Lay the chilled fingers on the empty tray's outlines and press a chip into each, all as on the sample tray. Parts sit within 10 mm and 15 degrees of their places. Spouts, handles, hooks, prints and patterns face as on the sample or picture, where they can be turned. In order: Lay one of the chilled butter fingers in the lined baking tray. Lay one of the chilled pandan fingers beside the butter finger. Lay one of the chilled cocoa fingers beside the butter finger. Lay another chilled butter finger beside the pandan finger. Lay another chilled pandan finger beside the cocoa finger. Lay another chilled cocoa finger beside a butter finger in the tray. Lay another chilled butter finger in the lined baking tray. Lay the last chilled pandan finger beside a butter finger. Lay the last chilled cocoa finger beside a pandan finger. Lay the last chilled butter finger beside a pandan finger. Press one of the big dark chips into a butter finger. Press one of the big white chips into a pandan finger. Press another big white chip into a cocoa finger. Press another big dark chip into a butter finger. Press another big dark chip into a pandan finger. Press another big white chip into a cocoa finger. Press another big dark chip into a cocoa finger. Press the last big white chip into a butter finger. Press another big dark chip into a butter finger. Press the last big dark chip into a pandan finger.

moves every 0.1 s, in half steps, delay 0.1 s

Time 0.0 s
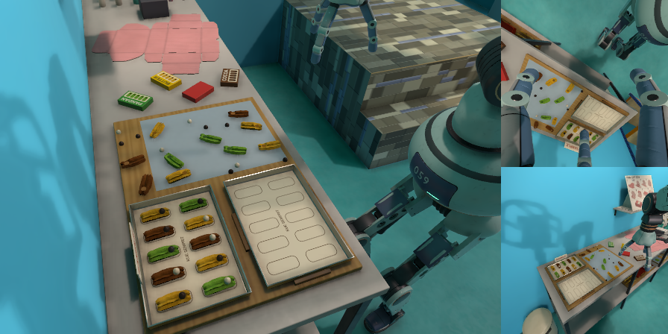C546 R544586430500600500539500408142t500418647i571541647m429541647e625500408

hold
B501499500
B503495499
B505490499
B508485499
B511481498
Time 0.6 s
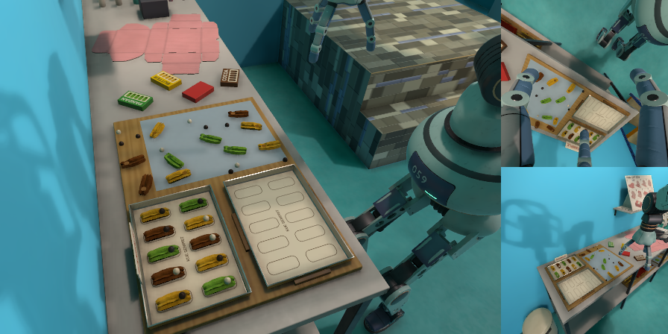C546 R543586431500600500539500408142t500418647i571541647m429541647e623500410

B513477497
B515473497
B517470497
B518468496
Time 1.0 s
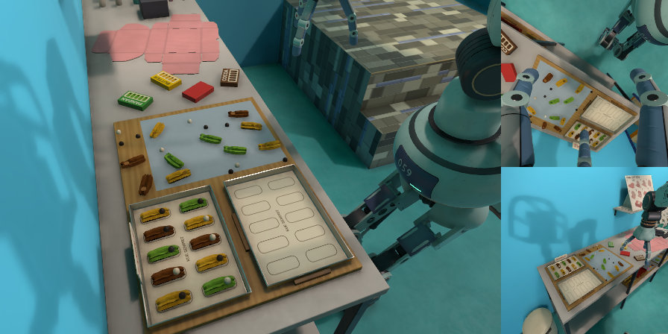C546 R534586439500600500539500408142t500418647i571541647m429541647e614500416

B519465496
B520463496
B521463496
B521462496
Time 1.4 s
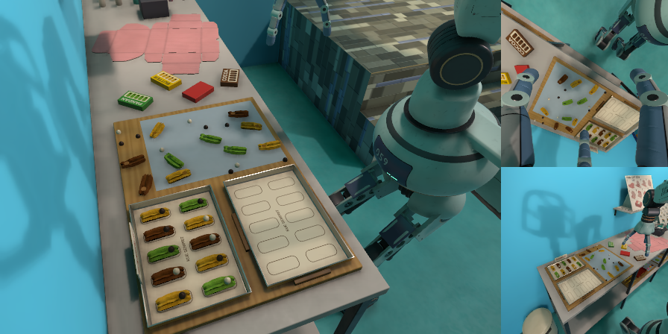C546 R521586450500600500538500407142t500418647i571541647m429541647e601500427

B521463496
B521463496
B519465496
B518468496
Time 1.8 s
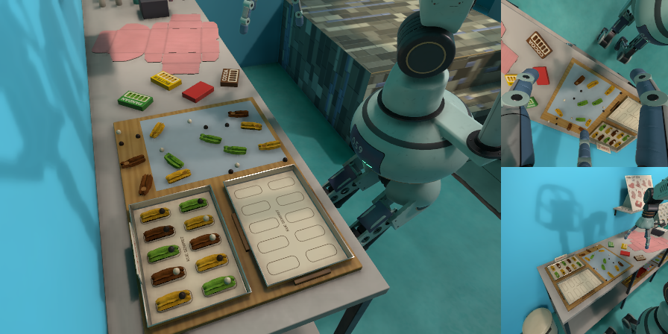C546 R507586463500600500536500407142t500418647i571541647m429541647e586500439

B516471497
B515474497
B513478498
B510482498
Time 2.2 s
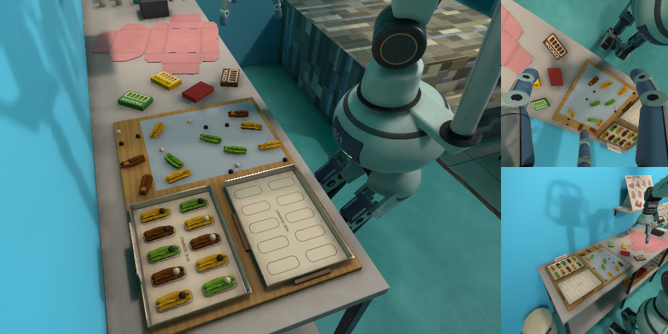C546 R495586473500600500536500407142t500418647i571541647m429541647e575500448

B507486498
B505490499
hold
hold
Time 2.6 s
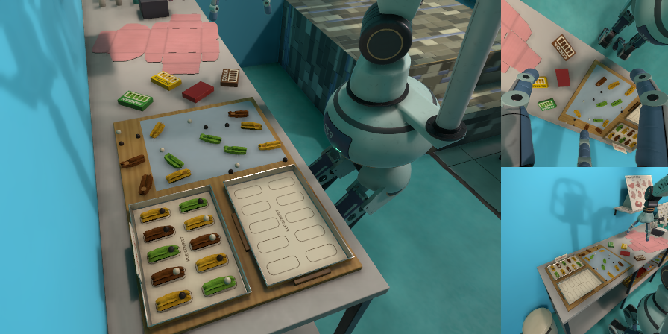C546 R490586479500600500535500406142t500418647i571541647m429541647e569500453

hold
hold
hold
hold
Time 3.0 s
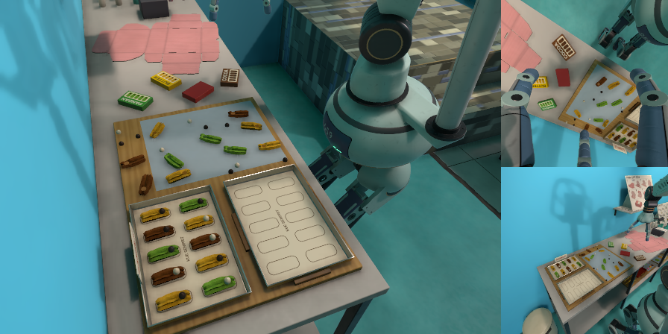C546 R490586478500600500535500406142t500418647i571541647m429541647e569500453

hold
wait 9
R497504497500504500500t500502500i498499500m502499500
R491510492500510500500t500512500i490494500m510494500
R484518486501518502500i490494500m510494500
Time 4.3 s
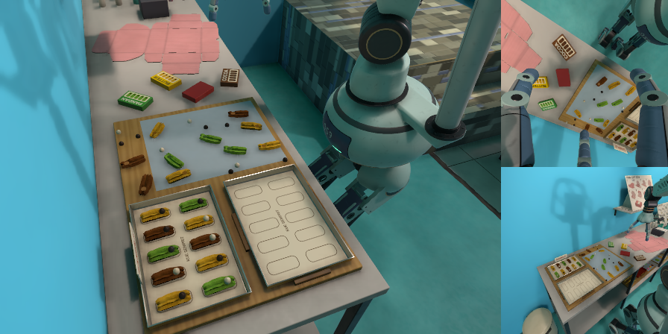C546 R490587478500600500534500406142t500419647i570541647m430541647e569500453

R476524480501526502500t500510499i491495499m509495499
R471530473499534502500t500507499i491495499m509495499
R466534470499540504500t500506500i490495500m510495500
R466538468499540504500t500506500i489494500m511494500
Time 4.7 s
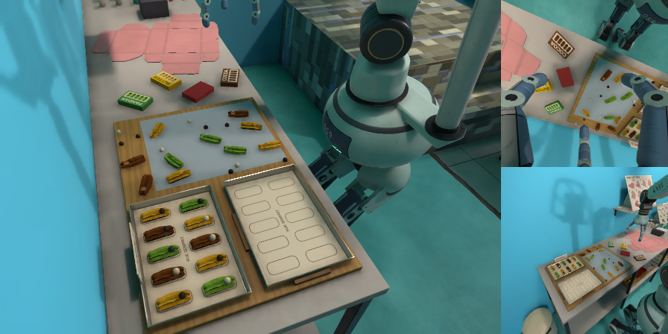C546 R485592474499600500516500401118t500432646i558533647m442533647e565500454

R466538468499540502500t500506500i489494500m511494500
R466536468499540502500t500507500i490494500m510494500
R466536468499540504500t500508500i490494500m510494500
R466536470499540504500t500508500i490494496m510494496
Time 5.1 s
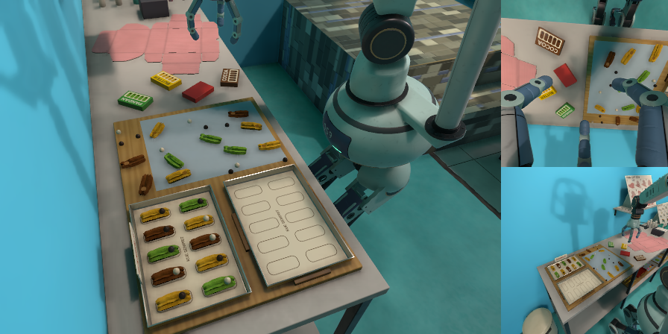C546 R477600467497600501485500401094t500440646i545526646m455526646e557502455

R465536471499542502500t500509500i490494492m510494492
R464536469497542503500t500509500i489494488m511494488
R466538468497540505500t500510499i489494490m511494490
R466538468497540505500t500512493i492495493m508495493
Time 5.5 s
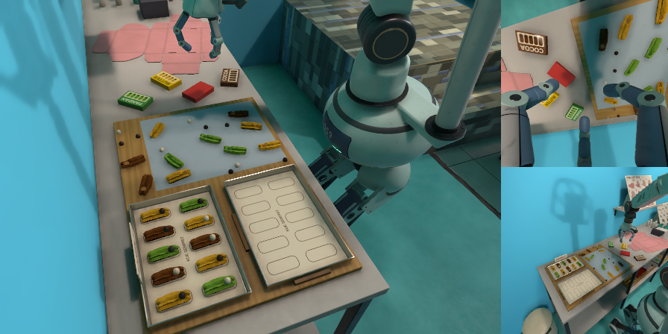C546 R469607461495600501456499410067t500450646i532519639m468519639e549505455

R466536468497540505500t500512490i497498497m503498497
R465536471497540505500t500512488i498498499m502498499
R466538470497540503500t500510493i499499499m501499499
R466538468497542503500t500508500i491495496m509495496
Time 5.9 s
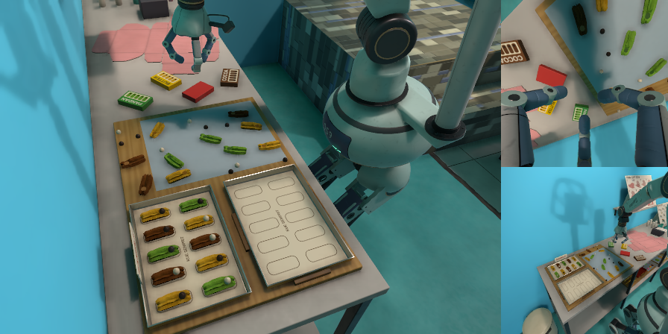C546 R462616454493600501431496427046t500466637i525515633m475515633e541508453

R466536468497540505500t500495504i499500500m501500500
R466536468497540505500t500498500
R466536470497540503500t500500496
R465536471497540503500t500504496i502501501
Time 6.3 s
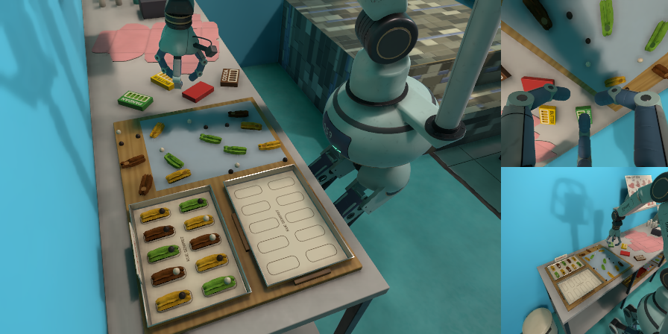C546 R454624447491600502413493452040t500467637i522513632m478513632e532513451

R466536468495540505500t500504497
R466538468495540505500t500503499i499499500m501499500
R466536470495540504500t500501500i501500500m499500500
R466538470495540504500i501500500m499500500
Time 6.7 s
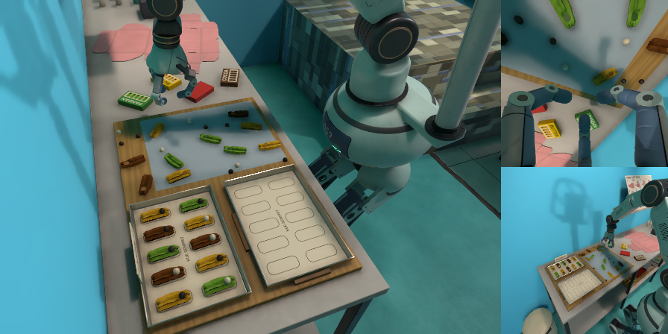C546 R447632440489599503403490480039t500472633i524514633m476514632e524520448

R466536470495540505500i501500500m499500500
R469532471495536505500
R474528476497530503500
R480520483497522503500
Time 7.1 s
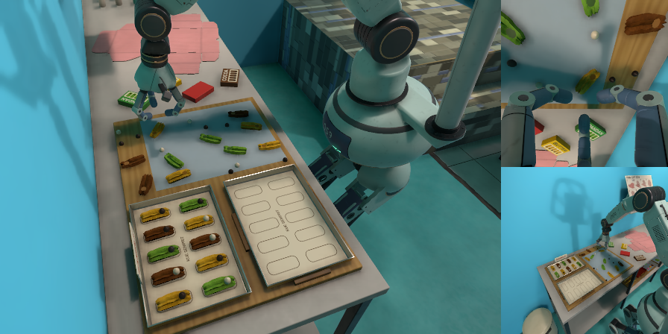C546 R439639434487599503401487510039t500472633i524514633m476514633e517527445

R489512491499512502500
R495506495498506501500
R499502498
R501500502500500500500
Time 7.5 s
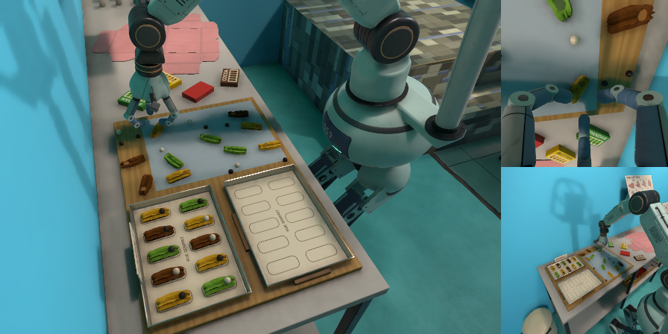C546 R437642432486599503403486521040t500472633i524514633m476514633e514530443

hold
R500500500
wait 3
R503516503
R504532505500502500500
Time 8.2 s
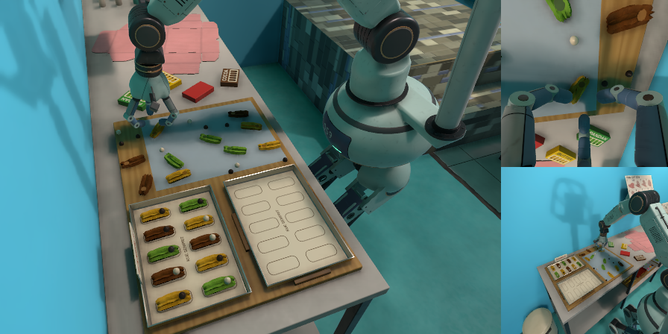C546 R437642431487599503403486521040t500472633i524514633m476514633e514530443

R501534504
R501528502
R501522502
R500514500
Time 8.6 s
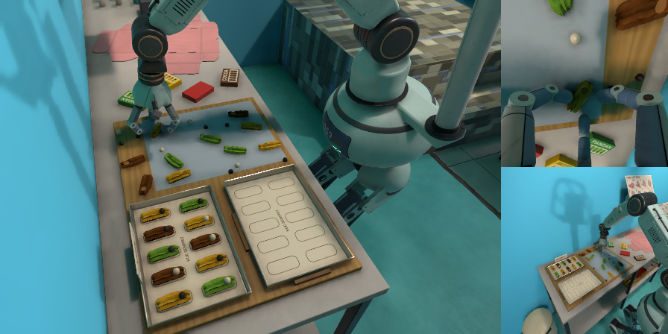C546 R437649432487599503403486522040t500472633i524514633m476514633e511532443

hold
hold
R500500500
R500498500
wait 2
Rt500506500i495497500m505497500
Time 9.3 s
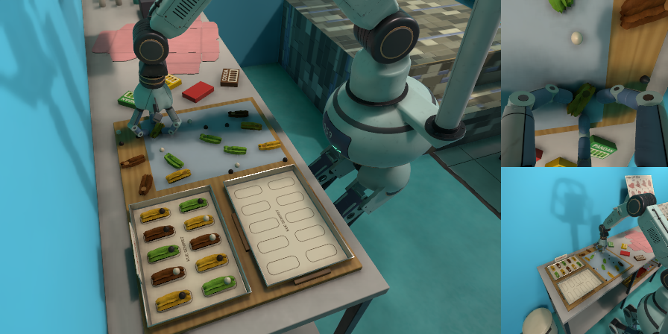C546 R437650432487599503403486522039t500472633i524514633m476514633e511533443

Rt500502499i498500499m502500499
Rt500503498i496498498m504498498
Rt500503500i496498500m504498500
hold
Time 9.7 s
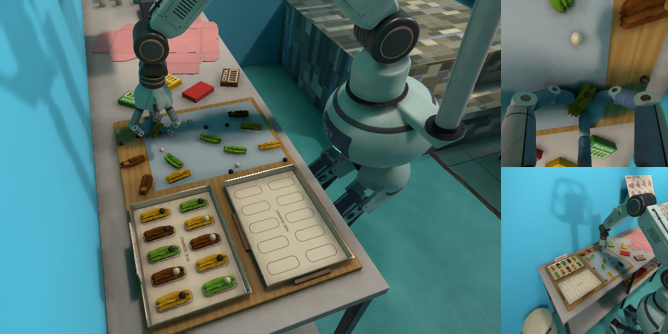C546 R437650432487599503403486522032t500476632i521512631m479512631e511533443

Ri497498501
Rt500498500i496498500m500500501
R500500500t500500499i499499499m501499499
Rt500502499i497498498m503498498
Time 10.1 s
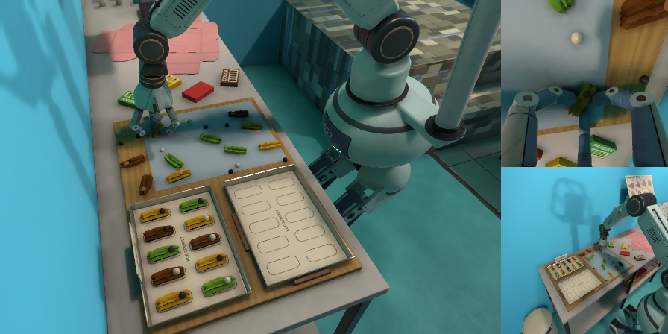C546 R437650432487599503403486522028t500477633i518511633m481511633e511533443

hold
hold
Ri498498499m502498499
Rm502498499
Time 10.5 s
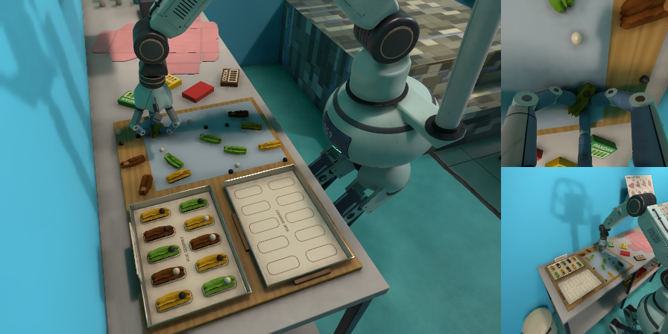C546 R437650432487599503403486522025t500477632i516511632m483511632e511533443

hold
hold
R500488500
R501476498
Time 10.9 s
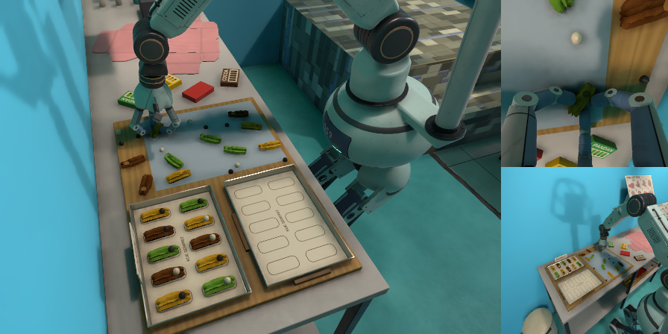C546 R437650432487599503403486522025t500477633i516511632m484511632e511533443

R507470490500494500500
R517468479502486499500
R532472458501474498500
R549478438501464496500
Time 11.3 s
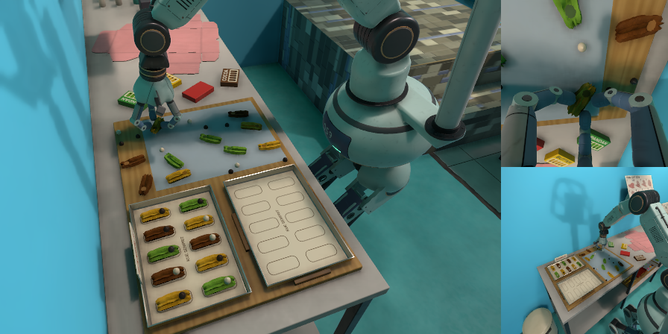C546 R440643429486599503402486515025t500477633i516511632m484511632e514529443

R563486422503452495500
R570492411503446495500
R571496407500444494500
R571500407500444494500
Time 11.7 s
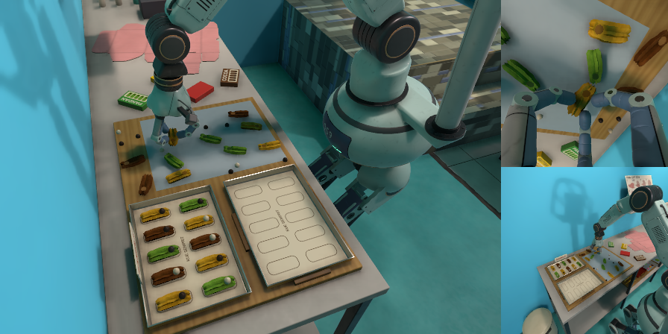C546 R453641412489599500403490479025t500477633i516510632m484511632e522524437

R573500406500442494500
R574500408499442496500
R574500408499442496500
R572500409499444496500
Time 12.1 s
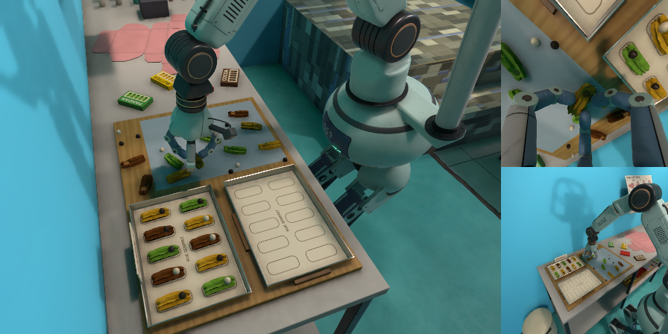C546 R469641391493600497421492439025t500477633i516510632m484511632e527522430

R572500409497444497500
R574500408497444497500
R573500406497444497500
R572500409496444499500
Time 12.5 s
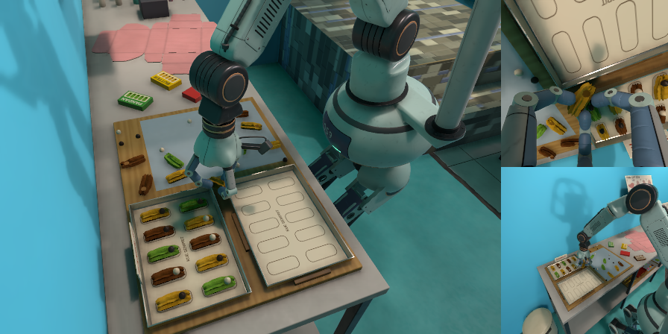C546 R485641371497600494453493412025t500477633i516510632m484511632e532522423

R572500409496442499500
R572500409496444499500
R572502409494444500500
R572506409494444500500
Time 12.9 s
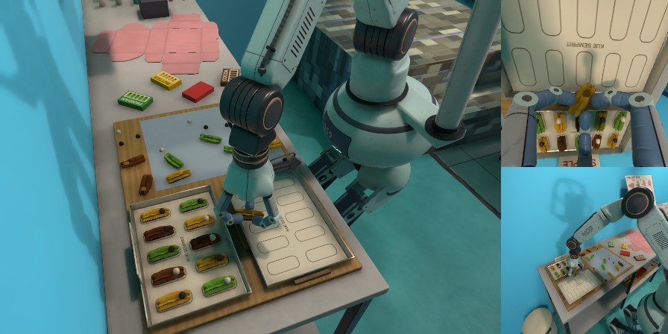C546 R501641351500600491493491401025t500477633i516510632m484511632e537524414

R566508417494448500500
R555512430494458500500
R538512452494470500500
R525512470496482501500
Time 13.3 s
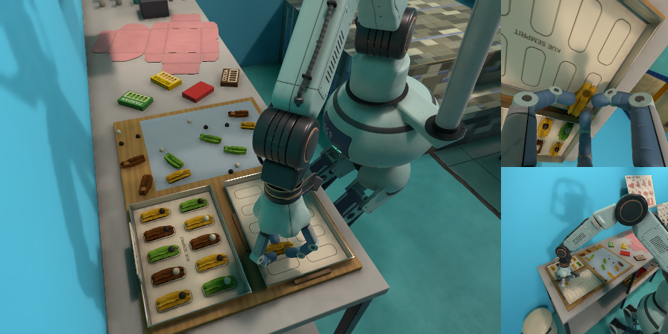C546 R514643334504599488528487405025t500477633i516510632m484511632e541528405

R511508487498492501500
hold
hold
hold
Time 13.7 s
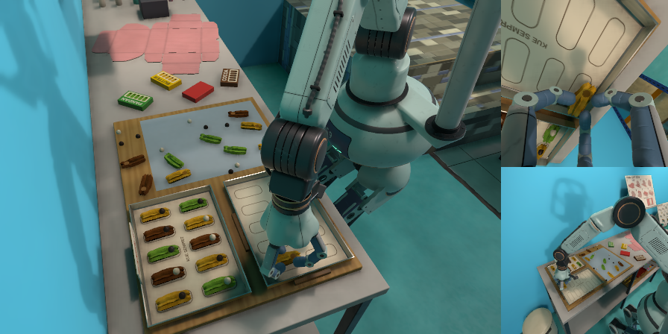C546 R517644332505599487534486407025t500477633i516510632m484511632e542530403

hold
R499510502
R497520505
R497524503
R498520501
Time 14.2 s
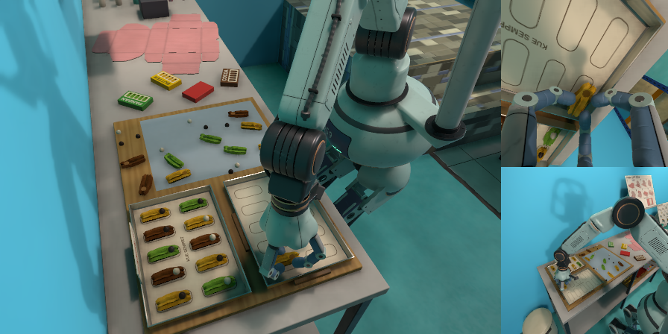C546 R516646332505599487534486407025t500477633i516510632m484511632e541530402

R500514500
R500508500
hold
hold
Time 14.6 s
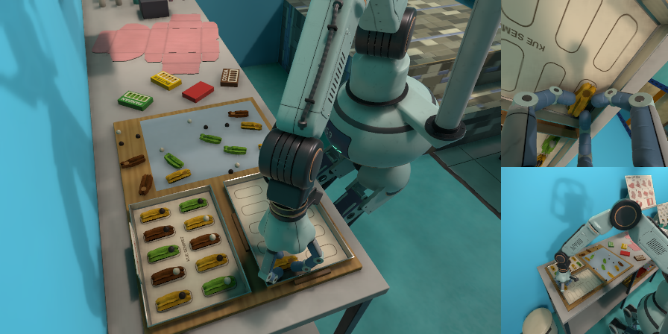C546 R516650332505599487534486407025t500477633i516510632m484511632e540532401

hold
Ri500499499m501499499
Rt500499499i503500500m497500500
Rt500496500i507502501m494502501
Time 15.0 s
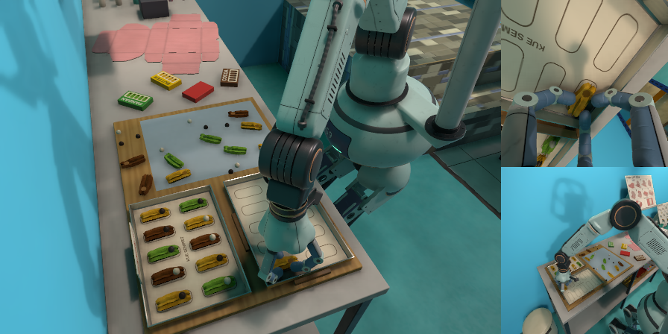C546 R516650332505599487534486407025t500477633i516511632m484511632e540532401

Rt500495500i508503501m492503501
hold
hold
Ri501501500
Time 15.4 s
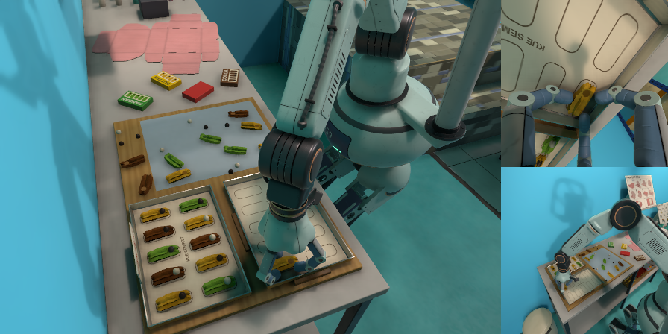C546 R516650332505599487534486407037t500473633i523513633m477513633e540532401

hold
hold
R500496500
R500490500
R500480500
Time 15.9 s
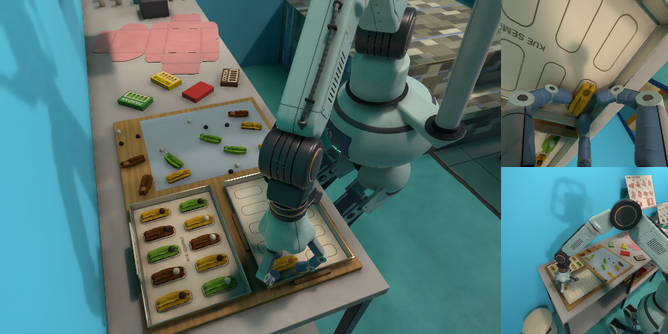C546 R516649332505599487534486407039t500472633i524514633m476514633e540532401

R497474503500504500500
R494472508501512498500
R487474518503528495500
R475480528507548494500
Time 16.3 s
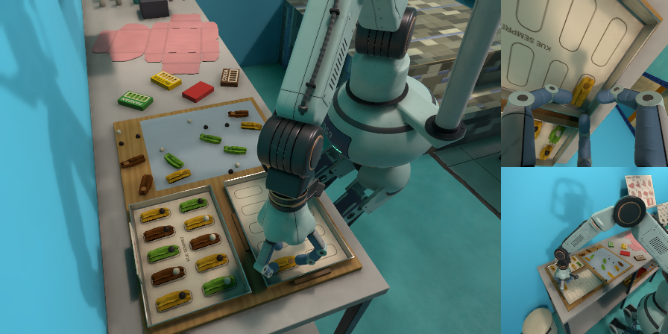C546 R515643333505599487527486405039t500472633i524514633m476514633e541529404

R465486539508566491500
R461490545507578490500
R458496549509584489500
R456498550510584491500
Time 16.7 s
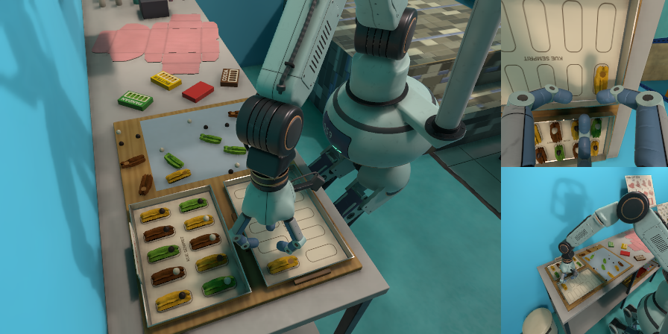C546 R507641342506599490476491403039t500472633i524514633m476514633e539527408

R456500550510586493500
R458500549510586493500
R456500550510586493500
R456500550511586495500
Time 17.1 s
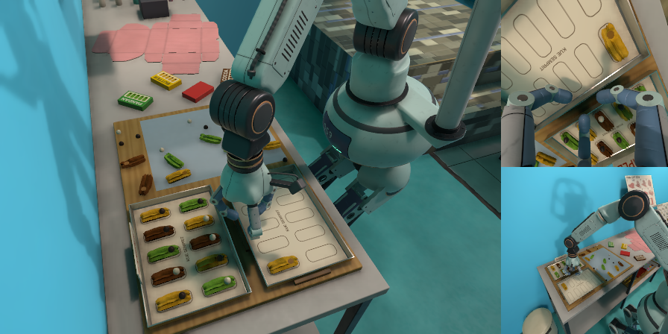C546 R498640353506600493422501437039t500472633i524514633m476514633e535526413

R456500550511586495500
R456500550511588495500
R456500550512588497500
R456500550512586499500
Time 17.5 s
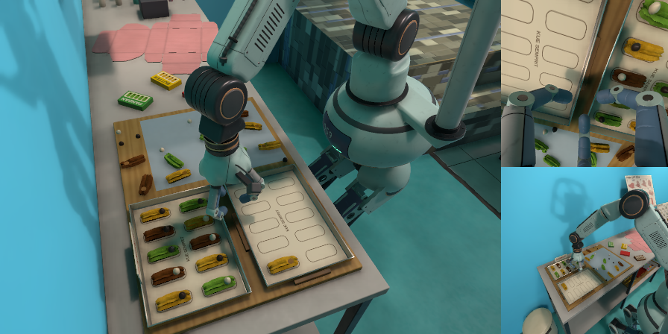C546 R488640364507600497400507498039t500472633i524514633m476514633e531526417

R458500549512586499500
R458502549510586499500
R456502550511586501500
R456500550513586501500
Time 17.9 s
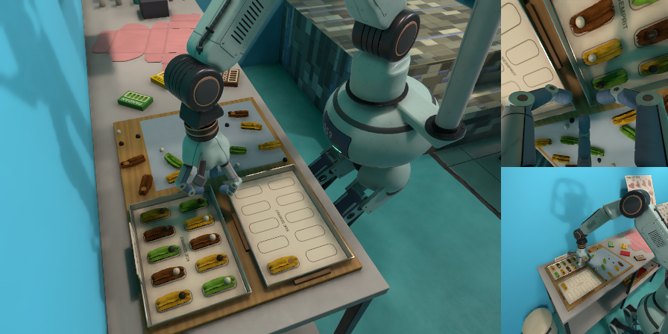C546 R479641375508600500419506559039t500472633i524514633m476514633e528527420

R458500549513586501500
R456500550513586502500
R456500550513586502500
R458500549511586503500
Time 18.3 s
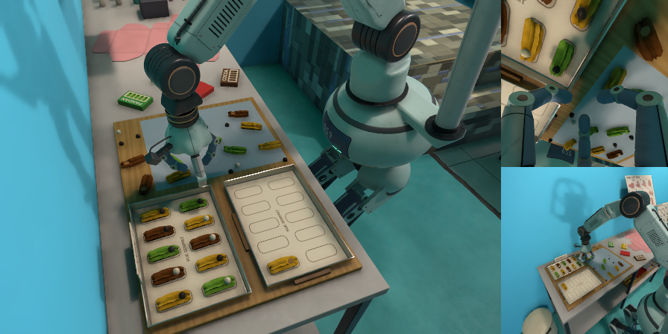C546 R470641386508600504471498596039t500472633i524514633m476514633e523528424

R456502550512588505500
R456504550514586506500
R459508547514580506500
R464512542510572505500
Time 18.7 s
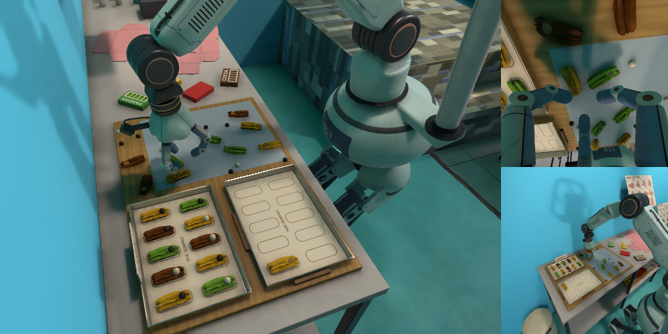C546 R460641397509599508535489593039t500472633i524514633m476514633e519531427

R472514533507556504500
R481516522507538504500
R491514511505520503500
hold
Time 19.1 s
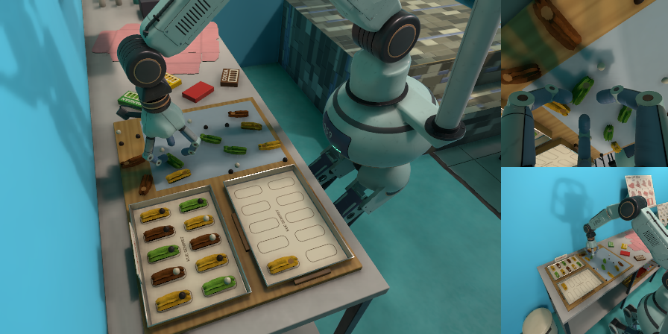C546 R455644404510599510567486573039t500472633i524514633m476514633e514535429

R498502501
R500500500500500500500
hold
hold
R502510499500502500500
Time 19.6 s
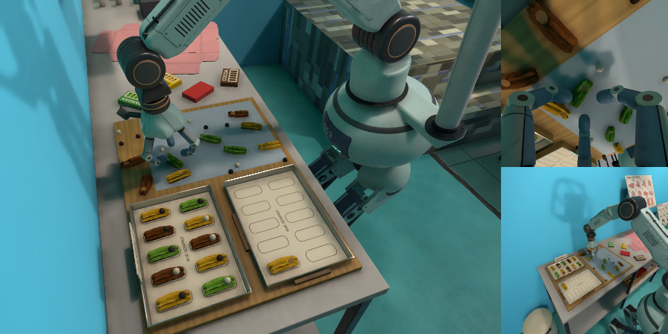C546 R455645404510599510568486572039t500472633i524514633m476514633e514535429

R504522501
R502524501
R500520500
R500514500
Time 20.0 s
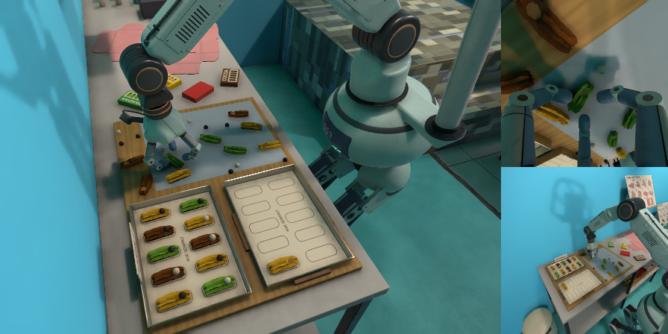C546 R455649404510599510569486571039t500472633i524514633m476514633e513537428

R500508500
hold
hold
hold
Rt500511500i491495500m509495500
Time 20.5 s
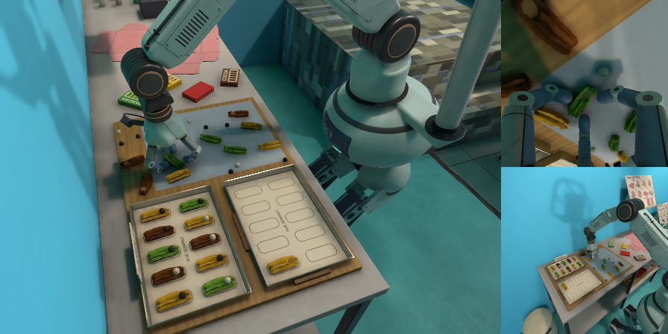C546 R455650404510599510569486571039t500472633i524514633m476514633e512538428

Rt500503499i497498499m503498499
Rt500504500i497498500m503498500
Rt500498500i495497500m505497500
Rt500498500i496497500m504498500
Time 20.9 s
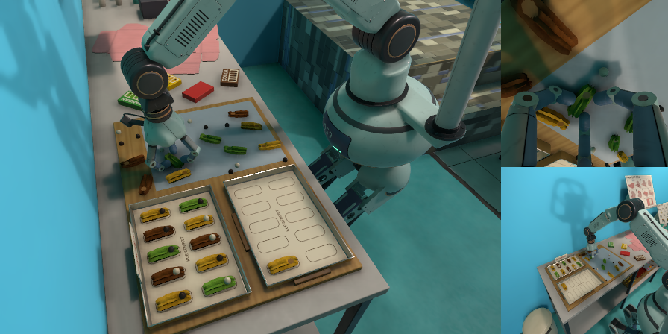C546 R455650404510599510569486571030t500477632i520511632m480511632e512538428

Ri496497500m504498500
Rt500502499i499499498m501499498
Ri498499498m501499498
Rt500505499i497499498m502499498
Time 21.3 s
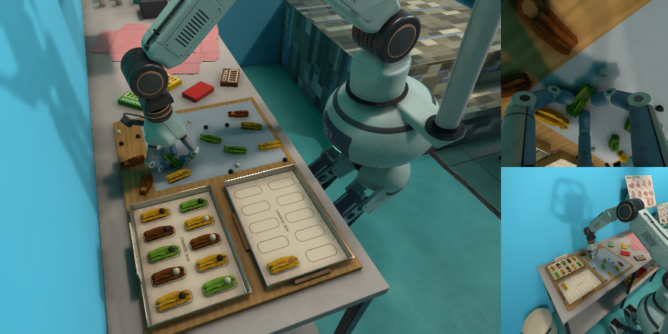C546 R455650404510599510569486571025t500476632i516509632m484509632e512538428

hold
Ri498498499m502498499
hold
hold
R500488500
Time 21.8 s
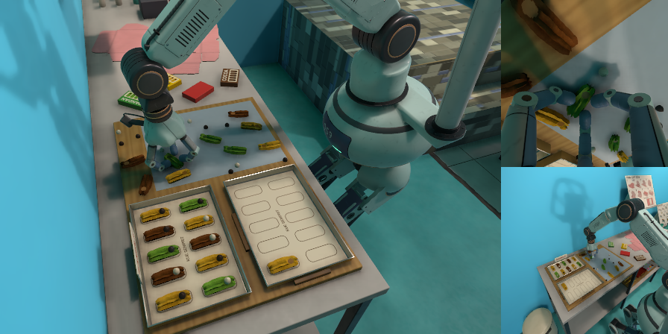C546 R455650404510599510569486571023t500477632i515510632m485510632e512538428

R502476499
R507470494498492501500
R514470490498480499500
R526472480495460497500
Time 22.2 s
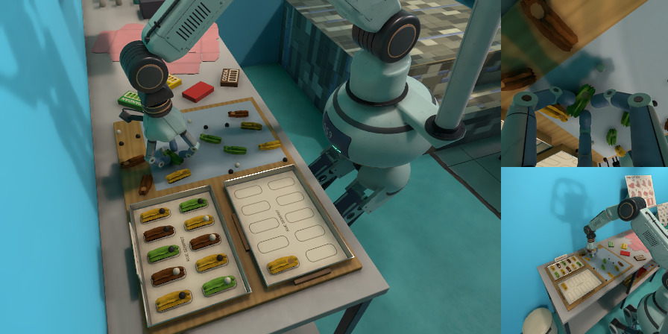C546 R456646404509599510567487573023t500477633i515510632m485510632e514535429

R537478469490442495500
R549486461488428495500
R554494457488420495500
R556496455488416495500
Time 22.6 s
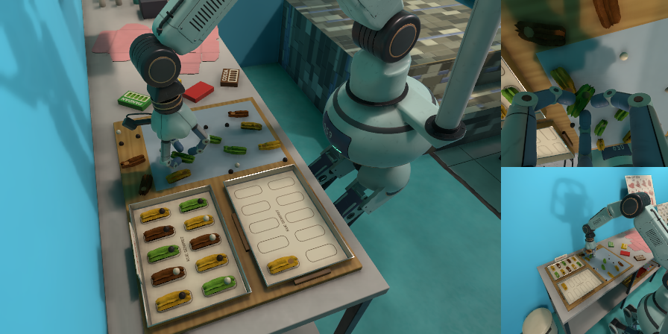C546 R463642397509599507532490594023t500477633i515510632m485510632e520530428

R558498454488414495500
R556500455488414495500
R558500454489412497500
R558500454487412498500
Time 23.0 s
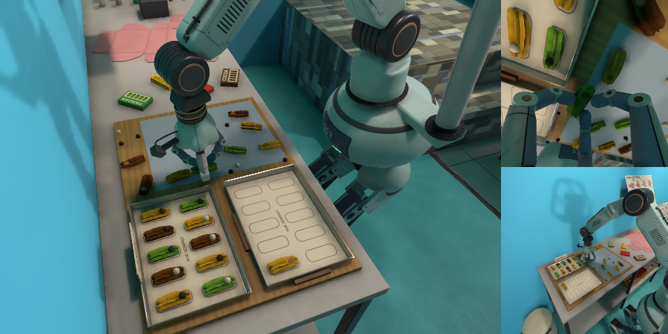C546 R476641388508600504470498595023t500477633i515510632m485510632e526526425

R556500457487414498500
R556500455489414499500
R558500454490414501500
R558500454490414501500
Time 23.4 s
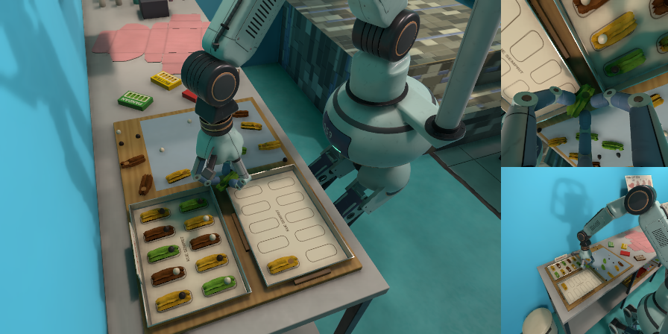C546 R488641378507600501418505556023t500477633i515510632m485510632e531523422

R556498455488412501500
R556500457488414501500
R558500454488412501500
R556500455490414503500
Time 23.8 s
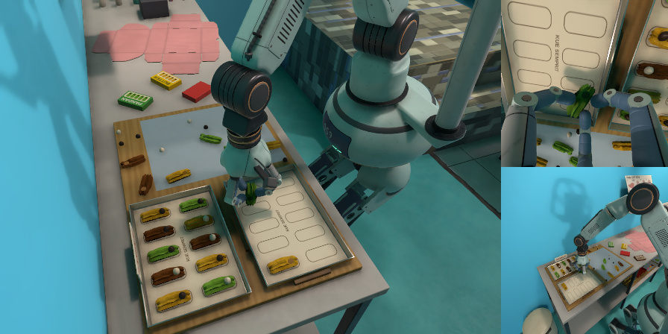C546 R500641368506600497400506494023t500477633i515510632m485510632e537521420

R556500455489412505500
R558500454489412505500
R556500455489414505500
R556500455490414507500
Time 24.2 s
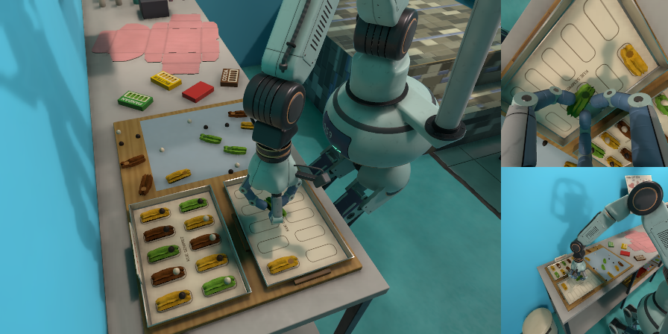C546 R513641358506600493425500434023t500477633i515510632m485510632e541520416

R558500454490414509500
R558502454490414509500
R556504455490414509500
R551508460492422509500
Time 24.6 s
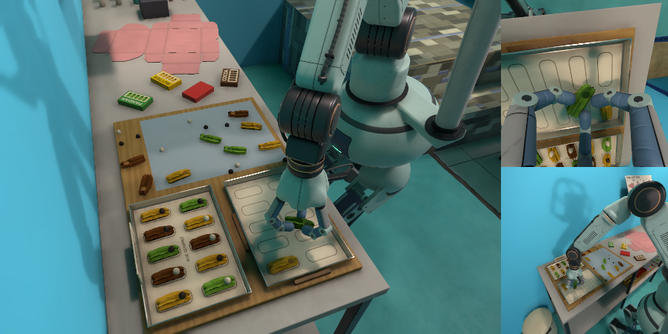C546 R525641348505599490479491403023t500477633i515510632m485510632e546520413

R543510467494434508500
R530512475495454505500
R518516484497472503500
R509520493496486501500
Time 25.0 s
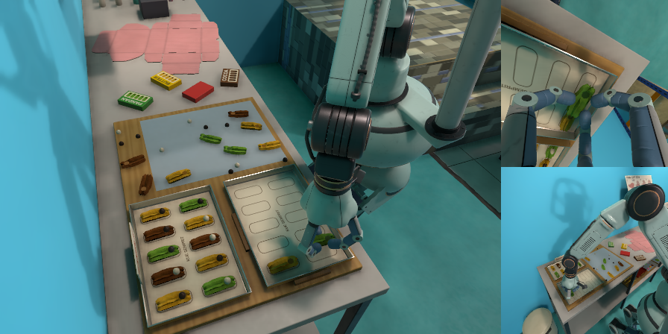C546 R534643340504599488528487405023t500477633i515510632m485510632e549521408

R502524499498496501500
R501522502
R500518500
R500512500
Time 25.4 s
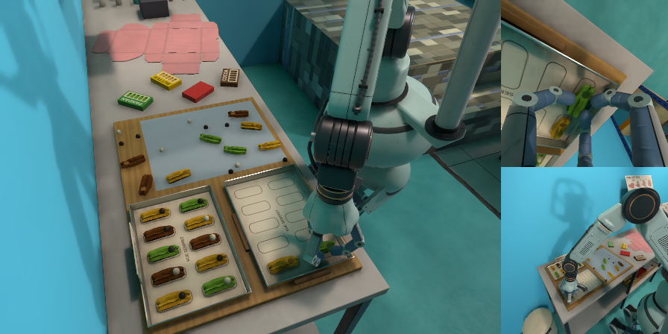C546 R535648339505599487534486407023t500477633i515510632m485510632e549523405

R500508500
hold
hold
hold
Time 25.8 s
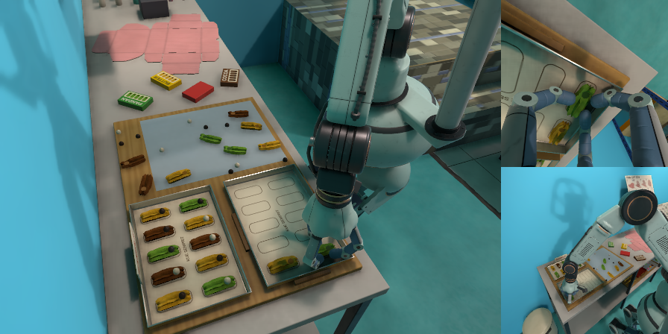C546 R535650339505599487534486407023t500477633i515510632m485510632e548524405

Rt500502499i500498499m501498499
Rt500499499i504500500m497500500
Rt500496500i508503501m493503501
Rt500496500i509504501m492504501
Rm493503501
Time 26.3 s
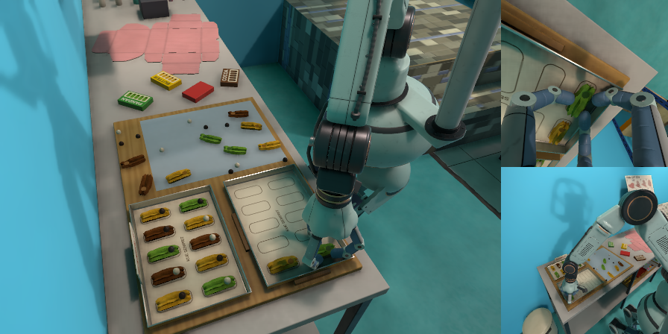C546 R535650339504599487534486407030t500475632i519511632m481511632e548524405

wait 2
Ri501500500
hold
R500496500
R500488500
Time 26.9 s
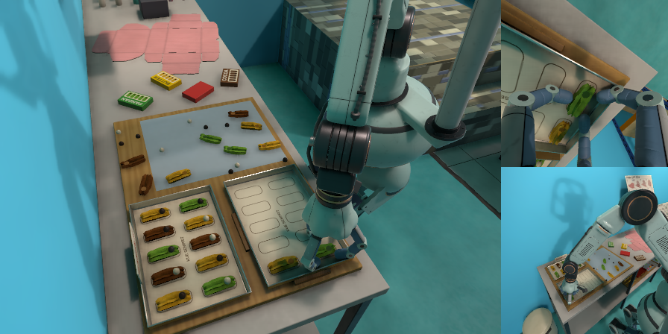C546 R535650339505599487534486407039t500473632i524514633m476514633e548524405

R500480500
R493474504500504500500
R481470507502510499500
R463472517504522499500
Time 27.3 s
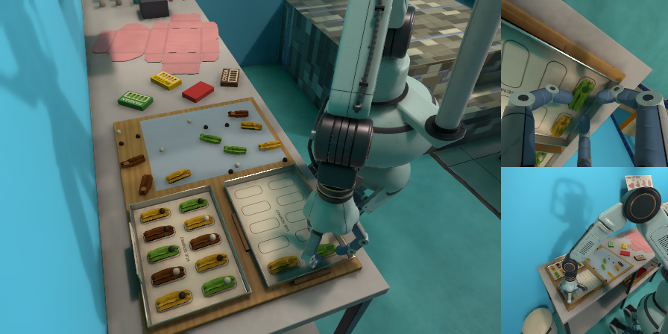C546 R535646340504599487533486407039t500473632i524514633m476514633e549522407

R437480528504536499500
R415486537504548499500
R401490545506558498500
R391494548506564500500
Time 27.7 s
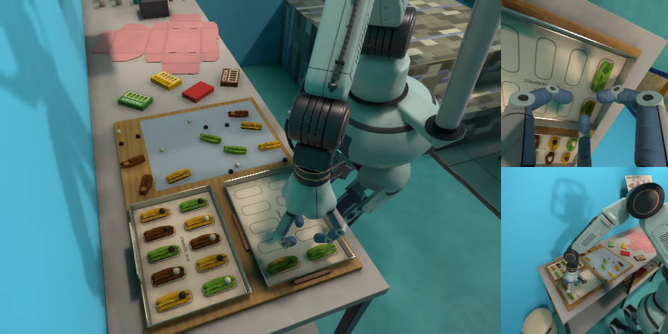C546 R522641345502599488509488401039t500473632i524514633m476514633e545521412

R389498548504564501500
R390502550504564501500
R392502550503564503500
R391500548503564503500
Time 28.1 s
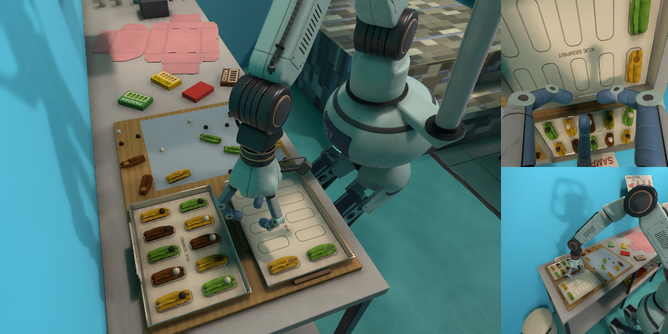C546 R499641356498600492461492408039t500473632i524514633m476514633e537522416

R389500548503564503500
R389500548501564504500
R389500548499564504500
R390502550499564504500
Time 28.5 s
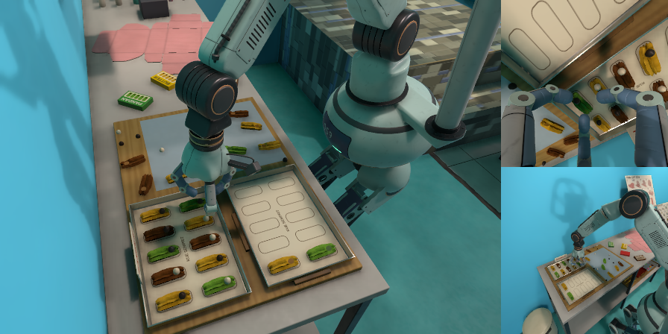C546 R475640367494600495423492436039t500473632i524514633m476514633e529527418

R391504548500564506500
R397508546498560507500
R408512541498554507500
R428516533497544505500
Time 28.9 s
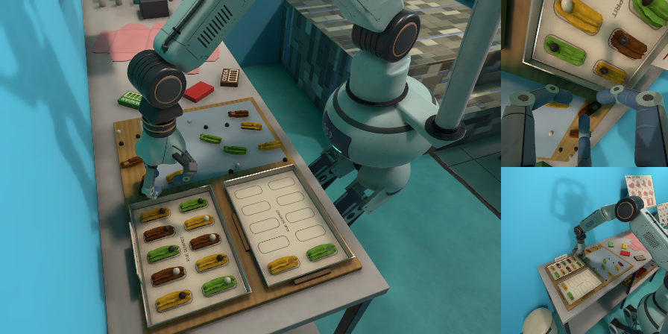C546 R451641377489599498403489478039t500473632i524514633m476514633e519535421

R452518520499528504500
R474514510499514504500
hold
hold
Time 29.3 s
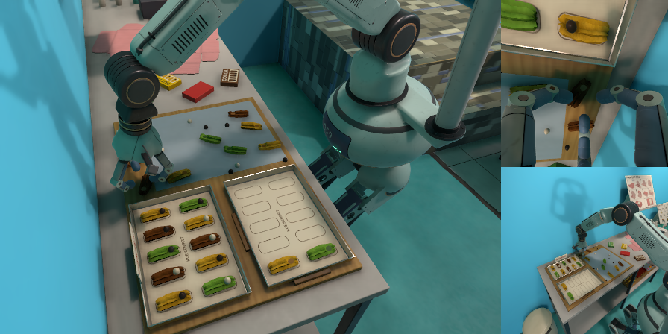C546 R439645382486599500401486502039t500473632i524514633m476514633e513541422

R500500500500500500500
hold
hold
hold
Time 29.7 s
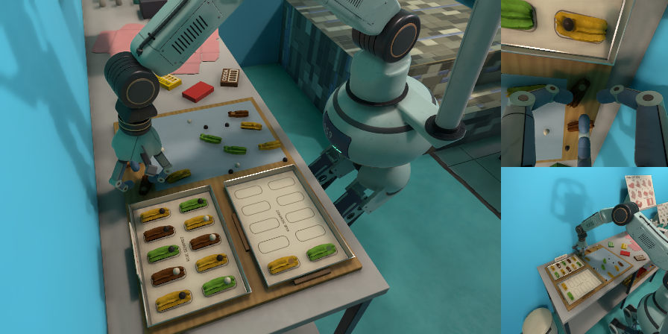C546 R439645383486599500401486502039t500473632i524514633m476514633e513541422

R502510501
R502520501
R501524502
R500520500
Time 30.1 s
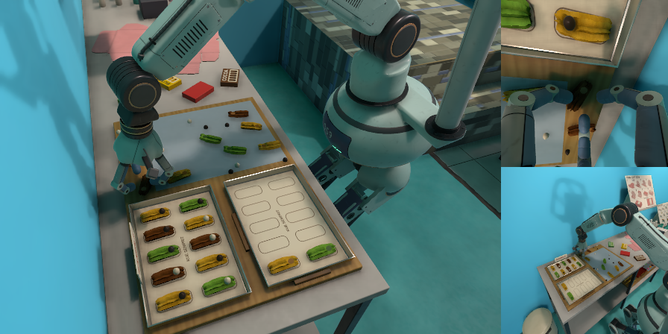C546 R439648383486599500401486502039t500473632i524514633m476514633e513542421

R500512500
R500508500
hold
hold
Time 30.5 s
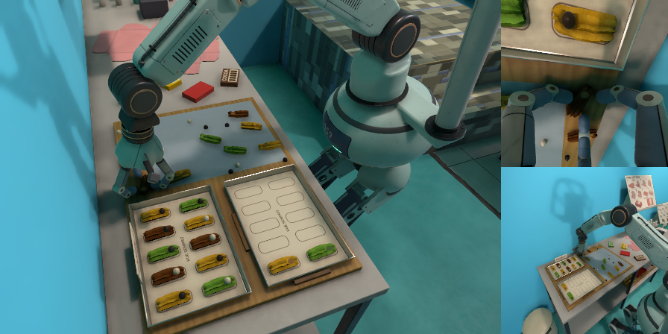C546 R439650383486599500401486502039t500473632i524514633m476514633e512543421

hold
Rt500510500i491495500m510495500
Rt500502499i497498498m503498498
Rt500503500i496498500m504498500
Rt500497500i495497500m505497500
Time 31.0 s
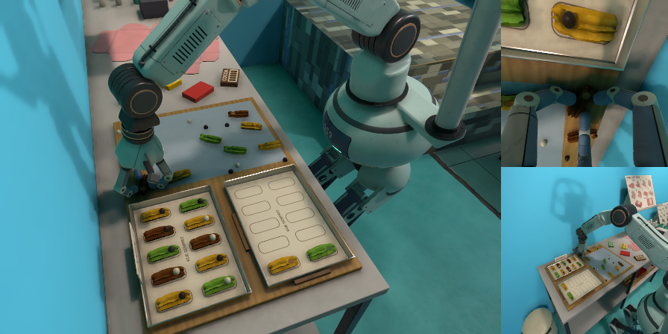C546 R439650383486599500401486502029t500477632i520511632m480511632e512543421

Ri496498501m504498501
Ri496498500m504498500
Rt500503499i498499498m502499498
Rt500505499i497498498m503498498
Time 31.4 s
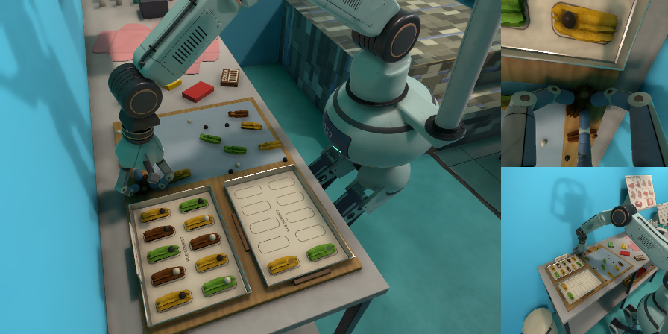C546 R439650383486599500401486502025t500475632i516510633m484509633e512543421

hold
hold
hold
R500490500
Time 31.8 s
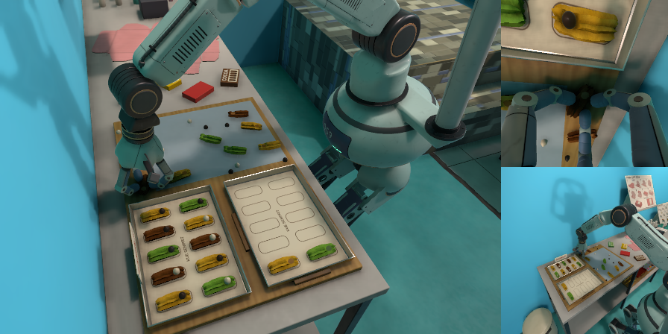C546 R439650383486599500401486502023t500477633i515510632m485510632e512543421

R502478499500498500500
R511468495502490499500
R527468486501480498500
R551474473503462495500
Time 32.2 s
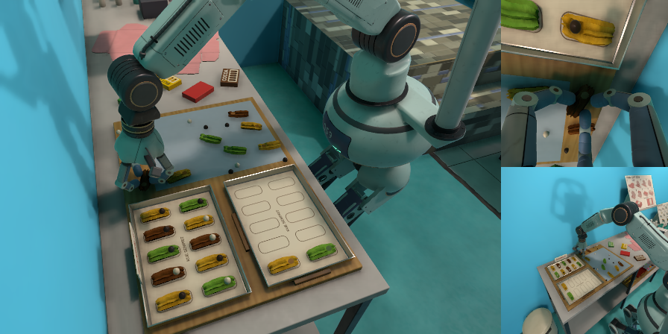C546 R441645382486599500401486497023t500477633i515510632m485510632e513541421

R574480460503444495500
R593486448503428495500
R606492443502418493500
R610496441502416493500
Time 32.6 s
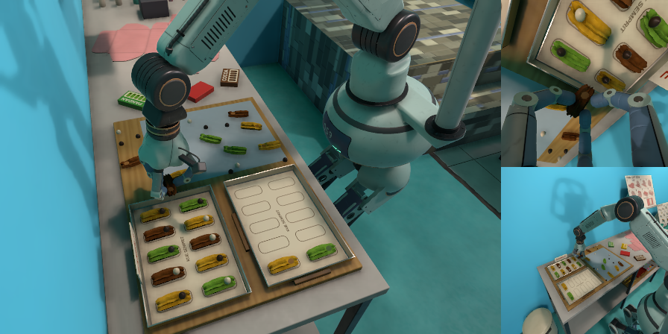C546 R458641373490599497412490453023t500477633i515510632m485510632e521533420

R610498441501414496500
R612500441497414497500
R612500441497414497500
R610500441495414497500
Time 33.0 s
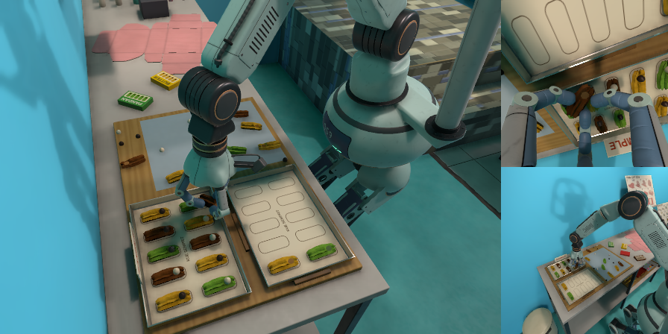C546 R483641360496600492457491410023t500477633i515510632m485510632e530527417

R610504441495414497500
R599508447494422500500
R585512455494434500500
R562514468496452499500
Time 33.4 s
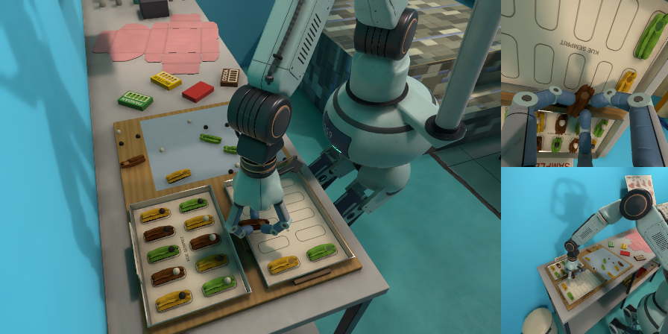C546 R505642348502599488516488402023t500477633i515510632m485510632e538525412

R538514481496472499500
R516518491498488499500
R504524499
R498524501
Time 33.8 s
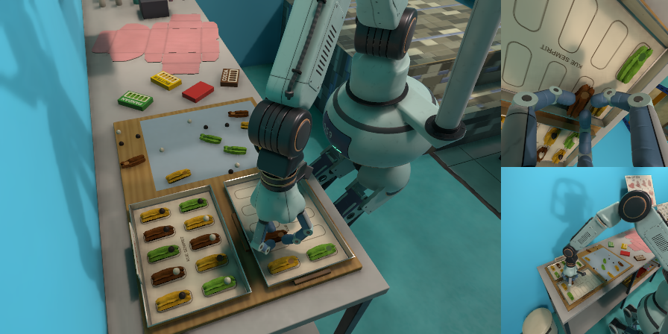C546 R513646344505599487534486407023t500477633i515510632m485510632e540526409

R498518501
R500512500
R500508500
hold
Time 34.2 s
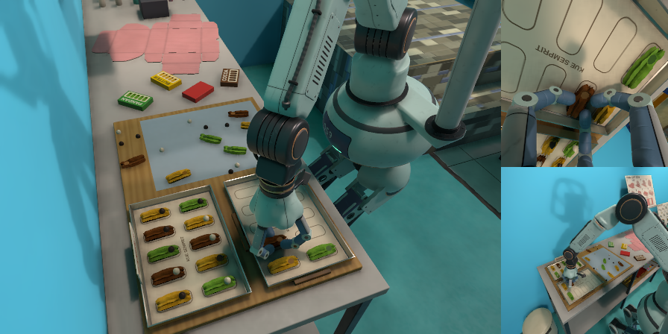C546 R512650344505599487534486407023t500477633i515510632m485510632e539528407

hold
hold
Rt500501499i501499499m499499499
Rt500498500i506502500m494502500
Rt500496500i509503500m491503500
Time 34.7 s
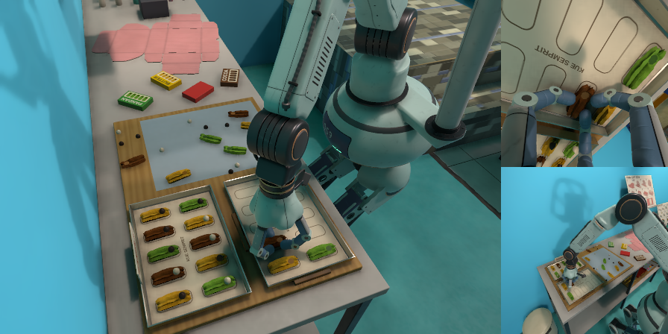C546 R512650344505599487534486407023t500477632i515510632m485510632e538528407

Rt500495501i509504501m491504501
Rt500497500
Ri502501500
hold
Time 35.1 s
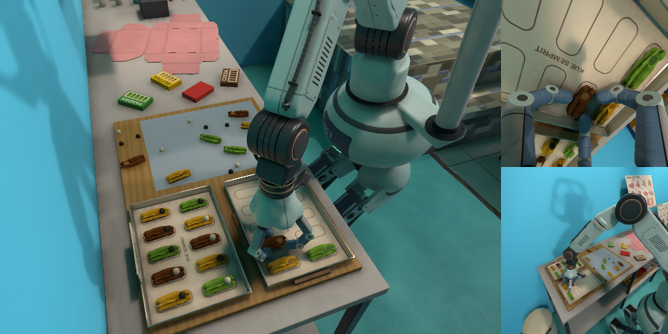C546 R512650344505599487534486407039t500472633i524514633m477514633e538528407

hold
R500498500
R500494500
R500486500
R498476501
R490472509500498500500m501500500
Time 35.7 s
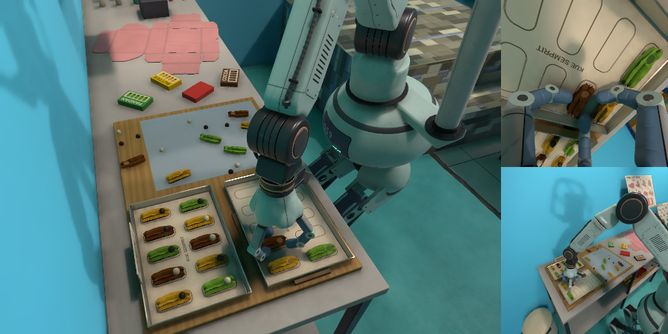C546 R512648344505599487534486407040t500472632i524514632m476514633e539527408

R476470519
R455476538500496500500
R434482554500492500500
R418488569500490500500
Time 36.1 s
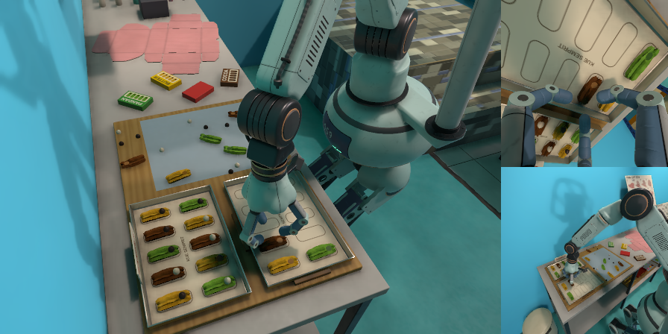C546 R507642349505599487536486408039t500472632i524514632m476514633e538524413

R406492579501490502500
R401496582501490502500
R401500582500490500500
R401504582502490499500
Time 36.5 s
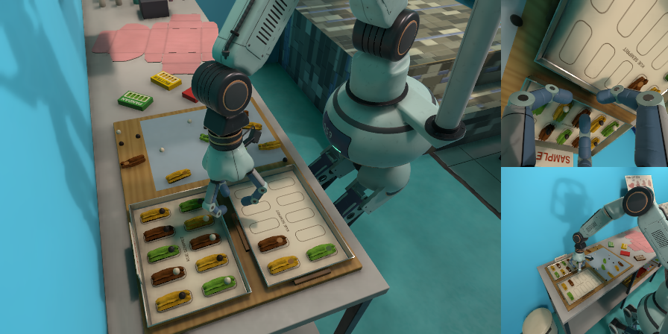C546 R488640365506599487543486411039t500472632i524514632m476514633e531524420

R404506579502490501500
R413510573501490502500
R426514563501492502500
R446516545501494502500
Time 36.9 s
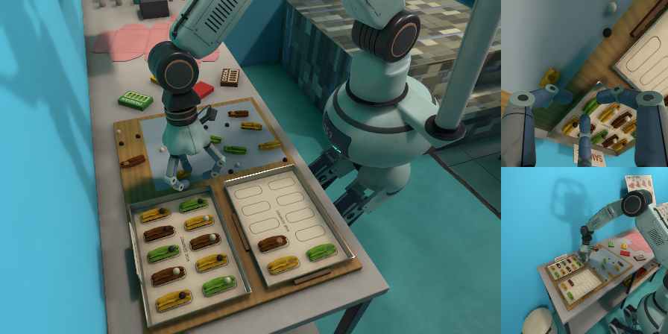C546 R468642382507599487549486414039t500472632i524514632m476514633e522528427

R468516526
R485510513
hold
hold
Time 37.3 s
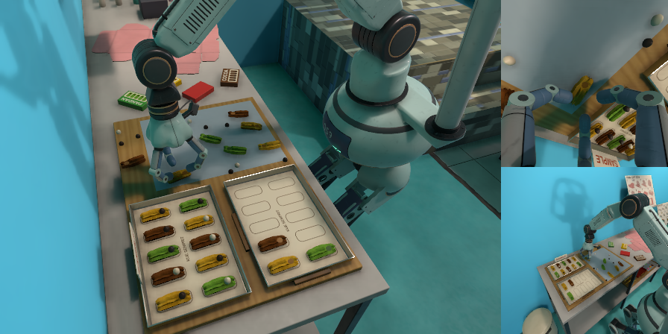C546 R459645389507599488552486416039t500472632i524514632m476514633e517532429

hold
hold
R502512499
R502522499500502500500
R502524499
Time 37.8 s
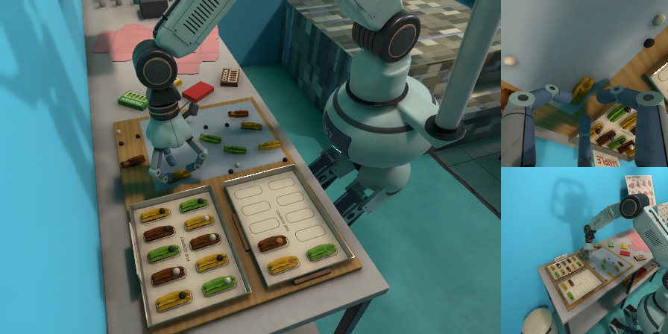C546 R459646389507599488552486416039t500472632i524514632m476514633e517532428

R500518500500502500500
R500512500
R500508500
hold
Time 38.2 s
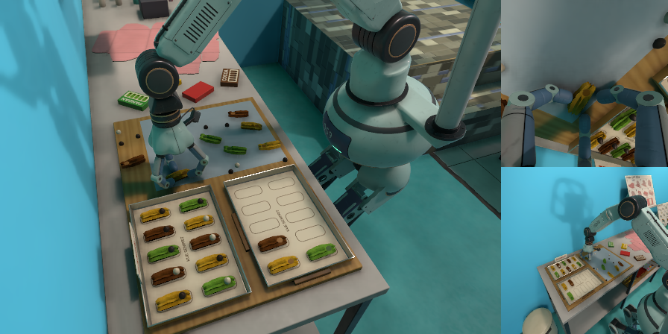C546 R460650389507599488550486415039t500472632i524514632m476514633e516534428

R500502500
hold
hold
Rt500506500i495497500m505496500
Rt500501500i499500500m501499499
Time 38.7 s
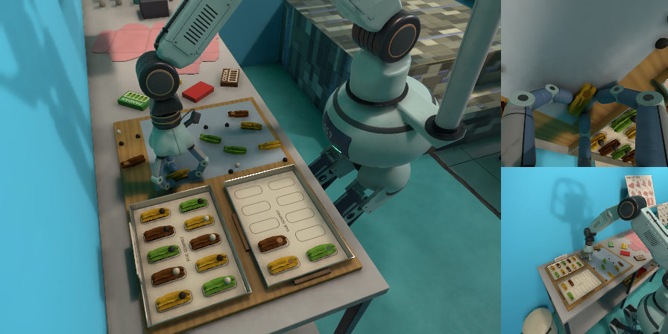C546 R460650389507599488550486415039t500473632i524514632m477514633e515534428

Rt500502499i497498499m503498498
Rt500503500i496498500m504497500
Rm503498500
Rm503498501
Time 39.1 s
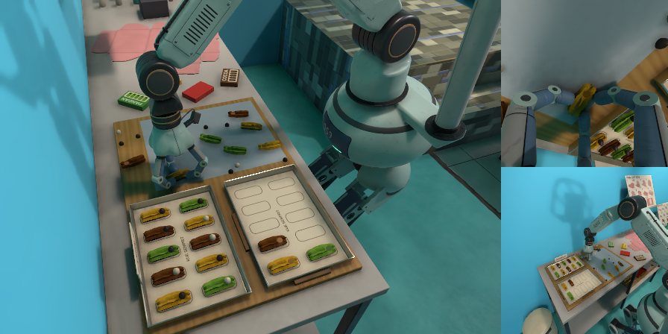C546 R460650389507599488550486415030t500477632i520511632m481511632e515534428

Rt500498500i496498500m499500500
Rt500500499i499499499m501499499
Rt500502499i498498498m503498498
Ri498498498
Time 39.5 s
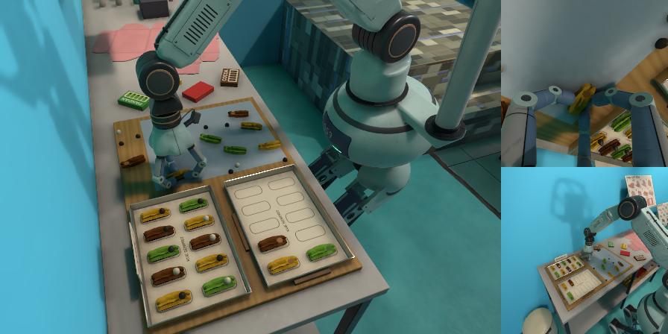C546 R460650389507599488550486415027t500477632i517510632m481511632e515534428

Rm503498499
hold
hold
R500488500
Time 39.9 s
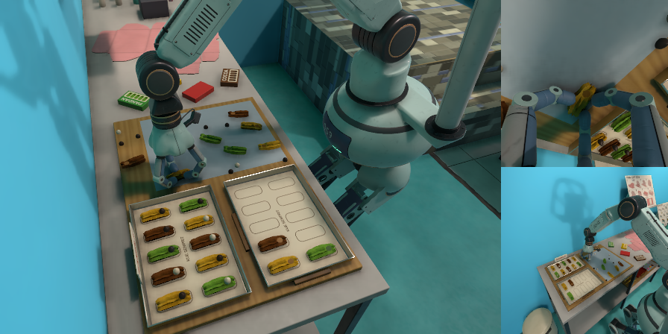C546 R460650389507599488550486415025t500477632i517510632m483510632e515534428

R502476499
R511470495
R525470487502502499500
R551474473502504499500
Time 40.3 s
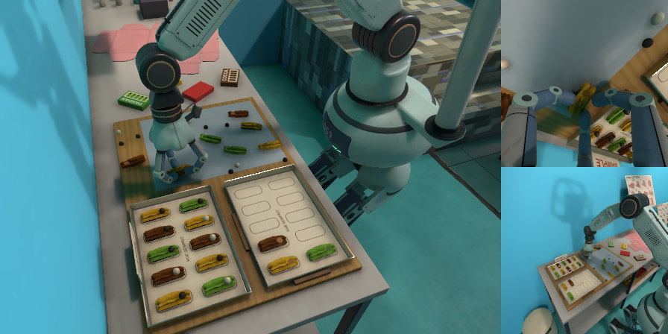C546 R461645388507599488550486415025t500477632i516510632m484510632e517532428

R574480460499506498500
R594486450499506498500
R604492443500508500500
R608496442500508500500
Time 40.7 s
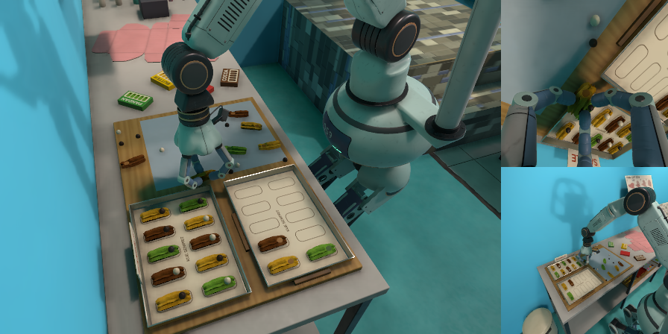C546 R478641379506599488546486412024t500477633i516510631m484510632e526525426

R610498441499508498500
R610500441499508498500
R608500442499508498500
R608500442499508498500
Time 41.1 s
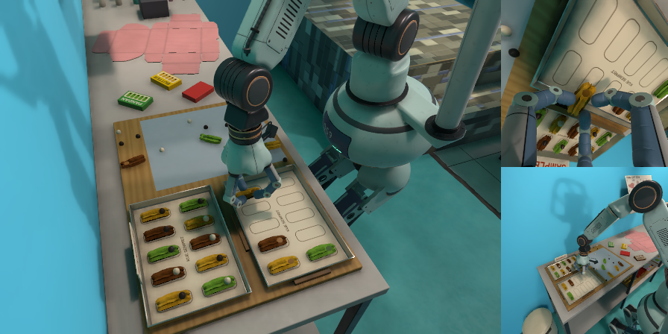C546 R502641366505599488541487410024t500477633i516510631m484510632e536519422

R609504444499506498500
R598508449498506501500
R585512455500506500500
R558512469499504498500
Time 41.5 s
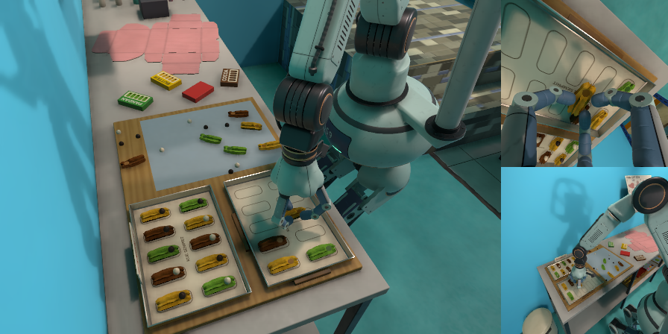C546 R524642354504599487536487408024t500477633i516510631m484510632e545517417

R536514479
R516518491499502498500
R506524498
R500524500
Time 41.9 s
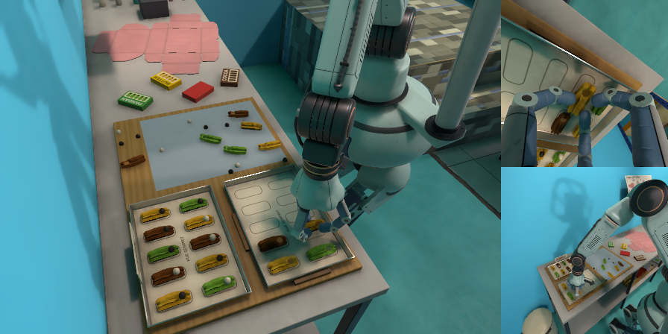C546 R531646351505599488534487407024t500477633i516510631m484510632e547519413

R498520501
R498512501
R501508502
hold
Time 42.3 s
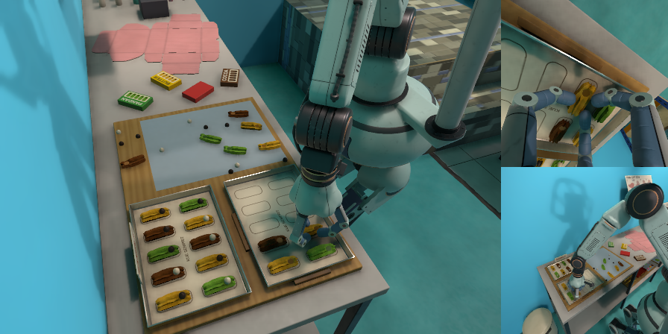C546 R531649351505599487534486407024t500477632i516510631m484510632e546521411

R500504500
hold
hold
R500500500
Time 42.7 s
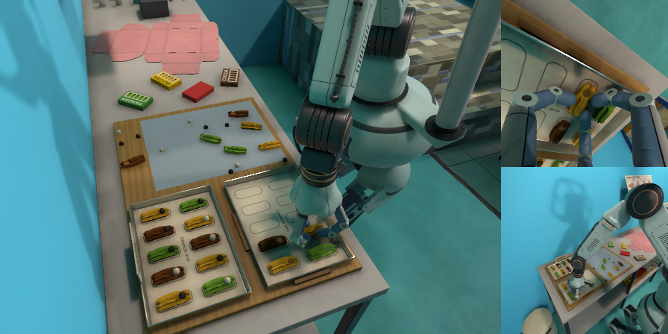C546 R531650351505599487534487407024t500478632i516511632m484511632e546521411

hold
hold
hold
R500500500
hold
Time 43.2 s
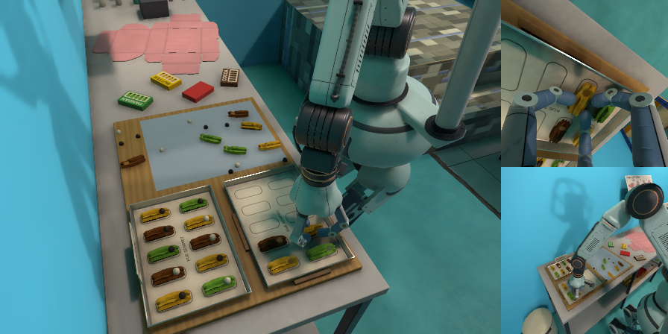C546 R531649351505599488534487407024t500477632i516510631m484510632e546521411

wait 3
Rt500501500i500499500m500499500
Rt500499500i501501500m499501500
Rt500496500i503502500m497502500
Rt500494500i506503500m494504500
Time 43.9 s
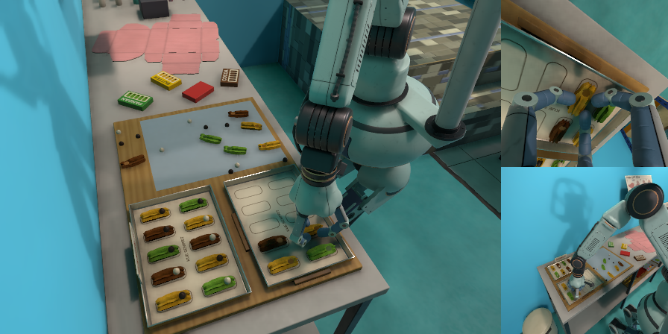C546 R531649351505599487534487407024t500477632i516510632m484510632e546521411

Rt500496500i506503500m494503500
Ri505502501m495502501
hold
Rm498500501
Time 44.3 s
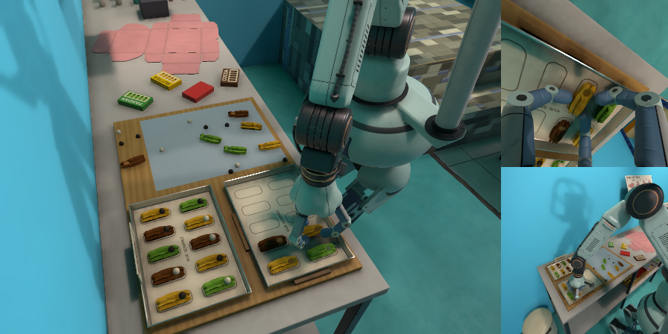C546 R531649351505599487534486407037t500472632i522513632m478514632e546521411

hold
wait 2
R500496500
R500486500
R499476502
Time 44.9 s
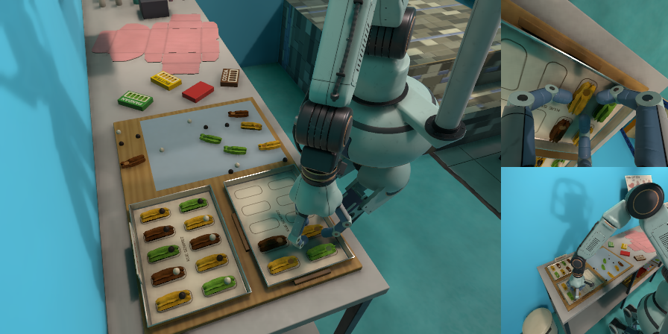C546 R531649351505599487534486407038t500472632i523514632m477514633e546521411

R493472510500502500500
R484472523502506499500
R469478544506510500500
R456482565508514500500
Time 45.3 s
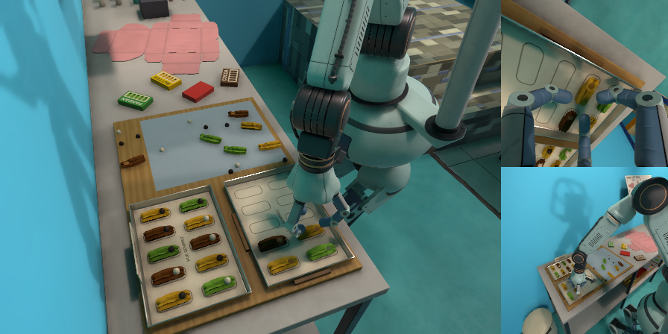C546 R528643354505599488531487406038t500472632i523514632m477514633e547517415

R446488580508518500500
R440494590510520499500
R439498590511520501500
R437500591511520503500
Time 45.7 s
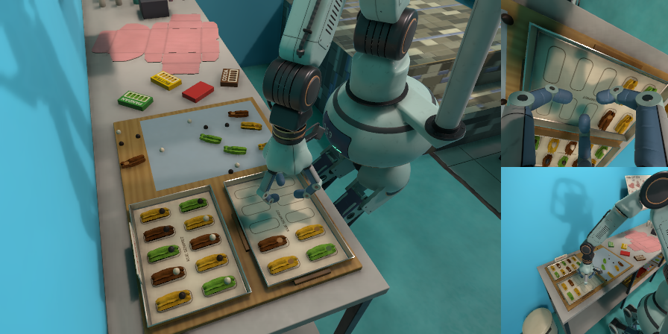C546 R516641372504600494518493402038t500472632i523514632m477514633e545514424

R437500593513520502500
R438500595513520501500
R435502593511520503500
R437506591511520503500
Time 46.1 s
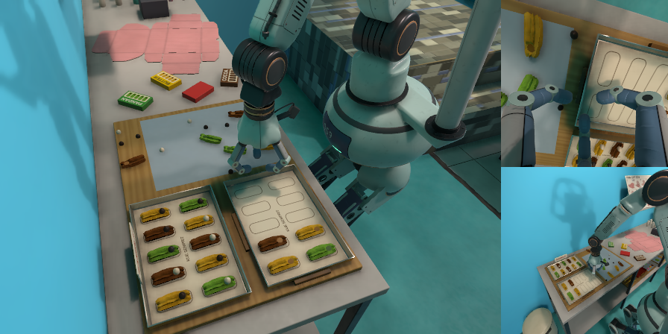C546 R503641393503600501503501400038t500472632i523514632m477514633e542513431

R443512583511520503500
R451516570509516504500
R468516547507510504500
R479516529505506503500
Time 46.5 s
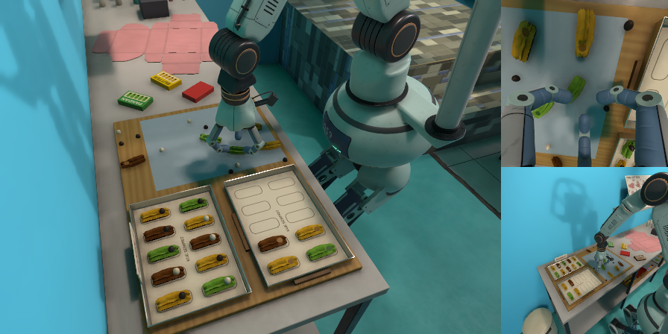C546 R491643410502600507490507401038t500472632i523514632m477514633e537514435

R491510511
hold
hold
hold
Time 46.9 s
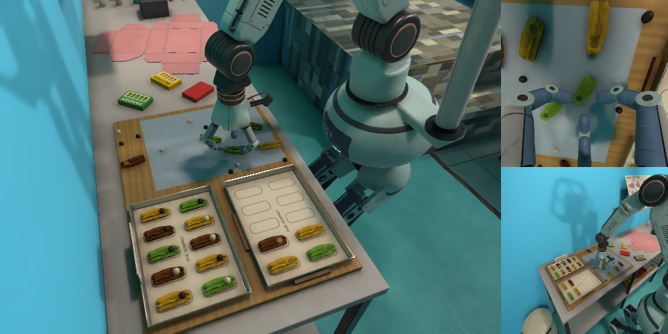C546 R490645412501600509488509401038t500472632i523514632m477514633e535515435

hold
R500510500500502500500
R500520500
R500524500
R500520500
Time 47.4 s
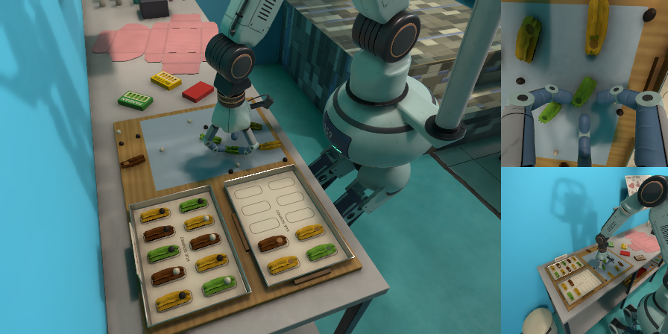C546 R490647412501600509487509401038t500472632i523514632m477514633e533516435

R500512500
R500508500
hold
R500502500
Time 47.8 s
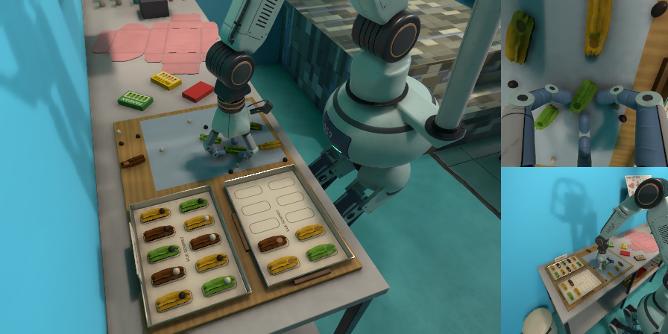C546 R490650412501600509488509401038t500472632i523514632m477514633e532518433

hold
hold
Rt500507500i495497500m505497500
Rt500502500i499499500m501499500
Rt500503499i497498498m503498498
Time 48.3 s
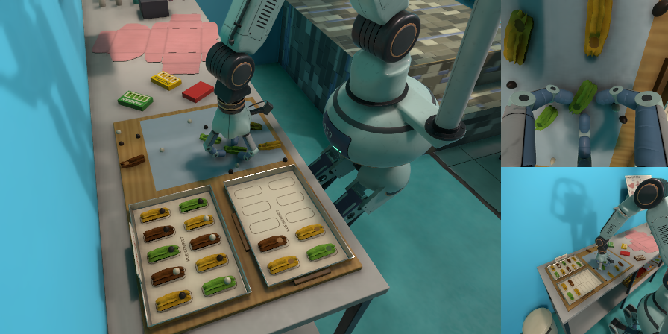C546 R490651412501600509487509401034t500475632i521513632m478513633e531518433

Rt500503500i496497500m504497500
Rm504498500
Ri497498501
Rt500498500i496498500m499501500
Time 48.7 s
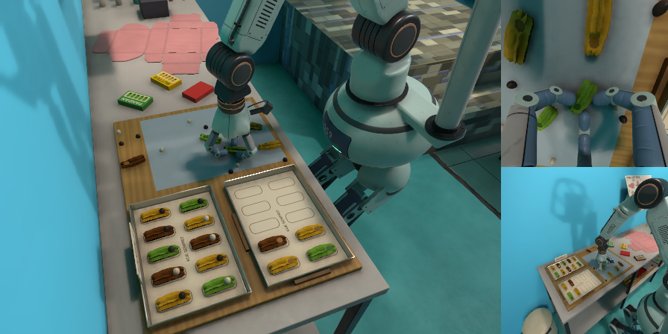C546 R490651412501600509487509401027t500478633i518511633m482511633e531518433

Rt500501499i498498499m502498499
Ri498498498m503498498
Rt500503499i498499498
Rm503498499
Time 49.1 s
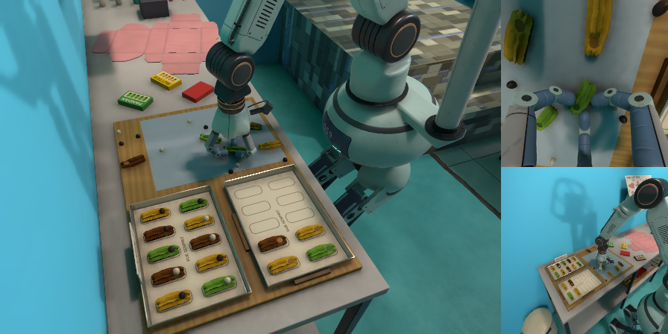C546 R490651412501600509487509401025t500477633i516510632m483510632e531518433

Rt500504499i498498499
Rt500503499
R500498500
R500490500
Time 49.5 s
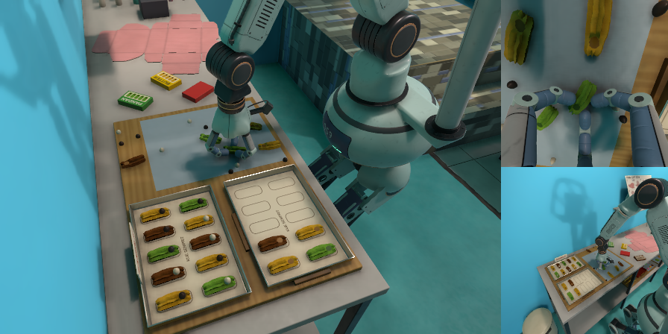C546 R490650412501600509487509401024t500477633i515510632m484510632e532518433

R502478499500502500500
R503468495500508500500
R504466486499518502500
R507472475499536502500
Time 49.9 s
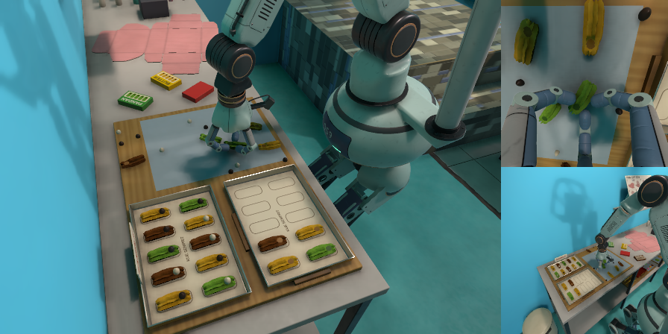C546 R490645411501600509483509402023t500477633i515510632m484510632e534516435

R512478463497552503500
R516486454497566503500
R517492449497574503500
R518496445497578503500
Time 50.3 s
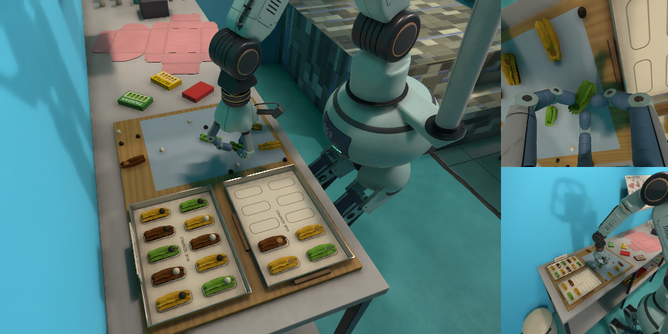C546 R493641403502600506445506417023t500477633i515510632m484510632e538514434

R518500445495578504500
R520502446494580502500
R518500447496580501500
R518498445496578501500
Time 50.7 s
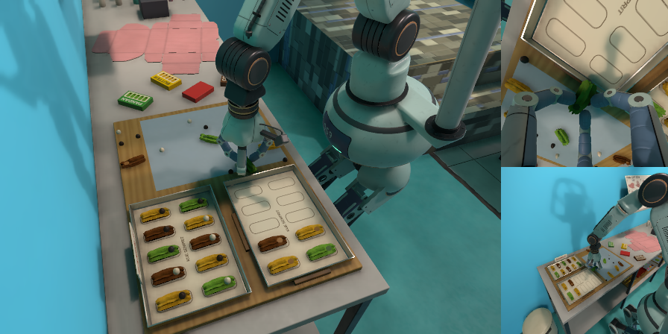C546 R497641391502600502408503462023t500477633i515510632m484510632e538515430

R519500444496580499500
R520500446496580499500
R518500447495580497500
R518500445495580497500
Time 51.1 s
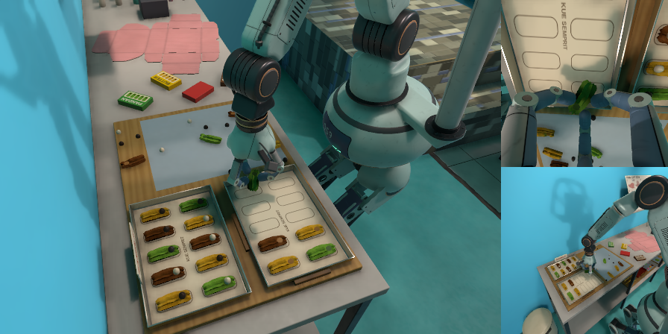C546 R501641379502600499402502520023t500477633i515510632m484510632e539516426

R518502445497578497500
R518504447497580497500
R518504447496578495500
R518508453496570495500
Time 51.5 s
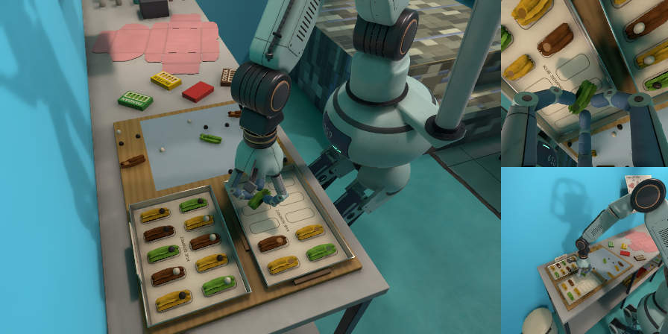C546 R505641367503600495430505571023t500477633i515510632m484510632e539518421

R513512459497560497500
R510514470497544497500
R507516481499528498500
R502520493499512498500
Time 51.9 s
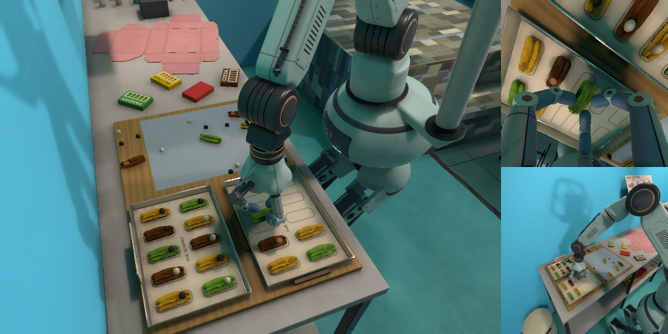C546 R508644359503600492463508592023t500477633i515510632m484510632e539521417

R501524498
R501524502498500501500
R500518500
R500512500
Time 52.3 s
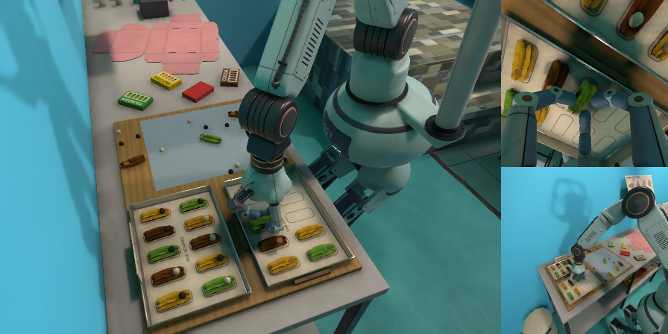C546 R508649359503600492466509594023t500477633i515510632m484510632e538523414

R500508500
hold
R500502500
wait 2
Ri500499499
Rt500499499i504501500m497501500
Rt500496500i507503501m493503501
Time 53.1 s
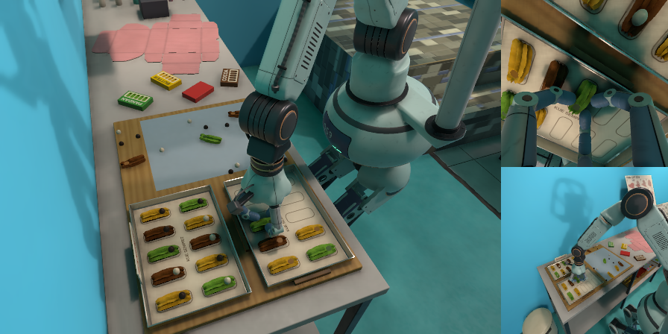C546 R508650359503600491466509593023t500477633i515510632m485510632e537524414

Rt500495500i508504501m492504501
Ri506503501
hold
Ri503501500
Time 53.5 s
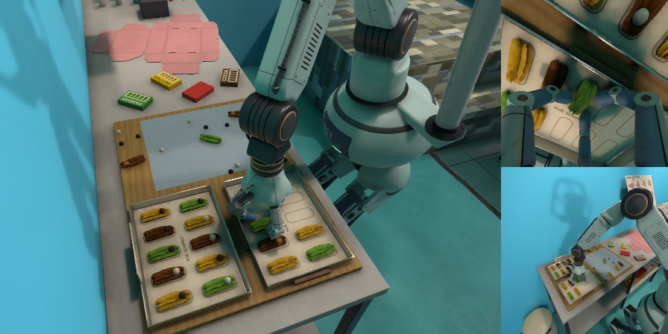C546 R508650359503600492466509593037t500473633i522513632m477514633e537524413

Rm499500500
R498498501
R498496501i502501501
R500490500i502500501
R500480500i502500501
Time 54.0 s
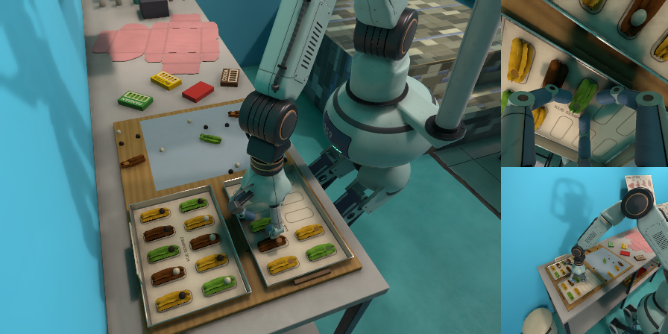C546 R508650359503600492466509593039t500472633i524514632m476514633e537524414

R495472504502500499500
R484470509i499500500
R464472519502496501500
R443478533505494503500
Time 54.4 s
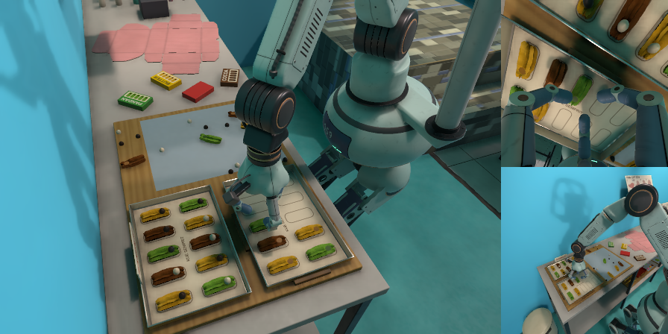C546 R505644360503600492465508593040t500472633i525514633m476514633e538522416

R421484543505494505500
R405490552507492504500
R399496556507490504500
R398500556507490504500
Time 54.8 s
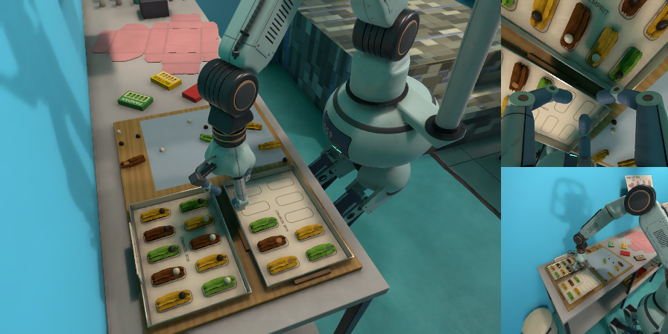C546 R488640370501600497460503592039t500472633i524514633m476514633e534522420

R396500559508492506500
R398500558508492506500
R399500556510490505500
R398502556510490505500
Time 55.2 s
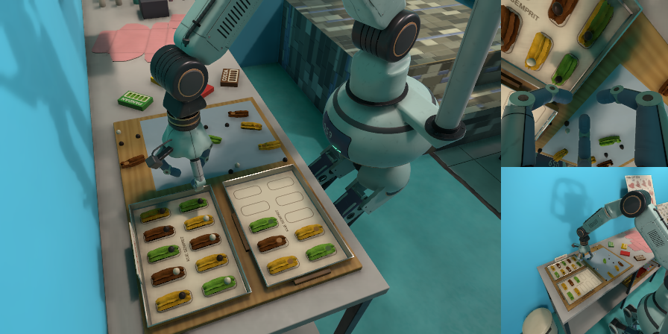C546 R465640383498600502454497589039t500472633i524514633m476514633e525527423

R396502559508492506500
R398504558507492504500
R403508555507492504500
R414514548507492504500
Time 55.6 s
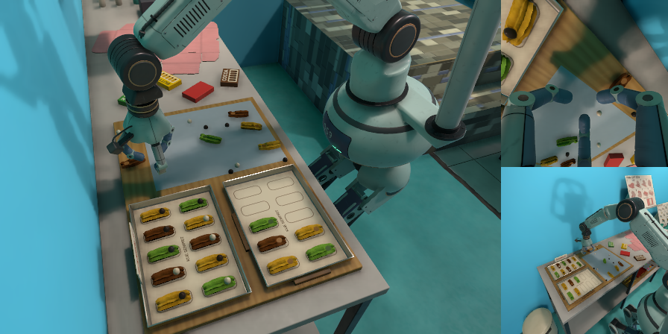C546 R443641395495600508448491585039t500472633i524514633m476514633e515536426

R432516538507494504500
R457518523505496503500
R477514513
hold
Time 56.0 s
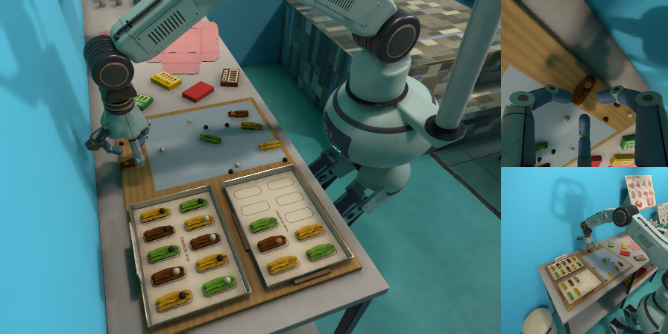C546 R430644403493599512445487582039t500472633i524514633m476514633e507546427

hold
hold
hold
hold
R500512500
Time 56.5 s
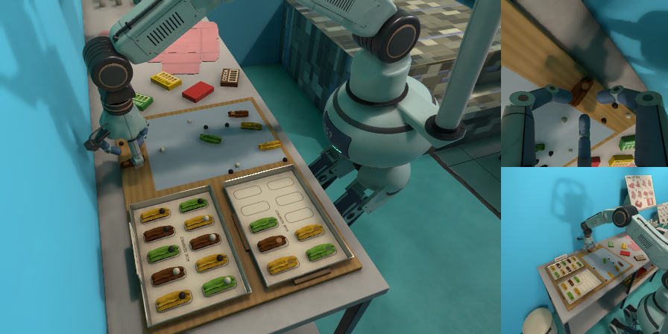C546 R430645403493599512445486582039t500472633i524514633m476514633e506547427

R501522502
R499522502
R501518502
R500514500
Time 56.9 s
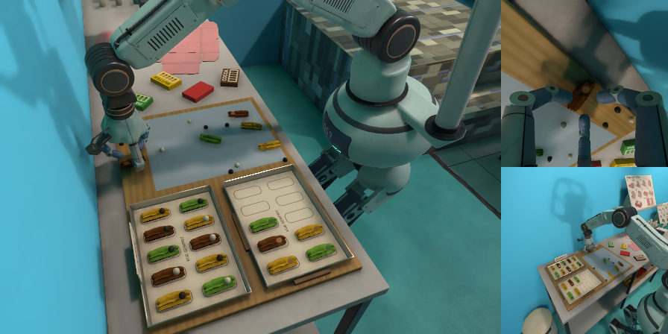C546 R429648403493599512445486582039t500472633i524514633m476514633e505548427

R500510500
hold
hold
R500500500
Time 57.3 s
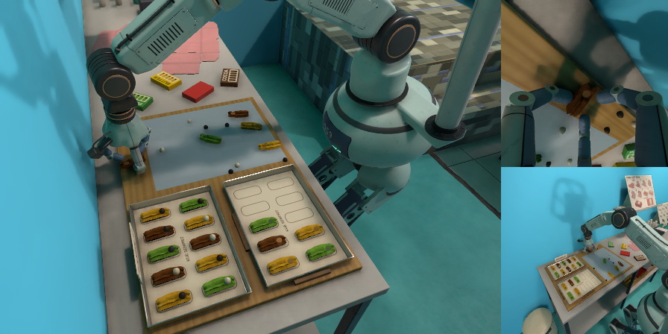C546 R429650403493599512445486582039t500472633i524514633m476514633e505549427

hold
Rt500506500i495497500m505497500
Rt500501499i498499499m502499499
Rt500502499i497498498m504498498
Rt500502499i497498498m503498498
Rt500503501i497498501m504498501
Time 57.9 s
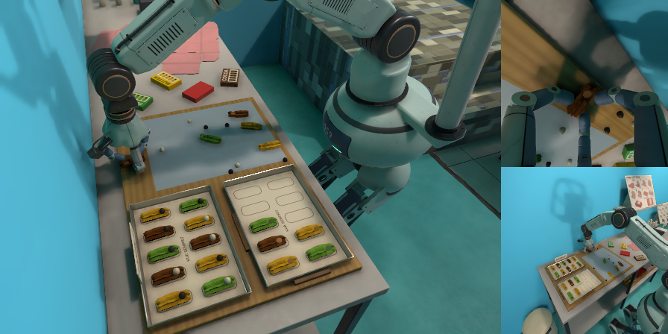C546 R429650403493599512445486582033t500475632i521512632m479512632e505549427

Rt500503501
Rt500500501i497498501m503498501
Ri498499500m501499500
Rt500502499i497498498m502498498
hold
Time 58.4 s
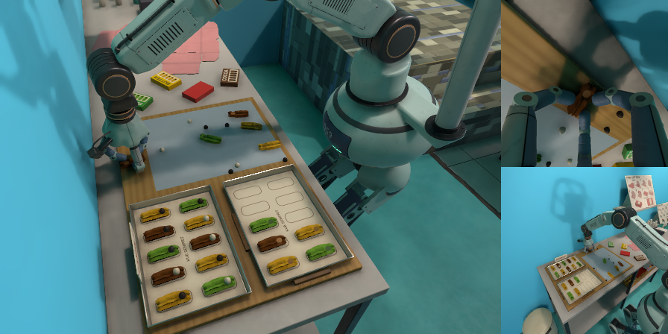C546 R429650403493599512445486582027t500477633i518511633m483510633e505549427

Rt500504498m503498498
hold
Rt500503499i499498499
Ri498498499
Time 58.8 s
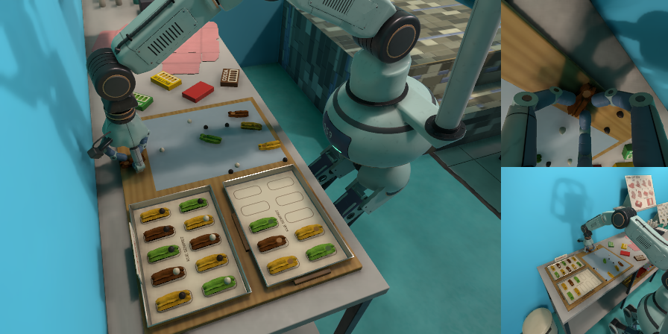C546 R429650403493599512445486582025t500477632i517511632m484511632e505549427

R500498500
R500488500
R502478499
R511470495500492500500
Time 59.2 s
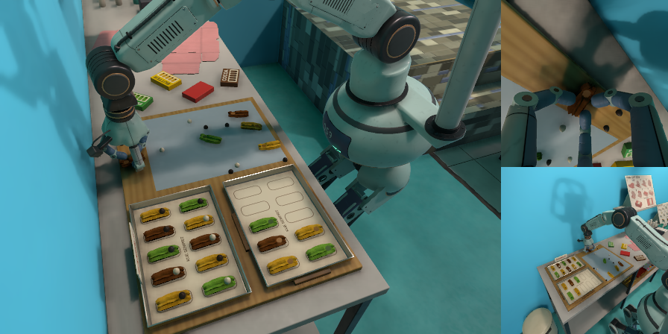C546 R429649403493599512445486582024t500477633i516511632m485510632e505549427

R524468491499480498500
R544470481498462494500
R565478471500444492500
R583486464499428490500
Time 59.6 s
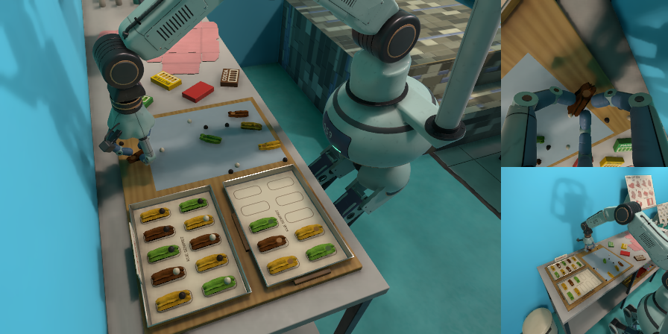C546 R437642400493599510429488569024t500477633i515511632m485510632e510542427

R595492460497420490500
R599496459497416490500
R601498459497414490500
R599500459495414491500
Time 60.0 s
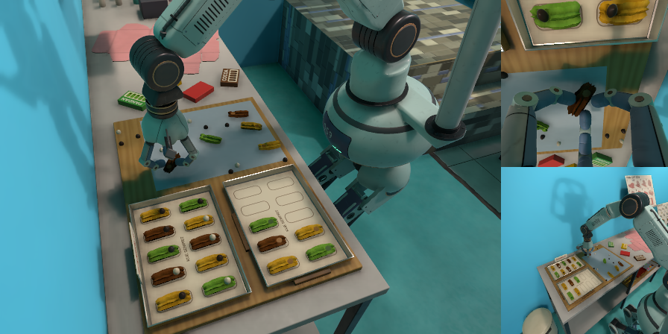C546 R457641391495600505401494516024t500477633i515511632m485510632e520530426

R600500457496414493500
R600500457496414495500
R599500459495416495500
R599500459493414496500
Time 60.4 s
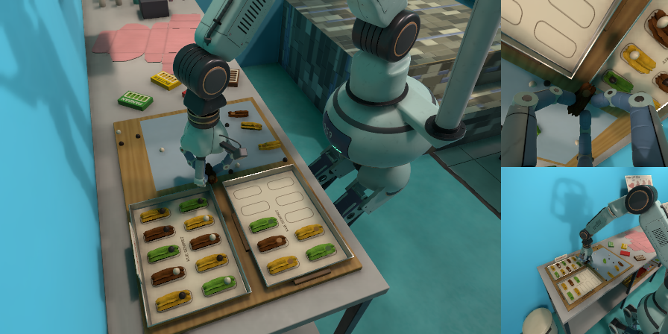C546 R479641382498600500412498453024t500477633i515511632m485511632e529523425

R597498460493414498500
R598500457493414498500
R598500457492416500500
R598502457490414501500
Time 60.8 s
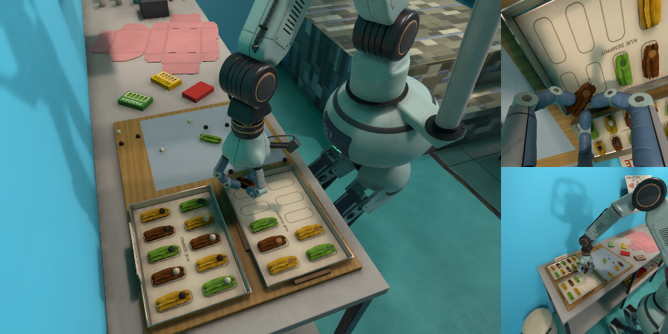C546 R500641373501600494457495410024t500477633i515511632m485511632e538518424

R599504459490414503500
R588508464492424502500
R575510470492436502500
R552514479494454502500
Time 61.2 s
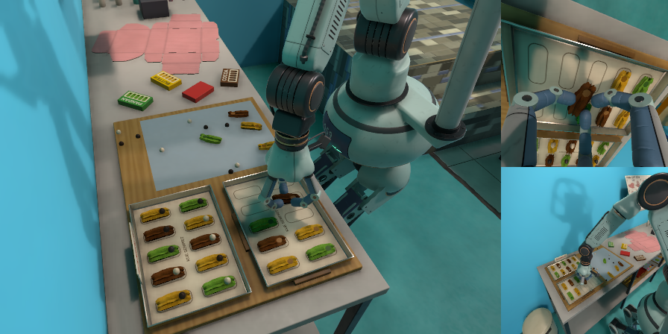C546 R520642365503599489516488402024t500477633i515511632m485511632e545515422

R533514484496472501500
R515520494498486501500
R504524499
R500522500
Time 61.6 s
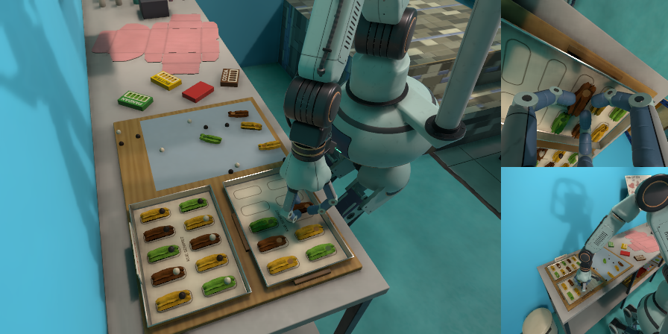C546 R527646362504599487534486407024t500477633i515511632m485511632e546516419

R500518500
R500512500
R500508500
hold
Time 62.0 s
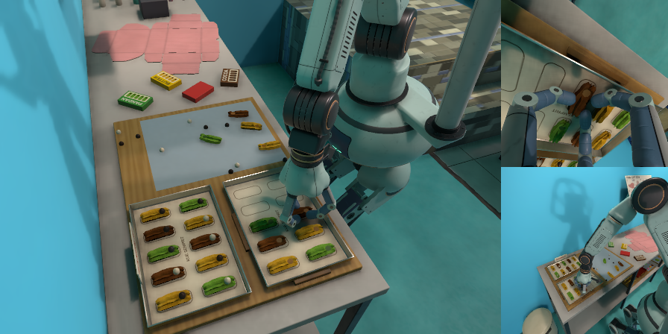C546 R527650362505599487534486407024t500477633i515511632m485511632e545518417

hold
hold
Rt500502499i500498499m500498499
Rt500499499i503500500m497500500
Rt500496500i507502501m493502501
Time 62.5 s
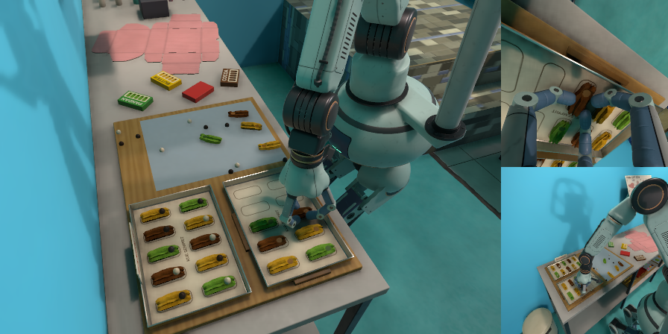C546 R527650362505599487534486407024t500477633i515511632m485511632e545518417

Rt500495500i508503501m492503501
Ri507503501m493503501
hold
Ri502501500m499501500
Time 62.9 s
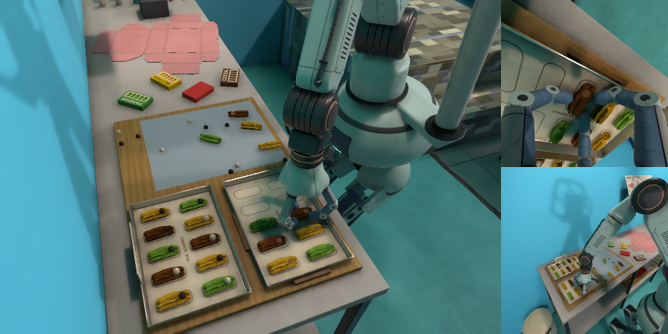C546 R527650362505599487534486407036t500473632i522513632m478513633e545518417

hold
hold
R500496500
R500488500
R500480500
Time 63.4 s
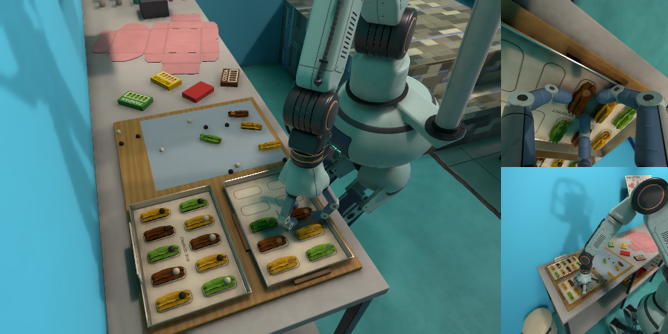C546 R527649362505599487534486407039t500472633i524514632m476514633e545518417

R498474507500504500500
R493472519502510499500
R487474541505522496500
R478478567509538495500
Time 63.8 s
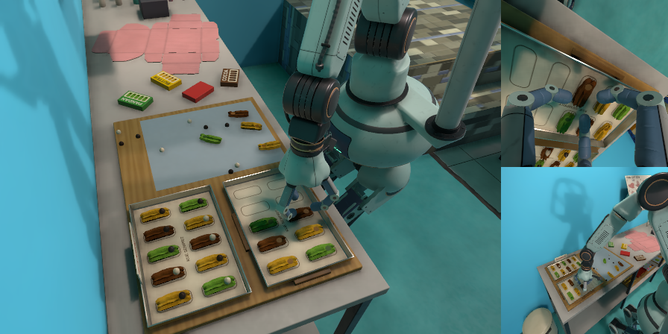C546 R526644365504599488529487405039t500472633i524514632m476514633e546515421

R470486592512552497500
R466492607513560496500
R462496615516564498500
R461498619516566499500
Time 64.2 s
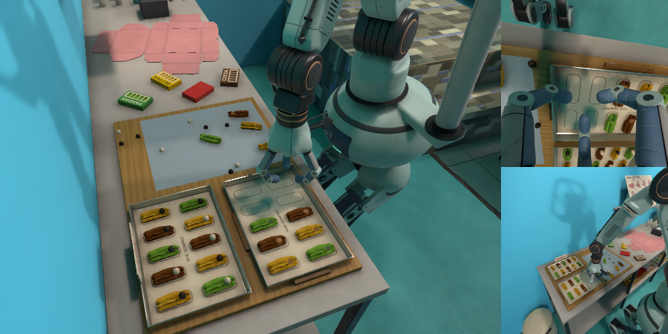C546 R519641385504600494489495401039t500472633i524514632m476514633e547510431

R461500619515566500500
R461500619515568502500
R463502619516568504500
R461504619516568506500
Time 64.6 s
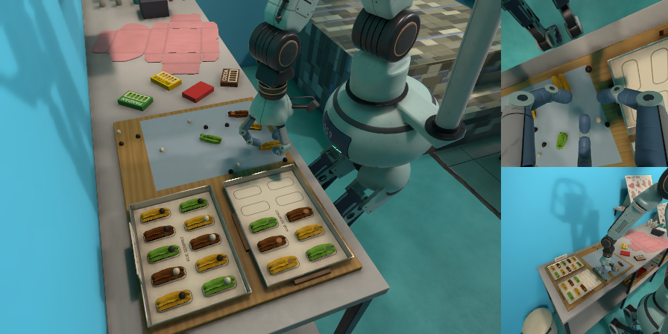C546 R511641411503600503442504418039t500472633i524514632m476514633e548507440

R464508612516562506500
R467512601514556506500
R475516578512544507500
R483518551508528506500
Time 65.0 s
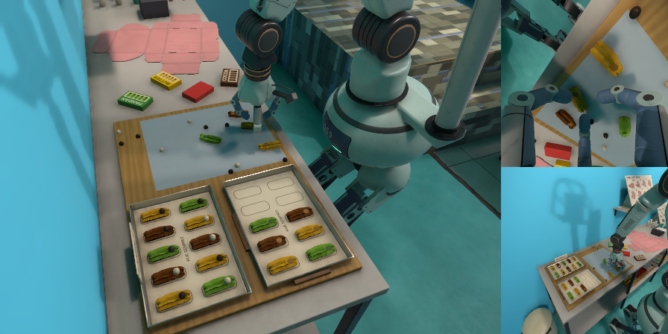C546 R504643434502599511413507452039t500472633i524514632m476514633e546507445

R489514528505516503500
R495506512
hold
hold
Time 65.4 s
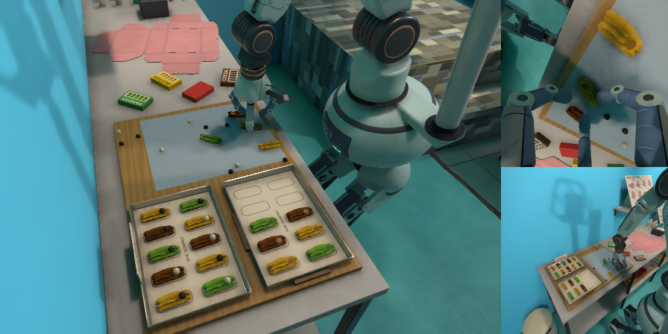C546 R502645440502599514408507461039t500472633i524514632m476514633e542508446

hold
hold
R500512500
R500522500
R498524499
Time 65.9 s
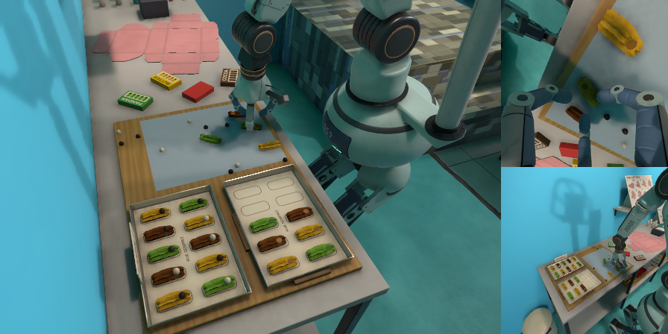C546 R502646440502599514408507461039t500472633i524514632m476514633e542509445

R498520501
R500514500
R500510500
hold
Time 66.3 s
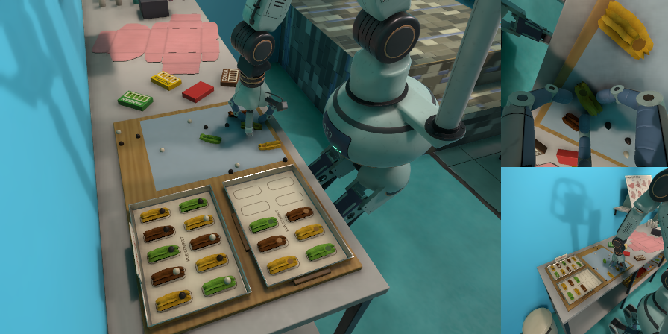C546 R501650440502599514408507461039t500472633i524514632m476514633e538511444

R500502500
hold
Ri500500501
hold
R500500500
Ri500500501
R500500500
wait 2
Rt500511500i491495500m509495500
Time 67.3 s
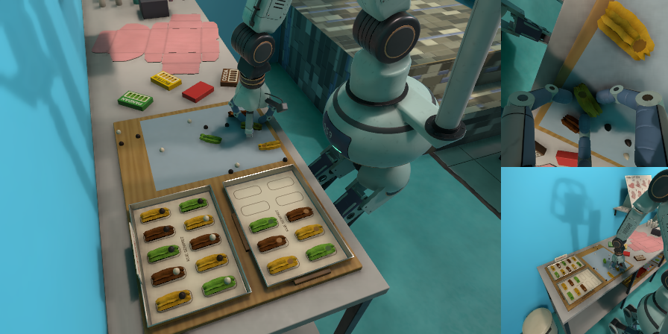C546 R501651440502599514408507461039t500472633i524514633m476514633e537511444

Rt500503499i497498498m503498498
Rt500502499i496498498m503498498
Rt500501499i497498498m503498498
hold
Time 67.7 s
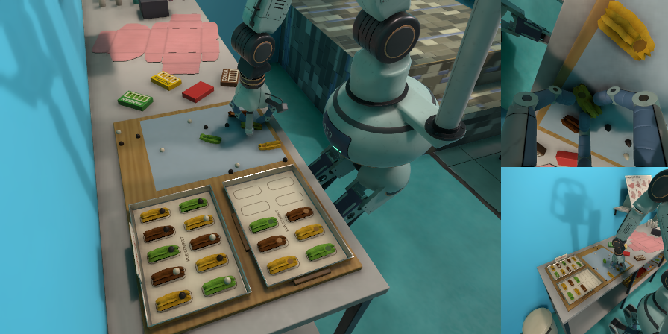C546 R501651440502599514408507461030t500476632i520511632m480511631e537511444

hold
hold
hold
R500488500
R499476498i497499499
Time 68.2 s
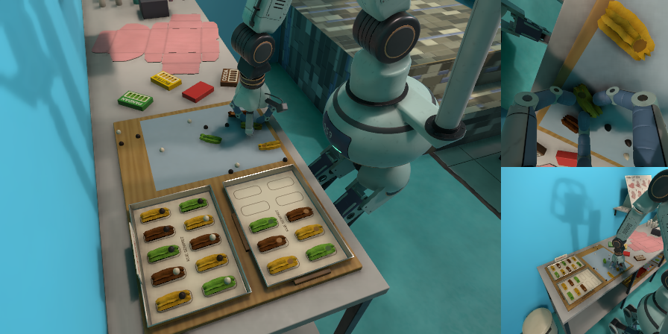C546 R501651440502599514408507461027t500478632i519511632m482510632e537511444

R499468490500498500500
R499468475500494500500
R498472451500488500500
R496478426500482500500
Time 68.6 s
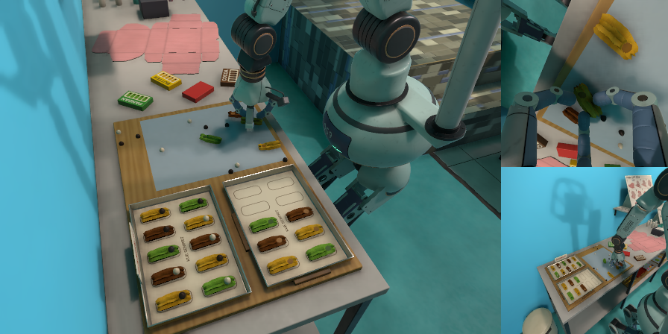C546 R501645437501599514409507459027t500478632i519511632m481510632e542509445

R495486410500480500500
R495492395498476501500
R494498391498476501500
R494500391498474499500
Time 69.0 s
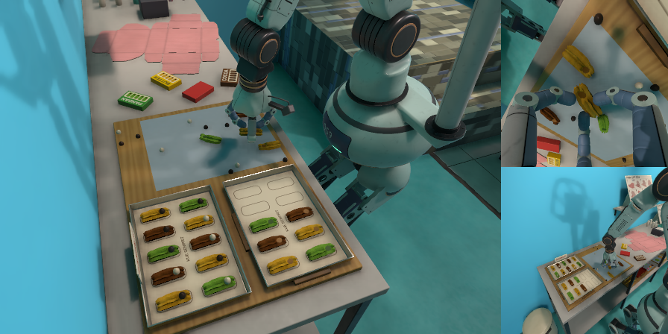C546 R500641419499599514416507446027t500478632i519511632m481510632e543509439

R494502393499474498500
R495506395500476500500
R495510404498478501500
R495512418498482501500
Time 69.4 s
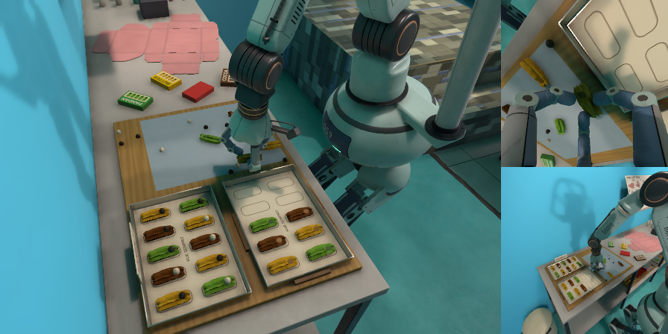C546 R499641395497599514428508431027t500478632i519511632m481510632e540515428

R499512444498488501500
R498514465498492501500
R500520485
R499524496
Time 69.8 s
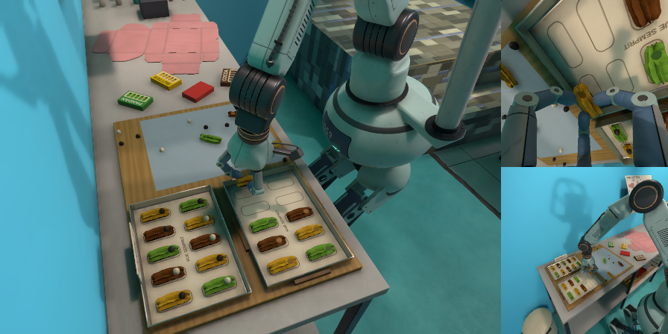C546 R499644382495599513435507424027t500478632i519511632m481510632e538519421

R500522500
R500518500
R500512500
R501508502
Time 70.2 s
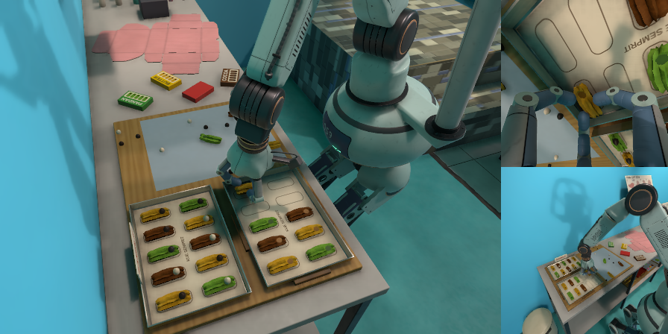C546 R498649381495599513435507424027t500478632i519511632m481510632e536522418

hold
hold
Ri497498499
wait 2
Rt500499500i499499500m500501500
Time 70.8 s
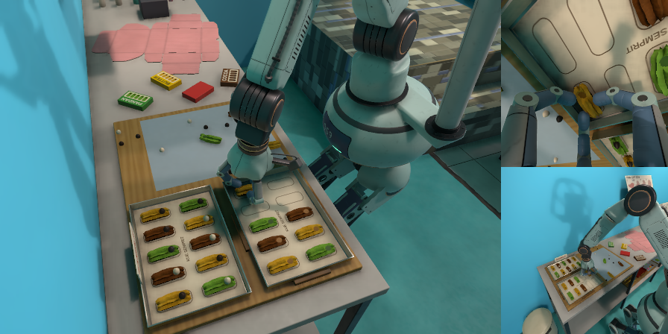C546 R499650381495599513435507424027t500478632i519511632m481510632e536522418

Rt500497500i502501500m497503500
Rt500495501i505503501m495504501
Rt500495501m495504501
Rt500495501
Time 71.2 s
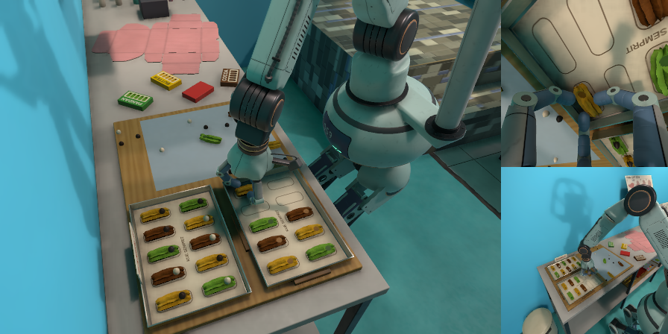C546 R498650381495599513435507424031t500476632i521512632m479512632e536522418

Rt500496500
hold
R500502500500498500500
R498500501
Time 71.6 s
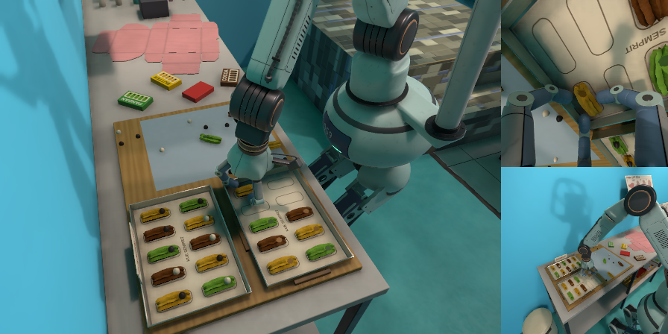C546 R498650381495599513435507424039t500472632i524514633m476514633e536522418

R498494501
R500484500t500499501
R501476502t500501501
R495472510498498501500t500502500
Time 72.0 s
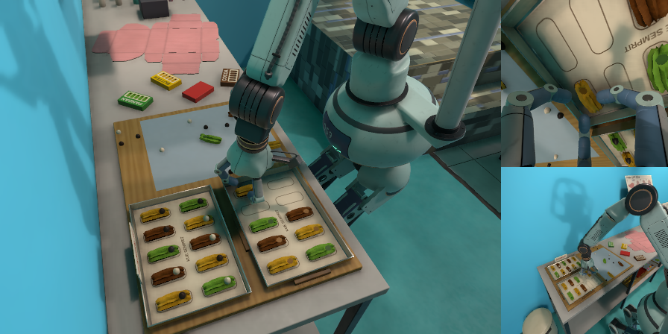C546 R498647381495599513436507424040t500471633i524514633m476514633e536521419

R486474523496494499500
R473478543493488498500
R460482565489484499500
R453488582487480499500
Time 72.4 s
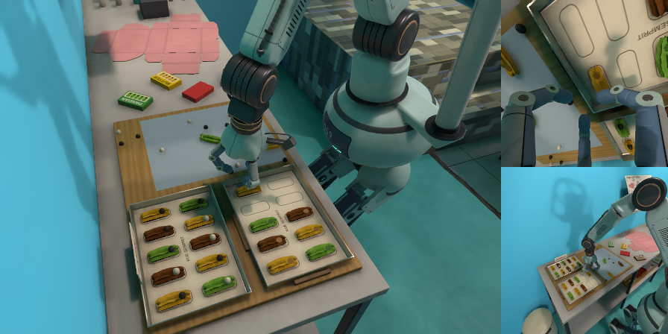C546 R494642388495600509441504419039t500473633i524514633m476514633e538517425

R446492595485476498500
R443498598485474500500
R442504596486474502500
R450510585486476502500
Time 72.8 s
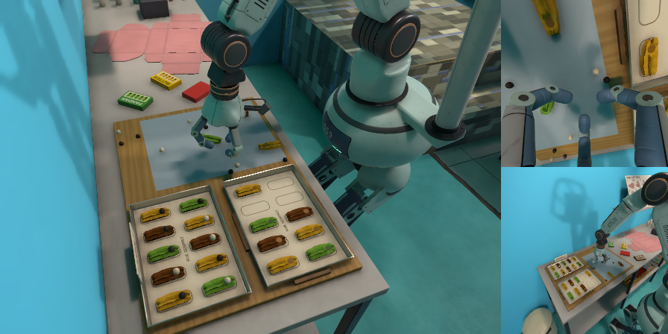C546 R483641407495600496456494410039t500473633i524514633m476514633e536514437

R455514575488480501500
R469516552492486502500
R480516533496490501500
R492510515
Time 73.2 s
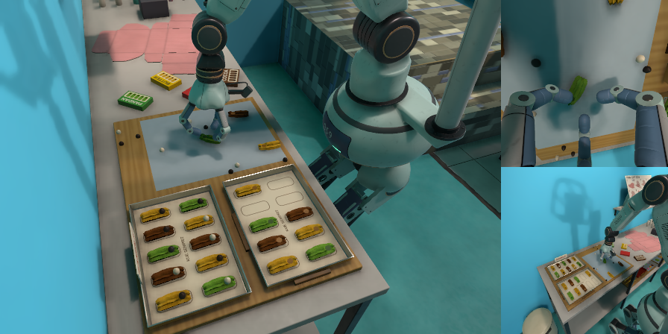C546 R474644421496599487468486406039t500473633i524514633m476514633e531515444

hold
hold
hold
hold
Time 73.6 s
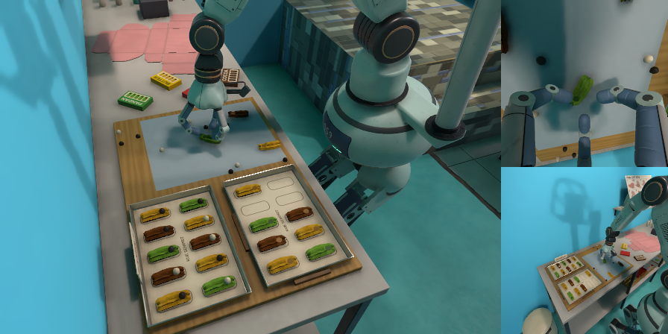C546 R474645422496599487469486406039t500473633i524514633m476514633e530516444

R502512499
R504522499
R502524499
R500518500
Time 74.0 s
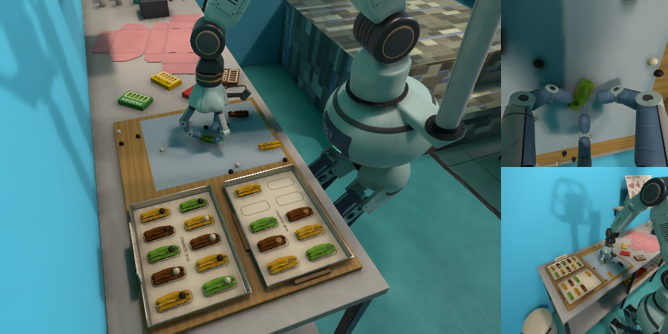C546 R474648422496599487469486406039t500473633i524514633m476514633e528517444

R500514500
R500508500
R500504500
hold
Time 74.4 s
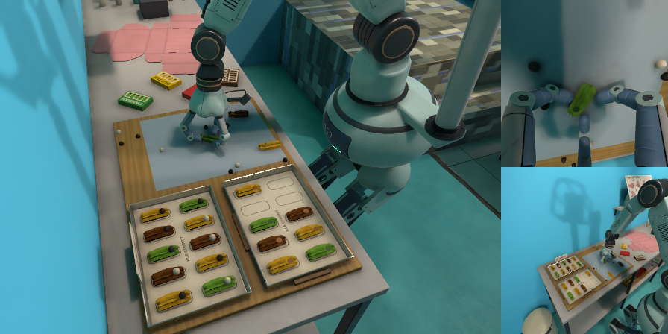C546 R474650422496599487469486406039t500473633i524514633m476514633e526519443

hold
Rt500506500i494497500m505497500
Rt500501499i498499499m502499499
Rt500502499i496498498m504498498
Rt500503500i495497500m504498500
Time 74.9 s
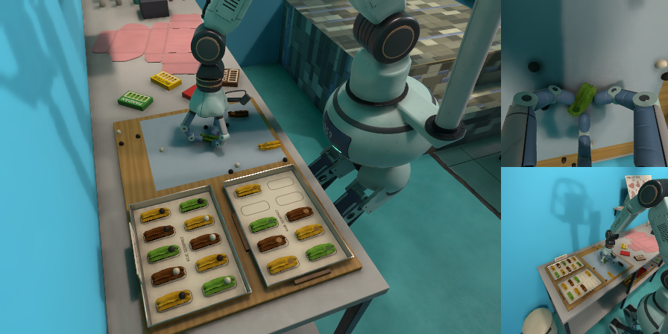C546 R474651422496599487469486406033t500475632i521512633m479512632e526519443

Ri496498501
Ri497498501m503498501
Rt500498500i497498500m504497500
Rt500501499i498498498m502498498
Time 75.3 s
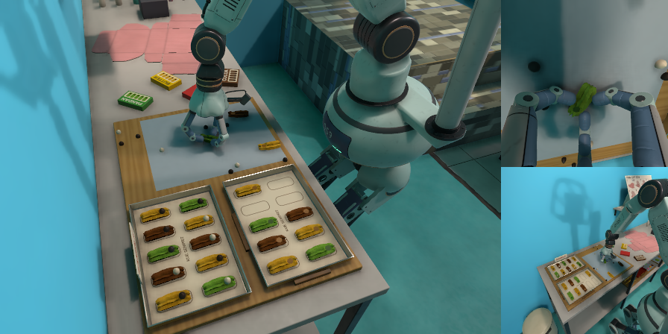C546 R474650422496599487469486406027t500478633i518511633m482511633e526519443

Ri497497498m503498498
Rt500504499i497497498
hold
Rm502498499
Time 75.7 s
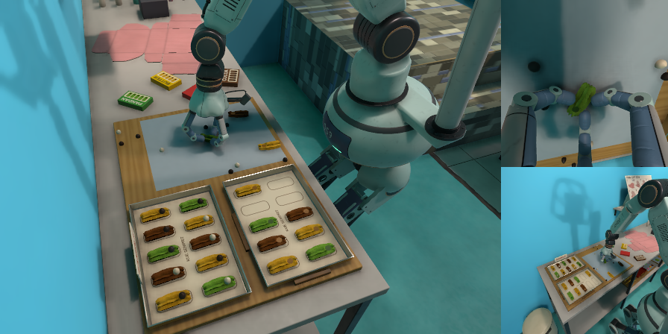C546 R474651422496599487469486406025t500477632i516510633m484510632e526519443

hold
R500498500
R500490500
R502478499500502500500
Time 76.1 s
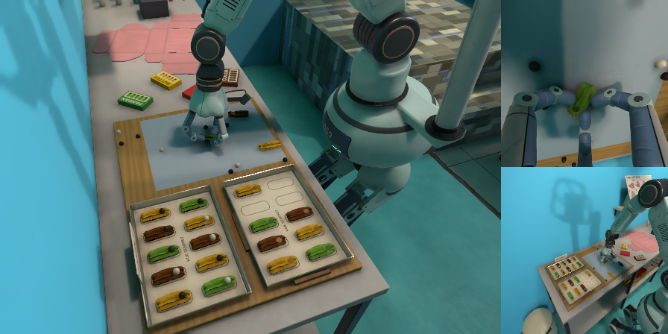C546 R474650422496599487469486406024t500477633i515510633m484510632e526519443

R507470494500510500500
R512468490499520498500
R522472481501536496500
R534478474504554493500
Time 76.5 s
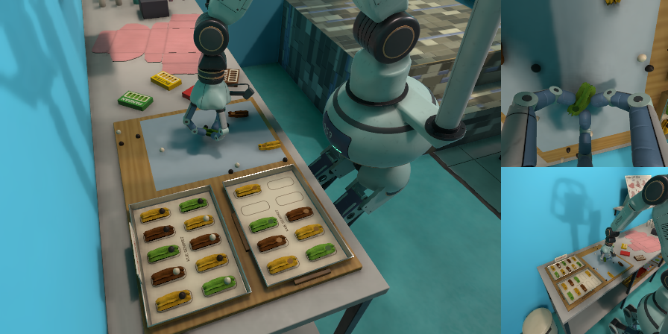C546 R476644421495599487459487410023t500477633i515510633m485510632e531515444

R544484465504568493500
R549492461505576495500
R551498460505582495500
R549498459503584495500
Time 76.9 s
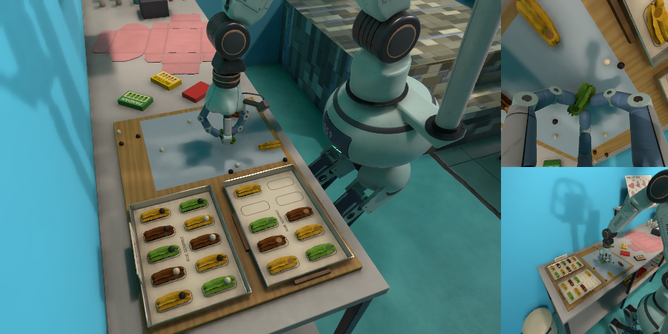C546 R486641413495600494419492442023t500477633i515510633m485510632e538512441

R551500458503584495500
R551500460503582497500
R551500460504584499500
R551500458504584501500
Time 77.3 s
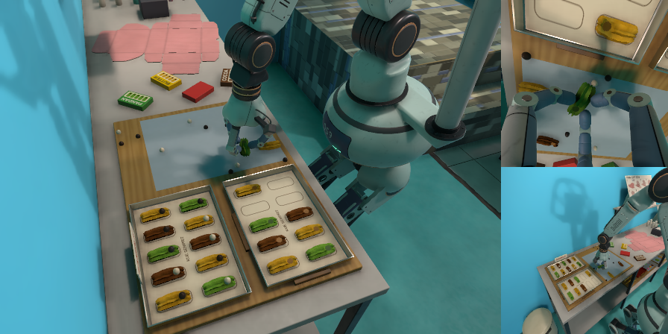C546 R496641405495600500400495499023t500477633i515510633m485510632e542510438

R551500458504584501500
R553502460503584503500
R551502460504584505500
R549504461504582505500
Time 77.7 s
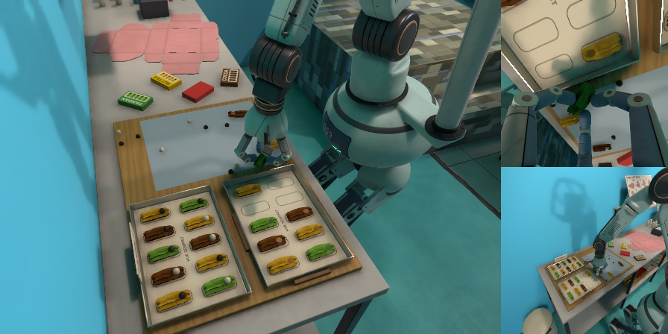C546 R507641396494600507418491557023t500477633i515510633m485510632e545510433

R545508462504576505500
R537512471502564506500
R527514480501546504500
R517516487501528502500
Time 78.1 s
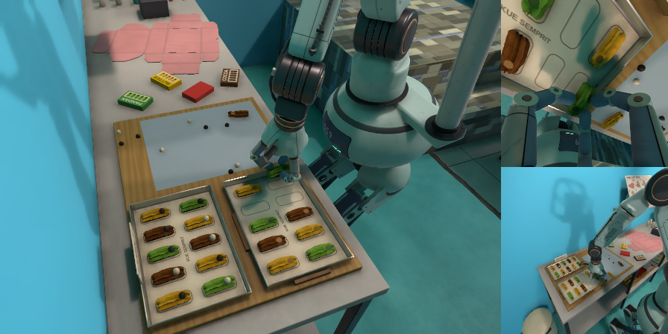C546 R517643389495599512458487590023t500477633i515510633m485510632e547512427

R507518494
R502524499500504500500
R501522502
R500518500
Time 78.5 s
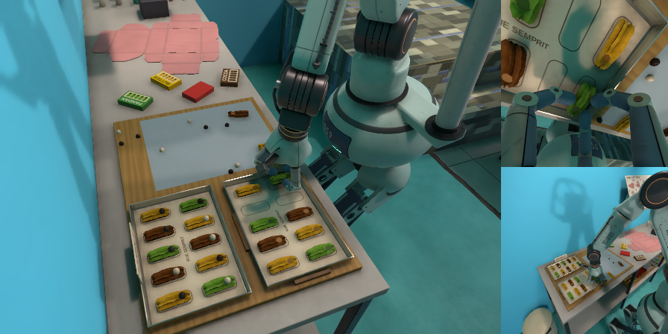C546 R518648388495599513466486593023t500477633i515510633m485510632e545514424

R500512500
R500508500
hold
hold
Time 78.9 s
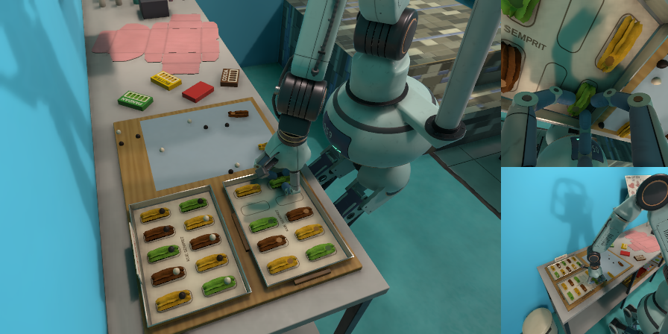C546 R518650388495599513466486593023t500477633i515510633m485510632e544515422

hold
Rt500502498i499498498m500499499
Rt500500499i503500499m497501500
Rt500496500i507503500m493503501
Rt500496501i509504501m492503501
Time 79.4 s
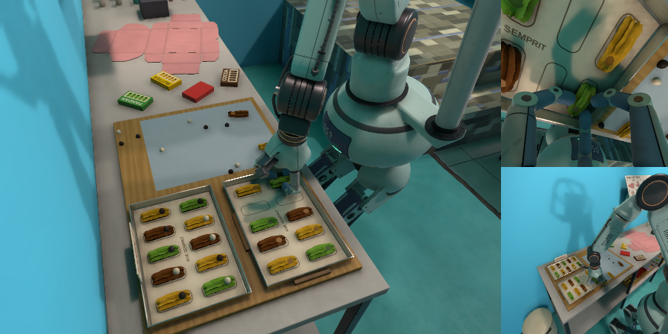C546 R518650388495599513466486593024t500477632i515510632m484510632e544515422

Rt500496501m493503501
Rt500498500
R500502500m496501501
Rm497501500
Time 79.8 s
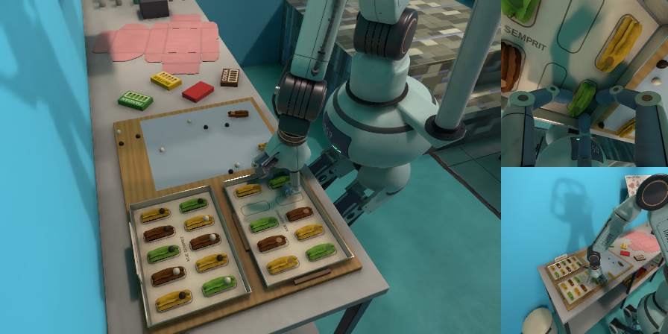C546 R518650388495599513466486593038t500473633i524514633m477514633e544515422

R500500500
R500496500
R500488500m499500500
R500480500m501499500
R498476507
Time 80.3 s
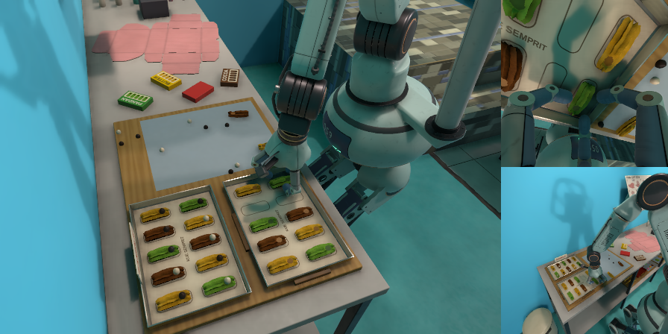C546 R518649388495599513466486593041t500472633i524514633m474515633e544515423

R494474516498502501500
R487476533496504501500m501500500
R477482557496508499500
R466488578493510498500
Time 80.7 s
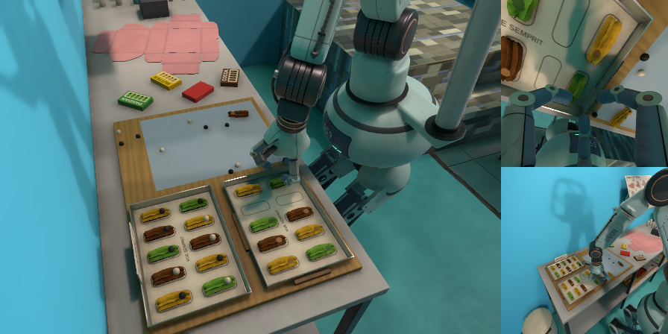C546 R517643392495599511467488594040t500472633i524514633m476514632e547511428

R462492592491512498500
R460494599492512500500
R460496599492512500500
R458500599491512498500
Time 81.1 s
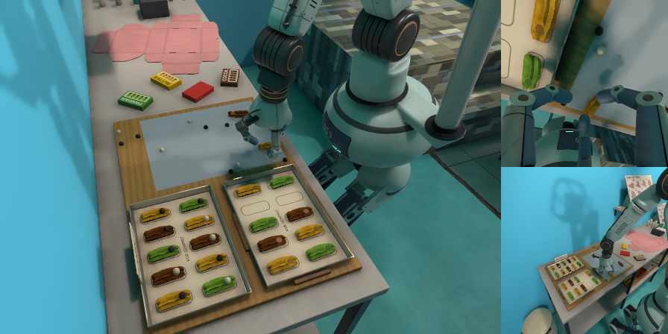C546 R509641411497600505475494597040t500472633i524514633m476514632e548507440

R456500602491512498500
R458502601491512498500
R460504601493512498500
R462508594493512498500
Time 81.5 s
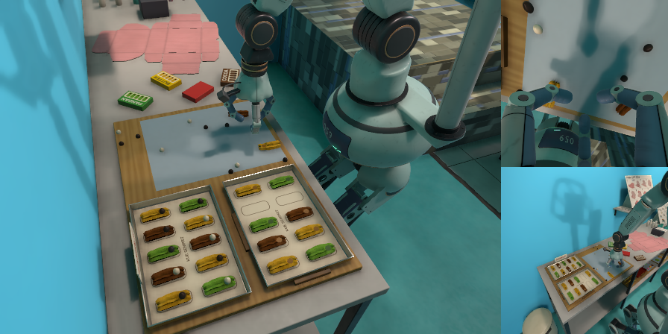C546 R500641432499600497484503599040t500472633i524514633m476514632e546506448

R466512585493510498500
R472516568496508499500
R482518545498504499500
R491514521500502500500
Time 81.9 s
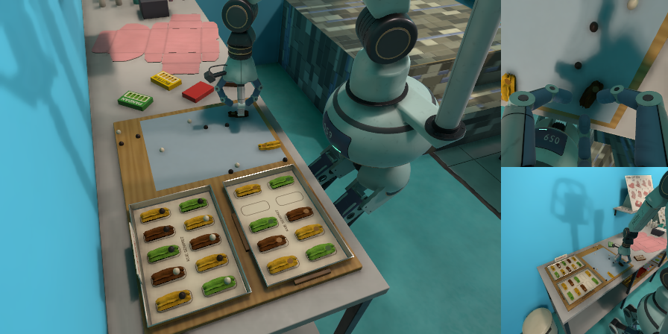C546 R493644450500600491492509599040t500472633i524514633m476514632e540509453

R496508507
hold
R500500500
hold
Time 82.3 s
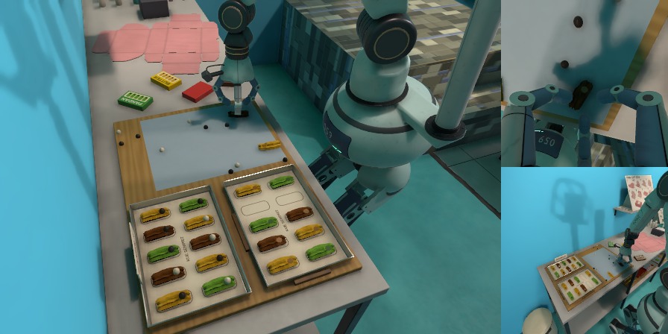C546 R491646453500600491493509599040t500472633i524514633m476514632e537510454

hold
R500510500
R499520498
R499522498
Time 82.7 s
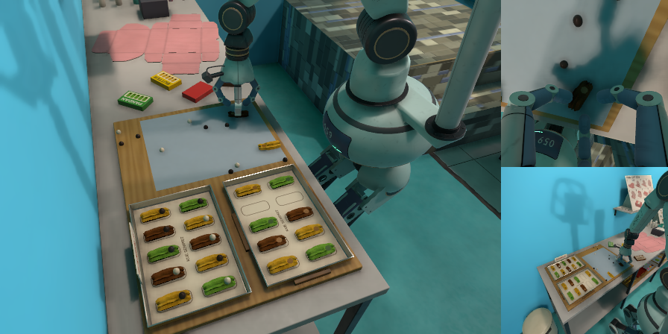C546 R491647453500600491493509599040t500472633i524514633m476514632e537510454

R500518500
R500514500
R500510500
hold
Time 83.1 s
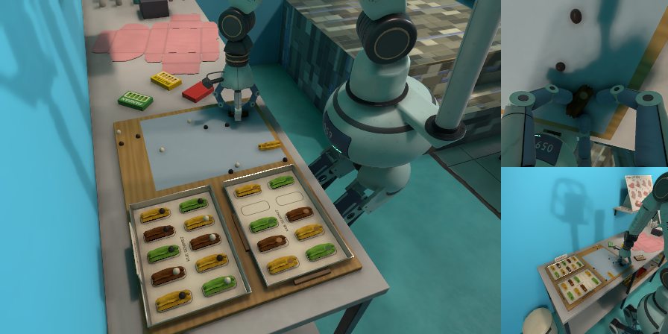C546 R491651453500600491493509599040t500472633i524514633m476514632e533512454

hold
hold
Rt500511500i491494500m509495500
Rt500502499i497498498m502499499
Rt500503500i496498500m503498500
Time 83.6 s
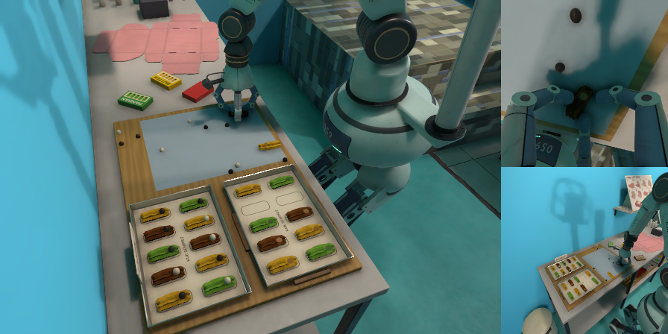C546 R491651453500600491493509599031t500477633i521512633m479512633e533513454

Rt500497500i495497500m504497500
Ri496498500m504498500
Ri496497500m504498500
Rt500502499i498499498m501499499
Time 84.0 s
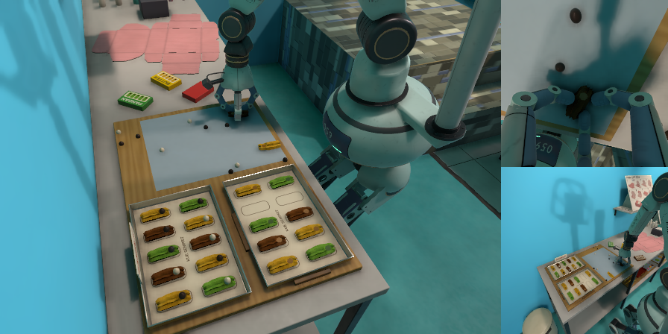C546 R491651453500600491493509599027t500475633i517510633m483510633e533513454

Rt500504499i497498498m503498499
Rm502498498
Rt500504499
Ri498498499
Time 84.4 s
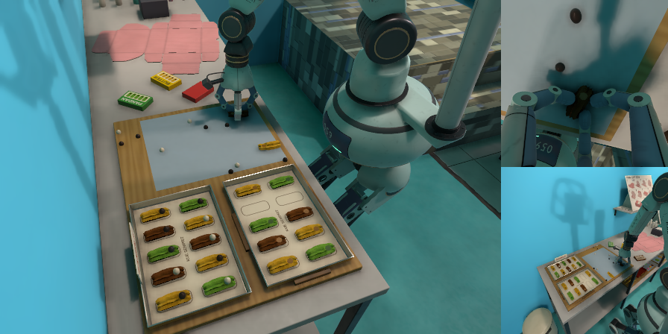C546 R491651453500600491493509599024t500476633i515509632m484510632e533513454

hold
hold
R500490500
R502476499500498500500
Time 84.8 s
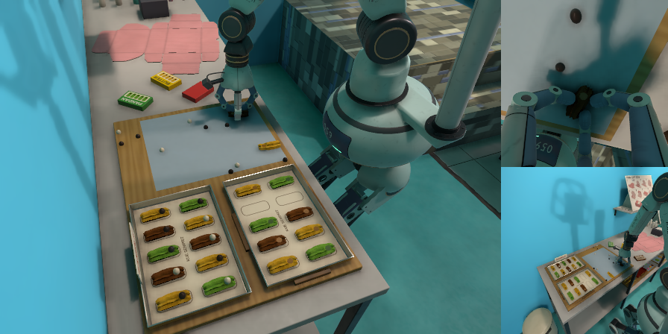C546 R491651453500600491493509599023t500477633i514509632m484510632e533513454

R502468493500490500500
R503466482500480500500
R503470466503464503500
R507476450504446505500
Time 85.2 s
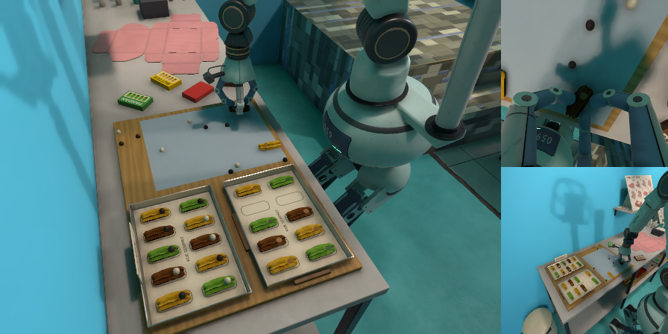C546 R492644450500600492482508598023t500477633i514509632m485510631e538510454

R509484437504430505500
R511490430504422505500
R511496428504420505500
R511500428503418503500
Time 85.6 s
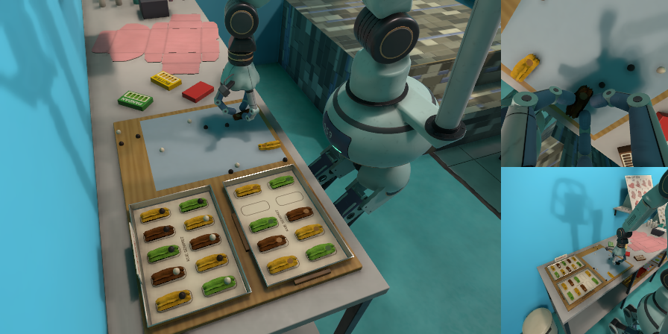C546 R494641437499600495435503576023t500477633i514509632m485510631e543508449

R510500426503418503500t500503498i500497499m501499500
R510500426503418503500
R512500426502418501500
R513500428502418501500
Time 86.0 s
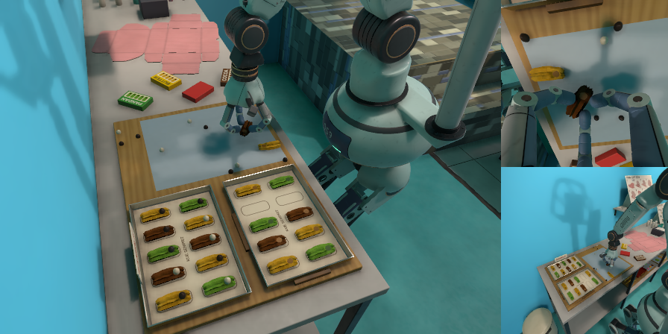C546 R496641421499600498403499523023t500477633i514509632m485510632e543508444

R511500428502418501500
R511500428504418501500
R513502428504418501500
R512502426504418499500
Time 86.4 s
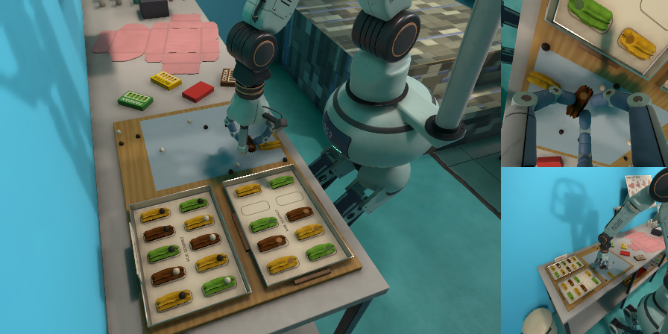C546 R499641405498600501407499462023t500477633i514509632m485510632e543510438

R512500426504418499500
R511500428504418499500
R511500428506418498500
R510500426505418496500
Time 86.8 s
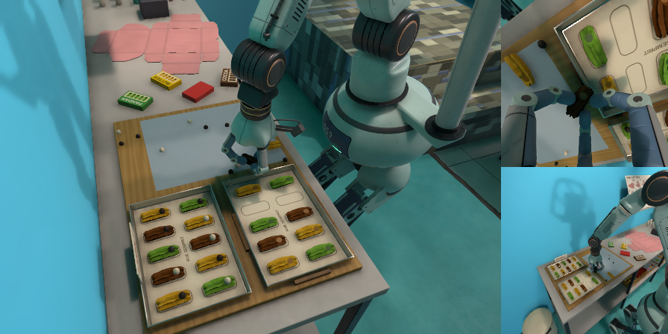C546 R501641390498600504447502415023t500477633i514509632m485510632e541513431

R511504428505418496500
R511506430505420496500
R510508435505428496500
R509512443503438497500
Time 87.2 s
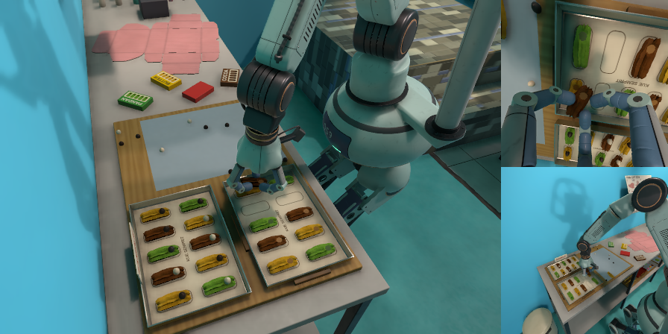C546 R503642374497600507505507400023t500477633i514509632m485510632e540518421

R507516460501454498500
R504516478501474498500
R502520491499488498500m499499500
R499524498
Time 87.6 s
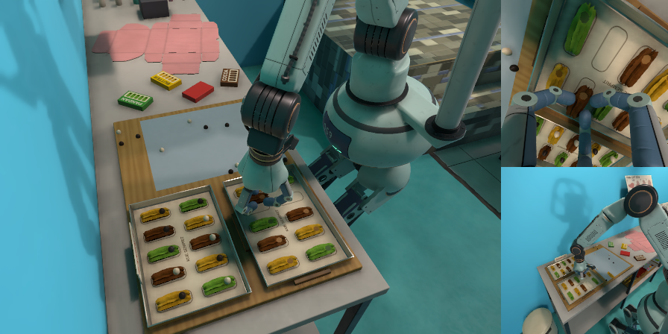C546 R505645367497600508534509406023t500477633i514509632m485510632e539522415

R500522500
R500518500
R500514500
R500508500
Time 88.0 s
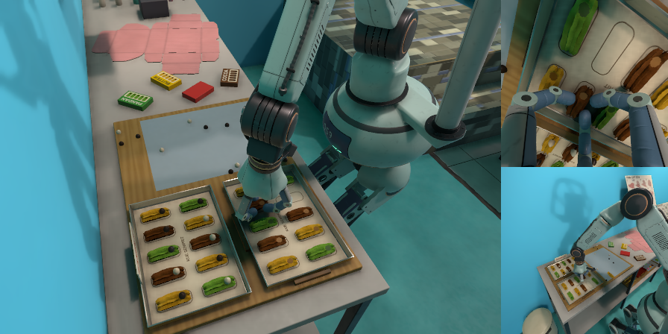C546 R505650367497600508534508406023t500477633i514509632m484510632e538524413

hold
hold
R500502500t500502499i500498500m500499500
Rt500501500i499500500m501500500
Rt500498500i502501500m498501500
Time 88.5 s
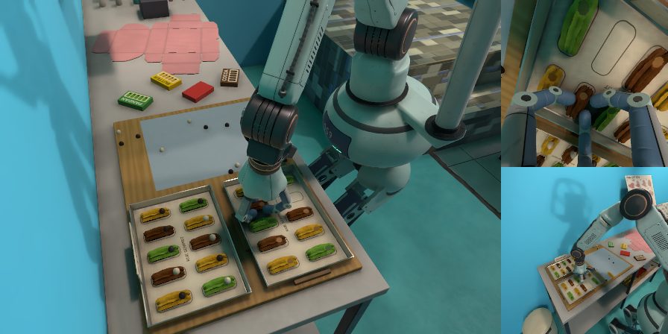C546 R505650367497600508534508406023t500477632i514509632m484510632e537525412

Rt500495500i504502500m496502500
Rt500492501i509504500m493504500
Rt500496500m493503500
Rt500499500m495502501
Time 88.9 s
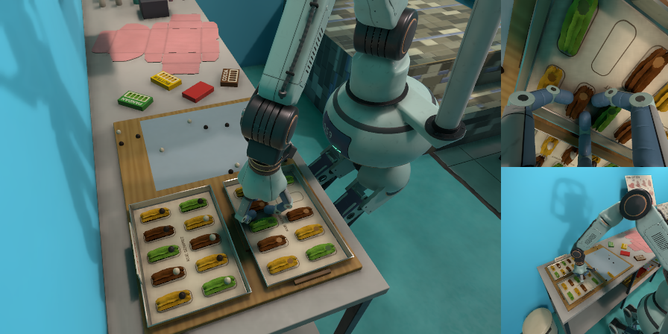C546 R505650367497600508534508406031t500472633i518511632m481512632e537525412

Rt500502500i503501501
R498498501m497501501
R498496501m497501501
R500488500
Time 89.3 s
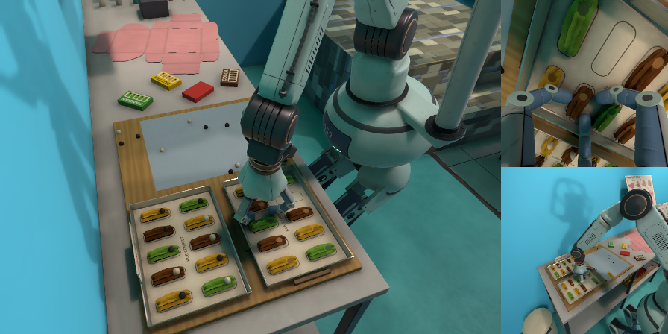C546 R505650367497600508534508406038t500472633i523514633m478513632e537525412

R500480500m497500501
R502474506
R503472518m500499500
R507474540502502499500m501500500
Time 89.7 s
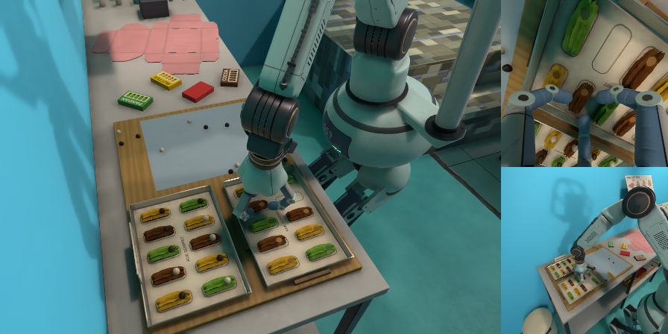C546 R505646367497600508534508406039t500472633i524514633m475514633e539522414

R512480565
R517486589500504500500
R520492607500506500500
R522496614
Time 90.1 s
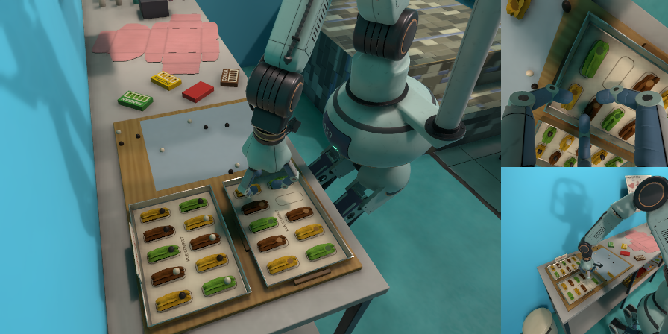C546 R507642380497600508532508406039t500472633i524514633m476514633e542515424

R523500616502504499500
R523506608502506499500
R519512596
R513516575502502499500
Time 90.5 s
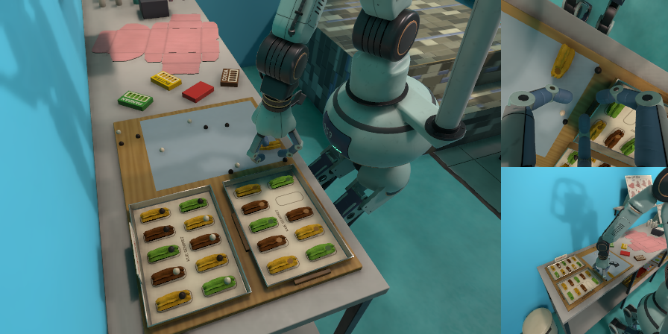C546 R512642405497600508529508405039t500472633i524514633m476514633e547509436

R510516551502502499500
R505512526
hold
R501502502
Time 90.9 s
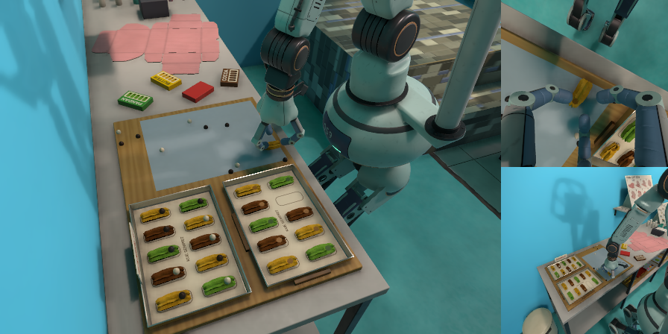C546 R514645417498600508528508404039t500472633i524514633m476514633e548507440

R500500500
hold
hold
R500512500
R498522501
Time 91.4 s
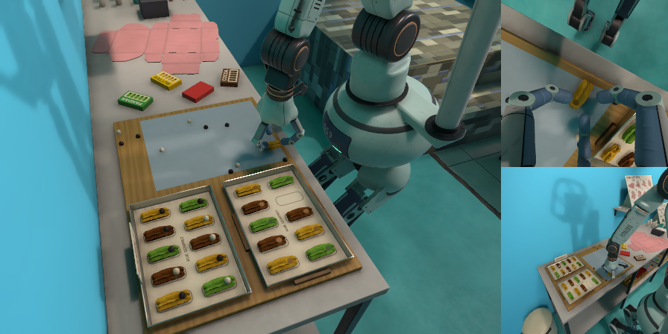C546 R514645417498600509528509404039t500472633i524514633m476514633e548507440

R498524501
R500518500
R502514501
R500508500
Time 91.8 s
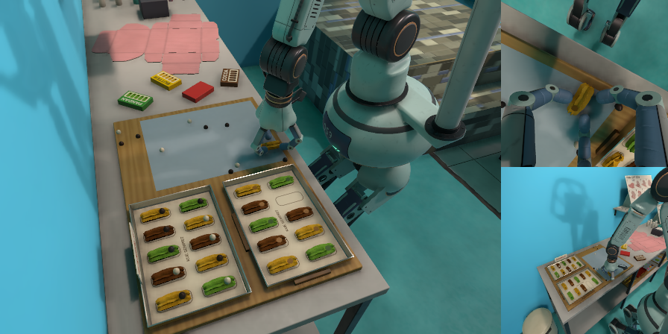C546 R514650417498600509528509404039t500472633i524514633m476514633e544510437

R500504500
hold
R500500500
hold
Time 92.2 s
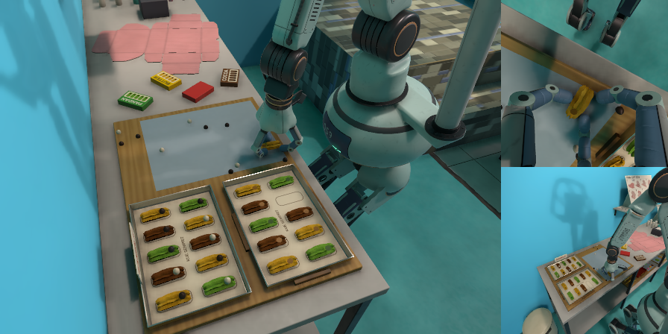C546 R514651417498600509528509404039t500472633i524514633m476514633e543510436

Rt500506500i495497500m505497500
Rt500511500m509495500
Rt500507500m505497500
Rt500498500i495497500m505497500
Rm500499499
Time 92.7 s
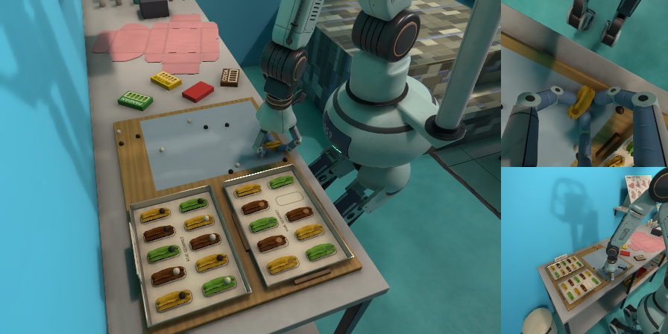C546 R514651417498600509528509404029t500479634i520512633m481512634e543510436

Rt500499499i499499499m502498499
Rt500503498i498498497m504498497
hold
Rt500504499i498498498m504498498
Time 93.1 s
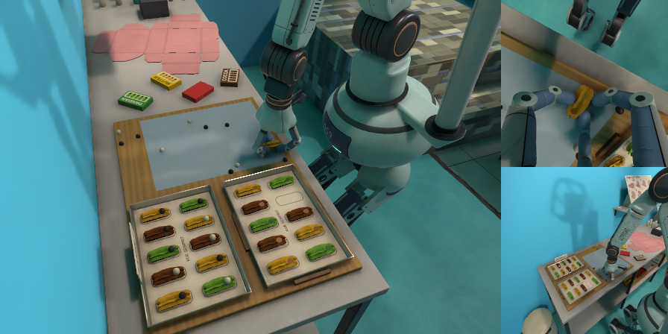C546 R514651417498600509528509404026t500477632i517510632m484510632e543510436

Rm502498499
hold
Rm501497499
hold
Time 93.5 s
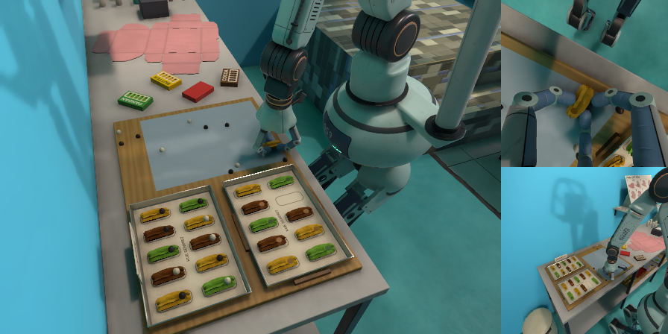C546 R514651417498600509528509404024t500477633i517510631m485510632e543510436

R500500500
R500490500
R500478500498502501500
R501468496498508501500
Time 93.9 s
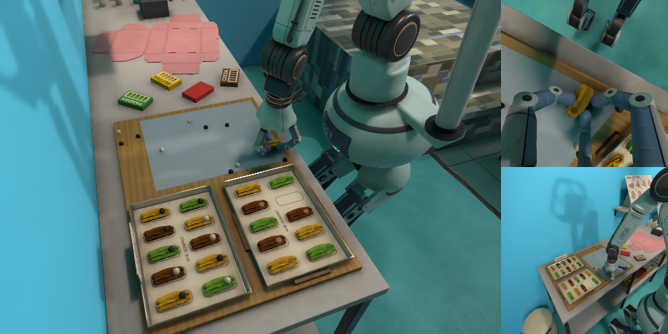C546 R514649417498600509527509404023t500477633i516510631m485510632e544510437

R502466491498518501500
R501470483499536502500
R504476476497554503500
R506484469495568504500
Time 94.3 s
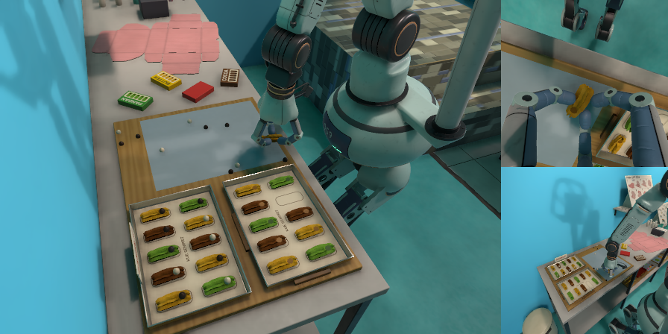C546 R515643414498600508508508401023t500477633i516510631m485510632e549507441

R505492465495578504500
R504498463494582502500
R506500463494580502500
R506500463494582502500
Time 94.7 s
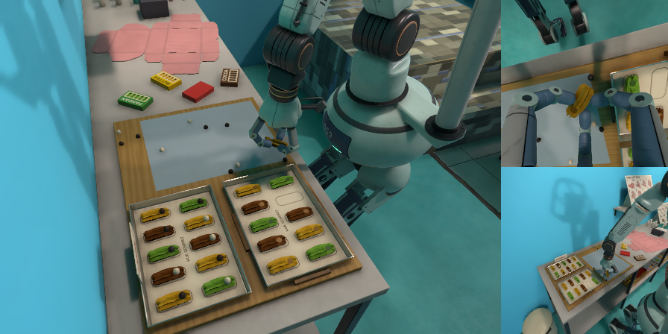C546 R516641407499600505452503413023t500477633i516510631m485510632e550507440

R506500463494582500500
R506500463494582500500
R506500463494582500500
R506500463496582499500
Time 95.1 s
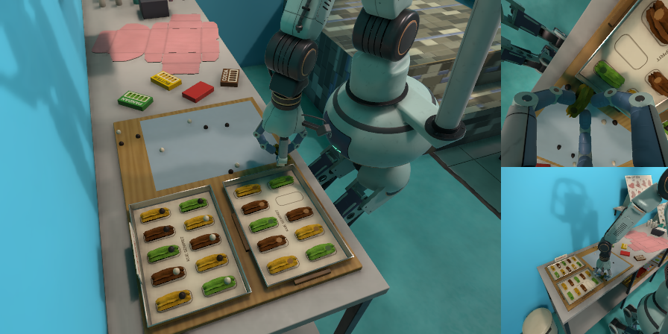C546 R517641398500600501410500456023t500477633i516510631m485510632e549508437

R506500463495582497500
R507500465495580497500
R505500465495582497500
R506500463496582495500
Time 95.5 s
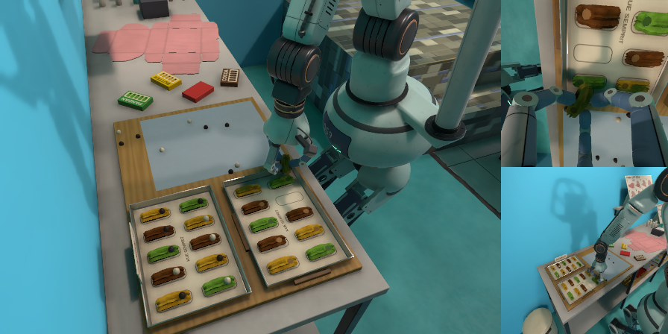C546 R519641390501600498401501516023t500477633i516510631m485510632e549509434

R506500463496580495500
R506502463496582495500
R507504465496582495500
R505510467496574495500
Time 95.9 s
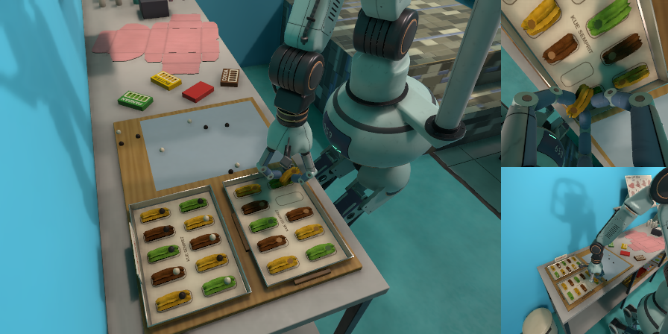C546 R520641382502600494429506570023t500477633i516510631m485510632e548510431

R504514472498562494500
R503514480499546496500
R501516489499528498500
R501520496498512499500
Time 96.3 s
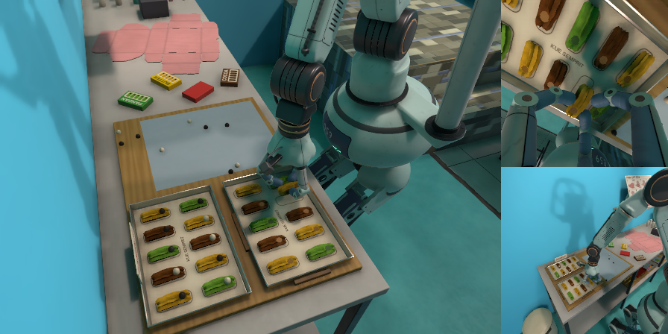C546 R521644377503600492463508592023t500477633i516510631m485510632e546512427

R501524498
R500524500500500500500
R500518500
R500512500
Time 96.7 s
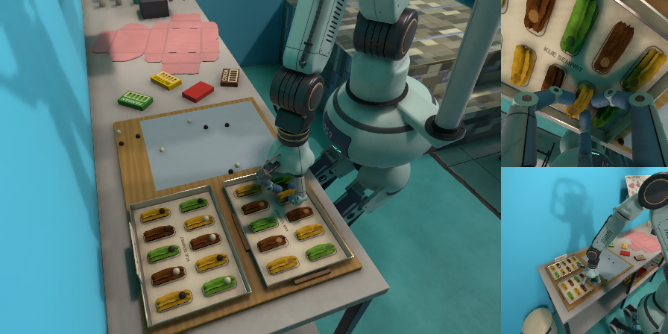C546 R521649376503600492466509594023t500477633i516510631m485510632e544514424

R500508500
hold
hold
Rt500502499i499499500m501499499
Rt500501500m500499500
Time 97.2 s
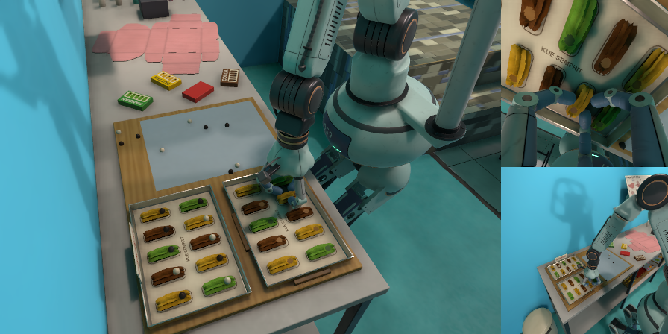C546 R521650376503600492466509593023t500477633i516510631m485510632e543515423

Rt500499500i501501500m499501500
Rt500496500i503502500m497502500
Rt500494500i505503500m495503500
Ri506503501m493503501
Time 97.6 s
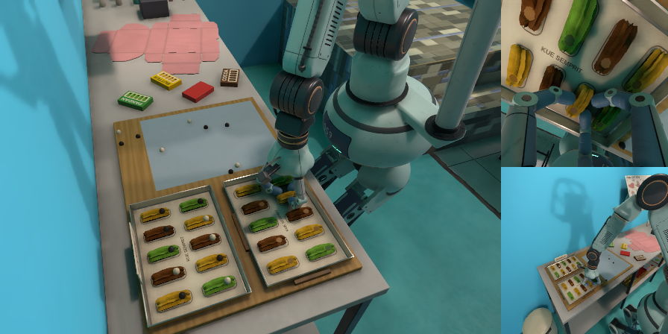C546 R521650376503600492466509593025t500476633i516511631m485510632e543515423

Rt500499500m494502501
Ri503501501
hold
hold
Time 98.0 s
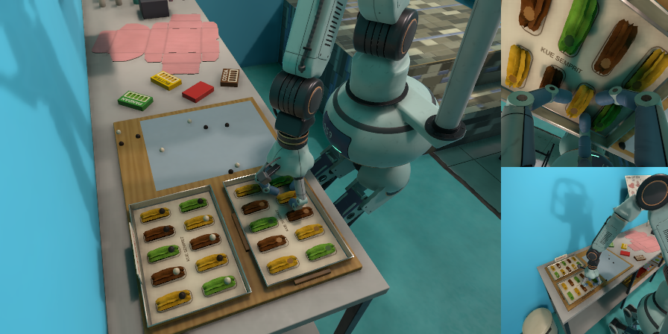C546 R521650376503600492466509593036t500472633i522513632m478513632e543515423

Ri501500500m499500500
R500498500
R500492500
R500484500
R501476502500498500500
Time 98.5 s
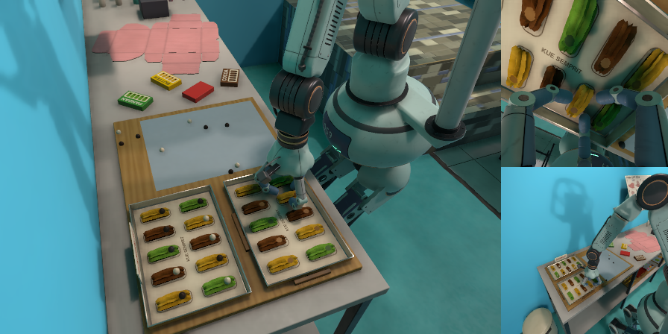C546 R521650376503600492466509593037t500473633i523513632m477513632e543515423

R500474515501488502500
R501474533503474503500
R503478562505450505500
R504486588506430507500
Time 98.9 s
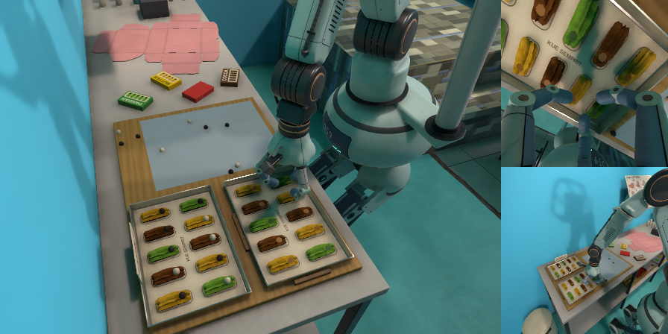C546 R521644380502600493457508590037t500473633i523513632m477513632e546512428

R504498603506418507500
R504510601507420504500
R502516572507440502500
R502516543505462503500
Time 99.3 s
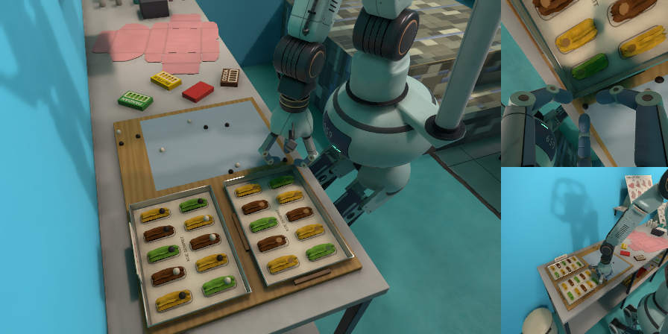C546 R522643400501600497415502553037t500473633i523513632m477513632e550507437

R501510518502482501500
R500504506
hold
R500500500
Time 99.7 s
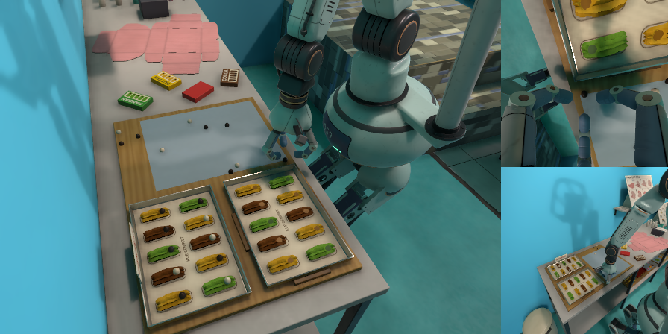C546 R522646406500600499407500537037t500473633i523513632m477513632e549507438

hold
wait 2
Rt500506499i496498500m504498500
hold
Rt500505500m504498500
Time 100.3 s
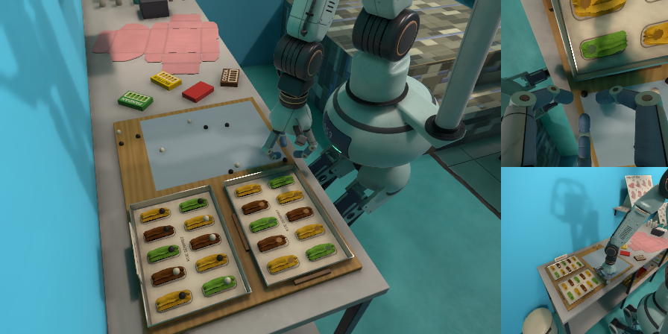C546 R522646406500600500407500537034t500476633i522513632m478512633e549507438

Rt500503500i496498500m504498500
Ri496498500m504497500
Rt500503500i496498500m504498500
Rt500499500i500499500m501500500
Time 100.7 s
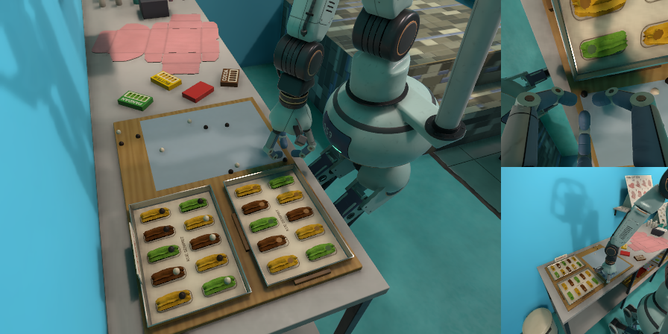C546 R522646406500600500407500537024t500480632i517510632m483510633e549507438

Rt500501499i497498498m503498498
Rt500502500i499499500m501499500
Rt500502499i498499499m503498499
Rt500502499i498499499
Rt500501500i499500500m501500500
R499506498t500501500i498499500m502499499
R501516498t500500501i501501502m498501501
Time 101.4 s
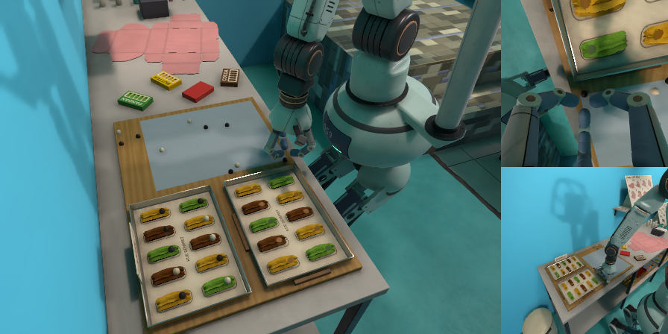C546 R522646406500600500407500538017t500482631i514508631m487508632e549507438

R501522498
R501520498
R500516500i501500500
R500512500
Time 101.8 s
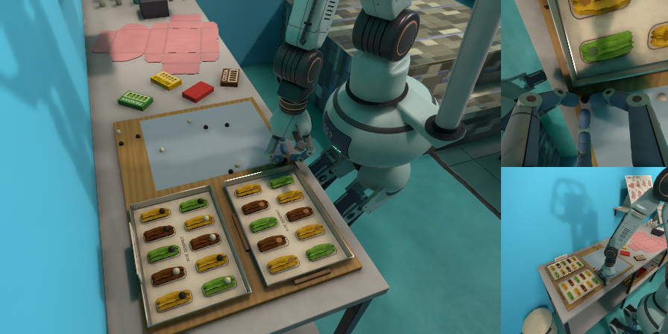C546 R522650406500600500407500537018t500482632i515509633m485508632e547509435

hold
R500502500
hold
hold
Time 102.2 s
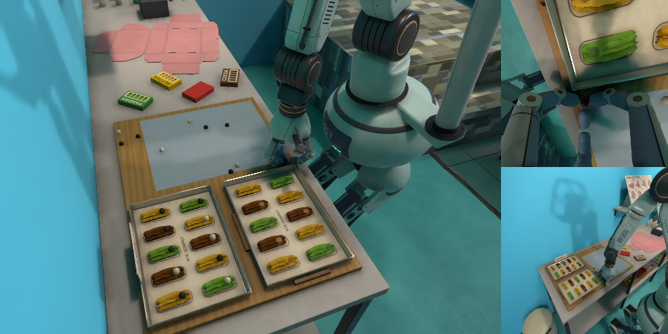C546 R522651406500600500407500537019t500482632i515509632m485509632e545510434

hold
Rt500505500i496498500m504498500
hold
Rt500505500i496498500m504498500
Rt500504500i496498500m504497500
Rt500500499i498499499m502499499
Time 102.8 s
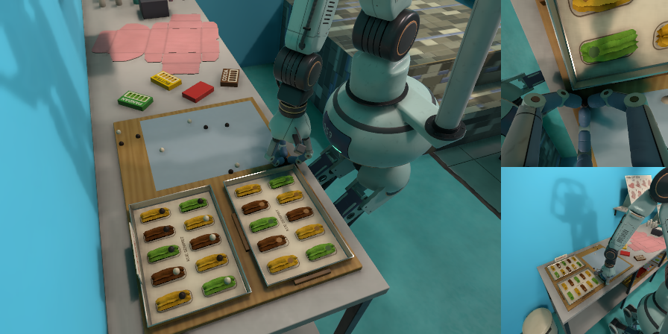C546 R522651406500600500407500537011t500487632i512507632m488507633e545510434

Rt500501499i497498498m503498498
Rt500502499i497498498
hold
Rm502499499
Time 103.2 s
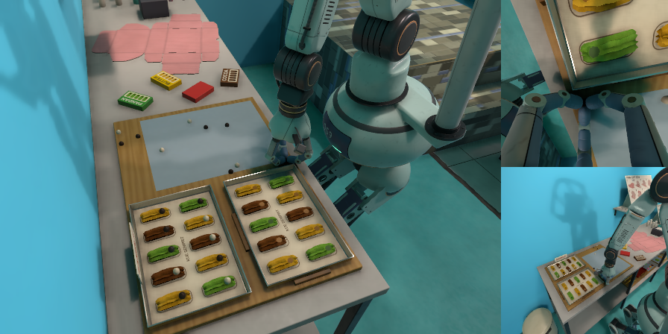C546 R522651406500600500407500537006t500488632i510506632m490505632e545510434

hold
Rt500501499
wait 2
R500490500
R499476498
R499466488500496500500
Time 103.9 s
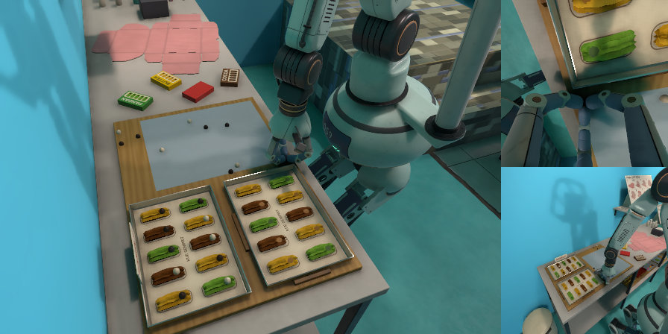C546 R522650406500600500407500538006t500489632i510505632m490506632e546509435

R499464475500492500500
R498470451500484500500
R497476426499478498500
R496486407498472499500
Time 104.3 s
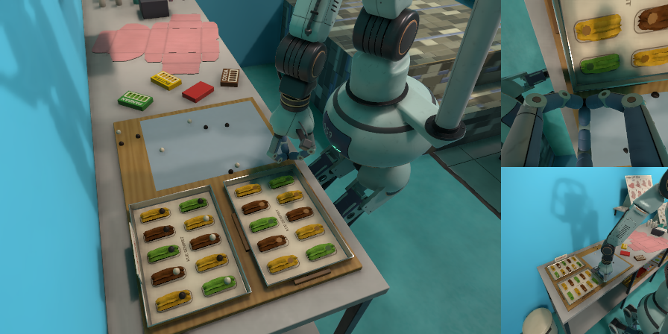C546 R522643398500600499404500529006t500489632i510505632m490506632e550507437

R496492397496470499500
R496496393496468499500
R496500391496468499500
R494502391496468499500
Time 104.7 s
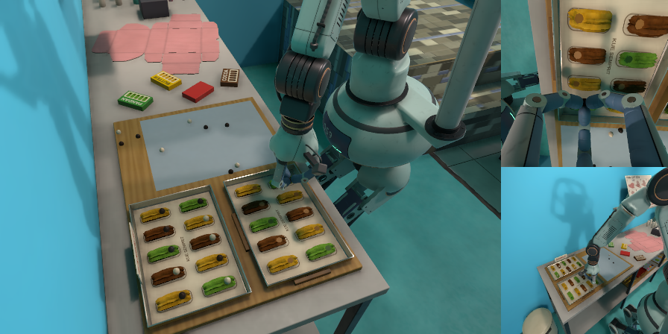C546 R521641376501600498400501507006t500489632i510505632m490506632e548511428

R494502391494468500500
R496502391494468500500
R496502393494468502500
R497502401494470502500
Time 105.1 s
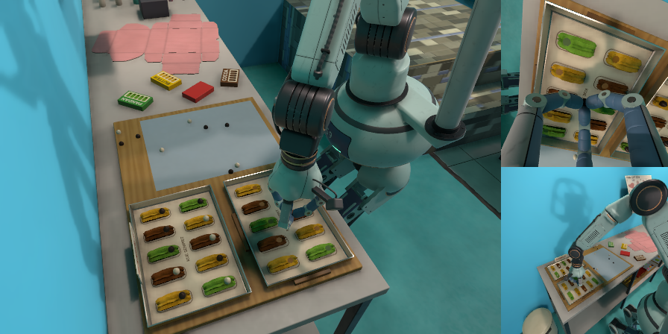C546 R520641352502600495402501483006t500489632i510505632m490506632e545519415

R497504418496476501500
R496504443496482501500
R497504468496490501500
R500502485498496501500
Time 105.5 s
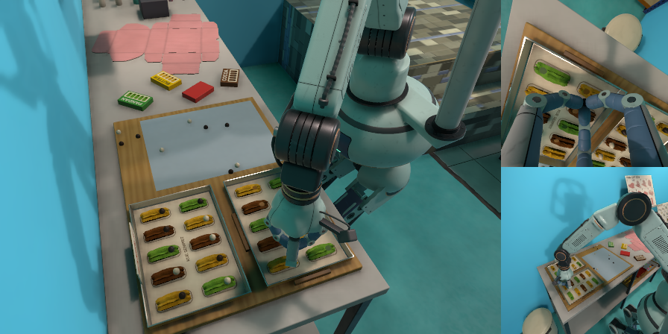C546 R519642336502600493406500467006t500489632i510505632m490506632e544526405

hold
hold
hold
hold
R499512502t500503498i495499497m505498497
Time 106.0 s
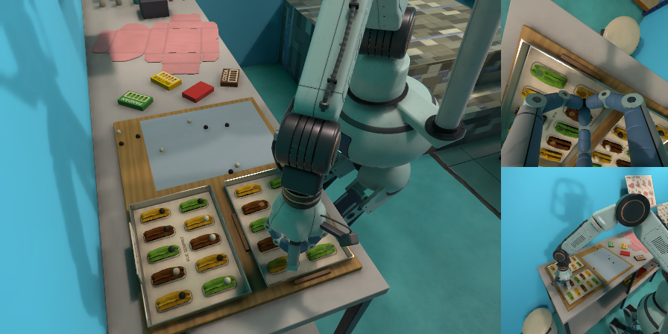C546 R519642335502600493406500466006t500489632i510505632m490506632e544527404

R497524505t500504497i494498496m506497496
R499524502
R498520501t500504498
R500516500
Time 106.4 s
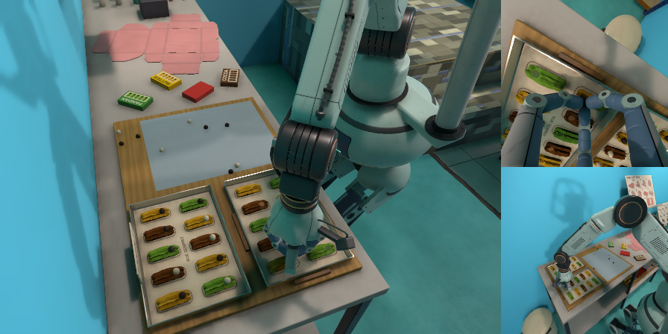C546 R519646336502600493406500466006t500489632i510506632m490506632e543529403

R500512500
R500508500
R500508500
hold
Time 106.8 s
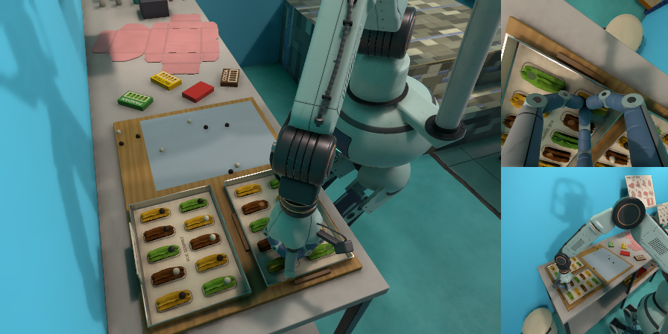C546 R519648336502600493406500466006t500489632i510506632m490506632e543530402

hold
hold
R500502500t500503498i495498497m504498498
R500496500t500501499i498499499m502499499
R500488500t500499500i501501500m499500500
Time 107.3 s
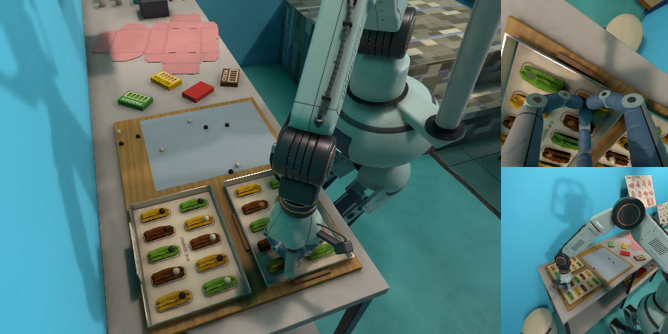C546 R519648336502600493406500466006t500489632i510506632m490506632e542530402

R499480502t500496500i503502500m497502500
R495478512500498500500t500495500i505503500m496503500
R489478528t500495500m496502500
R478482554502494499500m497501501
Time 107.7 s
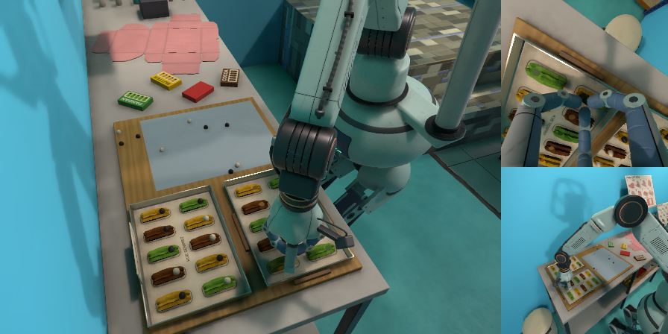C546 R519645337502600493406499465012t500486632i512507632m488507632e543528404

R467484580502492501500t500498501
R458490601504490501500
R453494613505490503500m499501500
R451498618505490503500
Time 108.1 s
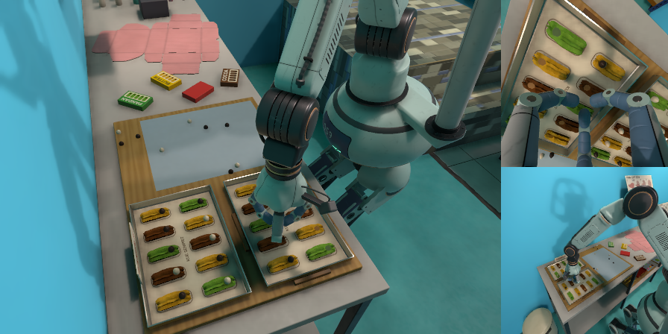C546 R512642353502600494408500460018t500483633i515509632m486508632e541522413

R451500618505488503500
R451502618505488503500
R450504616505490503500
R456510608506490500500
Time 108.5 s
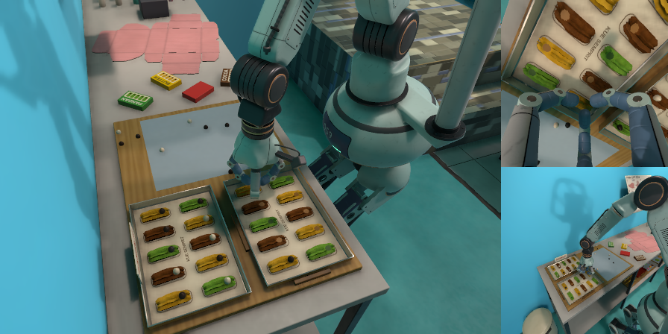C546 R501642378501600497412499453019t500482633i515509632m485509632e539516426

R462514592504492501500
R473516564504494501500
R482516540
R492510517502498501500
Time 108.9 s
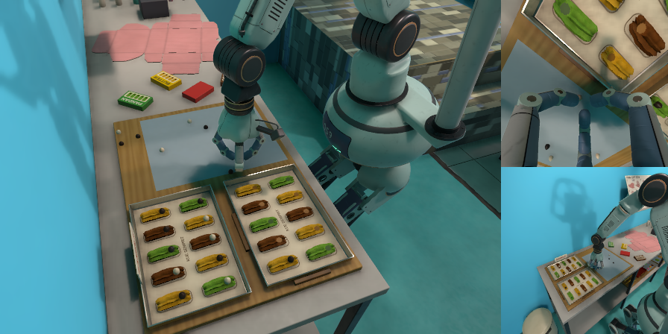C546 R493644398501600499415500447019t500482633i515509632m485509632e537515433

R499504504
hold
R500500500
hold
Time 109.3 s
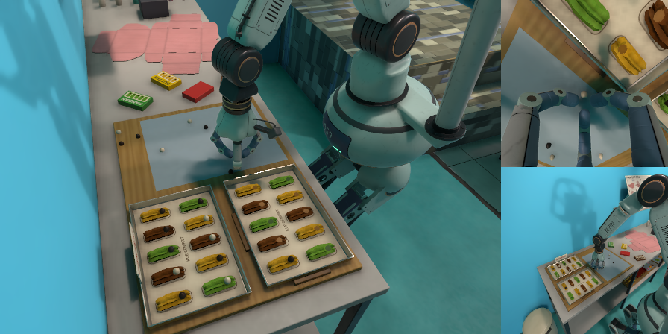C546 R492646400500600500415500447019t500482633i515509632m485509632e536515433

hold
hold
R500512500
R501522502
R501524502
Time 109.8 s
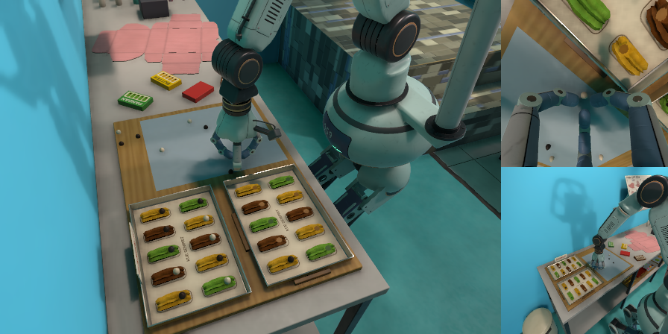C546 R492647400500600500415500447019t500482633i515509632m485509632e535516432

R500518500
R500512500
R500508500
hold
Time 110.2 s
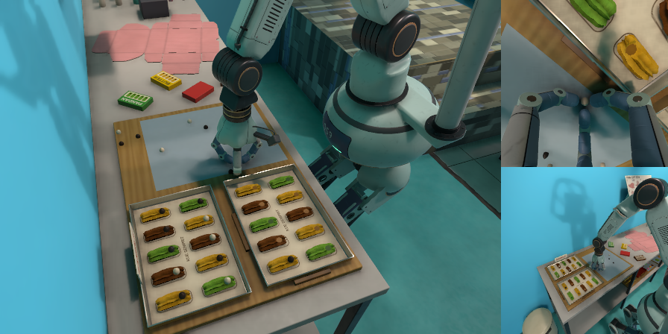C546 R492651401500600500415500447019t500482633i515509632m485509632e533518431

hold
R500500500
hold
Rt500505500i496497501m504497501
hold
Rt500505500i496497500m504497500
Rt500505500i496497500m505497500
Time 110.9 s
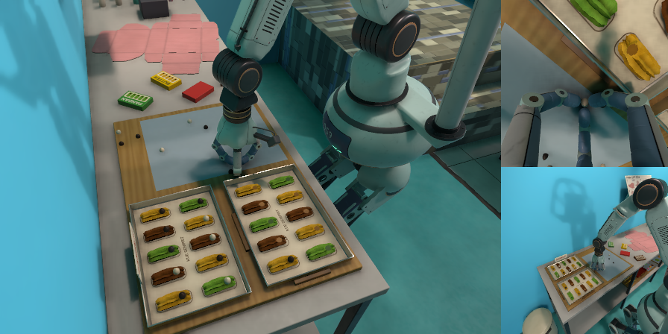C546 R492651401500600500415500447013t500486633i512507633m487507633e533518431

Rt500502499i497498498m504498498
Ri497498498
Rt500501498m503499497
Rm502499498
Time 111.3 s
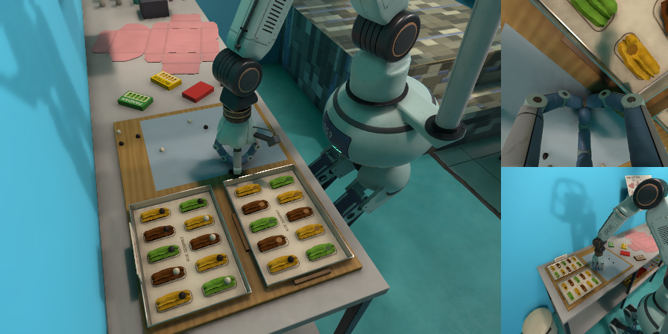C546 R492651401500600500415500447006t500489632i510505632m490505633e533518431

Ri498499499m501499499
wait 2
R500490500
R499478498
R505468490500502500500
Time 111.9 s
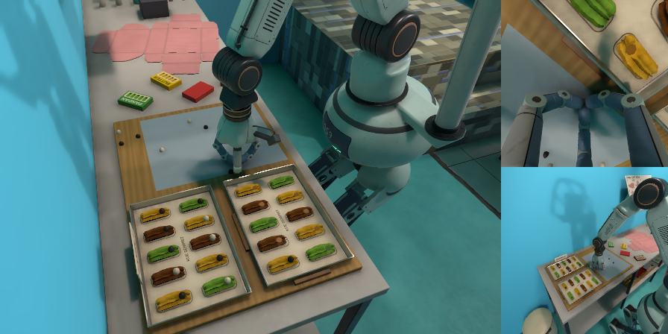C546 R492649401500600500415500447006t500488632i510505632m490505632e533517431

R517464479
R532468460499504498500
R547478441499506496500
R560486425499508496500
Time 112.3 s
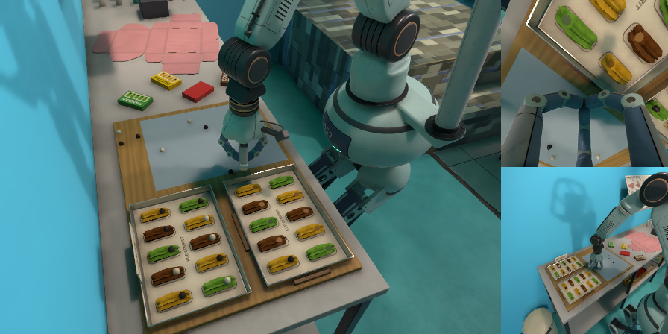C546 R497643394501600500414500449006t500488632i509505632m490505632e538514432

R567492414499508496500
R570496409498510494500
R570500409498510494500
R570502409498510494500
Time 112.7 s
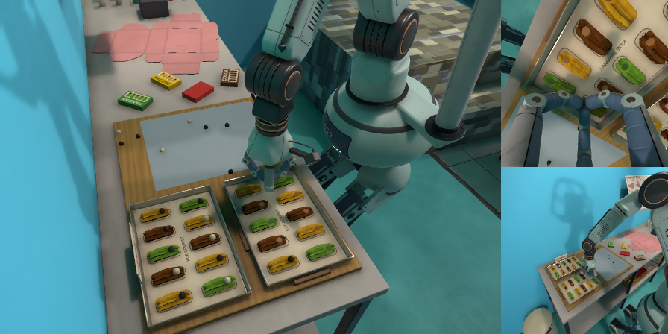C546 R512641376503600500411503455006t500488632i509505632m490505632e543514426

R572502409498508494500
R570500411498508494500
R570502411498510494500
R562504420499508496500
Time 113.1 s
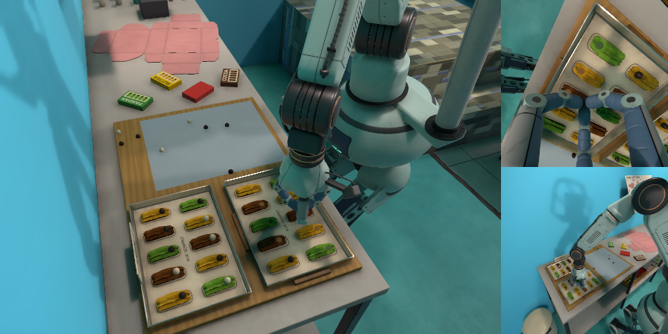C546 R527641356507600499408506461006t500488632i509505632m490505632e546518416

R553504431499506496500
R536504452497506497500
R521504471
R511502487
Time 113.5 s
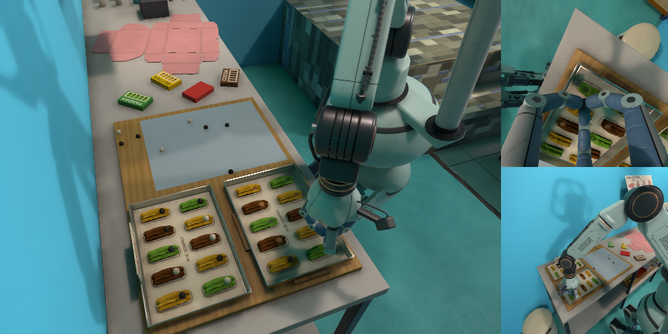C546 R537642343509600498406507465006t500488632i509505632m490505632e549522407

hold
hold
hold
hold
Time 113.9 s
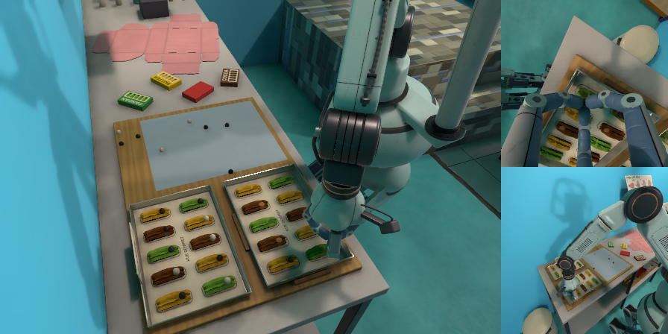C546 R538642342509600498406507465006t500488632i509505632m490505632e550522406

R498512501t500503499i496497497m503497498
R496524501t500503498i495497496m504496497
R496526501t500504498i494496496m505496497
R498520501
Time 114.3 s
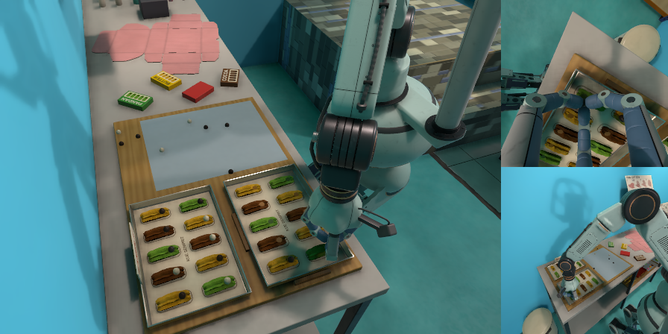C546 R538645342509600498406508465006t500488632i509505632m490505632e549523405

R500514500t500505497
R500510500
R500508500
R501510502
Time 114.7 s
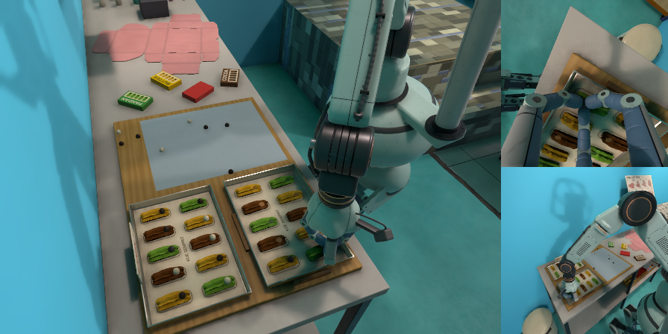C546 R538648342509600498406507465006t500488633i509505632m490505632e548525404

hold
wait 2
R500502500t500502498i497498498m503498498
R500498500t500500501i499500500m501500500
R500490500t500498500i502501500m498501500
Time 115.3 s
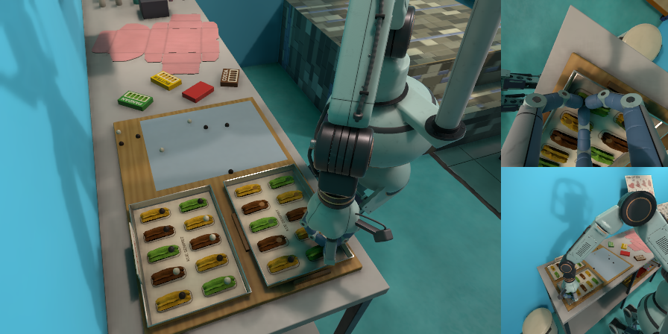C546 R538648342509600497406507465006t500488633i509505632m490504632e548525403

R499482502t500496500i504502500m496502500
R490476507t500495500i506504500m494503500
R478476517t500496500m496503500
R457480533
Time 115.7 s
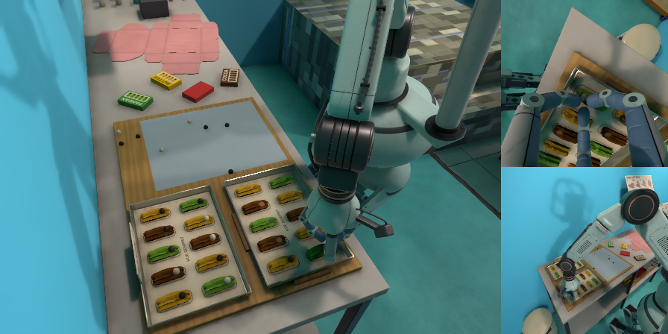C546 R537645343509600498406507465013t500485633i512506632m487506632e549523405

R437484547501500502500m499502500
R420490560
R410494570503500503500
R406498573503500503500
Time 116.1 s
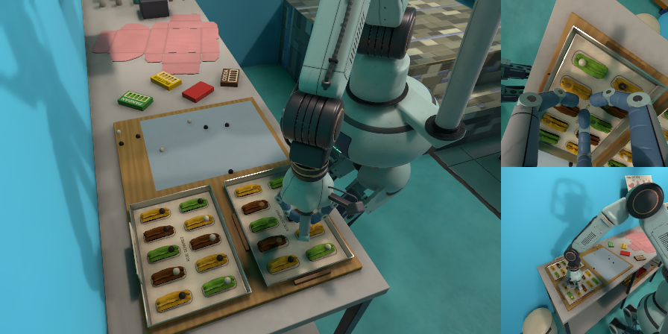C546 R524641353508600497406507465019t500482633i515509632m485508632e545520413

R404500571501500504500
R404500571501500504500
R406500571501500504500
R406500571501500504500
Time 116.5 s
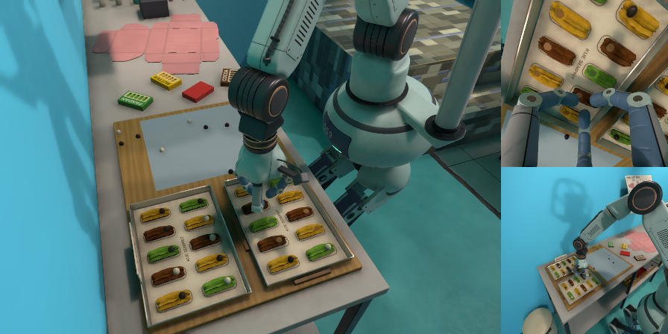C546 R503641368506600498406505465019t500482633i515509632m485509632e538520420

R406500573501500504500
R406500573504500505500
R406502573
R404500571501500504500
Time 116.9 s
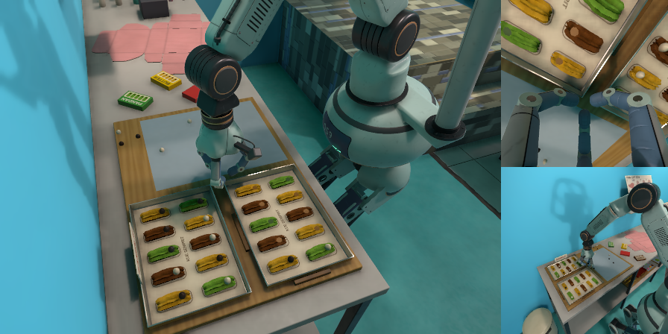C546 R483641384504600499406504465019t500482633i515509632m485509632e531521426

R404500571501500504500
R406504573501500504500
R408506570501500504500
R414510564501500504500
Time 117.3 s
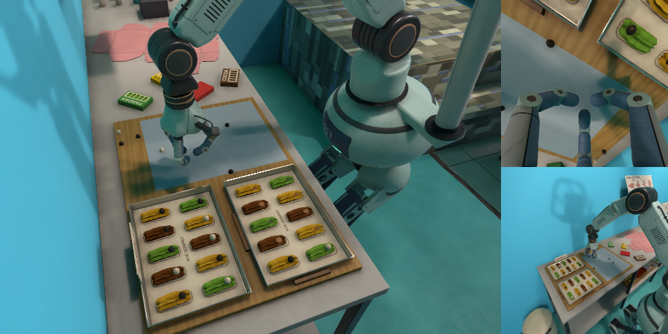C546 R462641400502600499406502465019t500482633i515509632m485509632e522526431

R428514554501500504500
R450516537
R467516524
R484510511
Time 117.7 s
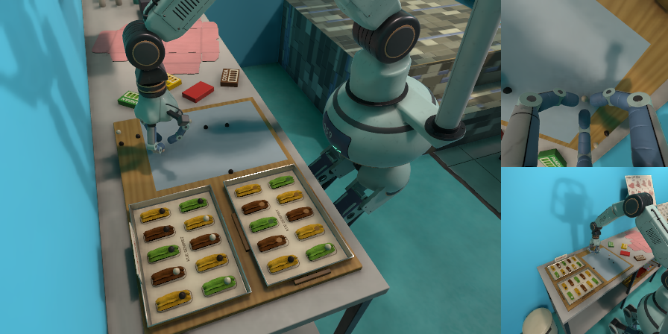C546 R447644411501600499406501465019t500482633i515509632m485509632e514532435

R497504503
R502500499501500502500
hold
hold
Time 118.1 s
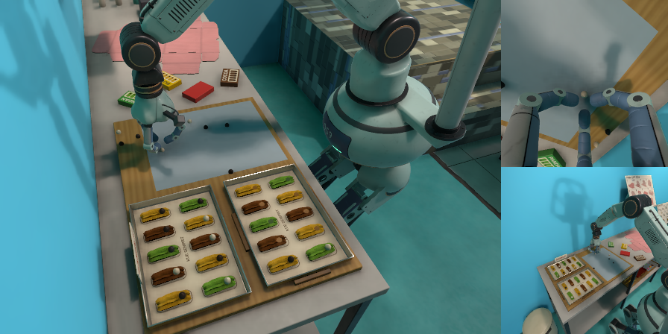C546 R445645413500600500406500465019t500482633i515509632m485509632e513534436

hold
R500512500
R500522500
R500524500
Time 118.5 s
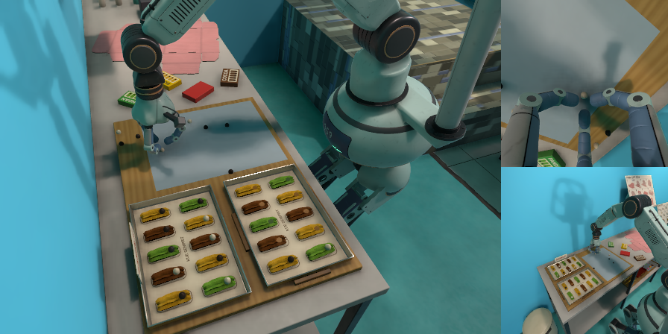C546 R445647413500600500406500465019t500482633i515509632m485509632e512534436

R500518500
R500512500
R500508500
R500506500
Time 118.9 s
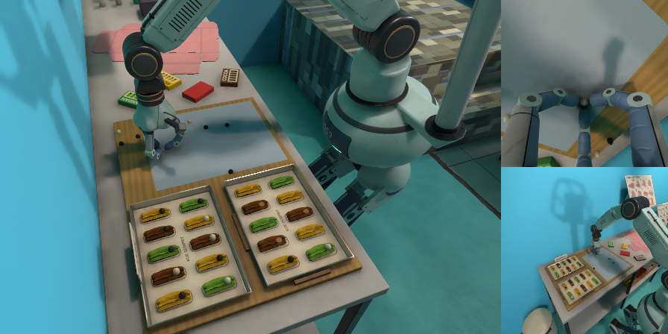C546 R445651413500600500406500465019t500482633i515509632m485509632e511536435

hold
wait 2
Rt500505500i496498500m504498500
hold
Rt500505500i496498500m504498500
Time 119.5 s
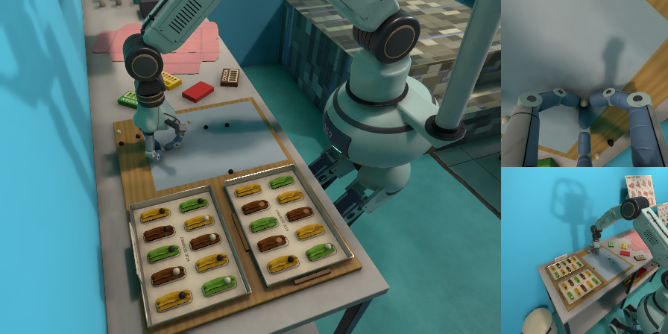C546 R445651413500600500406500465018t500483633i515508632m485509632e511536435

Rt500505500i496498500m504497500
Rt500500499i499499499m501499499
Rt500501498i497498498m502498498
Rm502499498
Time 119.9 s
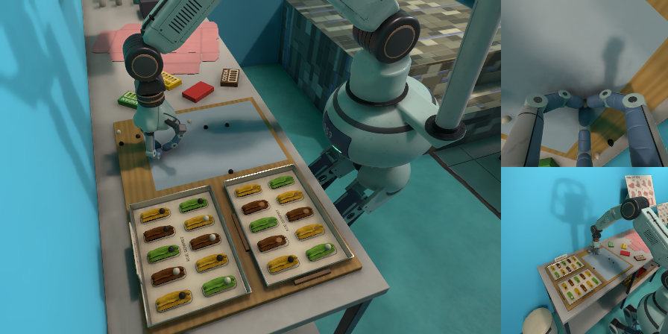C546 R445651413500600500406500465008t500489633i511506633m489506633e511536435

Rt500502499m503499499
Rt500502500
hold
hold
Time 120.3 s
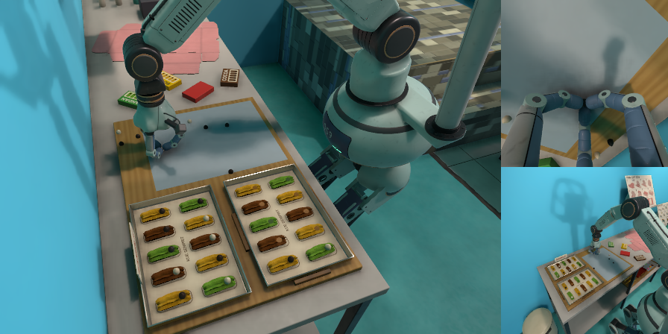C546 R445651413500600500406500465006t500489632i510506632m490506632e511536435

R500490500i498499499m502498499
R502478499
R510468491
R521464479
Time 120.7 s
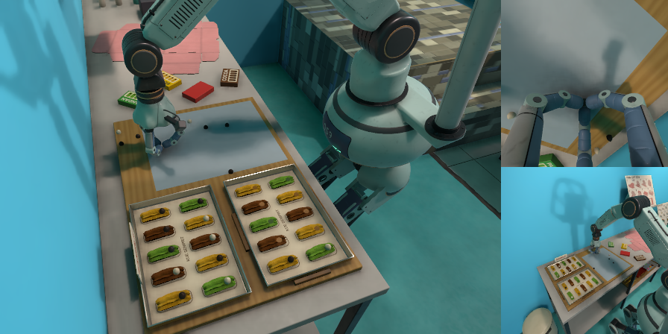C546 R445648413500600500406500465006t500489632i510506632m490506632e512535435

R543468461
R562476441
R579484425
R586490417
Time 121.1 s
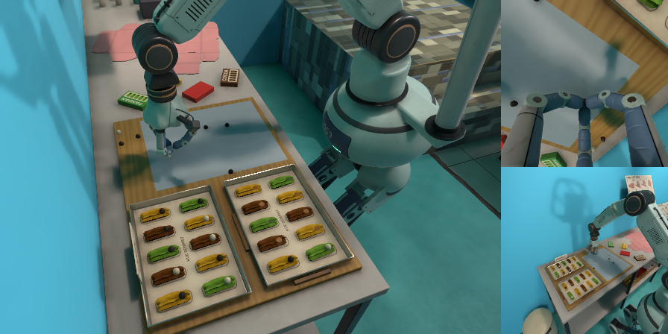C546 R456642403500600500406500465006t500489632i510505632m490506632e518529433

R592496413
R592498413
R592500413
R591500411
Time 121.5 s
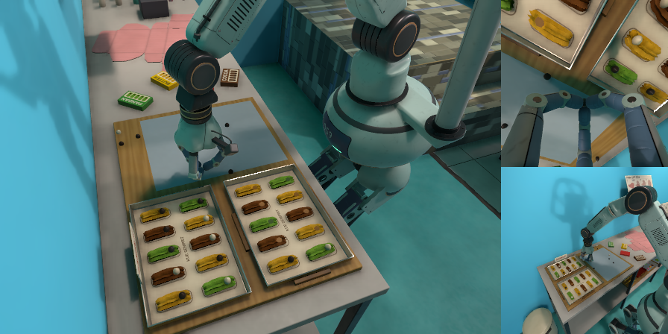C546 R476641384499600500406500465006t500489632i510505632m490506632e528524426

R592500413
R594500413
R592502413
R590502414
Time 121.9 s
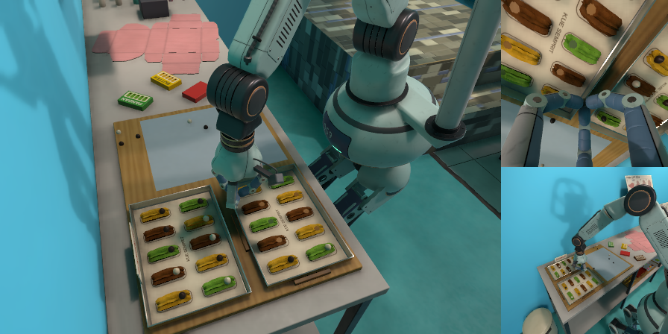C546 R496641365499600500406499465006t500489632i510505632m490506632e535522418

R580502423
R571504434
R549506453
R529504471
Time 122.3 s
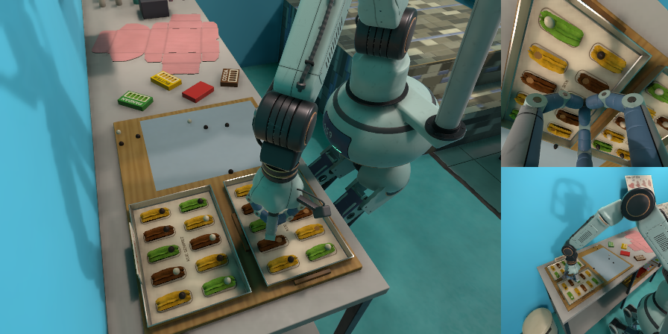C546 R512642349499600500406500465006t500489632i510505632m490506632e541524410

R513502488
hold
Ri498500500m502498498
hold
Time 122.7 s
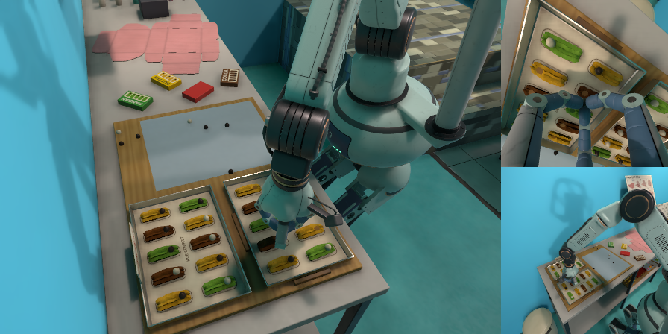C546 R515642347500600500406500465006t500489632i510505632m490506632e543525408

hold
R498512501t500503498i497499498m503497497
R498522501i497498497
R498524501m504497497
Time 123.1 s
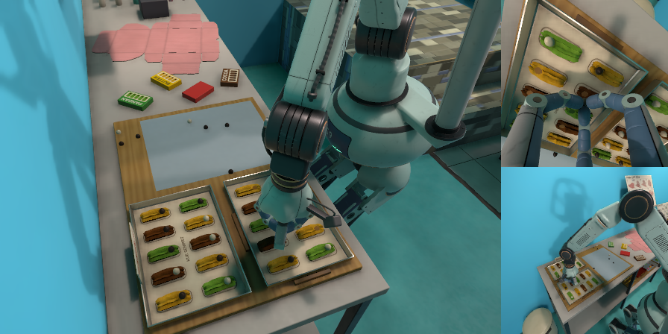C546 R515644347500600500406500465006t500489632i510506633m490505632e542525408

R500520500
R500516500
R500512500
R500508500
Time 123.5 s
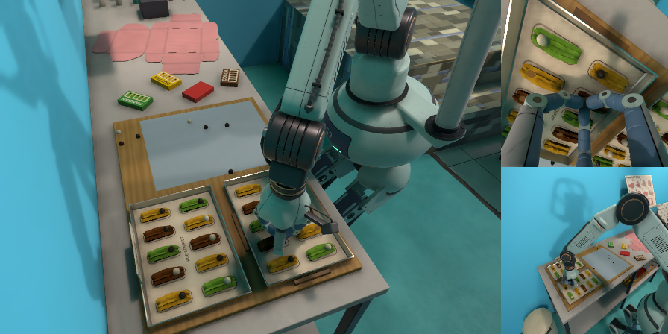C546 R514648347500600500406500465006t500489632i510506632m490505632e541527406

R500508500
Ri496497498
Rt500504498i495497498m505497497
Ri495496497
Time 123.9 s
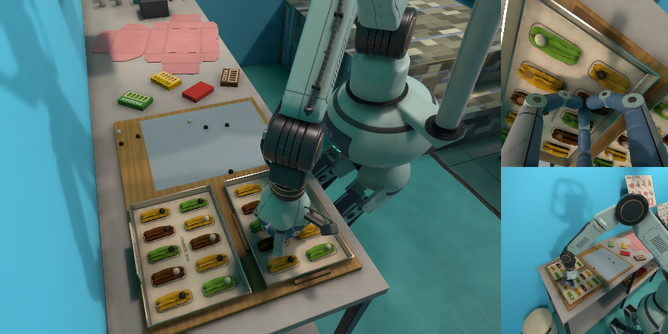C546 R514648347500600500406500465006t500489632i510506632m490505631e541528405

hold
Rt500503498i496497497m504498497
R500502500t500501499i499499499m501499499
R500496500t500499500i501501500m499501500
R500488500t500497500i503502500m497502500
R501480502500502500500t500495500i504503500m496503500
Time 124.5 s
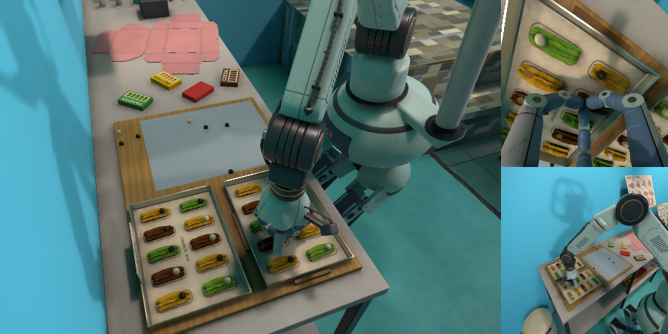C546 R514648347500600500406500465006t500489632i510506632m490505631e541527406

R495478512500504500500m496502501
R486478525500506500500t500497501i503501501m497502501
R471480550500512500500t500498501
R459486574500518500500
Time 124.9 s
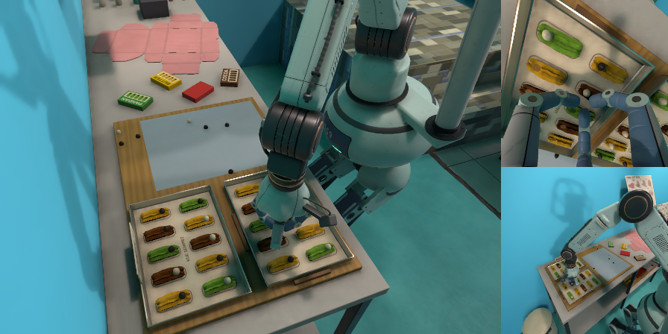C546 R513644350500600500405500468016t500484632i514509632m486508632e542525409

R450490595500524500500
R443494608502528499500
R442498610502528499500
R442504610502528499500
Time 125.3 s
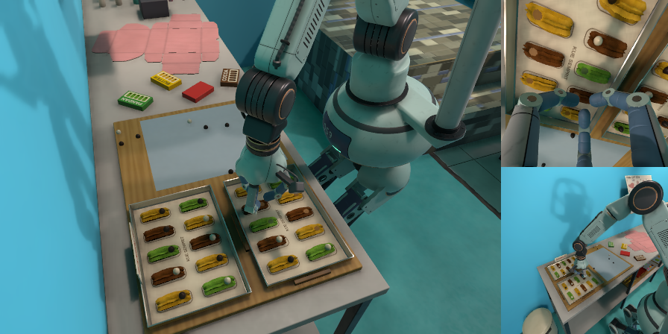C546 R503641369500600499401500484018t500483633i515508633m485508632e539519420

R448510600501524502500
R454514586501520502500
R467516559502514499500
R481516537502510499500
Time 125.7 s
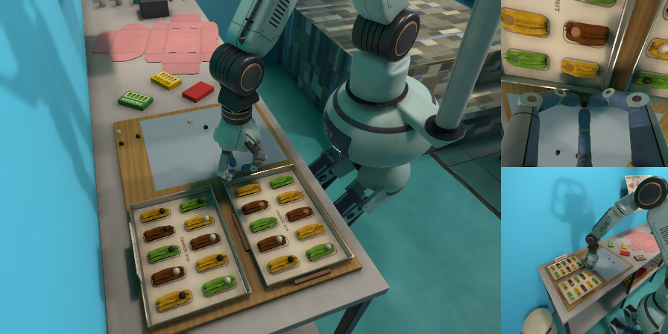C546 R491643390500600499400500503018t500483633i515508633m485508632e536517429

R492510517
R497504505
hold
hold
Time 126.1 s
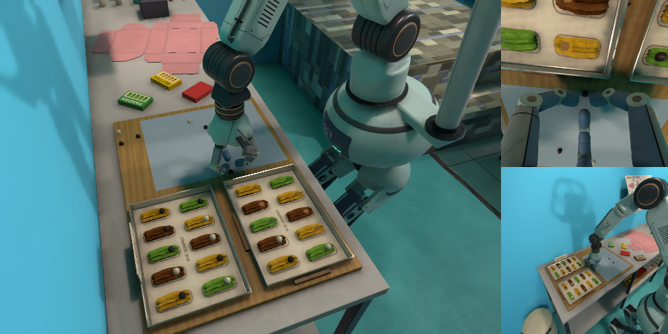C546 R489646395500600500400500507018t500483633i515508633m485508632e534517430

hold
R501510498
R501520496
R499522496
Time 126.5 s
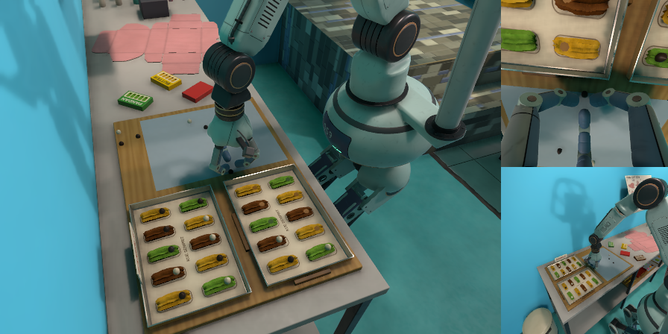C546 R489646395500600500400500507018t500483633i515508633m485508632e533518430

R499520498
R500514500
R500508500
hold
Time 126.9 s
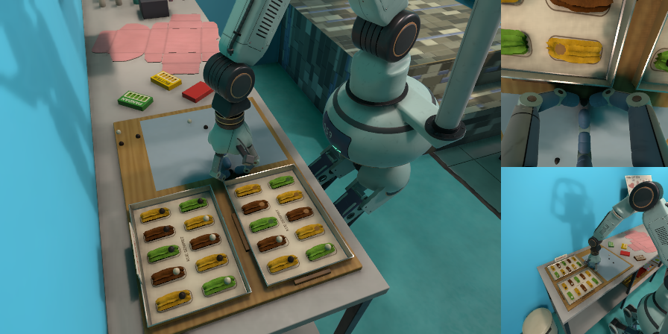C546 R489651395500600500400500507018t500483633i515508633m485508632e531520428

hold
hold
Rt500506500i496498500m504498501
hold
Ri496497500m504498500
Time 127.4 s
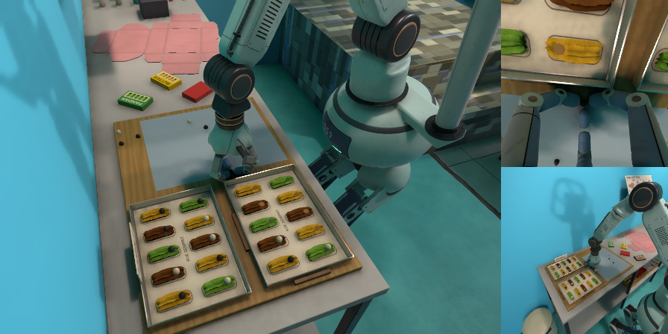C546 R489651395500600500400500507014t500485633i513508633m487508633e531520428

Ri498499500
Rt500502499i497498498m503498498
Rm503498498
Rm503498498
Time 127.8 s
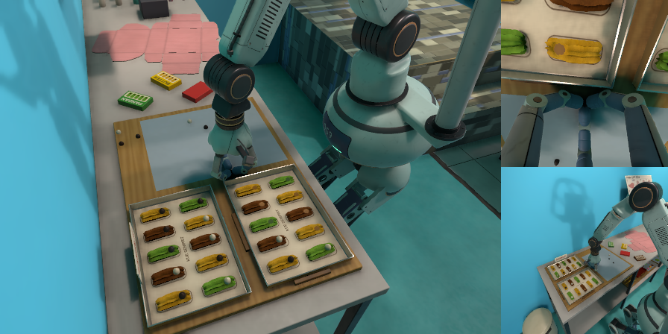C546 R489651395500600500400500507007t500489632i510506632m490506632e531520428

Ri498499499
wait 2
R500490500m502499499
R502478499
R509468493500498500500
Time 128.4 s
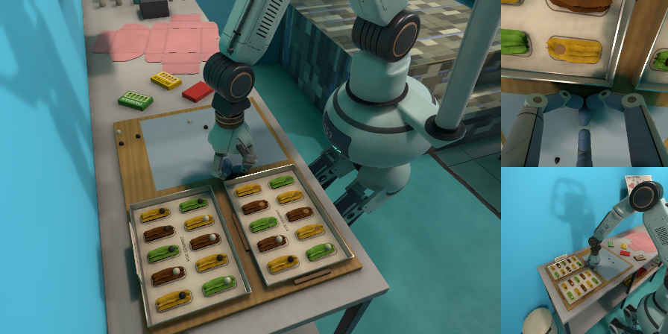C546 R489649395500600500400500507006t500489632i510506632m490506632e531520428

R520466482502494499500
R538470464501490498500
R556478449501486496500
R569486436501482496500
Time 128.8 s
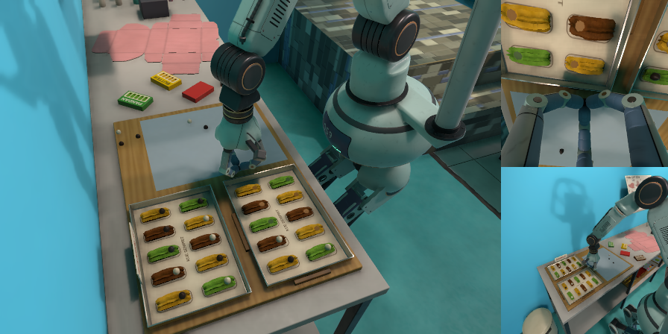C546 R495643389501600501400501501006t500489632i510506632m490506632e536516429

R577490428500478494500
R582496424502478493500
R582500424500478494500
R582502424500478494500
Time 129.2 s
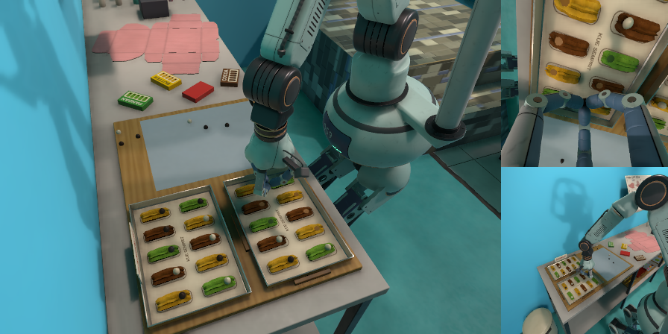C546 R512641374504600503401505486006t500489632i510506632m490506632e542516423

R581502427500478492500
R572504433498480492500
R565504442498482494500
R546504458499488496500
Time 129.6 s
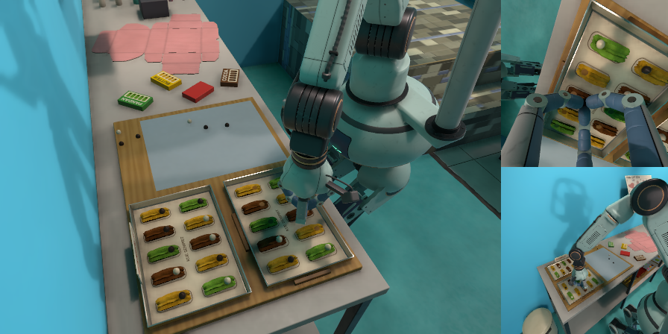C546 R529642359508600503405509470006t500489632i510506632m490506632e546518415

R526504476499494496500
R512504490499498498500
R503502497
hold
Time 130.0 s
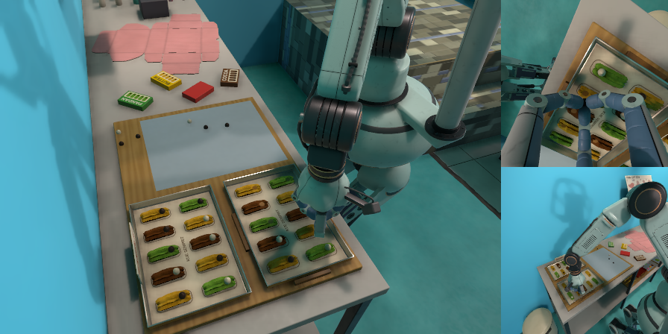C546 R534642354510599504406510466006t500489632i510506632m490506632e548520411

hold
hold
R500510500t500504497i496497497m504498497
R501522502i495496497m505497497
R501526502t500505497m506497497
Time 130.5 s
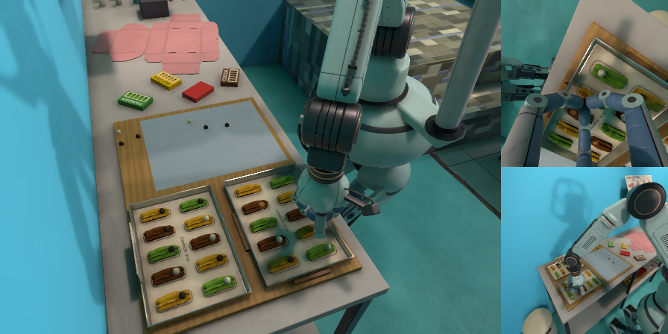C546 R534644354510599504406510466006t500489632i510506632m490506632e548520410

R498522501
R498514501i494496496m506497496
R500510500
R500508500
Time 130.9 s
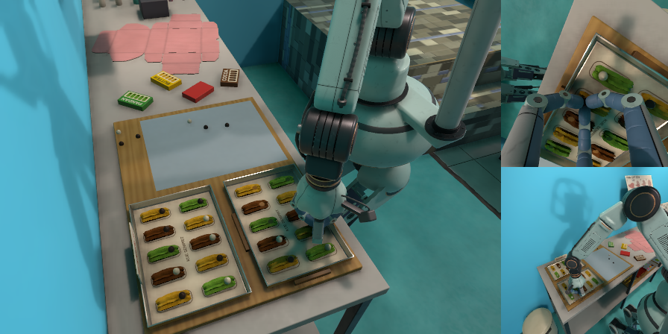C546 R534648354510599504406510466006t500489633i510505633m491506633e547522408

R500510500
hold
hold
hold
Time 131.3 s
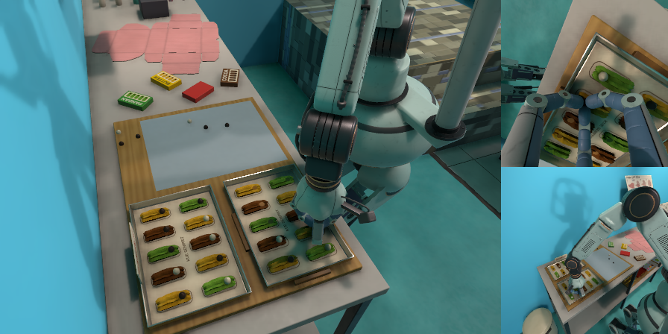C546 R534648354510599504406510466006t500489633i510505632m491506632e547523408

R500502500t500502498i497498498m503498498
R500498500t500500501i499500500m501500500
R500490500t500498500i502501500m498501500
R501482502t500495500i504502500m496502500
R495478512t500494500i505503500m495503500
R488478522
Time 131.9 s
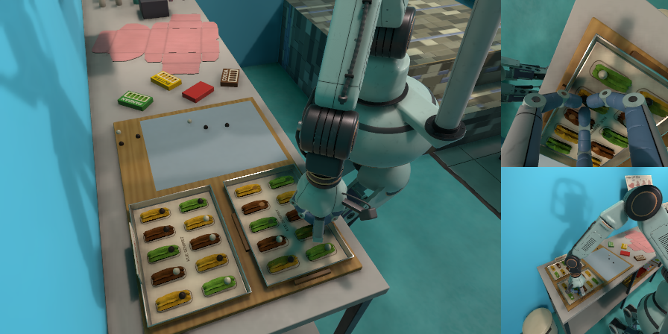C546 R534646354510599504406510466011t500486633i512506632m489507632e547522409

R473480545499500502500i502502500
R462486565
R451490585499500502500
R446494595m499500500
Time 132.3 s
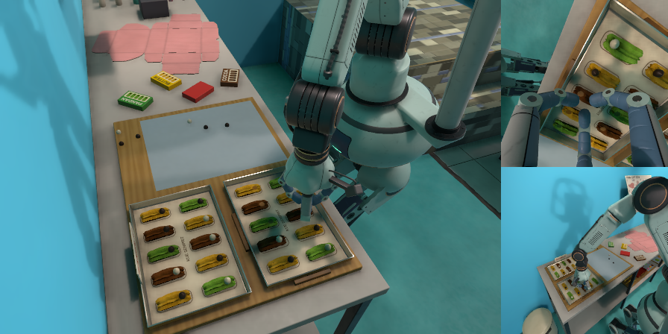C546 R527642365508600503406509466018t500483633i515508632m486508632e547517416

R443496599501500504500
R443498599501500504500
R445500597499498504500
R443500598499500504500
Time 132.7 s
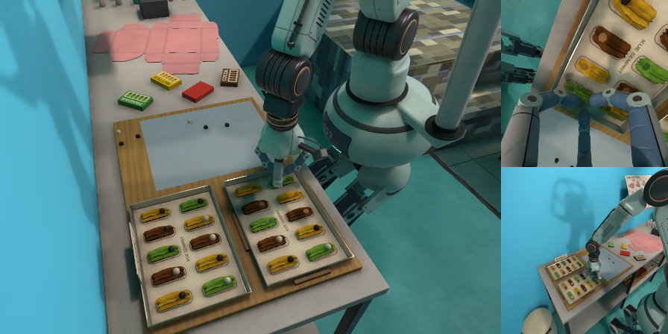C546 R515641387507600502406507466018t500483633i515508632m485508632e545512428

R443500598501500504500
R443500599501500504500
R443500599501500504500
R443500598501500504500
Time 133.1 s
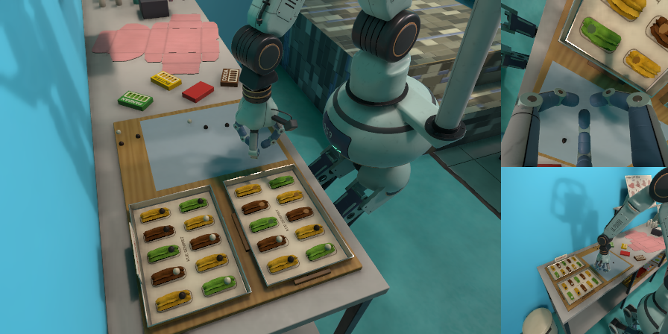C546 R503642408504600501406504466018t500483633i515508632m485508632e543510437

R443502598501500504500
R443506598502500506500
R449510590
R455514575501500504500
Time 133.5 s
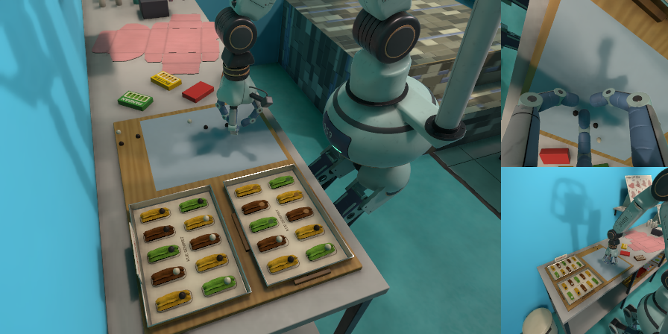C546 R491642429502600500406501466018t500483633i515508632m485508632e540510444

R467516553
R480518533501500502500
R492510515
R497504503
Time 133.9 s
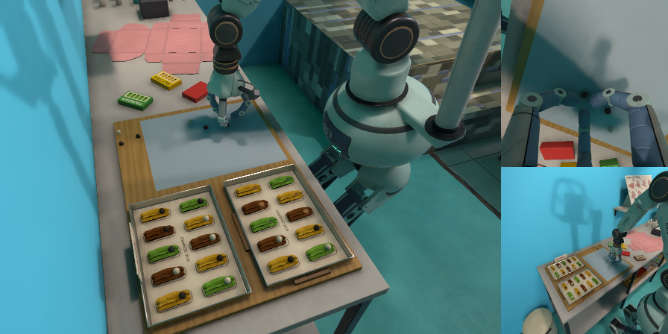C546 R485646439500600500406500466018t500483633i515508632m485508632e535512448

hold
hold
hold
R502510499
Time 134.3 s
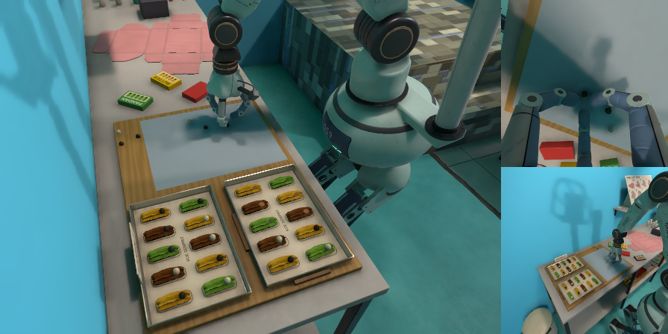C546 R485646439500600500406500466018t500483633i515508632m485508632e534513448

R501520498
R499522498
R499520498
R500514500
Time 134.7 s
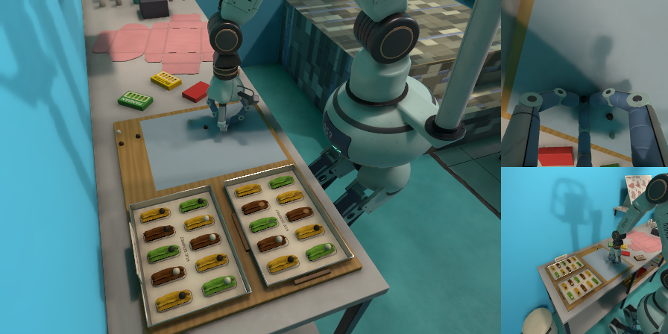C546 R485650439500600500406500466018t500483633i515508632m485508632e532514447

R500508500
hold
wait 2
Rt500505499i496498500m504498500
hold
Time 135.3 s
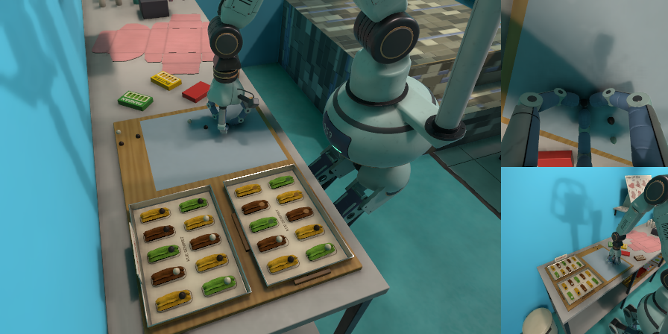C546 R485651439500600500406500466018t500483633i515508632m485508632e530515447

Rt500505500i496498500m504498500
Rt500504500i496498500m504498500
Rt500500499i498499499m502499499
Rt500501499i497498498m503499498
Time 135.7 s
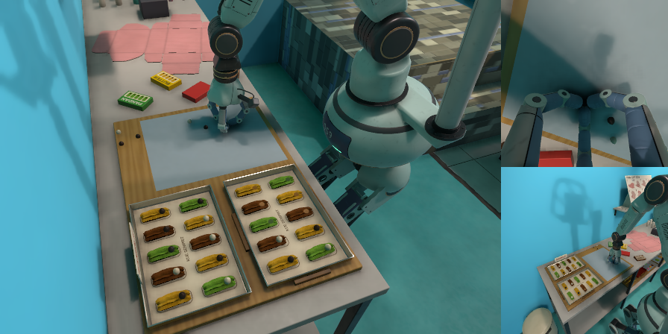C546 R485651439500600500406500466009t500488632i511507632m489506632e530515447

Rt500501499i497498498m503498498
hold
hold
Rm502499499
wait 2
R500490500
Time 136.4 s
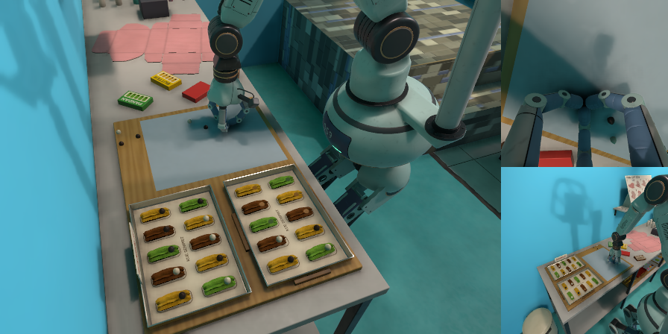C546 R485651439500600500406500466006t500488632i509505632m490505632e530515447

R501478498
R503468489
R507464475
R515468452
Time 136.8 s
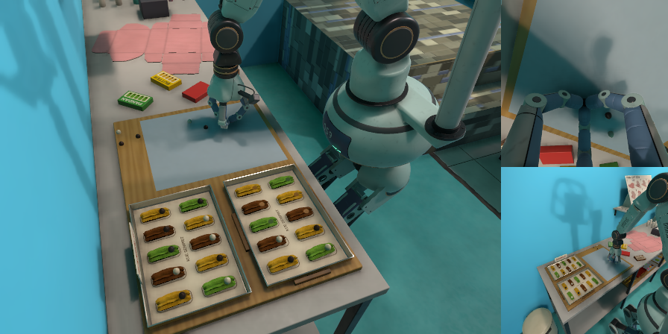C546 R485647438500600500406500466006t500488632i509505632m490506632e534513447

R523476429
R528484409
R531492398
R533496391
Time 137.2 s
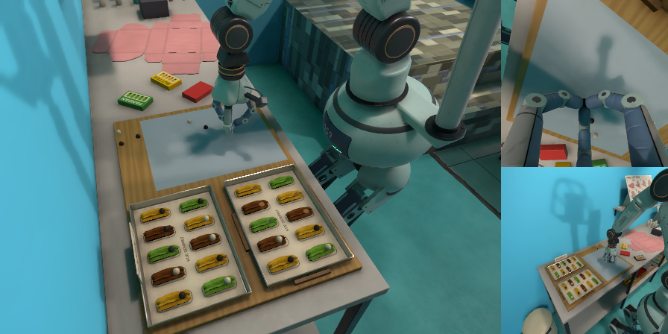C546 R490641424500600501406500466006t500488632i509505632m490506632e539511443

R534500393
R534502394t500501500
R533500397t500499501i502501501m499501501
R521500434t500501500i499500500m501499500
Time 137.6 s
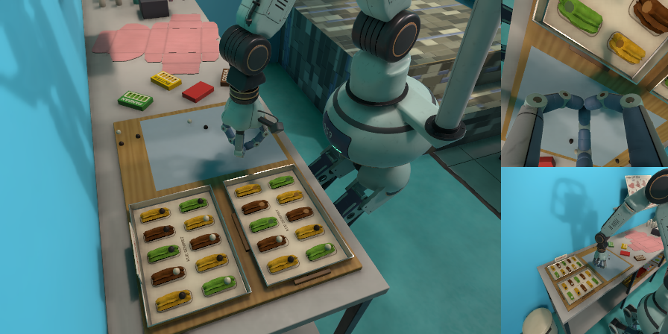C546 R497641401500600501406500466003t500490631i508504631m492505631e540512435

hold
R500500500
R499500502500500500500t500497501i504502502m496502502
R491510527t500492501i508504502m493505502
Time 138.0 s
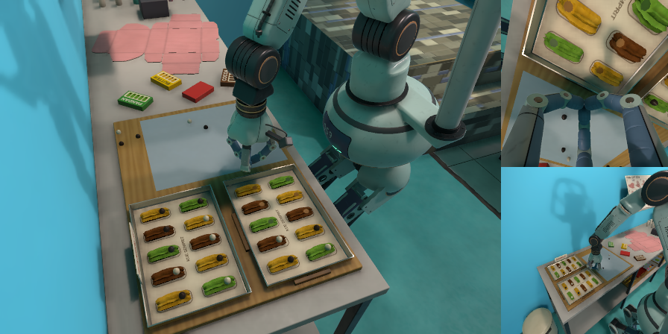C546 R499641392500600501406500466002t500490632i507504631m492504631e541513431

R479522566
R470524592498500499500m495503500
R469516594
R478510569
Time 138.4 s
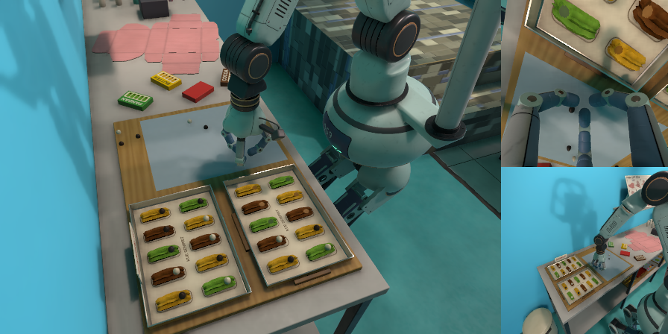C546 R496644404500600500406500466017t500483633i514508633m486508633e538513435

R492504529
hold
hold
hold
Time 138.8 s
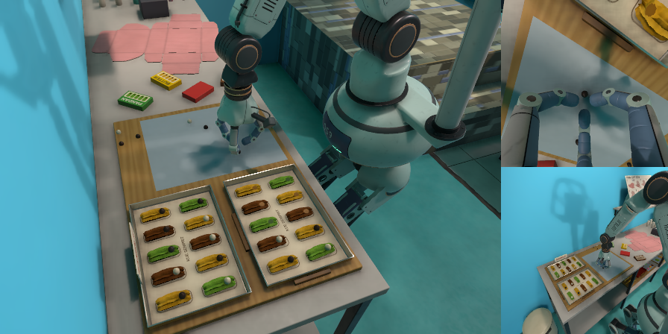C546 R493646413500600500406500466019t500482633i515508633m485509632e537513438

R500510500
R501520498
R501522498
R502520499
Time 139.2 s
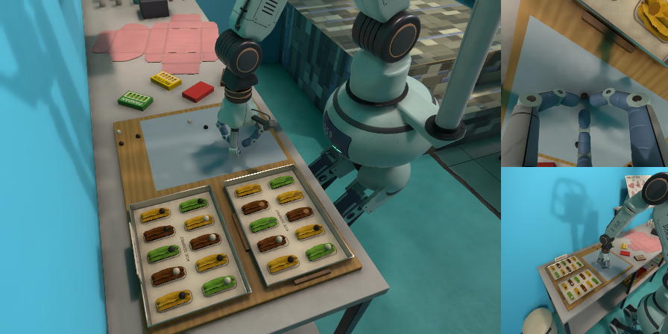C546 R493648413500600500406500466019t500482633i515508633m485509632e536514437

R501514502
R500508500
R500504500
hold
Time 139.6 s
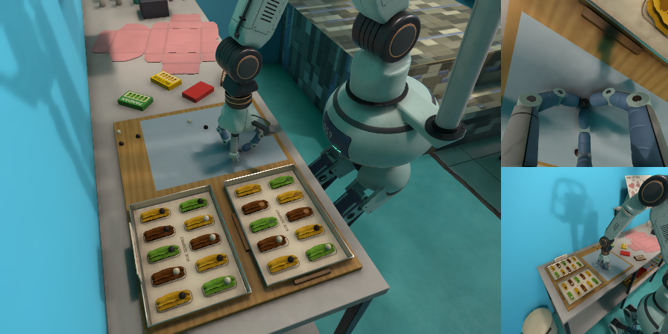C546 R493651413500600500406500466019t500482633i515508633m485509632e534516436

hold
Rt500505500i495497499m504498500
hold
Rt500505500m504498500
Rt500504500i496498500m504498500
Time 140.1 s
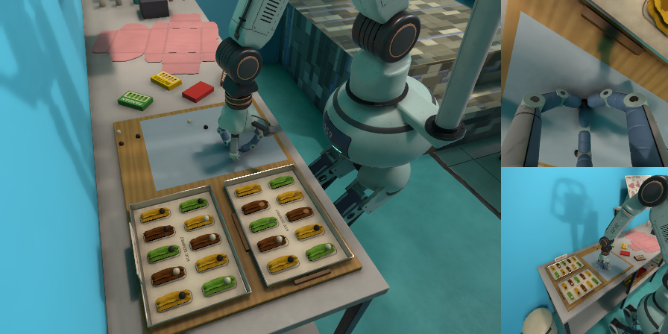C546 R493651413500600500406500466011t500487633i511506632m488507633e533516436

Rt500500499i499499499m502499499
Rt500501499i497499499m503498499
Rt500502499i497498498m503498498
hold
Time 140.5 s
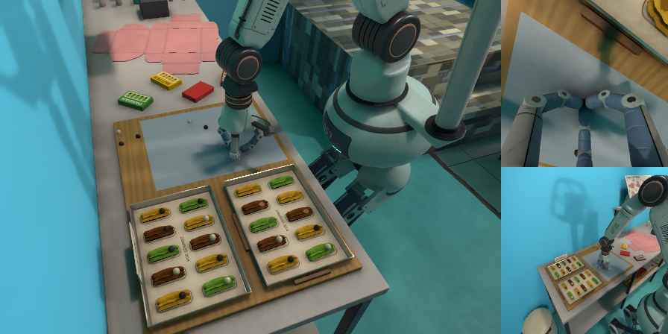C546 R493651413500600500406500466007t500488632i509505632m490506632e533516436

hold
hold
R500490500
R499478498m502499499
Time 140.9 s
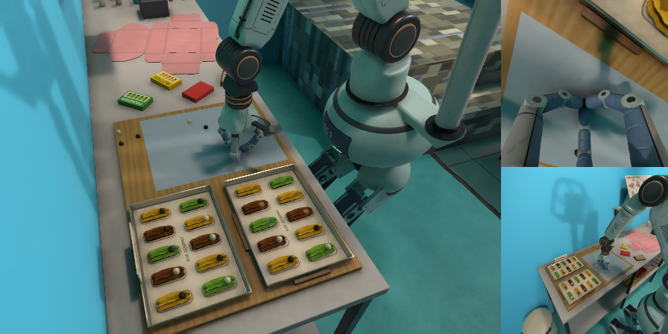C546 R493651413500600500406500466006t500489632i509505632m490506632e534516436

R503468489
R508464477
R514468454
R520476432
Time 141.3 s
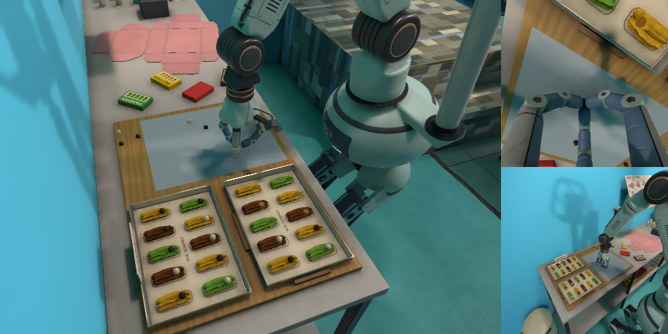C546 R494644409500600500406500466006t500489633i509505632m490506632e538513437

R527486413
R531492404
R532496399
R532500399
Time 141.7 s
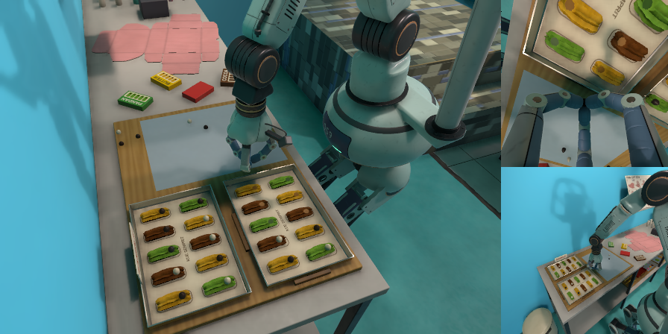C546 R500641390500600501406500466006t500489633i509505632m490506632e540513432

R532502399
R530502402
R528502411
R525504422
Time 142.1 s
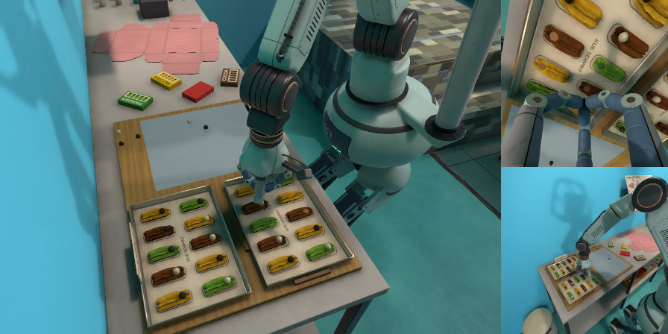C546 R507641368500600501406500466006t500489633i509505632m490506632e541517421

R518504445
R510504468
R504502486
hold
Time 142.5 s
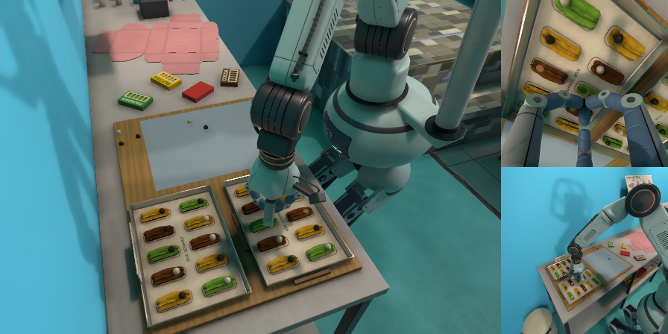C546 R510642358500600500406500466006t500489633i509505632m490506632e541521414

hold
hold
hold
R502512501t500504497i495498497m504498497
R503524503i494497496m506498497
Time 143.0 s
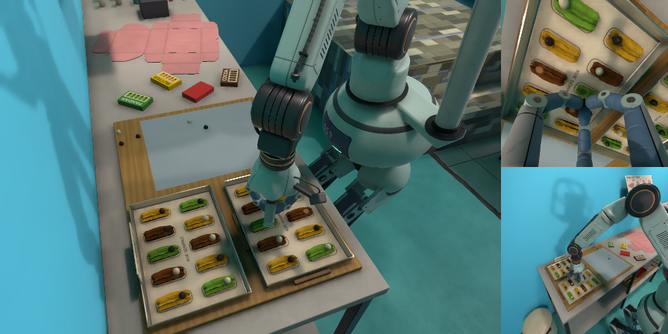C546 R510642358500600500406500466006t500489633i509505632m490506632e541521414

R503526503t500505497
R501520502
R500514500m506497496
R500510500
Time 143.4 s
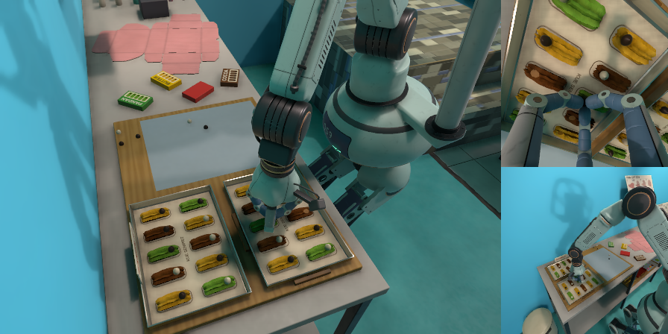C546 R511647358500600500406500466006t500489632i509505632m490506633e540523412

R500510500
R500508500
R500508500
hold
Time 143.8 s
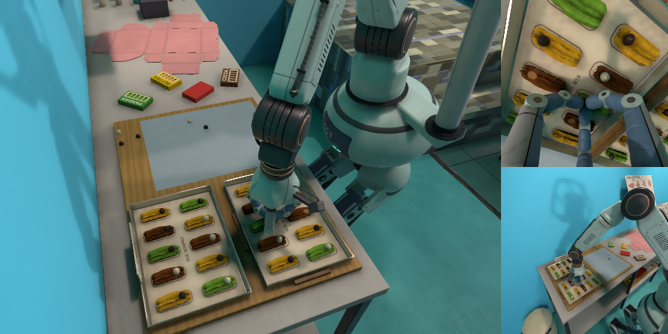C546 R511648358500600500406500466006t500489632i509506632m490506632e540524411

hold
R500502500t500502498i497498498m503499498
R500496500t500500501i499500500m501500500
R500490500t500498500i502501500m498501500
R498482501t500495500i504502500m496502500
R495478510t500494500i505503500m495503500
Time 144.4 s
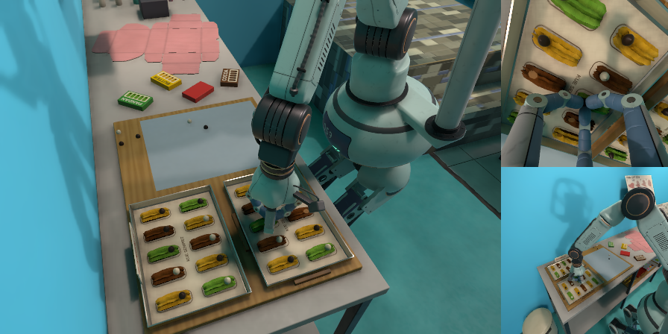C546 R511647358500600500406500466006t500489633i509506632m490506632e540523412

R486476523m496502500
R471480546i503502500
R460486565t500499500
R448490581
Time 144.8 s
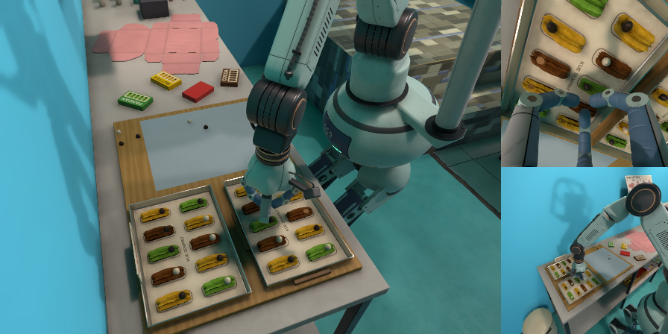C546 R508643364500600500406500466017t500483633i514508632m486509632e540520417

R442494594
R441498598
R440500596
R442500596
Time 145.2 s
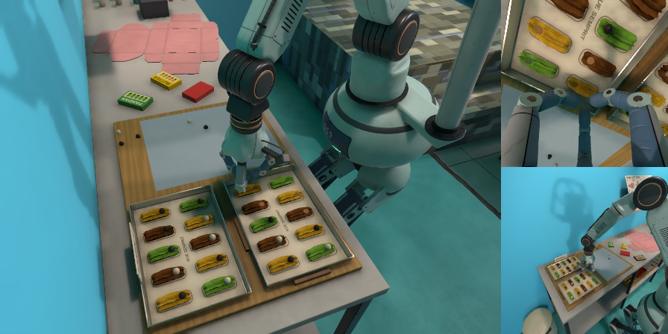C546 R496641383500600499406500466019t500483632i515509632m485509632e537517427

R440500596
R440500596
R439500599
R440500596
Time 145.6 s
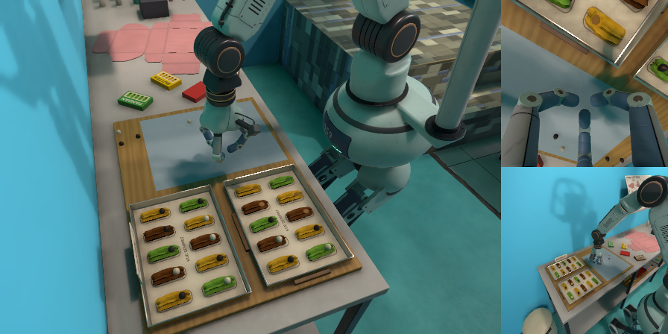C546 R483641404501600499406500466019t500483632i515509632m485509632e533516435

R441502598
R440504596
R440506596
R446510586
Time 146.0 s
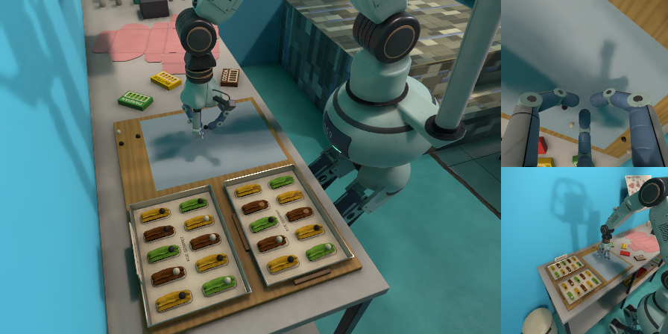C546 R470642425501600499406500465019t500483632i515509632m485509632e528518442

R454514573
R467516553
R480516533
R492510515
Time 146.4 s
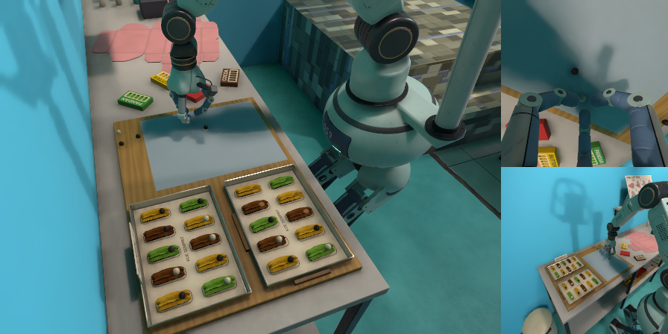C546 R460644441501600499406501466019t500483632i515509632m485509632e521522448

hold
hold
hold
hold
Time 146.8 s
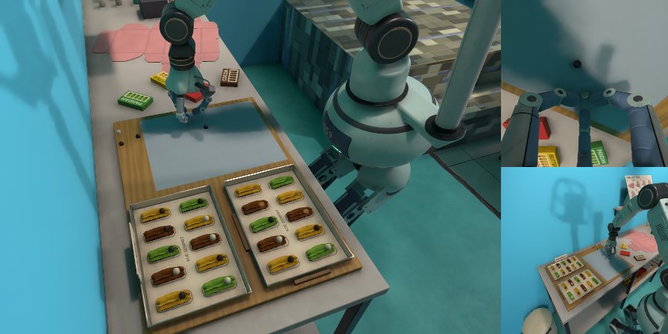C546 R459646443500600500406500466019t500483632i515509632m485509632e520522449

R499512498
R499522498
R499522498
R500518500
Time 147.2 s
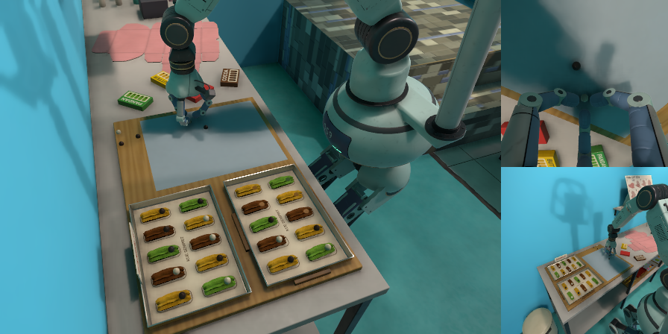C546 R459649443500600500406500466019t500483632i515509632m485509632e519524448

R500514500
R500510500
hold
hold
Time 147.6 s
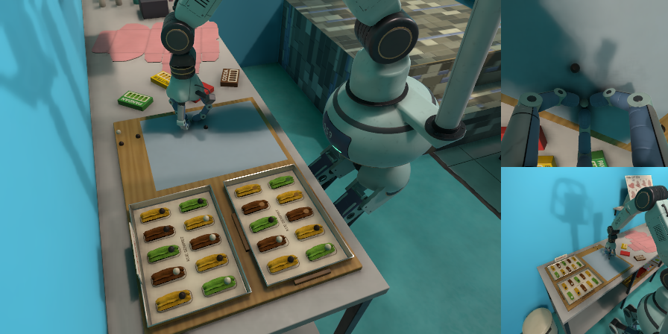C546 R459651442500600500406500466019t500483632i515509632m485509632e517525448

hold
Rt500505500i496498500m504497500
hold
Rt500505500i496498500
Rt500504500i496497500m504498500
Rt500500499i500499500m501500500
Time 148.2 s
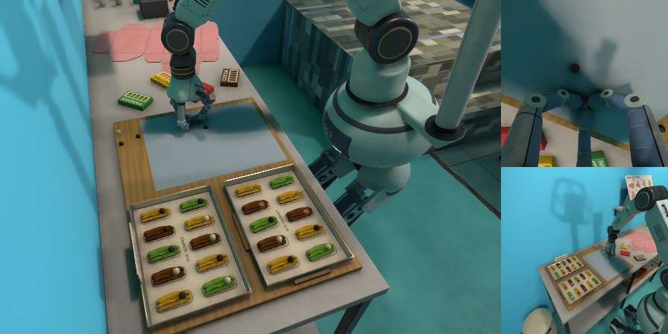C546 R459651442500600500406500466010t500487632i512507632m489506632e517525448

Rt500501499i498498499m502499499
Ri498499498m502499498
Rt500502499i497499498m503498498
Ri498499499
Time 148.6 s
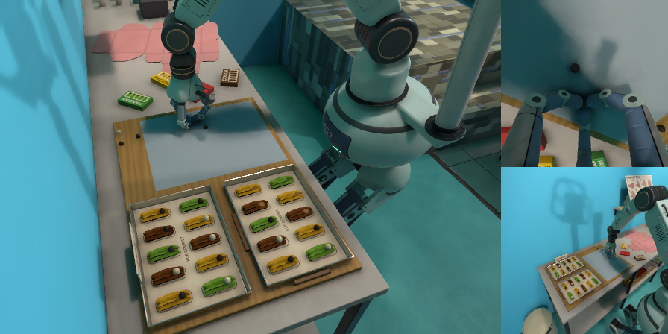C546 R459651442500600500406500466007t500488632i511506632m490506632e517525448

hold
hold
R500490500m501499500
R502478499
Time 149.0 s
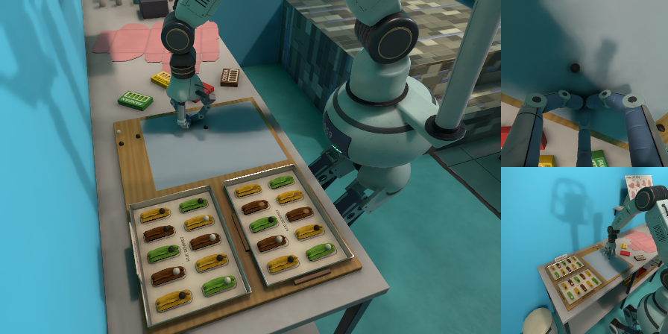C546 R459651442500600500406500466007t500489632i510506632m491505632e517525448

R510468491
R519464478
R536468458
R554476441501500498500
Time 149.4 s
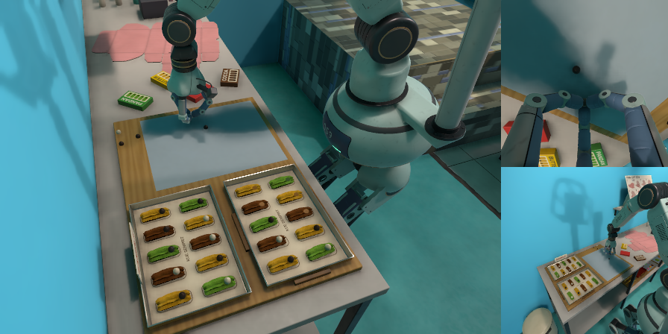C546 R461645440500600500406500466006t500489632i510506632m491505632e522521448

R570484424
R579490413501500496500
R581496412501500496500
R582500410501500496500
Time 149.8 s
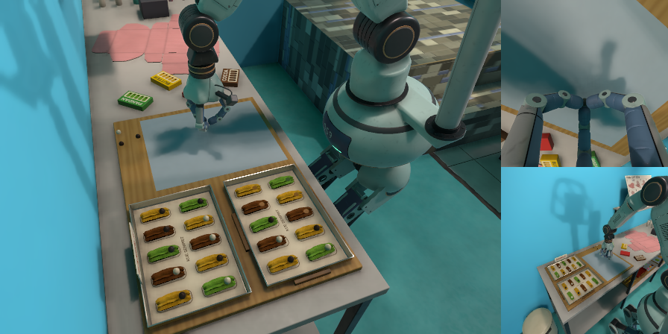C546 R475641425501600501406502466006t500489632i510506632m491505632e531516442

R581500412501500496500
R582500410500500494500
R582500410i499498499
R582500410499500496500
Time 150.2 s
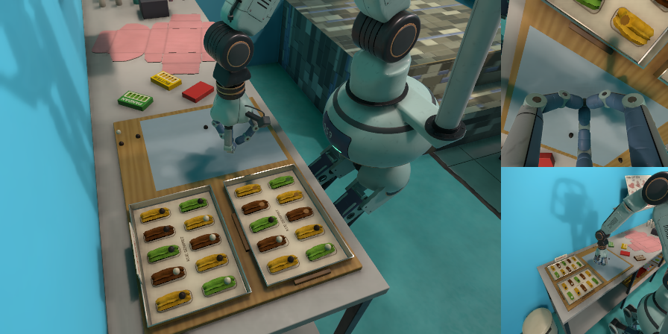C546 R493641406504600503406505466006t500489632i510506632m491505632e538513436

R581500412499500496500t500502499m502500499
R582500410500500494500
R582502410
R580504410499500496500m502499499
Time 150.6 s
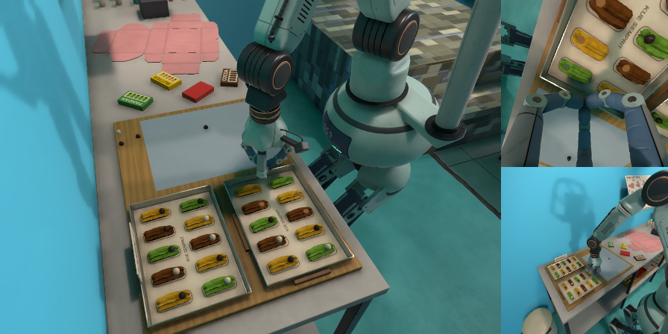C546 R508641389506600503406506466006t500489632i511505632m491505632e543513429

R572504419499500496500
R561504430499500496500i498499499
R544506452499500496500
R527504469499500496500
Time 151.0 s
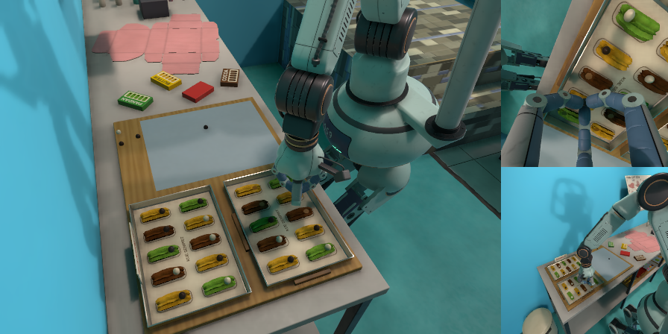C546 R526642369508600504406509466006t500489632i511505632m491506632e546515420

R511502487
R503502495
hold
hold
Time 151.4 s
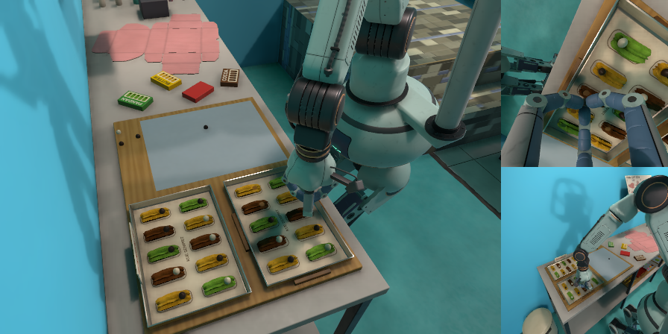C546 R530642365510599504407510466006t500489632i511505632m491506632e547516417

hold
R500510500t500502499i497499498m503498498
R500522500i496498498
R500524500t500503498
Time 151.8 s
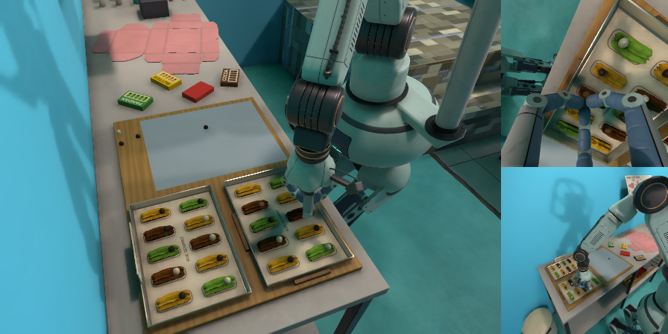C546 R530644365510599503407510466006t500489632i511505632m491506632e547517417

R500520500m503498497
R500514500
R500510500
R500510500
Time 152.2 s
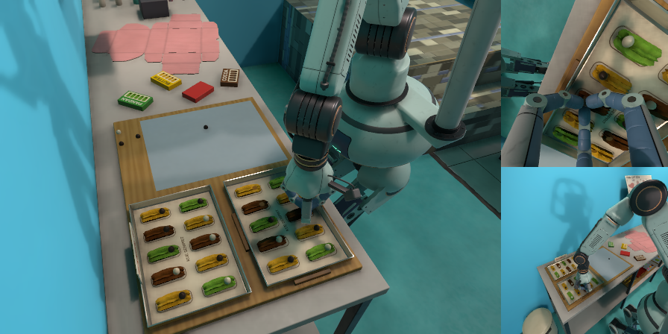C546 R530648365510599503407510466006t500489632i510505632m491505632e545519414

R500508500
R500508500m504497498
Rt500504497i495498497m505497497
Rt500505497m506497497
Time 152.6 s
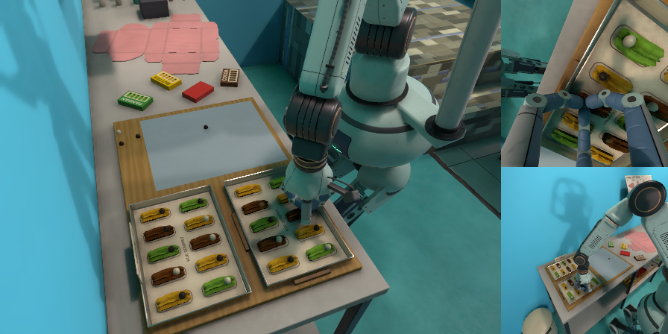C546 R530649365510599503407510466006t500489632i510505632m490505632e545519414

hold
hold
R502508499
hold
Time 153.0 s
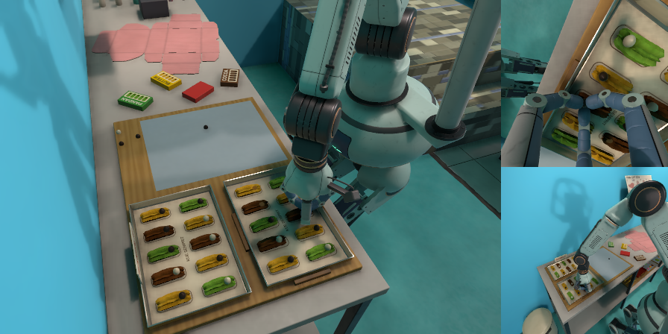C546 R530649365510599503407510466006t500489632i510505631m490505631e545519414

R500508500
hold
hold
hold
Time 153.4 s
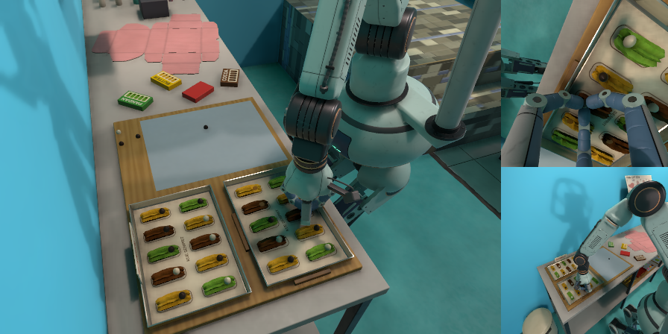C546 R530649365510599503407510466006t500489631i510506632m490505632e545520414

hold
R501500502t500503498i496498498m504498498
R501494502t500501500i499499500m501499500
R502490499t500499500i501501500m499501500
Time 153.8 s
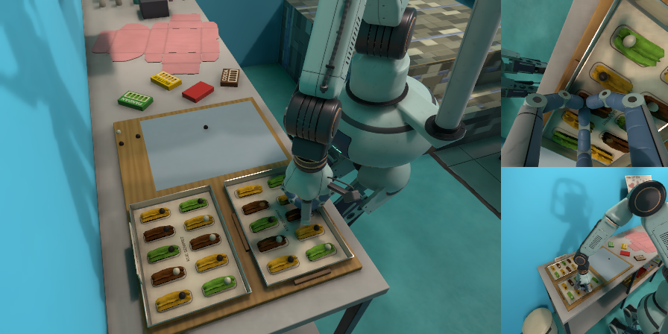C546 R530648365510599503407510466006t500489632i510506632m490505632e545519414

R502490499t500498500
R500494500
Rt500498500m498501500
Rt500499501i501500501m499501501
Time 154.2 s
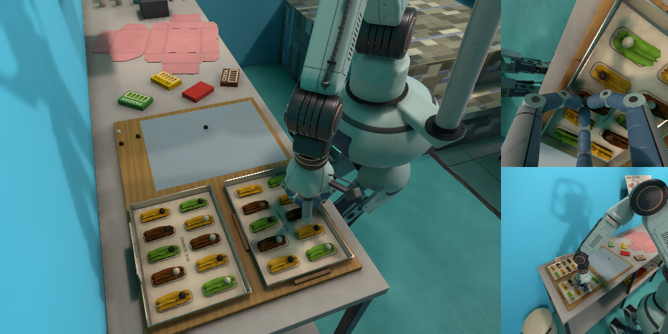C546 R530647365510599503407510466009t500487632i511506632m489506632e546519415

Rt500499501m499501501
R500498500t500504501i497498501m504498501
R500492500i496498500
R500488500t500505500i495498500
Rt500505500i495498500m505497500
R500502500t500505500i496498500m505497500
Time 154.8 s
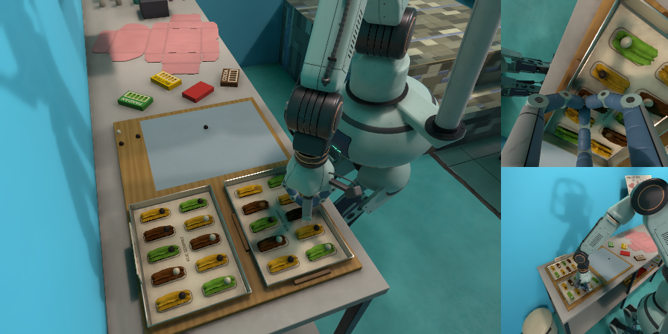C546 R530645365510599503407510466003t500491633i509505633m492505633e546518416

R500512500t500502499i497498498m503498498
R500516500t500503498i496497497m504497497
R500514500t500504497i495497496m505497496
R500516500t500505497i493496496m506496496
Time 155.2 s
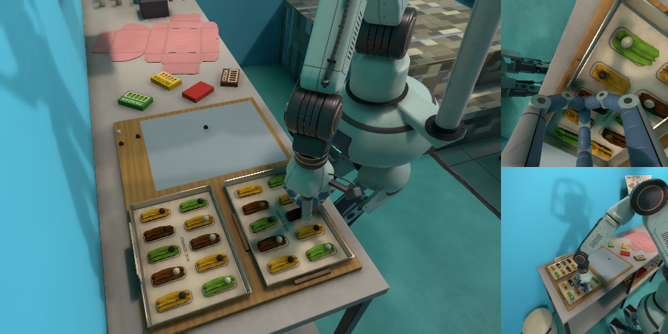C546 R530647365510599503407510466000t500492633i507504633m493504633e546518415

hold
Rm507496496
hold
hold
R502504499t500503499i496498498m503498498
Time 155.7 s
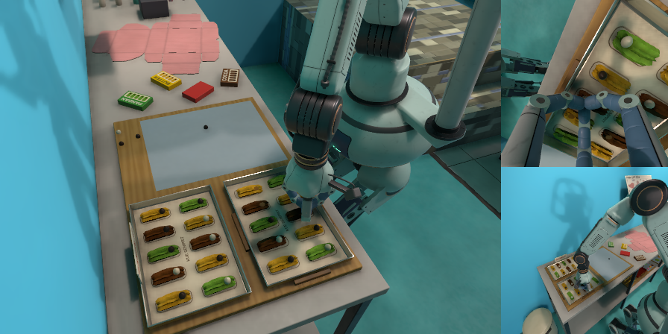C546 R530647365510599503407510466000t500492632i507504632m493504633e545519415

R502496499t500499500i499500500m501500500
R500486500t500497500i502501500m498501500
R499478502t500491500i507504500m492504500
R493480510t500491500i508504499m492505499
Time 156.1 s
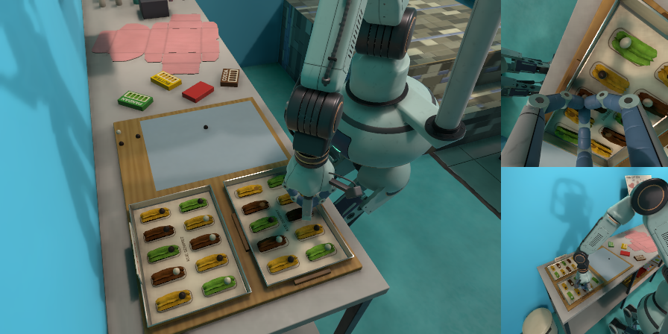C546 R530645365510599503407510466002t500490633i508505633m492504633e546518415

R481486522t500494500i506504500
R464490542501500502500
R447492563499500504500
R434494581
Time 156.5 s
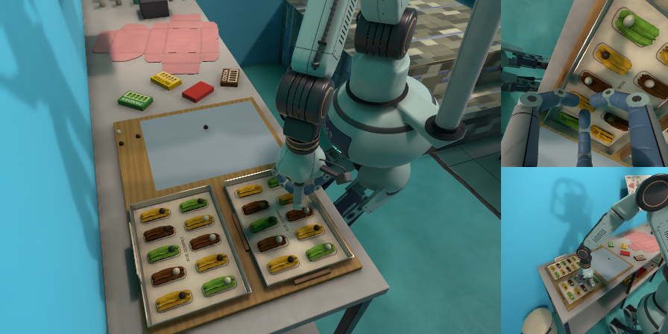C546 R524642372509600503407509466018t500483633i514509633m485509632e546515420

R425496592499500504500
R421500593
R423500593499500504500
R423500595
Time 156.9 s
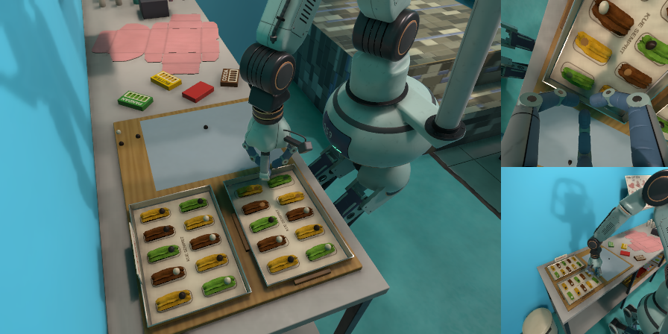C546 R508642391507600502406507466018t500483633i515509633m485509632e542513430

R421500595502500506500
R421500593502500506500
R421500593499500504500
R421504595499500504500
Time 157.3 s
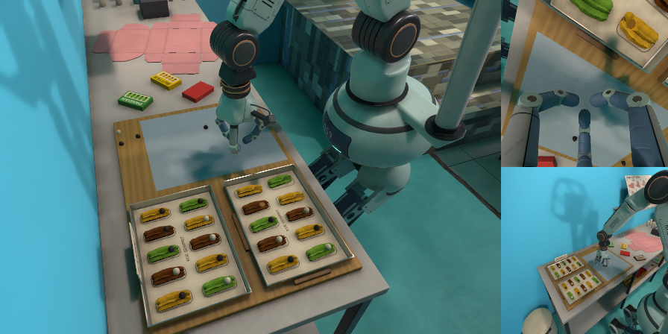C546 R491641411504600501406504466018t500483633i515509633m485509632e538512438

R423506593502500506500
R429510585502500506500
R440514573
R457518552501500502500
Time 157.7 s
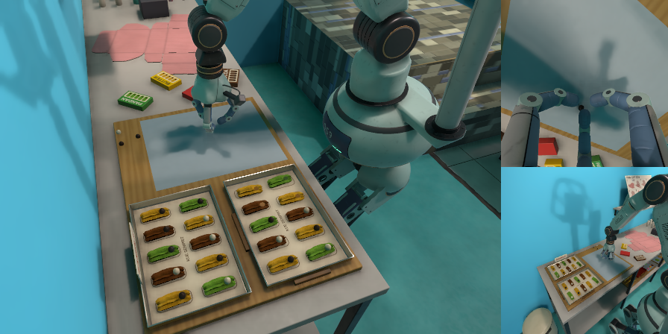C546 R476643431501600500406501466018t500483633i515509633m485509632e531515444

R473516531501500502500
R489510513
R497504503
hold
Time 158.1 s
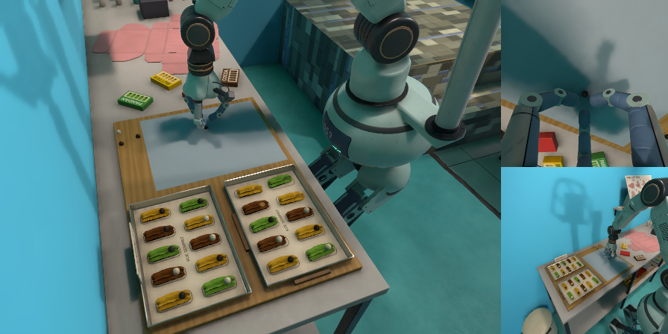C546 R471646437501600500406500465018t500483633i515509633m485509632e527518446

hold
hold
R501510498
R501520498
R499522498
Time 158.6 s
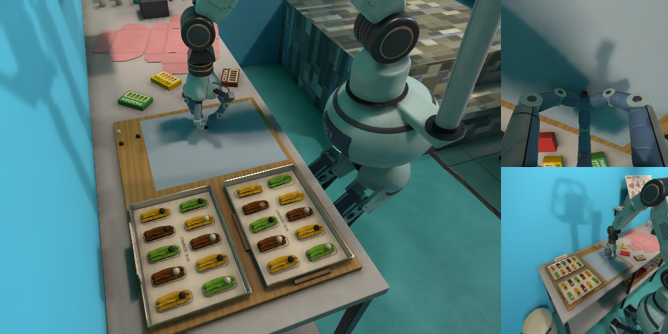C546 R471646436500600500406500466018t500483633i515509633m485509632e526518446

R500520500
R500514500
R500508500
R500504500
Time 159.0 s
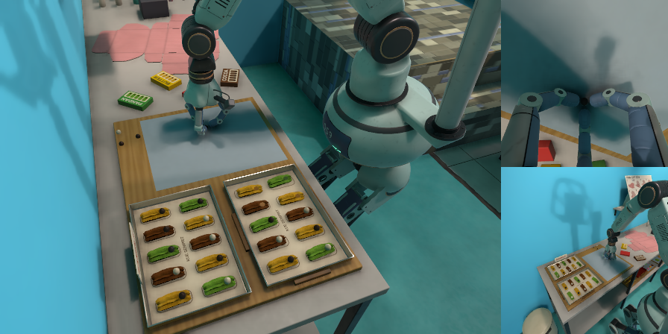C546 R471651436500600500406500465018t500483633i515509633m485509632e524520445

hold
hold
hold
Rt500506500i496497500m504497500
hold
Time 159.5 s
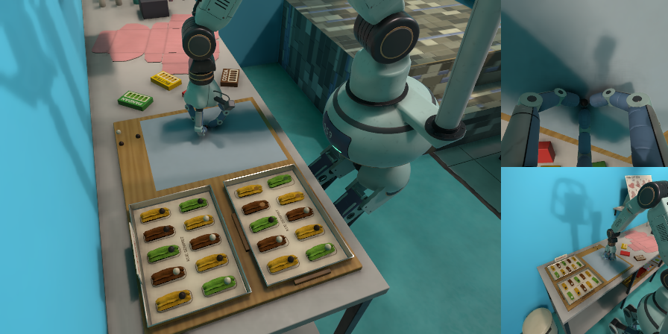C546 R471651436500600500406500465018t500483633i515509633m485509632e523521445

Ri496497500
Rt500504500i496498500m504498500
Rt500501499i498499499m502499499
Rt500502498i497498498m503499498
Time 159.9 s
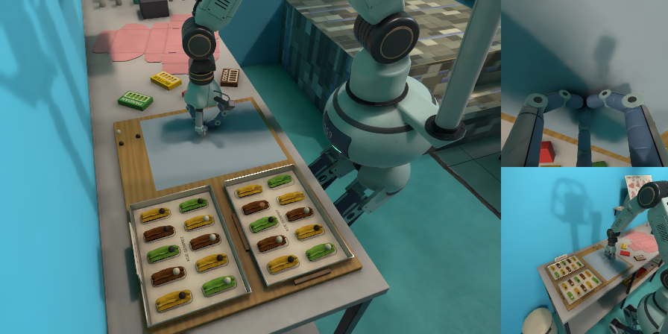C546 R471651436500600500406500466008t500489633i510506633m489506633e523520445

Rt500501498
Rt500502499
Rm502498499
hold
hold
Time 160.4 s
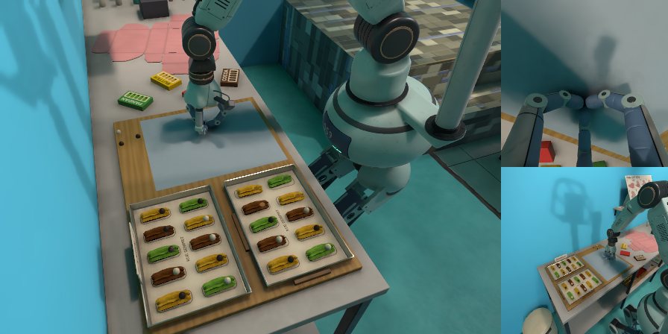C546 R471651436500600500406500466006t500490632i510505632m490506632e523520445

R500490500
R501478498
R505468488
R512464476
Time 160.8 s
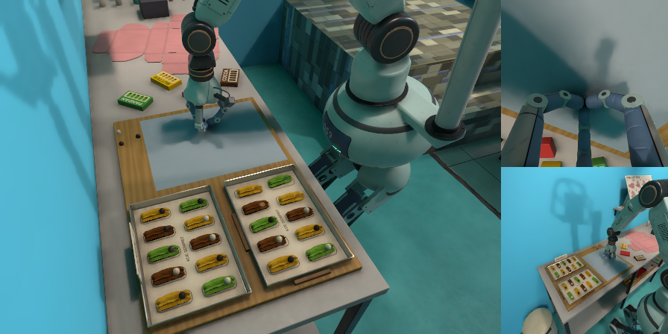C546 R471648436500600500406500466006t500490632i510505632m490506632e525519446

R526468453
R538476431
R546484412
R553492402
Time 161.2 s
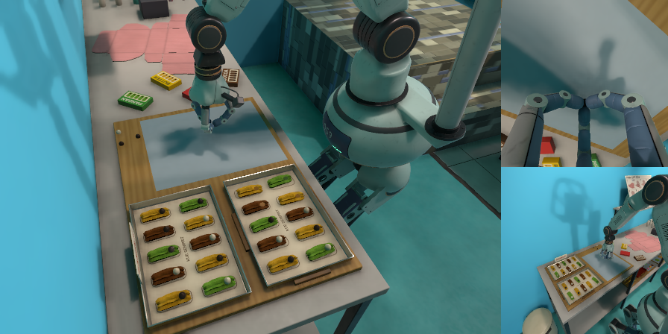C546 R477642424500600500406500466006t500490632i510505632m490506632e531515443

R554496399
R556500397
R556500397
R556500397
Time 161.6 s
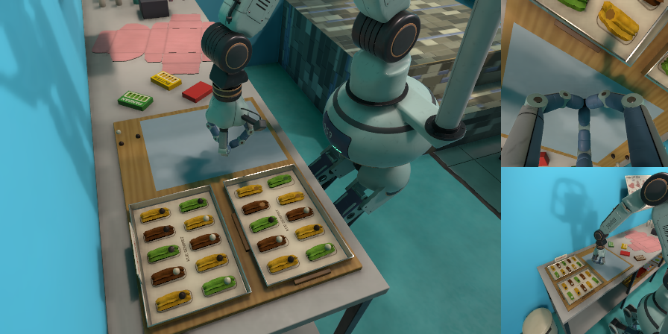C546 R489641402500600501406500466006t500490632i510505632m490506632e536514436

R554502399
R554502399
R550504407
R542504421
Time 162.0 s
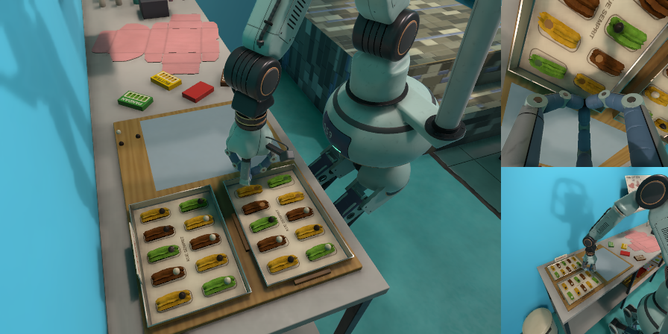C546 R501641380500600501406500466006t500490632i510505632m490506632e539516427

R530504444
R517504466
R508502485
R503502495498500501500
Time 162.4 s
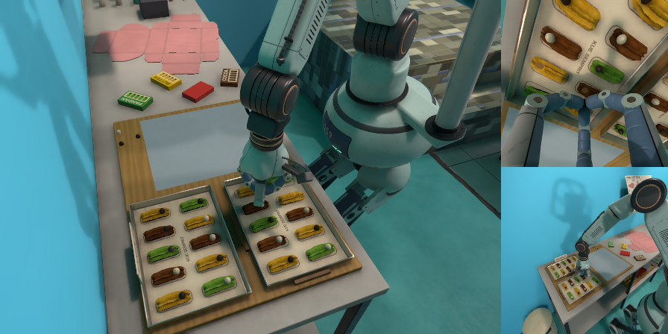C546 R506642370500600501406500466006t500490632i510505632m490506632e541518420

hold
hold
hold
R500510500t500502499i497498499m504498498
R504522499t500503499i496498498m504498497
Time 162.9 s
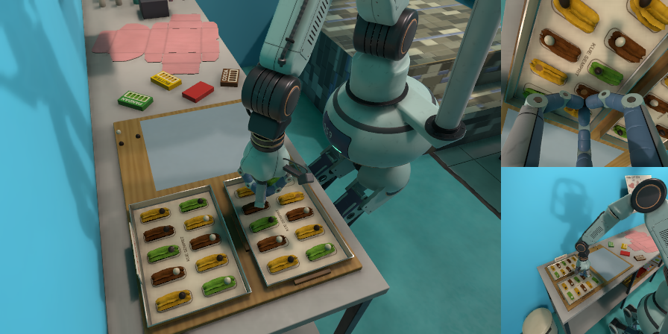C546 R506642369500600500406500466006t500490632i510505632m490506632e541518420

R504524499
R501520498t500503498
R500516500m504497497
R498510501
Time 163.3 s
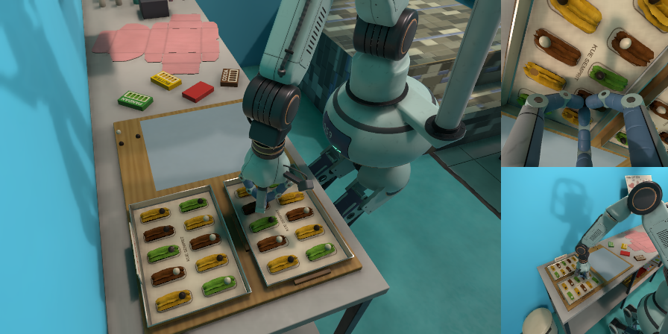C546 R507647369500600500406500466006t500490633i510505633m490506632e539520418

R498508501
R500508500
Rm505497497
R500506500t500504498i495497497
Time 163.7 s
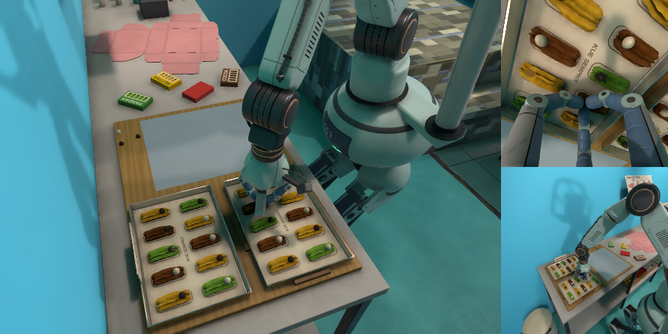C546 R507648369500600500406499466006t500490632i510505632m489505632e539521417

Ri495497496m506497496
Ri494497496m506496496
Rt500503498i496497497m505497497
R500502500t500501499i498499499m502499499
R500496500t500499500i501501500m499501500
R500488500t500497500i503502500m497502500
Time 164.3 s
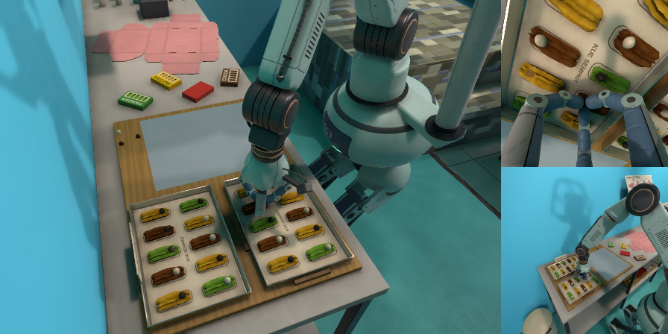C546 R507648369500600500406500466006t500490632i510505632m490505632e539521417

R498480501t500494500i505503500m495503500
R490478507t500494500
R476478517
R451480531
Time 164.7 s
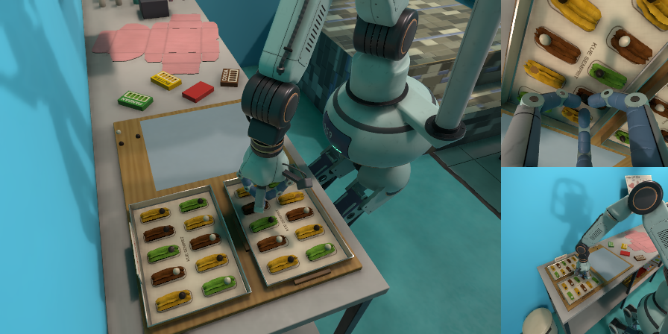C546 R506645370500600500406500465015t500484632i513508632m486508632e539519419

R428484546
R409490559
R396494567
R393498570
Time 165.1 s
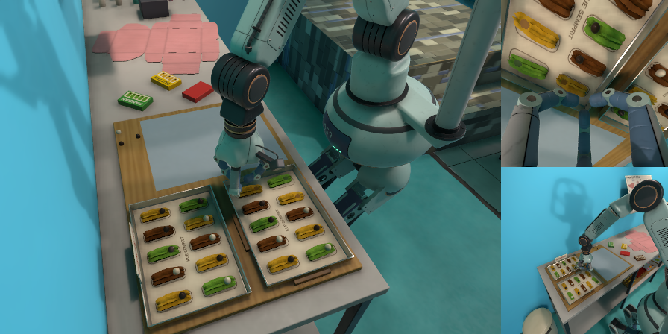C546 R494641377500600500406500466018t500483632i515508632m485508632e535519424

R391500571
R391502571
R393500570
R395500570
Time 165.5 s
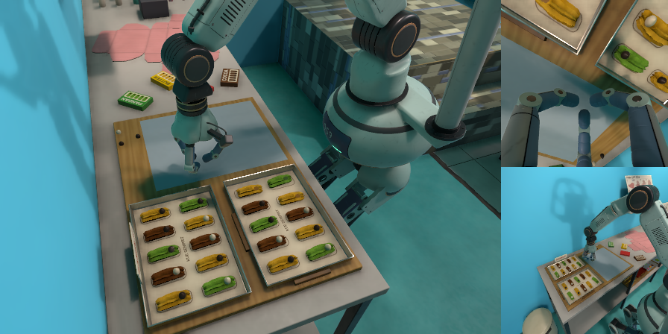C546 R468641394500600499406500465018t500483632i515508632m485508632e525524430

R393502570
R393502568
R393502568
R393502570
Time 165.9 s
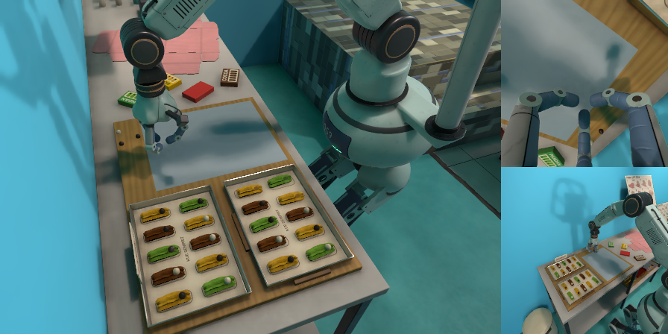C546 R445641409500600499406500465018t500483632i515508632m485508632e514533435

R395506570
R403510561
R415516553
R440518538
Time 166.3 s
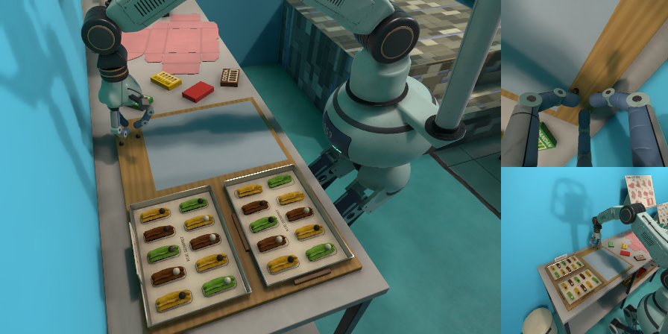C546 R423642424501600500406500466018t500483632i515508632m485508632e501548441

R465516523
R484508509
hold
R500500500
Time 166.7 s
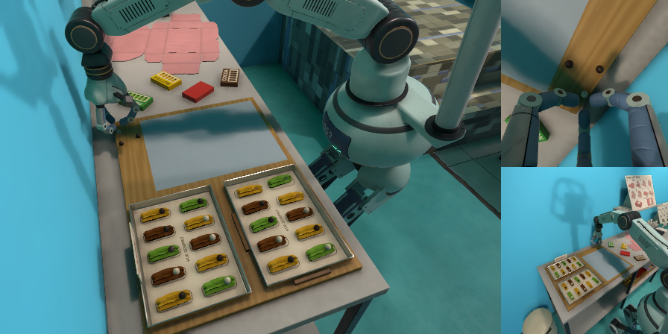C546 R414645430500600500406500466018t500483632i515508632m485508632e496558443

hold
hold
R502510499
R503522497
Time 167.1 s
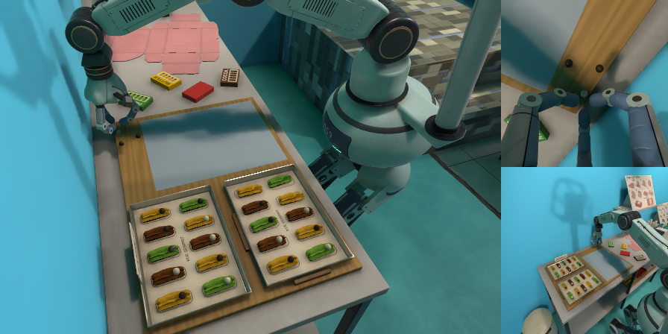C546 R414645430500600500406500466018t500483632i515508632m485508632e496558443

R501524498
R500520500
R501514502
R500508500
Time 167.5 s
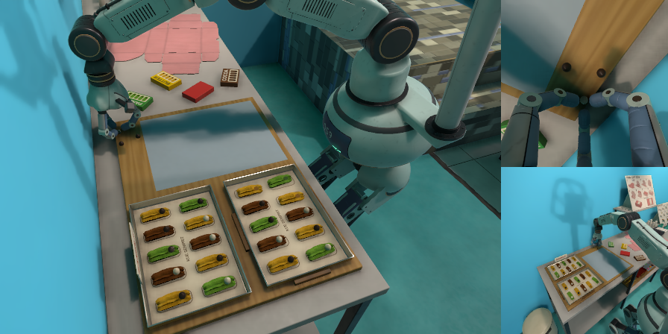C546 R414650429500600500406500466018t500483632i515508632m485508632e495559443

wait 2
R500500500
hold
Rt500505500i496498500m504498500
hold
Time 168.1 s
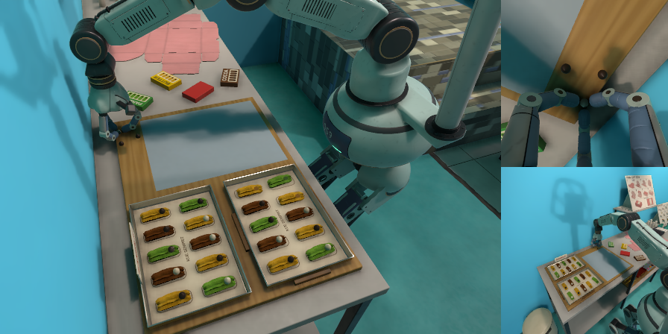C546 R414651429500600500406500466018t500483632i515508632m485508632e495560443

Ri496498500
Rt500504500i496498500m504498500
Rt500499500i499500500m501500500
Rt500501499i498498498m502499498
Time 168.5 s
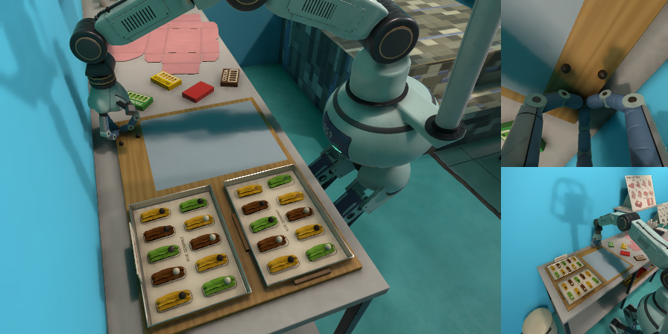C546 R414651429500600500406500466008t500488632i510506633m489506632e495560443

Ri498498498m502499498
hold
Rt500501500
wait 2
R500488500
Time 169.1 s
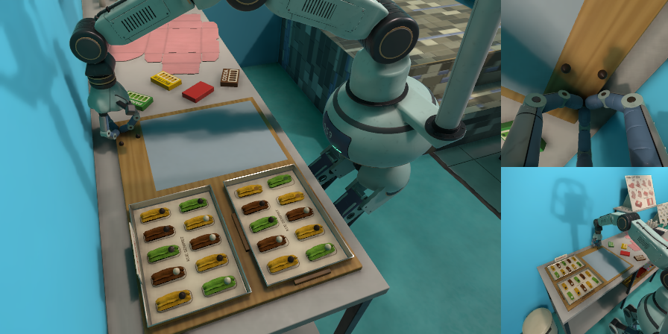C546 R414651429500600500406500466007t500488632i509505631m490506631e495560443

R502476499
R513468494i498500499
R528468488
R551470475501500498500
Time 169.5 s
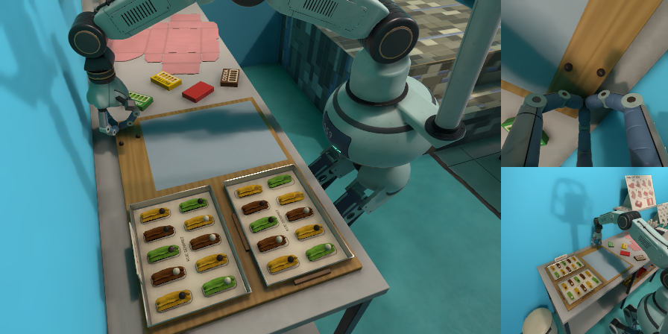C546 R415647429500600500406500466006t500488632i509505631m490506631e497557443

R575478464
R597486453501500498500
R610490448501500496500
R613494445501500496500
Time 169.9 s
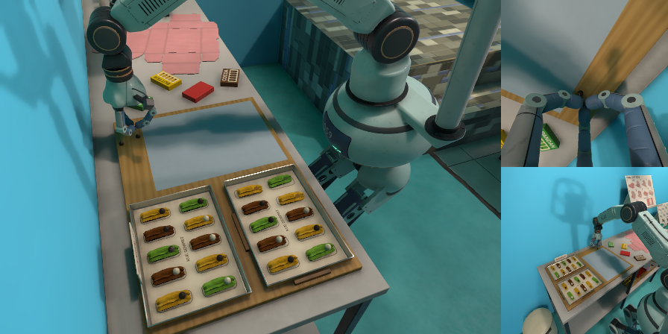C546 R430642422500600501406501466006t500489632i509505631m490506631e506541440

R613498445501500496500
R614500447501500496500t500501499
R614500447501500496500
R613500445501500496500
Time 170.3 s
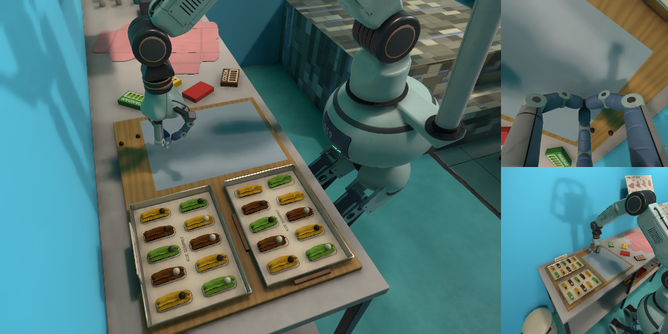C546 R455641410502600501406503466006t500489632i509505631m490506631e519528435

R613500445500500494500
R615500444
R613498445501500496500
R613498445501500496500
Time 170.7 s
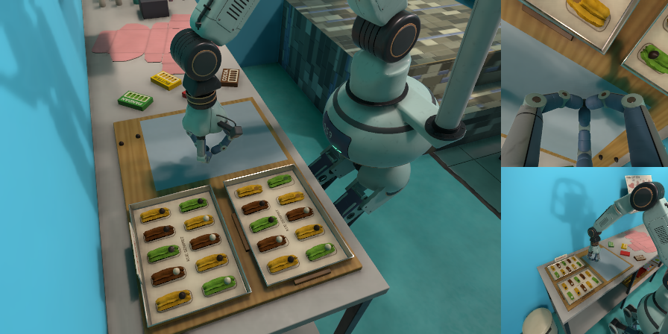C546 R480641398505600502406505466006t500489632i509506631m490506631e530520431

R613500445501500496500
R613502445501500496500
R610502448500500494500i499499500
R601502452
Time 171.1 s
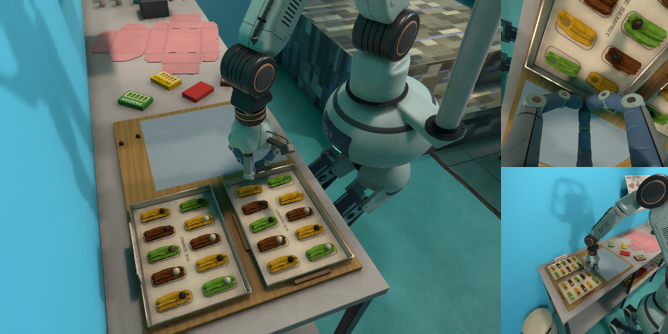C546 R505641386507600503406507466006t500489632i509506631m490506631e540515428

R587504456
R562504468499500496500i498499499
R536504481
R516502491
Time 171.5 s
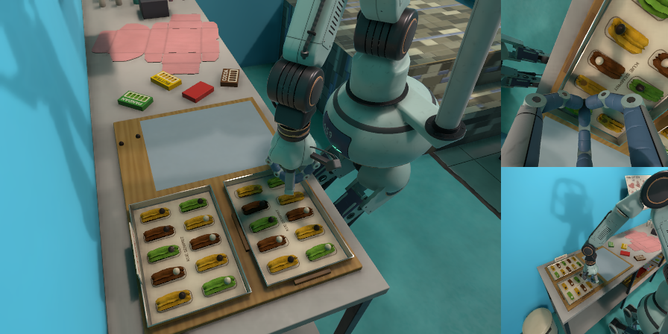C546 R523642377509600504407509466006t500489632i509505632m490506631e546514424

hold
hold
hold
Rm502499500
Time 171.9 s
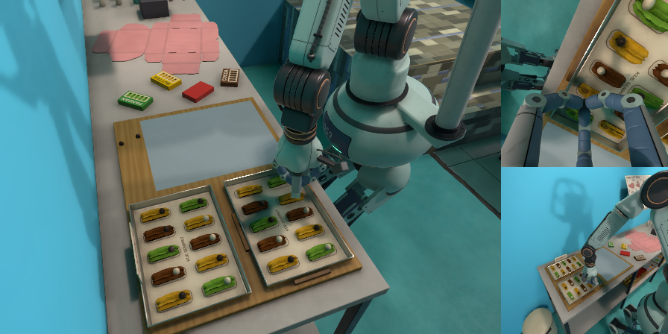C546 R526642376510599503407510466006t500489632i509505632m490506631e546514423

hold
hold
R503512495t500502499i497498498m503499498
R506522492i497498497m504498497
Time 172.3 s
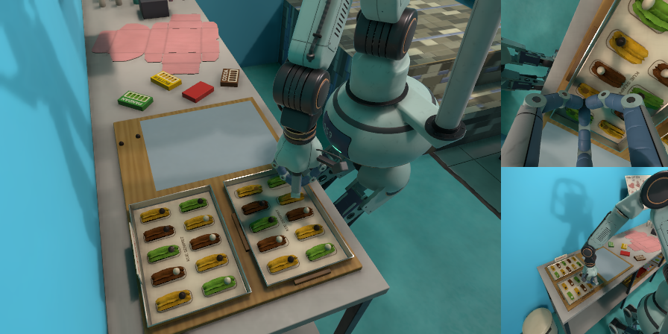C546 R526642376510599503407510466006t500489632i509505632m490506632e546514423

R505524495502500499500t500503499i496497497
R501522498
R500516500
R501510502
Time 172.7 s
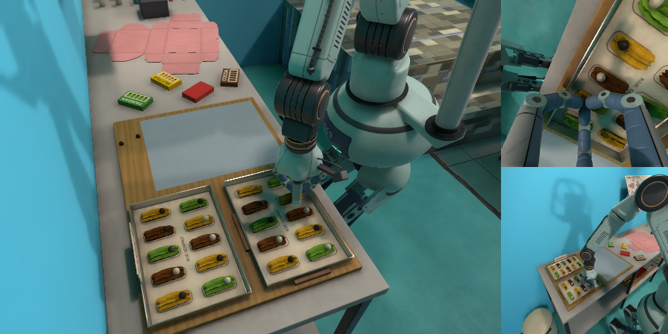C546 R526647375510599504407511466006t500489632i509505632m490506632e544516420

R500508500
R500508500
R500508500t500504497i495497497m505498497
hold
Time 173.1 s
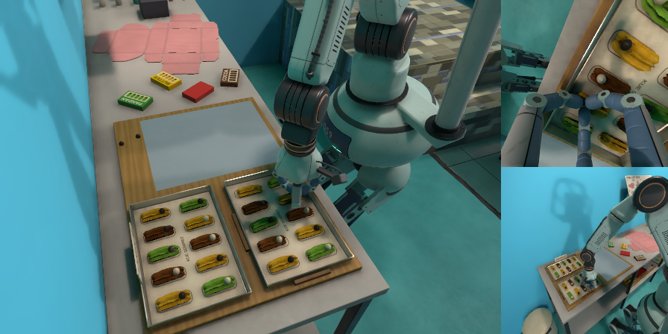C546 R526648375510599504407511466006t500488632i509505632m490505631e544517419

Rt500505497m506498497
hold
Ri494497496
hold
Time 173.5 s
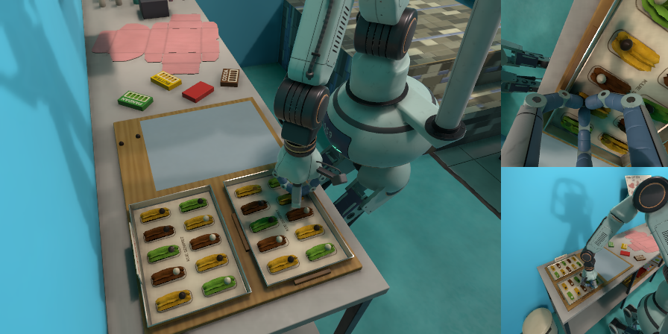C546 R526649375510599504407511466006t500488632i509505632m490505631e544517419

Rt500504498i495497497m505498498
R500502500t500502499i498499499m502499499
R500498500t500499500i501500500m499500500
R500492500t500497500i503501500m498501500
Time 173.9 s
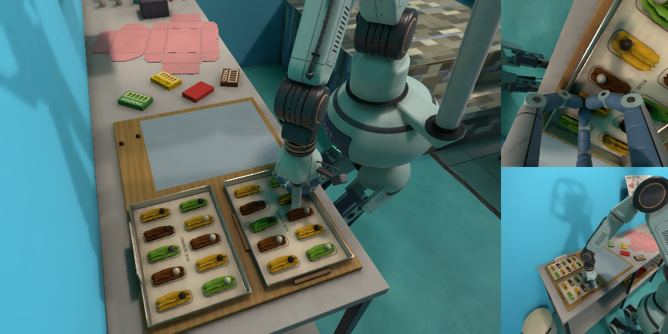C546 R526648375510599504407511466006t500488632i509505632m490505631e544517419

R498482501t500495500i504502500m496503500
R491476505t500495500i505503500
R479476512i504503501m497502501
R453480524499500502500
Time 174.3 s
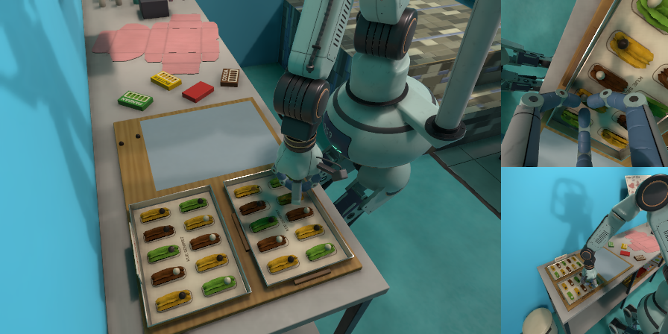C546 R526645376510599504407511466014t500484632i513507632m487507631e545515421

R429484537
R407490547499500502500
R393494556499500504500
R388498559
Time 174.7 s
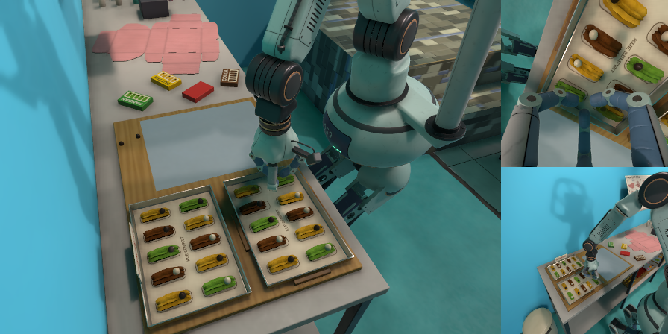C546 R511642383509600502406509466018t500483632i515508632m486508632e541515427

R386500560501500504500
R387500557499500504500
R385500558500500506500
R384502560
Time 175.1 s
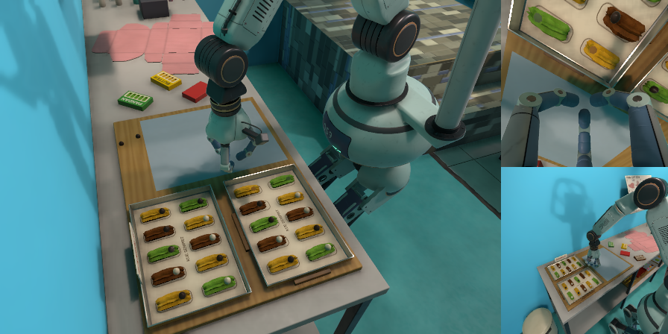C546 R487641396507600502406507466018t500483632i515509633m486508632e533518431

R386502560499500504500
R387500557499500504500
R385500558500500506500
R387504557
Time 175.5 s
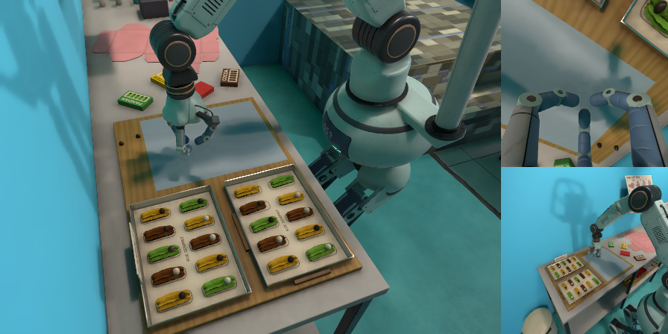C546 R462641409505600501406504466018t500483632i515509633m486508632e522525435

R387506557500500506500
R395510553
R409514547
R433518534499500504500
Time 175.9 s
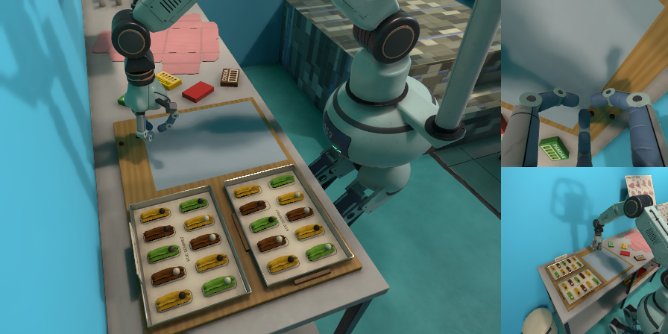C546 R438642421502600500406502466018t500483632i515509633m486508632e510536439

R459518522
R480512510
hold
hold
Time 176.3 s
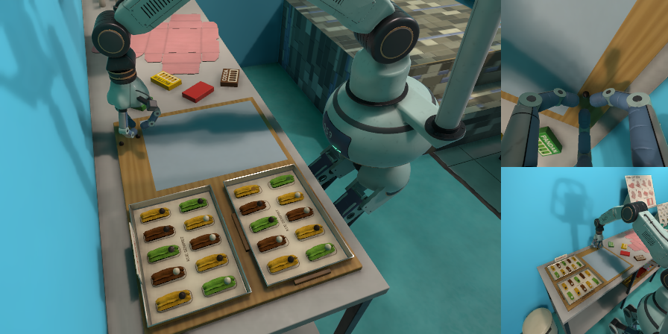C546 R428645426500600500406500466018t500483632i515509633m486508632e503544442

hold
hold
R499510498
R501520496
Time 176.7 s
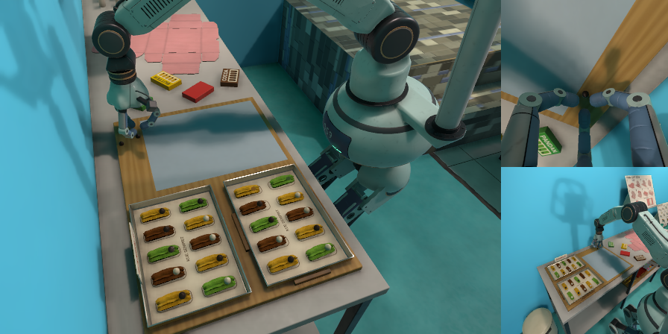C546 R428646426500600500406500466018t500483632i515509633m486508632e504544442

R501522496
R499518498
R500514500
R500510500
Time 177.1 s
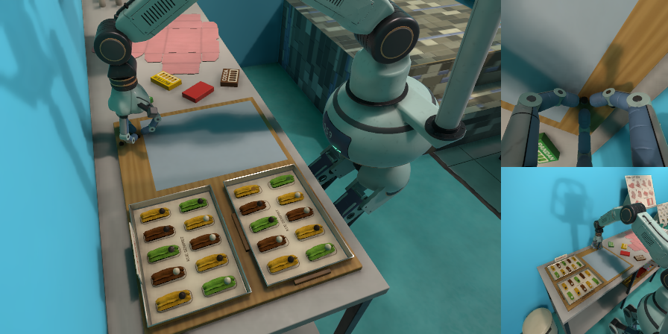C546 R428650425500600500406500466018t500483632i515509633m486508632e502546441

hold
R500502500
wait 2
Rt500505500i496498500m504498500
hold
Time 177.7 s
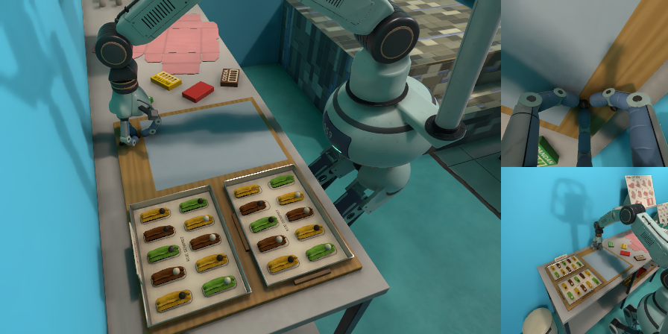C546 R428651425500600500406500466018t500483632i515509633m486508632e502546441

Rt500505500i496498500
Rt500504500i496497500m504498500
Rt500501499i498499498m502499499
Ri498499498
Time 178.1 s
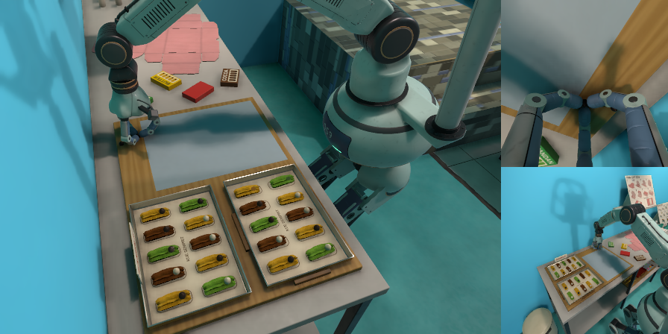C546 R428651425500600500406500466009t500488632i511507633m489506632e502546441

Ri498499498m502499498
Rt500501500m502499499
hold
hold
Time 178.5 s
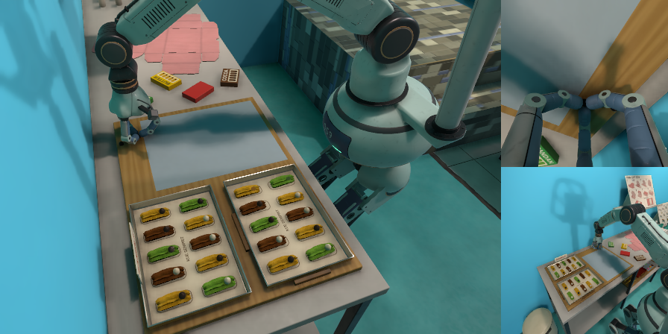C546 R428651425500600500406500466007t500488632i510506631m490506631e502546441

R500488500
R502476499m502498499
R511468495t500501499
R523466485502500499500
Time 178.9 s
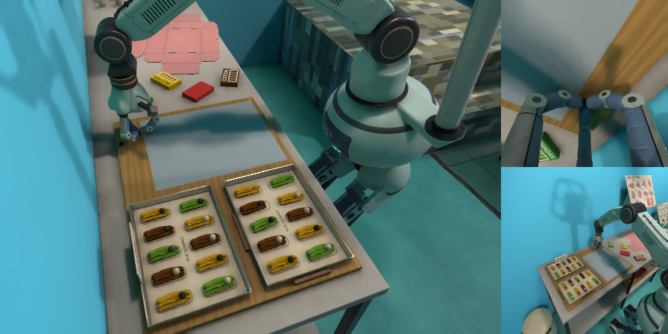C546 R428648425500600500406500466006t500489632i510506632m491506632e503545441

R544468473i499499500
R566476460502500499500
R583484449502500501500t500502499
R594490442m501499499
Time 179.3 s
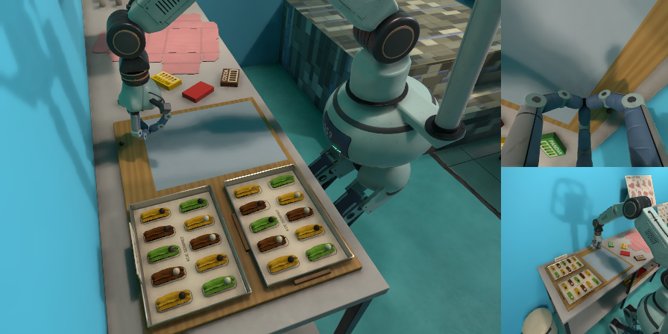C546 R439642419499600501406500466006t500488632i510506632m491505632e510536439

R599496440502500499500
R597498441504500499500
R599500440
R597500441502500499500
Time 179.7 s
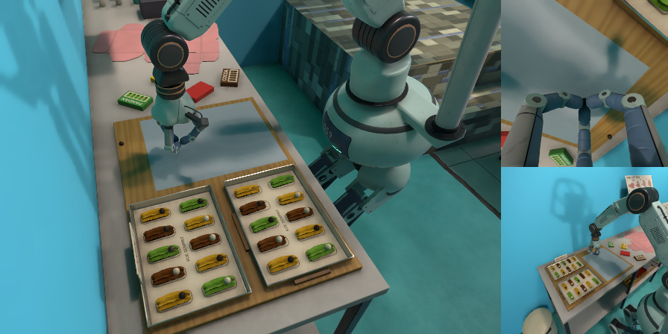C546 R460641406498600504406500466006t500489632i510506632m491505632e521526434

R599500440502500499500
R597500441502500499500
R599500440502500499500
R598500443502500499500
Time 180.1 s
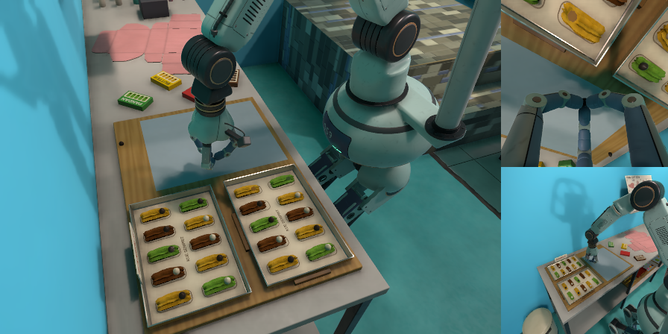C546 R482641393498600505406500466006t500489632i510506632m491505632e531520429

R587502448502500499500
R575504456502500499500
R551506469
R532506480
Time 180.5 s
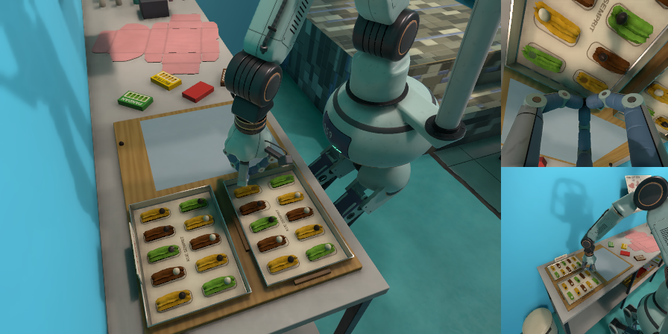C546 R499642383497600507406500466006t500489632i510506632m491505632e539517425

R514504492
hold
hold
hold
hold
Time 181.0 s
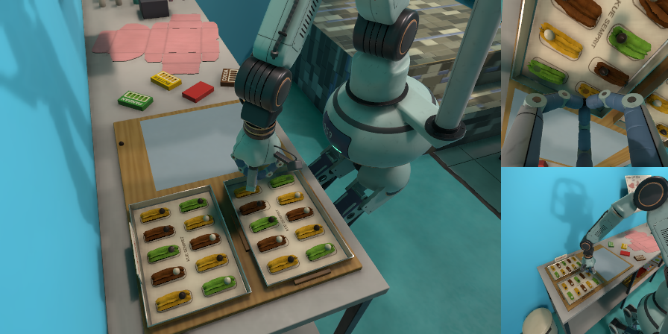C546 R502642381497600507406500466006t500489632i510506632m491505632e540517424

R499510498t500503498i496497497m504497497
R501522498t500504498i495496497
R499524498m505496496
R499520498i495496496
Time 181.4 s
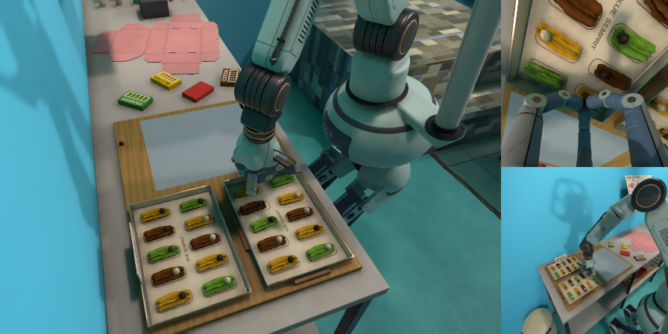C546 R502645381498600507406500466006t500489632i510506632m491505632e539518422

R500516500t500505497
R500510500
R500508500
R500510500
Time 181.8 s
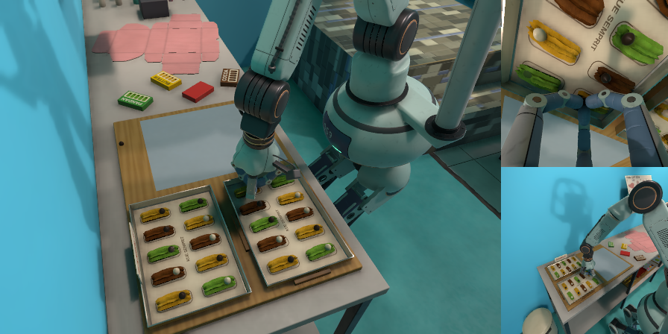C546 R502648381497600507406500466006t500489632i510505632m491505632e538519421

hold
hold
hold
R500500500t500502499i497498499m503498499
R500496500t500499500i499500500m501500500
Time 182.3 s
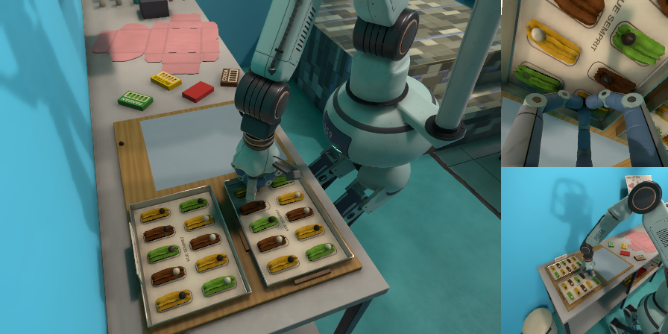C546 R502648380497600507406500466006t500489632i510505632m490505632e537520420

R500488500t500498500i502501500m498501500
R498480501t500495500i504502500m496502500
R489476505t500495500i505503500m495503500
R474476512
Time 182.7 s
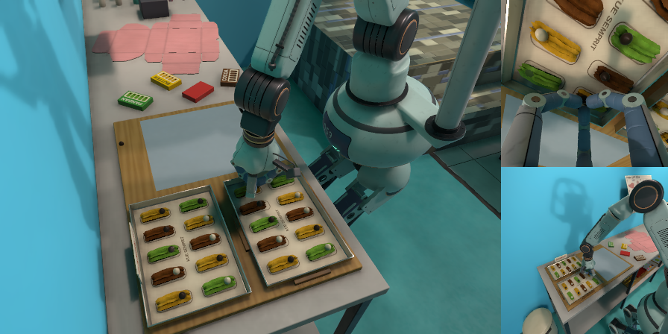C546 R502646381497600507406500466009t500487632i511506632m489505632e538519422

R448480523m497502500
R424486534
R406492543498500499500
R395494547m500501501
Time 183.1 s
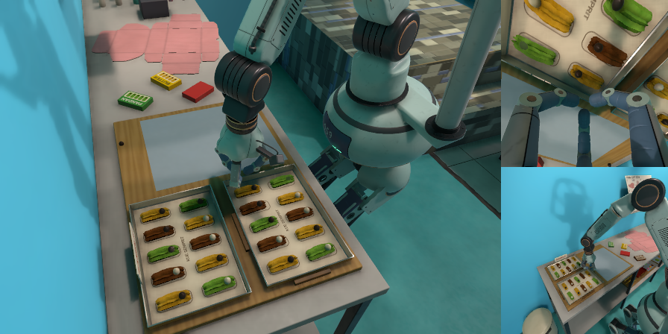C546 R492642385498600507406500466018t500483632i515508632m485508632e536518425

R392498550498500501500
R392500550498500501500i500501500
R390500550498500501500
R390500550498500501500
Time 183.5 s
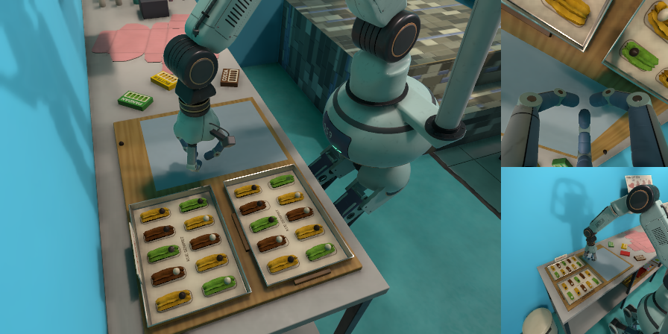C546 R469641396499600505406501466018t500483632i515508632m485509633e526524429

R390502550498500501500
R390502550498500501500
R390504550496500501500
R392506550
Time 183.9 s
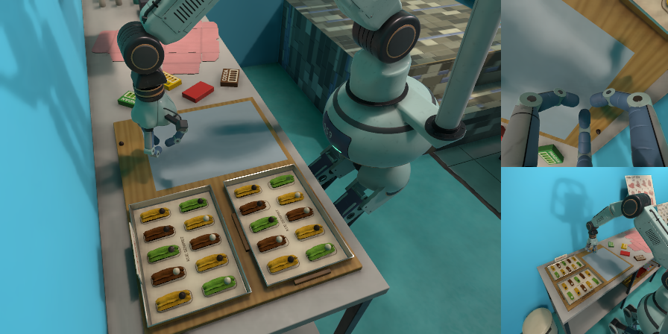C546 R445641406500600503406501466018t500483632i515509632m485509633e514534433

R403510545498500501500
R417514536
R441518525
R463516517499500502500
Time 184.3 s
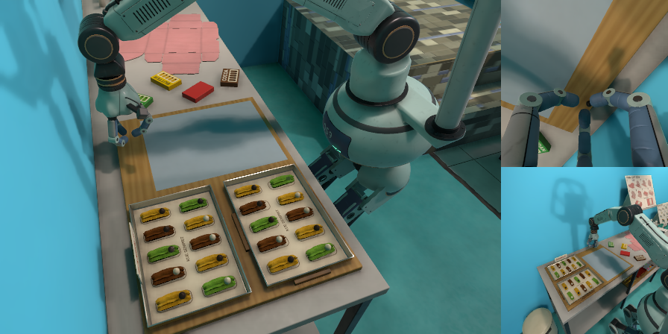C546 R424643416501600501406501466018t500483632i515509632m485509633e501549437

R483510507
hold
hold
hold
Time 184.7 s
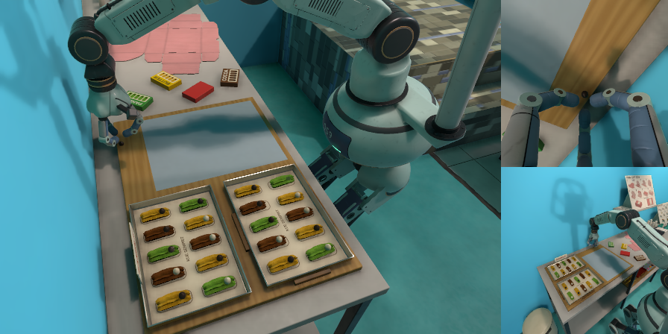C546 R419645418500600500406500466018t500483632i515509632m485509633e498555438

hold
R500510500
R500520500
R501524498
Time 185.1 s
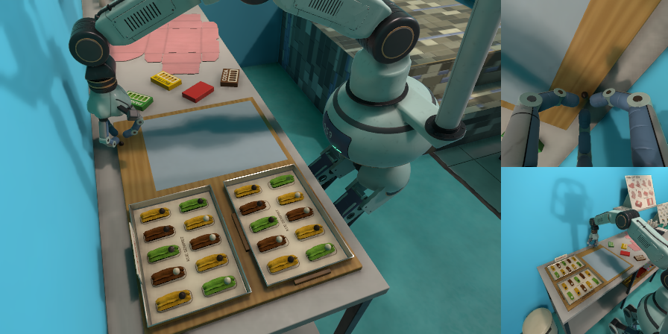C546 R419647418500600500406500466018t500483632i515509632m485509633e498555438

R501520498
R500514500
R501510502
hold
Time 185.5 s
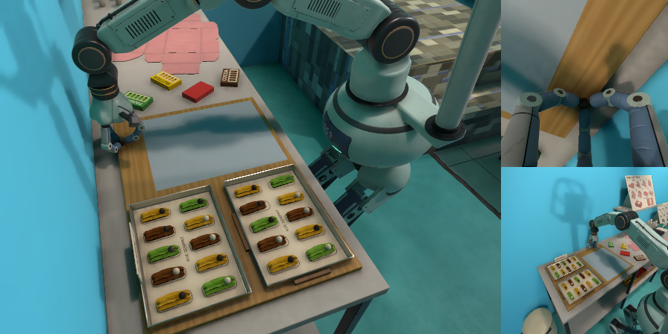C546 R419650418500600500406500466018t500483632i515509632m485509633e498557437

hold
hold
Rt500505501i496498501m504497500
hold
Rt500505500i496497500m505497500
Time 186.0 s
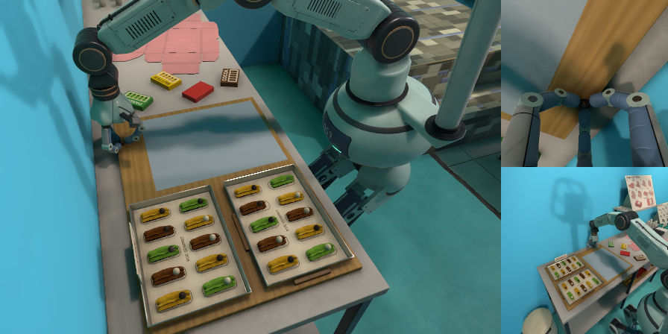C546 R419651418500600500406500466015t500485633i514508633m487508633e498557438

Rt500504500i495497500m504498500
Rt500502499i497498498m503498498
hold
Rt500501498
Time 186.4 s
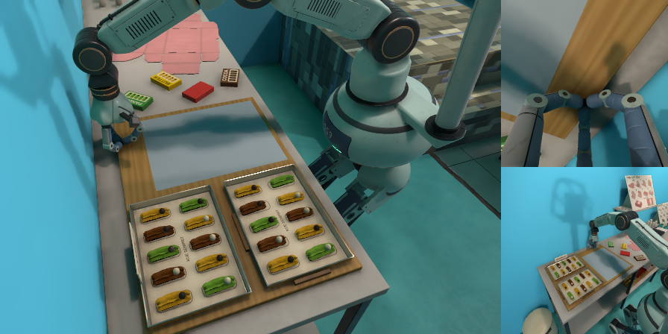C546 R419651418500600500406500466007t500489633i510506633m490506633e498557438

Rt500502499i497498499m503499499
hold
hold
R500490500
R502478499
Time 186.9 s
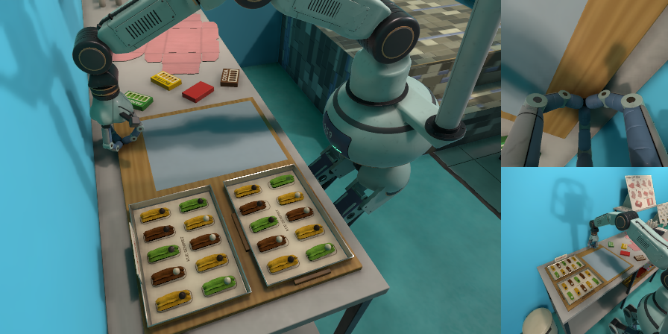C546 R419650418500600500406500466006t500489633i510505633m491506633e498557438

R511468495
R526466490501500498500
R553470483
R578476475501500498500
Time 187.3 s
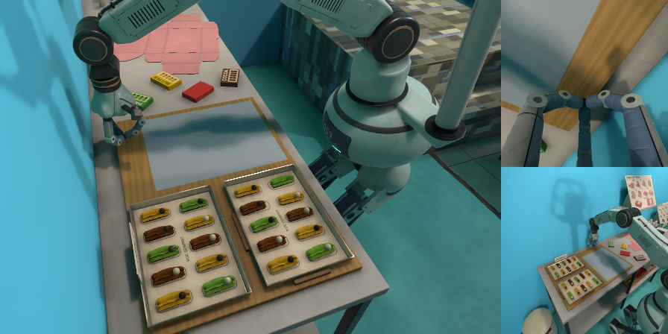C546 R423644417500600501406500466006t500489633i509505633m491506633e500552437

R599484469503500497500
R613490466i498499498m502497498
R621496463503500497500
R621498463505500496500
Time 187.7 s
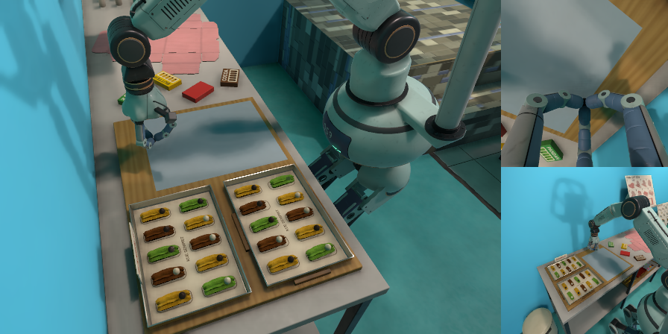C546 R445641410501600502406502466006t500489633i509505633m490506633e512535435

R619498464505500496500
R617500464503500495500
R619500464503500495500
R619500464505500495500
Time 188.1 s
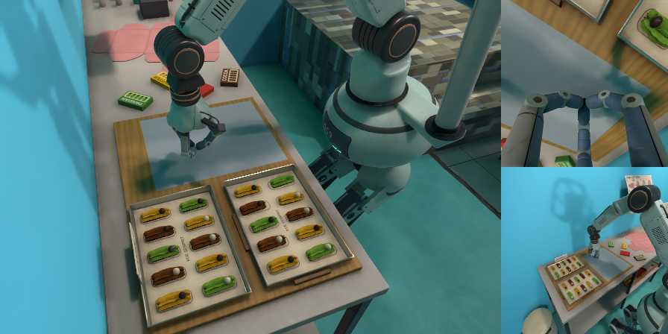C546 R471641402503600505406505466006t500489633i509505632m490505633e525523432

R618500462
R616500463503500497500
R617500464503500495500
R617500464503502495500
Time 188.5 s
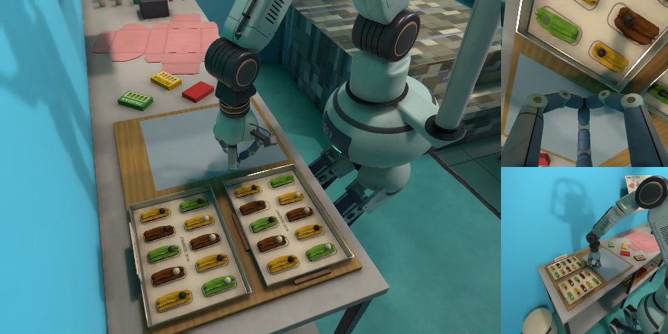C546 R496641395504600508406507466006t500489633i509505632m490505633e536516430

R605502468503502495500
R590504472503500497500
R565506479
R538504487501500498500
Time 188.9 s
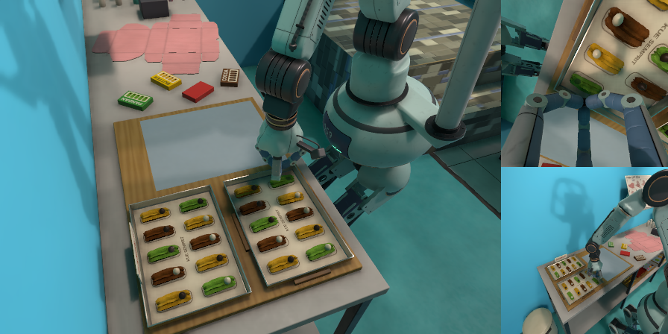C546 R518642388506599511406509466006t500489633i509505632m490505633e544513427

R517502493
hold
hold
hold
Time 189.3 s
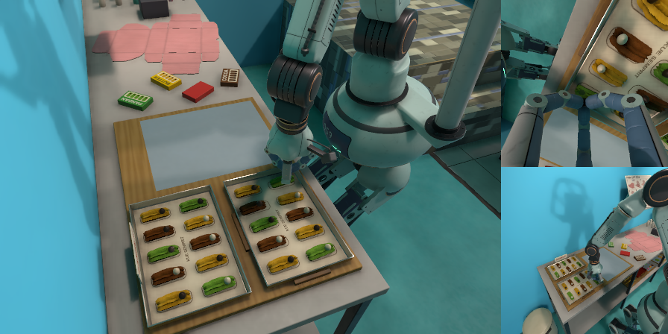C546 R521642387507599511406510467006t500489633i509505632m490505633e546513426

hold
R502504506499480496500t500504497i496497497m505498496
R505508509496464493500t500505496i495497496m506497495
R504512507496474495500
R503516503
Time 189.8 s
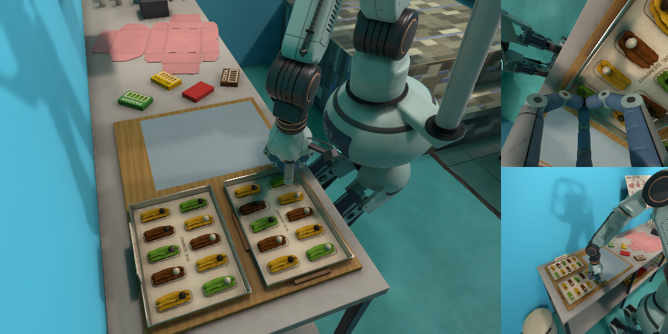C546 R522643388508599511412512454006t500489633i510505632m490505633e545513426

R500520500
R500520500i494496496
R500514500
R500510500500504500500
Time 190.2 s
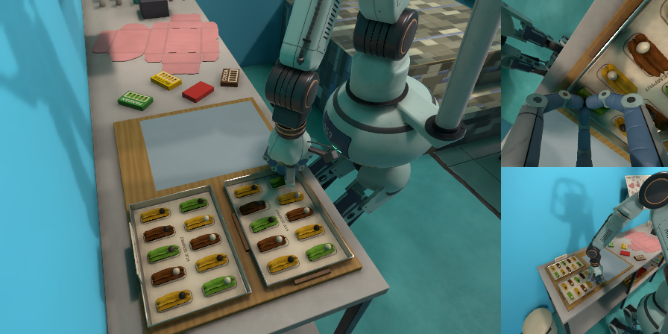C546 R522647388508599511414513451006t500489632i510506632m490505632e544514424

R500508500502518501500
R500508500503532503500
R500508500503526503500
hold
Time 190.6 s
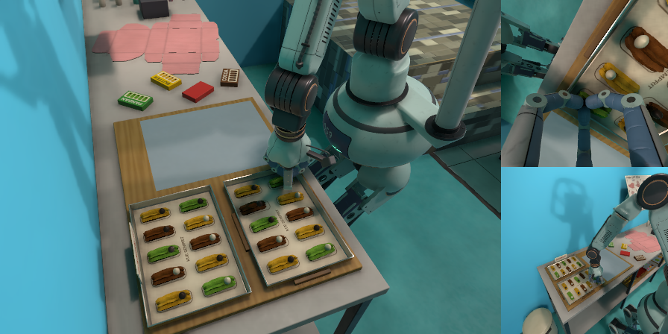C546 R522648388508599511408512462006t500489632i510505632m490505632e543515424

R500506500500502500500
hold
R500504500t500504498i496498498m505498498
R500500500t500501499i498499499m502499499
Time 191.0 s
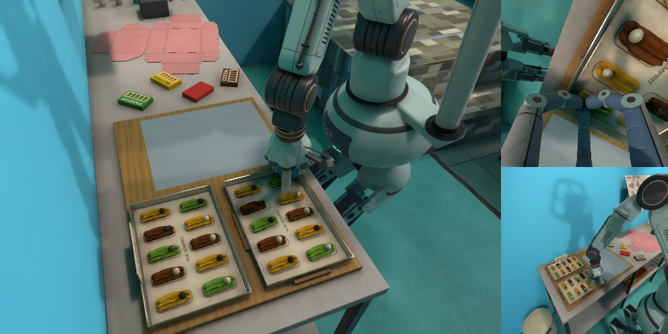C546 R522649388508599511407512466006t500489632i510505632m490505632e543515423

R500496500t500499500i501501500m499501500
R500488500t500497500i503502500m497502500
R502480499t500494500i505503500m495503500
R501476498t500484501i514508501m486508501
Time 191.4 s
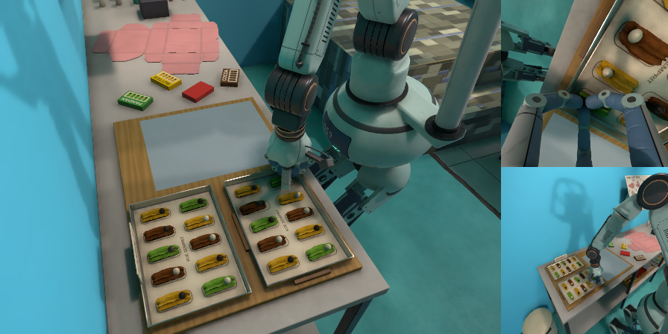C546 R522647389508599511407512466008t500488632i510506632m489505632e543515424

R503470495498500501500t500481502i517510502m484510502
R504450486497500503500
R510428476497500503500
R513408465495500504500t500498500
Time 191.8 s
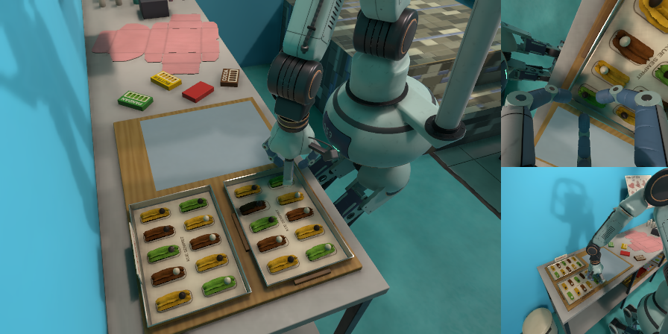C546 R523640387507599510406510466043t500469634i526514634m475514634e547511428

R516398456495500504500
R519392449495500504500
R521392444495500504500
R523392441495500504500
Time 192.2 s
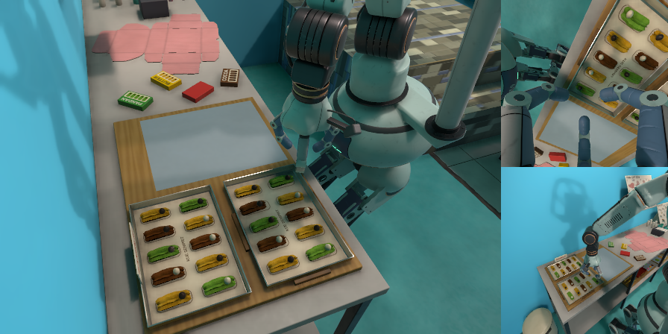C546 R526618378504600506406506466049t500467634i529516634m472516634e556505437

R522394440495500504500
R521404444495500504500
R519418449
R514442463496500501500
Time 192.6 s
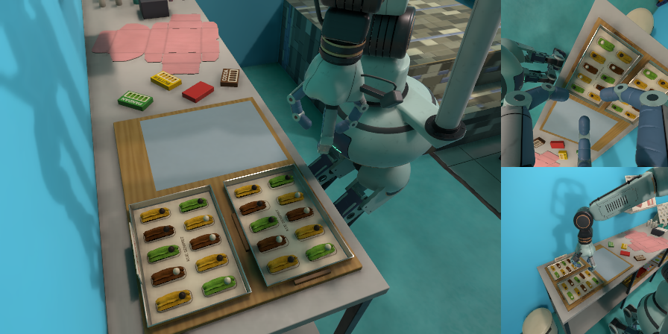C546 R531596366501600502406501466049t500467634i529516634m472516634e560503440

R508466477
R504484491
R501496496
hold
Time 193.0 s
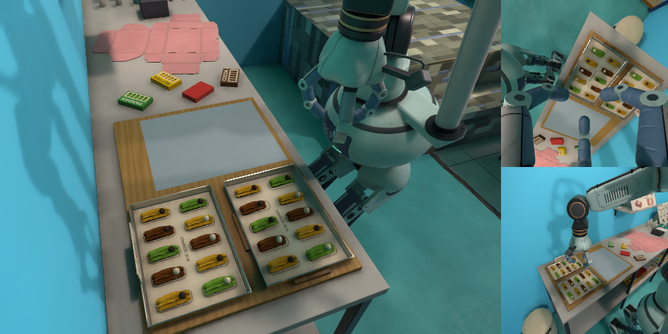C546 R533587360500600500406500466049t500467634i529516634m472516634e561503439

hold
hold
hold
hold
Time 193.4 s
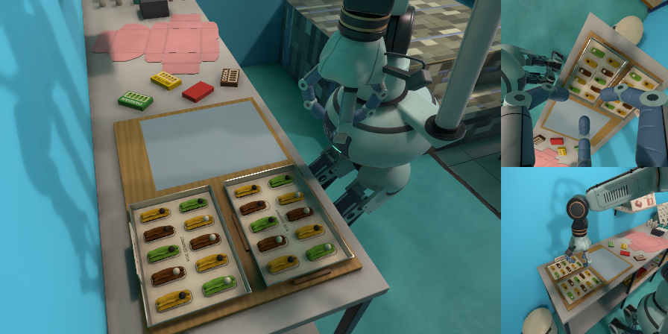C546 R533587360500600500406500466049t500467634i529516634m472516634e561503439

hold
hold
hold
hold
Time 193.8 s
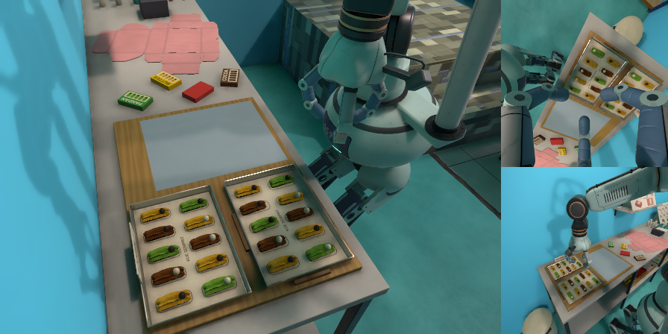C546 R533587360500600500406500466049t500467634i529516634m472516634e561503439

done
